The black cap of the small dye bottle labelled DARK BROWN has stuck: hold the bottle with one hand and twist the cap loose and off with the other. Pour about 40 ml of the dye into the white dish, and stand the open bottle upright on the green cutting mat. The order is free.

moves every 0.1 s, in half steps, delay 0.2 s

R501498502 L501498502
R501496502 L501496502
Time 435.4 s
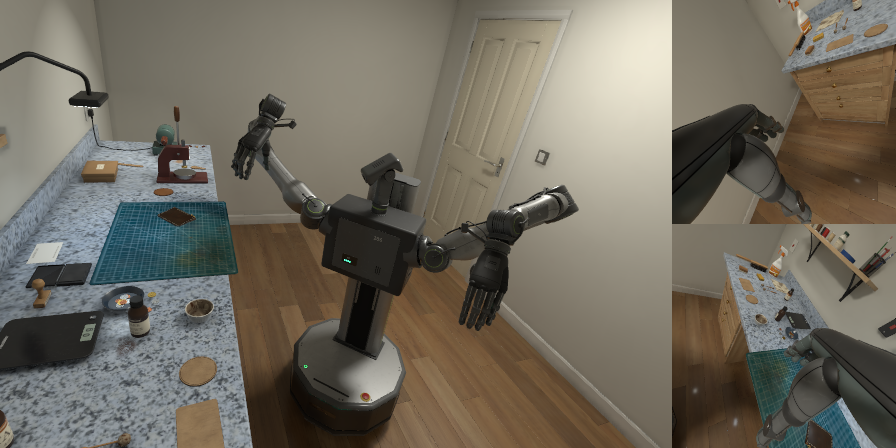C527 R442616571500600500457500410114t518487647i525624648m505625649r485625645l467623622e425615656 L613645446500600500543500590114t518513647i525376648m505376649r485375645l467377622e693591521

R501492502e500492500 L501492502e500492500
R501484502e497486497 L502484500e500484498
R502476500e495478497 L502474500e500476498
R502466500e497468497 L502466500e500466498
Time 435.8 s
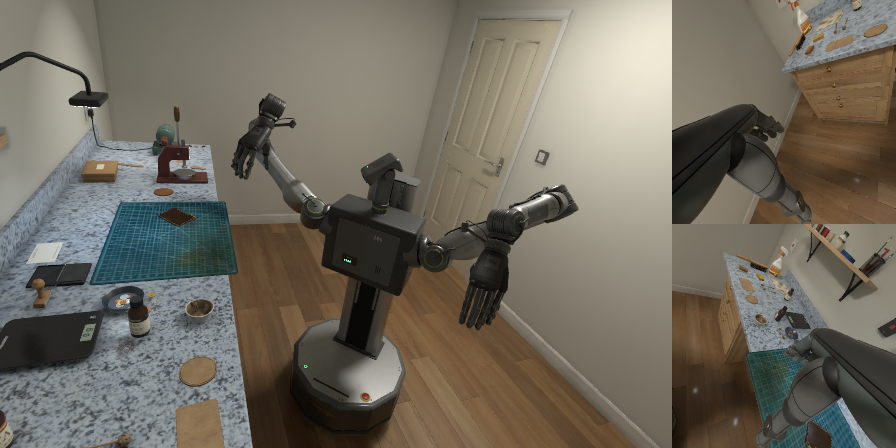C527 R442615572500600500457500410114t518487647i525624648m505625649r485625645l467623622e426615656 L613645446500600500543500590114t518513647i525376648m505376649r485375645l467377622e693590521

R501458502e498460500 L501458502e500458500
R501448502e505448503 L501450502e498450501
R501442502e516438510 L501442502e497444503
R501434502e530426520 L501434502e494440507
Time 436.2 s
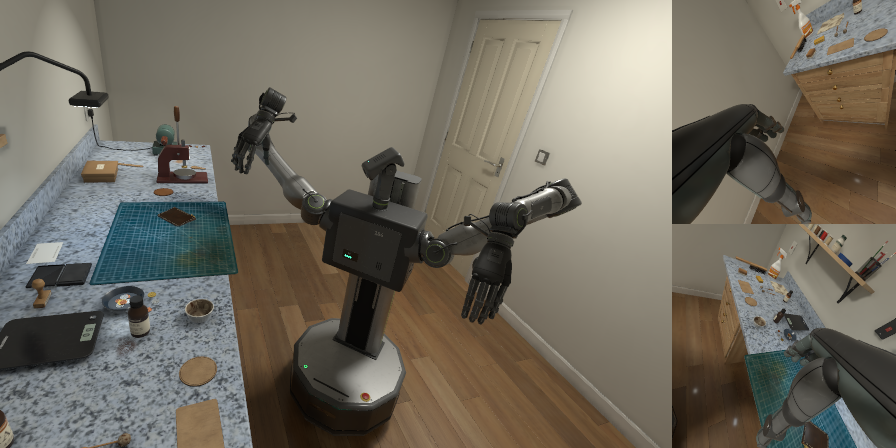C527 R442609571500600500457500410114t518487647i525624648m505625649r485625645l467623622e425610656 L613639446500600500543500590114t518513647i525376648m505376649r485375645l467377622e693585521

R503436503e525430516 L501436502e495440505
R503440503e511440507 L501442502e498444501
R502446500e496448499 L501446502e500446498
R500444500e500446500 L500446500e500446500
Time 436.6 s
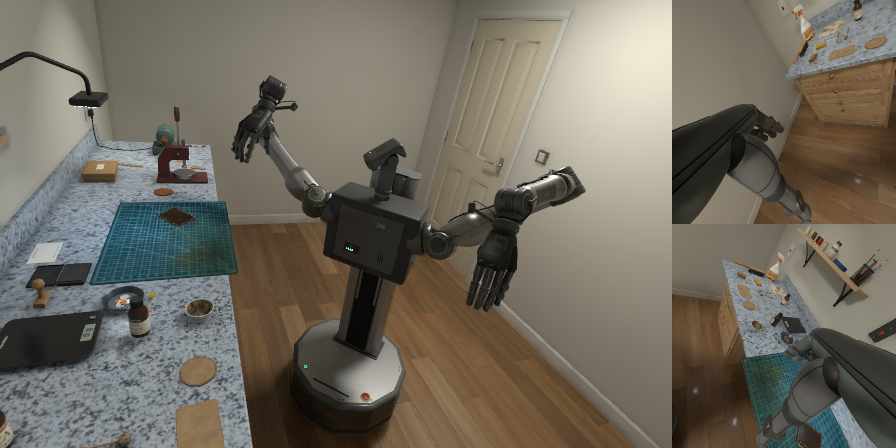C527 R442599572500600500457500410114t518487647i525624648m505625649r485625645l467623622e429598658 L613628446500600500543500590114t518513647i525376648m505376649r485375645l467377622e693576522

R500446500e497448497 L500446500e500448498
R501444502e498448500 L501446502e500448498
R503444503e498448500 L503444503e500448500
R503442503e503444503 L501442502e500446502
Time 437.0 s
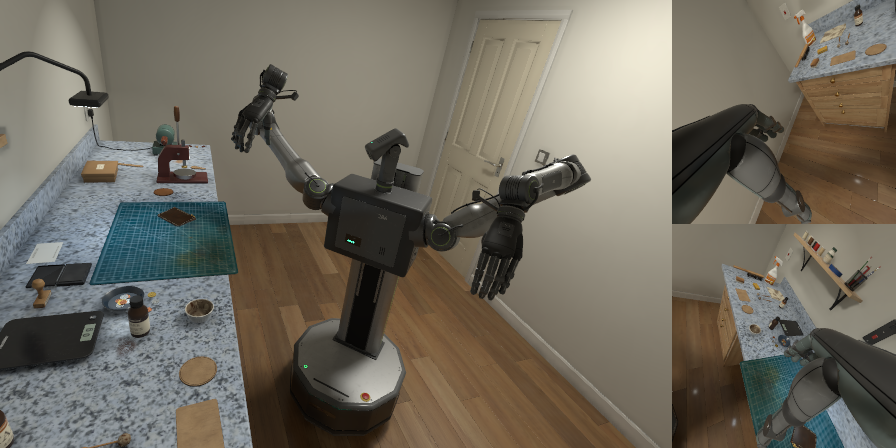C527 R442590571500600500457500410114t518487647i525624648m505625649r485625645l467623622e429589658 L613619445500600500543500590114t518513647i525376648m505376649r485375645l467377622e692566522

R501444502e500446500 L501444502e500446500
R501444502e502444500 L501444502e498444501
R501446502e498448500 L501446502e500446500
R501446502e497448497 L501446502e500448500
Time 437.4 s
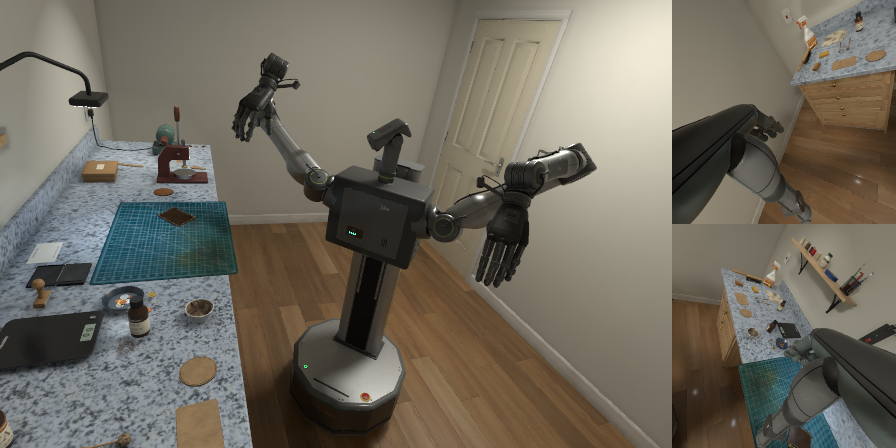C527 R442581572500600500457500410114t518487647i525624648m505625649r485625645l467623622e430580659 L613610446500600500543500590114t518513647i525376648m505376649r485375645l467377622e693557522

R501444502e500446500 L501444502e500446500
R501446502e498446500 L501446502e500446500
R501446502e498448500 L501446502e500446500
R501448502e495450497 L501448502e500448498
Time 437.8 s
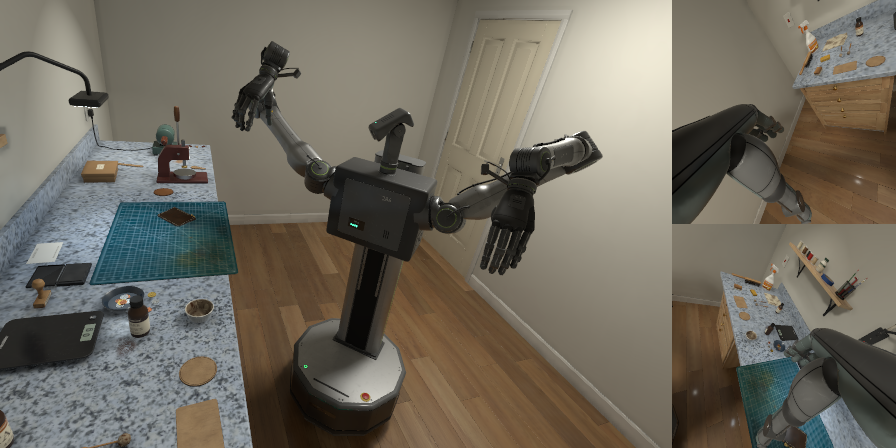C527 R442571571500600500457500410114t518487647i525624648m505625649r485625645l467623622e429571658 L613601446500600500543500590114t518513647i525376648m505376649r485375645l467377622e693548522

R501446502e502446500 L501446502e500446500
R501446502e502446500 L502446500e500448500
R503446503e500448500 L502448500e500448500
R503446503e500446500 L501446502e500446500
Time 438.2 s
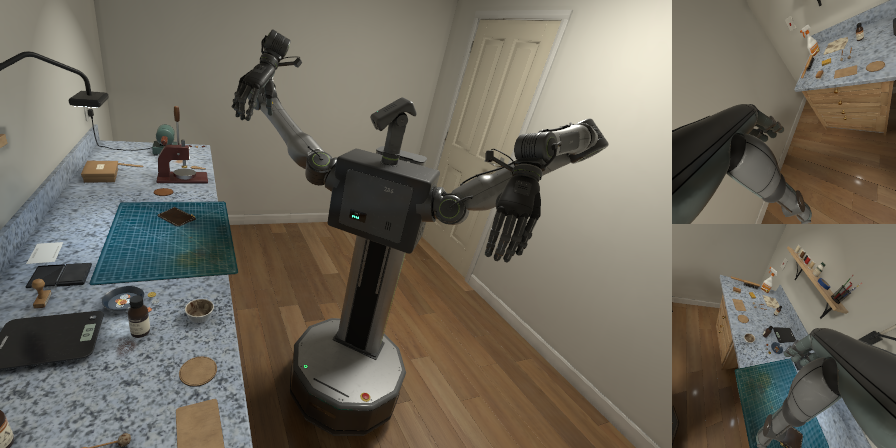C527 R442563571500600500457500410114t518487647i525624648m505625649r485625645l467623622e429562658 L613592446500600500543500590114t518513647i525376648m505376649r485375645l467377622e693539522

R502444500e502444500 L501444502e500446500
R502444500e502444500 L501442502e500444500
R501444502e500446500 L501444502e500446500
R501446502e498448500 L501446502e500446500
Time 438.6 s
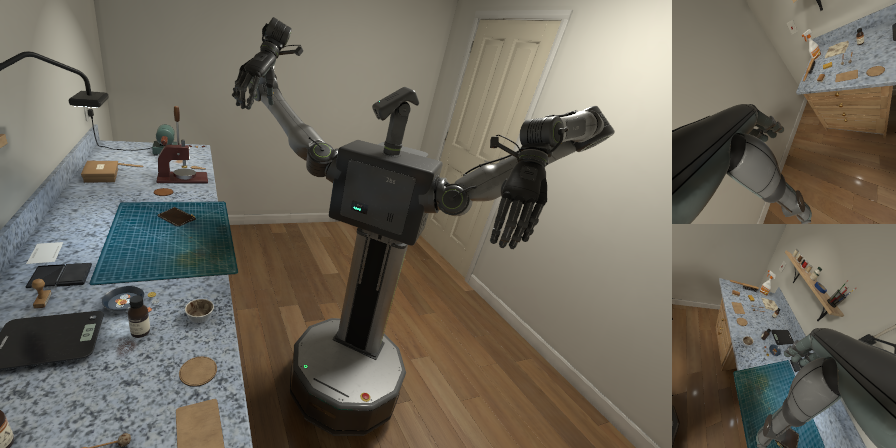C527 R442554571500600500457500410114t518487647i525624648m505625649r485625645l467623622e430553659 L613583446500600500543500590114t518513647i525376648m505376649r485375645l467377622e692530522

R501446502e496450499 L501448502e500448500
R501446502e498448500 L501446502e500446500
R501446502e500446500 L501446502e500446500
R501446502e498448500 L501446502e500448498
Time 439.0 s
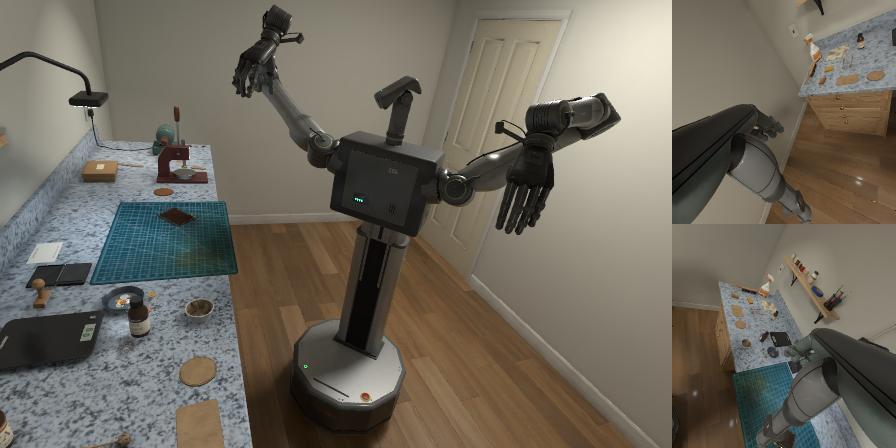C527 R442544571500600500457500410114t518487647i525624648m505625649r485625645l467623622e429544658 L613574446500600500543500590114t518513647i525376648m505376649r485375645l467377622e692521522

R503446503e497448497 L503446503e500448498
R503444503e498446500 L503444503e500446498
R501446502e497448497 L501446502e500446498
R501450502e489454493 L501450502e500448498
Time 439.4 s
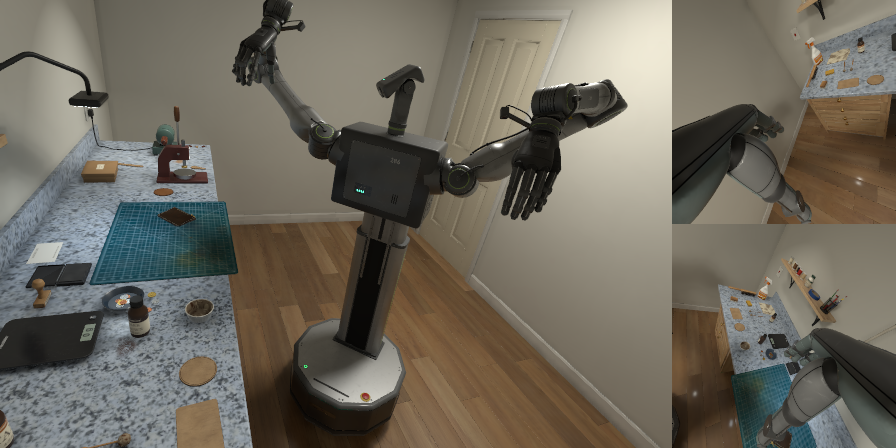C527 R442536571500600500457500410114t518487647i525624648m505625649r485625645l467623622e429535658 L613565446500600500543500590114t518513647i525376648m505376649r485375645l467377622e693512522

R501456502e475464484 L501456502e503452495
R501464502e472472481 L501464502e506462493
R501474502e481480487 L502474500e503472495
R501484502e493486494 L502484500e500484498
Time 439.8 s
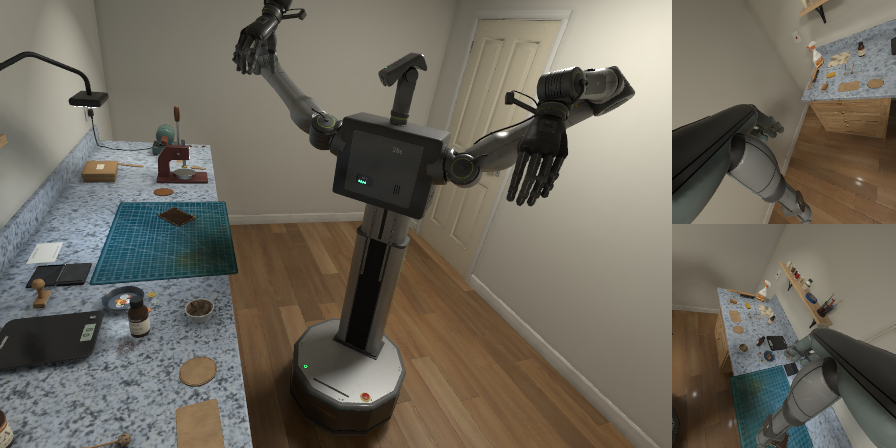C527 R442527571500600500457500410114t518487647i525624648m505625649r485625645l467623622e427527657 L613557446500600500543500590114t518513647i525376648m505376649r485375645l467377622e693503522

hold
hold
hold
hold
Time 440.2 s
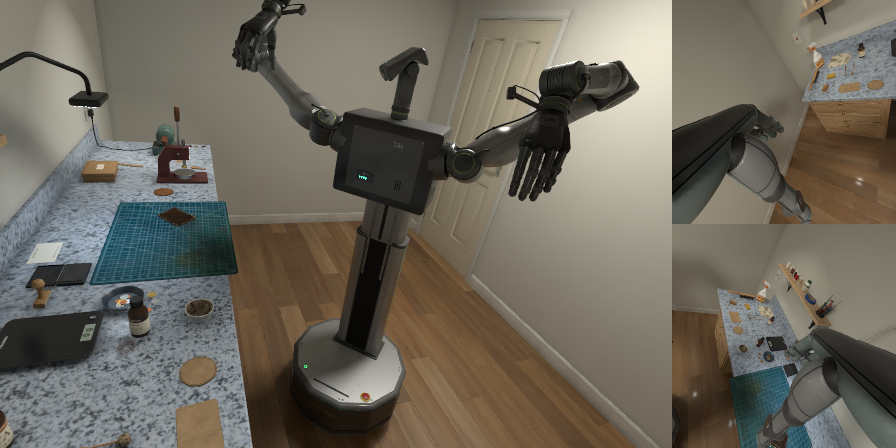C527 R442525571500600500457500410114t518487647i525624648m505625649r485625645l467623622e425524655 L613555445500600500543500590114t518513647i525376648m505376649r485375645l467377622e693500521

L501496502
hold
R500498500t500501500i500499500m500499500r500499500l500499501 L504496501t500499500i500501500m500501500r500501500l500501501
R486500480496504499500t500505501i500495501m500495500r500495500l500497502 L514490485496510501500t500496501i500505501m500505500r500505500l500503502
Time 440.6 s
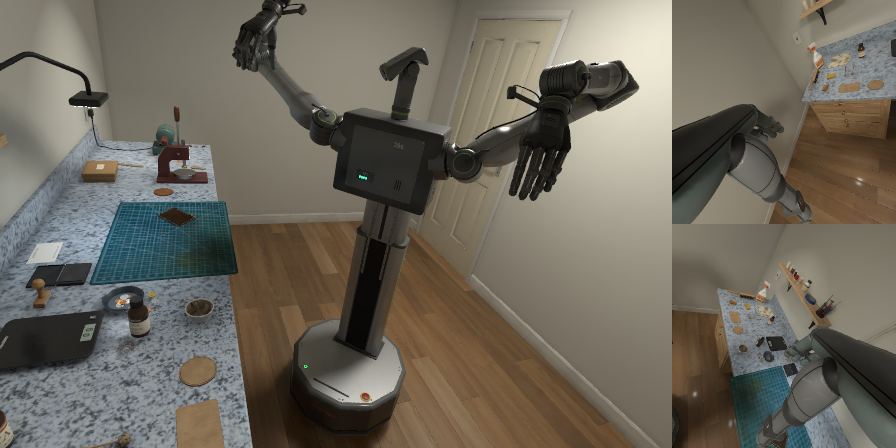C527 R442525571500600500457500410114t518487647i525624648m505625649r485625645l467623622e425524656 L613554446500600500543500590114t518513647i525376648m505376649r485375645l467377622e693500521

R470504456491508496500t500508501i500492501m500492500r500492500l500494503 L527484465493522502500t500492501i500508501m500508500r500508500l500506503
R451508429485510492500t500510501i500491500m500490500r500490500l500493504 L538482445489532503500t500490501i500509500m500510500r500510500l500507504
R440512409483512492500t500510500i500490500m500489500r500490500l500492504 L543486434488536505500t500489500i500510500m500511500r500510500l500508504
R434516406482514491500t500510500i500490500m500489500r500489500l500493503 L536492435489536503500t500490500i500510500m500511500r500511500l500507503
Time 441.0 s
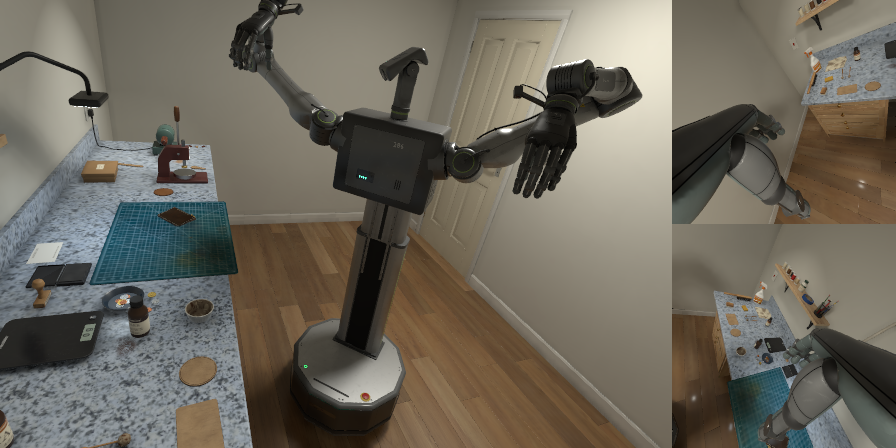C527 R439525567502600497455498411106t518494648i525617650m505618649r485618645l467617626e424524654 L615552442499600498549502587106t518506648i525383650m505382649r485381645l467383626e697504518

R437518413483514494500t500510500i500495500m500490500r500490500l501492503e434546424 L531498442489534503500t500490500i500510500m500511500r500511500l501509503
R443520422483512494500t500510500i500494500m500497500r500494500e439550428 L527502449489530502500t500490500i500510500m500511500r500511500l501510502
R444522427483512494500t500500499i500499500m500499500r500499500l501500500e459538447 L522506454489528503500t500499500i500499500m500501500r500505500l500505501e517594430
R445522429483512494500t500501500i500497500m500498500r500499500l500499500e464538452 L520510453491528502500t500488500i500505500m500503500r500505500l500504500e510596426
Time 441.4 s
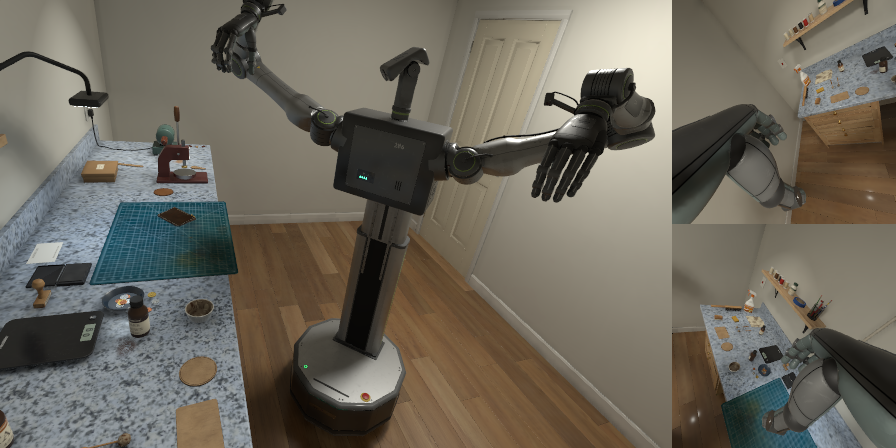C527 R428528551507599488448493415081t518507648i525606649m505605649r485605645l467608629e413531643 L621551430495600492566509575079t518493648i525396649m505396649r485396645l467394630e706522505

R444526425483514494500t500509500i500495500m500496500e463542448 L516516450489530503500t499500500i500502500m500502500r500502500l500501500e502610416
R441532414481516493500t500501500i500500499m500499500 L513528439489534503500t500497500m500505500r500503500l500503500
R435540404479516493500i500500499m500499500 L504538431489536503500t500499500i500501500m500501500
R430548399478516490500i500501500 L496544425487538503500t501482498i500509499m500503499
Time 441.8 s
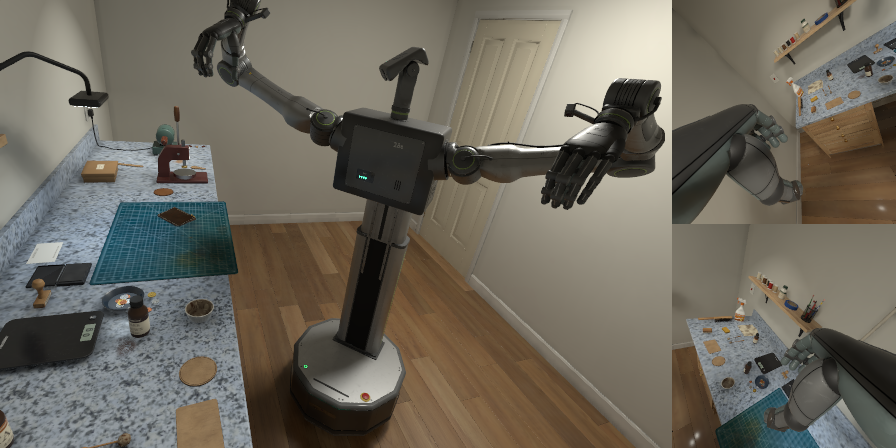C527 R418533535510597476441487421070t518514648i525601649m505602649r485604645l467606630e404540631 L624554420490599486579516559069t518487648i525401649m505401649r485401645l467399630e708543489

R429552401478518490500 L483550426487538503500t500501500i500501500m500501500l500499500
R431558403478518490500 L470554427487538503500t500500499i500501500m500502500l500499500
R434562408477518492500 L457558430487538503500t500508500i500497500
R436566408475518492500 L447560431487538503500
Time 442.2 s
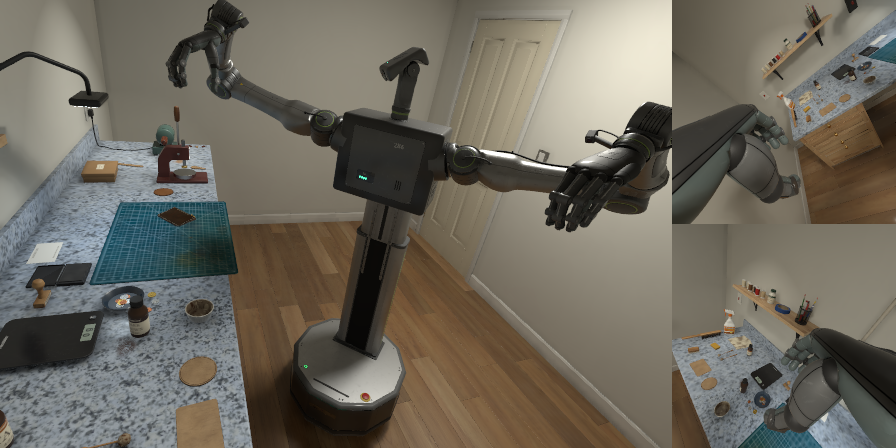C527 R407540519513593466434482427076t518509648i525603649m505602649r485604645l467606630e399548623 L622561408485597483589521541059t518480648i525405649m505403649r485402645l467400630e704559477

R438572409476520490500 L436564435486538505500
R439578411476520490500 L424564440486538505500
R443584414476520490500 L416562447489536503500
R446588417476520490500 L410558454489532503500
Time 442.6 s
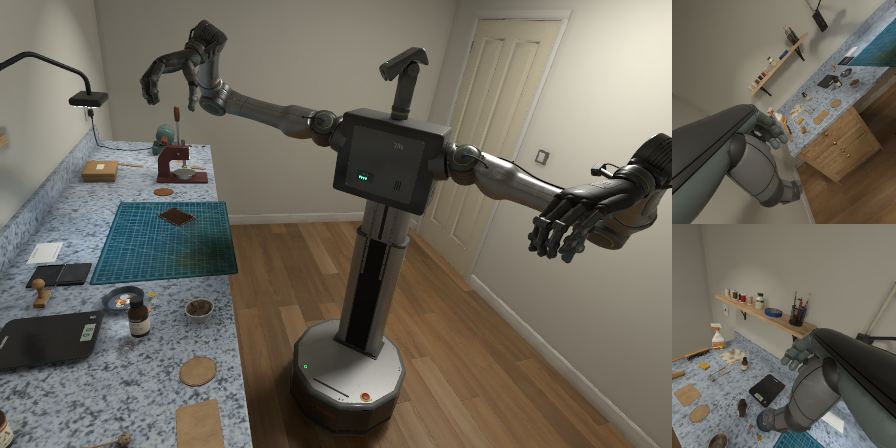C527 R396552503514587453425478437076t518509648i525602649m505602649r485604645l467606630e395563612 L613571396478595480595526519064t518485648i525403649m505404649r485402645l467400630e691577461

R449594420474520490500 L407554461489530503500
R455598423474520490500 L403552468489530503500
R460604428474520490500 L399550474489528503500
R463610431474520488500 L397548477489528503500
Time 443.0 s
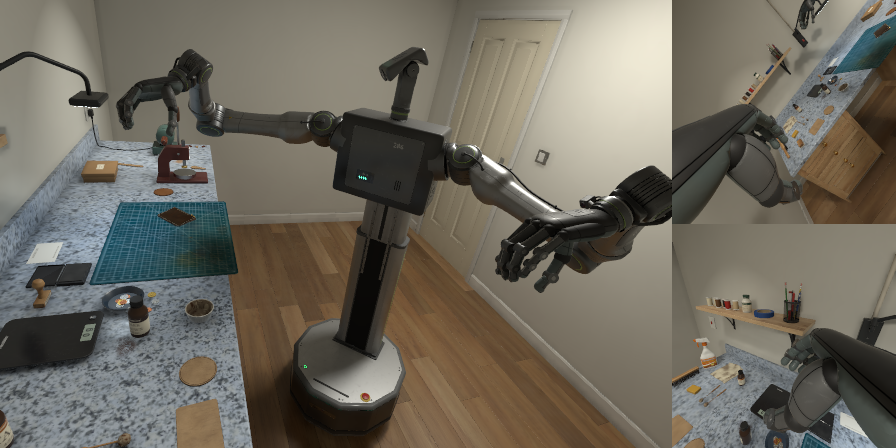C527 R387567487514579440417475449076t518509648i525602649m505602649r485604645l467606630e393582603 L597582387472594479596528498064t518485648i525403649m505404649r485402645l467400630e673590450

R468616435474522488500 L393544482489526503500
R475620441472522487500 L392542488491526504500
R484624447472522487500 L390540494491524502500
R490628454470522487500 L389536500491524502500
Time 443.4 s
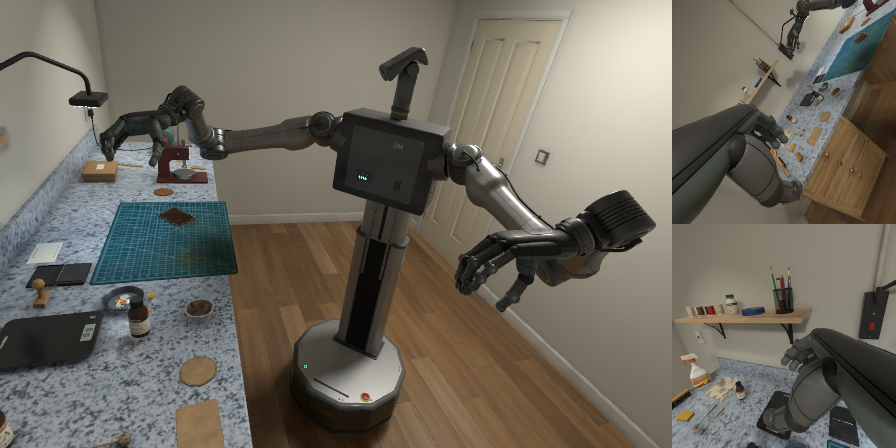C527 R380585475511568428410475463076t518509648i525602649m505602649r485604645l467606630e397603595 L579590383466592478594530481064t518485648i525403649m505404649r485402645l467400630e655598443

R497632460470524487500 L388534504491522504500
R506634466470524487500 L387532508491522504500
R517636473470524487500 L388530512491522504500
R525636481470524487500 L389528516493522502500
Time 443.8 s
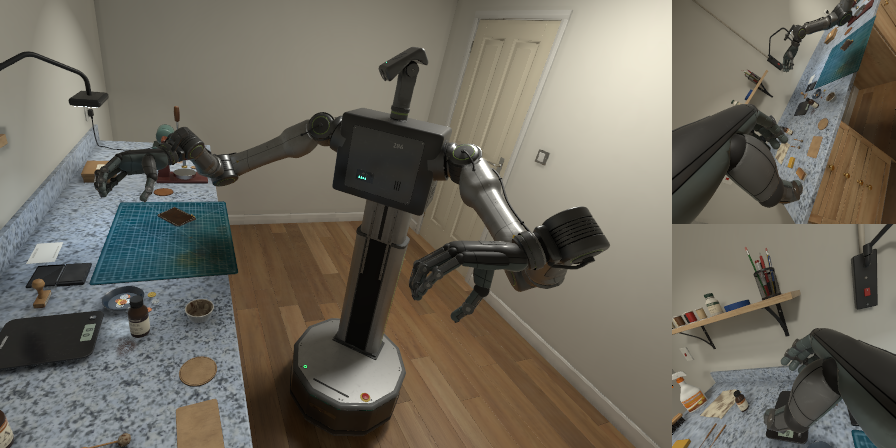C527 R378606466506554416405478479076t518509648i525602649m505602649r485604645l467606630e407626590 L559597382462590479589530467064t518485648i525403649m505404649r485402645l467400630e637603439

R535636490470524487500 L388526522493522502500
R544634498471524485500 L389524526493522502500
R554632505469524484500 L390520531493520502500
R561628513469524484500 L393520534493520502500
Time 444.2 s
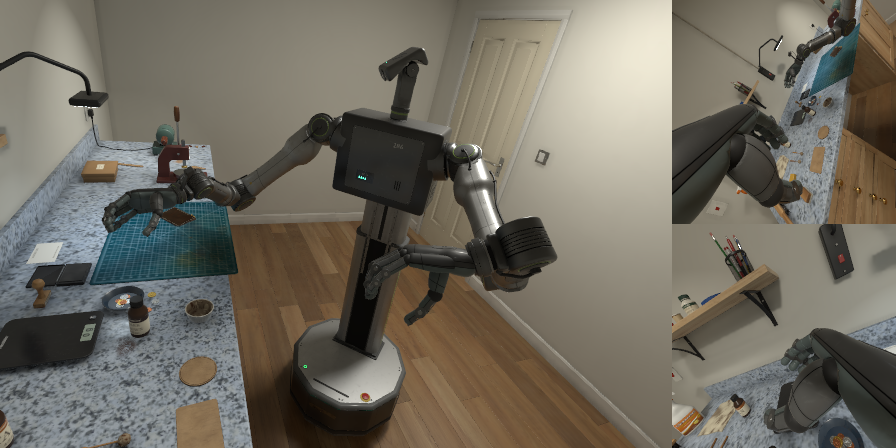C527 R382631462497537407401485497076t518509648i525602649m505602649r485604645l467606630e429654588 L537603385458589481583529452064t518485648i525403649m505404649r485402645l467400630e615606439

R566618516470524487500 L401516534493518502500
R565600520474522488500 L414516533493516502500
R561580519478518490500 L427510530495512503500
R551562519482514491500 L442508525495510503500
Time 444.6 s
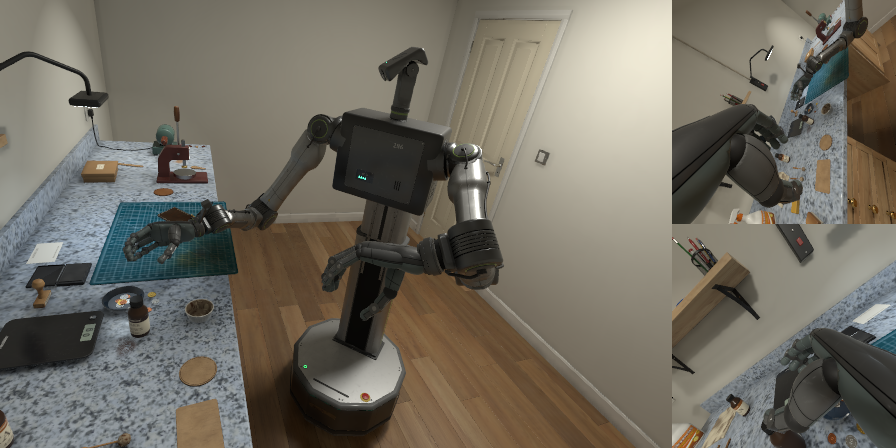C527 R390649464487523404401493511076t518509648i525602649m505602649r485604645l467606630e447668588 L521606390455588483577528443064t518485648i525403649m505404649r485402645l467400630e604607440

R540544514487510493500 L460504519
L478502513498504501500
R511506505
R503500503
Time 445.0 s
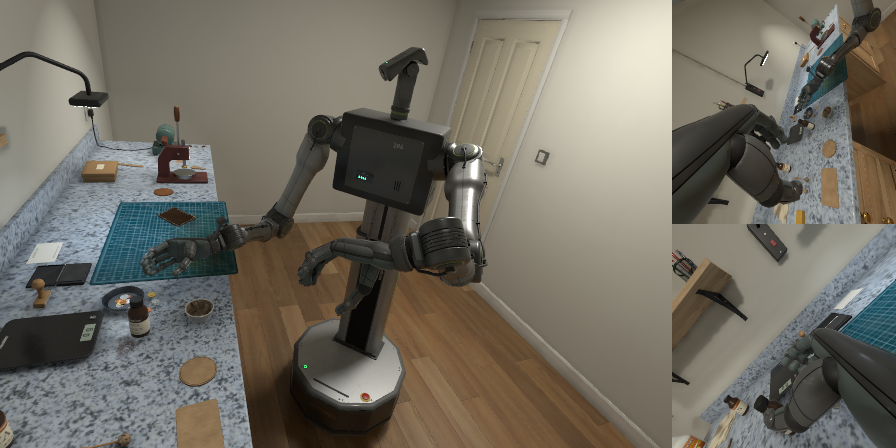C527 R398660466481514403402500520076t518509648i525602649m505602649r485604645l467606630e465676589 L512607393453587483574528439064t518485648i525403649m505404649r485402645l467400630e595607442

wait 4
R501496502 L503496503
R503494505 L505496505
hold
hold
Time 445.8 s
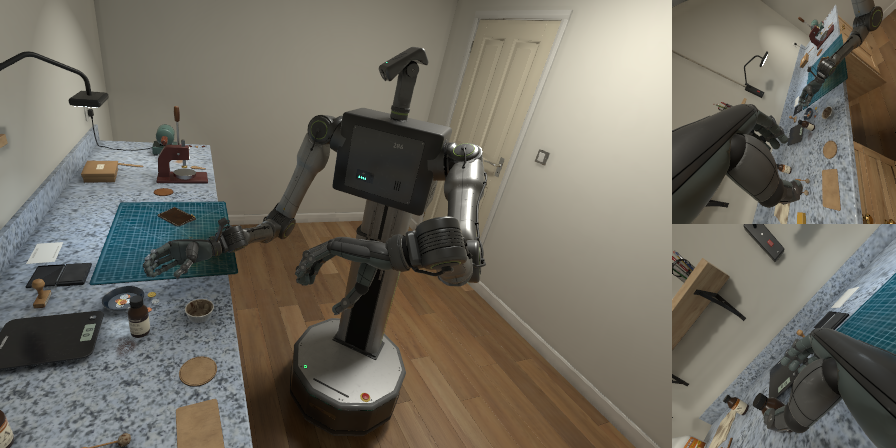C527 R399660466480514403402500520076t518509648i525602649m505602649r485604645l467606630e467676589 L511607394453587483573528438064t518485648i525403649m505404649r485402645l467400630e594607442

hold
hold
R496516481t500501500r500497500l500497500
R491534459t500507500i500497500m500498500
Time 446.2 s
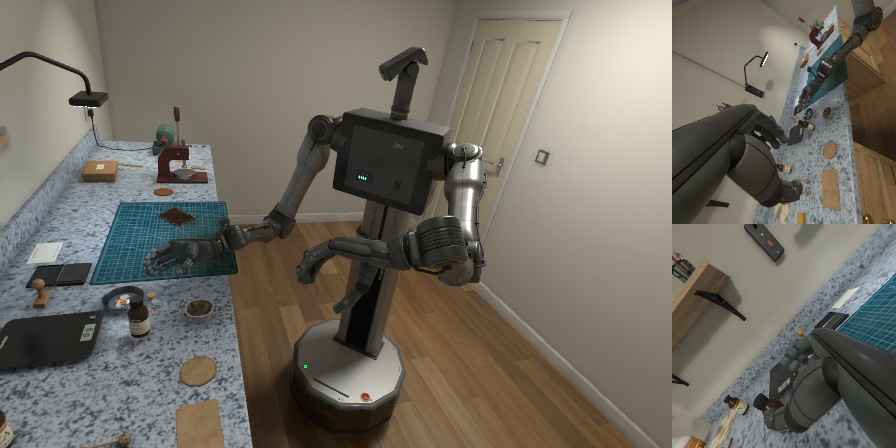C527 R399660467480514403402500520076t518509648i525602649m505602649r485604645l467606630e467676589 L511607394453587483573528438064t518485648i525403649m505404649r485402645l467400630e594608442

R488550438500502500500t500502500i500499500m500499500r500499500l500499500
R487556427t500505500i500497500m500498500r500499500 L502498500
R486552422500502500500t500498500i500499500
R486542422500502500500
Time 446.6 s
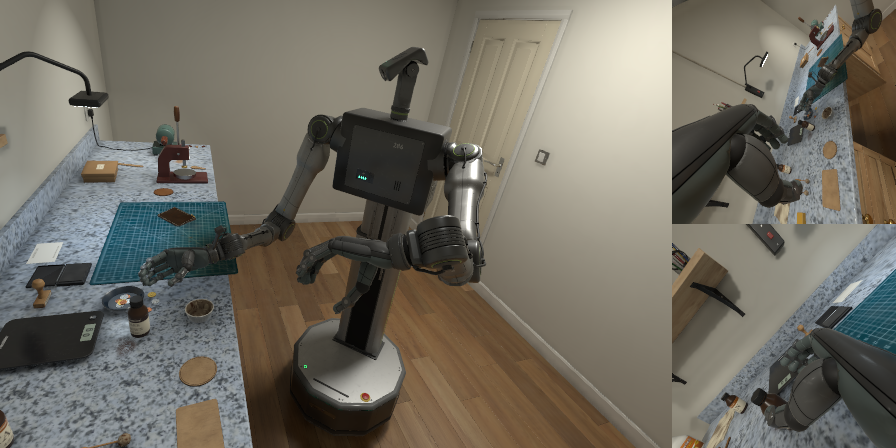C527 R397666460480514403402500520071t518513648i525601649m505601649r485601645l467603630e467676584 L511607394453587483573528438064t518485648i525403649m505404649r485402645l467400630e594608442

R486528429l500499500
R486518437t500499500
R490510448
R491506459
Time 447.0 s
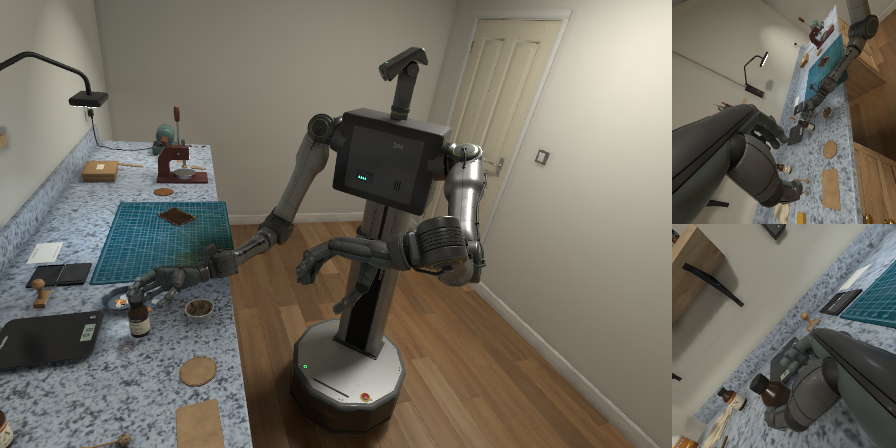C527 R394673446479513403402500521071t518511648i525600649m505600649r485601645l467603630e466673572 L511607394453587483573528438064t518485648i525403649m505404649r485402645l467400630e594608442

R496504474
hold
hold
hold
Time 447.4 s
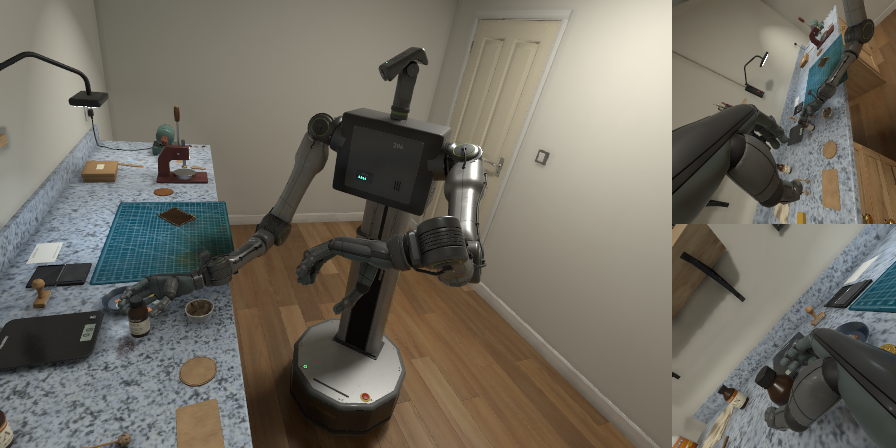C527 R393675439479514403402500521071t518511648i525600649m505600649r485601645l467603630e465669563 L511607394453587483573528438064t518485648i525403649m505404649r485402645l467400630e594608442

hold
R502502500t500504500i500496500m500496500r500497500l500496500
R502510500t500506500i500495500m500495500r500495500l500495500
R502514500i500495500m500495500r500495500l500495500
R501514502t500505500i500495500m500495500r500495500l500495500
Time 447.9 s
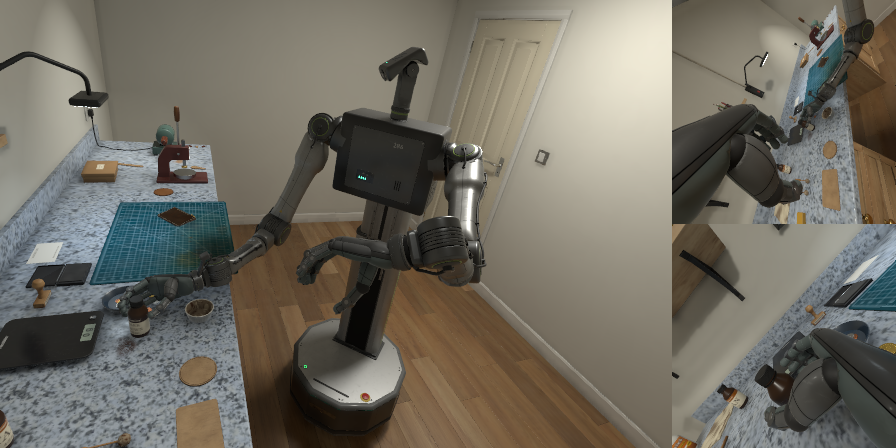C527 R393675439479514403402500521067t518513648i525598649m505598649r485599645l467600630e465669563 L511607394453587483573528438064t518485648i525403649m505404649r485402645l467400630e594608442

R501510502t500504500i500495500m500495500r500495500l500495500
Rt500504500i500495500m500495500r500495500l500495500
Rt500504500i500495500m500495500r500495500l500495500
Rt500504500i500495500m500495500r500495500l500495500
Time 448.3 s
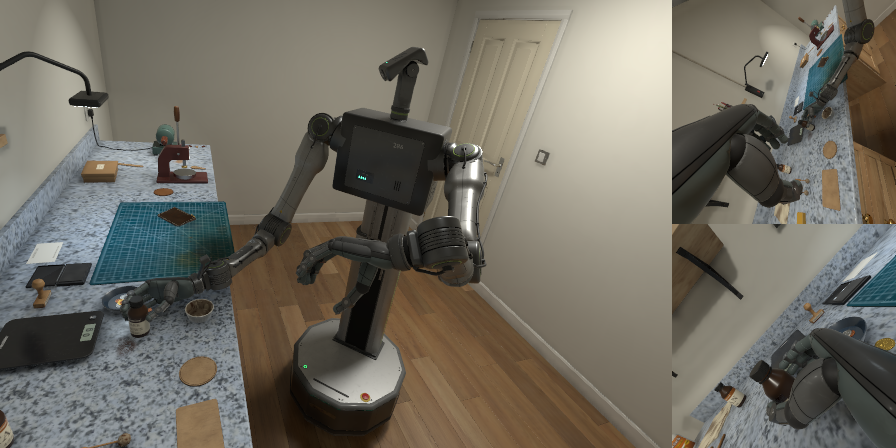C527 R393678439479514403402500521054t518519648i525591649m505592649r485592645l467594630e465669562 L511607394453587483573528438064t518485648i525403649m505404649r485402645l467400630e594608442

Rt500504500i500495500m500495500r500495500l500495500
Rt500504500i500495500m500495500r500495500l500495500
Rt500499500i500495500m500495500r500495500l500495500
Rt500507499i500497499m500498499r500495500l500496500
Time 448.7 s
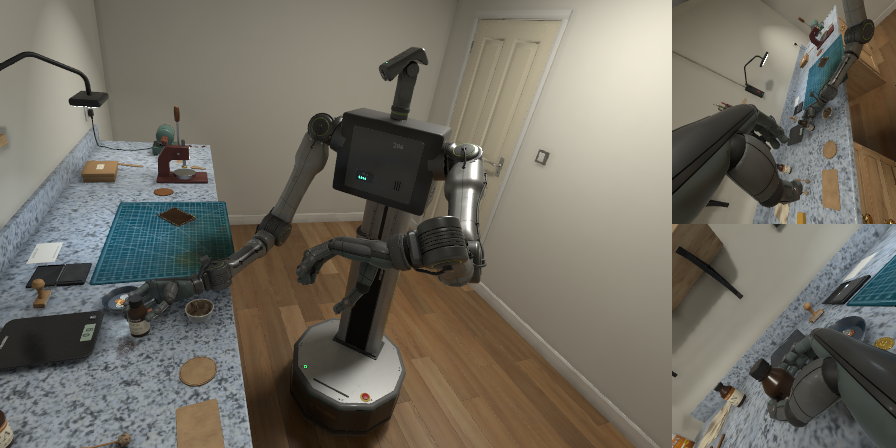C527 R393678439479514403402500521046t518522648i525585649m505586649r485586645l467587630e465669562 L511607394453587483573528438064t518485648i525403649m505404649r485402645l467400630e594608442

Rt501522495i500491497m500496498
Rt503536490i500485496m500493497
Rt503538489i499482495m500491497r500494498
Ri499480495m500489497l500499500
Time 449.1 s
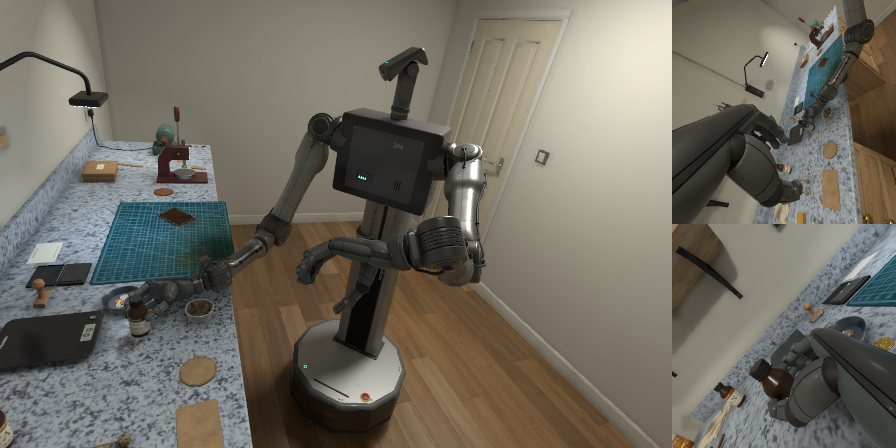C527 R393678439479514403402500521042t519524648i525584649m505584649r485582645l467583630e465669562 L511607394453587483573528438064t518485648i525403649m505404649r485402645l467400630e594608442

Rl500498500
hold
hold
R506466499 L499498504498504500500
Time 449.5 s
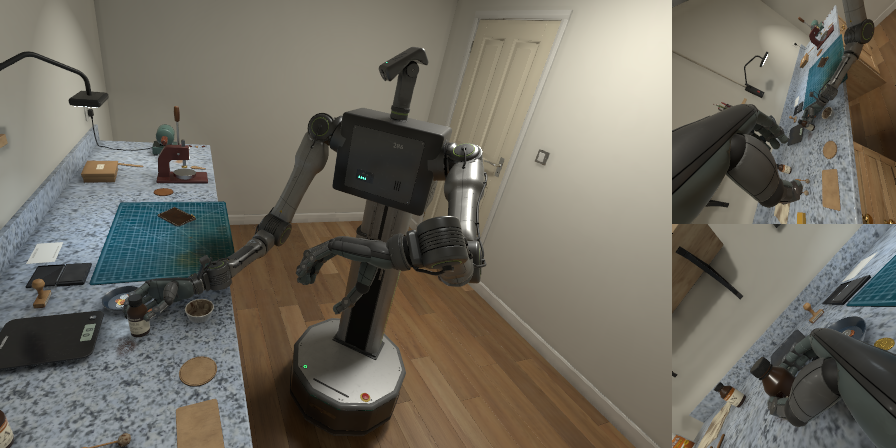C527 R393678439479514403402500521041t519525648i524584649m504584649r485582645l467581630e465669562 L511607394453587483573528438064t518485648i525403649m505404649r485402645l467400630e594608442

R513432497 L497500505498506500500
R520396493 L494500507496508499500
R529378491500498502500 L494500509496508499500
R541372483501490504500t501536489 L494500509494508499500
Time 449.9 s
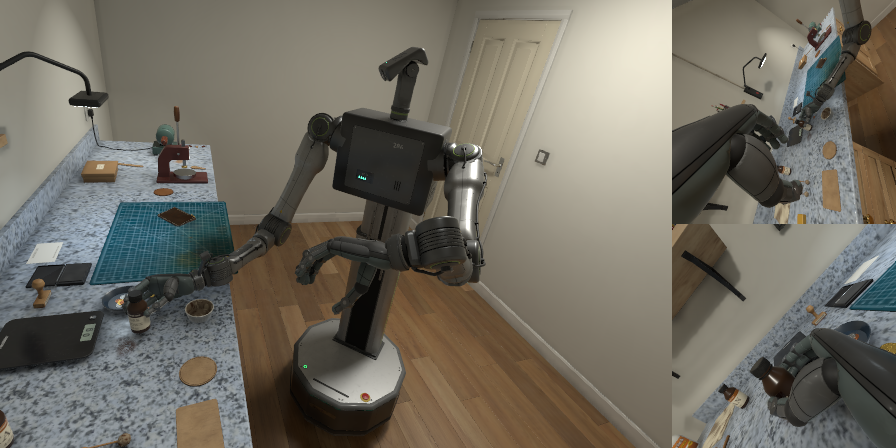C527 R394672439479514403402500522041t519525648i524584649m504584649r485582644l467581630e465669563 L511607394453587484572527436064t518485648i525403649m505404649r485402645l467400630e594607442

R553380476502480509500 L494500507494508499500
R563406470503470511500 L492500506494508499500
R570434467504462515500 L492500506496508499500
R572460466506456516500 L492502506497508497500
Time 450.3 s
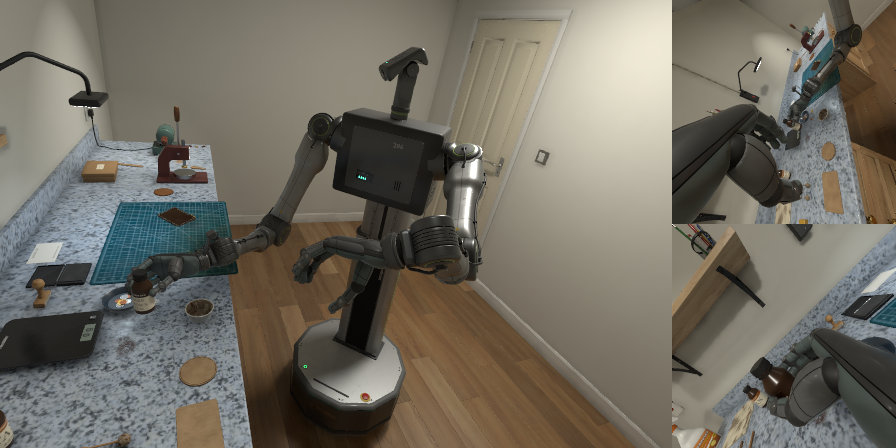C527 R402650435487515402401497513041t519525648i524584649m504584649r485582644l467581630e465668561 L509608395453586483569524431064t518485648i525403649m505404649r485402645l467400630e591606442

R570474466506454518500t500536489 L494502507497508497500
R570480466506454518500 L492500508494508499500
R570482467506454518500 L492500508494508499500
R570482466506454518500 L494500509494508499500
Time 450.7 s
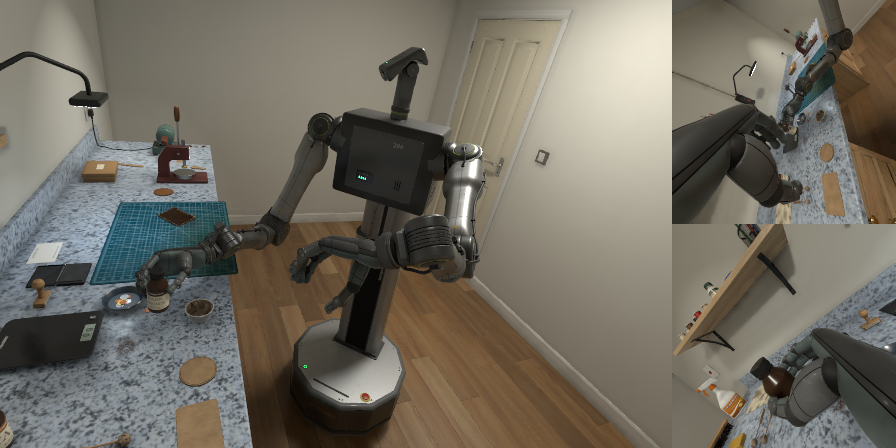C527 R414646429507518402401488491041t519525648i524584649m504584649r485582644l467581630e464668561 L508608395453587484566522428064t518485648i525403649m505404649r485402645l467400630e590605442

R568482465506454518500 L494500507494510499500
R568482465506454518500 L494500507496510499500
R568482465506454518500 L492500506496508499500
R571482464506454518500 L494500507497508497500
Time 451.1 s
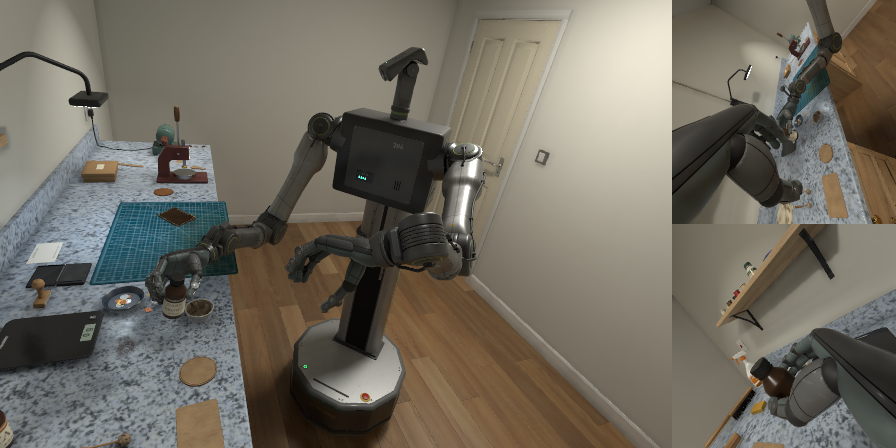C527 R428643422532525409410478462041t519525648i524584649m504584649r485582644l467581630e460665558 L506609396453586483562519424064t518485648i525403649m505404649r485402645l467400630e587603443

R573482462506454516500 L494500507494508499500
R573482460508454516500 L494500509494508499500
R576482459508454516500t499536489r501495499 L494502509494508499500
R580480458506454518500 L492502508496508499500
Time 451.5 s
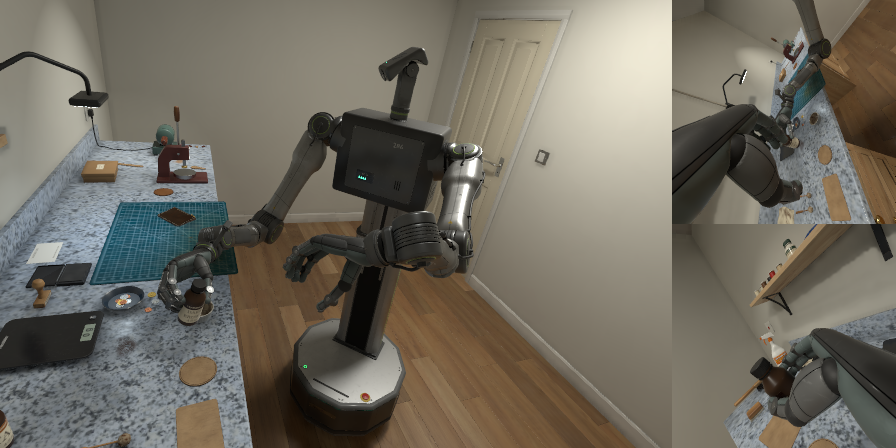C527 R439641416550531419423473442041t519525648i524584649m504584649r485582644l467581630e458662553 L504609397453587483559517421064t518485648i525403649m505404649r485402645l467400630e585602443

R585478457506454518500 L492502506497508497500
R587478455506454516500 L494500507497510497500
R590478452508454516500 L494498507494510499500
R594478451508454516500 L494500507494508499500
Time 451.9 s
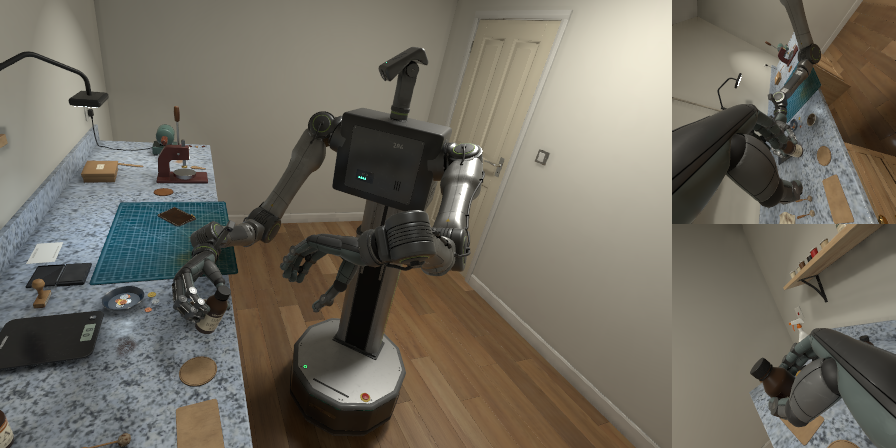C527 R454639410566540436444468423041t518525648i524584649m504584649r485582645l467581630e456655543 L503610398453587483555514418064t518485648i525403649m505404649r485402645l467400630e583601443

R599476450508456518500 L494500509494508499500
R603476449508458516500 L494500509496508499500
R604474451506462516500 L494500509496508499500
R596472461505472512500 L494502509496508499500
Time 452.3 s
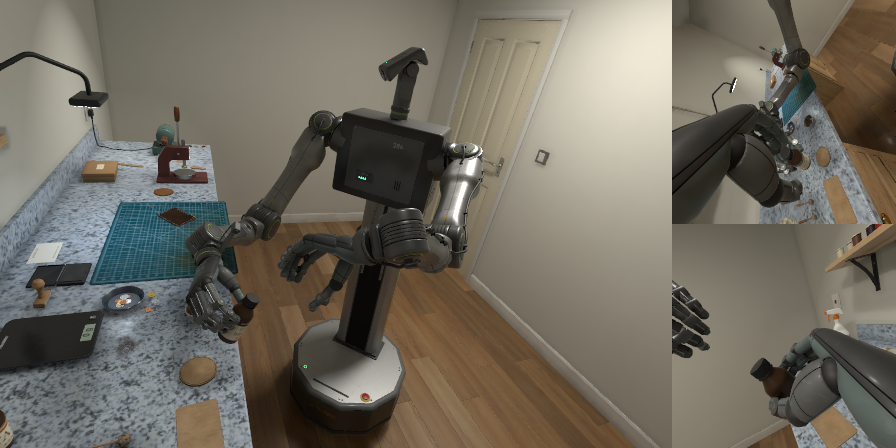C527 R470636402576549457470467410041t518525648i524584649m504584649r485582645l467581630e458645529 L501610398453587483551511414064t518485648i525403649m505404649r485402645l467400630e581599443

R581472472 L494500509494508499500
R553480486 L496498507496506499500
hold
hold
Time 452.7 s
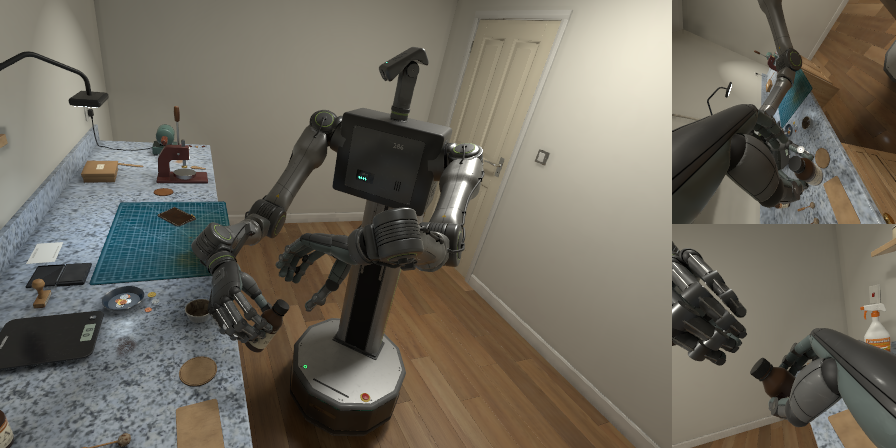C527 R487632395578555470486469406041t518525648i524584649m504584649r485582645l467581630e465634516 L500611399453586483546508412064t518485648i525403649m505404649r485402645l467400630e579597444

L499498504
R501496502
L501498504
hold
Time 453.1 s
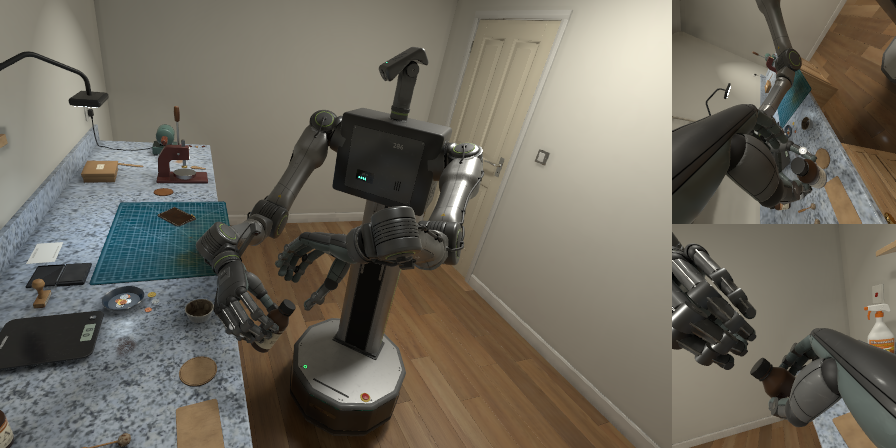C527 R487631395578555470486469406041t517525648i524584649m504584649r485582645l467581630e465634516 L500611399453587483546508411064t518485648i525403649m505404649r485402645l467400630e578597444

hold
R502496507
hold
hold
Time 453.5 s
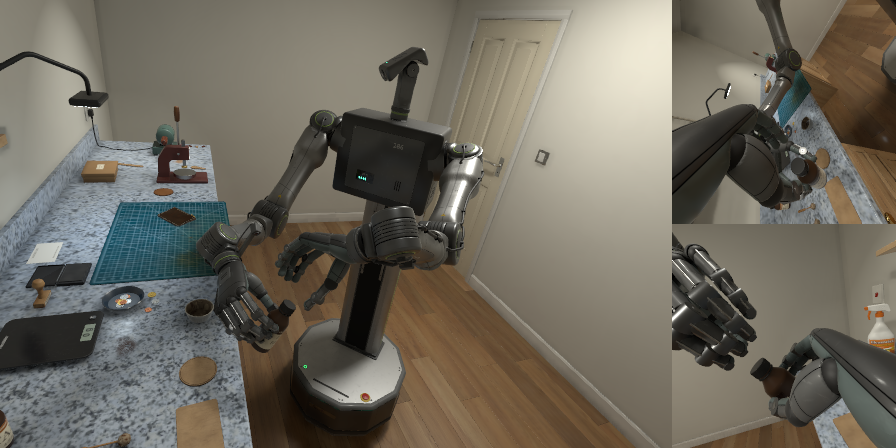C527 R487631395578555470486469406041t517525648i524584649m504584649r485582645l467581630e465634516 L500611399453587483546508411064t518485648i525403649m505404649r485402645l467400630e578597444

hold
L494512501498500500500t500498500i500502500m500501500r500502500
L484526498496498499500t500494500i500505500m500505500r500505500l500504500
L479536495r500505500
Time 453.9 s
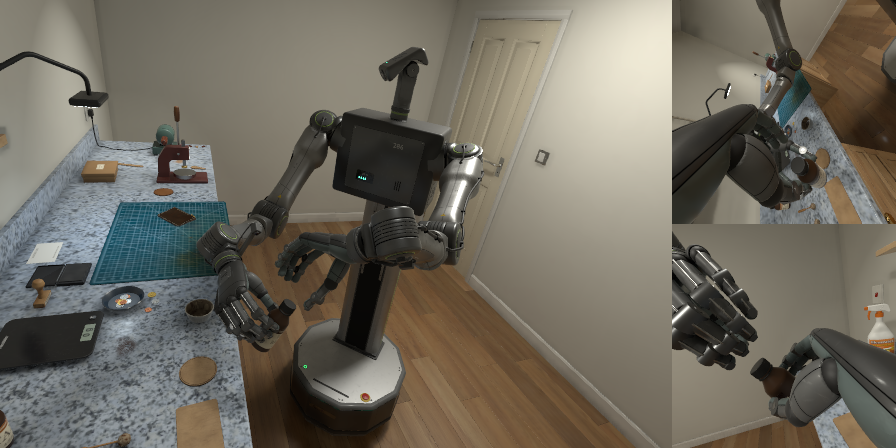C527 R488631395578555470486469406041t517525648i524584649m504584649r485582645l467581630e465634516 L500611399453587483546508411064t518485648i525403649m505404649r485403645l467400630e578597444

L478536497496498501500i500505500m500505500r500505500
L482534498t500496500i500505500m500505500r500505500l500503500
L484530498i500505500m500505500r500505500l500503500
L492520500t500497500i500505500m500505500r500505500l500504500
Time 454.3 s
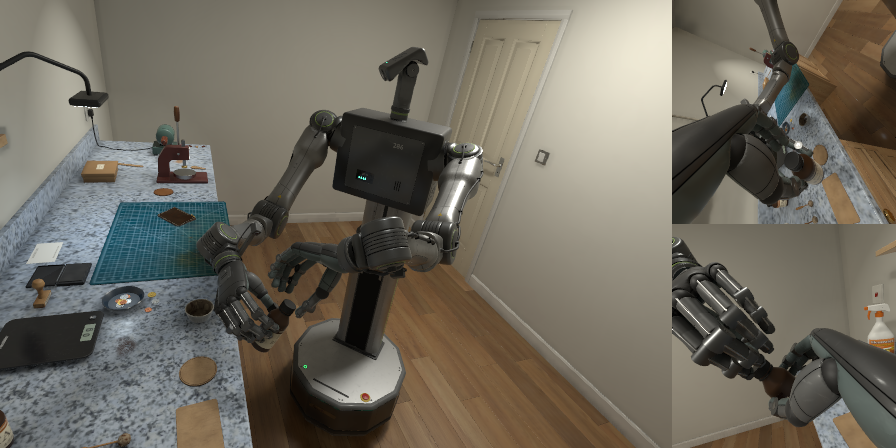C527 R487631395578555470486469406041t517525648i524584649m504584649r485582645l467581630e465634516 L496618397453586481547506412051t518479648i525410649m505410649r485409645l467404630e576598445

Lt499497500i500504500m500505500r500505500l500503500
Lt499497500i500504500m500505500r500505500l500504500
Rt502536489r501493498 Lt500497500i500504500m500505500r500505500l500504500
Lt500496500i500504500m500505500r500505500l500504500
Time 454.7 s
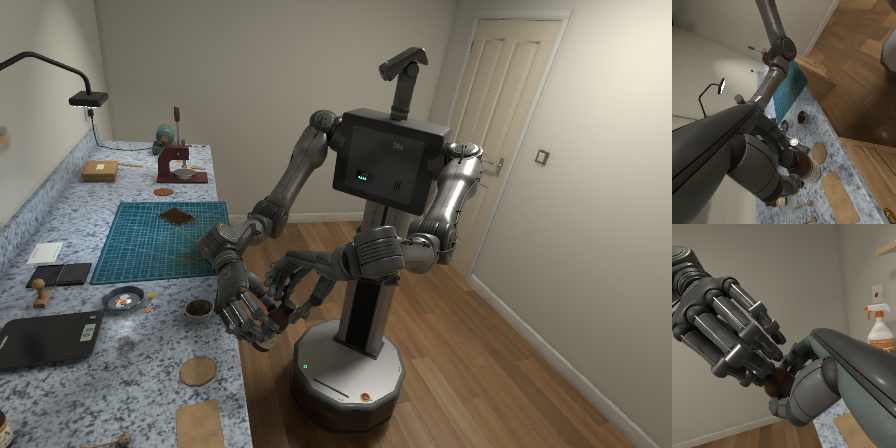C527 R488631395578555470486469406041t517525648i524584649m504584649r485582645l467581630e465634516 L494621397453586481547506412042t518476648i525415649m505416649r485415645l467408630e575598446

Lt500496500i500504500m500505500r500505500l500504500
Lt500496500i500504500m500505500r500505500l500504500
Lt500496500i500505500m500505500r500505500l500505500
Lt500496500i500499500m500505500r500505500l500505500
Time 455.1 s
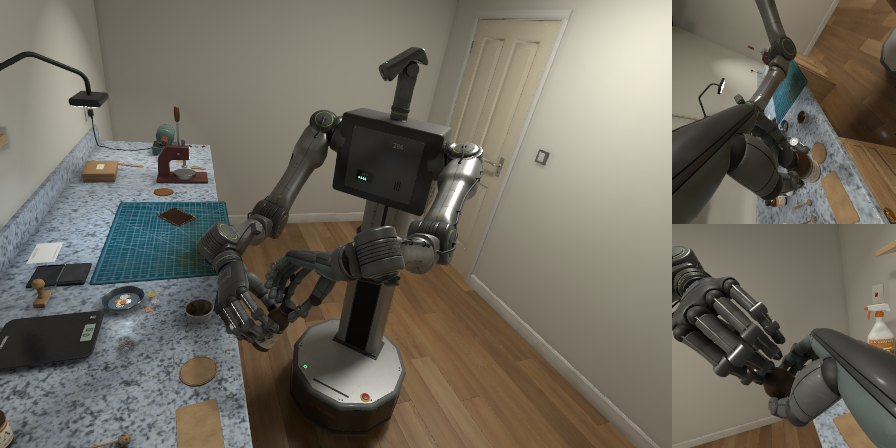C527 R488631395578555470486469406041t518525648i524584649m504584649r485582645l467581630e465634516 L494621397453586481547506412032t518471648i525420649m505422649r485421645l467414630e575598446

Lt500496500m500505500r500505500l500505500
Lt500496500m500505500r500505500l500506500
Lt500496500m500499500r500505500l500506500
Lt500495499i500503500m500502499r500501500l501506500
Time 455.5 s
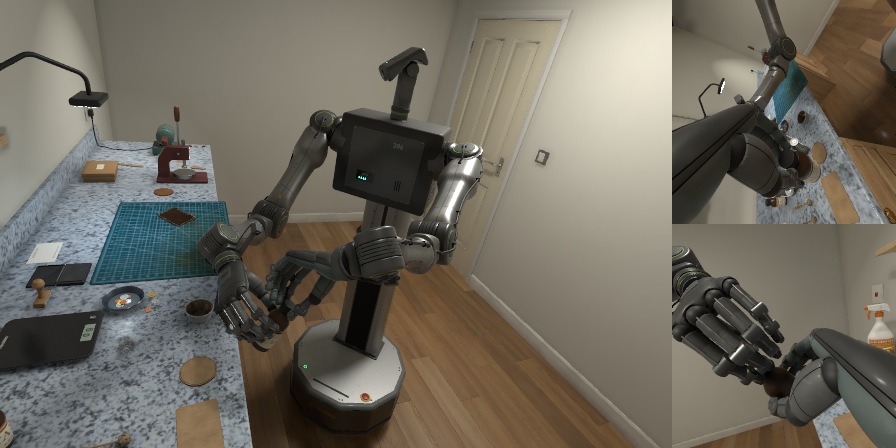C527 R488631395578555470486469406041t518525648i524584649m504584649r485582645l467581630e466634516 L494621397453586481547506412025t518467648i525419649m505428650r485429645l467421630e575598446

Lt501485495i500509498m500506497
Lt502479493i500512497m500509497
Lt502476492i499513496m500509496
Lt502475491i499514495m501509496
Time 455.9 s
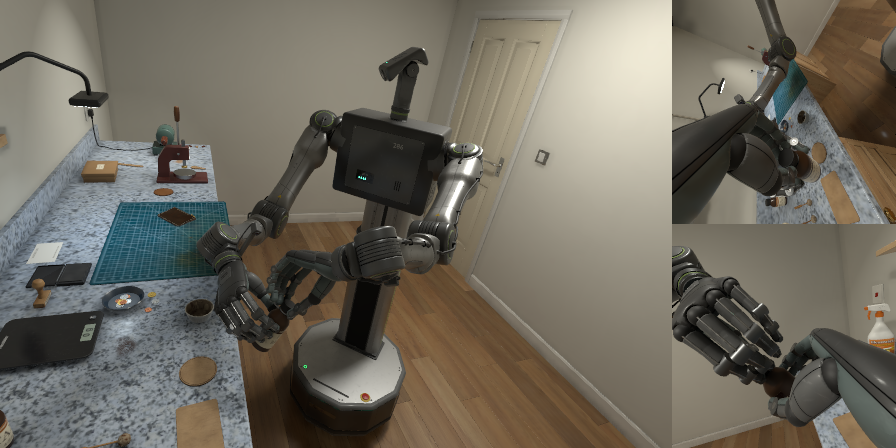C527 R488631395578555470486469406041t518525648i524584649m504584649r485582645l467581630e466634516 L494621397453586481547506412022t518464647i525421649m505427649r485430645l468426630e575598446

Lt502474491i499516495m501510496r500501500l500501500
hold
hold
L501496506
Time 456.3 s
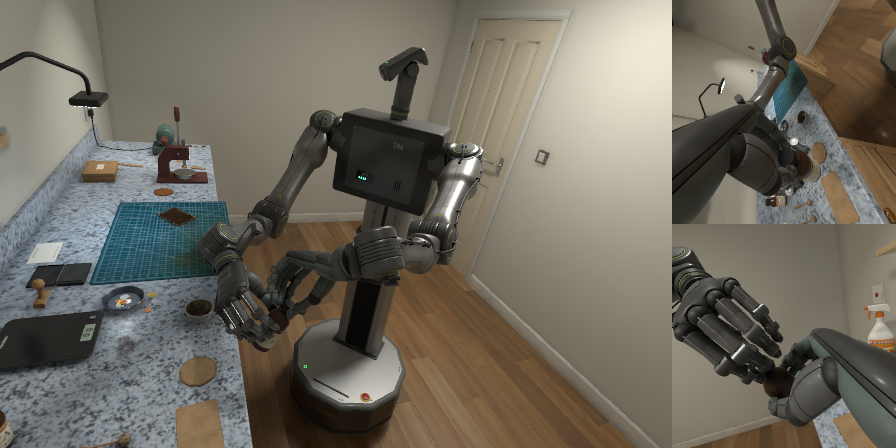C527 R488631395578555470486469406041t518525648i524584649m504584649r485582645l467581630e465634516 L494621397453586481547506412020t518463647i525421649m505428649r485430645l468427630e575598446

Rt500536489m501489497r500494498
hold
hold
Rt501539487i500479495 L503496505508486502500
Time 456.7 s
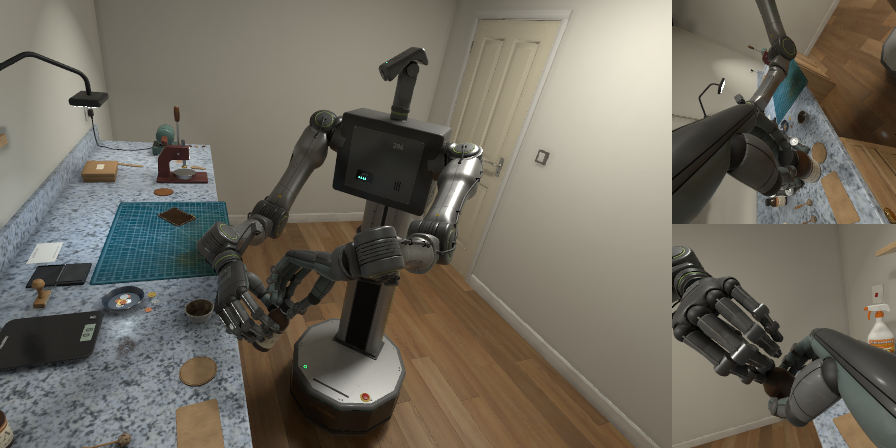C527 R488631395578555470486469406041t518525648i524583649m505584649r485582645l467581630e466634516 L494621397453586481547506412020t518463647i525421649m505428649r485431645l468428630e575598446

Rt501540486i500479494 L503496505515472506500
Rm501488496 L503498505520464509500
L503498503520460509500
Rm500488496 L503496503522460510500t506473490m500511496
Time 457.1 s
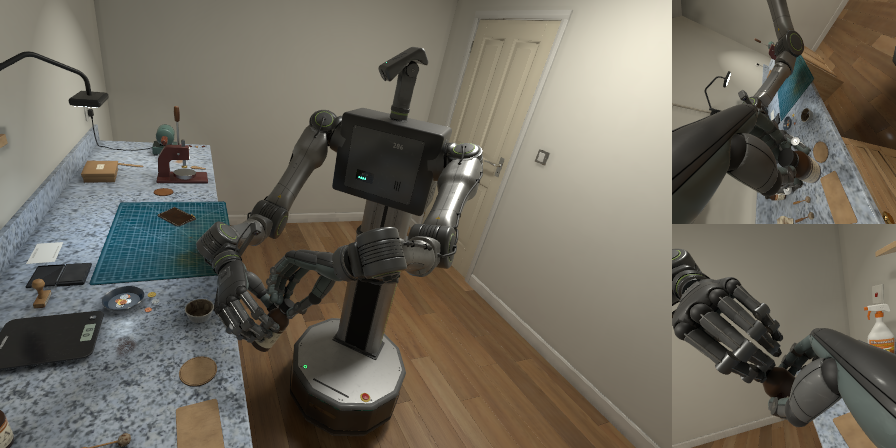C527 R487631395578555470486469406041t518526648i525584649m505584649r485582644l467581630e465634516 L494621397453586481555511417020t516463647i525422649m505428649r485431645l468428630e576601446

L501496502520462509500t508469488i499517495m500513495
L501498504515472508500t510465486i499519494m501515494
Lt512464485m501515493
Li498520493
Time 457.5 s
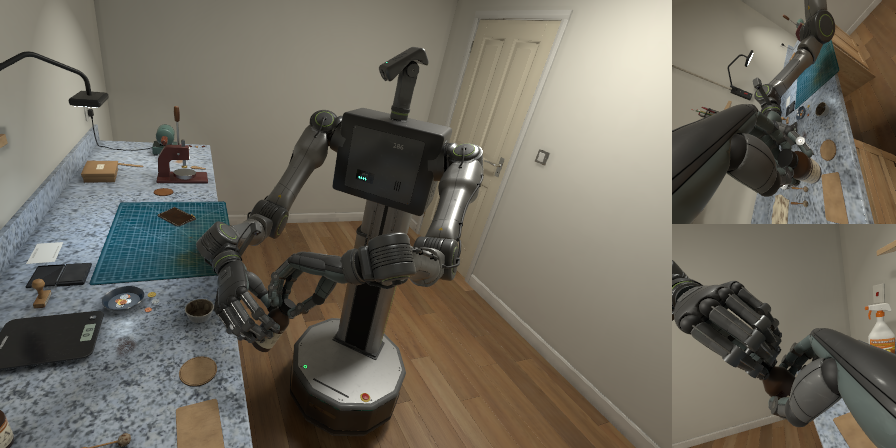C527 R488631395578555471486469406040t518526647i525584649m505585649r485583645l467581630e465634516 L494621397454586481571523433019t513462647i526423649m504428650r485431645l468428630e581610447

L501496504t513465485m501515493
hold
hold
L501496502505488503500t514465485
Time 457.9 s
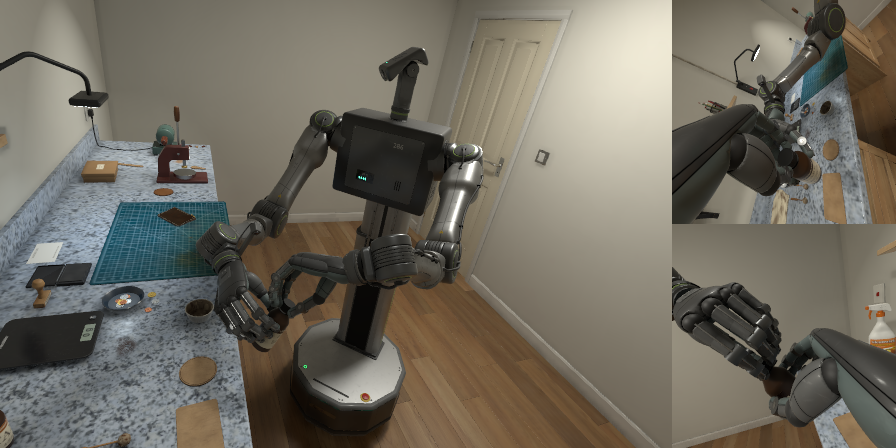C527 R488631395578555471487469406040t518526647i525584649m505585649r485583645l467581630e465633516 L494621397453586481573525436018t512461647i526423649m504428649r485431645l468428630e582613448

L501496502511478505500
L503498503515470508500
L503496503517470508500t516465484
Rt501537487i499477493m501486495
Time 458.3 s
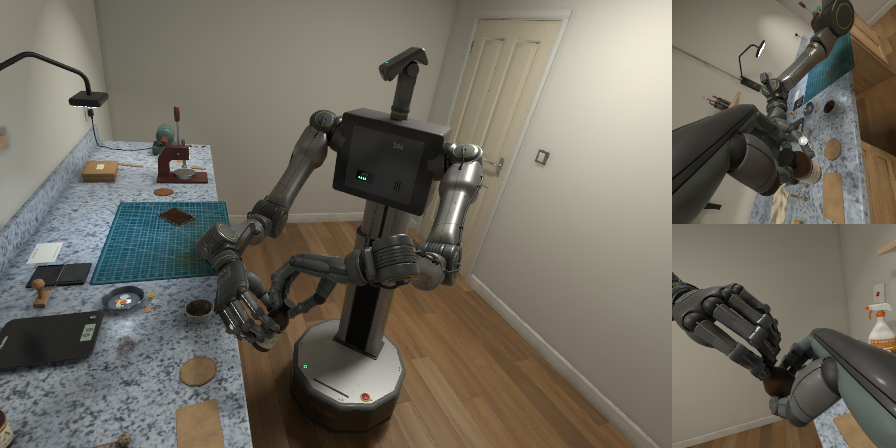C527 R488631395578555471487469406040t518527647i525584649m505585649r485583645l467581630e465633516 L494621397453586481577529442018t512461647i526423649m504428649r485431645l468428630e583615448

L501496504507488504500
Lt519465485i497521493
hold
Lt520465484
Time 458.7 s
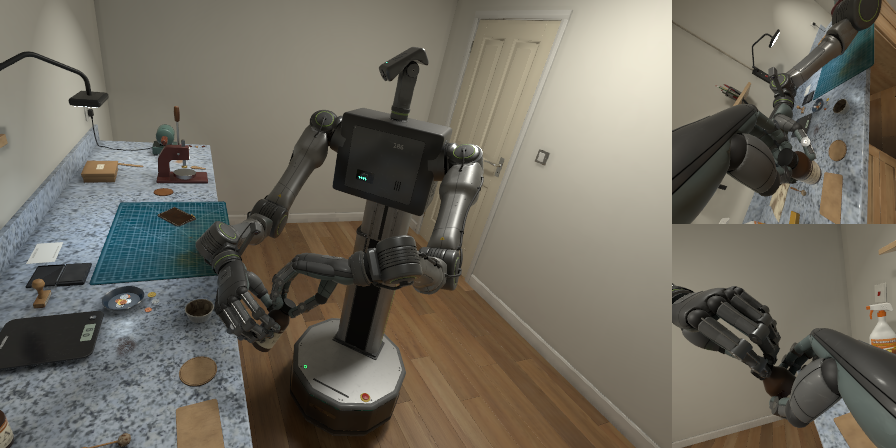C527 R488631395578555471487469406040t517527647i525584649m505585649r485584645l467581630e465633515 L495621397453586481581534452017t511460646i527423649m504428649r485431645l468428630e585619450

L501496502
Rt503537488 L501496502504490501500t521465484i497521492
L501496502511476505500
L501496502515472506500t522464484m501515493
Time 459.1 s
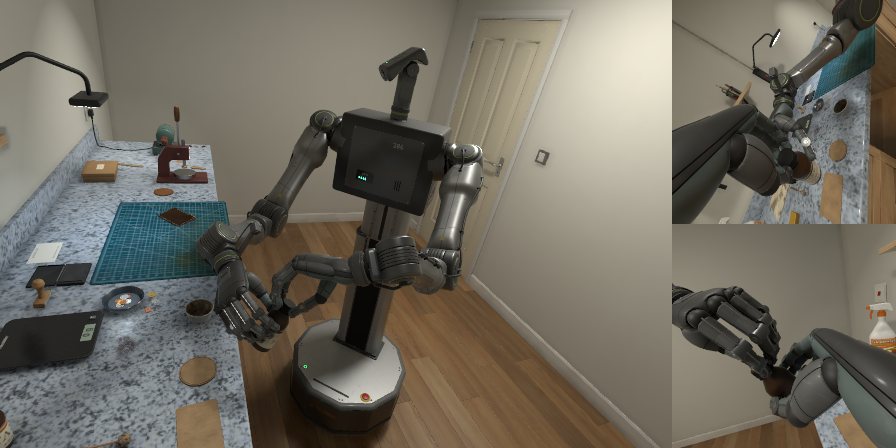C527 R488631395578555471487470406040t517527647i525584649m506585649r485584645l467581630e465633515 L494621397453586481581534453017t511461646i527423649m504428649r485431645l468428630e586619450

L501496502511478505500
R500496502 Lt520466484i497525491m500508496
Rt506539487i499479494m500487496 Li497527490m500502499
Lt517470485
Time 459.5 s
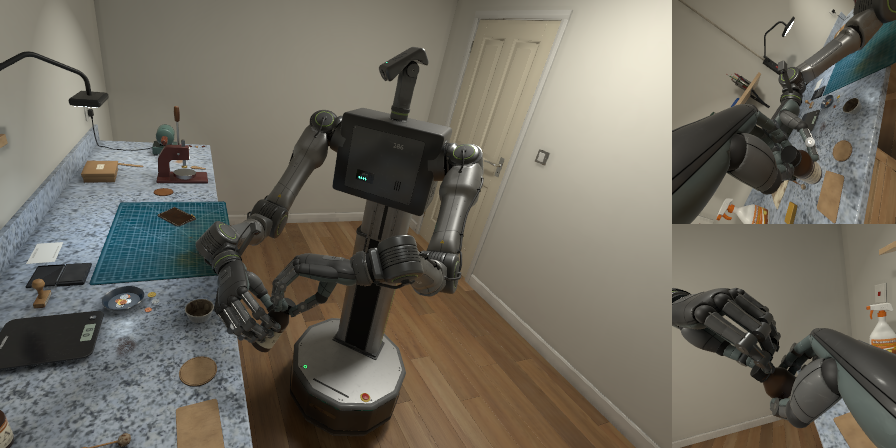C527 R488631395578555471487469406040t515526647i525583649m506584649r485584645l467581630e465633516 L495621396453586481585538465010t516457646i527419649m505439645r485431645l468428630e587622451

Rt508541487i499483495m499489497 Lt513472486m500499501
Lt510479491i498521493
Rt509538489i498485496m499490497r501493498 Lt504493498i499507499
Rt509537489 Lt501500500i500499500m500500499
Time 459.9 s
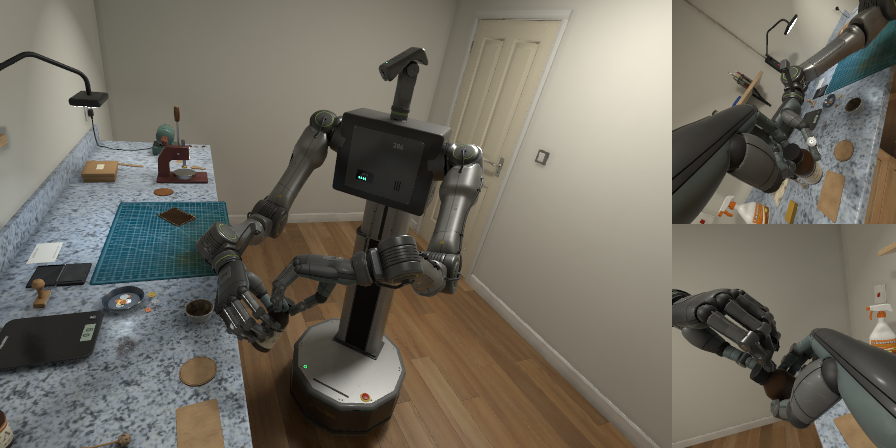C527 R488631395578555471487469406040t514524647i526581649m505583649r485584645l467581630e465634516 L494621396453586480586539466009t520456646i526419649m505440645r485431645l468428630e587623451

Rt508536490i499485496m500491497r500494498 Lt501500500r500499500l500499500
Rt507535490i499486496r500495499 L502498507i500499500m500499500r500498500l500498500
Rr500496499 Lt504499500i500499500m500498501
Rt506534490 Lt505501499i500497500m500496501r500496500l500496500
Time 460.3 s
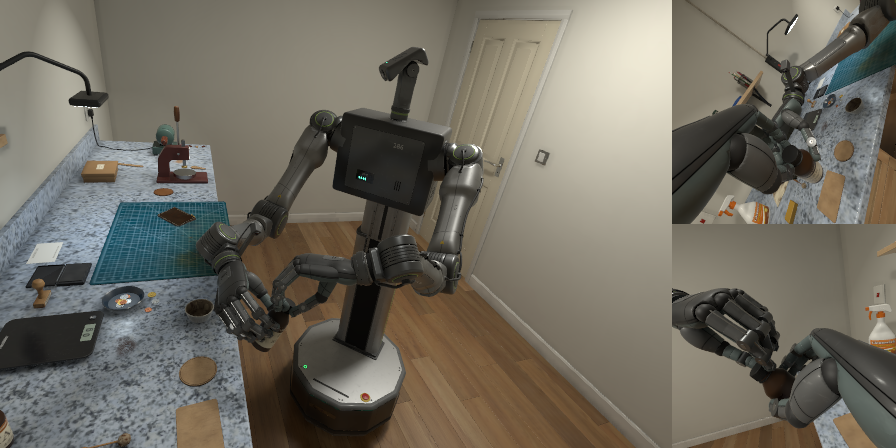C527 R488631395578555470487468406041t517524648i525581649m505583649r485582644l467581630e465634516 L494620396453586480586539466013t516459647i525418650m505440644r485430645l467427630e587623451

Lt505508500i500493500m500489502r500492500l500492500
Lt503514500i500490499m500484502r500489500l501489500
Rt506534491 Lt500515501m500475503r500488500l500489500
Lt498508501i500497500m500475503l500492500
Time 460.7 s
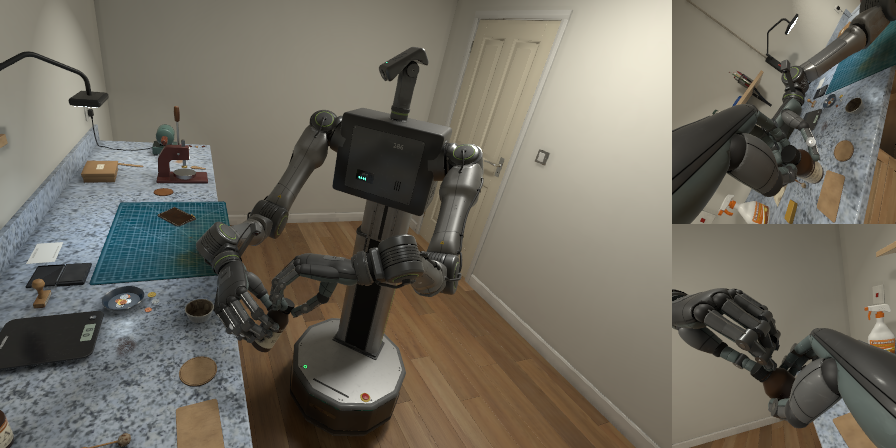C527 R487631395578555470486468406041t517524648i524582649m505583649r485582644l467581630e465634516 L495621396453586480586539467023t520464646i525413650m505433645r485424645l467421630e587623451

Lm500479503
Rt501531491i500483496r500498500 Li500502500m500498501
Li500503500m500506501
Rt498530491 Lt499500500i500503500m500509500
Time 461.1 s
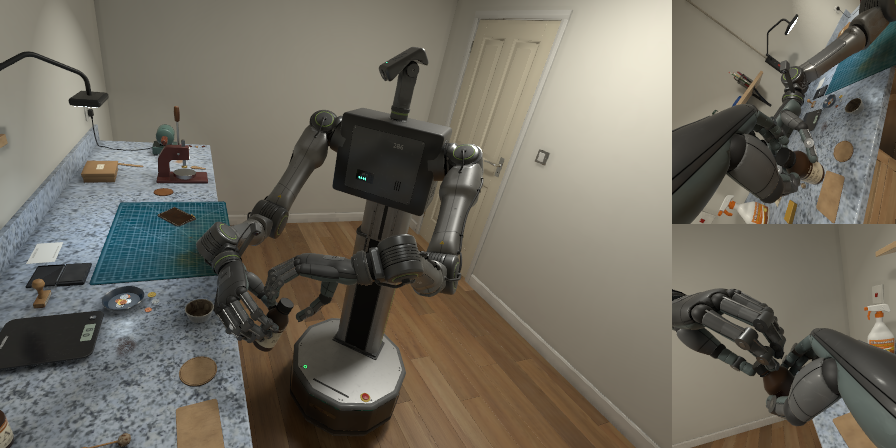C527 R487631395578555470486469406040t522526648i524584649m505583649r485580644l467581630e465634516 L495621397453586481586539466051t519475648i525407649m505405649r485414645l468411630e587623451

Li500503500
Li500503500
Li500503500
hold
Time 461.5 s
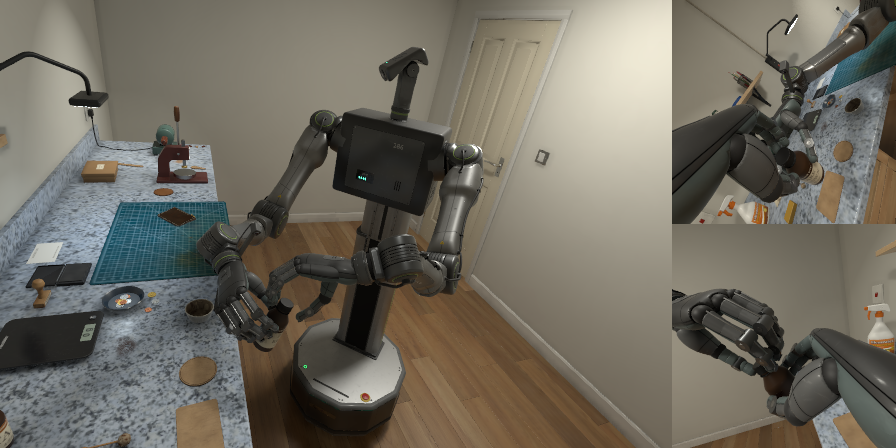C527 R487631395578555470486469406040t521526648i524584649m504584649r485580644l467581630e465634516 L495621397453586481586539466045t518475648i525411649m505414649r485414645l468411630e587623451

Rt498530492r500496499
hold
hold
hold
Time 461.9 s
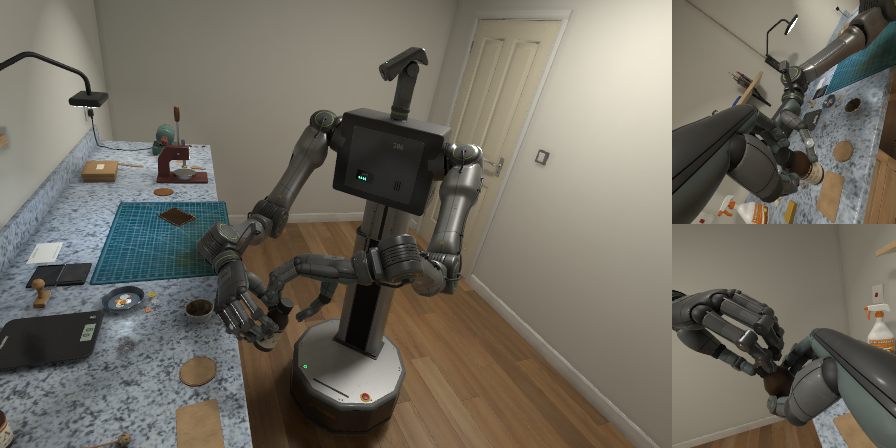C527 R488631395578555470486469406040t520526648i524584649m504584649r485580644l467581630e465634516 L495621397453586481586539466043t518475648i525414649m505414649r485414645l468411630e587623451

Rt498531491i501483496
L500500502
hold
hold
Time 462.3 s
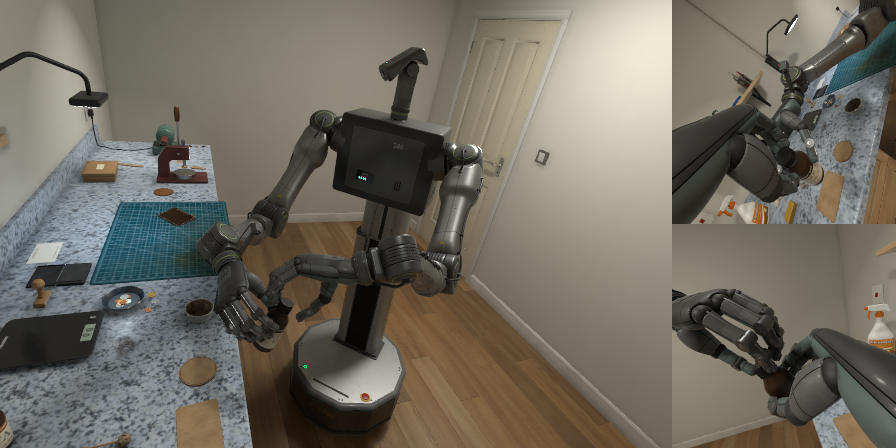C527 R488631395578555470486469406040t519526648i524583649m504584649r485581644l467581630e465634516 L495621397453586481586539466043t518475648i525414649m505414649r485414645l468411630e587623451

hold
L492496506501498486500i500502500m500502500r500502500
L488494507502496476500t500496500i500505500m500505500r500505500l500503500
L486494509502496476500m500505500r500505500
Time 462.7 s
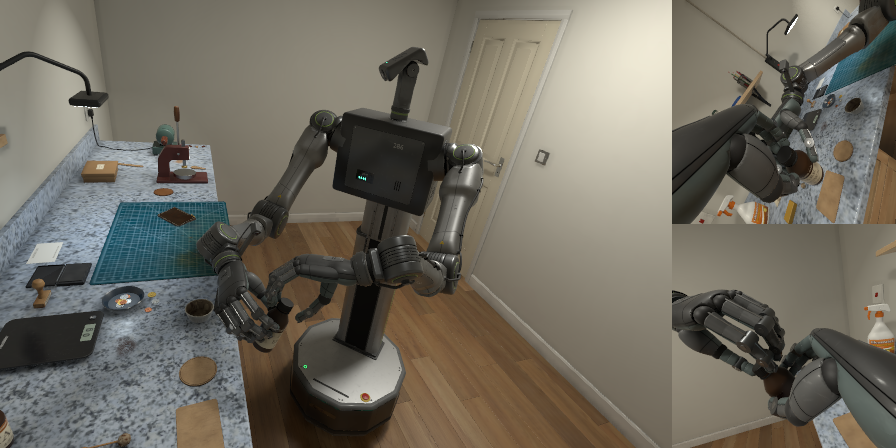C527 R488631395578555470486469406040t519526648i525583649m505584649r485581644l467581630e465634516 L494621397454586481586539466043t518475648i525414649m505414649r485414645l468411630e587623451

L492496506i500505500m500505500r500505500l500503500
Lt500497500i500505500m500505500r500505500l500504500
Lt500497500i500505500m500505500r500505500l500504500
Lt500497500i500505500m500505500r500505500l500504500
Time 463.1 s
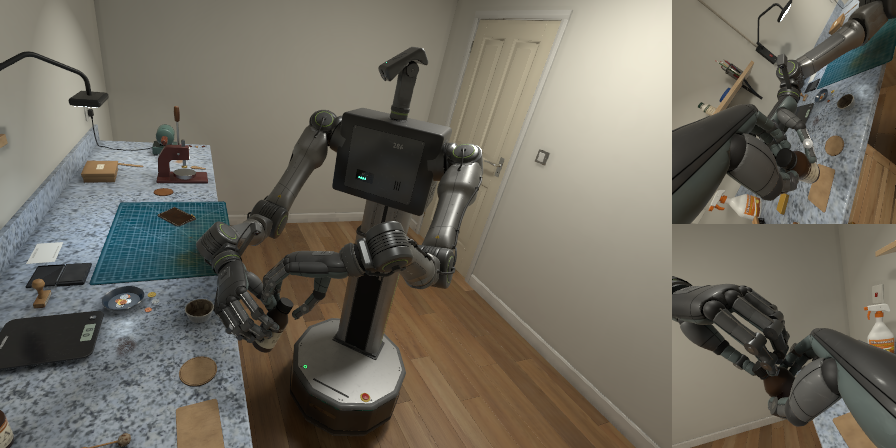C527 R487631395578555470486469406040t519526648i525583649m505584649r485581644l467581630e465634516 L493621397464591481590529468034t518471648i525419649m505420649r485420645l467414630e582619451

Lt500496500i499500500m500505500r500505500l500505500
Li500499500m500505500r500505500l500505500
Lt500496501m500505500r500505500l500506499
Lt500498499i500504499m500501499l500507499
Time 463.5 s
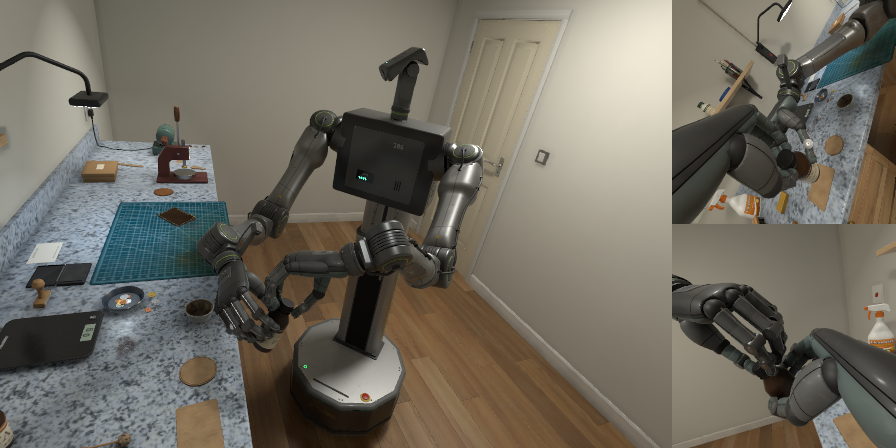C527 R488631395578555470486469406040t519526648i525583649m505584649r485581644l467581630e465634516 L493621397465592481591528468026t518467648i525421650m505426650r485427645l467421630e582619451

Lt500493498i500506498m500502498
Rt498531491m501490497r501496499 Lt501489497i499508498m500503498l500503500
hold
Lt500493498i500505499
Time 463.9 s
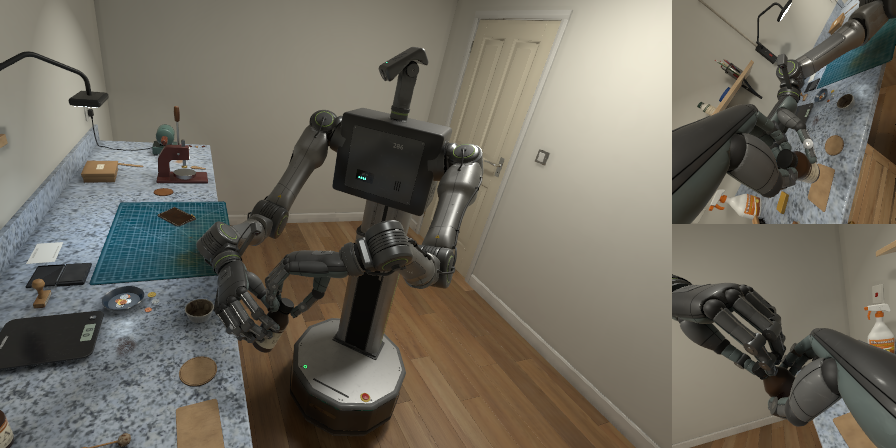C527 R488631395578555470486469406040t519526648i525583649m505584649r485581644l467581630e465634516 L493621397465592481591528468024t518466648i525423649m505426649r485430645l467427629e582619451

hold
L501498504505486503500i500506499
L501498504517460508500
L503498505523436514500
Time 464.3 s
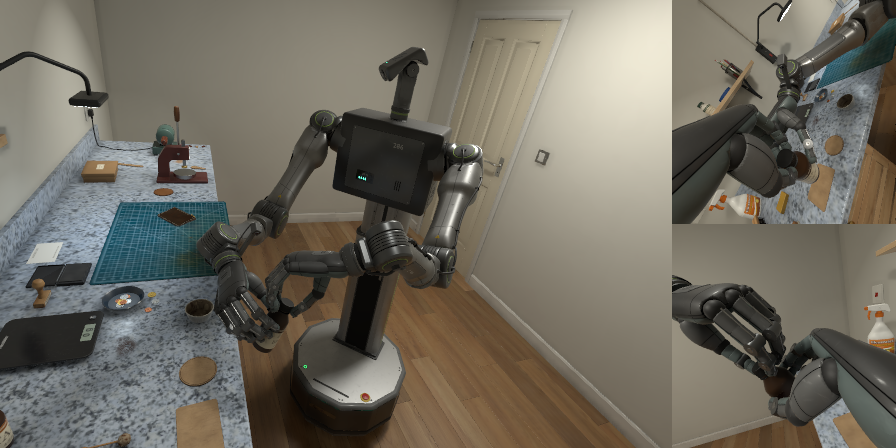C527 R488631395578555470486469406040t518526648i525583649m505584649r485582644l467581630e465634516 L493621397465592481591529469023t518466647i526423649m505426649r485430645l467428630e582619451

L503498505529424515500
L503496503525434514500
L501496502516458510500t505493499
Lt506492499
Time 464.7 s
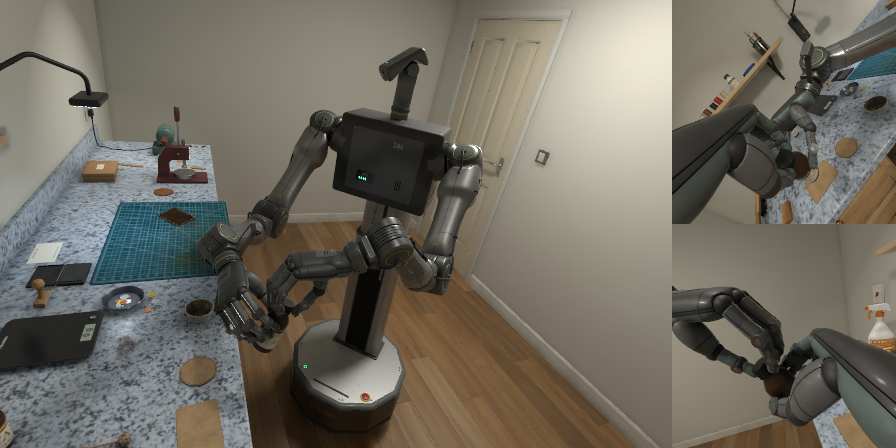C527 R488631395578555470486469406040t517526648i525583649m505584649r485582644l467581630e465634516 L493621397465592481593537506023t514466647i526423649m505427649r485430645l467428630e583627455

Lt507492499
Lt507491498i499506498
Lt508490498i499507498m500503499
Li499508498
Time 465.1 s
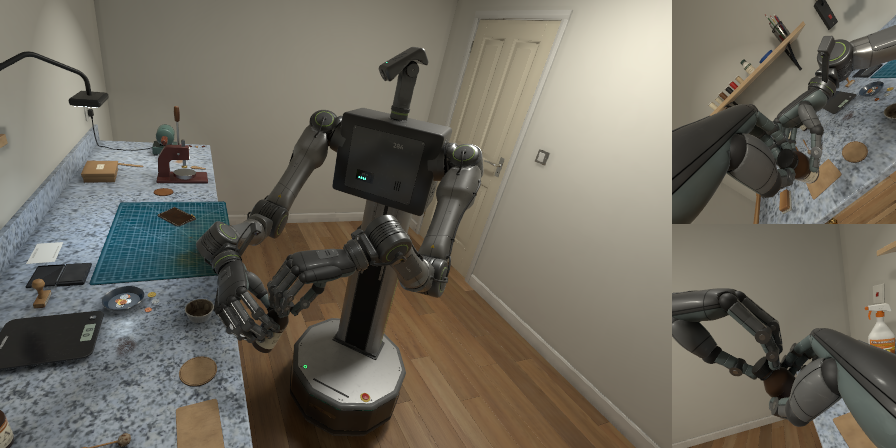C527 R488631395578555470486469406040t517526648i525583649m505584649r485583644l467581630e465633516 L493621397464592482590539519022t515465647i526423650m505427649r485430645l467428630e583631458

L505498503501502506500
Rt501530491i499483495r500495499 L510500502502502511500
L513502499503504515500t508490498
L513502499503504515500
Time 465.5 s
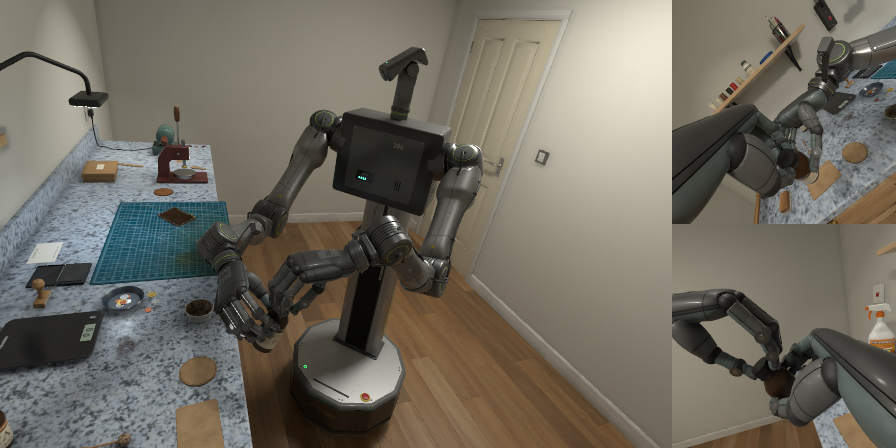C527 R488631395578555471486469406040t517526648i525583649m505584649r485583645l467581630e465633516 L493621397463591482590540518021t515465647i526423650m504427649r485430645l467428630e583631458

hold
L508500502501500506500
Lt508491498i498510497
hold
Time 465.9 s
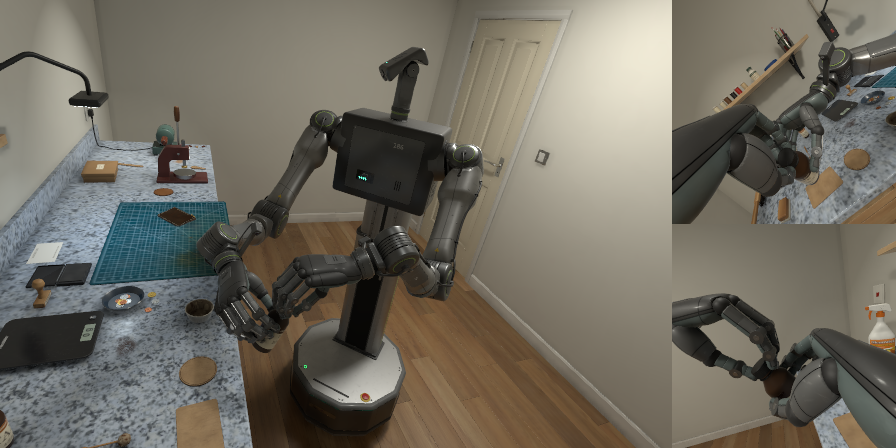C527 R488631395578555471486469406040t517526648i525583649m505584649r485583644l467581630e465633516 L494621397456588484587547517021t516463647i526422650m504427649r485430645l467428630e587634458

Rt502531491 L501498502500500500500
hold
hold
hold
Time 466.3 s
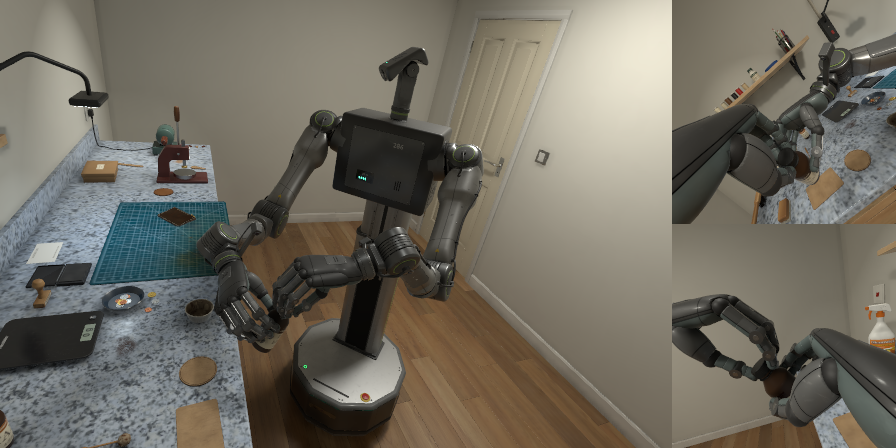C527 R488631395578556471486469406040t517526648i525583649m505584649r485583644l467581630e466633516 L494621397455588484587547517021t516463647i526422650m504427649r485430645l467428630e588634458

Lt504496499i499505498m500502499
Lt499500500i500501500m500501500
Lt500501500i500499500m500499500r500499500l500499500
Rt503531491 Lm500499500
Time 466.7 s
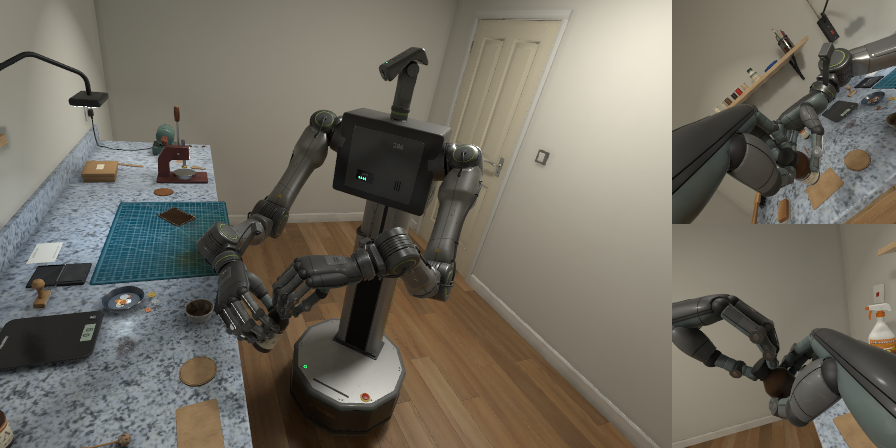C527 R488631395578556471486469406040t517526648i525583649m505584649r485582644l467581630e465633516 L494621397455588484587547516021t516464647i526421650m504427649r485430645l467428630e588634458

Lt501501500i499500500m500499500r500498500l500498500
Lt501502500i499500500m500499500r500498500l500498500
Lt500505500i500496499m500496499r500494500l500494500
Lt501509501i500494499m501489499r500489500l500489500
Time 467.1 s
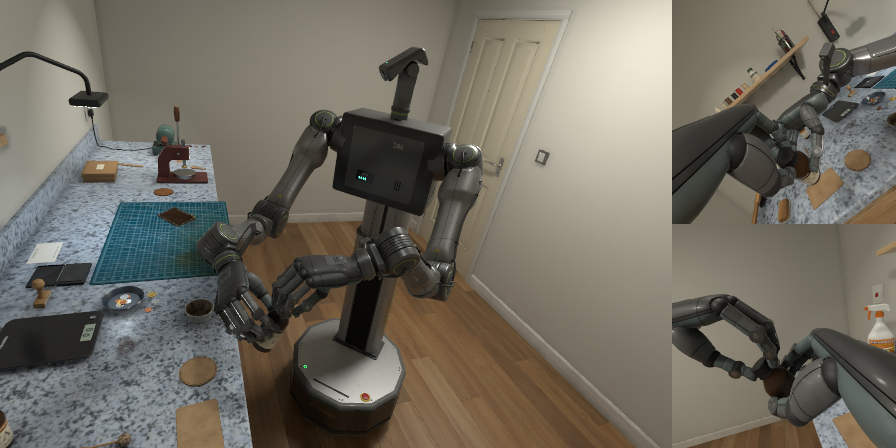C527 R488631395578555470486469406040t519526648i525583649m505584649r485582644l467581630e465634516 L494621397455588484587547517025t516465647i526418650m504424650r485429645l467426630e588634458

Lt501511501i499491499m501486499r500485500l500487500
Lt501507501i499493499m501490500r500488500l500488500
Lt501504500i499499500m500497500
Li500502500
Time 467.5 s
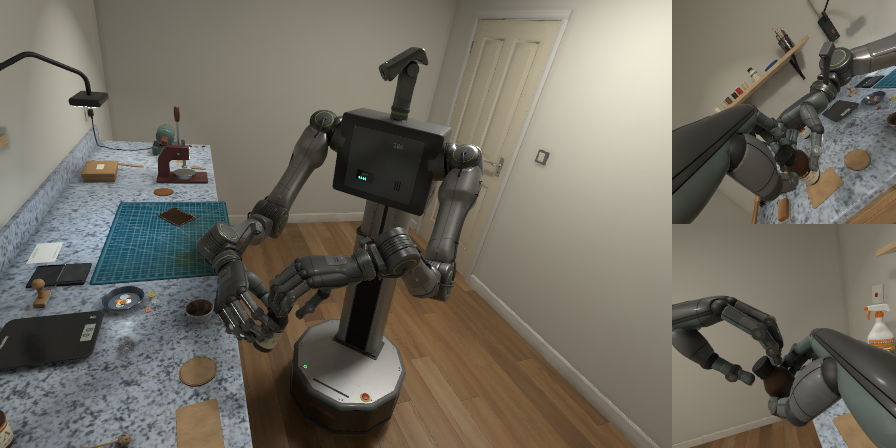C527 R487631395578555470486469406040t519526648i525583649m505584649r485581644l467581630e465634516 L495622397455588484587547517048t517476648i525409649m505411649r485413645l467412630e588634458

L499496506497502497500
L495492511490506491500
L493492513481522487500i500501500
L494492509469548484500
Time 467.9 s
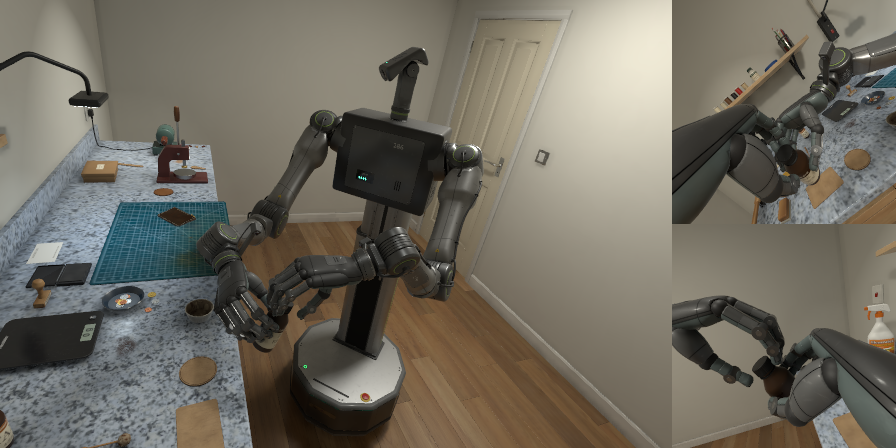C527 R488631395578555470486469406040t519526648i525583649m505584649r485581644l467581630e465634516 L494621397457588483587546515048t518477648i525411649m505411649r485411645l467409630e587634458

Rt500531491 L497496503463570481500
L500496500460584480500
L500494500460590480500
L501494502460594480500
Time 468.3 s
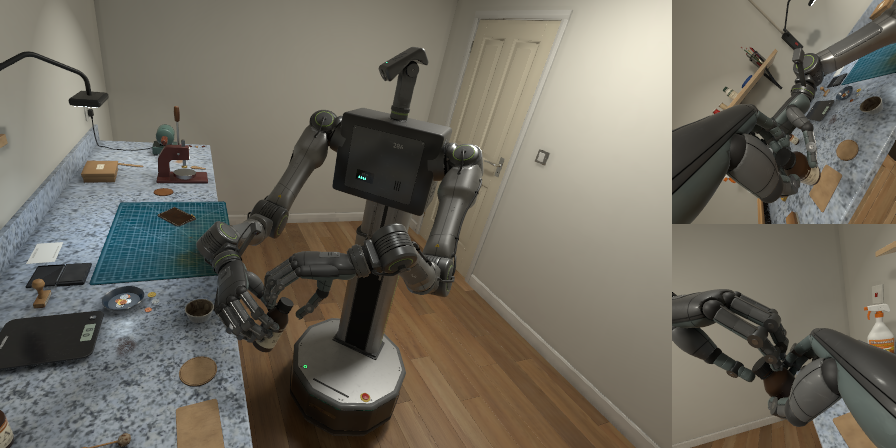C527 R487631395578555470486469406040t519526648i525583649m505584649r485582644l467581630e465634516 L493621398459589479591538483047t518477648i525412649m505411649r485411645l467409630e585628455

L501494504460594480500
L501494506460592480500
L501492506467572484500
L501494506480544489500
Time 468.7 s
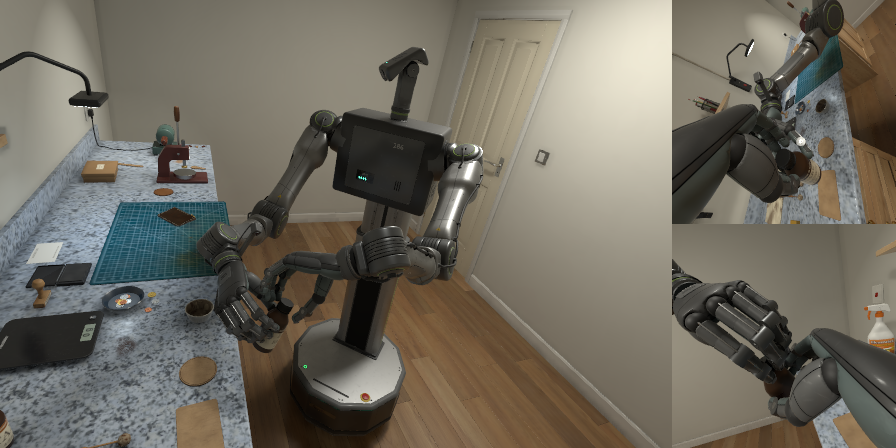C527 R488631395578555470486469406040t519526648i525583649m505584649r485582644l467581630e465634516 L493621397459589479570517431047t518477648i525412649m505411649r485411645l467409630e579611448

L502496507
hold
hold
hold
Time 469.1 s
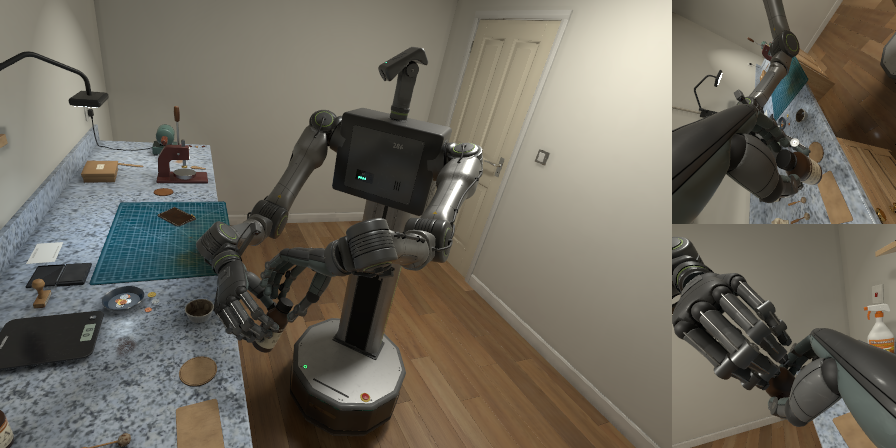C527 R487631395578555470486469406040t519526648i525583649m505584649r485582644l467581630e465634516 L493621398459589480551504414047t518477648i525412649m505411649r485411645l467409630e573597447

L497496503499498494500t500498500i500502500m500501500r500502500l500503500
L493496504500496490500t500495500i500505500m500504500r500505500l500506500
L493494504500496490500r500505500
L497494505499498494500t500496500i500505500m500504500r500505500l500506500
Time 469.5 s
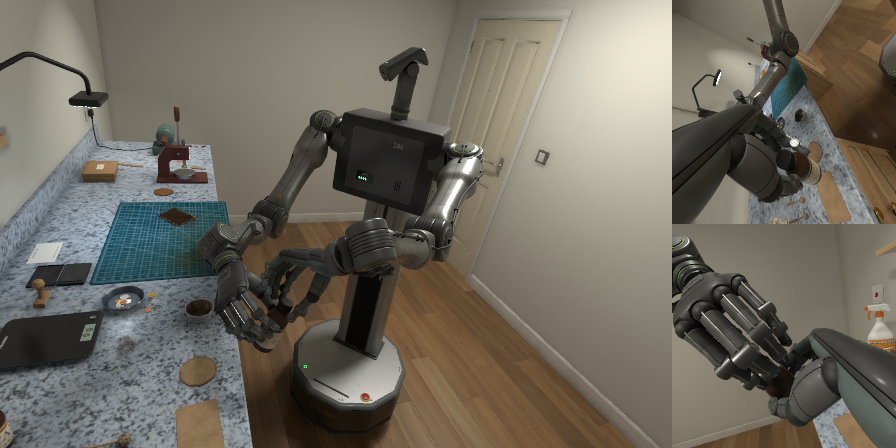C527 R488631395578555470486469406040t519526648i525583649m505584649r485582644l467581630e465634516 L493621398460590480551503414046t518476648i525413649m505412649r485412645l467410630e572597447

L501496504t500496500i500505500m500504500r500505500l500505500
Lt500496500i500505500m500504500r500505500l500505500
Lt500496500i500505500m500504500r500505500l501505500
Lt500496500i500505500m500504500r500505500l501505500
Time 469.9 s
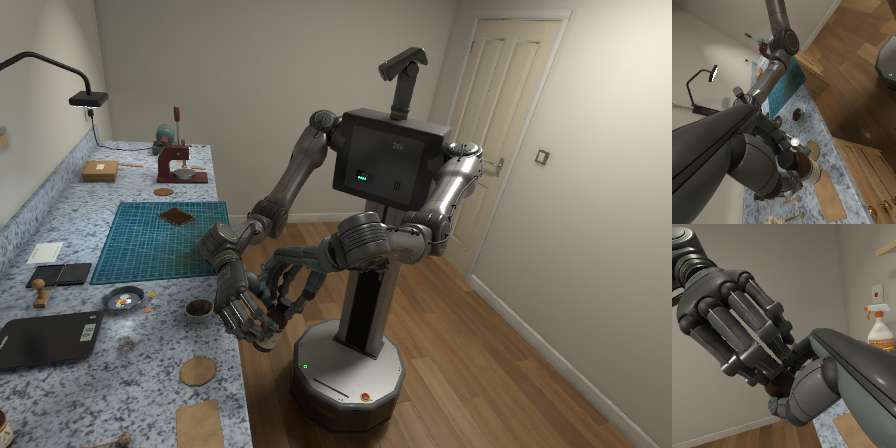C527 R487631395578555470486469406040t519526648i525583649m505584649r485582644l467581630e465634516 L492620398464591479552501415034t518470648i525420649m505417649r485419645l467418630e570594447

Lt500496500i500502500m500504500r500505500l500505500
Lt499500500i500499500m500504501r500505500l500504500
L503498505t500501500m500504501r500506500l500505500
Lm500505500r500506500l500505500
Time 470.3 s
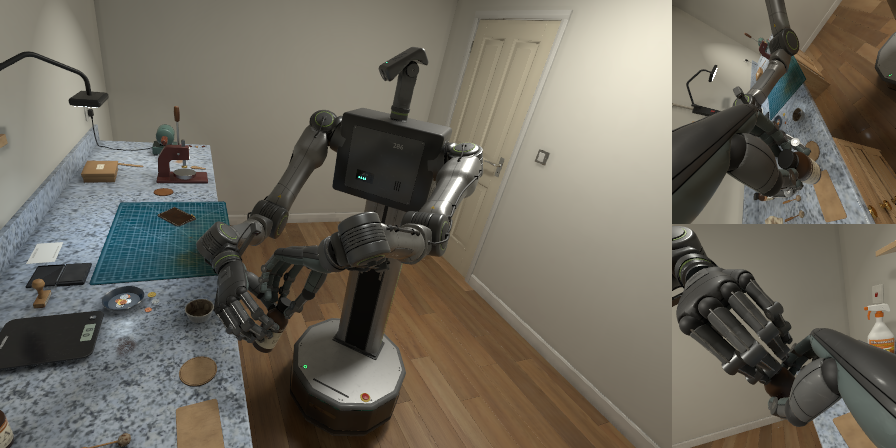C527 R487631395578555470486469406040t518526648i525583649m505584649r485582644l467581630e465634516 L492620398464591479552501415027t518467648i525422650m505422649r485425645l467424630e570594447

Li500501500m500506500r500506500l500505500
Lm500506500r500506500l500505500
Lm500506500r500506500l500505500
Lt501486497i500507498m500503498r500497500l500498500
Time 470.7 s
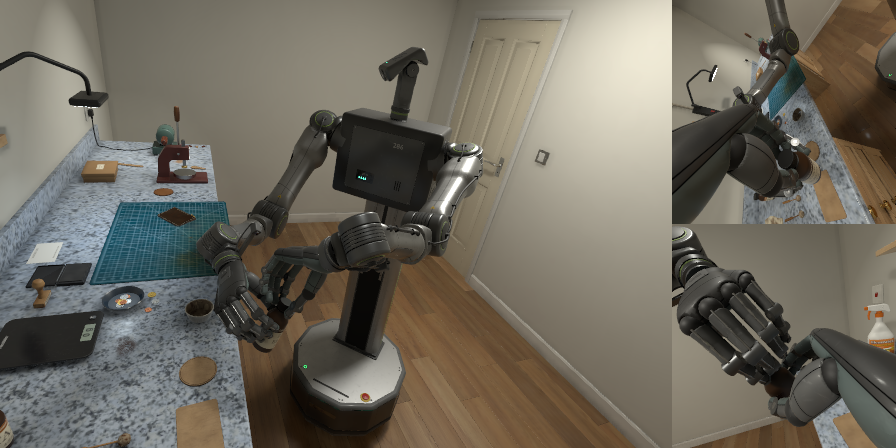C527 R487631395578555470486469406040t518526648i525583649m505584649r485582644l467581630e465634516 L492620398464591479552501415026t518469648i525422650m505428650r485434645l467431630e570594447

Lt501478494i499510497m500504497l500496500
Li499510497
Lt502478493i499512496m500506497
Lt503475491i500515495m501508496
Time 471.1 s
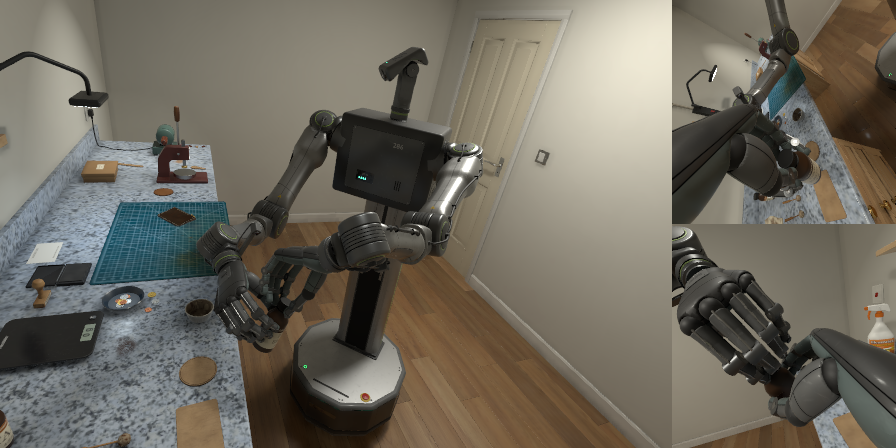C527 R487631395578555470486469406040t518526648i525583649m505584649r485582644l467581630e465634516 L492621397464591479552501415021t518465648i525423649m504429649r485431645l467429630e570594447

L504496507t503473491i500516495
hold
hold
Lt503470489i499518494m500509496
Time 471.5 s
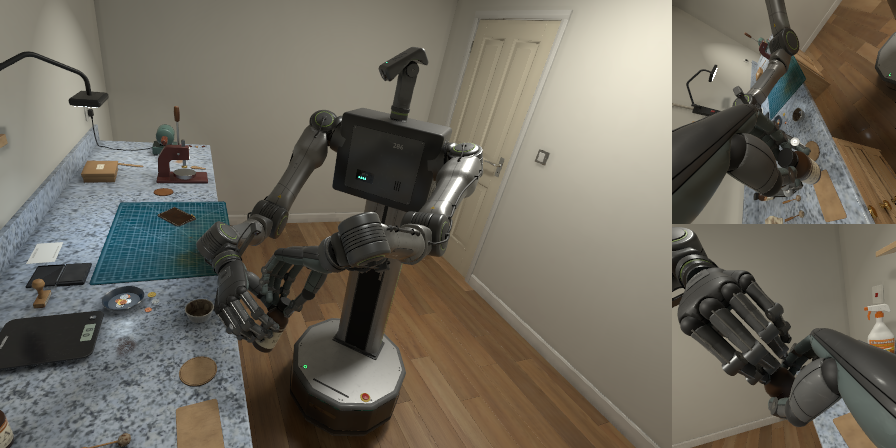C527 R488631395578555470486469406040t518525648i525583649m505584649r485582644l467581630e465634516 L492620398464591479552501415020t518464648i526423649m505429649r485431645l467429630e570594447

Lt504466486i498520493m500510495
Lt505463484i498522492m501511495
hold
Rt501537488i500480494m500487495 L503496505502492500500i499523492
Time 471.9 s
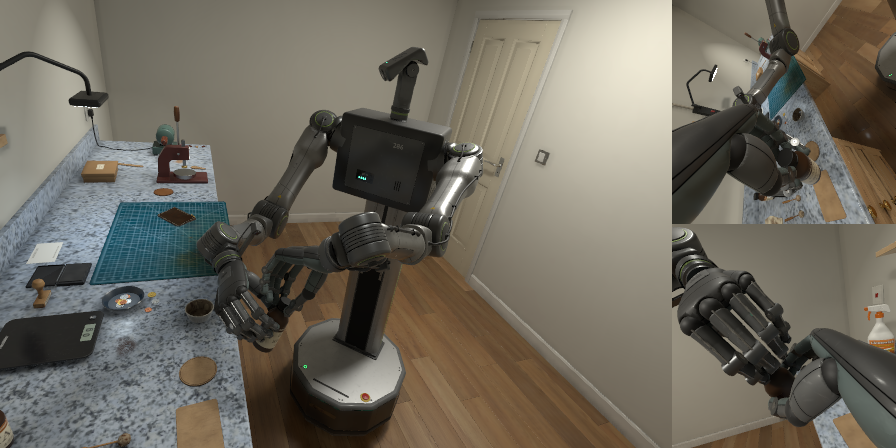C527 R488631395578555470486468406040t518525648i525583649m505584649r485582644l467581630e465634516 L492620398464591479552501415020t518464647i525423649m504429649r485431645l467429630e570594447

Rt501539487r501495499 L502496507507480504500
L503496505513468507500
Ri499480494 L505498505516460510500
Rt502539487 L505496503518456512500
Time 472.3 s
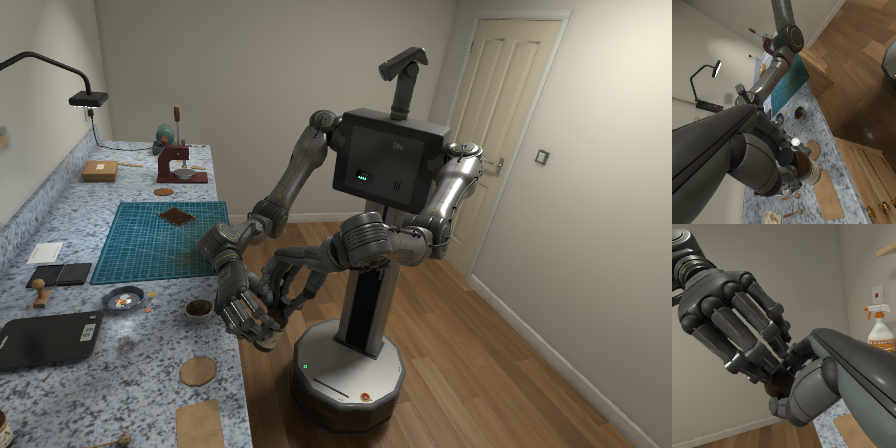C527 R487631395578555470486469406040t517525648i525582649m505584649r486582645l467581630e465634516 L492620398465591479560505420020t517463647i524423649m505428649r485431645l467429630e572598447

L503496505518456512500m500514494
L503496505514464510500
L501496504509478506500t512465485
hold
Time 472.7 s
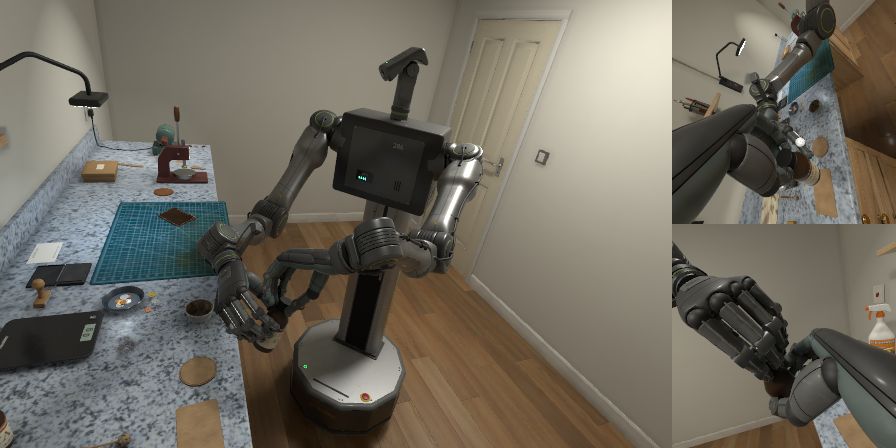C527 R488631395578555470486469406040t518526648i525583649m505584649r486582645l467581630e465634516 L493621398464591479575515436019t511462647i525424649m505427650r485431645l467429630e576606448

Lt516465485m501515493
hold
hold
Lt517464485
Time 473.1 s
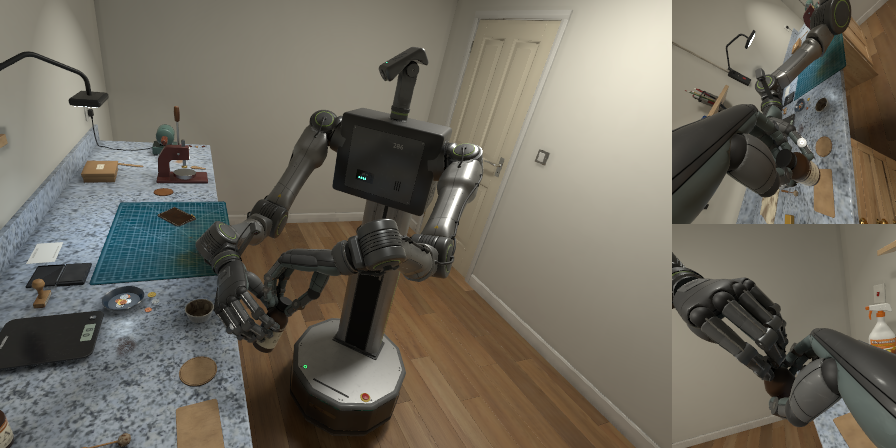C527 R488631395578555471487469406040t518526648i525583649m505584649r486582645l467581630e465633516 L492621398464591480579518441019t510462646i525424649m504427650r485431645l467429630e578610449

hold
L502494500
Lt518464485
Rt503538487i499479494
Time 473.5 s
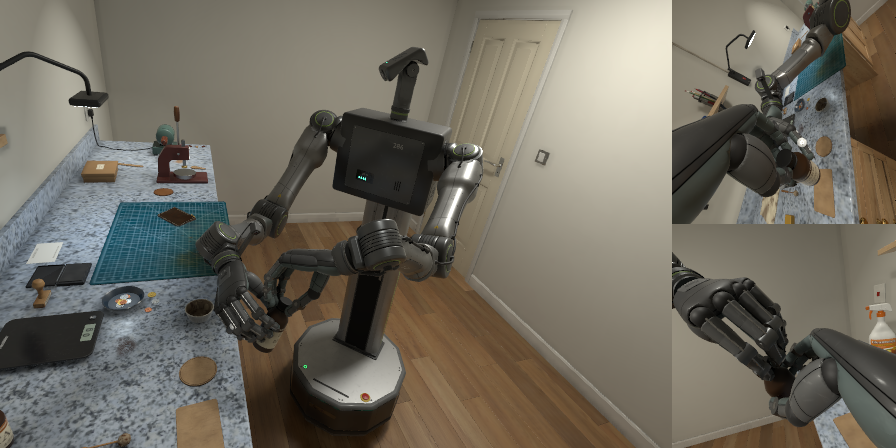C527 R488631395578555471487469406040t518526648i525583649m505584649r486582645l467581630e465633516 L492621398464591480578518440019t512462647i525424649m504427649r485431645l467429630e578609448

L501496502500496500500
Lt518464484m501513494
hold
hold
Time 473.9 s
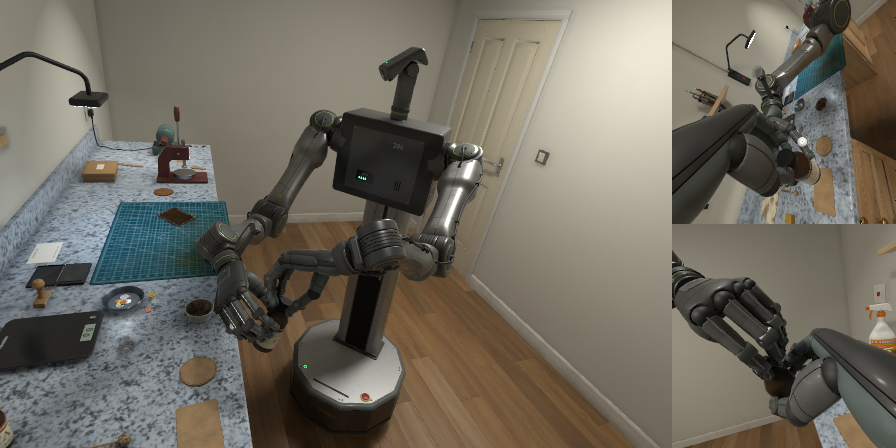C527 R488631395578555471487469406040t518527647i525583649m505585649r486583645l467581630e465633516 L492620397464591479579518441019t513463647i526424649m504428649r485431645l467429630e578609448

L503496505503488503500
L502496507509476506500t519464484i498523491m502512495
L503496505513468507500
L505496505513468507500
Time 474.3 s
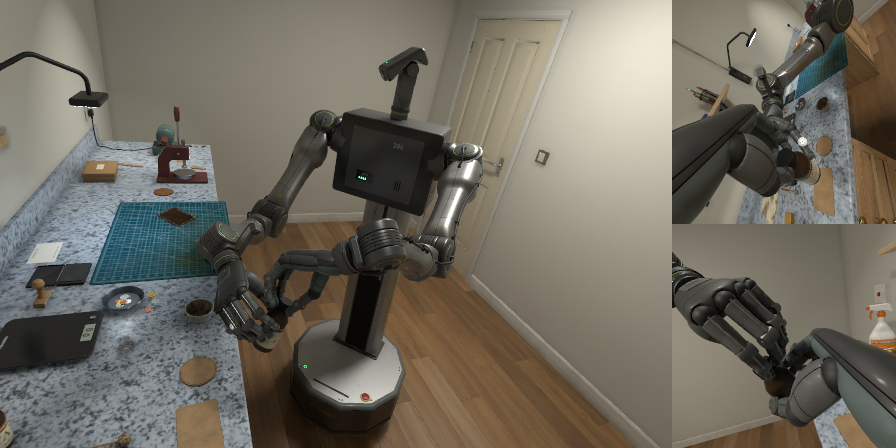C527 R488631395578555471487469406040t518527647i525583649m505585649r486583645l467581630e465633516 L492620398464591479581519445018t513462647i526424649m504429649r485431645l467429630e578611449

L503496505509476506500
Rt505537488i499478493m500486495r500493498 Lt521463483
hold
hold
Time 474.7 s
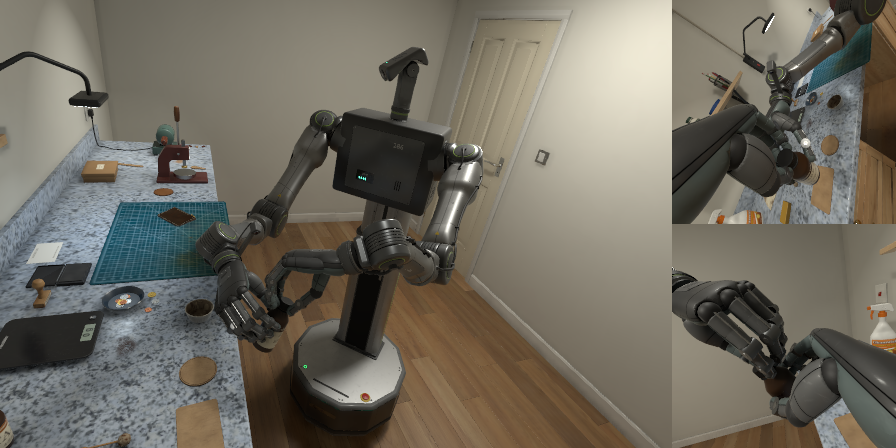C527 R488631395578555472488469406040t517527647i525583649m505585649r486584645l467581630e465633515 L493620398464591479587524457018t512462647i526424649m505428649r485431645l467429630e580615450

hold
L503496503507482504500
L503496503511470507500
L503496505511470507500
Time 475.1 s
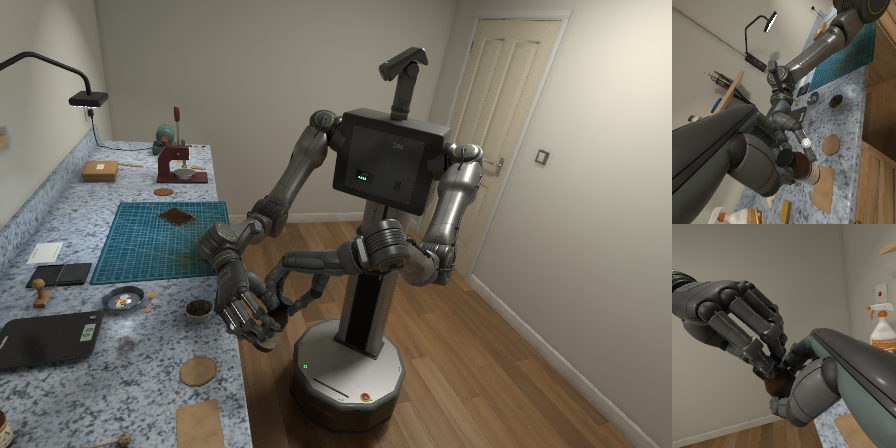C527 R488631395578555472488469406040t517527647i525583649m505585649r486583645l467581630e465633515 L492620398464591479587525458019t513462647i526424649m505428649r485431645l467429630e580616450

L503496505
hold
Rt506538488
Lt514464484i498526490m500509496
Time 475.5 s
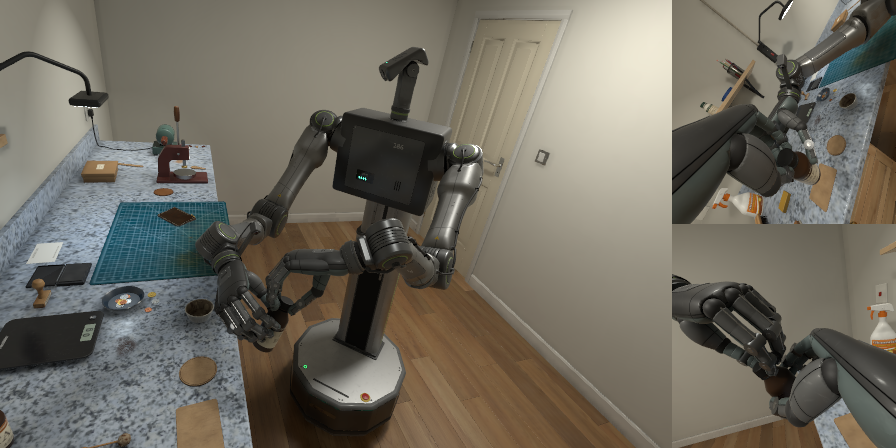C527 R488631395578555472488469406040t517526647i525583649m505584649r486583645l467581630e465633515 L493620398464591479591529470019t516462647i526423649m505429649r485431645l467429630e582620452

Rt506541486i499482495m500489496 Lt503466485m500504498
Rt505539488i499484496m500490497r500496499 Lt499483495i501515496m500501500
Rt505538488i499485496m500491497 Lt497501500i501500500m500498501
Rt505536489i499486496 Lt498501500i501500500m500498501r500499500l500499500
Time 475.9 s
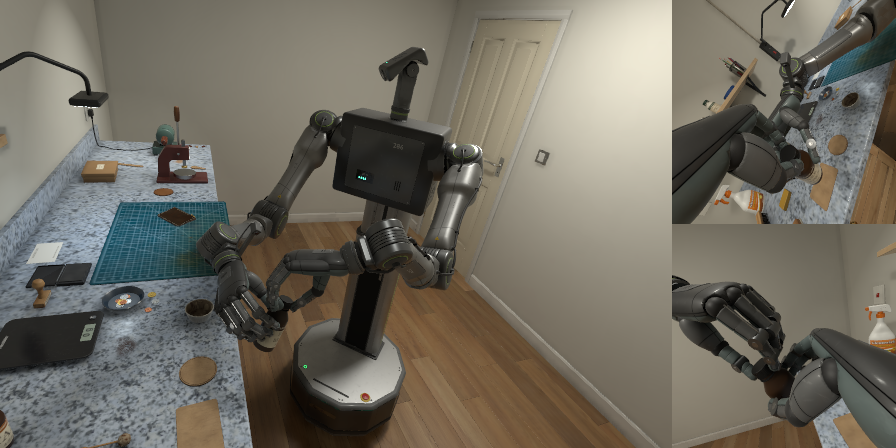C527 R488631395578555470486468406040t518524648i525580648m505582648r486581644l467581630e465634516 L493620397464591479591530472014t532460646i522420649m505436646r485431645l467429630e582621452

Rr500497500 Lt499501500i501500500m500498500
Rt505535490 Li501500500m500498500r500498500l500498500
Rt504534490m500492497 Lt500500499i500499500m500498500r500498500l500498500
Lt499504500i500496500m501494500r500494500l500494500
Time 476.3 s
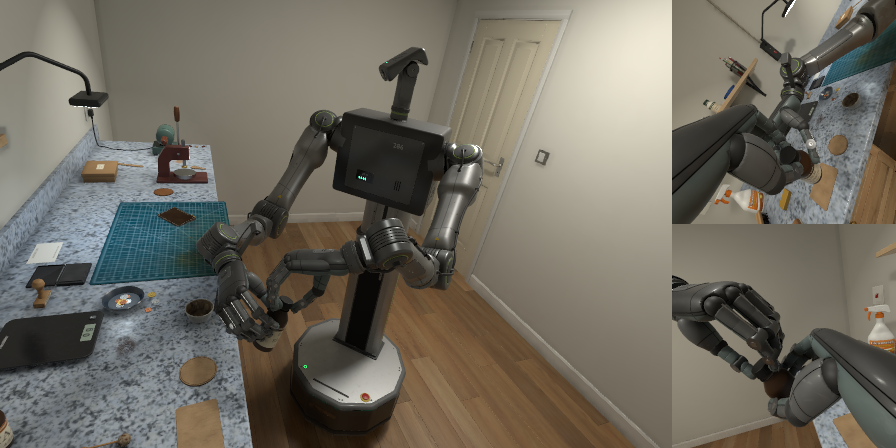C527 R487631395578555470486468406040t518524648i525581648m505582648r486581644l467581630e465634516 L493620397464591479591530472020t530464647i523418650m505433648r485430645l467428630e582621452

Ri500487497r500496499 Lt494509500i501492499m501484500r500489500l500489500
Lt492510501i501491499m501481500r500486500l500488500
Lt492507501i501495500m500481500l500489500
Rt502532491i499484496 Lt494503501i501500500m499494501
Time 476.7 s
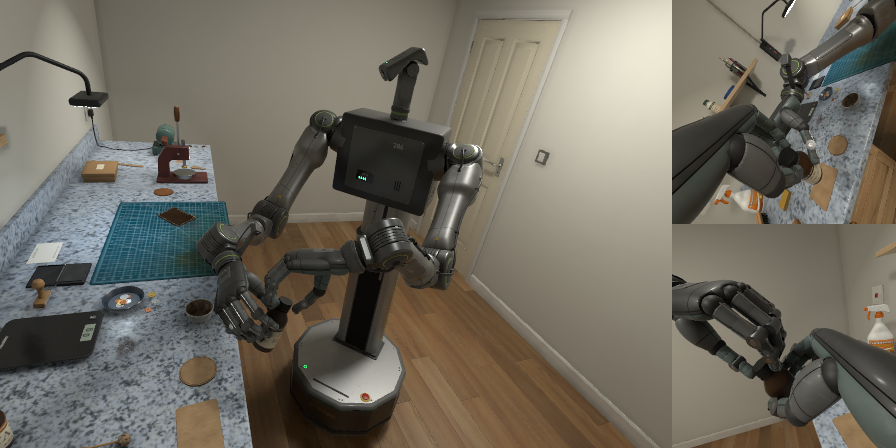C527 R487631395578555470486468406040t520525648i525582649m505583648r485580645l467581630e465634516 L493620398464591479591530472035t526470647i524412649m505422648r485421645l467419630e582621452

Rt501531491 Lt496501500i500503500m499501501
Li500503500m500504501
Li500503500m500503500
hold
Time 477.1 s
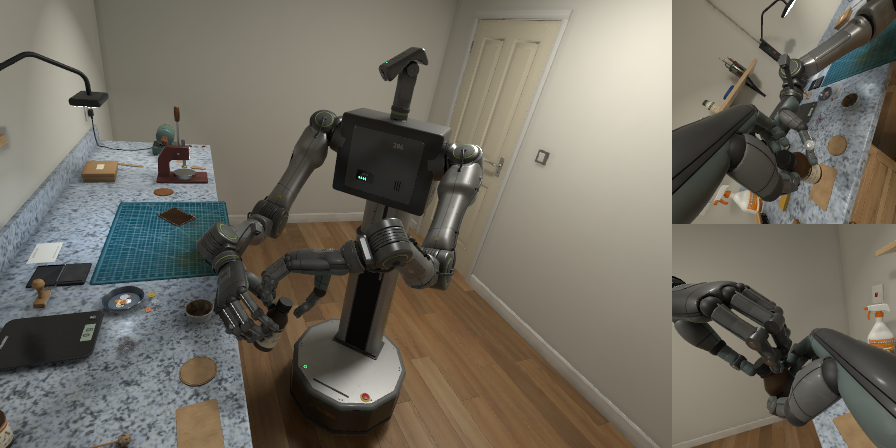C527 R487631395578555470486469406040t521525648i524583649m505583648r485580644l467581630e465634516 L493620398464591479591530472045t519474648i525411649m505412649r485414645l467411630e582621452

Rt500531491 Li500502500
Li500501500
hold
hold
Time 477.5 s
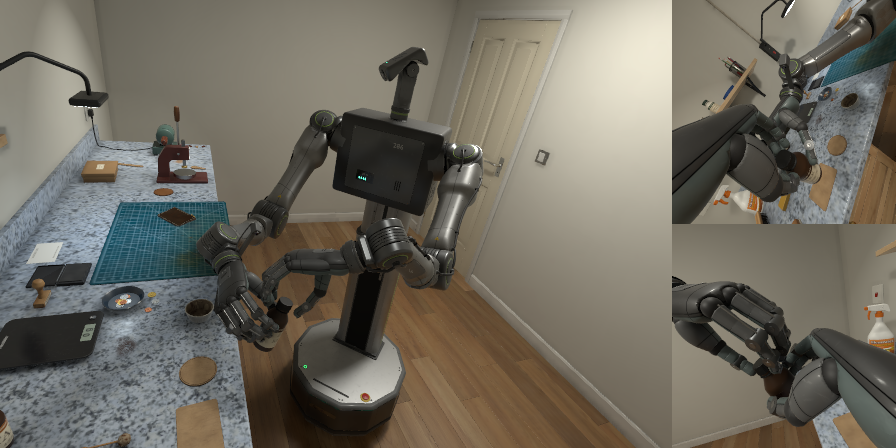C527 R487631395578555470486469406040t521525648i524583649m505583648r485580644l467581630e465634516 L493620398464591479591530472043t518474648i525414649m505414649r485414645l467411630e582621452

Rt499531491
hold
hold
hold
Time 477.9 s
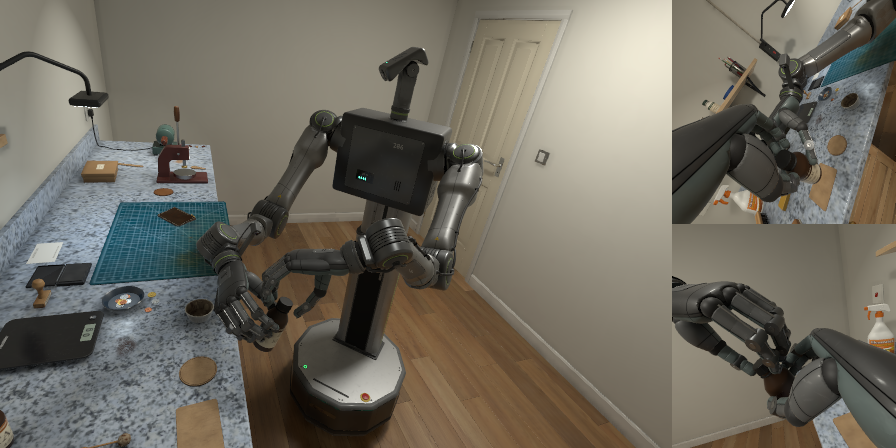C527 R487631395578555470486469406040t520525648i524583649m505583648r485580644l467581630e465634516 L493620398464591479591530472043t518474648i525414649m505414649r485414645l467411630e582621452

hold
Rt498531491 L501500502
hold
hold
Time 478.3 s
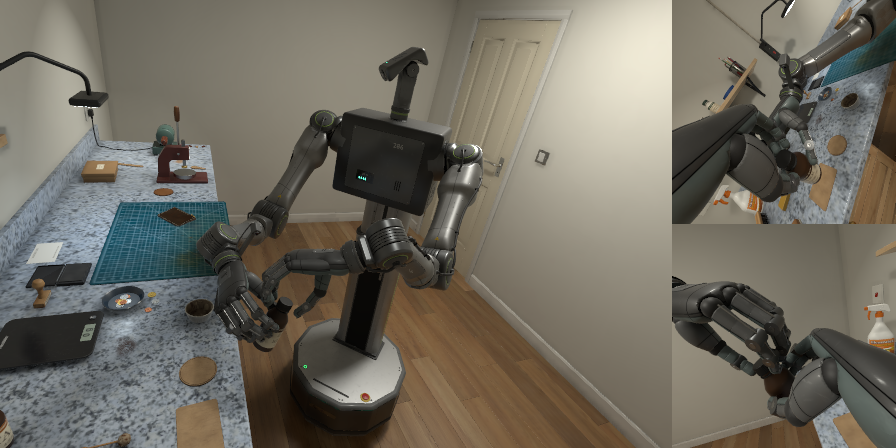C527 R487631395578555470486469406040t520525648i524583649m505583648r485580644l467581630e465634516 L493620398464591479591530472043t518474648i525414649m505414649r485414645l467411630e582621452

hold
L499498504
hold
hold
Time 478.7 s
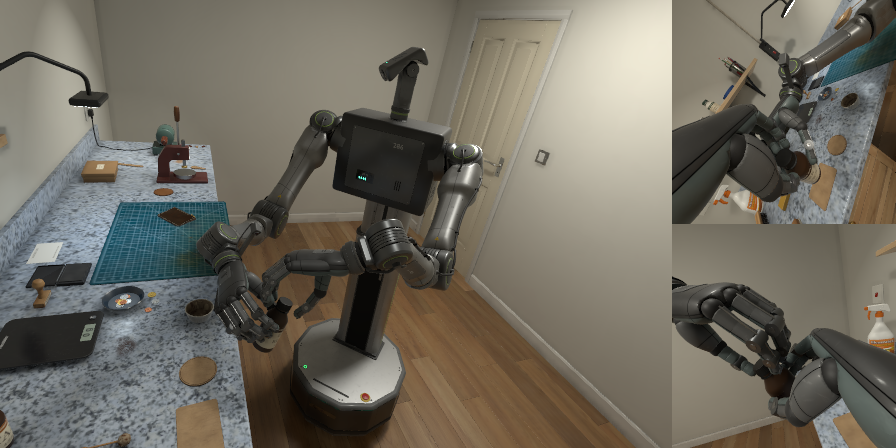C527 R487631395578555470486469406040t518526648i524583649m505584648r485581645l467581630e465634516 L493621398464591479591530472043t518474648i525414649m505414649r485414645l467411630e582621452

L499496504501500496500t500498500i500503500m500503500r500504500l500504500
L497494505504500493500t500496500i500505500m500504500r500506500l500505500
Li500505500m500504500r500506500l501505500
Lt500496500i500505500m500504500r500506500l501505500
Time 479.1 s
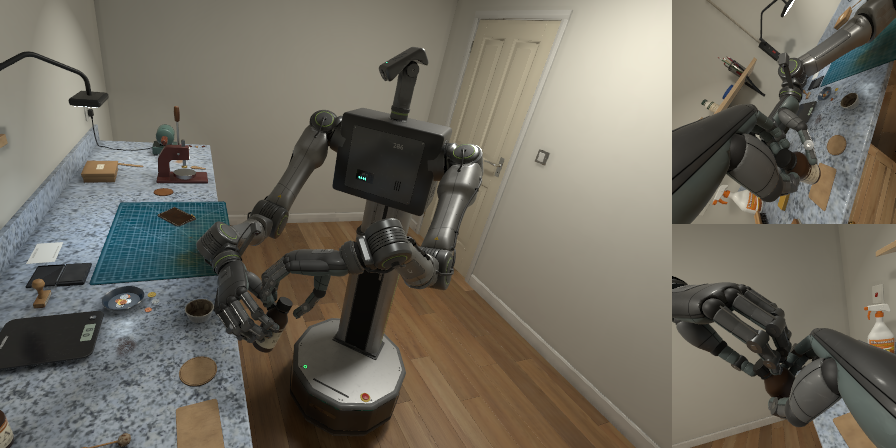C527 R488631395578555470486469406040t518526648i524583649m505584648r485581645l467581630e465634516 L493621398465591479592529472040t518474648i525415649m505415649r485416645l467413630e582621452

Lt499497500i500505500m500504500r500506500l500505500
Lt499497500i500505500m500504500r500506500l500505500
Lt500497500i500505500m500504500r500506500l500505500
Lt500496500i500505500m500504500r500506500l500505500
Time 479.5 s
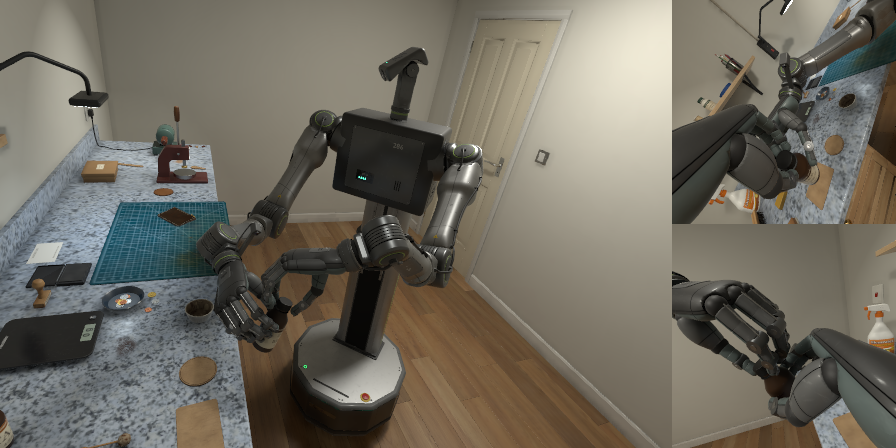C527 R487631395578555470486469406040t518526648i524583649m505584648r485581645l467581630e465634516 L492620398467592481592527473029t518469648i525423649m505421649r485425645l467420630e580619452

Lt500501500i500500499m500504500r500506500l500505500
Li500499499m500505500r500506499l500505500
Lm500505500r500506499l500505500
L501498502t500496500i500501500m500499500r500497500l500501500
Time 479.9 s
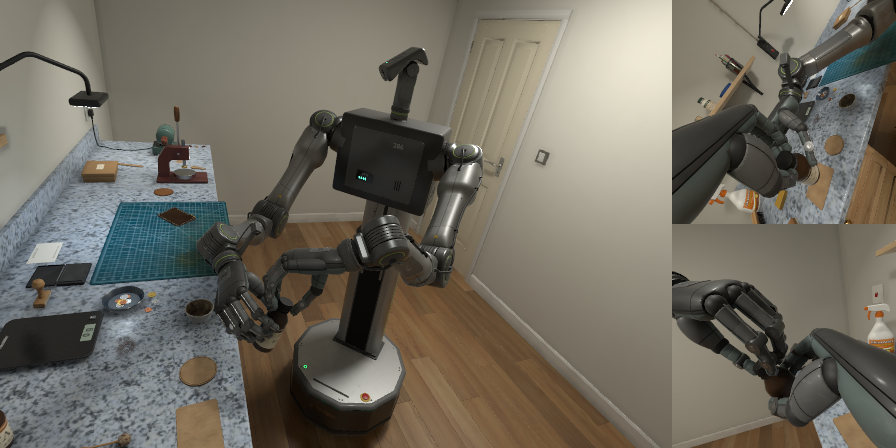C527 R487631395578555470486469406040t518526648i524583649m505584648r485581645l467581630e465634516 L492620398467592481592527473026t518469648i525424649m505425649r485431645l467426630e580619452

Lt501492499i500504500m500500499
Li500503500
Li500503499m500502499r500499500
Li500504499m500503499
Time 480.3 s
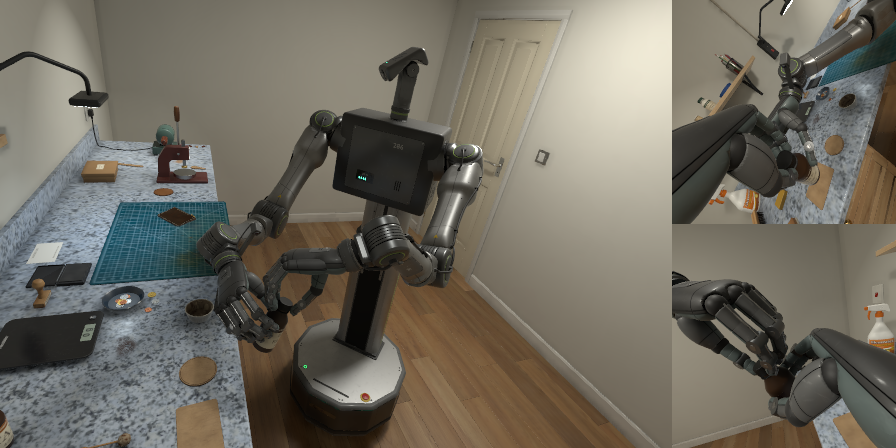C527 R487631395578555470486469406040t518526648i524583649m505584648r485581645l467581630e465634516 L492620398467592481592527473025t518467648i525424649m505425649r485430645l467428630e580619452

L501498502505484503500t500493498i500505499
L501498502516454510500t500492498i500506499m500504499r500501500
L501498502525426516500l500501500
L501498502530412520500t501491498r500501500
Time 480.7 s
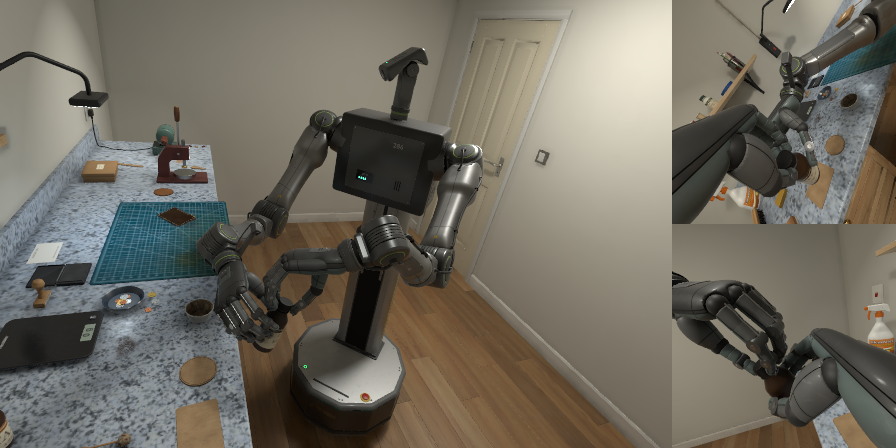C527 R487631395578555470486469406040t518526648i524583649m505584648r485581645l467581630e465634516 L492620398467593481593528478024t518467648i525424649m505426649r485430645l467427630e581619452

Rt498530491i501483495m500491498 L501496504532410520500t502489498i499507498m500504499
L501496502523432516500t502488497
hold
hold
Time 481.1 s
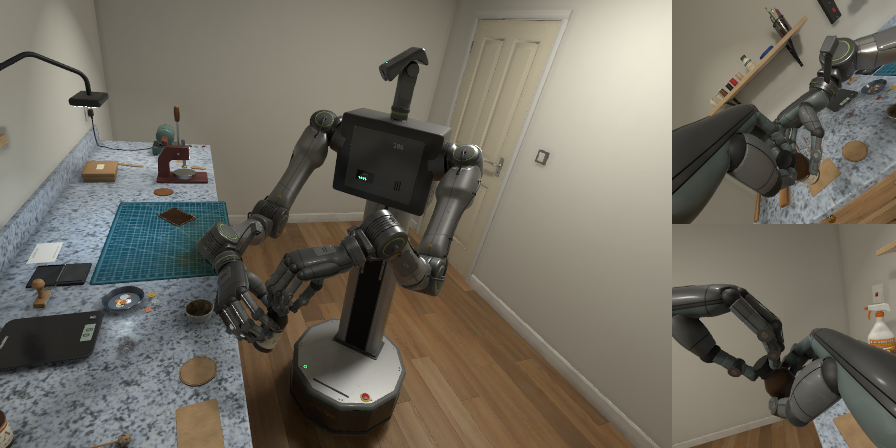C527 R488631395578555470486469406040t518526648i525583649m504584649r485582645l467581630e465634516 L492620398467592481586538533023t517466648i525425649m504426649r485431645l467428630e580633460

L501498502500496500500m501504498
L501498502t501490498
Lt501491498i499506498
L501498502505486503500m500503499
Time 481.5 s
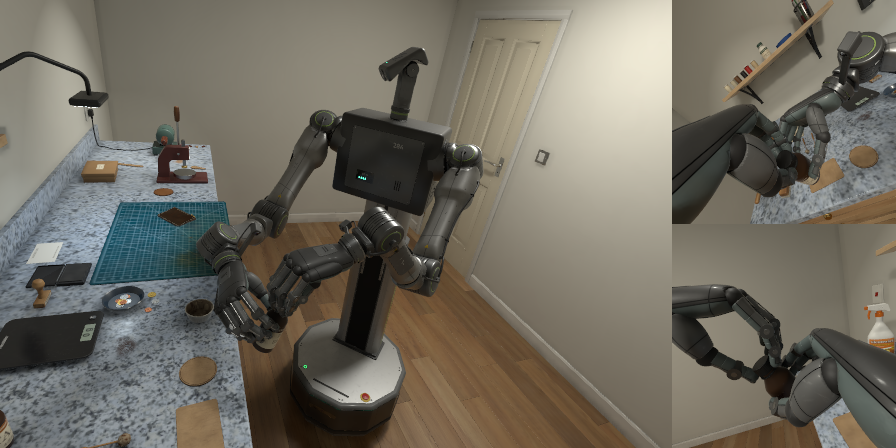C527 R488631395578555470486469406040t518526648i525583649m504584649r485582645l467581630e465633516 L492620398467592481584539539023t518466648i525425649m505426649r485431645l467428630e579634462

L501498502517454508500
L501498502527424515500
L501498504533406518500
L501496504534398521500t502489497i500507498m500504499
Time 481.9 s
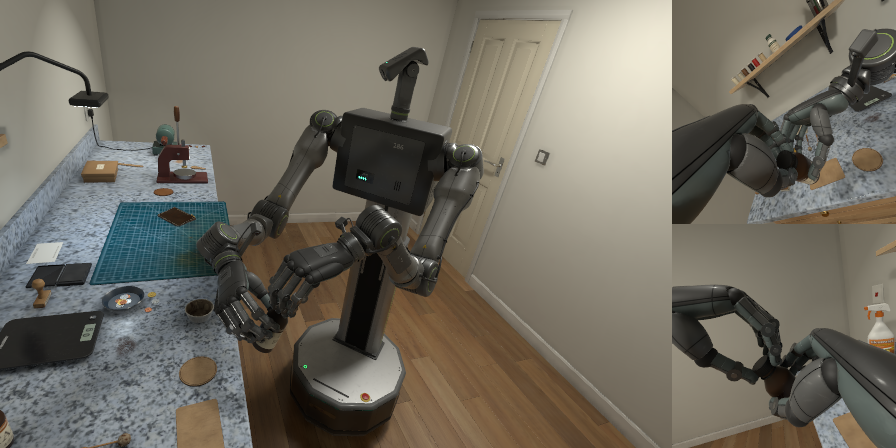C527 R488631395578555470486469406040t517526648i525583649m504584649r485582645l467581630e465634516 L492620398467592481576538553023t518466648i525425649m505426649r485431645l467428630e578635463

L501496504536392521500t502488497
Rt500530491 L501496504538388522500
L501496502538386522500t501488497
L501496502538388522500
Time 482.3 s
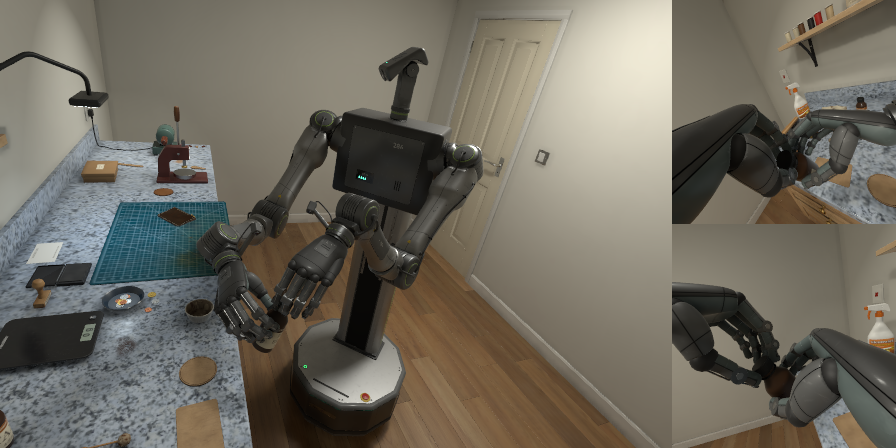C527 R487631395578555470486469406040t517526648i525583649m504584649r485582645l467581630e465634516 L492620398466592482519526595023t518466648i525425649m504427649r485431645l467428630e563636475

L501496502538390520500
L503494505529410515500
L503494505518444509500
hold
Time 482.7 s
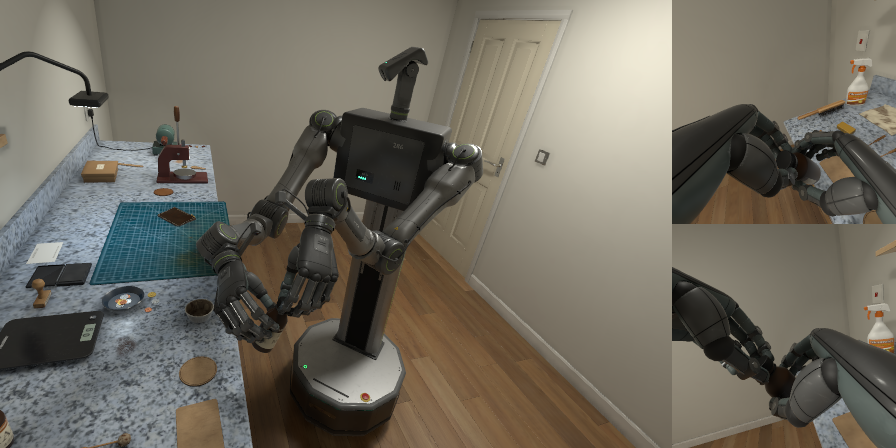C527 R487631395578555470486469406040t517526648i525583649m504584649r485582645l467581630e465634516 L492620398466592481463505593023t517466648i525425649m504427649r485431645l467428630e553628476

Rt501531492i499484496r501494498
hold
hold
hold
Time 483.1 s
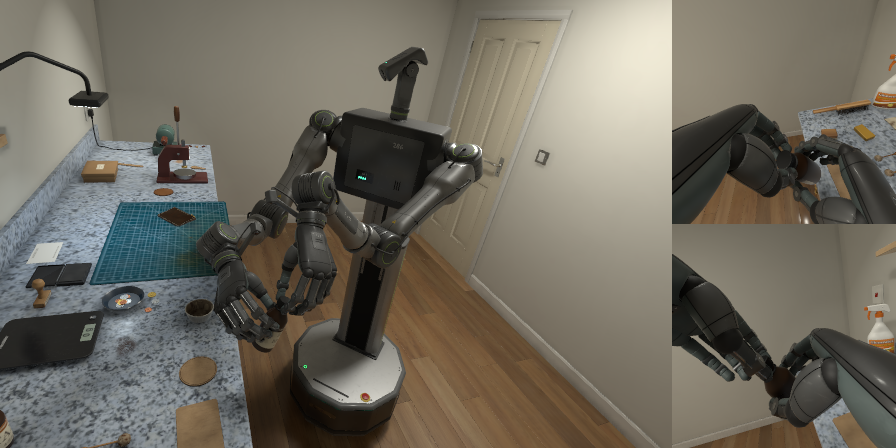C527 R487631395578555470486469406040t517525648i525582649m504584649r485582645l467581630e465634516 L492620398467592481448499585023t517466648i525425649m504426649r485431645l467428630e550622475

hold
L503496503498504500500t501494499i499504499m500502499
L503496503497508497500t501500500i500501500m500501500
Rt501531491r500496499 L503496503495512497500t500501500i500499500m500499500r500499500l500499500
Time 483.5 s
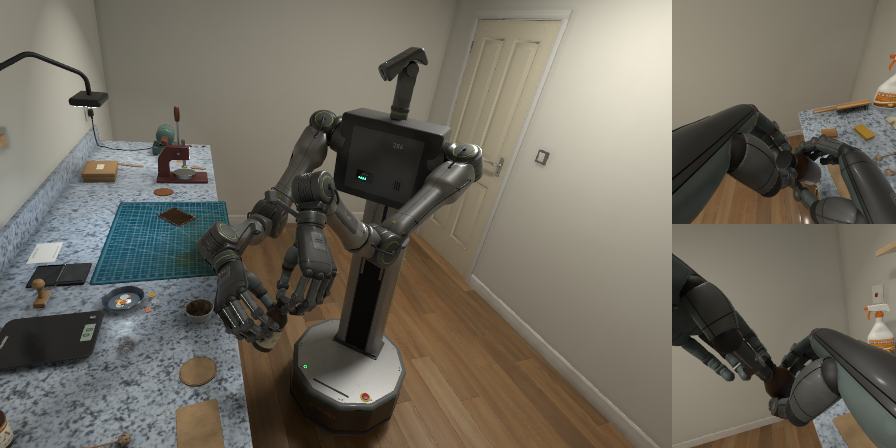C527 R487631395578555470486469406040t517525648i525582649m504584649r486581644l467581630e465634516 L492620398467592481448499585023t517466648i525425649m504426649r485431645l467428630e550622475

L503496503493518496500
L501498502483544492500t499500500i500499500m500498500r500498500l500498500
L503498503475574486500t500501500i500499500r500498500l500498500
L504498501466598479500t500505500i500495500m500495500r500494500l500494500
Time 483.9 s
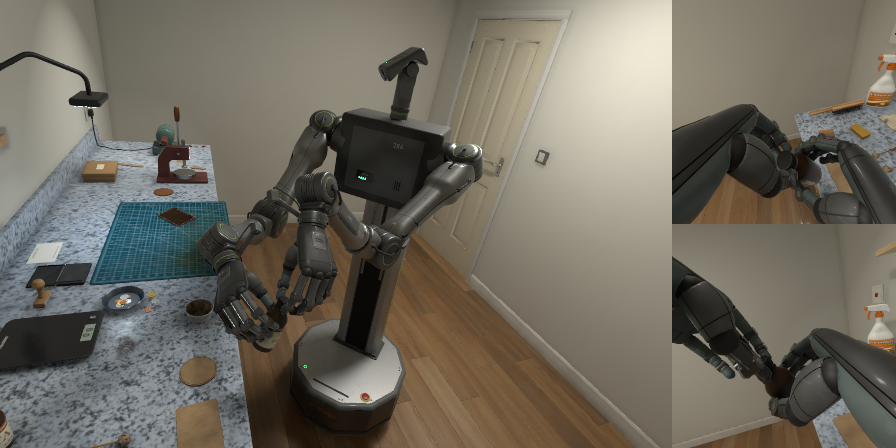C527 R487631395578555470486469406040t517525648i525582649m504584649r485582644l467581630e465634516 L492620398467592480456503590026t517468648i525423649m504425650r485430645l467428630e550624476

L506498501460610478500t500507500i500491500m500490500r500489500l500490500
L506498501458614477500t500508500i500490500m500488500r500485500l500488500
L506498501460612480500t501505500i500494500r500488500l500487500
L503496503462610480500t501502500r500493500
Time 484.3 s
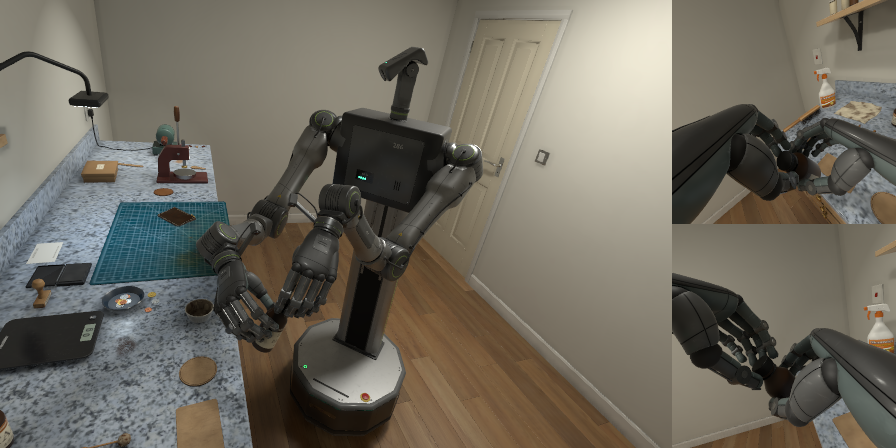C527 R487631395578555470486469406040t517525648i525582649m504584649r485582644l467581630e465634516 L492620398468593481511523597039t517474648i525416649m504417650r485421645l467419630e558633476

L503496503463606481500
L503496503463604481500
L503496503465602483500
Rt502531491m501491497 L504496501467600484500
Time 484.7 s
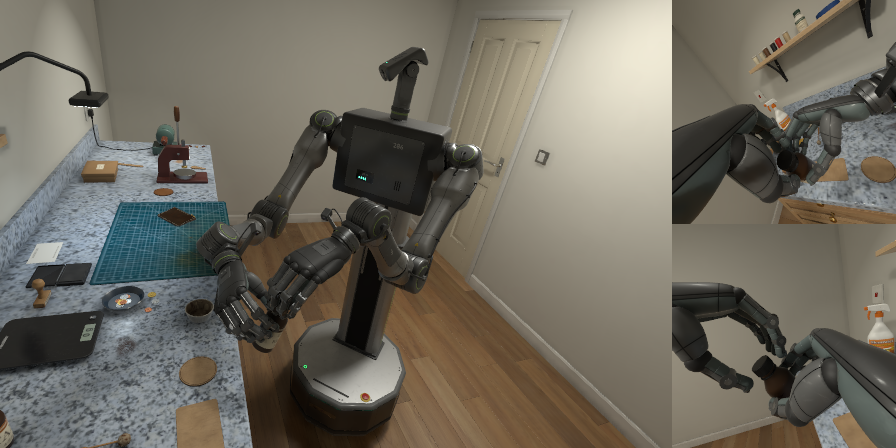C527 R487631395578555470486469406040t517525648i525582649m504584649r485582644l467581630e465634516 L492620398469593480568536563047t518477648i525412649m504411650r485412645l467409630e572636468

L504496501467598484500
L504494501467596482500
L501496502469594482500
L501494502477574486500
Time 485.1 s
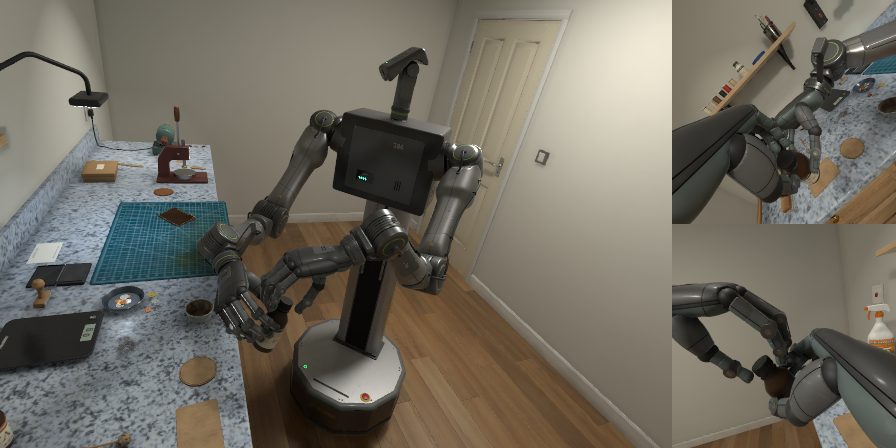C527 R488631395578555470486469406040t518525648i525582649m505584649r485582644l467581630e465634516 L492620398468593480594534507047t518477648i525412649m504411650r485411645l467409630e581629458

L501494504487544493500
hold
hold
hold
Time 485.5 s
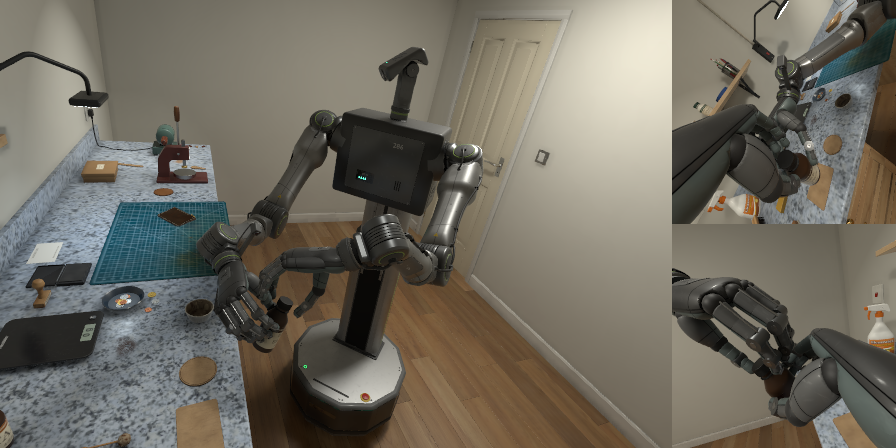C527 R487631395578555470486469406040t518525648i525582649m505584649r485582644l467581630e465634516 L492620398467592480591525467047t518477648i525412649m504411650r485411645l467409630e580617451

hold
L501498504500498500500t500496500i500503500m500504500r500503500l500502500
L501498506500496502500t500493500i500505500m500506500r500505500l500504500
Li500505500m500506500r500505500l500505500
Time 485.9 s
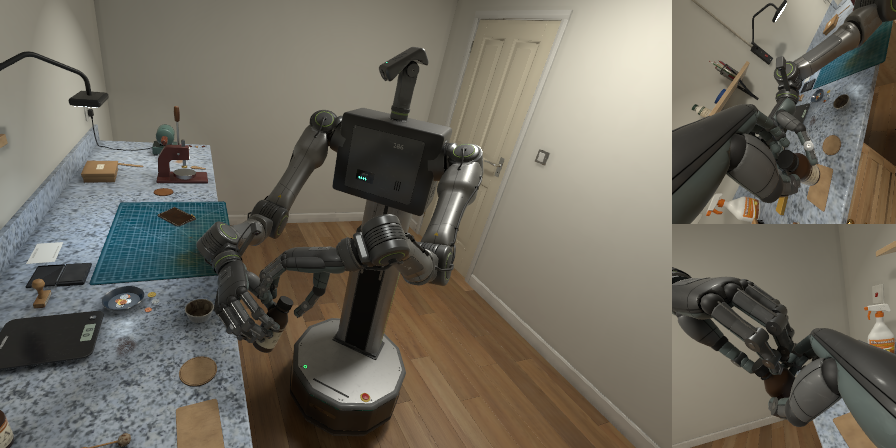C527 R488631395578555470486469406040t518525648i525582649m505584649r485582644l467581630e465634516 L492620398467592481591525466046t518476648i525413649m504412650r485412645l467409630e580617451

Lt500495500i500505500m500506500r500505500l500505500
Lt500496500i500505500m500506500r500505500l501505500
Lt500496500i500505500m500506500r500506500l501505500
Lt500496500i500505500m500506499r500506500l500505500
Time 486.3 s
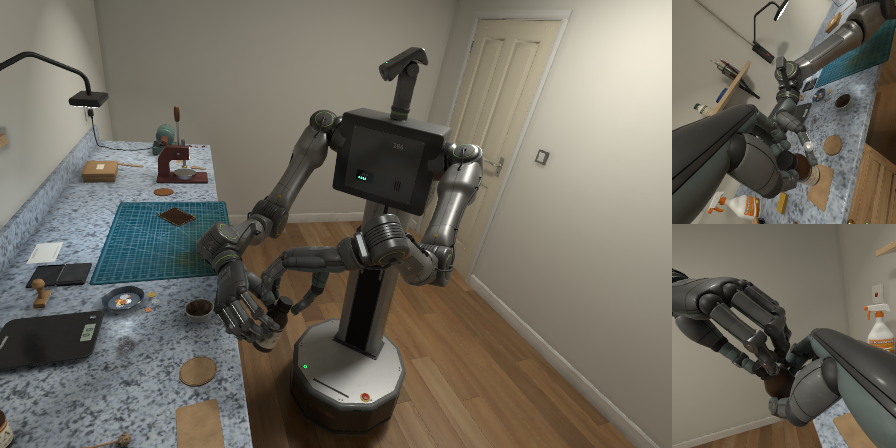C527 R487631395578555470486469406040t518525648i525582649m505584649r485582644l467581630e465634516 L492620398467592480591526467031t518469648i525419649m504420650r485419645l467415630e580618451

Lt499500500i500505500m500506500r500506500l500505500
Lt500501500i500501500m500506500r500506500l500505500
Lt500497499i499501499m500500499r500506500l500506500
Lt501490498i499503499m501500499l500506500
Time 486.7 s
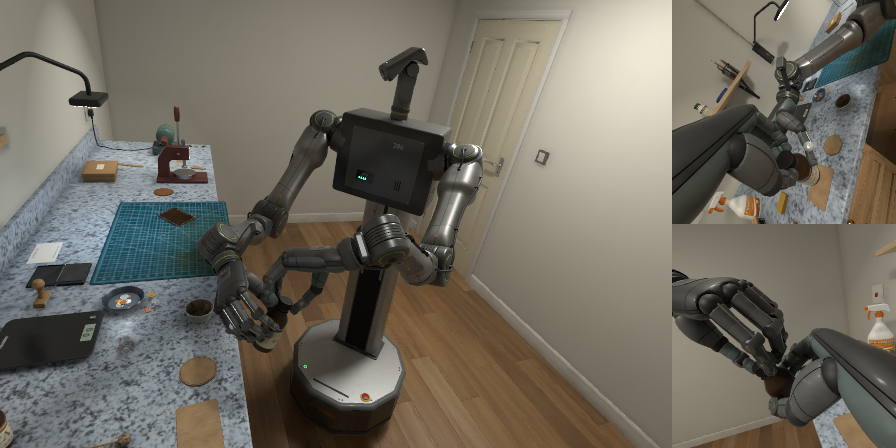C527 R487631395578555470486469406040t518525648i525582649m505584649r485582644l467581630e465634516 L492620398467592480591526467026t518468648i525424650m504426650r485426645l467421630e580618451

Lt501486497i499506499m501501499
Lt501488497i500506499m500503499
Li500507498l500501500
Li500508498
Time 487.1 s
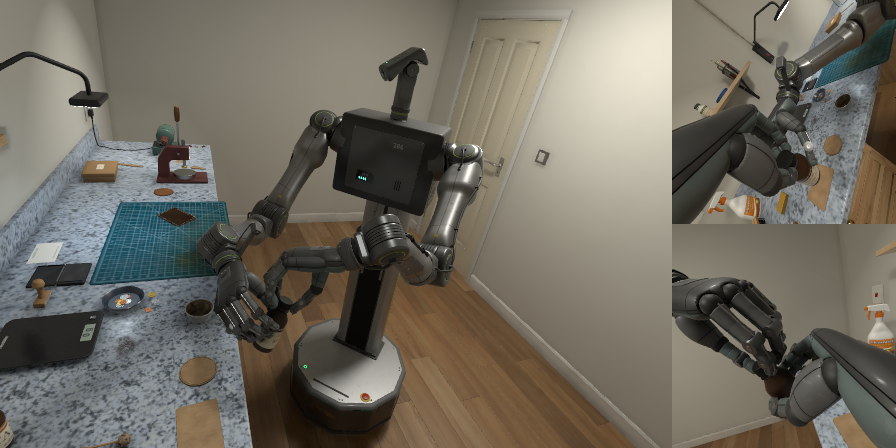C527 R487631395578555470486469406040t518525648i525582649m505584649r485582644l467581630e465634516 L492620398467592480591526467024t518466648i525423650m505425649r485430645l467427630e580618451

Lm501504499
L501498502505482503500t501489498
R501498504498504500500 L501498502516452510500
R503498505496508499500 L501498504525426514500t501488497m500504498
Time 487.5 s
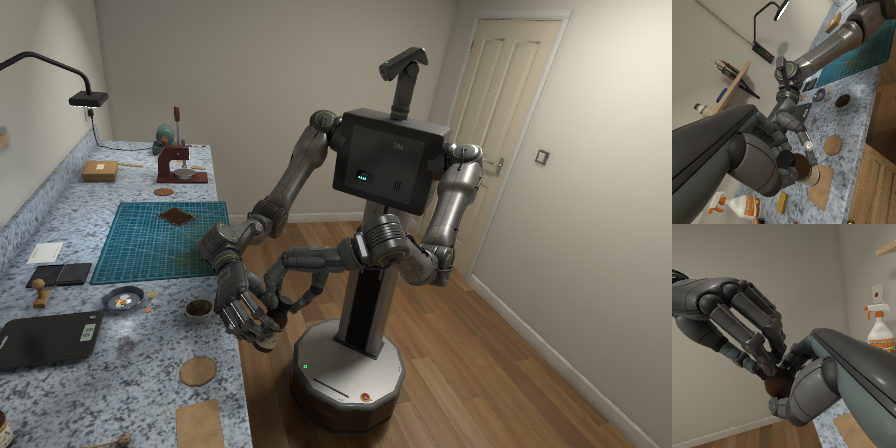C527 R487631395578555470486469406040t518525648i525582649m505584649r485582644l467581630e465634516 L492620398467592480591526470023t518466648i525424649m505426649r485431645l467428630e580618451

R502496507496510499500 L501498504530410520500t501487497i499508498
R502496507497510497500 L501496504532406522500t502485496m500505498
R501496506497510497500t503531491 L501496504534402523500i499509497
R501498504497510497500 L499498504534400523500
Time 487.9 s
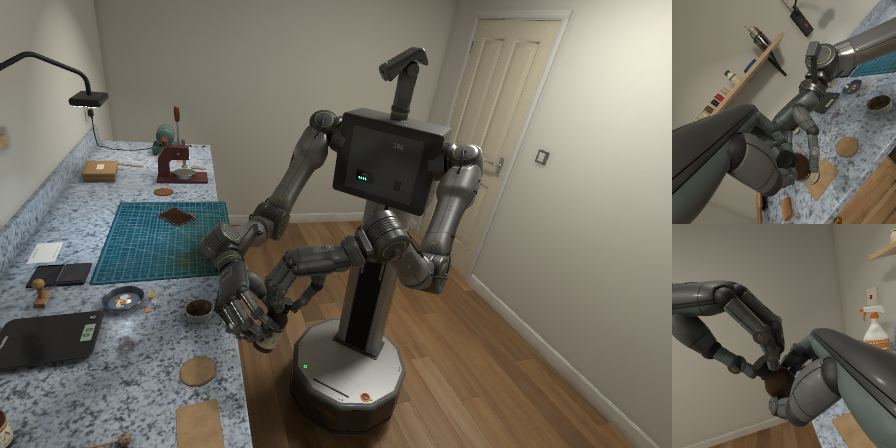C527 R487631395577554466482468407040t518526648i525583649m505584649r485582644l467581630e466636517 L492620398468592480593535511023t517466648i525424649m505426649r485431645l467428630e581627456

R501498504497510497500 L500498502536396523500
R501498504494512499500 L500498502536394523500
R501496504494512499500 L501498504538392524500
R503496505495512497500 L501498504538390522500
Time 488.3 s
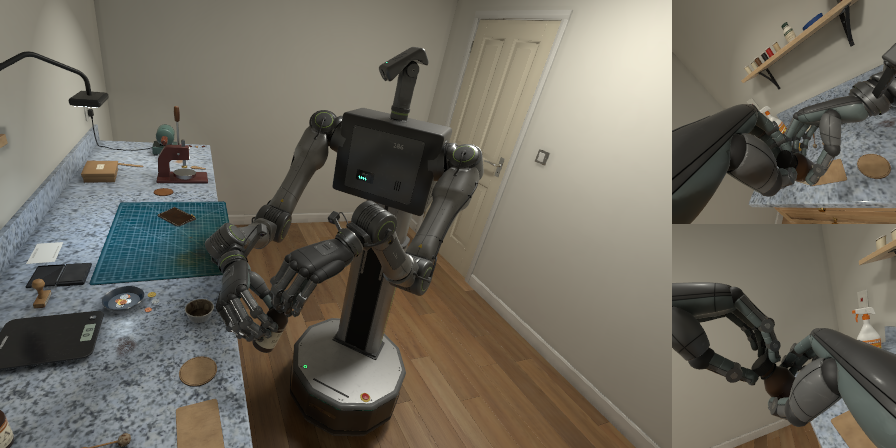C527 R487631395576552461476466409040t519526648i525583649m505584649r485582644l467581630e468639519 L492620398467592481564537567023t517466648i525424649m505426649r485431645l467428630e575636466

R503496505497510497500 L501498504538388522500
R503496505497512497500 L501498504538386522500
R503496505497512497500 L501498504538386522500
R503498505495510497500 L501496504535396519500
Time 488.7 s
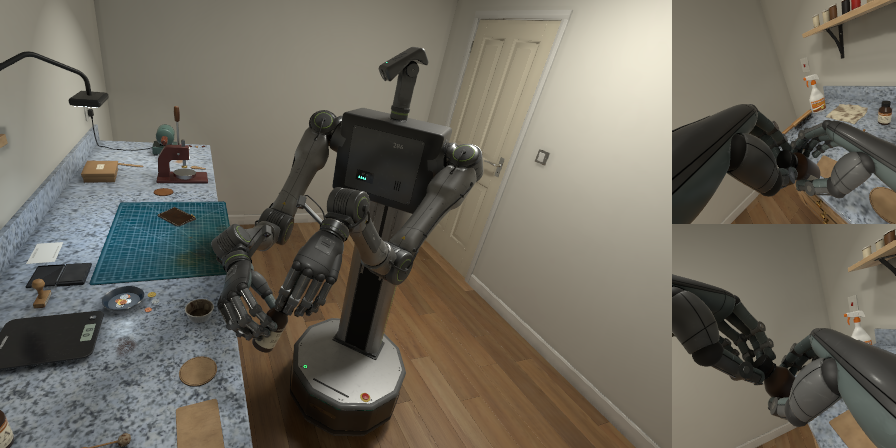C527 R487631395574550454470464412040t519525648i525582649m505584649r485582644l467581630e470643521 L492619398466592481505522597023t518465648i525424649m505426649r485431645l467428630e561636476

R503496503496506499500 L505490505524428512500
R503496503 L506484508
L510476509
L514468510
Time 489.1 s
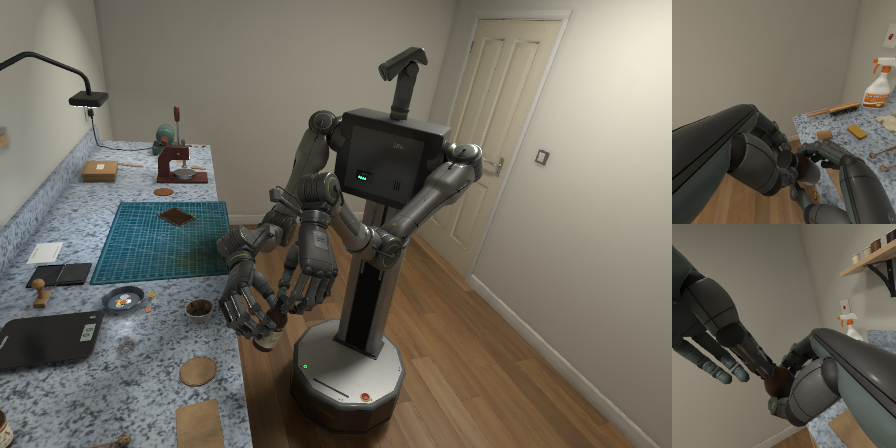C527 R487631395572548449464463414040t519525648i525582649m505584649r485581644l467581630e473646523 L492619398466592479453502588023t518465648i525424649m505426649r485431645l467428630e551625477

L516462510
L516462510
L510472509
L507484506
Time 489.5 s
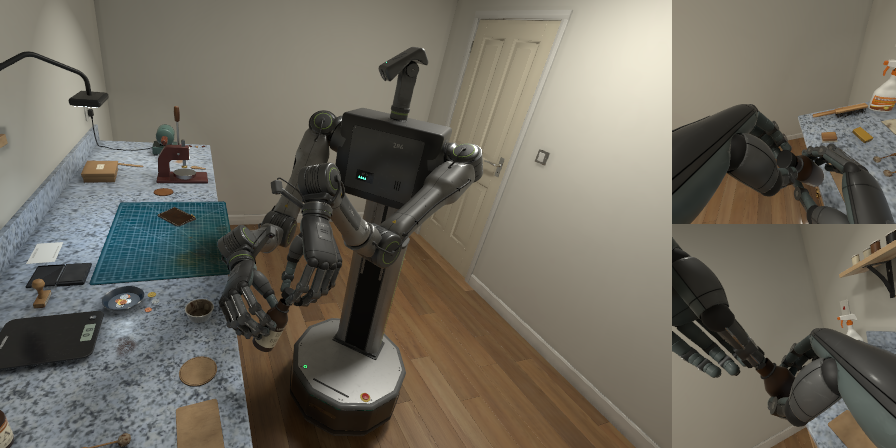C527 R487631395572548449464463414040t519526648i525583649m505584649r485581644l467581630e473646523 L494614400467592479450502587023t518465648i525424649m505426649r485431645l467428630e550622475

Rt500531491
hold
hold
hold
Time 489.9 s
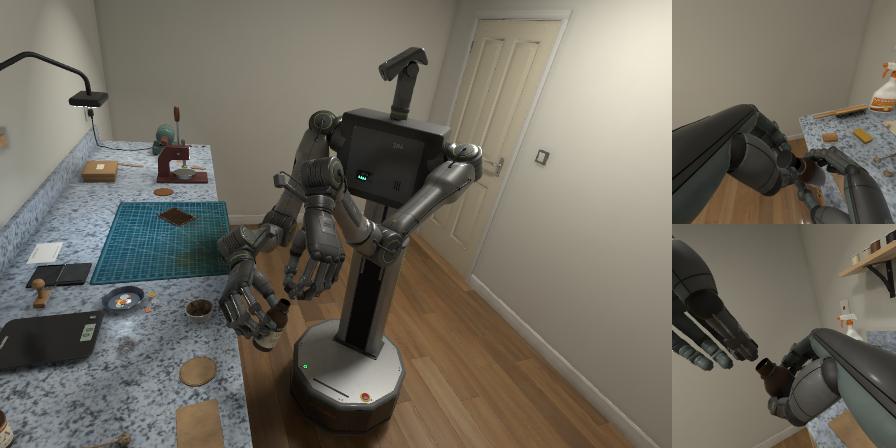C527 R487631395572548449464463414040t519526648i525583649m505584649r485581644l467581630e473646523 L495611400467592479451502587023t518465648i525424649m505426649r485431645l467428630e550621474

hold
hold
L504498501
hold
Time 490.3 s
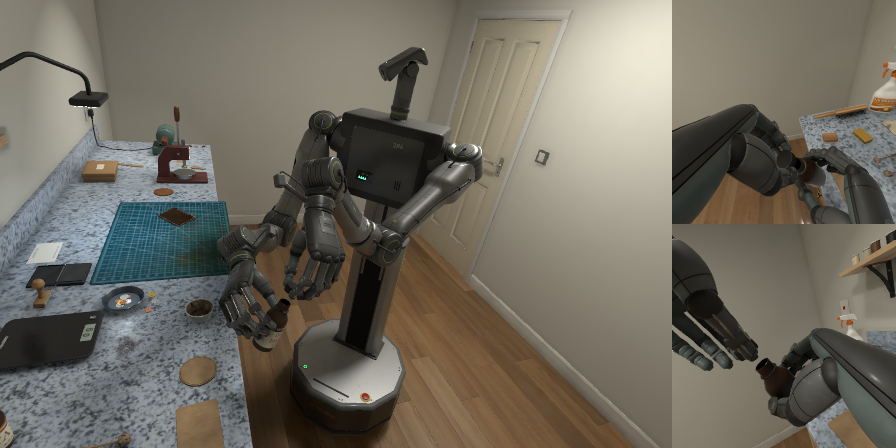C527 R487631395572548449464463414040t519526648i525583649m505584649r485581644l467581630e473646523 L495611400467592480451502587023t518465648i525424649m505426649r485431645l467428630e550621474

hold
hold
R483504520501502502500t500529492i499484496
R462512538501504504500t500527493i499486496m500492498
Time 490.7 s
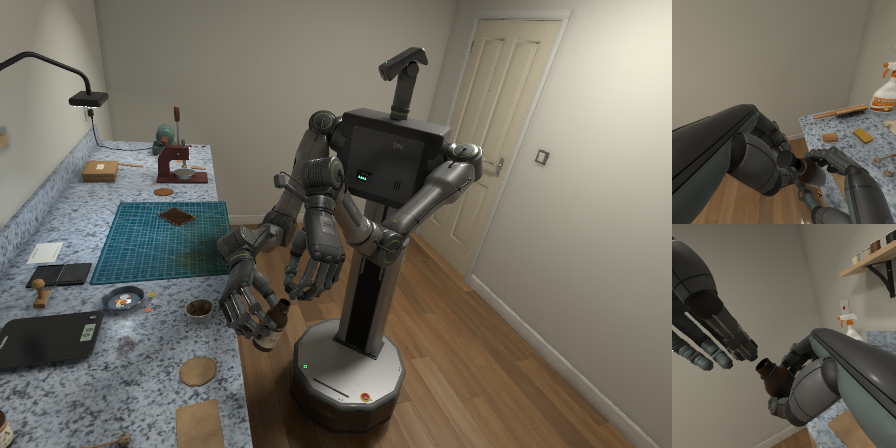C527 R487631395572548449464463414040t519526648i525583649m505584649r485581644l467581630e473646523 L495612400467592480451502587023t518465648i525424649m505426649r485431645l467428630e550621474

R441522558502506507500t500525494m500493498
R428526569502506509500t499524494i500487497
R422530576503506511500t499523494i500488497r501497499
R419530579503506511500
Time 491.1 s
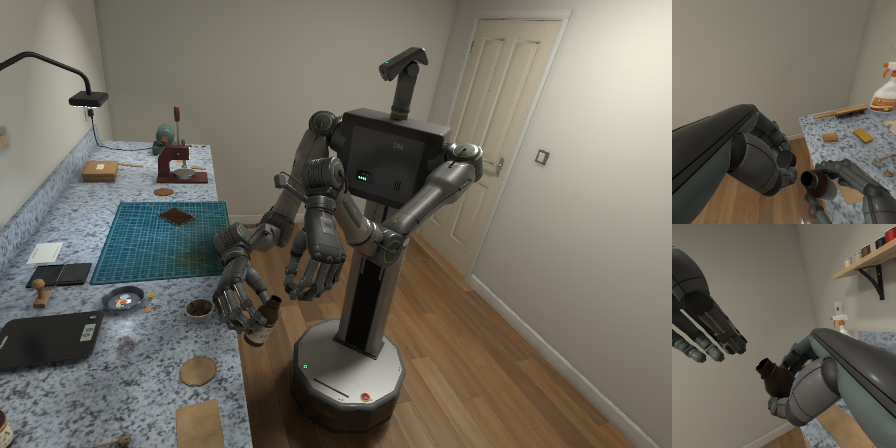C527 R480634401569550448463463415040t519525648i524583649m505584649r485581644l467581630e470649528 L495612400467592480451502587023t518465648i525424649m505426649r485431645l467428630e550621474

R419530579503506511500t500522495m501494498
R417530579504508509500
R417532581504508509500t500521495i500489497r500497500
R417532581503506511500
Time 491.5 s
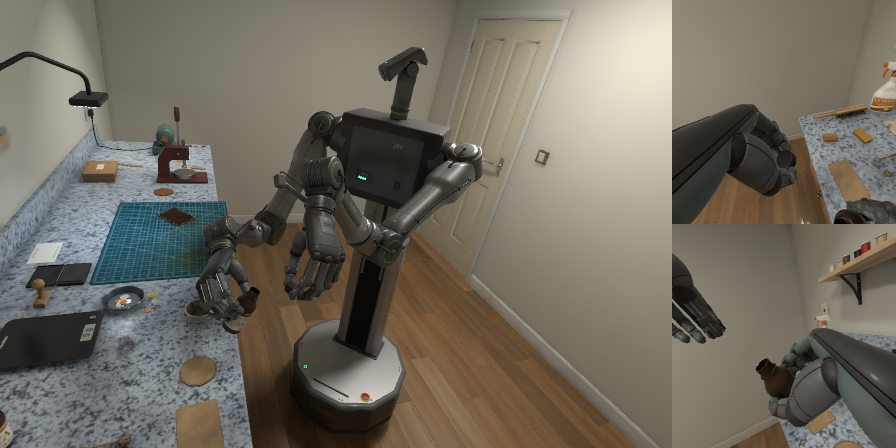C527 R466640414563556446462462416040t518525648i525583649m505584649r486582644l467581630e462655539 L495612400467592480451502587023t518465648i525424649m505426649r485431645l467428630e550621474

R417532581503506511500
R417530579503506511500
R417532579504506509500
R417532579504506509500
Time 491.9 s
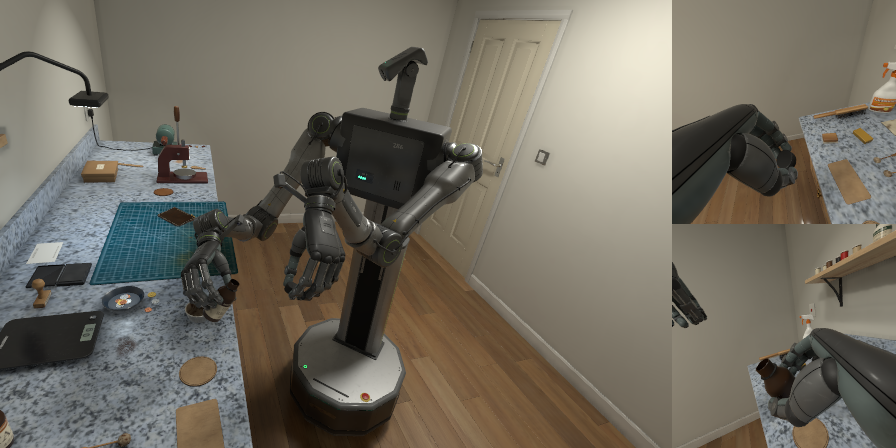C527 R451646428557560445460461417040t518525648i525583649m505584649r486582645l467581630e453659552 L495612400467592480451502587023t518465648i525424649m505426649r485431645l467428630e550621474

R417532579503506511500
R417530579503508511500
R417532579503508511500
R419532579503508511500
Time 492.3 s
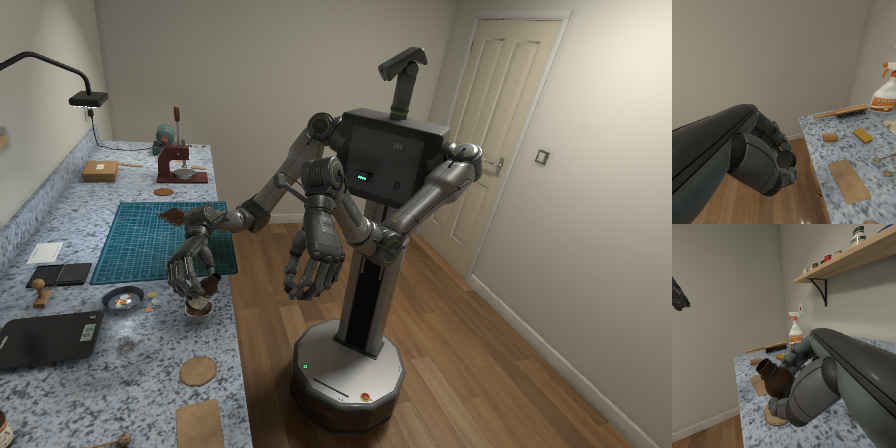C527 R436652441551565444459461418041t518525648i525583649m505584649r486582645l467581630e443659566 L495612400467592480451502587023t518465648i525424649m505426649r485431645l467428630e550621474

R422540576505506514500r500496499
R428550569504506517500
R442562554503504521500
R460568538500504525500
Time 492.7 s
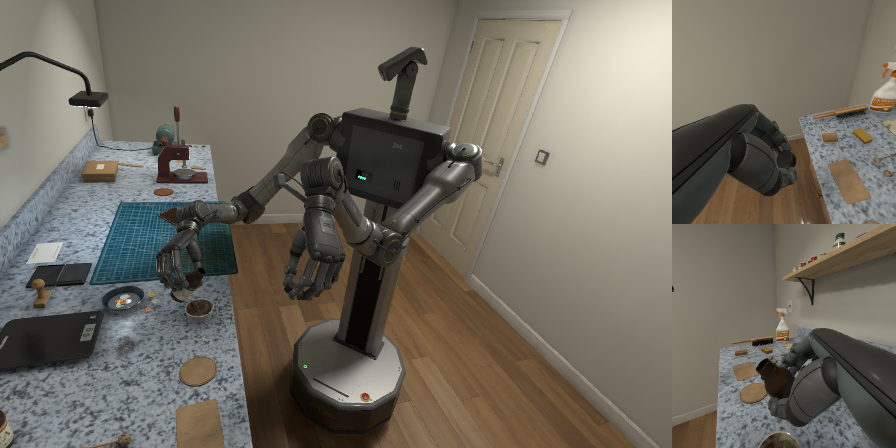C527 R421659454544569443459459418041t518525648i525583649m505584649r485582645l467581630e435658581 L495611400467592480451502587023t518465648i525424649m505426649r485431645l467428630e550621474

R478568521500502525500
R491560510501502523500
R499540504500500516500
hold
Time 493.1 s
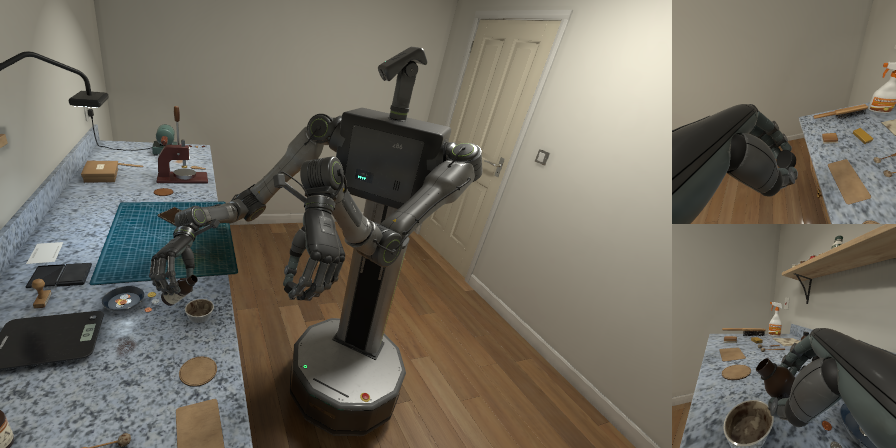C527 R414670460533575443463455419041t518525648i525583649m505584649r485582645l467581630e435659589 L495612400467592480451502587023t518465648i525424649m505426649r485431645l467428630e550621474

hold
hold
hold
hold
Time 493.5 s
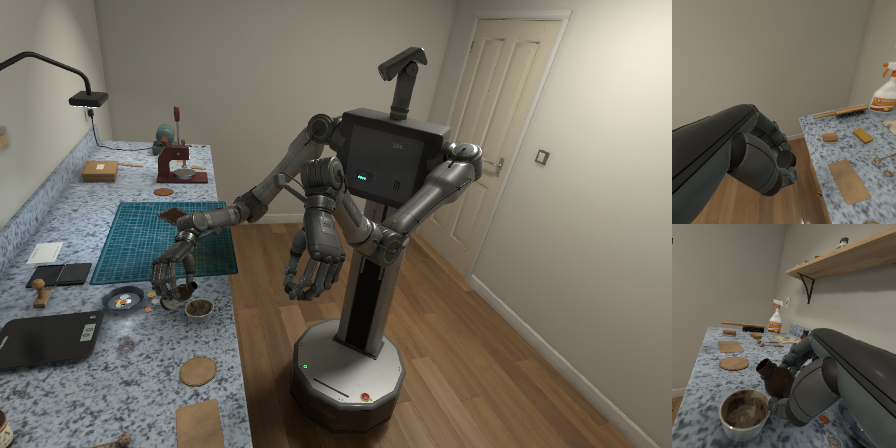C527 R413675460529577443466453419041t518525648i525583649m505584649r485582645l467581630e437661589 L495612400467592480451502587023t518465648i525424649m505426649r485431645l467428630e550621474

hold
hold
R505496497 Lt503486497i500509498m500505498
hold
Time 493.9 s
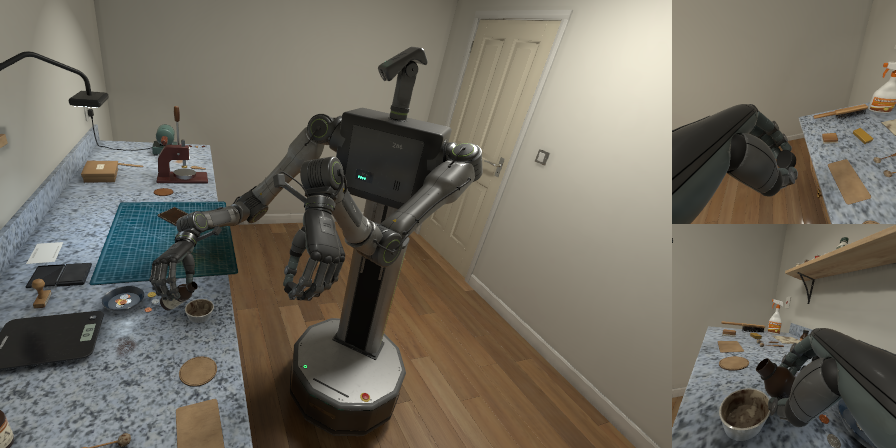C527 R413675460529577443466453419041t518525648i525583649m505584649r485582645l467581630e437661589 L495612400467592480451502587023t518465648i525424649m505426649r485431645l467428630e550621474

hold
hold
Lt500487496i499510497
hold
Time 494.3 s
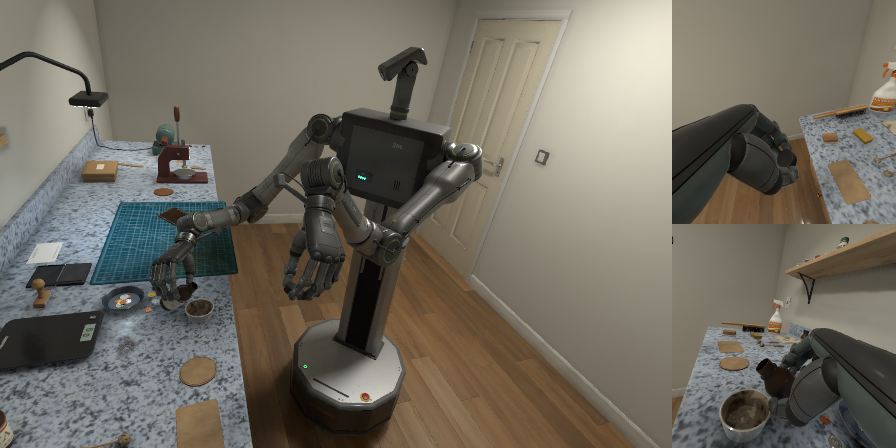C527 R413675459529577443466453419041t518525648i525583649m505584649r485582645l467581630e437661588 L495612400467592480451502587022t520465648i526423650m504426649r485431645l467428630e550621474

hold
R493498496500500516500
R484502490499500531500
R484506490498500541500
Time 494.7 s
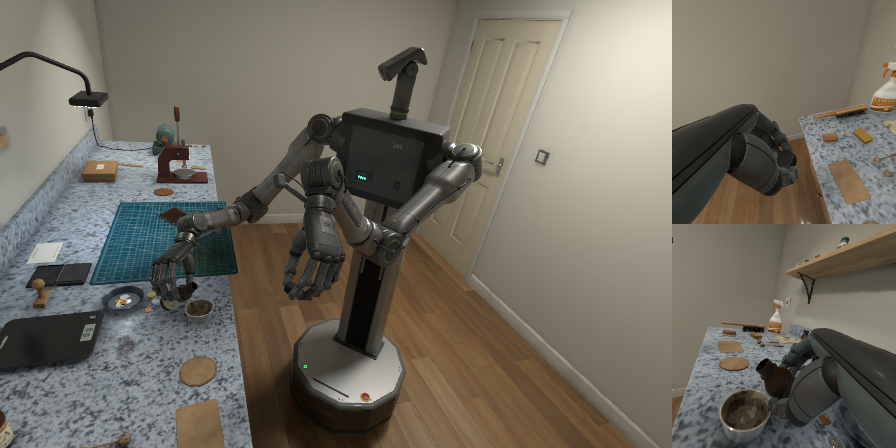C527 R413675459528577443467452419041t518525648i525583649m505584649r485582645l467581630e437661588 L495611400467592480451502587022t520465648i525423649m504426649r485431645l467428630e550621474

R491510494499500545500
R500510500499502547500 Lt499487496
R506508501499502547500
R508504502499500547500
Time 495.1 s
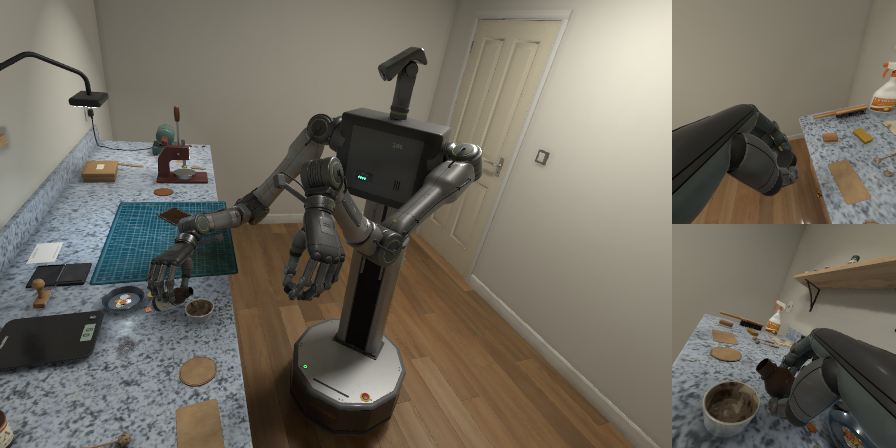C527 R410677458511581443478446419040t518525648i525583649m505584649r485582645l467581630e439662587 L495612400467592480451502587022t520465648i525423649m504426649r485431645l467428630e550621474

R510500502499500547500
R510494502499500547500
R510492502498500543500t501522495i500488498m499493498r500497499
R508492502499500531500
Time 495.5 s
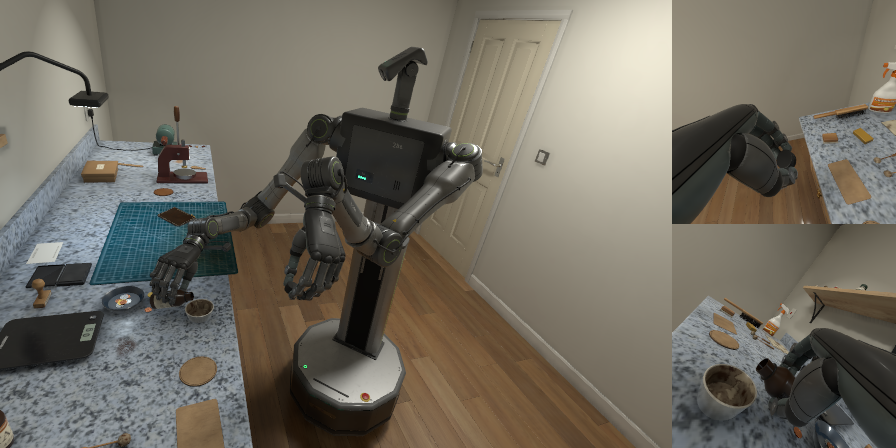C527 R409678458488580442493441420040t518525648i525583649m505584649r485582645l467581630e444665588 L495611400467592480451502587023t518465648i525424649m504426649r485431645l467428630e550621474

hold
hold
R502496500500500502500
hold
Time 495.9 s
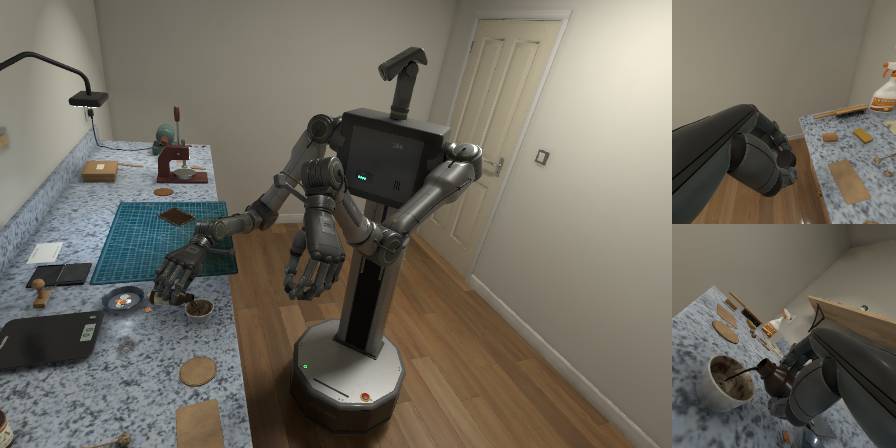C527 R410677458475577441503440420040t519525648i525583649m504584649r485581645l467581630e448668588 L495611400467592480451502587023t518465648i525424649m504426649r485431645l467428630e550621474

R504496501
hold
hold
Rt501523495m501492498l500498500
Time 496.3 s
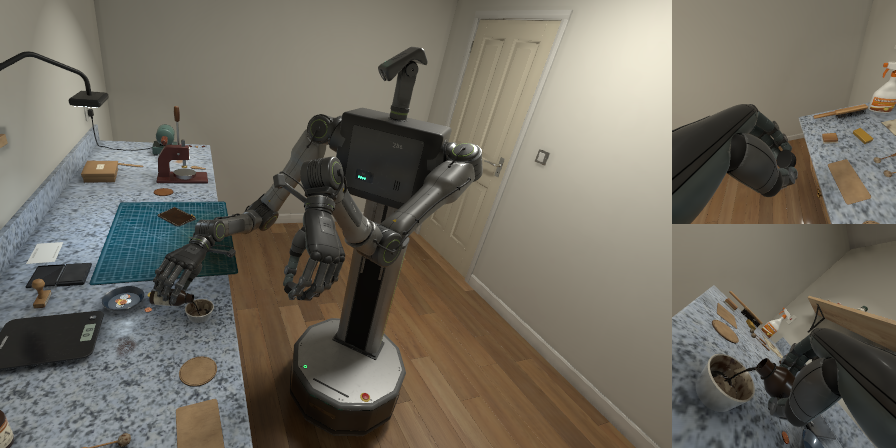C527 R409677458475577441503440420040t519525648i525583649m504584649r485581645l467581630e448668588 L495612400467592480451502587023t518465648i525424649m504426649r485431645l467428630e550621474

hold
hold
hold
hold
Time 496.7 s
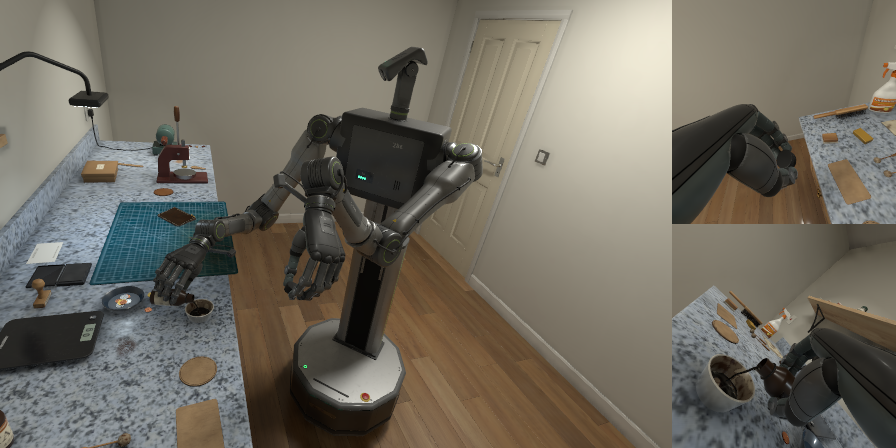C527 R410677458475577441503440420040t519525648i525583649m505584649r485581645l467579630e448668588 L495611400467592480451502587023t518465648i525424649m504426649r485431645l467428630e550621474

hold
hold
hold
hold
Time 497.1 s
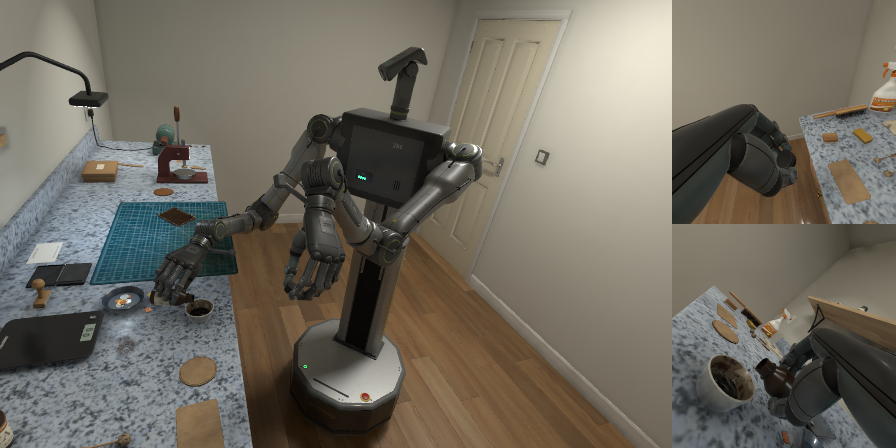C527 R410677458475577441503440420040t519525648i525583649m505584649r485581645l467579630e448668588 L495612400467592480451502587023t518465648i525424649m504426649r485431645l467428630e550621474

hold
hold
hold
hold
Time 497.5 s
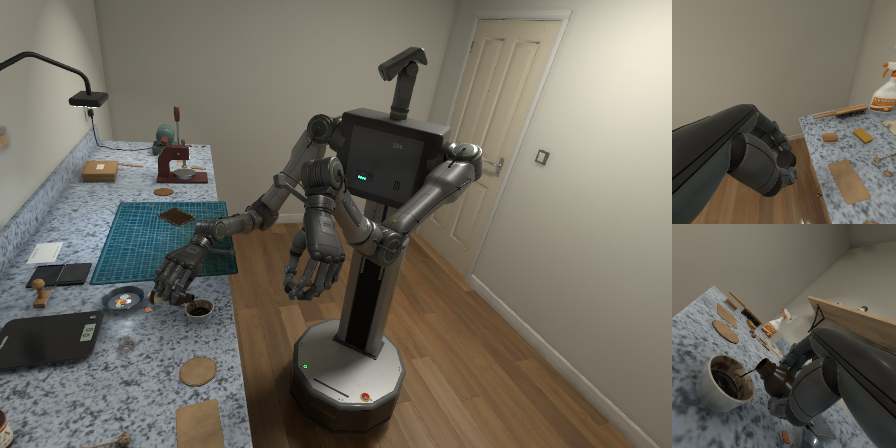C527 R410677458475577441503440420040t519525648i525583649m505584649r485581645l467579630e448668588 L495612400467592480451502587023t518465648i525424649m504426649r485431645l467428630e550621474

hold
hold
hold
hold
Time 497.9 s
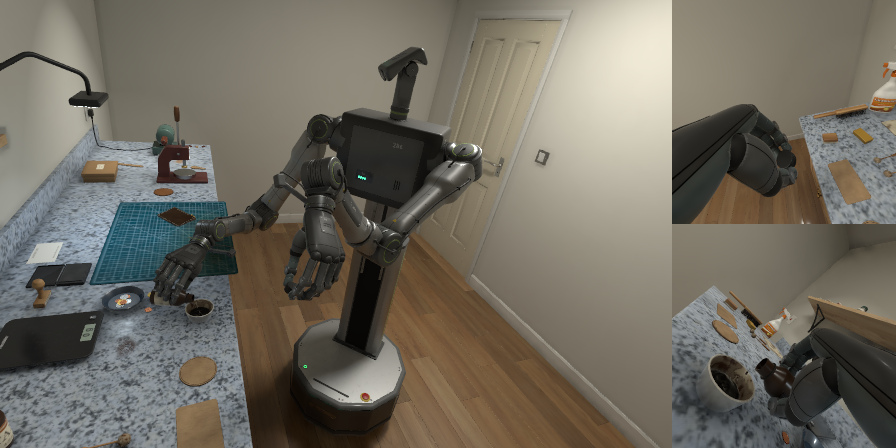C527 R410677458475577441503440420040t519525648i525583649m505584649r485581645l467579630e448668588 L495612400467592480451502587023t518465648i525424649m504426649r485431645l467428630e550621474

hold
hold
hold
hold
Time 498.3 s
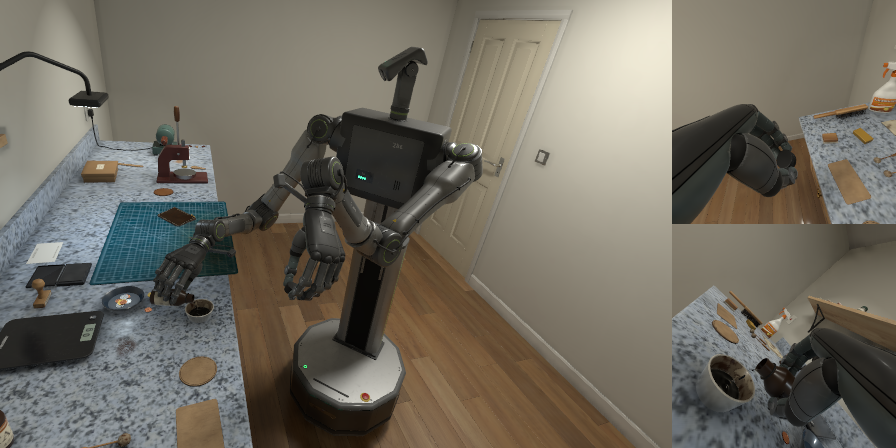C527 R410677458475577441503440420040t519525648i525583649m505584649r485581645l467579630e448668588 L495612400467592480451502587023t518465648i525424649m504426649r485431645l467428630e550621474

hold
hold
hold
hold
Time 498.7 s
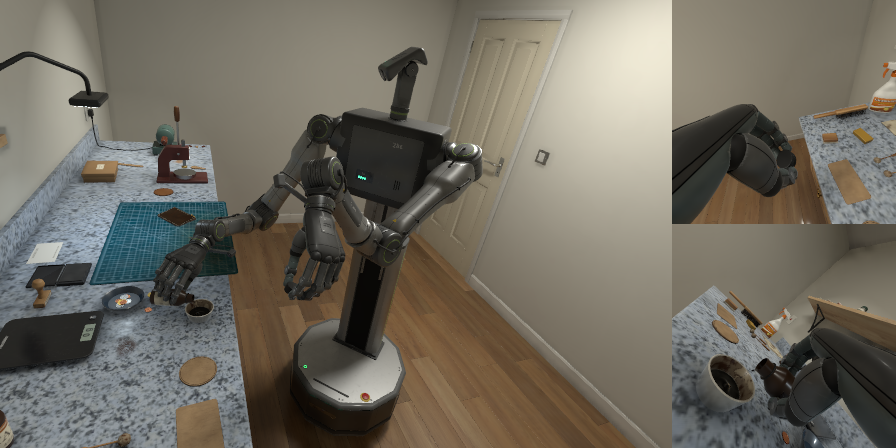C527 R410677458475577441503440420040t519525648i525583649m505584649r485581645l467579630e448668588 L495612400467592480451502587023t518465648i525424649m504426649r485431645l467428630e550621474

hold
hold
hold
hold
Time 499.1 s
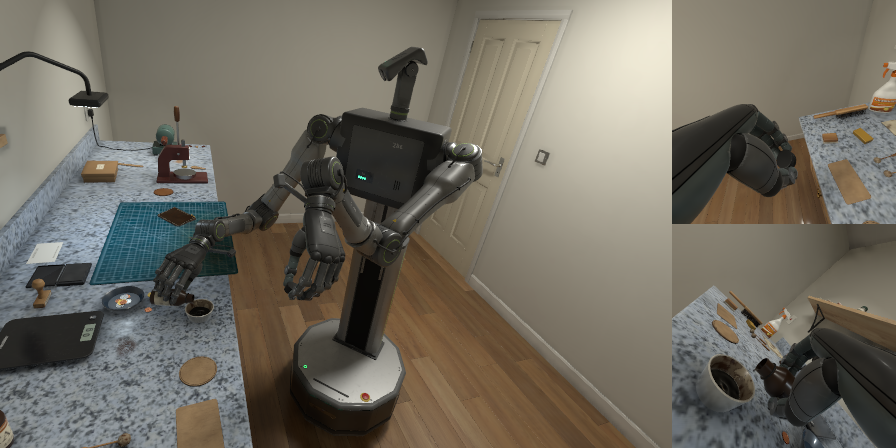C527 R410677458475577441503440420040t519525648i525583649m505584649r485581645l467579630e448668588 L495612400467592480451502587023t518465648i525424649m504426649r485431645l467428630e550621474

hold
hold
hold
hold
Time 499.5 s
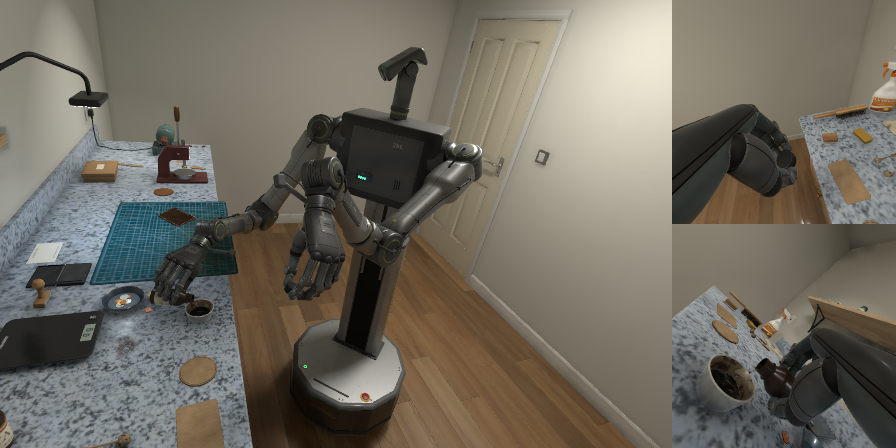C527 R410677458475577441503440420040t519525648i525583649m505584649r485581645l467579630e448668588 L495612400467592480451502587023t518465648i525424649m504426649r485431645l467428630e550621474

hold
hold
hold
hold
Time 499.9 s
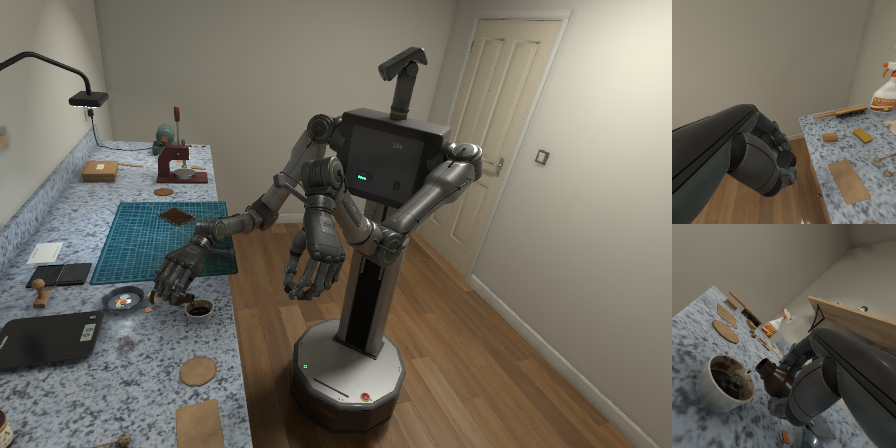C527 R410677458475577441503440420040t519525648i525583649m505584649r485581645l467579630e448668588 L495612400467592480451502587023t518465648i525424649m504426649r485431645l467428630e550621474

hold
hold
hold
hold
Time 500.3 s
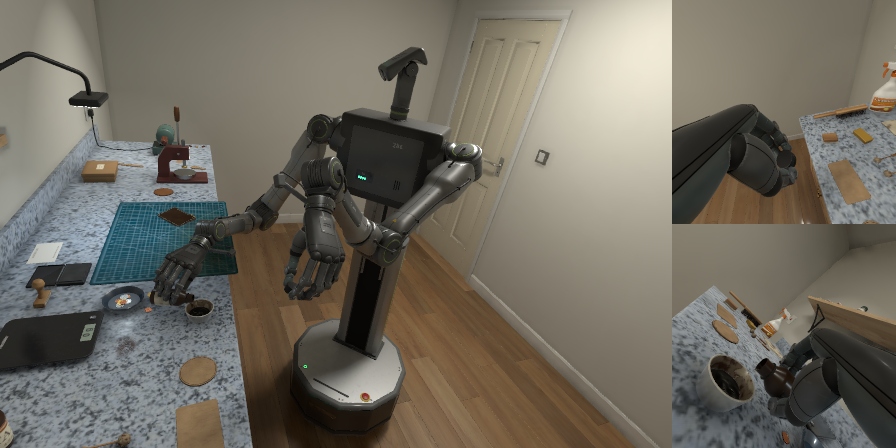C527 R410677458475577441503440420040t519525648i525583649m505584649r485581645l467579630e448668588 L495612400467592480451502587023t518465648i525424649m504426649r485431645l467428630e550621474

Lt500488497i500510497
hold
hold
hold
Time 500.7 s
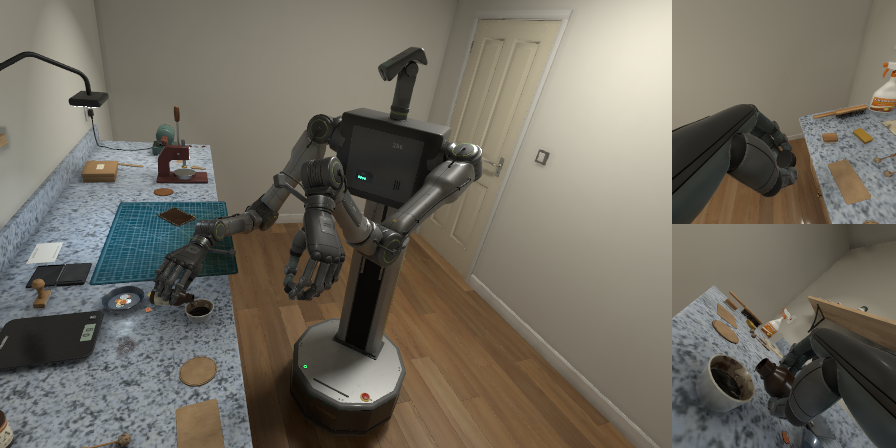C527 R410677458475577441503440420040t519525648i525583649m505584649r485581645l467579630e448668588 L495612400467592480451502587023t518466648i526424649m504426649r485431645l467428630e550621474

hold
hold
hold
hold
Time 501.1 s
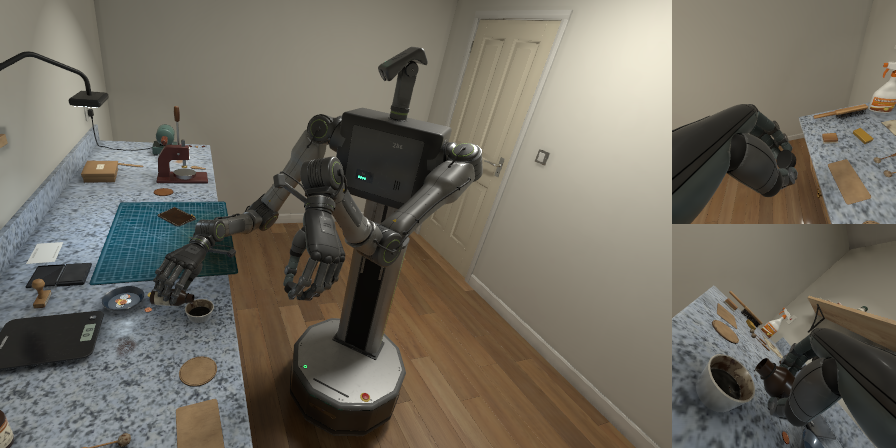C527 R410677458475577441503440420040t519525648i525583649m505584649r485581645l467579630e448668588 L495612400467592480451502587023t518466648i526424649m504426649r485431645l467428630e550621474

hold
hold
R504494501501500504500
R504494501500500510500
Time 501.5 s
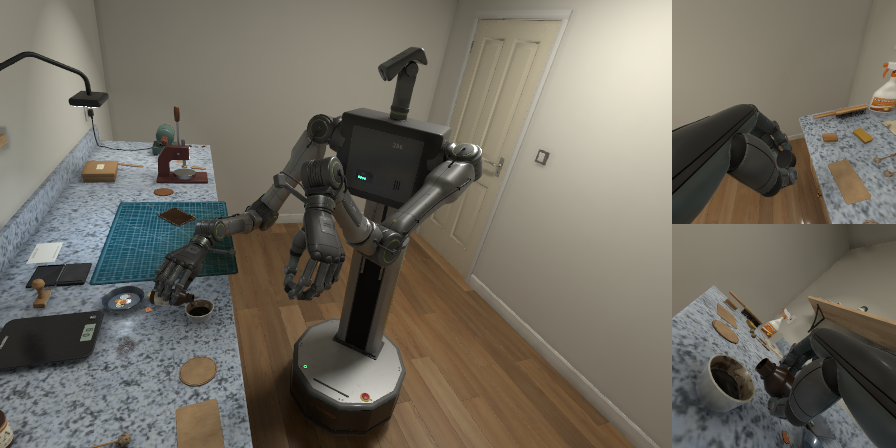C527 R410677458475577441503440420040t519525648i525583649m505584649r485581645l467579630e448668588 L495612400467592480451502587023t518466648i526424649m504426649r485431645l467428630e550621474

R506492501499500512500
R506492501499500512500
R506492501500500510500 Lt502487497
hold
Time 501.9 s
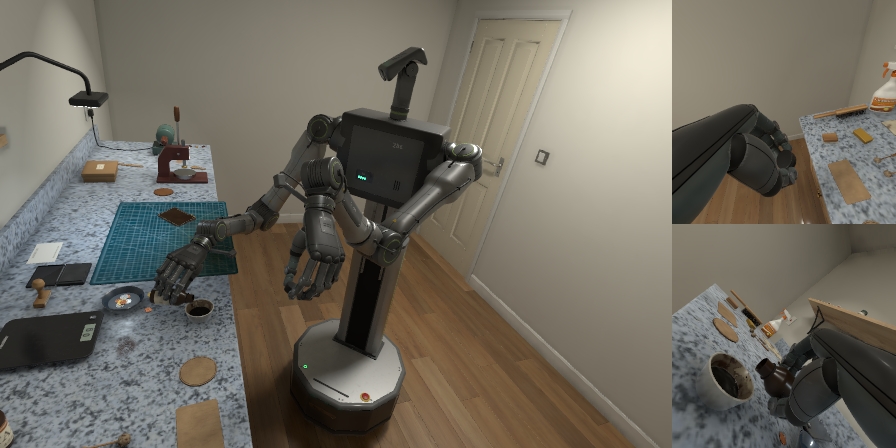C527 R410676458471576441506440420040t519525648i525583649m505584649r485581645l467579630e449669588 L495612400467592480451502587023t518466648i526424649m504426649r485431645l467428630e550621474

hold
hold
hold
hold
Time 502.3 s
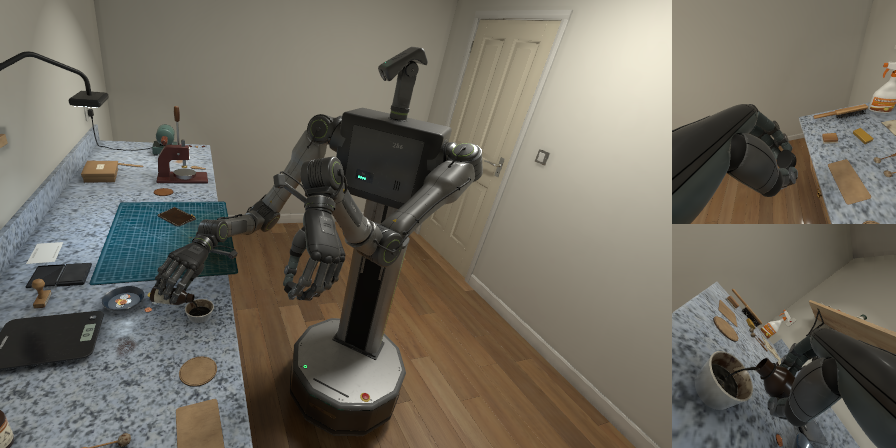C527 R410676458468574441508440420040t519525648i525583649m505584649r485581645l467579630e450669588 L495612400467592480451502587023t519466648i526424649m504426649r485431645l467428630e550621474

hold
R504496501499500504500
R506494501500500508500
R508492502499500512500
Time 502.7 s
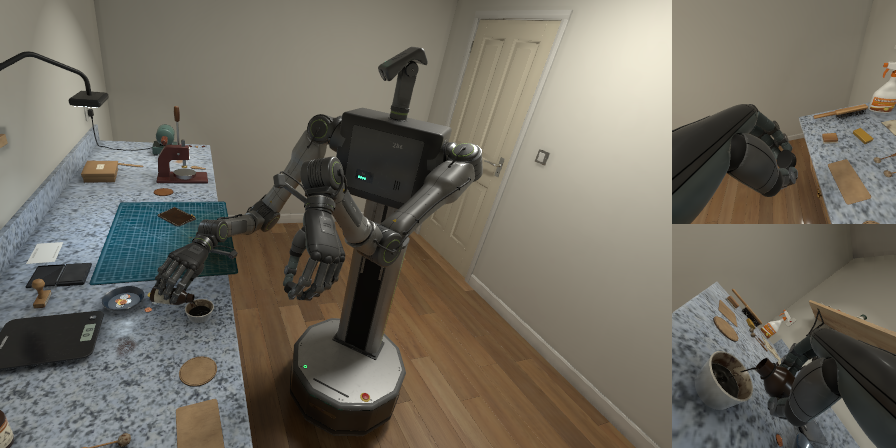C527 R410676458468574441508440420040t519525648i525583649m505584649r485581645l467579630e450669588 L495612400467592480451502587023t519466648i526424649m504426649r485431645l467428630e550621474

R508492502501500513500
hold
hold
R502496500500500502500
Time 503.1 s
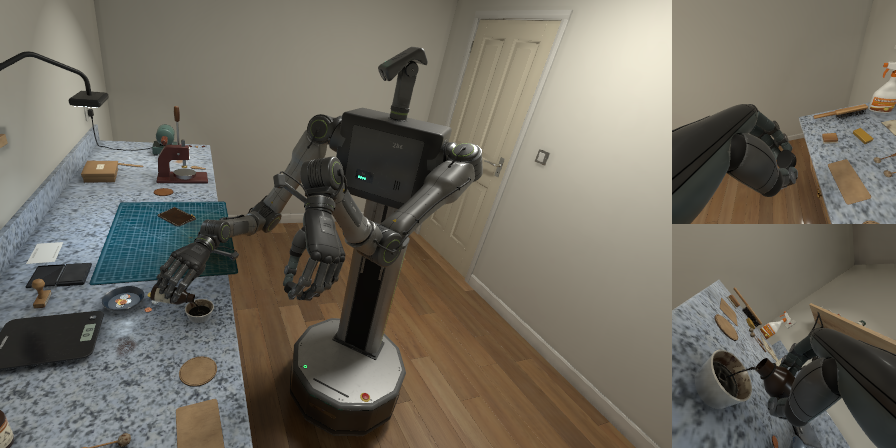C527 R410675458464572441512441420040t519525648i525583649m505584649r485581645l467579630e451670588 L495611400467592480451502587023t519466648i526424649m504426649r485431645l467428630e550621474

hold
hold
hold
hold
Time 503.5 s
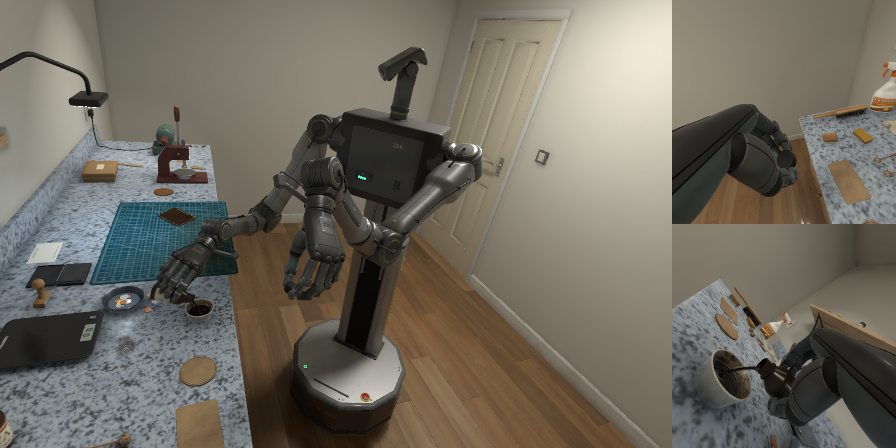C527 R410675458463572441512441420040t519525648i525583649m505584649r485581645l467579630e452670588 L495612400467592480451502587023t519466648i526424649m504426649r485431645l467428630e550621474

hold
R504496501499500504500
R506494501501500506500
R505494503501500506500
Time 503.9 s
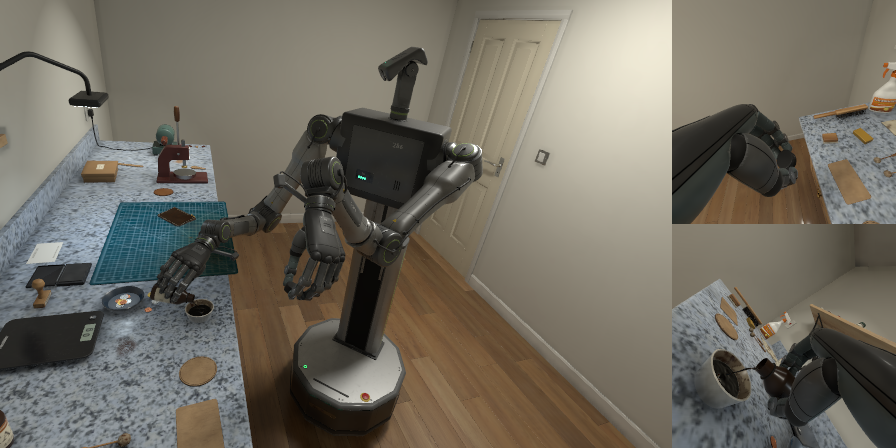C527 R410675458463572441512441420040t519525648i525583649m505584649r485581645l467579630e452670588 L495611400467592480451502587023t519466648i526424649m504426649r485431645l467428630e550621474

hold
hold
hold
hold
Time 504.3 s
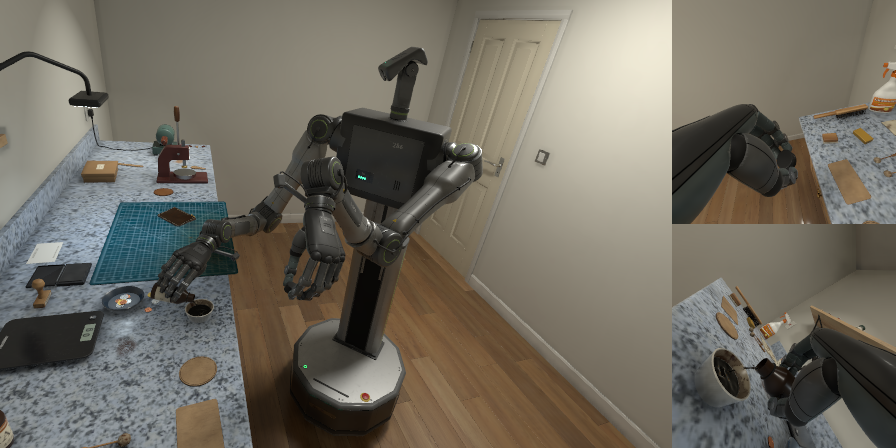C527 R410674458461571441514442420040t519525648i525583649m505584649r485581645l467579630e452670588 L495612400467592480451502587023t519466648i526424649m504426649r485431645l467428630e550621474

hold
hold
R504496501499500504500
R504496501499500506500
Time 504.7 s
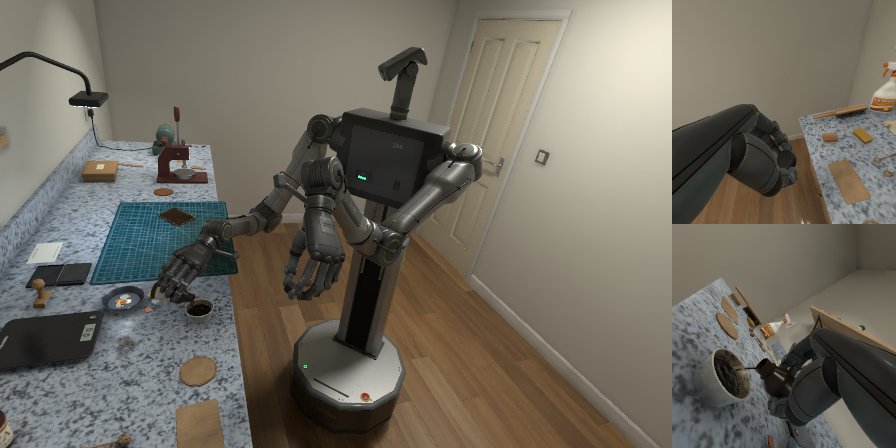C527 R410674458461571441514442420040t519525648i525583649m505584649r485581645l467579630e452670588 L495612400467592480451502587023t519466648i526424649m504426649r485431645l467428630e550621474

R506494501500500508500
R506494501500500508500
hold
R504496501499500504500
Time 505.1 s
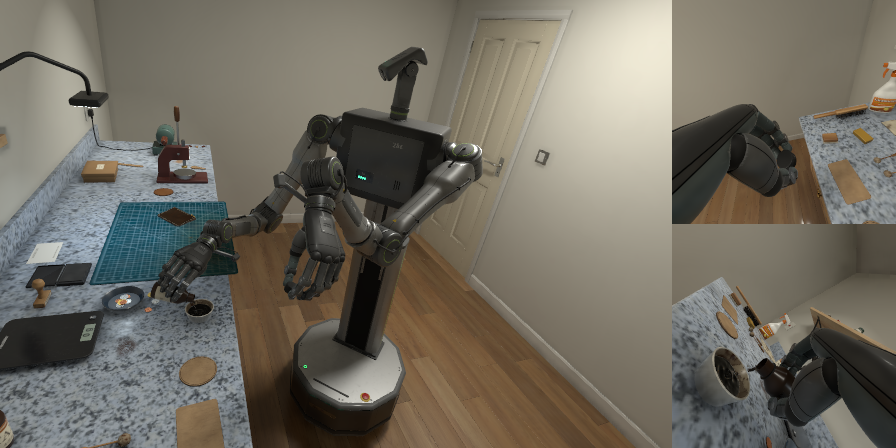C527 R410674458459569441516442420040t519525648i525583649m505584649r485581645l467579630e453671588 L495612400467592480451502587023t519466648i526424649m504426649r485431645l467428630e550621474

hold
hold
hold
hold
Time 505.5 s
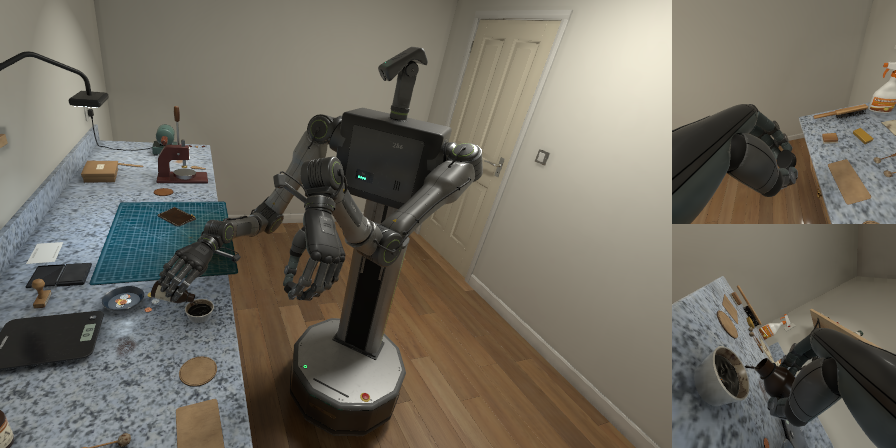C527 R411674458457568441517442420040t519525648i525583649m505584649r485581645l467579630e454671588 L495612400467592480451502587023t519466648i526424649m504426649r485431645l467428630e550621474

hold
R498502501501500486500
R494508501501500469500
R492512500502500459500
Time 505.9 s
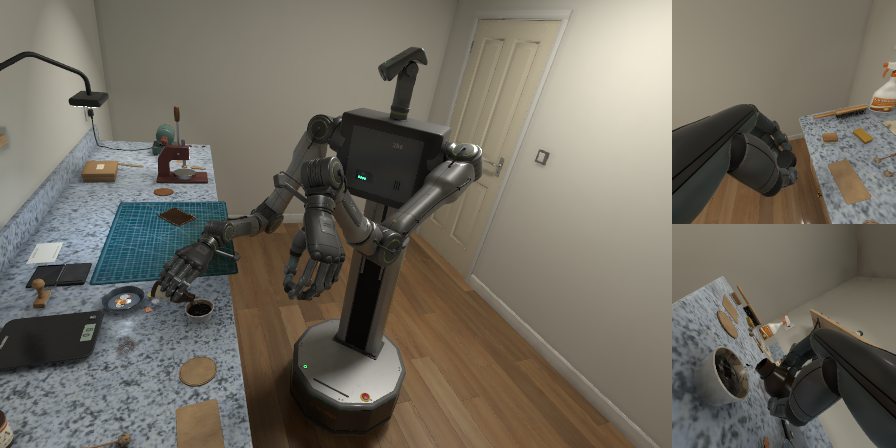C527 R411674458457568441517442420040t519525648i525583649m505584649r485581645l467579630e454671588 L495612400467592480451502587023t519466648i526424649m504426649r485431645l467428630e550621474

R492512500501500455500
R492508500501500455500
R494504501501500455500
R495500503501500455500
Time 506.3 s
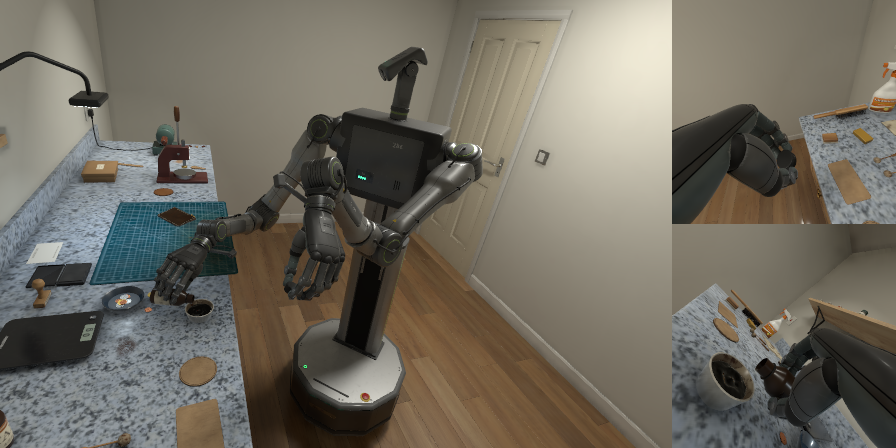C527 R410677458474577441503440420040t519525648i525583649m505584649r485581645l467579630e449669588 L495612400467592480451502587023t519466648i526424649m504426649r485431645l467428630e550621474

R498498501501500455500
R498492501501500455500
R500488502502500457500
R501488502501500469500
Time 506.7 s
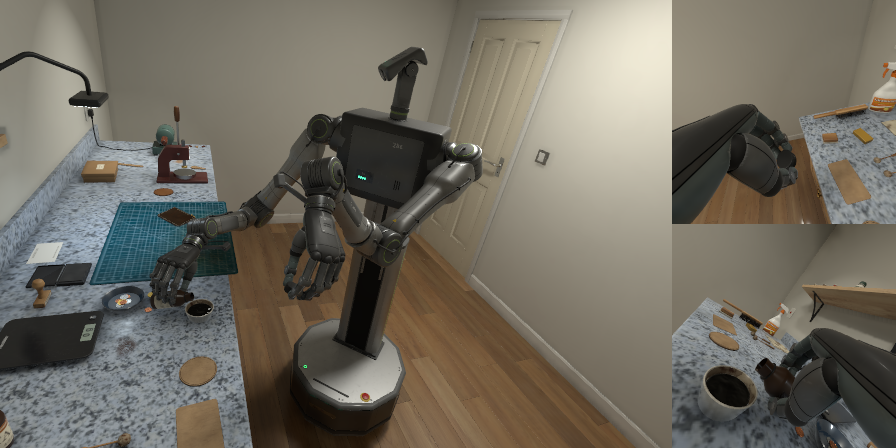C527 R409678458496581442487442420040t519525648i525583649m505584649r485581645l467579630e444665588 L495611400467592480451502587023t519466648i526424649m504426649r485431645l467428630e550621474

hold
hold
hold
R502496500 Li498510497
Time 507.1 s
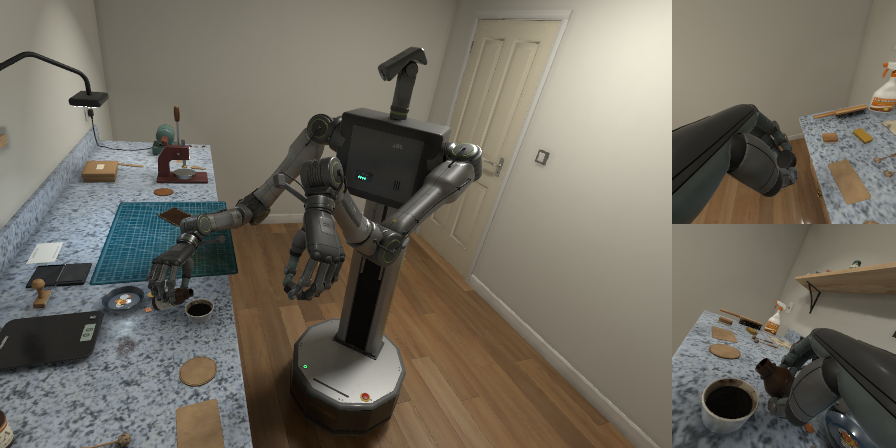C527 R410677458510581442478445419040t519525648i525583649m505584649r485581645l467579630e440663587 L495612400467592480451502587023t519466648i526424649m504426649r485431645l467428630e550621474

hold
hold
hold
hold
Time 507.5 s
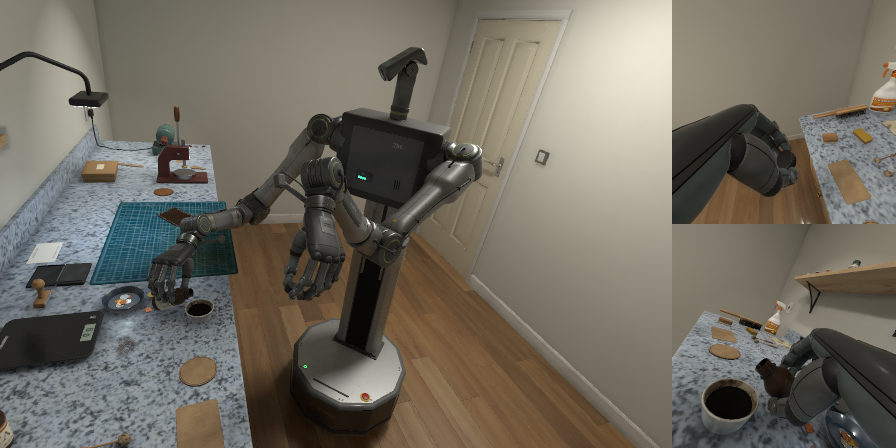C527 R410677458510581442478445419040t519525648i525583649m505584649r485581645l467579630e440663587 L495612400467592480451502587023t519466648i525424649m504426649r485431645l467428630e550621474

hold
hold
hold
hold
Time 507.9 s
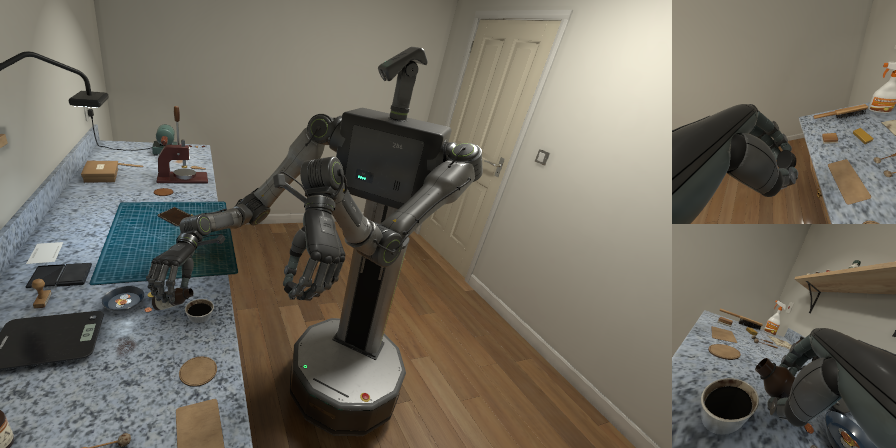C527 R410676458510581442478445419040t519525648i525583649m505584649r485581645l467579630e440662587 L495612400467592480451502587023t519466648i525424649m504427649r485431645l467428630e550621474

R504490501499500485500 L491518504501512496500
R506482501501500469500 L476538505500524492500
R506474501502500459500 L466556504499534487500
R503472503501500455500 L464560506499538487500
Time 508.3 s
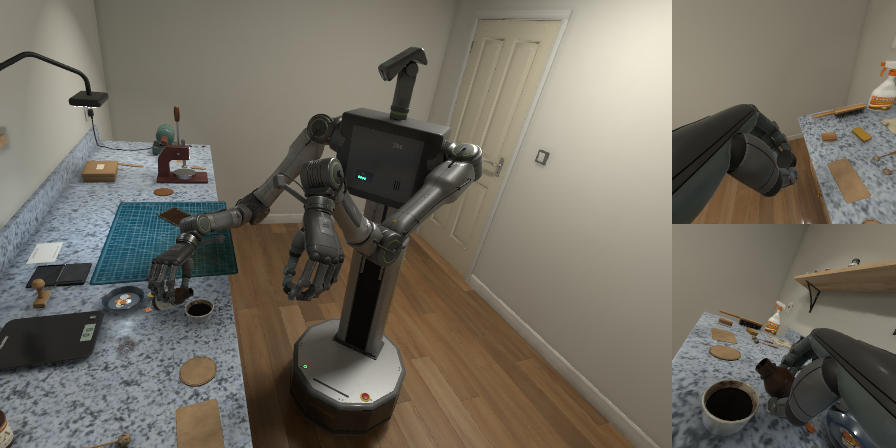C527 R410676458515580442474447419040t519525648i525583649m505584649r485581645l467579630e439662587 L493614401468593482456502590023t519466648i525424649m504427649r485431645l467428630e550622475

R502474507501500455500 L464562506499540487500
R499476514501500455500 L464562506499540487500
R491476531503498455500 L464562506499540487500
R479478553503498455500 L464562506499540487500t500487497
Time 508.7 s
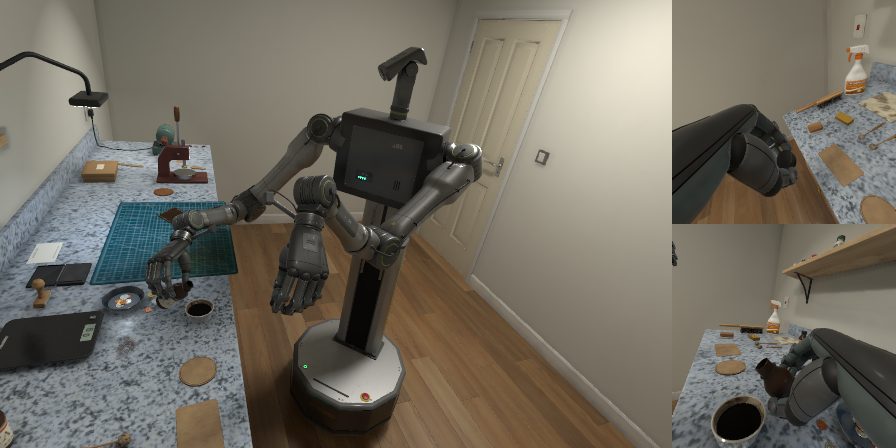C527 R411672458533575443463455419040t519525648i525583649m505584649r485581645l467579630e435659587 L487624401472595488474505597023t519466648i525424649m504427649r485431645l467428630e550625477

R462480579502496457500 L461562507499540487500
R451482601502496457500 L461560507499540487500
R444484614502494459500 L461560507497540487500
R442486620503494462500 L464562506499540487500
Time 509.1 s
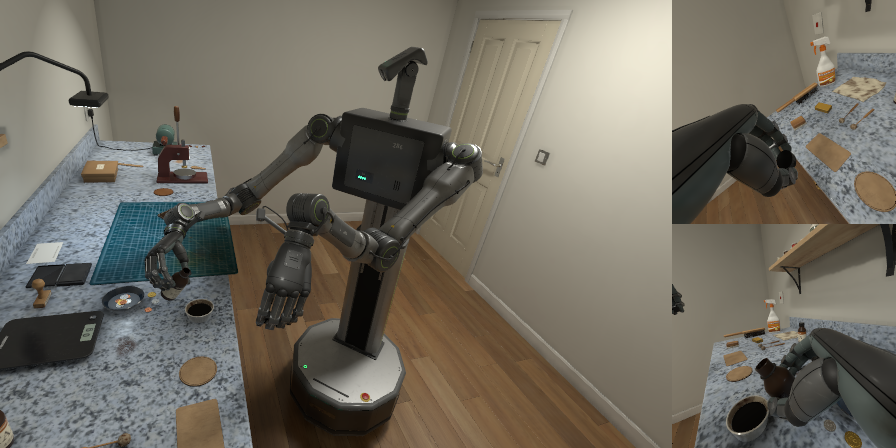C527 R408668468552565445454467418040t519525648i525583649m505584649r485581645l467579630e429655593 L481635402478597493498506600023t518466648i525424649m504427649r485431645l467428630e551628479

R443486618503494462500 L464562506498540489500
R443486618503494464500 L464562504498540489500
R443488618501494463500 L464562506498540489500
R443492618501494463500 L462562505499540487500
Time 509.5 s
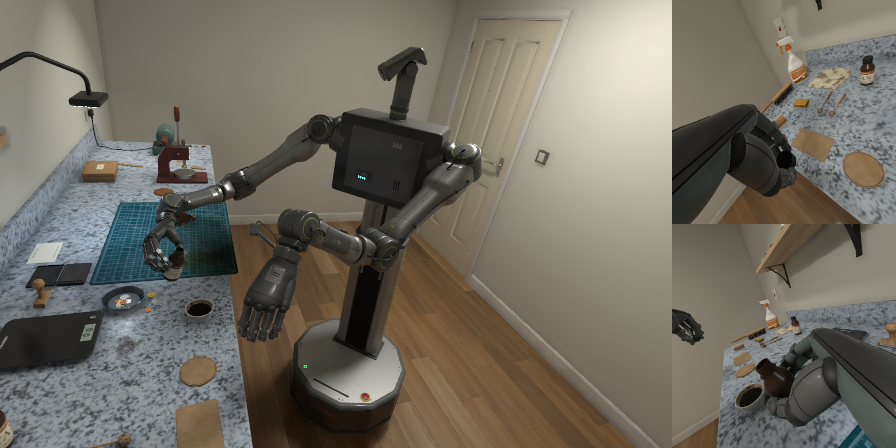C527 R398666488568552447450480416040t519525648i525583649m505584649r485581645l467579630e421647607 L474646403484599497522506597023t518466648i525424649m504427649r485431645l467428630e551629480

R446510612503494464500 L461562507499540487500
R454532598502496467500 L462560505499540487500
R469552569501496478500 L466556506498538489500
R487562538 L468552505498534489500
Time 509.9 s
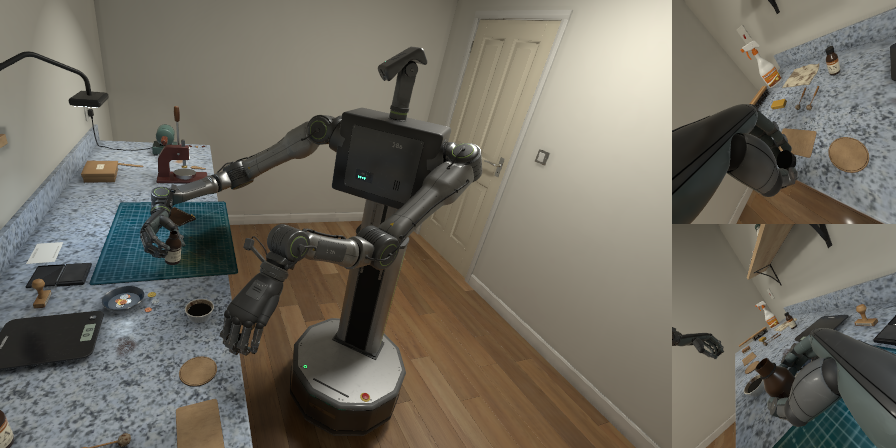C527 R388666507578537450449491414040t519525648i525583649m505584649r485581645l467579630e417639617 L467657404492600500545503589023t518466648i525424649m504427649r485431645l467428630e550627479

R499556514 L474542504498530491500
R503548503 L481534504499524494500
R504528501 L491518504499514498500
hold
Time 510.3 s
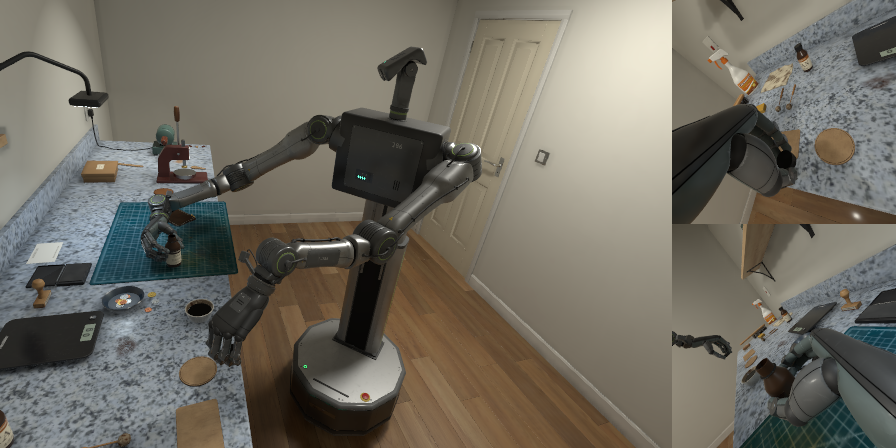C527 R385675514582531451450495414040t519525648i525583649m505584649r485581645l467579630e417641615 L461666405499600500562500579023t518466648i525424649m504427649r485431645l467428630e547621477

R504502501502500500500
R506500501 L503498503
R504500501
hold
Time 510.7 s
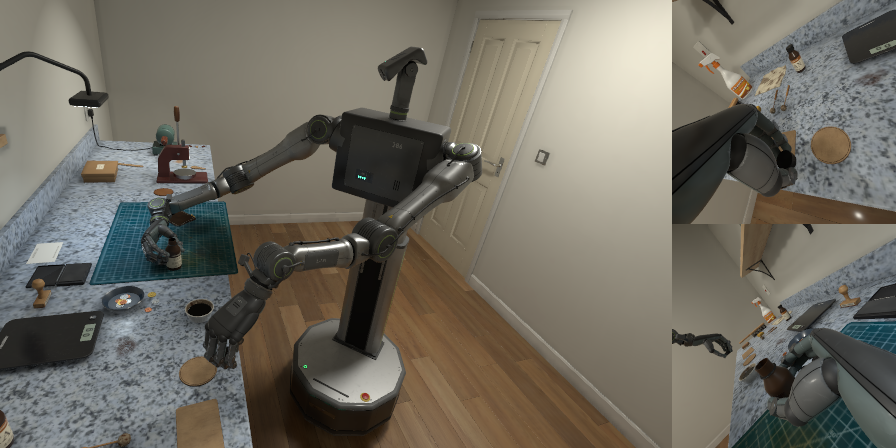C527 R385678514582531451450495413040t519525648i526583649m505584649r485581645l467579630e418642612 L460668405500600500565500576023t518466648i525424649m504427649r485431645l467428630e547619476

hold
hold
hold
L506496501
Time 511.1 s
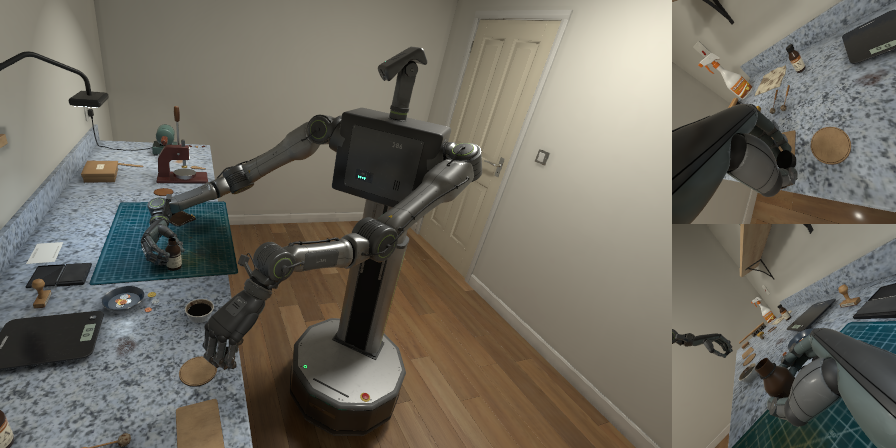C527 R385678514582531451450495413040t520525648i526583649m505584649r485581645l467579630e418642612 L460668405500600500565500576023t518466648i525424649m504427649r485431645l467428630e546619476

hold
hold
hold
Rt500518497i499490498m500494499r500498500
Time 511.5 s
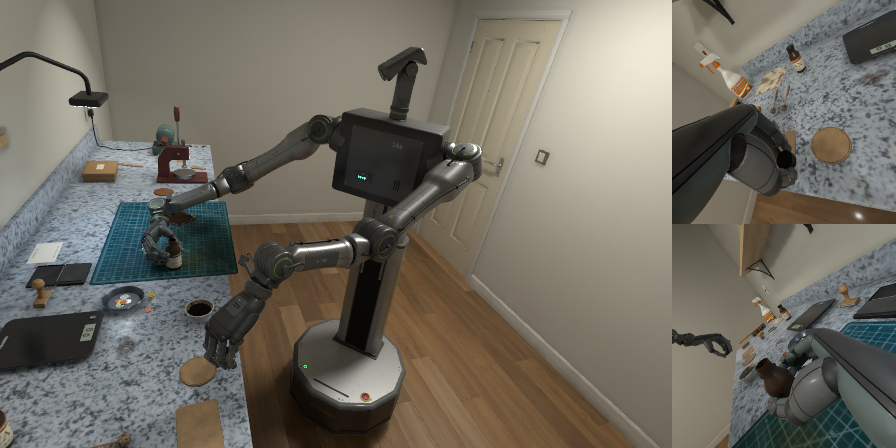C527 R385678514582531451450495413040t520525648i526583649m505584649r485581645l467579630e418642612 L460668405500600500565500576023t518466648i525424649m504427649r485431645l467428630e547619476

Rt500506499i500497499m500498499r500499500
Rt500499500i500501500m500501500r500501500
Rl500501500
Ri500501500m500501500r500501500l500502500
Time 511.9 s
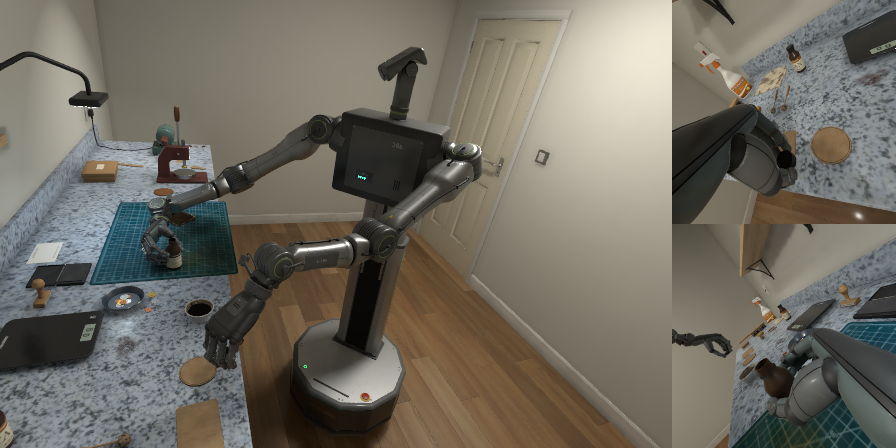C527 R385678514582531451450495413042t520524648i526583649m505584649r485581645l467579630e418642612 L460668405500600500565500576023t518466648i525424649m504427649r485431645l467428630e547619476

Rt499500500i500501500m500501500r500501500
Rt500498500i500503500m500503500r500503500l500504500
Rt499494500i500508500m500506500r500509500l500509500
Rt499491500i500510500m500509500r500512500l500514500
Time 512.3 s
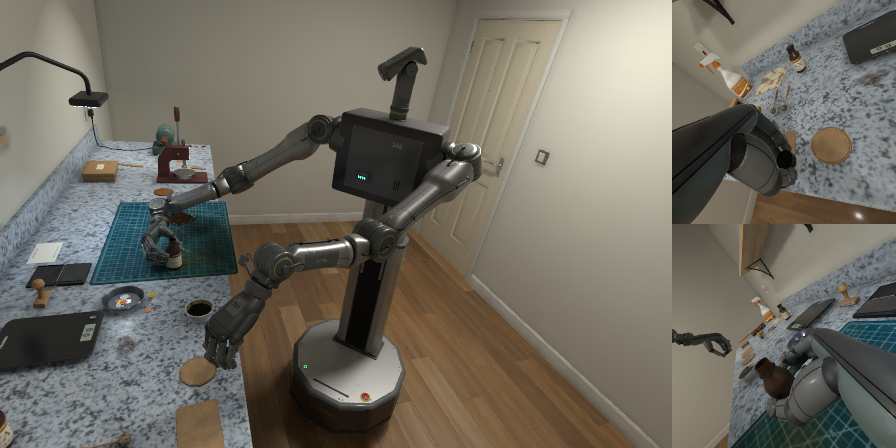C527 R385678514582531451450496413045t520523648i526585649m505586649r485583645l467581630e418642612 L460668405500600500565500576023t518466648i525424649m504427649r485431645l467428630e547619476

Rt499490500i500511500m500511500r500513500l500518500
Rt499490500i499510500m500511500r500512500l501513500
Rt499490500i499511500m500511500r500511500l500513499
Rt499490500i500511500m500511500r500511500l500510498
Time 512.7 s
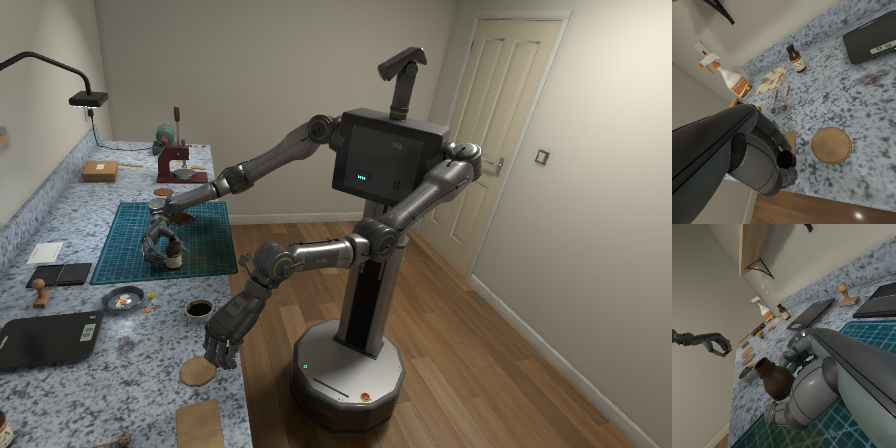C527 R385678514582531451450496413070t519511648i525598650m505599649r485599645l467601630e418642612 L460668405500600500565500576023t518466648i525424649m504427649r485431645l467428630e547619476

Rt500489500i500511500m500511500r500511500l500510497
Rt500490500i500510500m500510500r500510500l500508497
Rt500494500
hold
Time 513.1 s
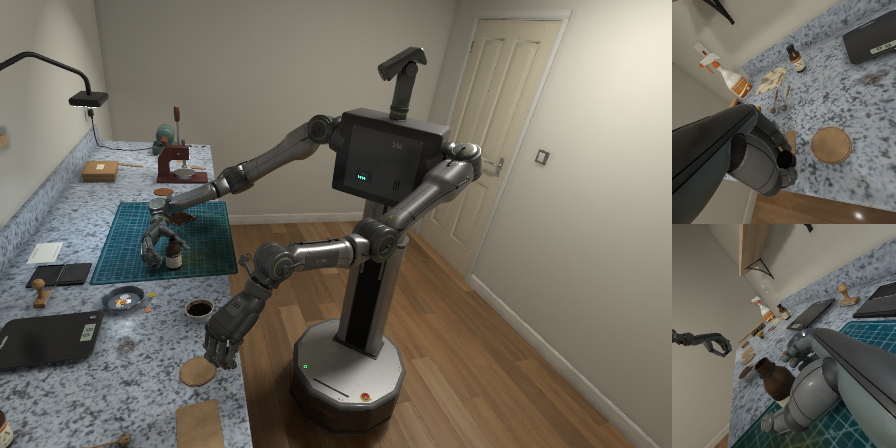C527 R385678514582531451450496413094t518500648i525611650m505611649r485611645l467612628e418642612 L460668405500600500565500576023t518466648i525424649m504427649r485431645l467428630e547619476

hold
hold
hold
R503494503
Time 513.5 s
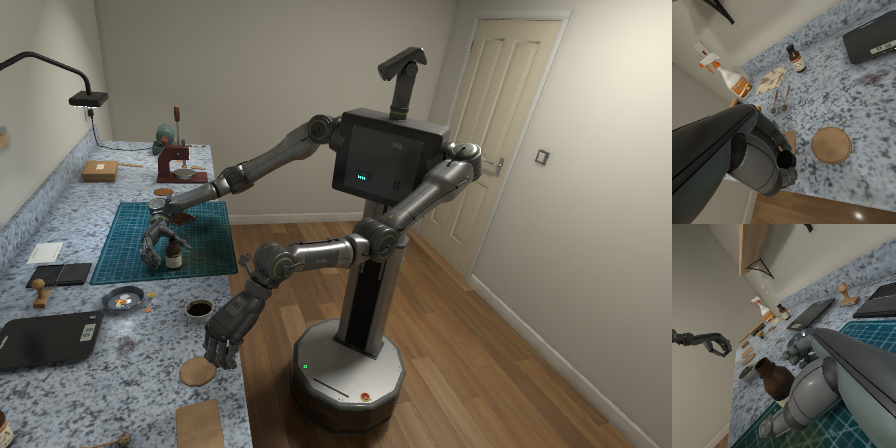C527 R385678514582531451450496413103t518495648i525616650m505615649r485616645l467615627e418642612 L460668405500600500565500576023t518466648i525424649m504427649r485431645l467428630e547619476

R501492502
R501488504
R494468507501500502500
R489446510502498509500
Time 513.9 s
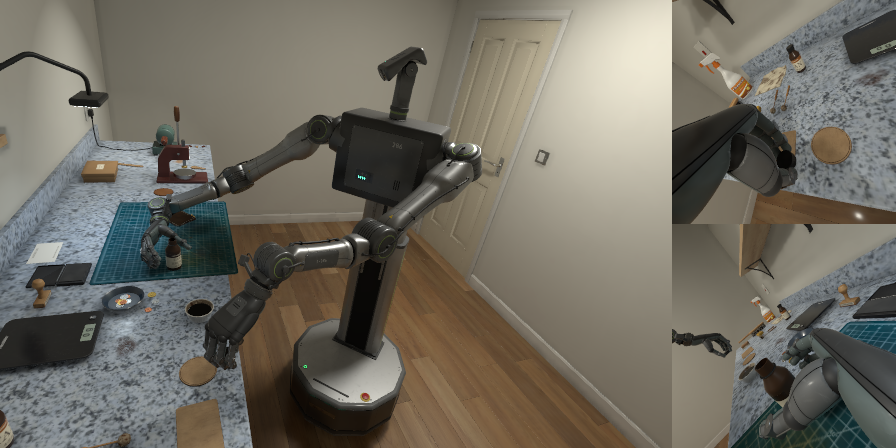C527 R385678514582531451450496413103t518495648i525616650m505615649r485616645l467615627e418642613 L460668405500600500565500576023t518466648i525424649m504427649r485431645l467428630e547619476

R489420510507494520500
R494406507511492530500 L505496503
R500406502515490539500
R507414498517490541500
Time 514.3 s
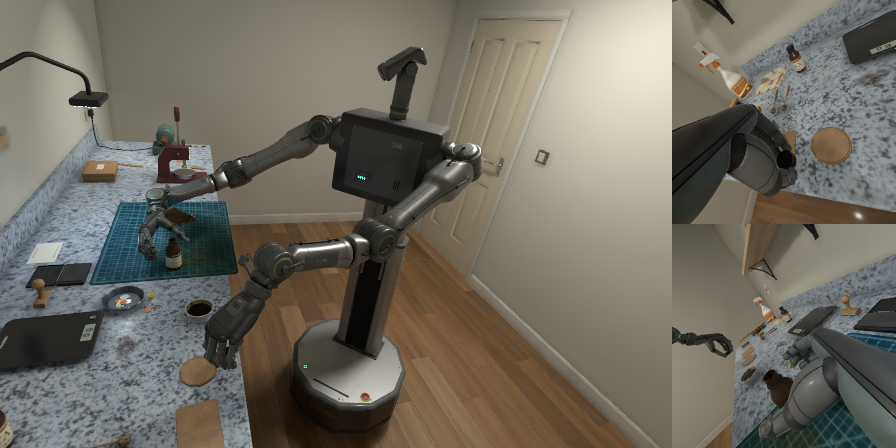C527 R383669515580538454452495412103t518495648i525616650m505615649r485616645l467615627e415638616 L460668405500600500565500576023t518466648i525424649m504427649r485431645l467428630e547619476

R512422493516488543500
R518430486516488543500
R527438474516488545500
R541448458516488543500
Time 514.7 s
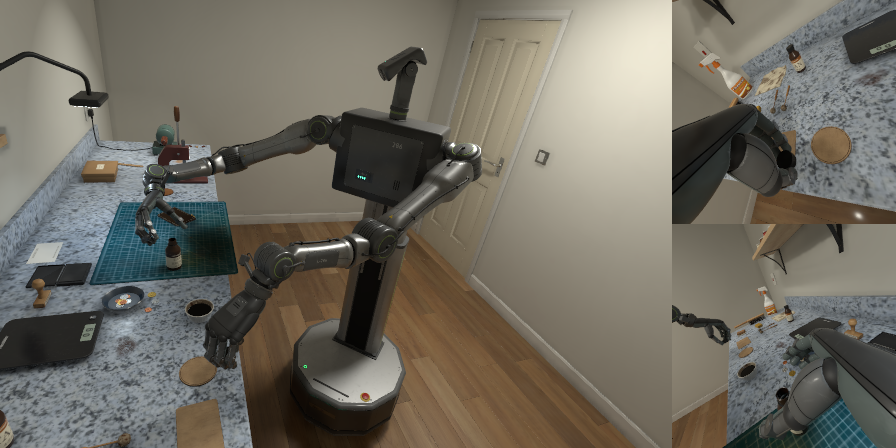C527 R383656515571560464459493409103t518495648i525616650m505615649r485616645l467615627e409626623 L461668405500600500565500576023t518466648i525424649m504427649r485431645l467428630e547619476

R555460441516488543500
R565468427516488543500
R574476417518488545500
R577484410516490545500
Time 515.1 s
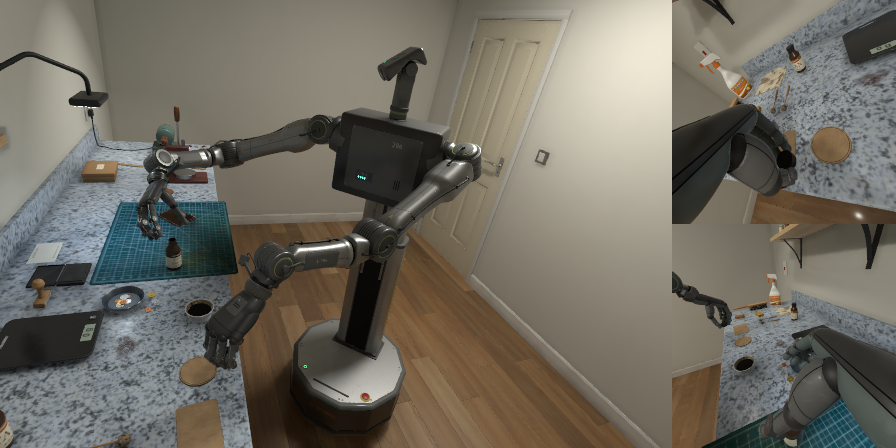C527 R389649508555579475468493406103t518495648i525616650m505615649r485616645l467615627e406620622 L460668405500600500565500576023t518466648i525424649m504427649r485431645l467428630e547619476

R581498402515490541500
R585514397514492536500
R586530393513492532500
R586540393509492529500
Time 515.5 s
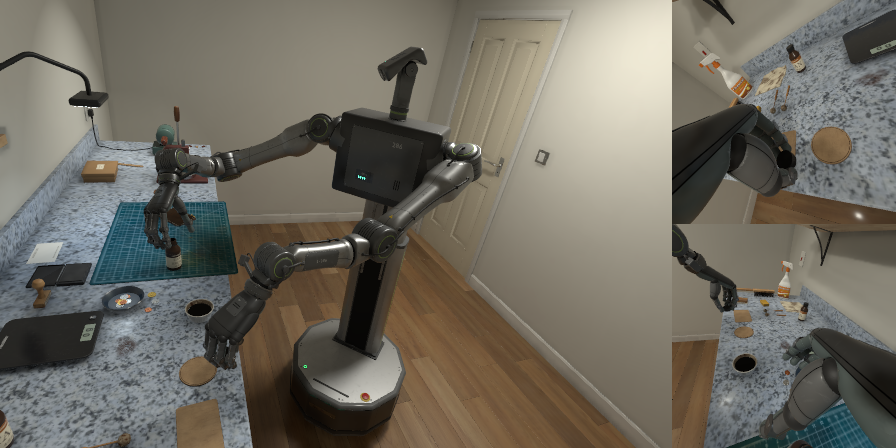C527 R401649493535593487475496403103t518495648i525616650m505615649r485616645l467615627e407628606 L460668405500600500565500576023t518466648i525424649m504427649r485431645l467428630e547619476

R586546393508492527500
R585552397508494525500
R578556406507496520500
R570558416506496516500
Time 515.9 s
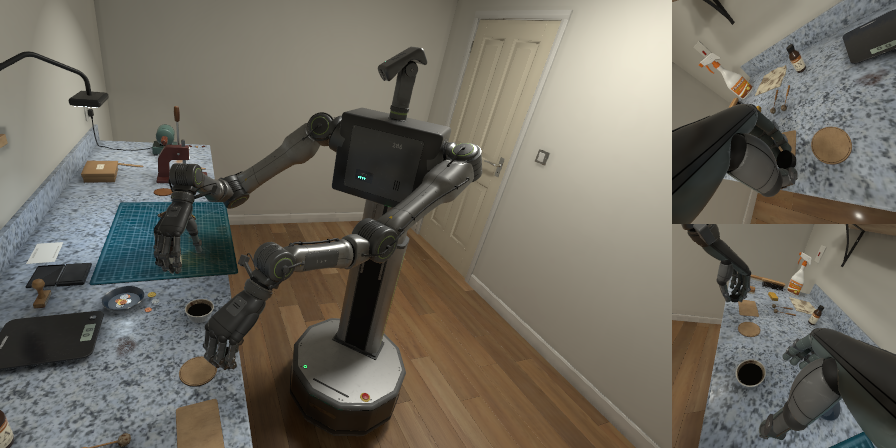C527 R414656475520598494480498402103t518495648i525616650m505616649r485616645l467615627e420643580 L460668405500600500565500576023t518466648i525424649m504427649r485431645l467428630e547619476

R555558433
R541552450
R525536473
R515516489
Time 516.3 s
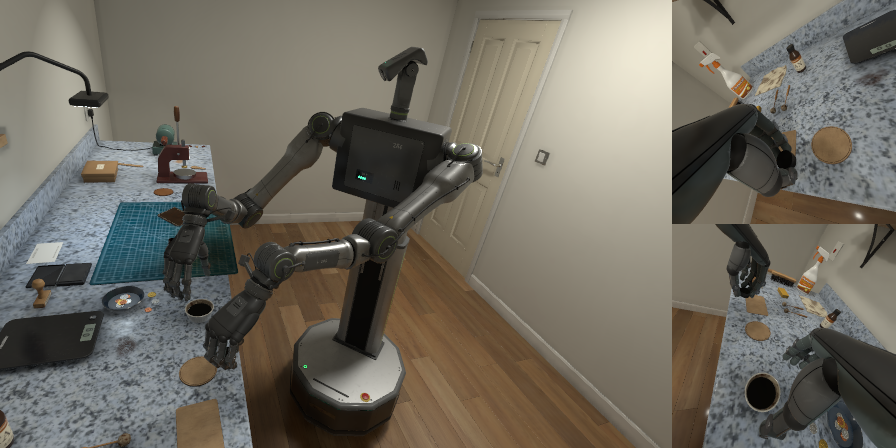C527 R424667461513599498482500402103t518495648i525616650m505616649r485616645l467615627e436652562 L461668405500600500565500576023t518466648i525424649m504427649r485431645l467428630e547619476

hold
hold
hold
R502498500
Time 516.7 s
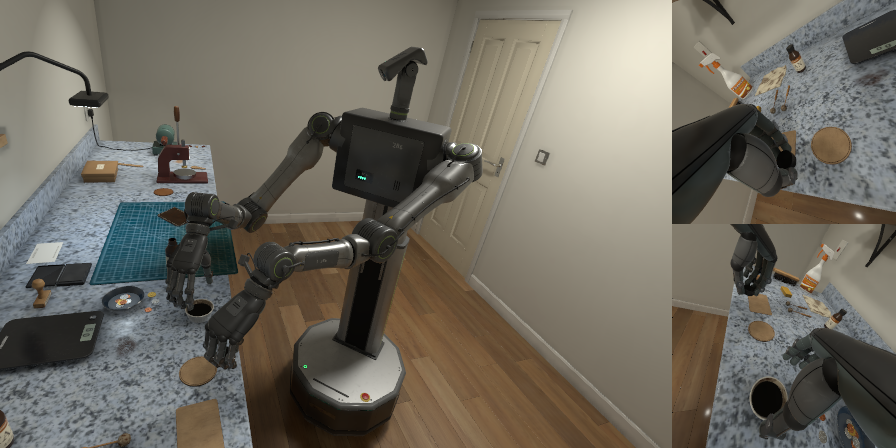C527 R426670458512599498482500402103t518495648i525616650m505616649r485616645l467615627e441655559 L460668405500600500565500576023t518466648i525424649m504427649r485431645l467428630e547619476

R502508500t500502500i500498500m500497500r500497500l500499500
R504526501t500501500i500501500m499500500
R504544501t500505501i500499500m500499500
R504552501t500501500i500499500m500498500
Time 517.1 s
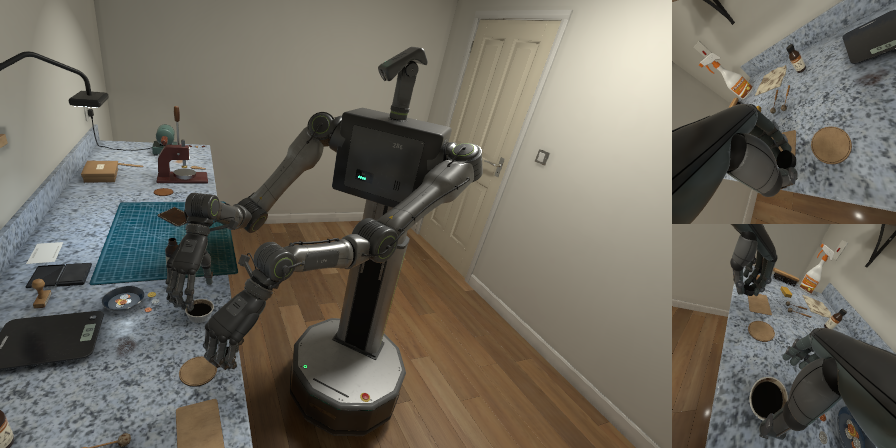C527 R426671458512599498482500402100t518497648i525615650m505614649r485614645l467612628e442655559 L460668405500600500565500576023t518466648i525424649m504427649r485431645l467428630e547619476

R504552501i500501500m500500499
R504548501t500504500i500499500m500499500
R504542501t500500499m500499500
R504536501t500501500i500499500
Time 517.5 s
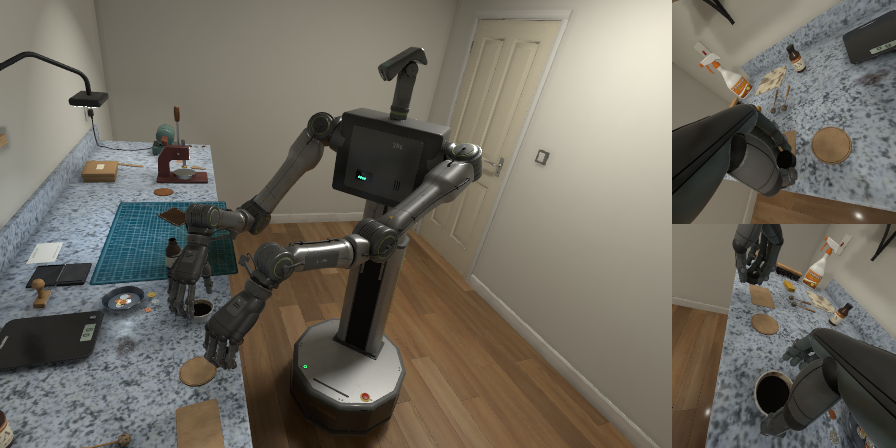C527 R427680458512599498482500402098t518498648i525616650m505613649r485613645l468610629e445658560 L460668405500600500565500576023t518466648i525424649m504427649r485431645l467428630e547619476

R504526501t500505500i500497500m500497500
Rt500499500i500499500m500499500
Rt500502500i500501500
Rt500496500i500500499m500501500
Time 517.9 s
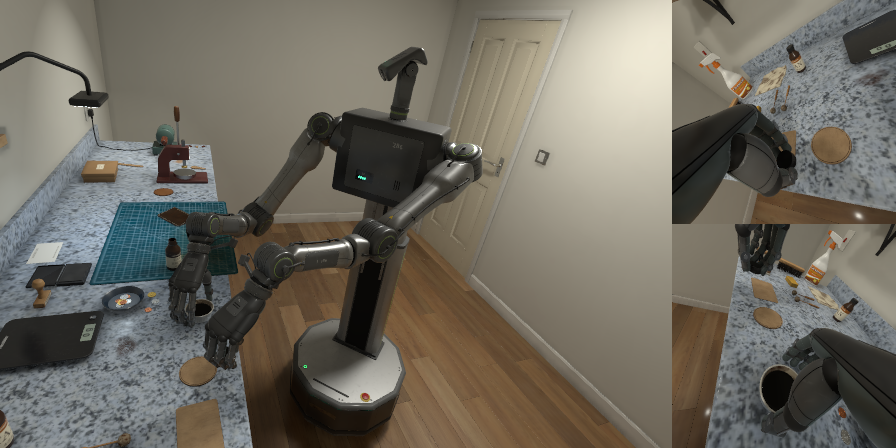C527 R427686458512599498482500402092t518502648i525612650m505611649r485613645l468610629e447660562 L460668405500600500565500576023t518466648i525424649m504427649r485431645l467428630e547619476

Rt500498500
Ri500499500
Rt500501500i500499500m500498500r500499500l499497501
Rt500503500i500495500m500495500r500496500l499494501
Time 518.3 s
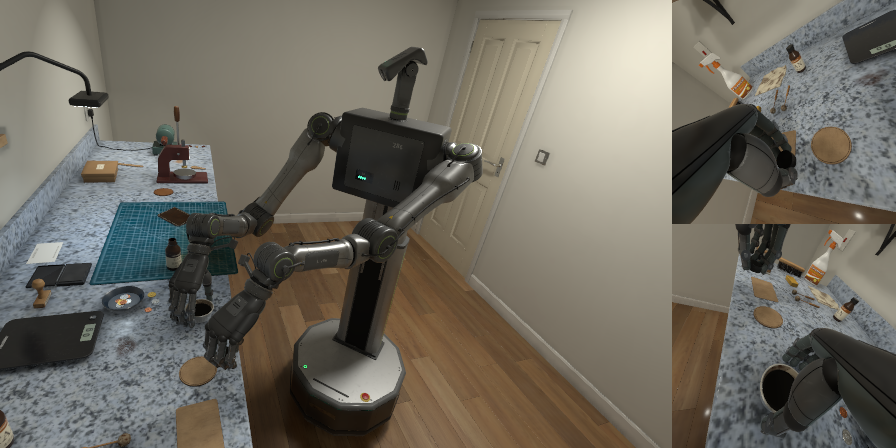C527 R427686458512599498482500402095t518500648i525612649m505612649r485613645l468610629e447660562 L460668405500600500565500576023t518466648i525424649m504427649r485431645l467428630e547619476

Rt500503500l499494501
Rt500503500i500495500m500495500r500496500l499499499
Rt500503500i500494500m500495500r500496500l499502498
Rt500503500i500494500m500495500r500496500l499504498
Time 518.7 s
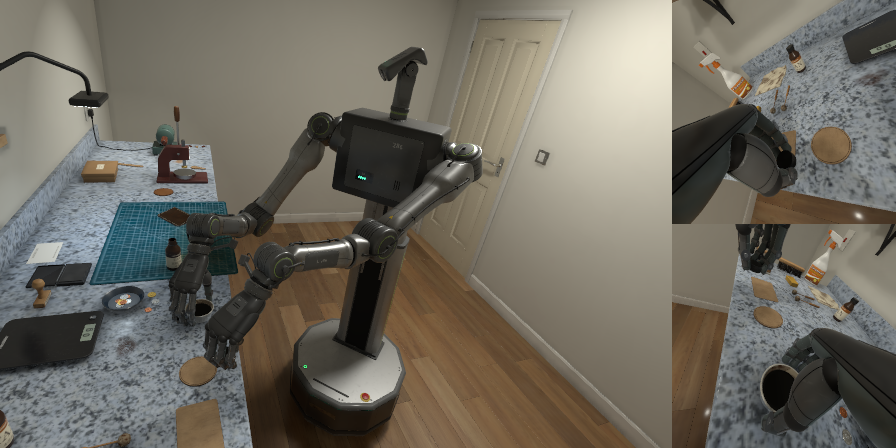C527 R427686458512599498482500402086t518503648i525607649m505607649r485609645l468599632e447660562 L460668405500600500565500576023t518466648i525424649m504427649r485431645l467428630e547619476

Rt500503500i500494500m500495500r500496500
Rt500503500i500494500m500495500r500495500l500498499
Rt500503500i500495500m500495500r500495500l500495500
Rt500498500i500495500m500495500r500495500l500495500
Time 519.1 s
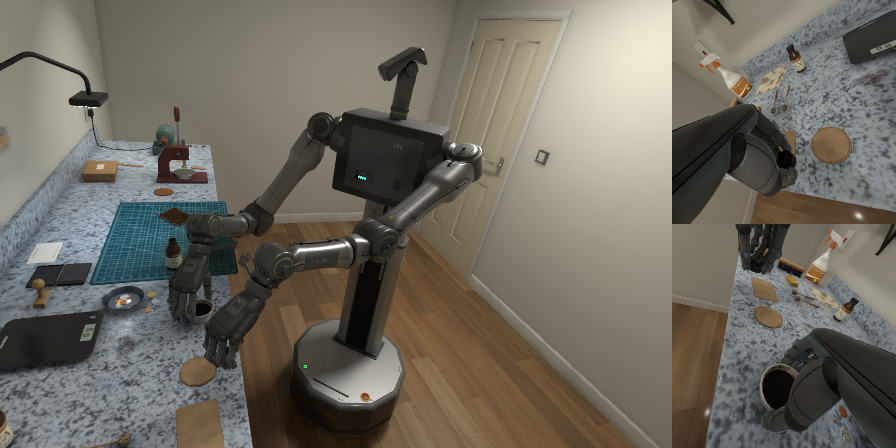C527 R427686458512599498482500402077t518505648i525600649m505601649r485604645l467602630e447660562 L460668405500600500565500576023t518466648i525424649m504427649r485431645l467428630e547619476

Ri500495500m500495500r500495500l500495500
Ri501500500m500495500r500495500l500495500
Ri500501500m500495500r500495500l500495500
Rt500502500i500499500m500500499r500494500l500498500
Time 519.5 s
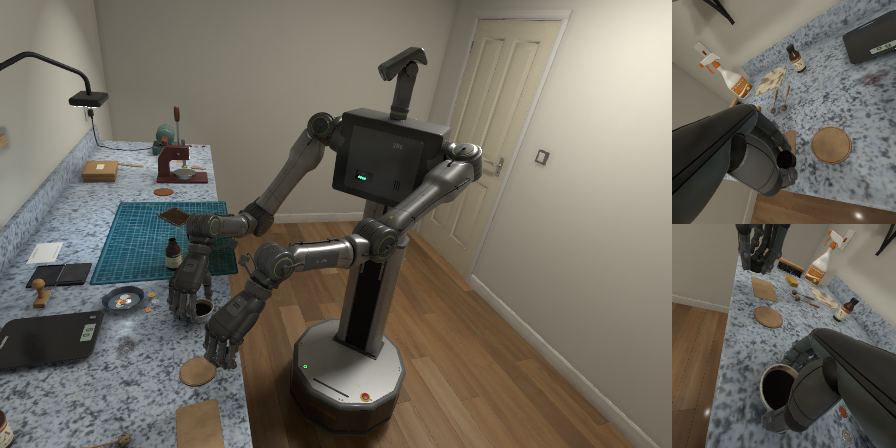C527 R427686458512599498482500402073t518504648i525595649m505595649r485598645l467595630e447660562 L460668405500600500565500576023t518466648i525424649m504427649r485431645l467428630e547619476

Rt500507500i500496500m500500499r500494500
Rt500512500i500493499m500499499
Rt500512500m500497500
Rt501512500i500492500m500494500r500499500l500499500
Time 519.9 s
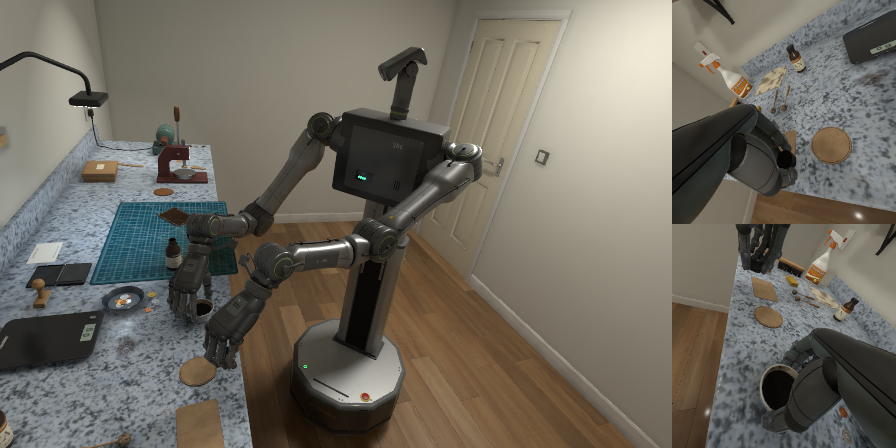C527 R427687458512599498482500402071t518505648i525594649m505595649r485591645l467592630e447660562 L460668405500600500565500576023t518466648i525424649m504427649r485431645l467428630e547619476

Rr500497500l500497500
Ri499491499m500493499
Rm500494499
hold
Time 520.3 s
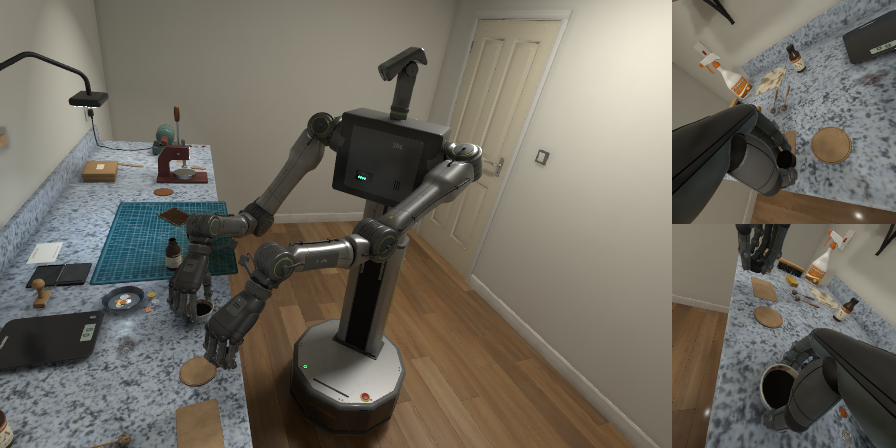C527 R427686458512599498482500402069t518507648i525594650m505594649r485588645l467590630e447660562 L460668405500600500565500576023t518466648i525424649m504427649r485431645l467428630e547619476

hold
hold
hold
hold
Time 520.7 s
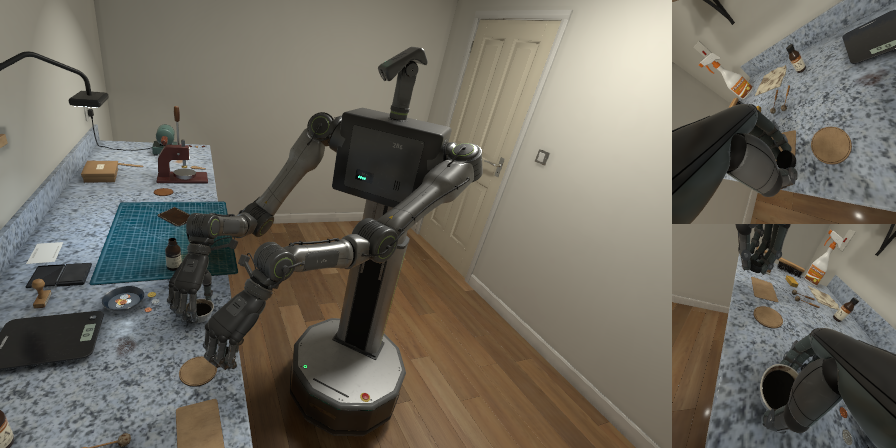C527 R427687458512599498482500402069t518507648i525593649m504594649r485587645l467589630e447660562 L460668405500600500565500576023t518466648i525424649m504427649r485431645l467428630e547619476

hold
Rt499512500
hold
hold
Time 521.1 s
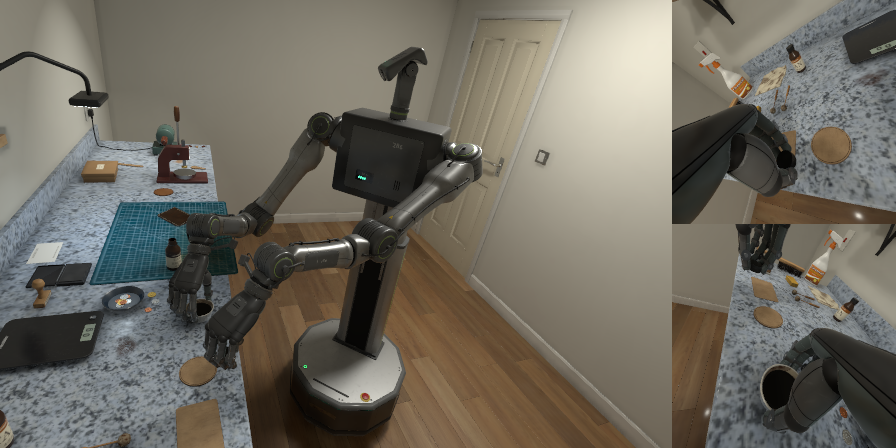C527 R427687458512599498482500402069t518507648i525593649m504594649r485587645l467589630e447660562 L460668405500600500565500576023t518466648i525424649m504427649r485431645l467428630e547619476

R501494502
R501492502
R502486500
R504480501
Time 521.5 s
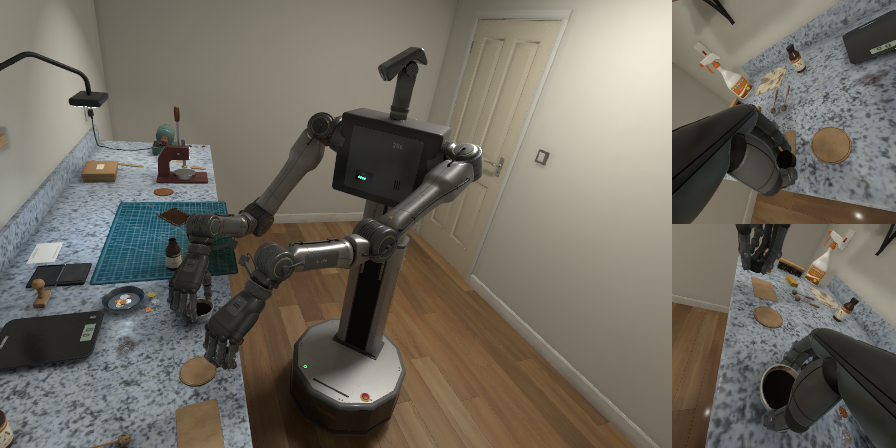C527 R427686458512599498482500402069t517507648i525593649m504594649r485587645l467589630e447660562 L460668405500600500565500576023t518466648i525424649m504427649r485431645l467428630e547619476

R504476501
R504476501
R502478500
R502480500
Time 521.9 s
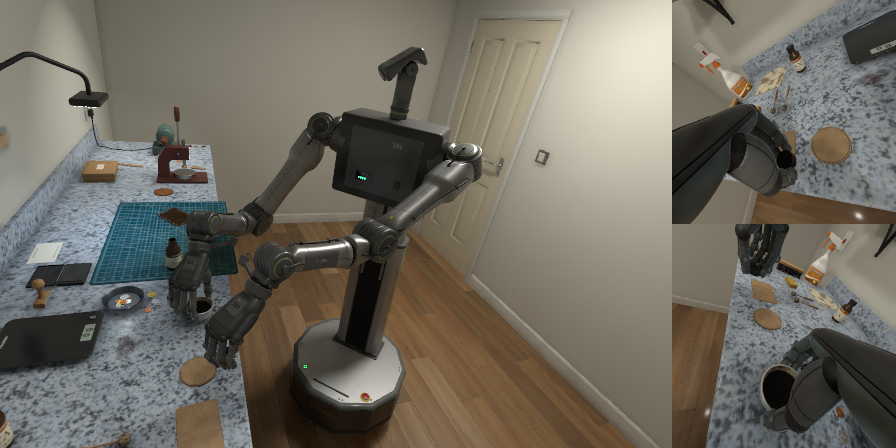C527 R427684458512599498482500402069t517507648i525593649m504594649r485587645l467589630e447660562 L460668405500600500565500576023t518466648i525424649m504427649r485431645l467428630e547619476

hold
hold
hold
hold
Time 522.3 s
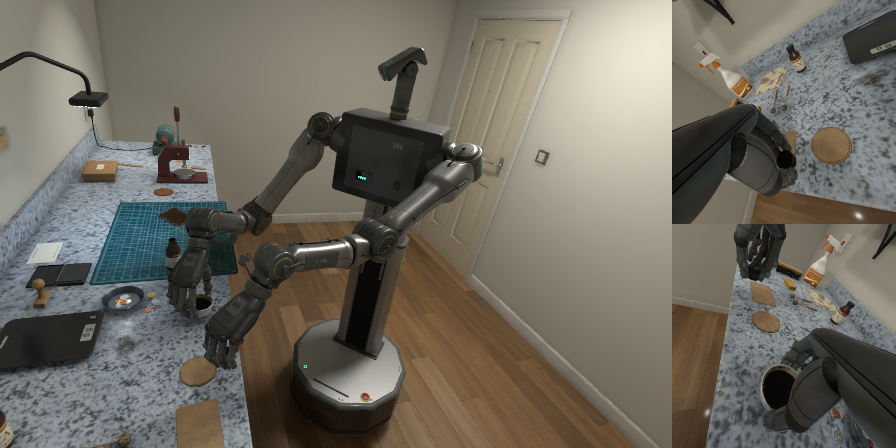C527 R427682458512599498482500402069t517507648i525593649m504594649r485587645l467589630e446659561 L460668405500600500565500576023t518466648i525424649m504427649r485431645l467428630e547619476

hold
hold
R501494502
R501492504
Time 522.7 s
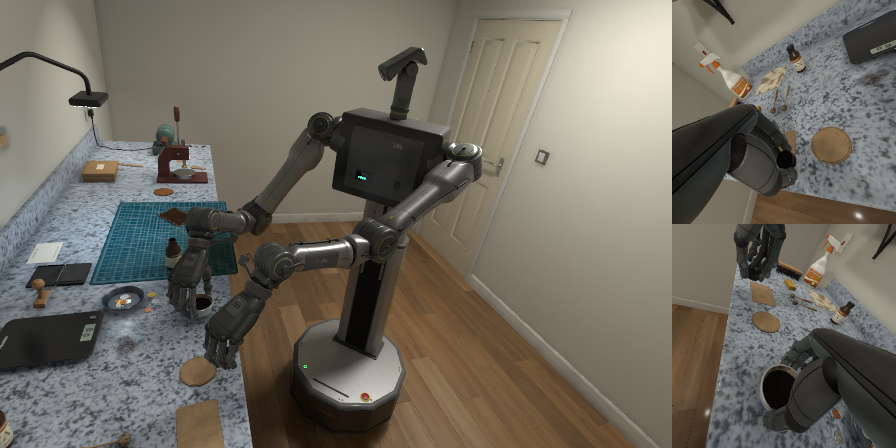C527 R427681458512599498482500402069t517507648i525593649m504594649r485587645l467589630e446659561 L460668405500600500565500576023t518466648i525424649m504427649r485431645l467428630e547619476

R501488506
R498486508
R495478511
R490470514
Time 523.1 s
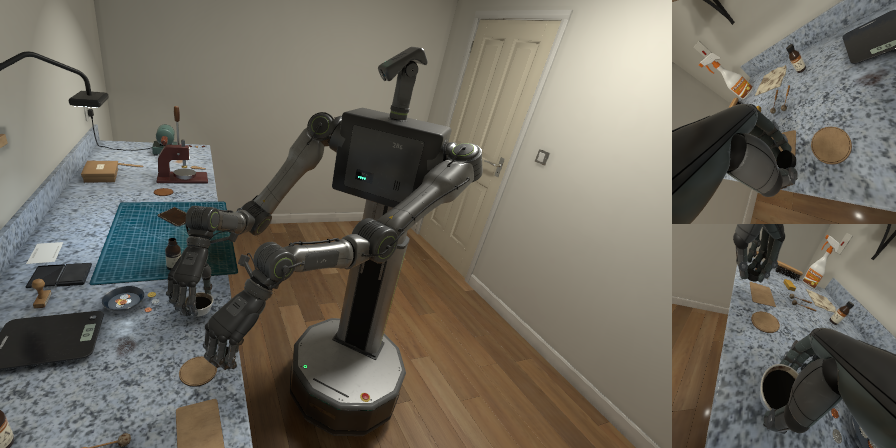C527 R426680459512599498482500402069t517507648i525593649m504594649r485587645l467589630e445659562 L460668405500600500565500576023t518466648i525424649m504427649r485431645l467428630e547619476

R488460518
R482454522
R474450531
R468446540
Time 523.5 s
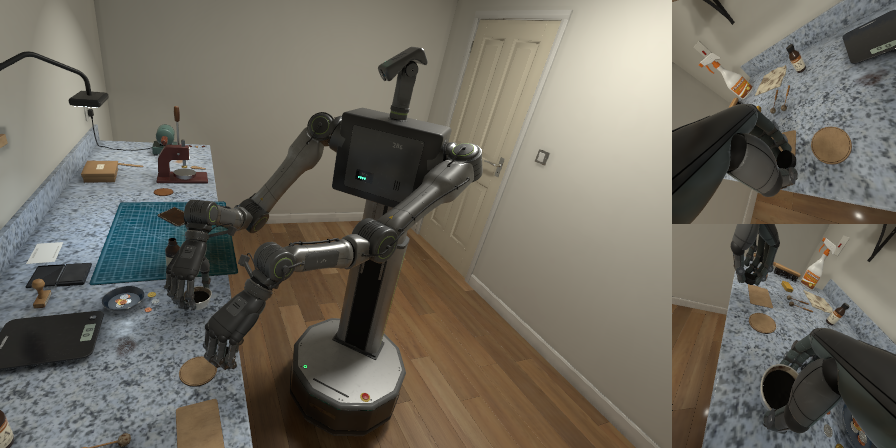C527 R424676461512599497482500402069t517507648i525593649m504594649r485587645l467589630e442657563 L460668405500600500565500576023t518466648i525424649m504427649r485431645l467428630e547619476

R460442548
R454442555
R446442563
R440444570
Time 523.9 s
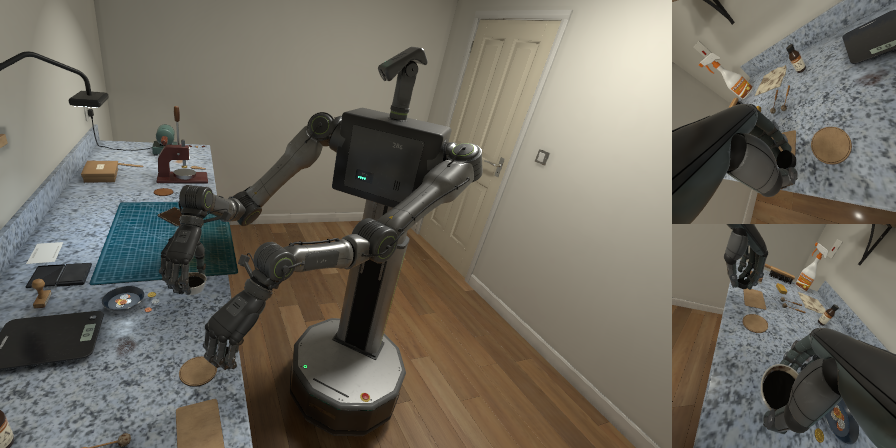C527 R418667467512599497482499402069t517507648i525593649m504594649r485587645l467589630e434653567 L460668405500600500565500576023t518466648i525424649m504427649r485431645l467428630e547619476

R435446573
R432448576
R432452578
R429458582
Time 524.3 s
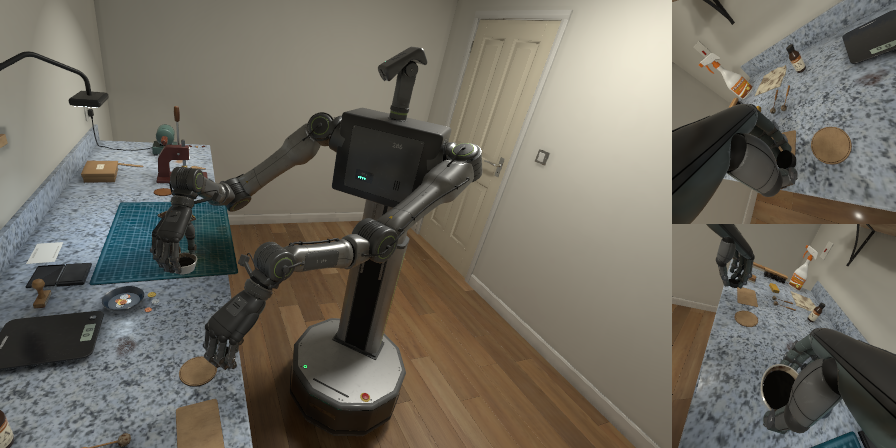C527 R406658480512599497482500402069t517507648i525593649m504594649r485587645l467589630e419642582 L460668405500600500565500576023t518466648i525424649m504427649r485431645l467428630e547619476

R429466582
R429476582
R432484578
R435492575
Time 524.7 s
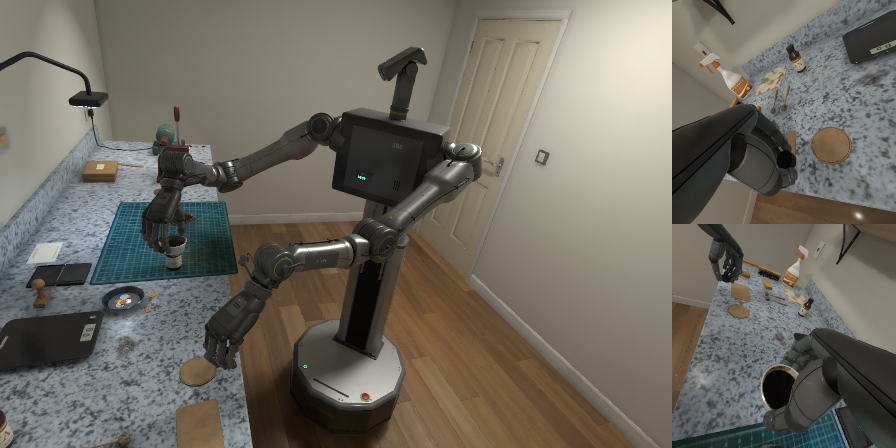C527 R395653492512599497482500402069t517507648i525593649m504594649r485587645l467589630e411634593 L460668405500600500565500576023t518466648i525424649m504427649r485431645l467428630e547619476

R440498570
R446500563
R453500557
R460500548
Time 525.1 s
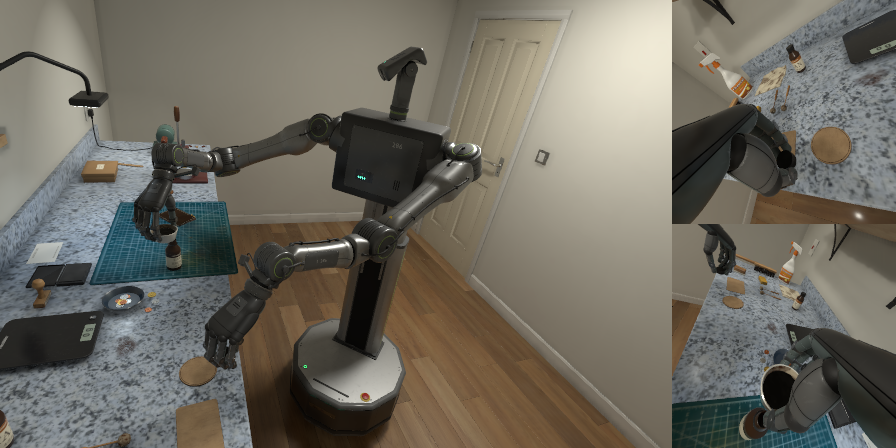C527 R384652504512599498482500402069t517507648i525593649m504594649r485587645l467589630e405624607 L460668405500600500565500576023t518466648i525424649m504427649r485431645l467428630e547619476

R465502541
R473502535
R481502526
R487500519
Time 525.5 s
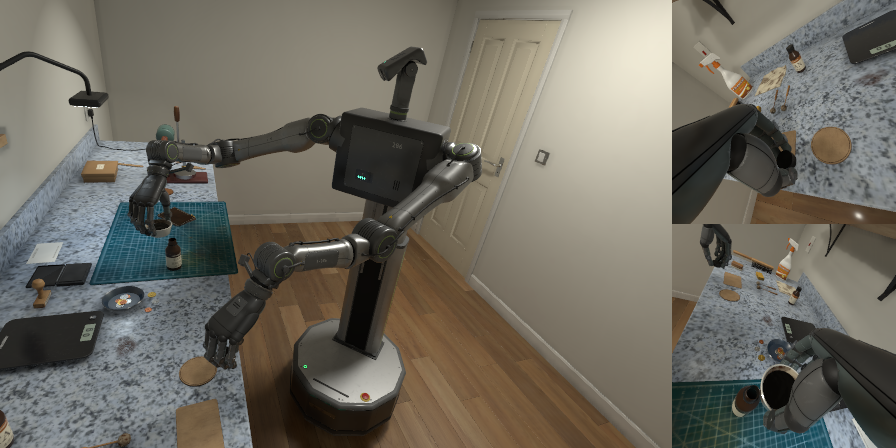C527 R376653513512599497482500402069t517507648i525593649m504594649r485587645l467589630e404617617 L460668405500600500565500576023t518466648i525424649m504427649r485431645l467428630e547619476

R493498513
hold
hold
hold
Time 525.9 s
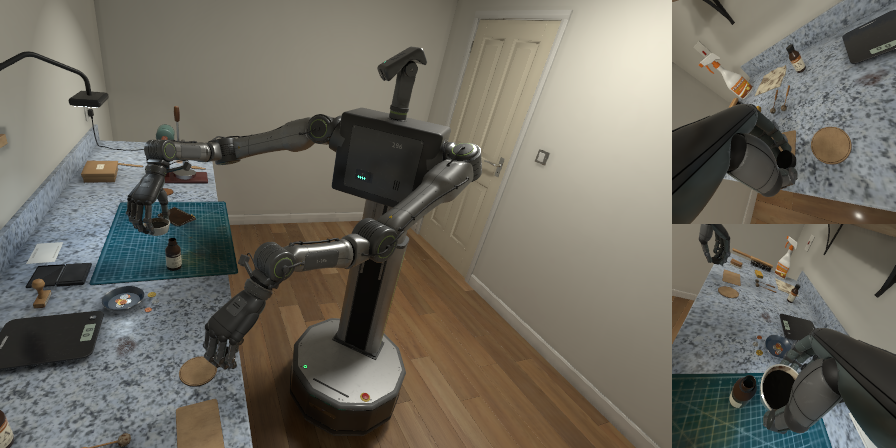C527 R374653515512599497482500402069t517507648i525593649m504594649r485587645l467589630e403616619 L460668405500600500565500576023t518466648i525424649m504427649r485431645l467428630e547619476

R503496503
hold
hold
hold
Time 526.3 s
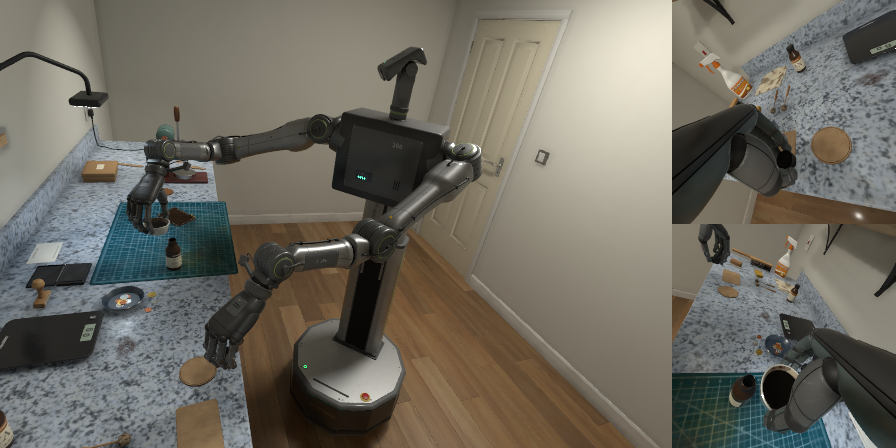C527 R373653515512599498482500402069t517507648i525593649m504594649r485587645l467589630e403616619 L460668405500600500565500576023t518466648i525424649m504427649r485431645l467428630e547619476

hold
hold
R504498499500500502500
R505498497501500504500
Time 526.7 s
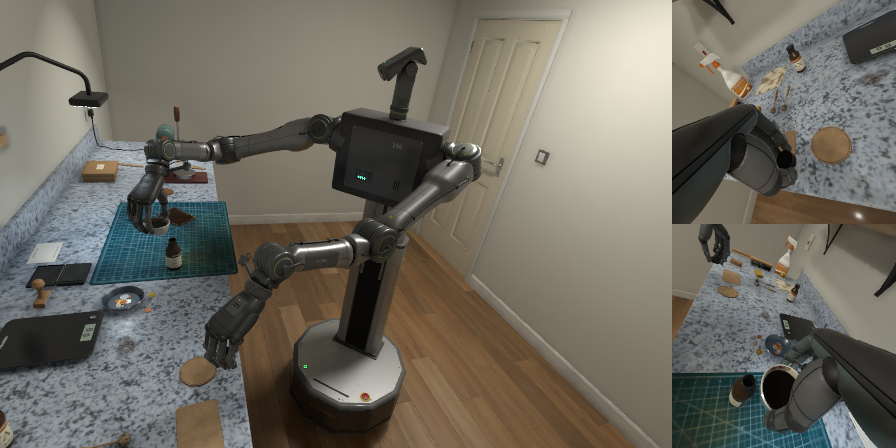C527 R373653516512599498482500402069t517507648i525593649m504594649r485587645l467589630e403616619 L460668405500600500565500576023t518466648i525424649m504427649r485431645l467428630e547619476

R507500498501500506500
R509500498502500509500
R510502500501500513500
R510504500503500515500
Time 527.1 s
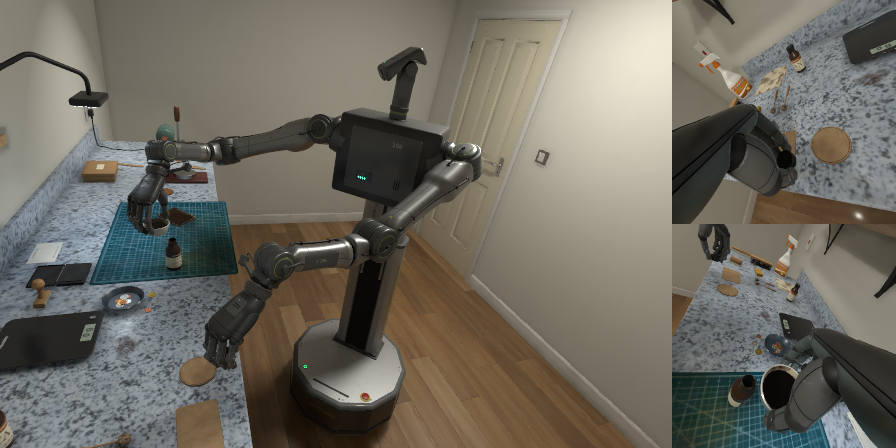C527 R374654515510600498482500402069t517507648i525593649m504594649r485587645l467589630e403616619 L460668405500600500565500576023t518466648i525424649m504427649r485431645l467428630e547619476

R512504501502500517500
R513506499504500517500
R513506499504500517500
R512506501504500515500
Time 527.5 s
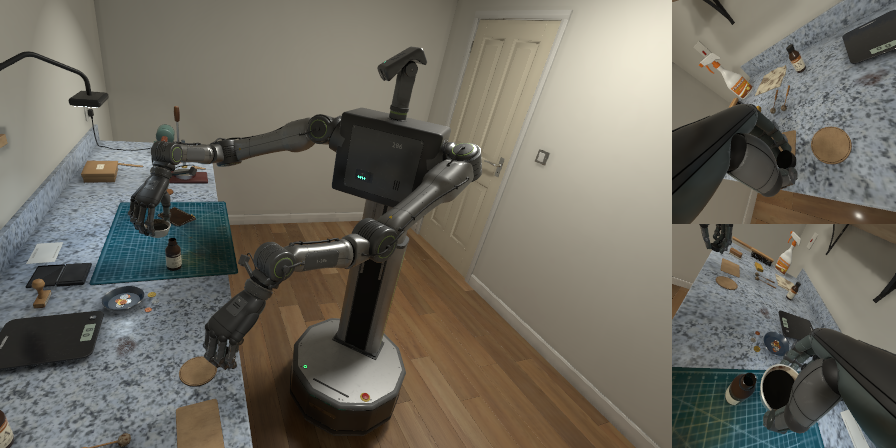C527 R374655515501600499482500402069t517507648i525593649m504594649r485587645l467589630e404618619 L460668405500600500565500576023t518466648i525424649m504427649r485431645l467428630e547619476

R510504500503500515500
R510502500501500513500
R508500500502500511500
R506500501
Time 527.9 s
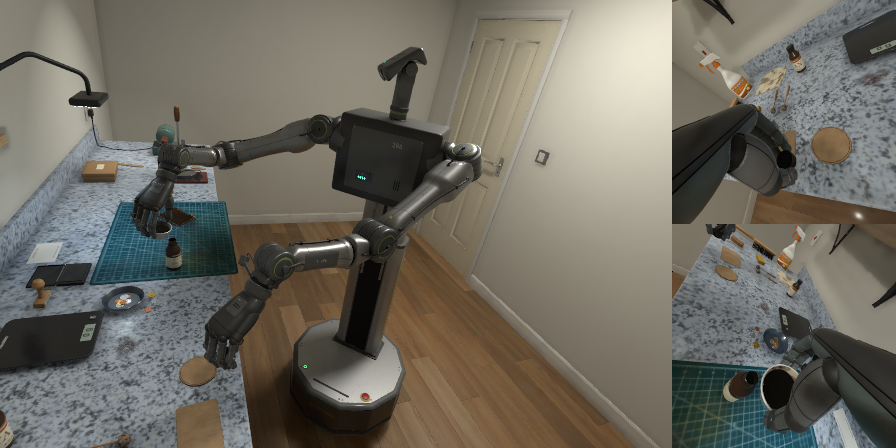C527 R375657515492600501482500402069t517507648i525593649m504594649r485587645l467589630e406621619 L460668405500600500565500576023t518466648i525424649m504427649r485431645l467428630e547619476

R506498501501500504500
hold
hold
hold
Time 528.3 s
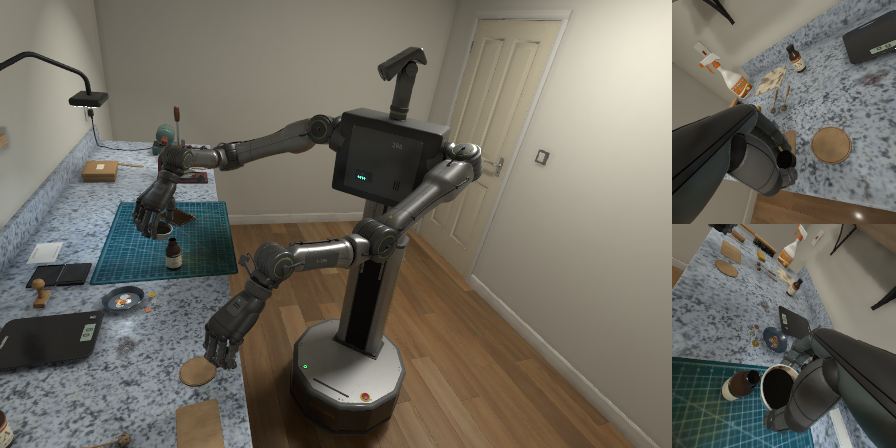C527 R376657515488599502482500402069t517507648i525593649m504594649r485587645l467589630e406622619 L460668405500600500565500576023t518466648i525424649m504427649r485431645l467428630e547619476

hold
hold
hold
hold
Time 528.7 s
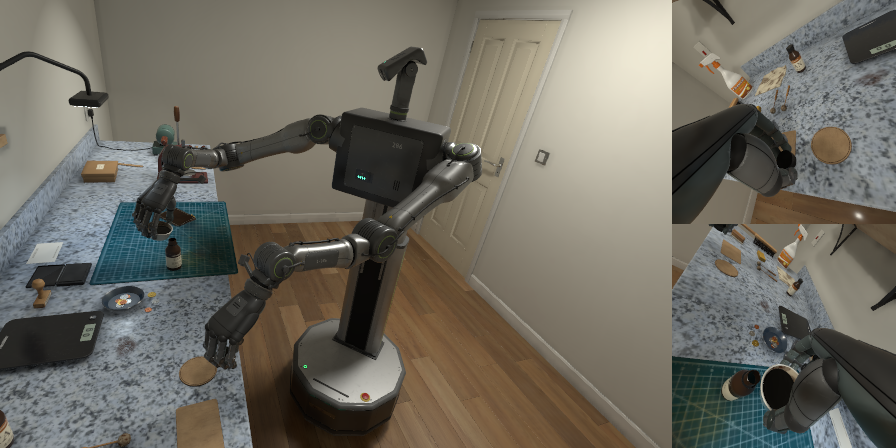C527 R376657515488599502482500402069t517507648i525593649m504594649r485587645l467589630e406622619 L460668405500600500565500576023t518466648i525424649m504427649r485431645l467428630e547619476

R504496501500500502500
R504498501501500504500
R506498501501500506500
R506498501501500506500
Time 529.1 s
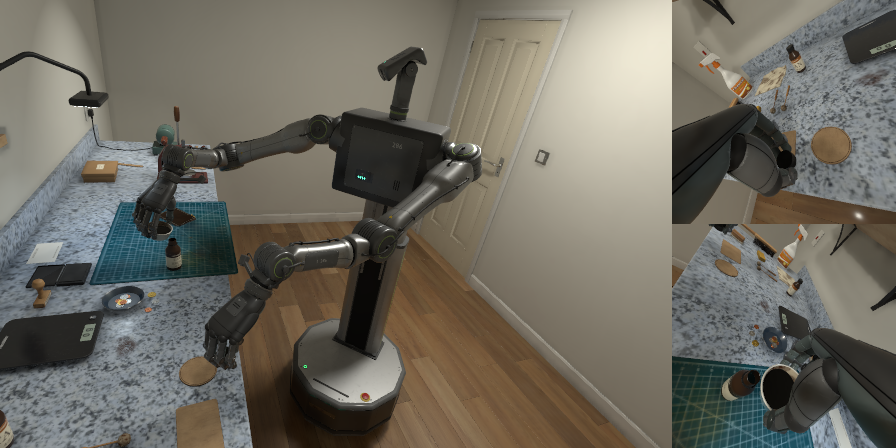C527 R376657515487599502482500402069t517507648i525593649m504594649r485587645l467589630e406622619 L460668405500600500565500576023t518466648i525424649m504427649r485431645l467428630e547619476

R508498500501500506500
R508498500501500506500
hold
hold
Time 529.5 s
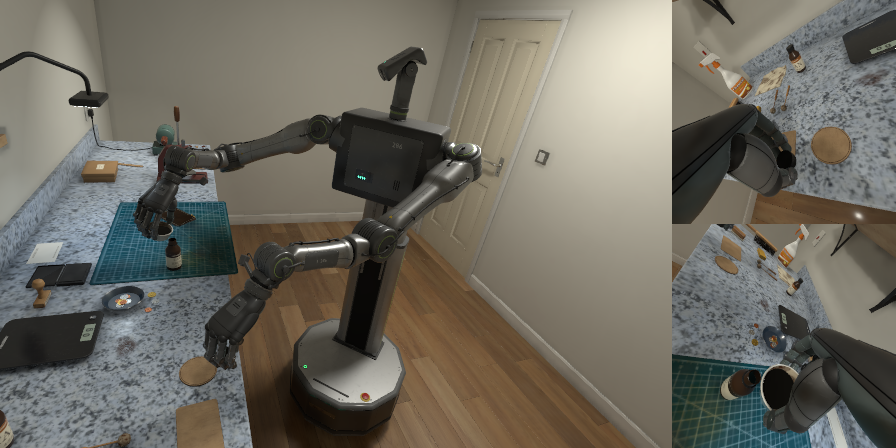C527 R376658515484599502482500402069t517507648i525593649m504594649r485587645l467589630e407623619 L460668405500600500565500576023t518466648i525424649m504427649r485431645l467428630e547619476

hold
hold
hold
hold
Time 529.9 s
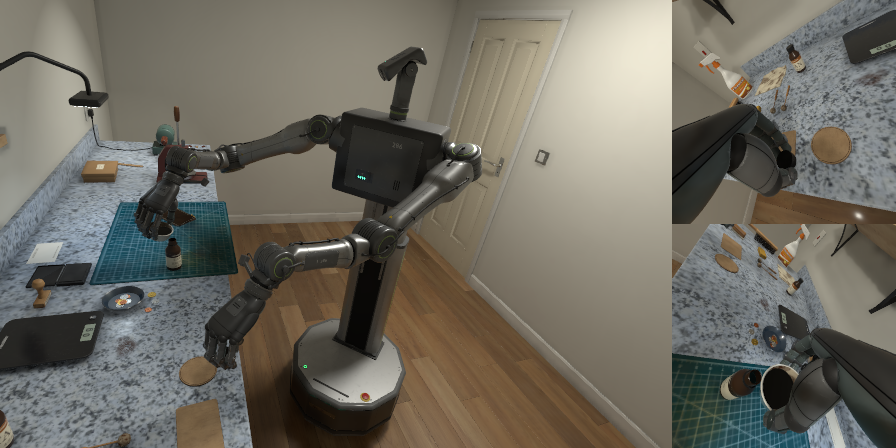C527 R376658514483598503482499402069t517507648i525593649m504594649r485587645l467589630e407624619 L460668405500600500565500576023t518466648i525424649m504427649r485431645l467428630e547619476

hold
Rt501513500m501494498 Li500509498m500503499
hold
R501496502501500502500
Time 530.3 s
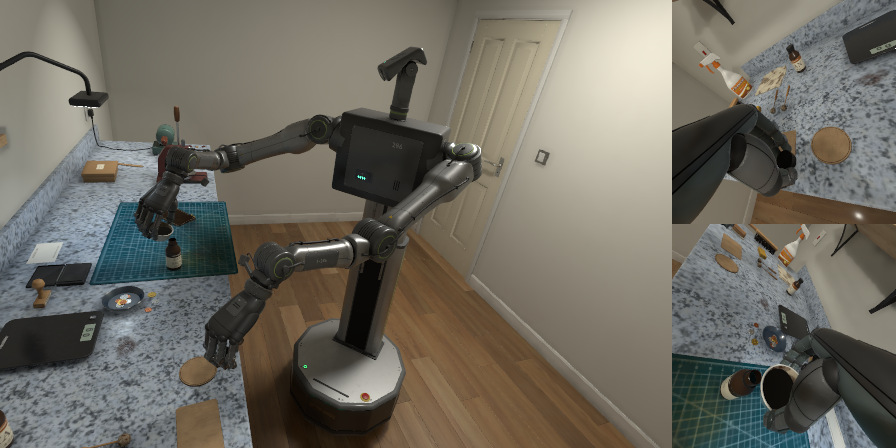C527 R376658514483598503482499402069t517507648i525593649m505594649r485587645l467589630e407624619 L460668405500600500565500576023t518466648i525424649m504426649r485431645l467428630e547619476

hold
R504496501
R504494501500500502500
hold
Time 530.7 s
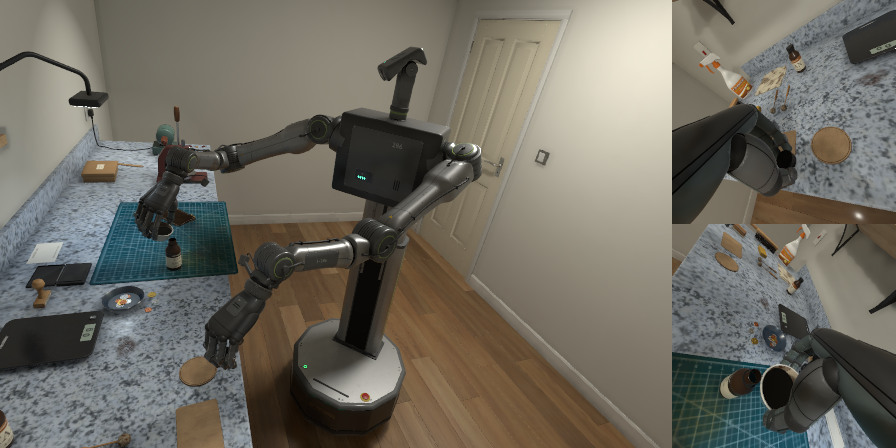C527 R376658515482598503482500402069t518506648i525593649m505593649r485587645l467589630e407624619 L460668405500600500565500576023t518466648i526424649m504426649r485431645l467428630e547619476

hold
R504496501
hold
hold
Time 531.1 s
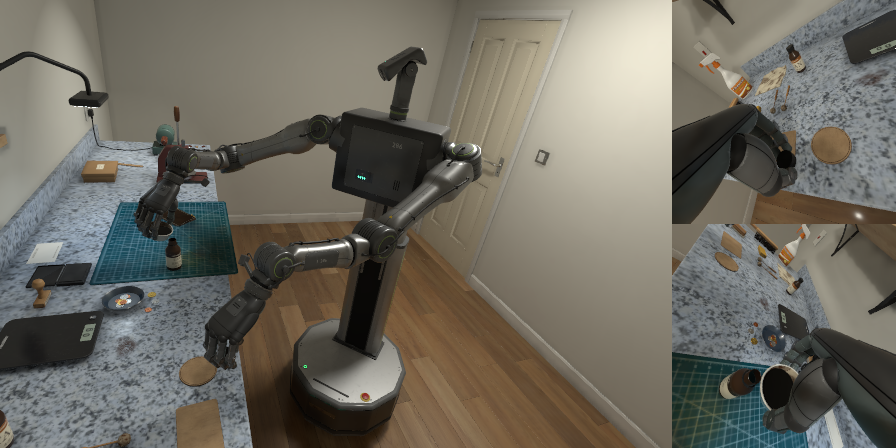C527 R376658515482598503482500402069t518506648i525593649m505593649r485587645l467589630e407624619 L460668405500600500565500576023t518466648i526424649m504426649r485431645l467428630e547619476

hold
hold
hold
hold
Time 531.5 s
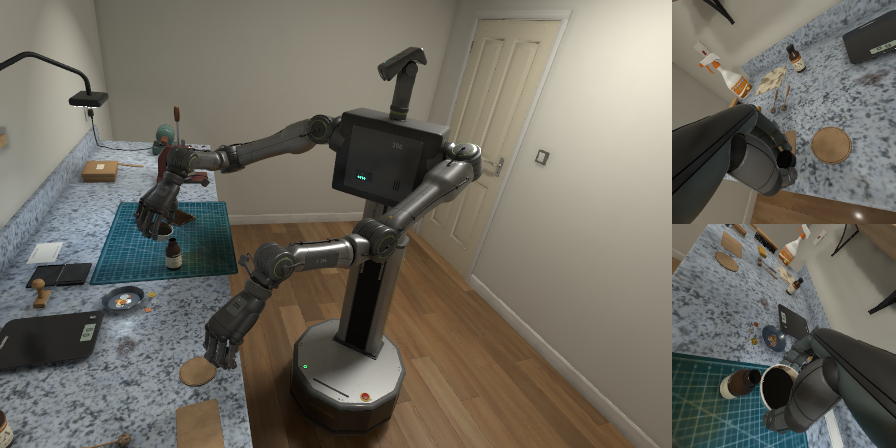C527 R376658514482598503482500402069t518506648i525593649m505593649r485587645l467589630e407624619 L460668405500600500565500576023t518466648i526424649m504426649r485431645l467428630e547619476

R504496501501500502500t499513500
hold
hold
R503494503500500502500
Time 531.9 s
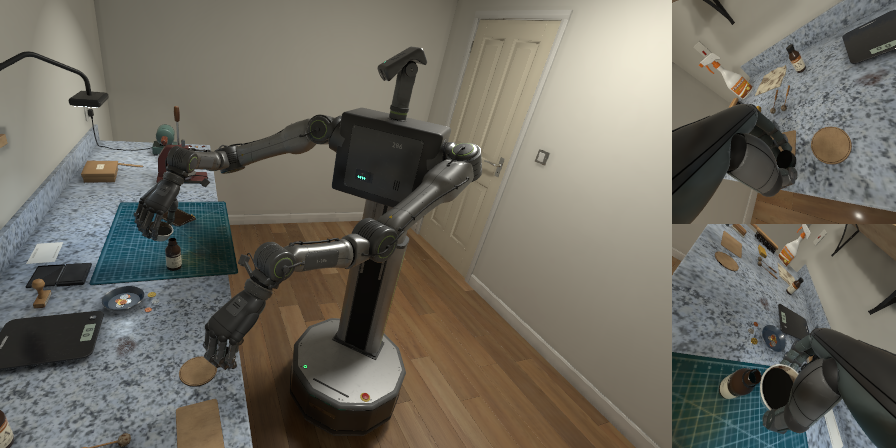C527 R376658514481598503482500402069t518506648i525593649m505593649r485587645l467589630e407624619 L460668405500600500565500576023t518466648i526424649m504426649r485431645l467428630e547619476

hold
hold
hold
hold
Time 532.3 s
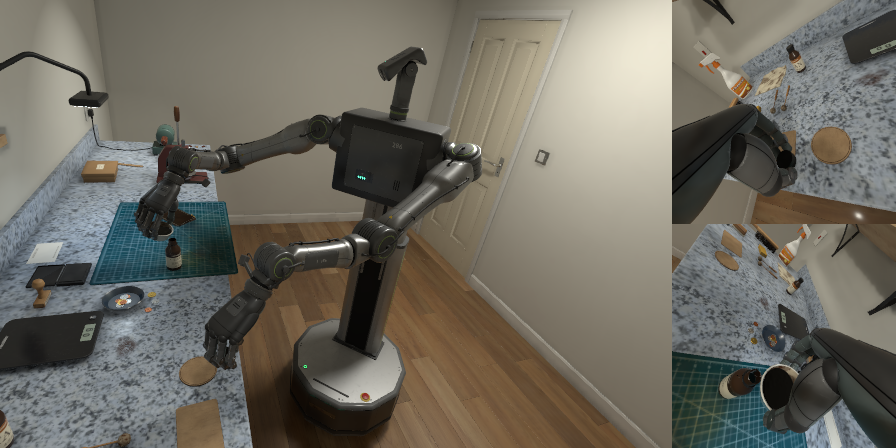C527 R376658515480598503482500402069t517506648i525593649m505594649r485587645l467589630e407624619 L460668405500600500565500576023t518466648i526424649m504426649r485431645l467428630e547619476

hold
hold
hold
R504496501
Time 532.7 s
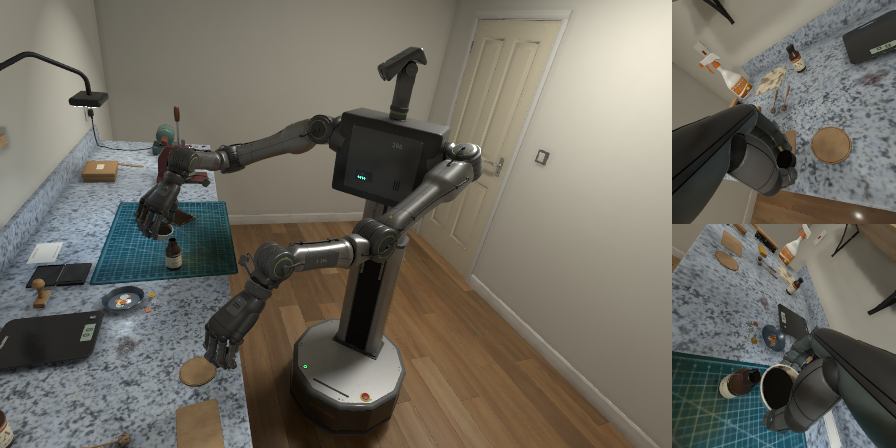C527 R376658515480598503482500402069t517506648i525593649m505594649r485587645l467589630e407624619 L460668405500600500565500576023t518466648i526424649m504426649r485431645l467428630e547619476

hold
R504496501501500502500
hold
hold
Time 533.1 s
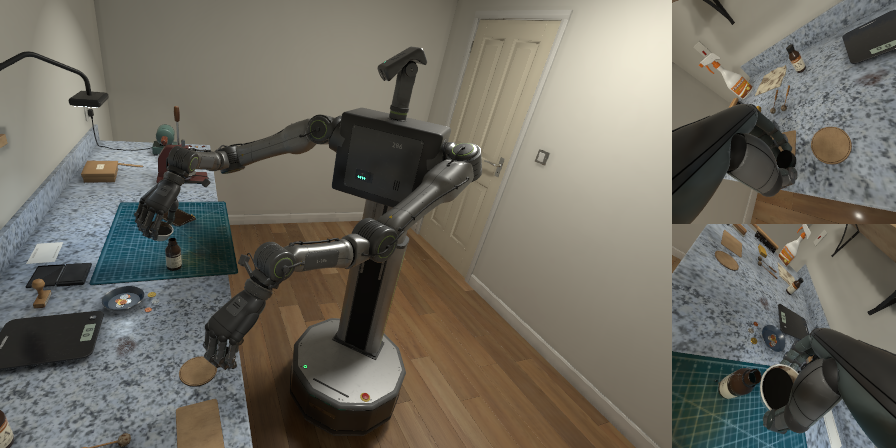C527 R376658515480598503482500402069t517506648i525593649m505594649r485587645l467589630e407625619 L460668405500600500565500576023t518466648i526424649m504426649r485431645l467428630e547619476

R504496501500500502500
hold
hold
hold
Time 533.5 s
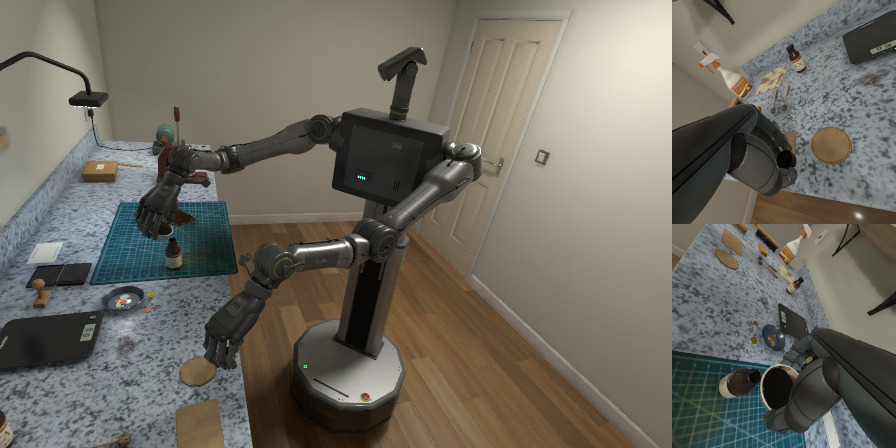C527 R376658514479598504482500402069t517506648i525593649m505594649r485587645l467589630e408625619 L460668405500600500565500576023t518466648i526424649m504426649r485431645l467428630e547619476

hold
hold
hold
hold
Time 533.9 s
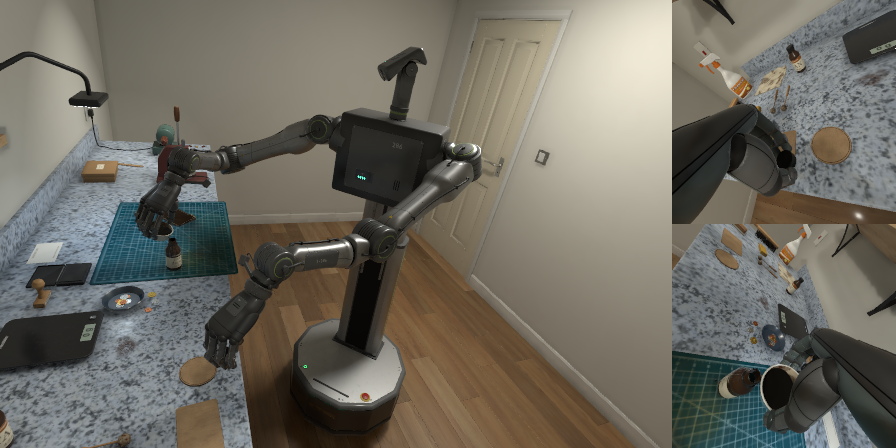C527 R376658514479598504482500402069t517506648i525593649m505594649r485587645l467589630e408625619 L460668405500600500565500576023t518466648i526424649m504426649r485431645l467428630e547619476

hold
hold
hold
hold
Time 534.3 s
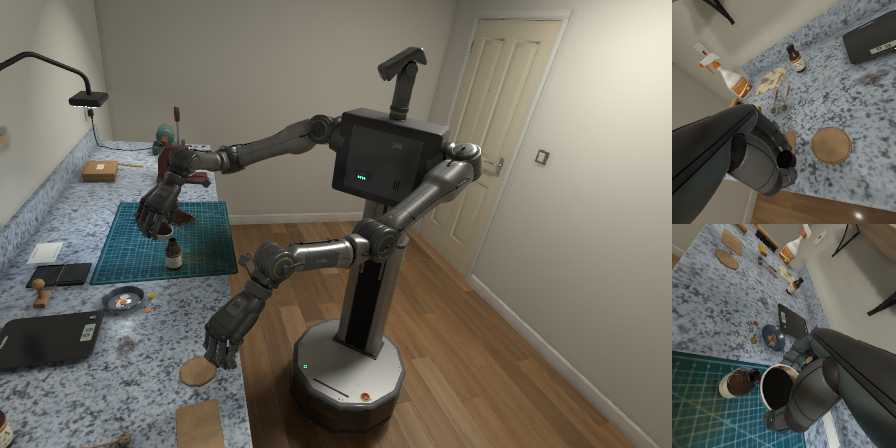C527 R376658514479598504482500402069t517506648i525593649m505594649r485587645l467589630e408625619 L460668405500600500565500576023t518466648i526424649m504426649r485431645l467428630e547619476

hold
hold
hold
hold
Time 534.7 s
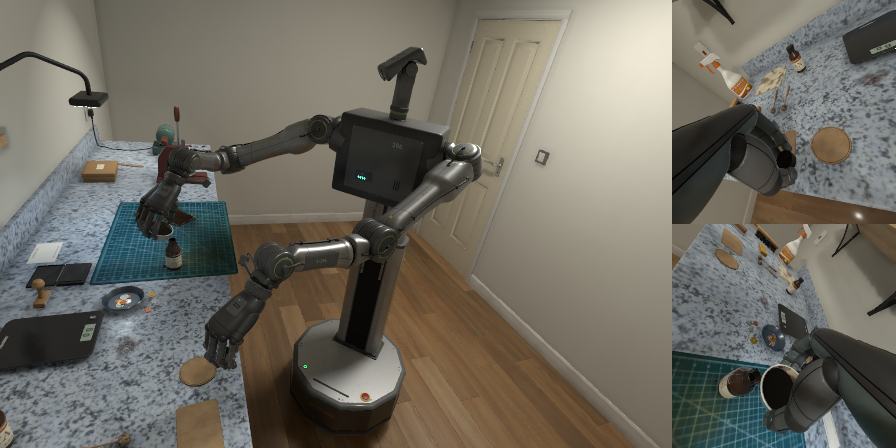C527 R376658514479598504482500402069t517506648i525593649m505594649r485587645l467589630e408625619 L460668405500600500565500576023t518466648i526424649m504426649r485431645l467428630e547619476

hold
hold
Lt502487497i499510497
hold
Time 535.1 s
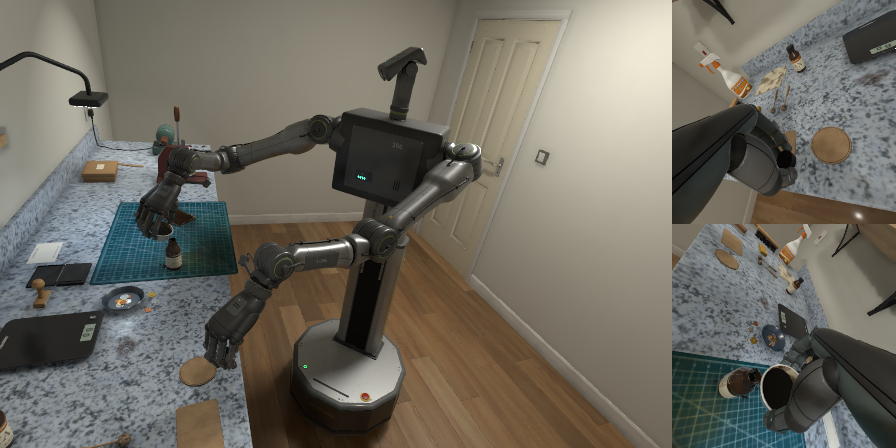C527 R376658514479598504482500402069t517506648i525593649m505594649r485587645l467589630e408625619 L460668405500600500565500576023t518466648i526424649m504426649r485431645l467428630e547619476

hold
hold
hold
hold
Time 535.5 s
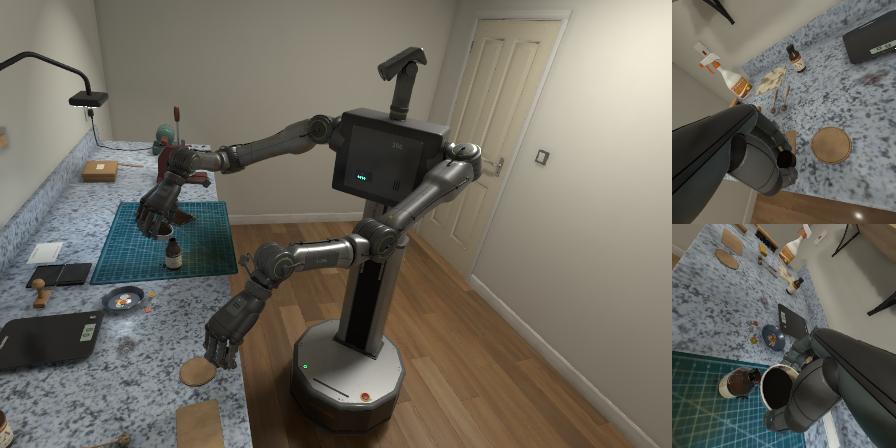C527 R376658514479598504482500402069t517506648i525593649m505594649r485587645l467589630e408625619 L460668405500600500565500576023t518466648i525424649m504426649r485431645l467428630e547619476

hold
hold
hold
hold
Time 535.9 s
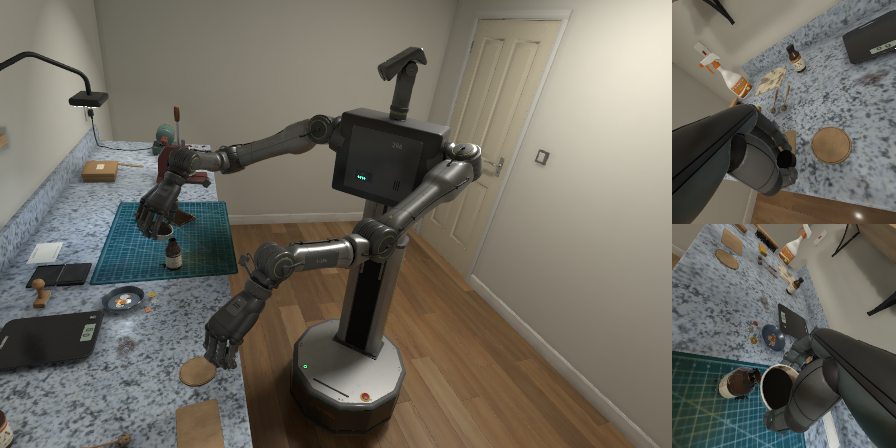C527 R376658514479598504482500402069t517506648i525593649m505594649r485587645l467589630e408625619 L460668405500600500565500576023t518466648i525424649m504426649r485431645l467428630e547619476

hold
hold
hold
hold
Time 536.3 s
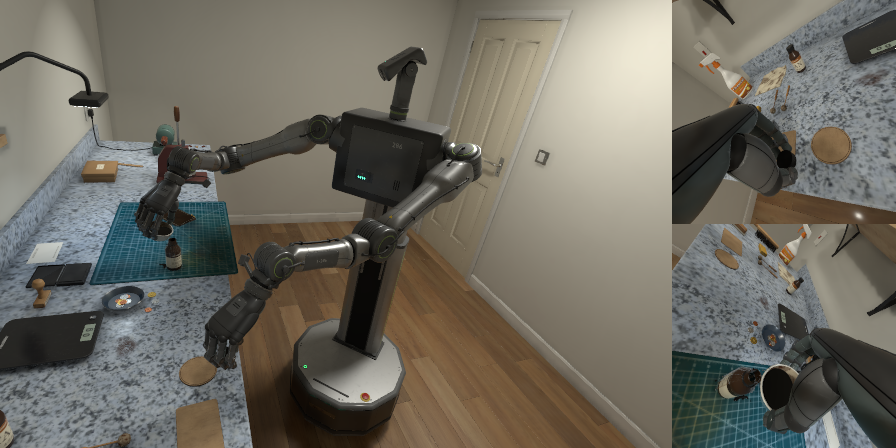C527 R376658514479598504482500402069t517506648i525593649m505594649r485587645l467589630e408625619 L460668405500600500565500576023t518466648i525424649m504426649r485431645l467428630e547619476

hold
hold
hold
hold
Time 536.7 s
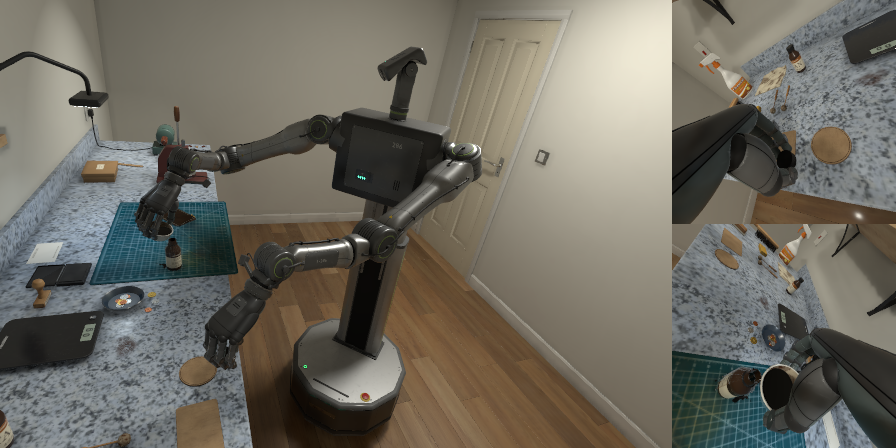C527 R376658514479598504482500402069t517506648i525593649m505594649r485587645l467589630e408625619 L460668405500600500565500576023t518466648i525424649m504426649r485431645l467428630e547619476

hold
Rt501513500m500495499
hold
hold
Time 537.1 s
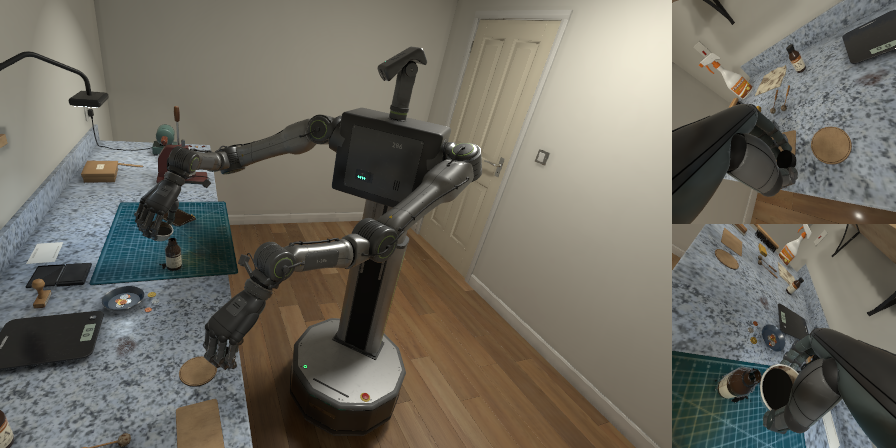C527 R376658514479598504482500402069t518506648i525593649m505594649r485587645l467589630e408625619 L460668405500600500565500576023t518466648i525424649m504426649r485431645l467428630e547619476

hold
hold
Lt500487497
hold
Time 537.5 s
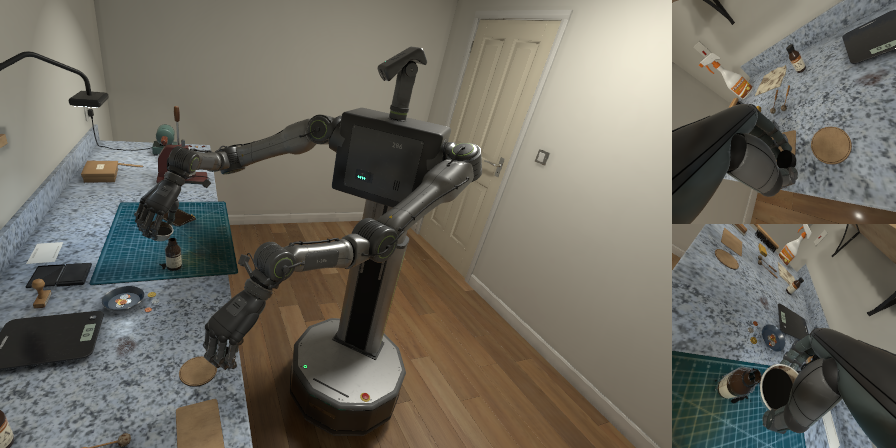C527 R376658514479598504482500402069t518507648i525593649m505594649r485587645l467589630e408625619 L460668405500600500565500576023t518466648i525424649m504426649r485431645l467428630e547619476

hold
hold
hold
hold
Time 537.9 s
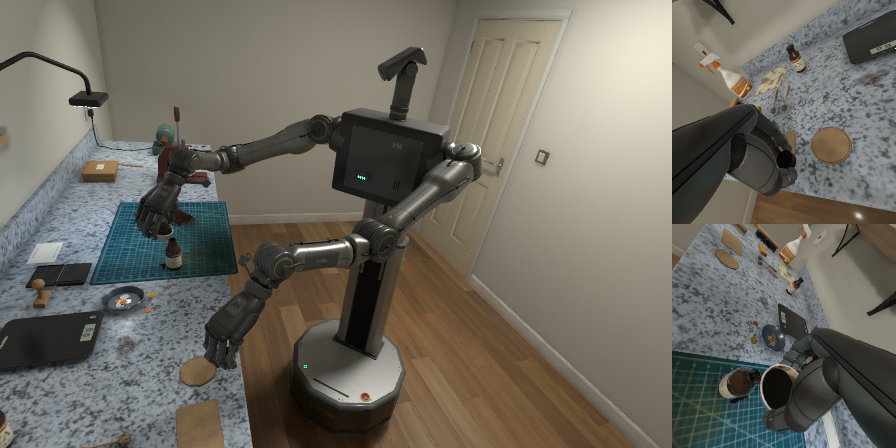C527 R376658514479598504482500402069t518507648i525593649m505594649r485587645l467589630e408625619 L460668405500600500565500576023t518466648i525424649m504426649r485431645l467428630e547619476

hold
hold
Rt499513500
hold
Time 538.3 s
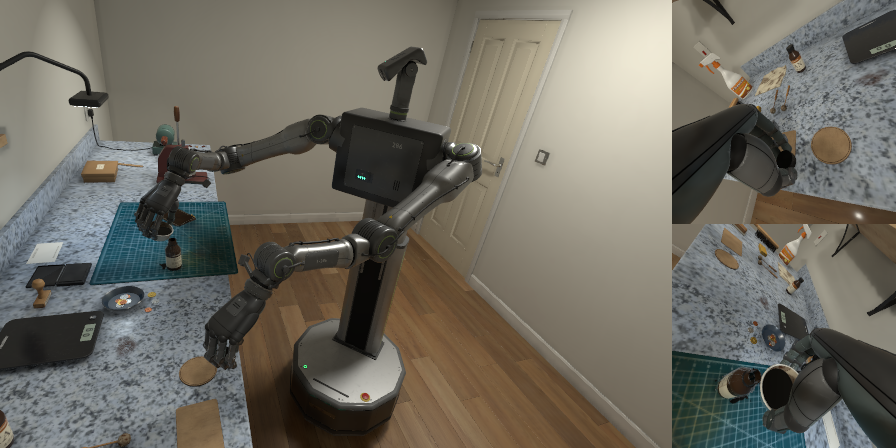C527 R376658514479598504482500402069t518507648i525593649m505594649r485587645l467589630e408625619 L460668405500600500565500576023t518466648i525424649m504426649r485431645l467428630e547619476

hold
hold
hold
hold
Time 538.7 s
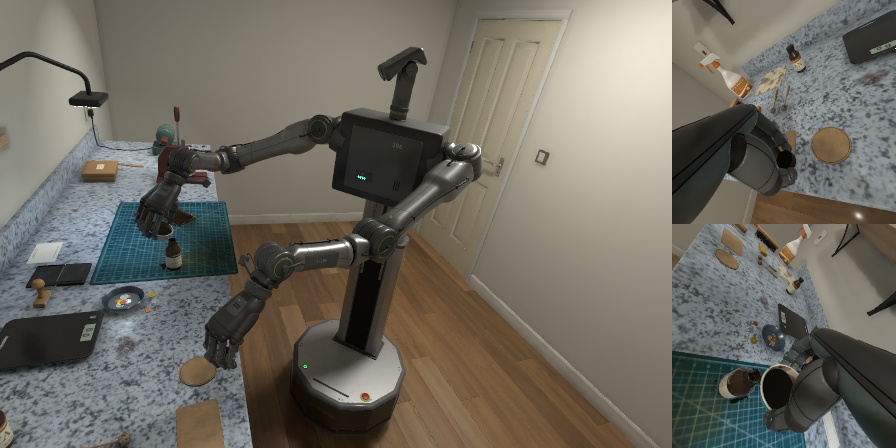C527 R376658514479598504482500402069t518507648i525593649m505594649r485587645l467589630e408625619 L460668405500600500565500576023t518466648i525424649m504426649r485431645l467428630e547619476

hold
hold
hold
R501494502498500491500
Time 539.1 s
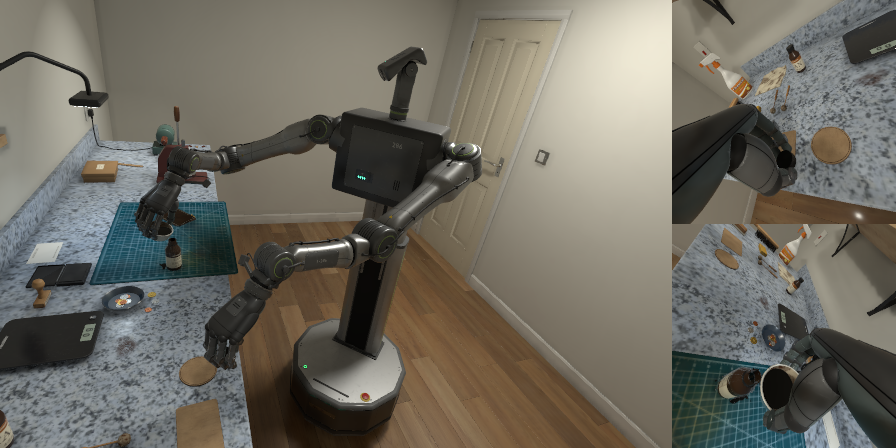C527 R376658514479598504482500402069t518507648i525593649m505594649r485587645l467589630e408625619 L460668405500600500565500576023t518466648i525424649m504426649r485431645l467428630e547619476

R500492502498500483500
R495490503495500476500
R493488502494500474500
R491484504494500472500
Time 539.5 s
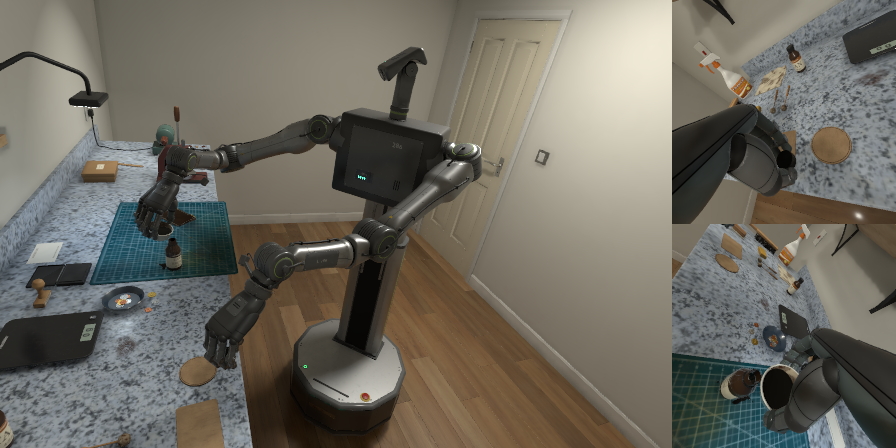C527 R376657515485599503482500402069t517507648i525593649m505594649r485587645l467589630e407624619 L460668405500600500565500576023t518466648i525424649m504426649r485431645l467428630e547619476

R491480504494500472500
R489480503494500474500
R488480505495500478500 Lt502486497
R491482504496500483500
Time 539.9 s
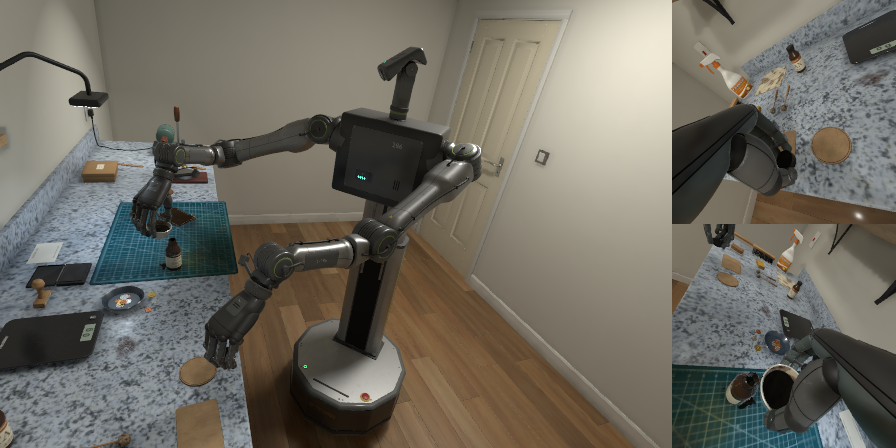C527 R375656515501600500482500402069t517507648i525593649m505594649r485587645l467589630e405619619 L460668405500600500565500576023t518466648i525424649m504426649r485431645l467428630e547619476

R493486504497502489500
R497490503499502494500
hold
hold
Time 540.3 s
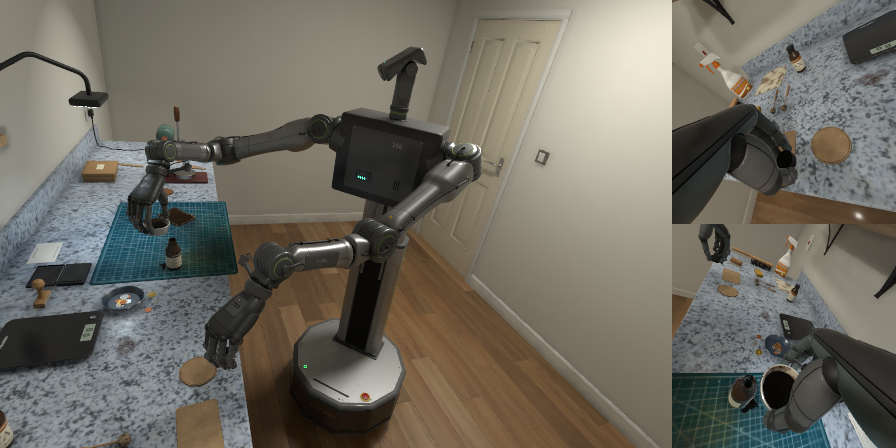C527 R373653515511599497482499402069t517507648i525593649m505594649r485587645l467589630e403616619 L460668405500600500565500576023t518466648i525424649m504426649r485431645l467428630e547619476

R504496501500500500500
hold
hold
hold
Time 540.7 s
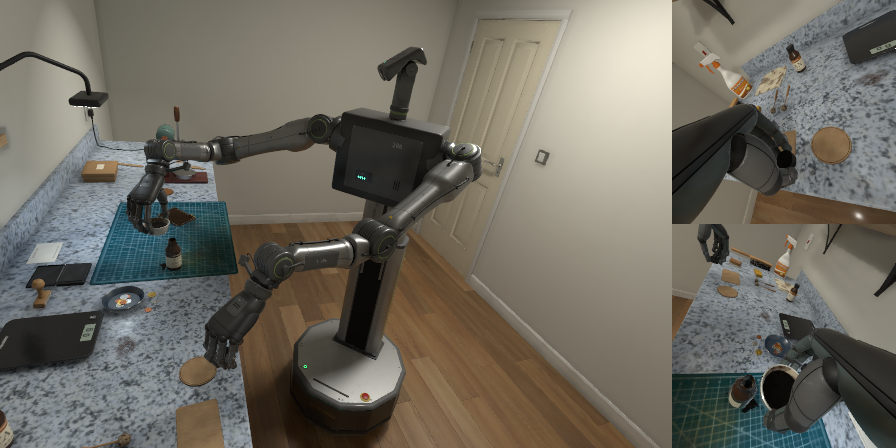C527 R373653515512599498482500402069t517507648i525593649m505594649r485587645l467589630e403616619 L460668405500600500565500576023t518466648i525424649m504426649r485431645l467428630e547619476

hold
hold
hold
hold
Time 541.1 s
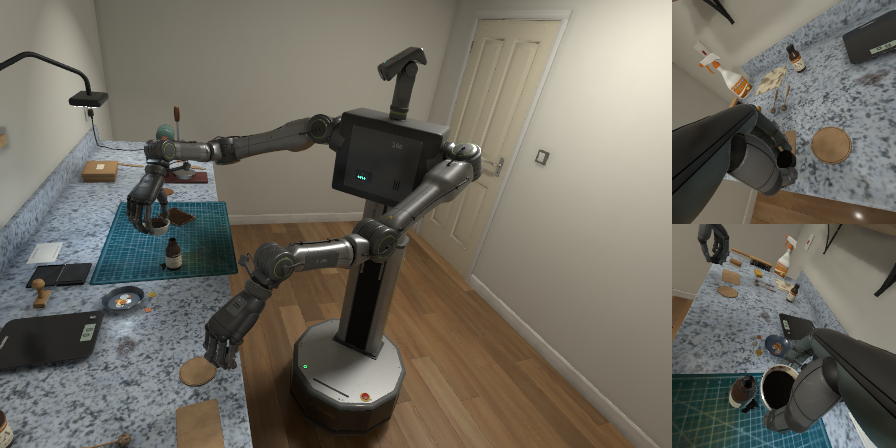C527 R373653515512599498482500402069t517507648i525593649m505594649r485587645l467589630e403616618 L460668405500600500565500576023t518466648i525424649m504426649r485431645l467428630e547619476

hold
R504496499
R505494495
R507494489
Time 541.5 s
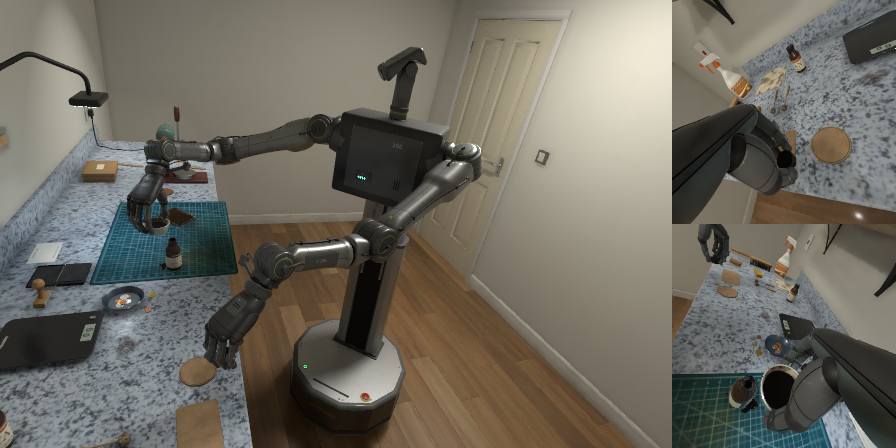C527 R373653515512599498482500402069t517507648i525593649m505594649r485587645l467589630e403616618 L460668405500600500565500576023t518466648i525424649m504426649r485431645l467428630e547619476

R511492482
R514490475
R519490465
R524490459
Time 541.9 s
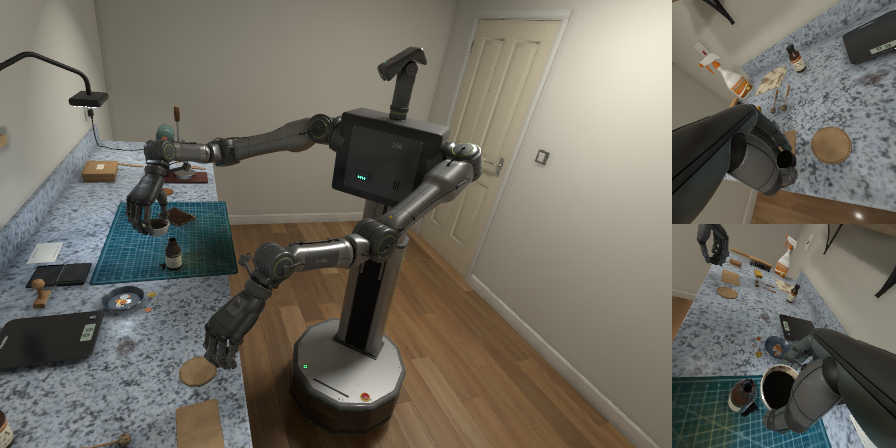C527 R374653513512599498482500402069t517507648i525593649m505594649r485587645l467589630e403617617 L460668405500600500565500576023t518466648i525424649m504426649r485431645l467428630e547619476

R533490450
R538492445
R546494439
R555496433
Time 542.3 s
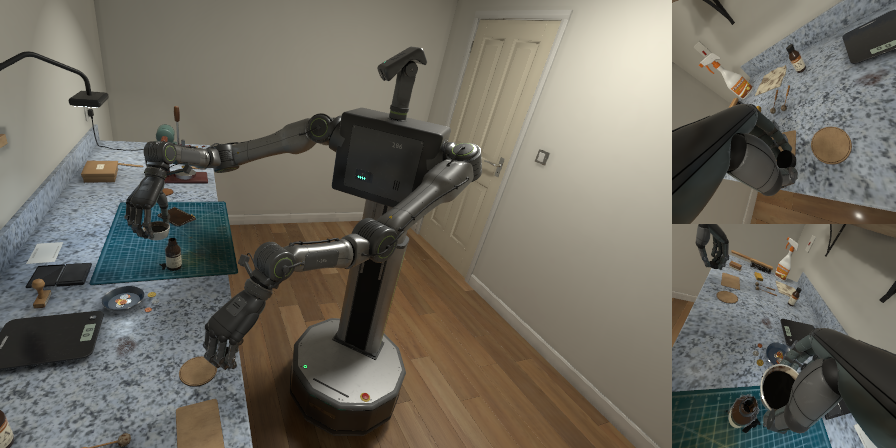C527 R379652504512599498482500402069t517507648i525593649m505594649r485587645l467589630e405622607 L460668405500600500565500576023t518466648i525424649m504426649r485431645l467428630e547619476

R563498429
R569504426
R573514427
R577524428
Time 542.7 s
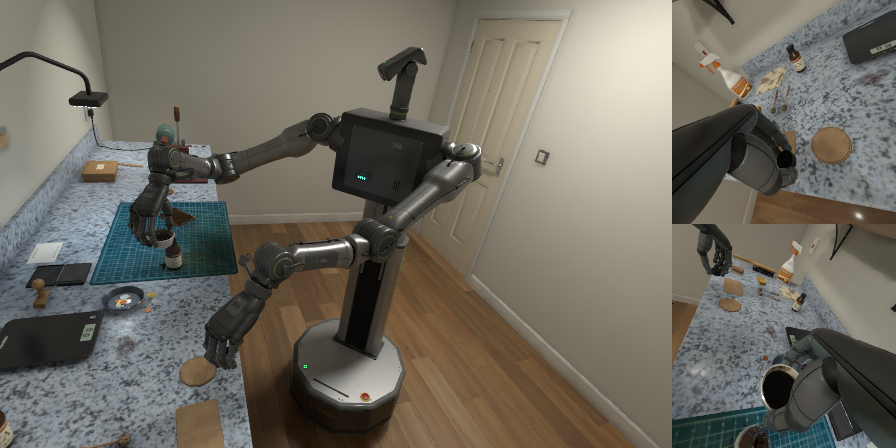C527 R387652494512599498482500402069t517507648i525593649m505594649r485587645l467589630e407627598 L460668405500600500565500576023t518466648i525424649m504426649r485431645l467428630e547619476

R580536433
R584542434
R585546438
R583546440t501512500
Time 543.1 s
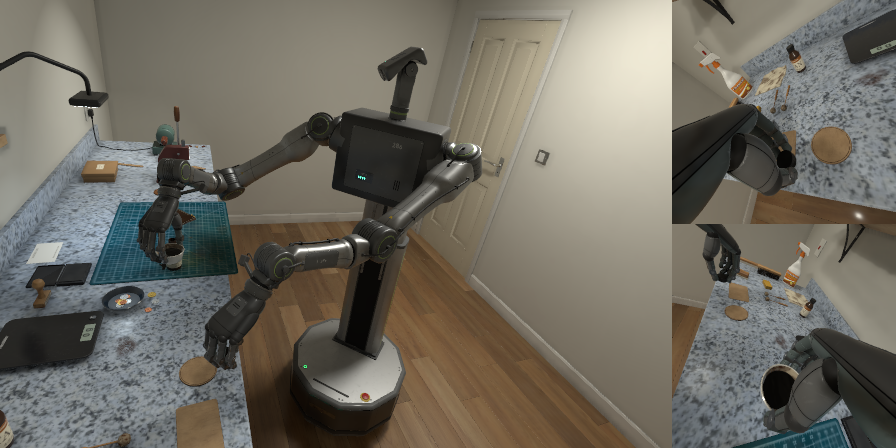C527 R399657482512599498482500402069t517507648i525593649m505594649r485587645l467589630e415637585 L460668405500600500565500576023t518466648i525424649m504426649r485431645l467428630e547619476

R580546441
R578544443
R571546445
R564546450
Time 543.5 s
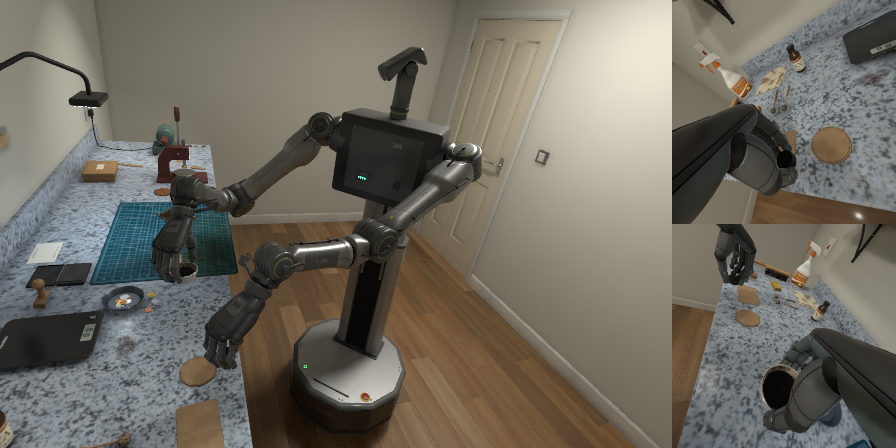C527 R412666471512599498482500402069t518506648i525593649m505594649r485587645l467589630e426648573 L460668405500600500565500576023t518466648i525424649m504426649r485431645l467428630e547619476

R554548457
R544550463
R536548472
R528546478
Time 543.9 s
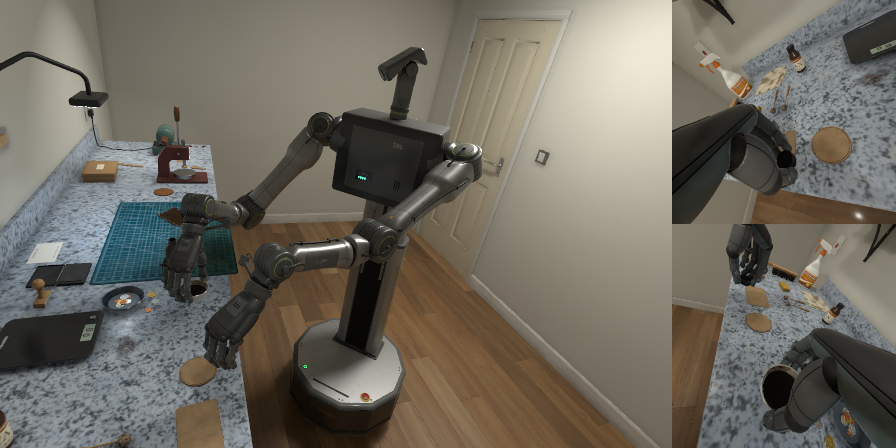C527 R422674462512599498482500402069t518506648i525593649m505594649r485587645l467589630e438655565 L460668405500600500565500576023t518466648i525424649m504426649r485431645l467428630e547619476

R520540486
R512534493
R507526498
R504518501
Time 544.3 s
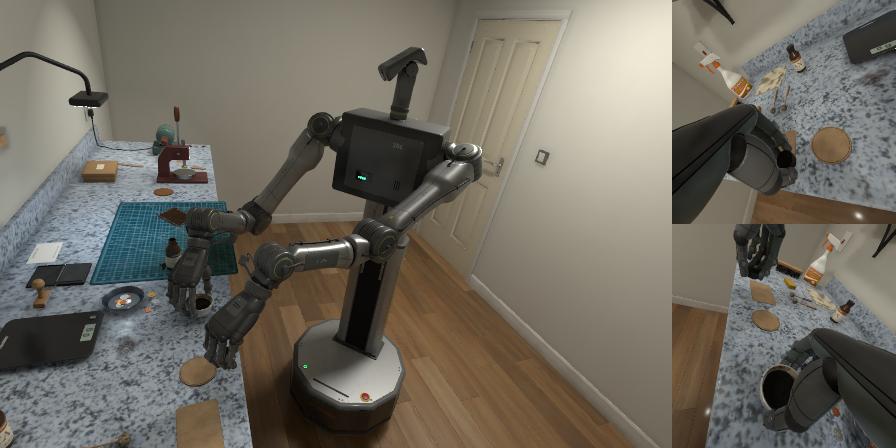C527 R427683459512599498482500402069t518506648i525593649m505594649r485587645l467589630e445659562 L460668405500600500565500576023t518466648i525424649m504426649r485431645l467428630e547619476

R502510500
hold
hold
hold
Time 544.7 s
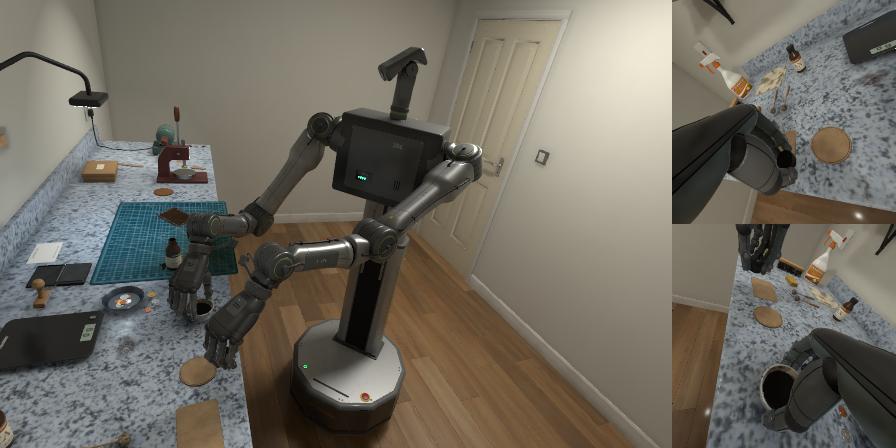C527 R427686458512599498482500402069t518506648i525593649m505594649r485587645l467589630e447660562 L460668405500600500565500576023t518466648i525424649m504426649r485431645l467428630e547619476

hold
hold
hold
hold
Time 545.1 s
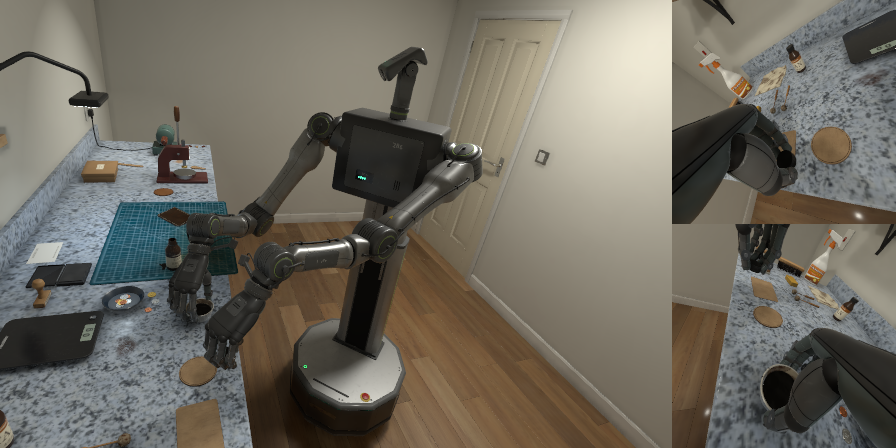C527 R427687458512599498482500402069t518506648i525593649m505594649r485587645l467589630e447660562 L460668405500600500565500576023t518466648i525424649m504426649r485431645l467428630e547619476

Rt500508500i500495500m500497500
Rt500502500i500499500m500499500
Rt500499500i500501500m500501500
Rr500501500l500501500
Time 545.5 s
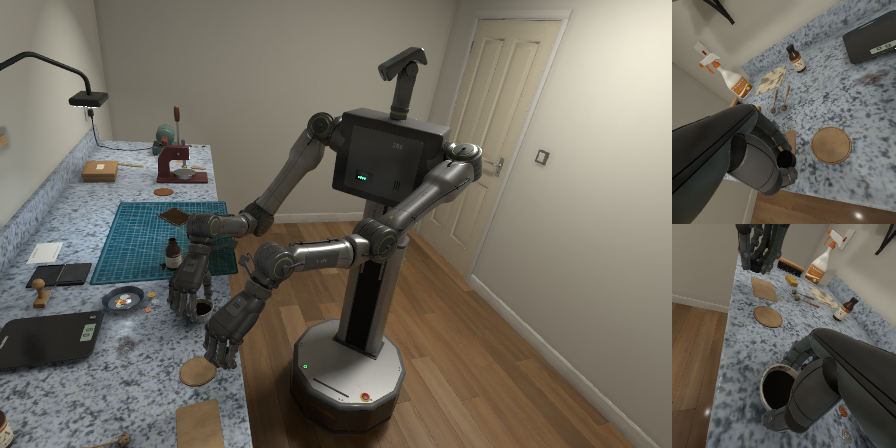C527 R427686458512599498482500402070t518506648i525593649m505594649r485587645l467589630e447660562 L460668405500600500565500576023t518466648i525424649m504426649r485431645l467428630e547619476

Rt500499500i500501500m500501500r500502500l500502500
Ri500501500m500501500
Rt500497500i500504500m500504500r500504500l500504500
Rt500493500i500510500m500510500r500510500l501507500
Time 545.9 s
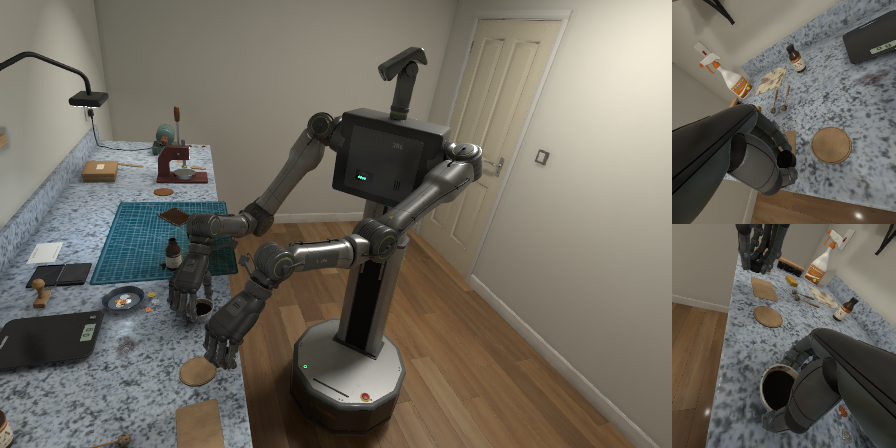C527 R427686458512599498482500402073t518504648i525595649m505595649r485588645l467591630e447660562 L460668405500600500565500576023t518466648i525424649m504426649r485431645l467428630e547619476

Rt500490500i500515500m500514500r500516500l500516500
Rt500491500i500514500m500514500r500518500l500519497
Rt500496500r500516500l500515496
Rt500501500
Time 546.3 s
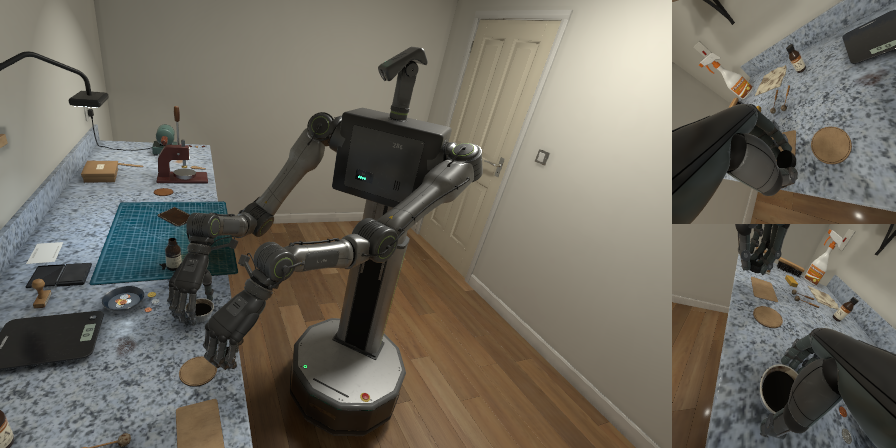C527 R427686458512599498482500402094t518495648i525608649m504607649r485602645l467605630e447660562 L460668405500600500565500576023t518466648i525424649m504426649r485431645l467428630e547619476

Rt500503500i500501500
Rt500503500
Rt500503500
R503496503
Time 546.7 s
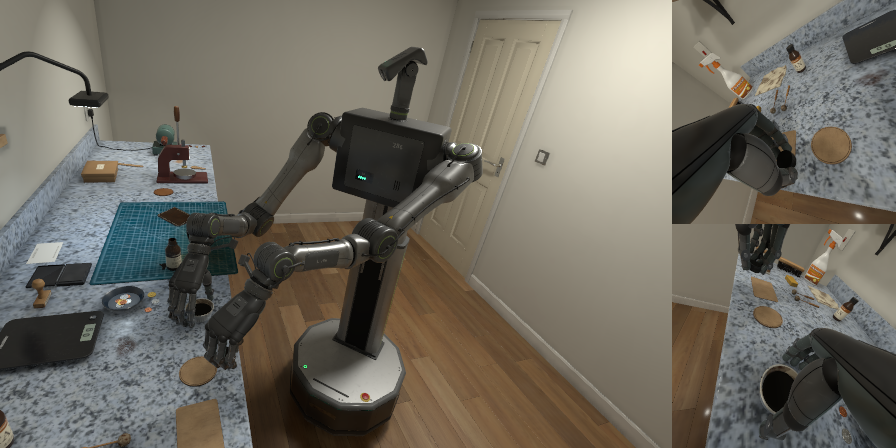C527 R427686458512599498482500402100t518495648i525613649m504613649r485614645l467615626e447660562 L460668405500600500565500576023t518466648i525424649m504426649r485431645l467428630e547619476

R503490503
R503472503
R502450500
R500426502500498500500
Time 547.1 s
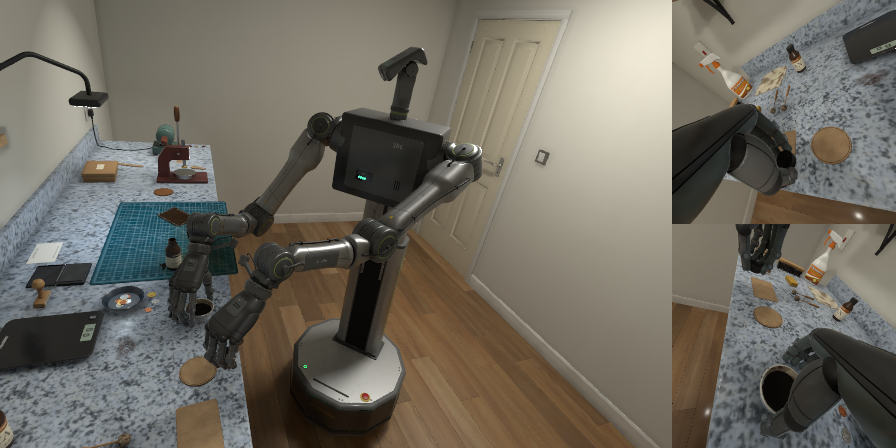C527 R427686459512599498482500402098t518498648i525613649m504613649r485614645l467615626e447660562 L460668405500600500565500576023t518466648i525424649m504426649r485431645l467428630e547619476

R496408507499496498500
R489394518500492492500
R483386527499490487500
R477382536500486484500
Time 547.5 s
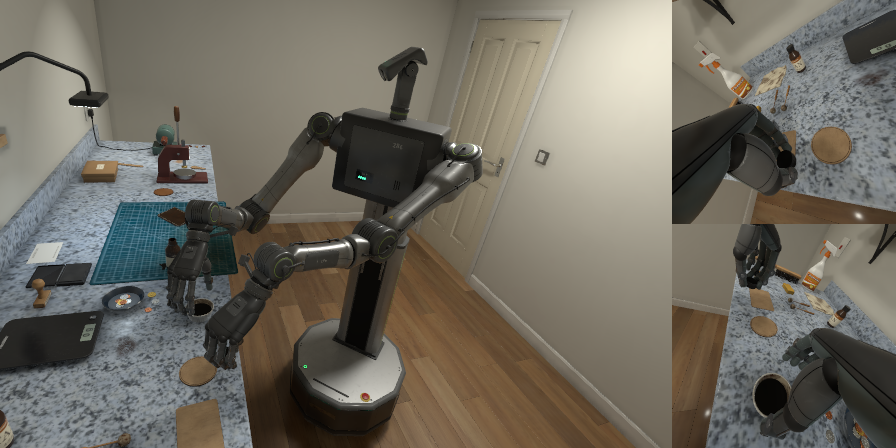C527 R426674459513599497483499401098t518498648i525613649m504613649r485614645l467615626e443657561 L460668405500600500565500576023t518466648i525424649m504426649r485431645l467428630e547619476

R474386541498484481500
R474390541498484481500
R476398539498484483500
R479408534500486484500
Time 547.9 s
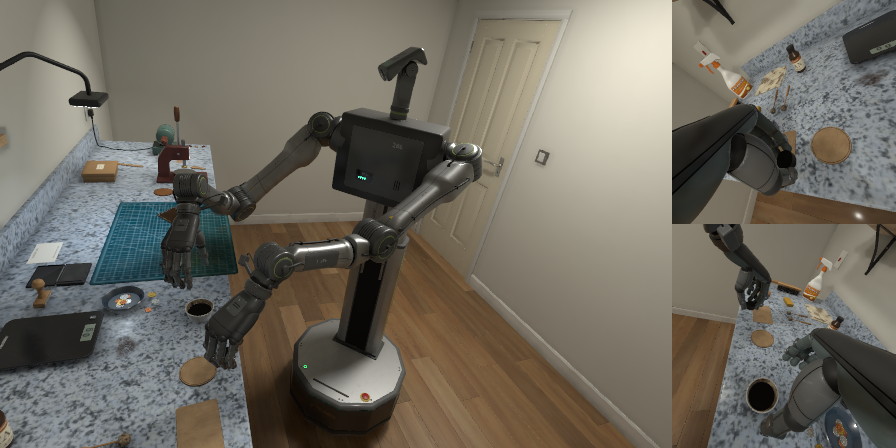C527 R422655465521598498491500400098t518498648i525613649m504613649r485614645l467615626e429647563 L460668405500600500565500576023t518466648i525424649m504426649r485431645l467428630e547619476

R483426527499488487500
R489452518
hold
hold
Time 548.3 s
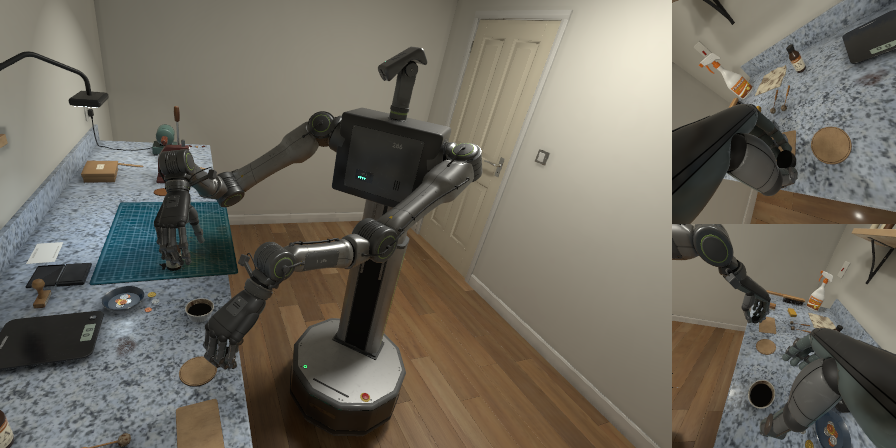C527 R419641470529596499499499400098t518498648i525613649m504613649r485614645l467615626e418635566 L460668405500600500565500576023t518466648i525424649m504426649r485431645l467428630e547619476

R504496501500500498500
R504496501
hold
Lt500487496
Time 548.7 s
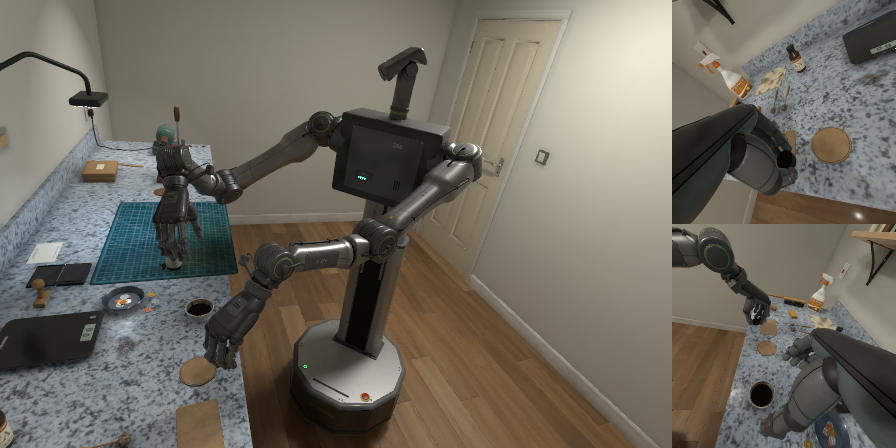C527 R419639471531595499499499400098t518498648i525613649m504613649r485614645l467615626e416633567 L460668405500600500565500576023t518466648i525424649m504426649r485431645l467428630e547619476

R501502502 L503502503
R502516500e502518492 L503516503e495504495
R504534501e502538492 L505534503e495524495
R504552501e504554493 L505552503e497540495
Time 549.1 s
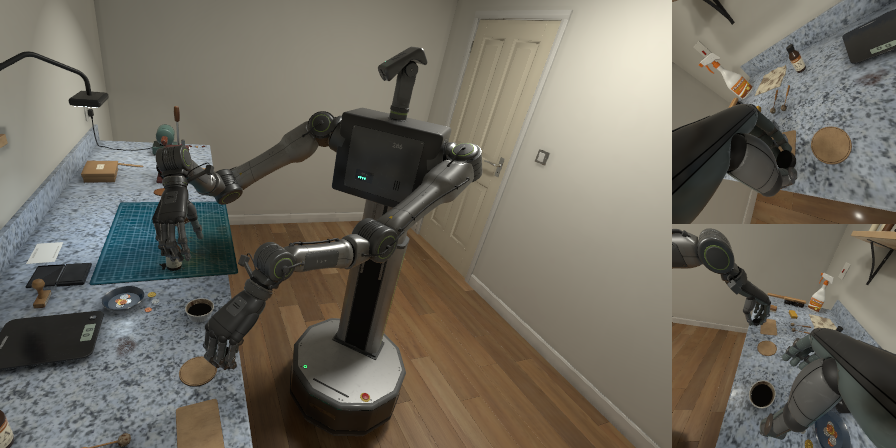C527 R418639471531595499499500400098t518498648i525613649m504613649r485614645l467615626e416633567 L460668405500600500565500576023t517466648i525424649m504426649r485431645l467428630e547619476

R502560500e505558495 L504560501e497542495
R502560500e505558495 L504558501e497540495
R503556503e503556495 L503554503e497540495
R503552503e503554495 L505550503e497540495
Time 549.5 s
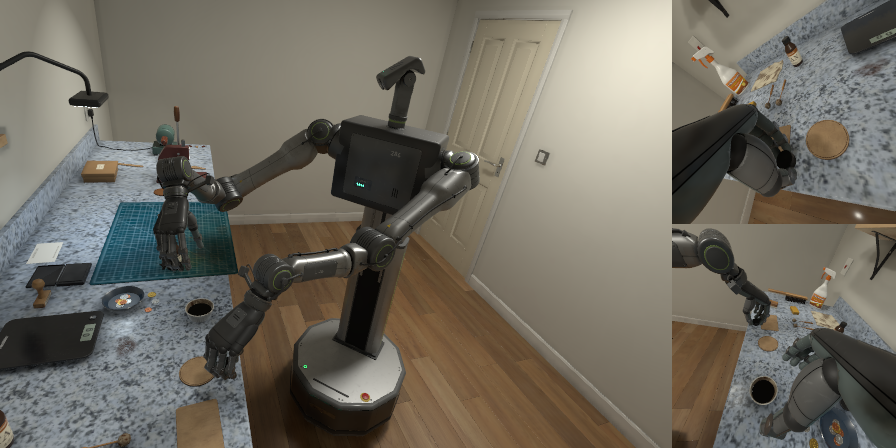C527 R418648471531595499499500400098t518498648i525613649m504613649r485614645l467615626e416640567 L460677405500600500565500576023t517466648i525424649m504426649r485431645l467428630e547626476

R503548503e502552492 L505548503e497540495
R504544501e500550492 L503544503t502487497e495540495
R504534501e498542489 L503534503e496536493
hold
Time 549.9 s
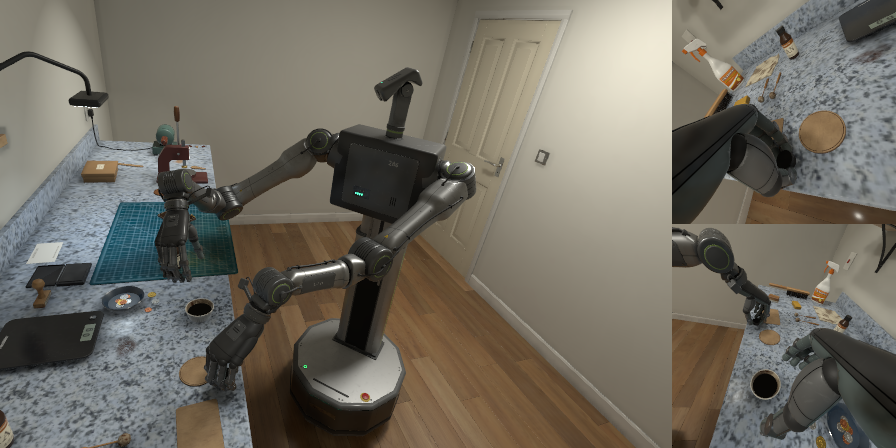C527 R418658471531595499499500400098t518498648i525613649m504613649r485614645l467615626e417650567 L461687405500600500565500576023t517466648i525424649m504426649r485431645l467428630e547635476

hold
hold
hold
hold
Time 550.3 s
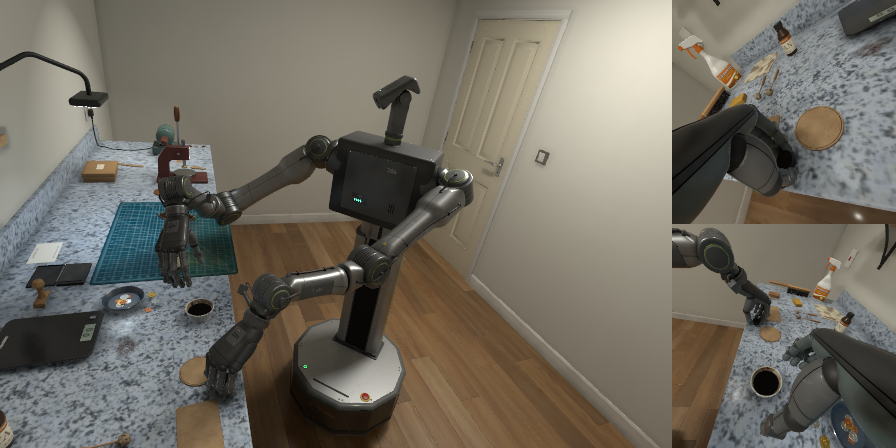C527 R419661471531595499499500400098t518498648i525613649m504613649r485614645l467615626e416655567 L460690405500600500565500576023t518466648i525425649m504426649r485431645l467428630e547641476

hold
Lt501494499i500505499m500501500
L505496503t500501500i500499500m500499500
Lr500499500l500499500
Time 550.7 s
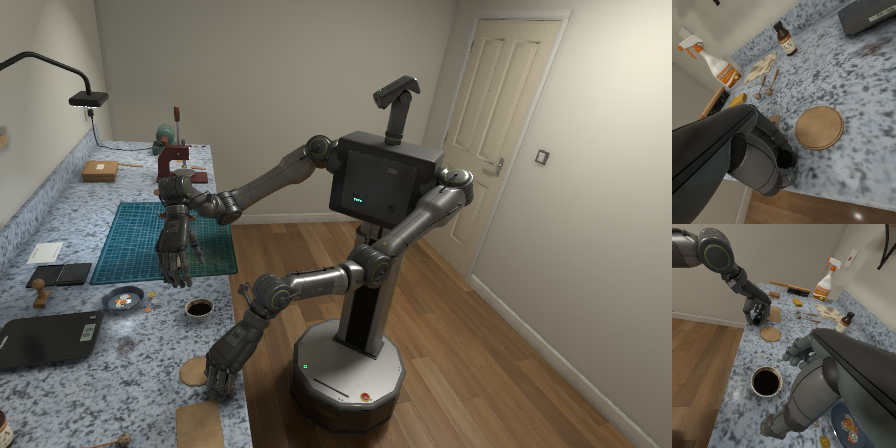C527 R419661471531595499499500400098t518498648i525613649m504613649r485614645l467615626e416655567 L460690405500600500565500576023t518466648i525425649m504426649r485431645l467428630e547641476

L503494503i500499500
Lt500501500i500499500m500499500r500498500l500498500
L503492503i500498500m500498500r500498500l500498500
L503492503t500505500i500495500m500494500r500494500l500494500
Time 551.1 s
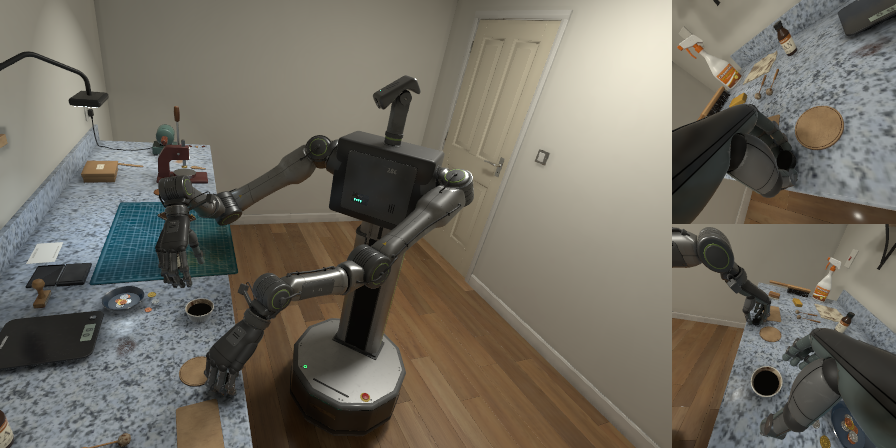C527 R419661471531595499499500400098t518498648i525613649m504613649r485614645l467615626e416655567 L461690405500600500565500576026t518468648i526423650m504425649r485430645l467427630e547642476

L505486503t500507500i500492500m500490500r500489500l501490500
L506464501t500509500i500490500m501489500r500489500l499484500
L512442503t500508500i499492500m501490500r500488500l500486500
L532424504t500504500r500490500l500490500
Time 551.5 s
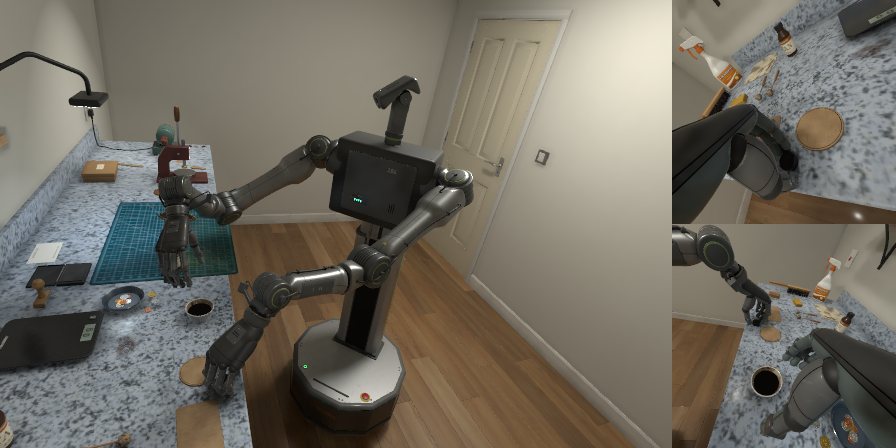C527 R419661471531595499499500400098t518498648i525613649m504613649r485614645l467615626e416655567 L461688405500600500565500576039t517474648i526416650m504417649r485421645l468419630e547641476

L556422505
L583432506
L597446507
L597458507
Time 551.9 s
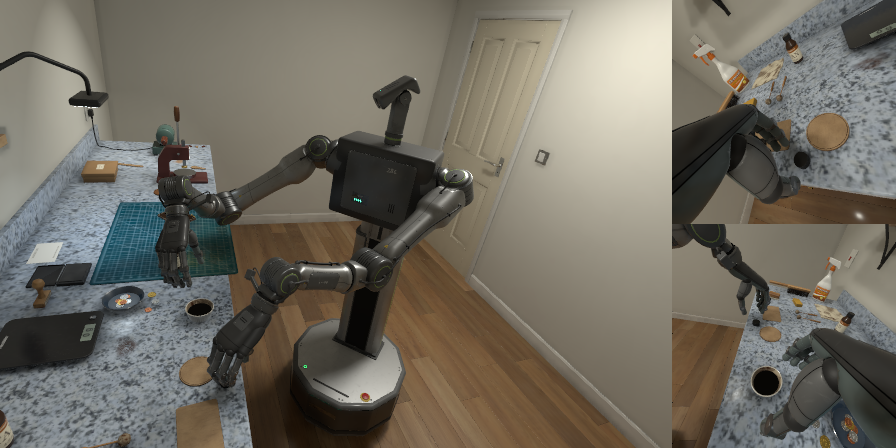C527 R419661471531595499499500400098t518498648i525613649m504613649r485614645l467615626e416655567 L466676405499600499565501576052t517479648i525410650m505409649r485410645l467406630e549644476

L587466507
L571474505
L557480503
L536488503
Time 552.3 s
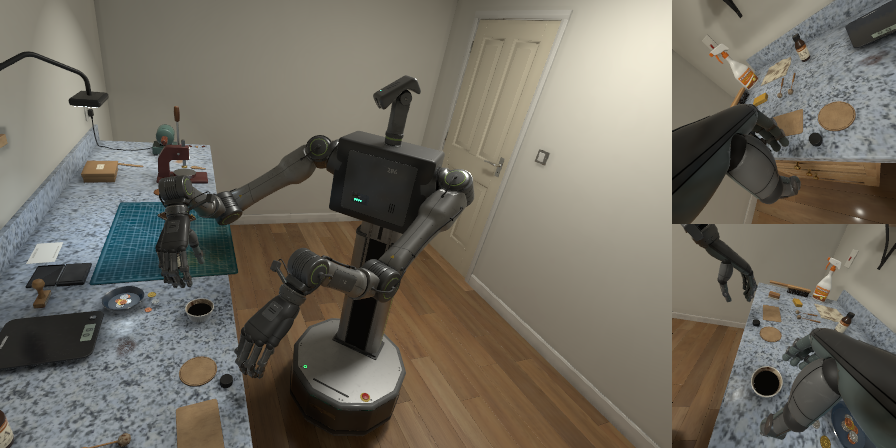C527 R419661471531595499499500400098t518498648i525613649m504613649r485614645l467615626e416655567 L482669406499600499565501576052t517479648i525410650m505409649r485409645l467406630e558654475

hold
L508496502
hold
hold
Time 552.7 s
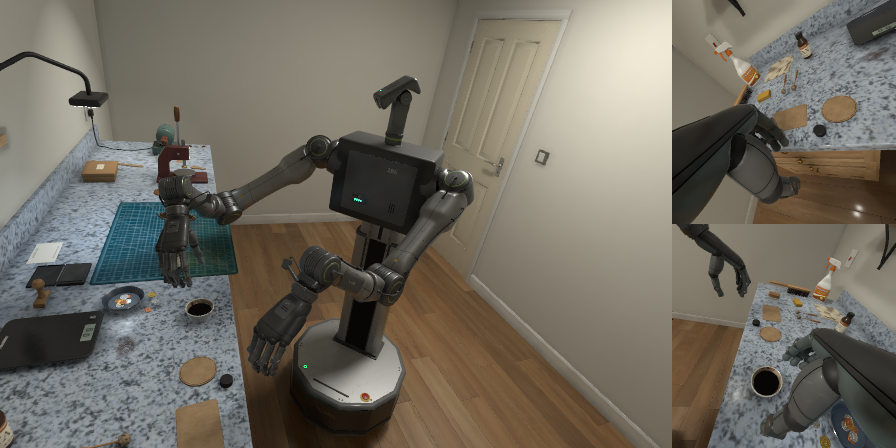C527 R419661471531595499499500400098t518498648i525613649m504613649r485614645l467615626e416655567 L486668407500600500565500576052t517479648i525410650m505409649r485409645l467406630e560655475

hold
hold
hold
L502498500
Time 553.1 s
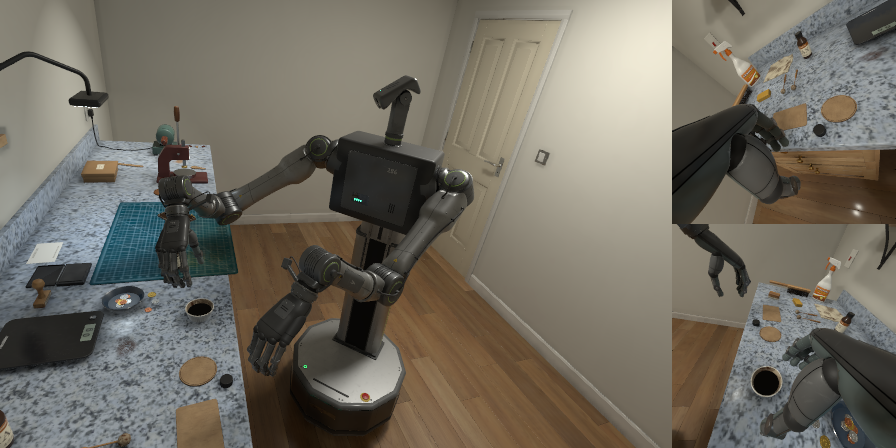C527 R419661471531595499499500400098t518498648i525613649m504613649r485614645l467615626e416655567 L486668407500600500565500576052t517479648i525410650m505409649r485409645l467406630e560655475

hold
hold
hold
L504498501
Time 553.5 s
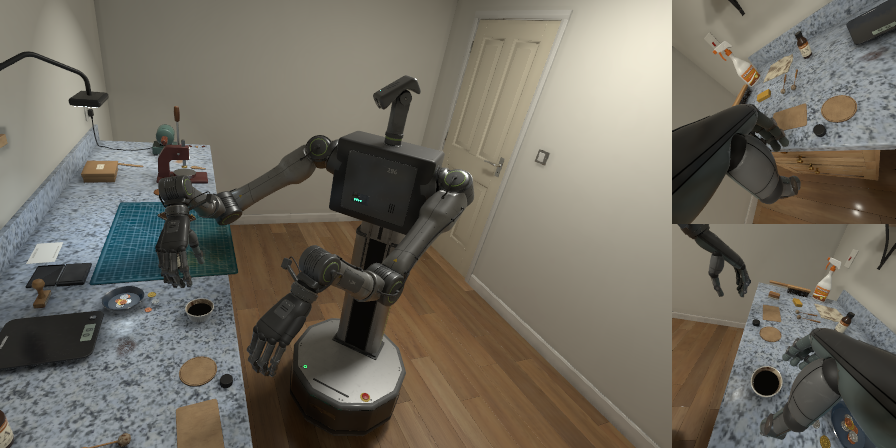C527 R419661471531595499499500400098t518498648i525613649m504613649r485614645l467615626e416655567 L486668407500600500565500576052t517479648i525410650m505409649r485409645l467406630e560655475

hold
hold
hold
hold
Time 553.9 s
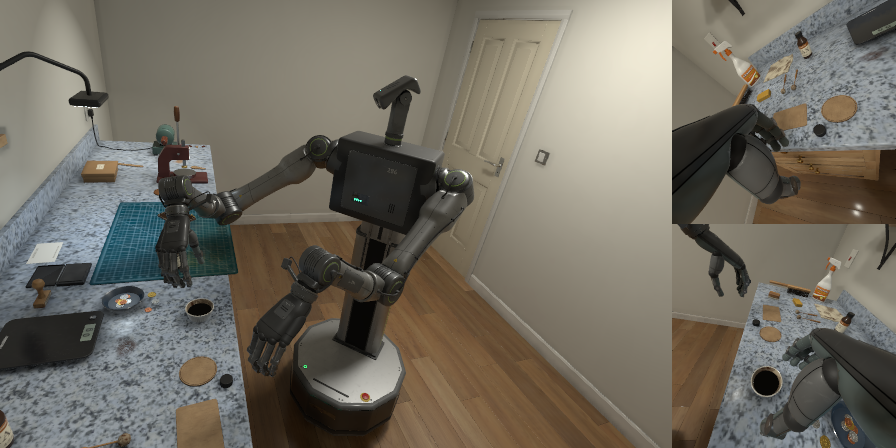C527 R419661471531595499499500400098t518498648i525613649m504613649r485614645l467615626e416655567 L486668406500600500565500576052t517479648i525410650m505409649r485409645l467406630e560655474

hold
hold
hold
hold
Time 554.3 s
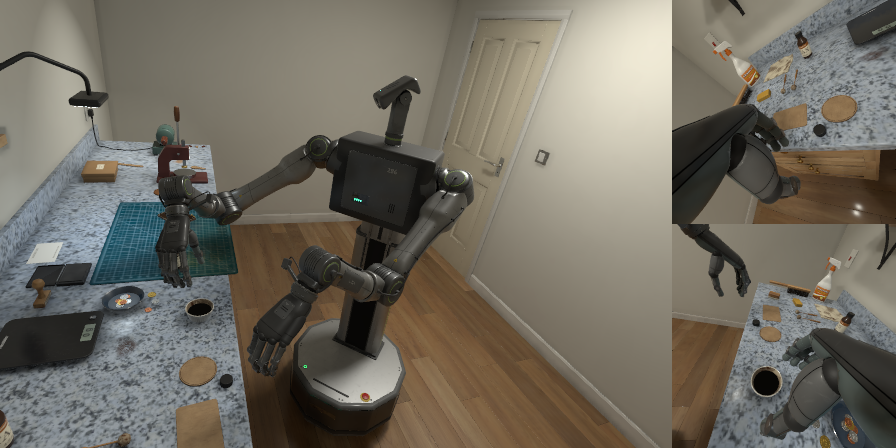C527 R419661471531595499499500400098t518498648i525613649m504613649r485614645l467615626e416655567 L486668406500600500565500576052t517479648i525410650m505409649r485409645l467406630e560655474

hold
hold
hold
hold
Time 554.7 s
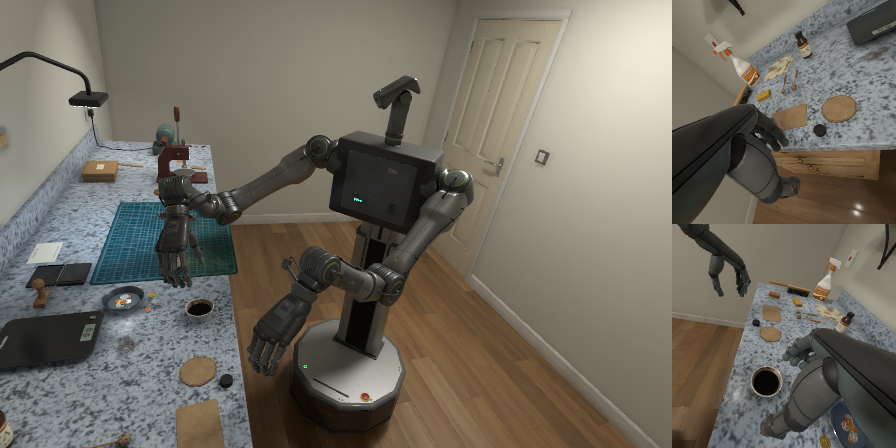C527 R419661471531595499499500400098t518498648i525613649m504613649r485614645l467615626e416655567 L486668406500600500565500576052t517479648i525410650m505409649r485409645l467406630e560655474

done
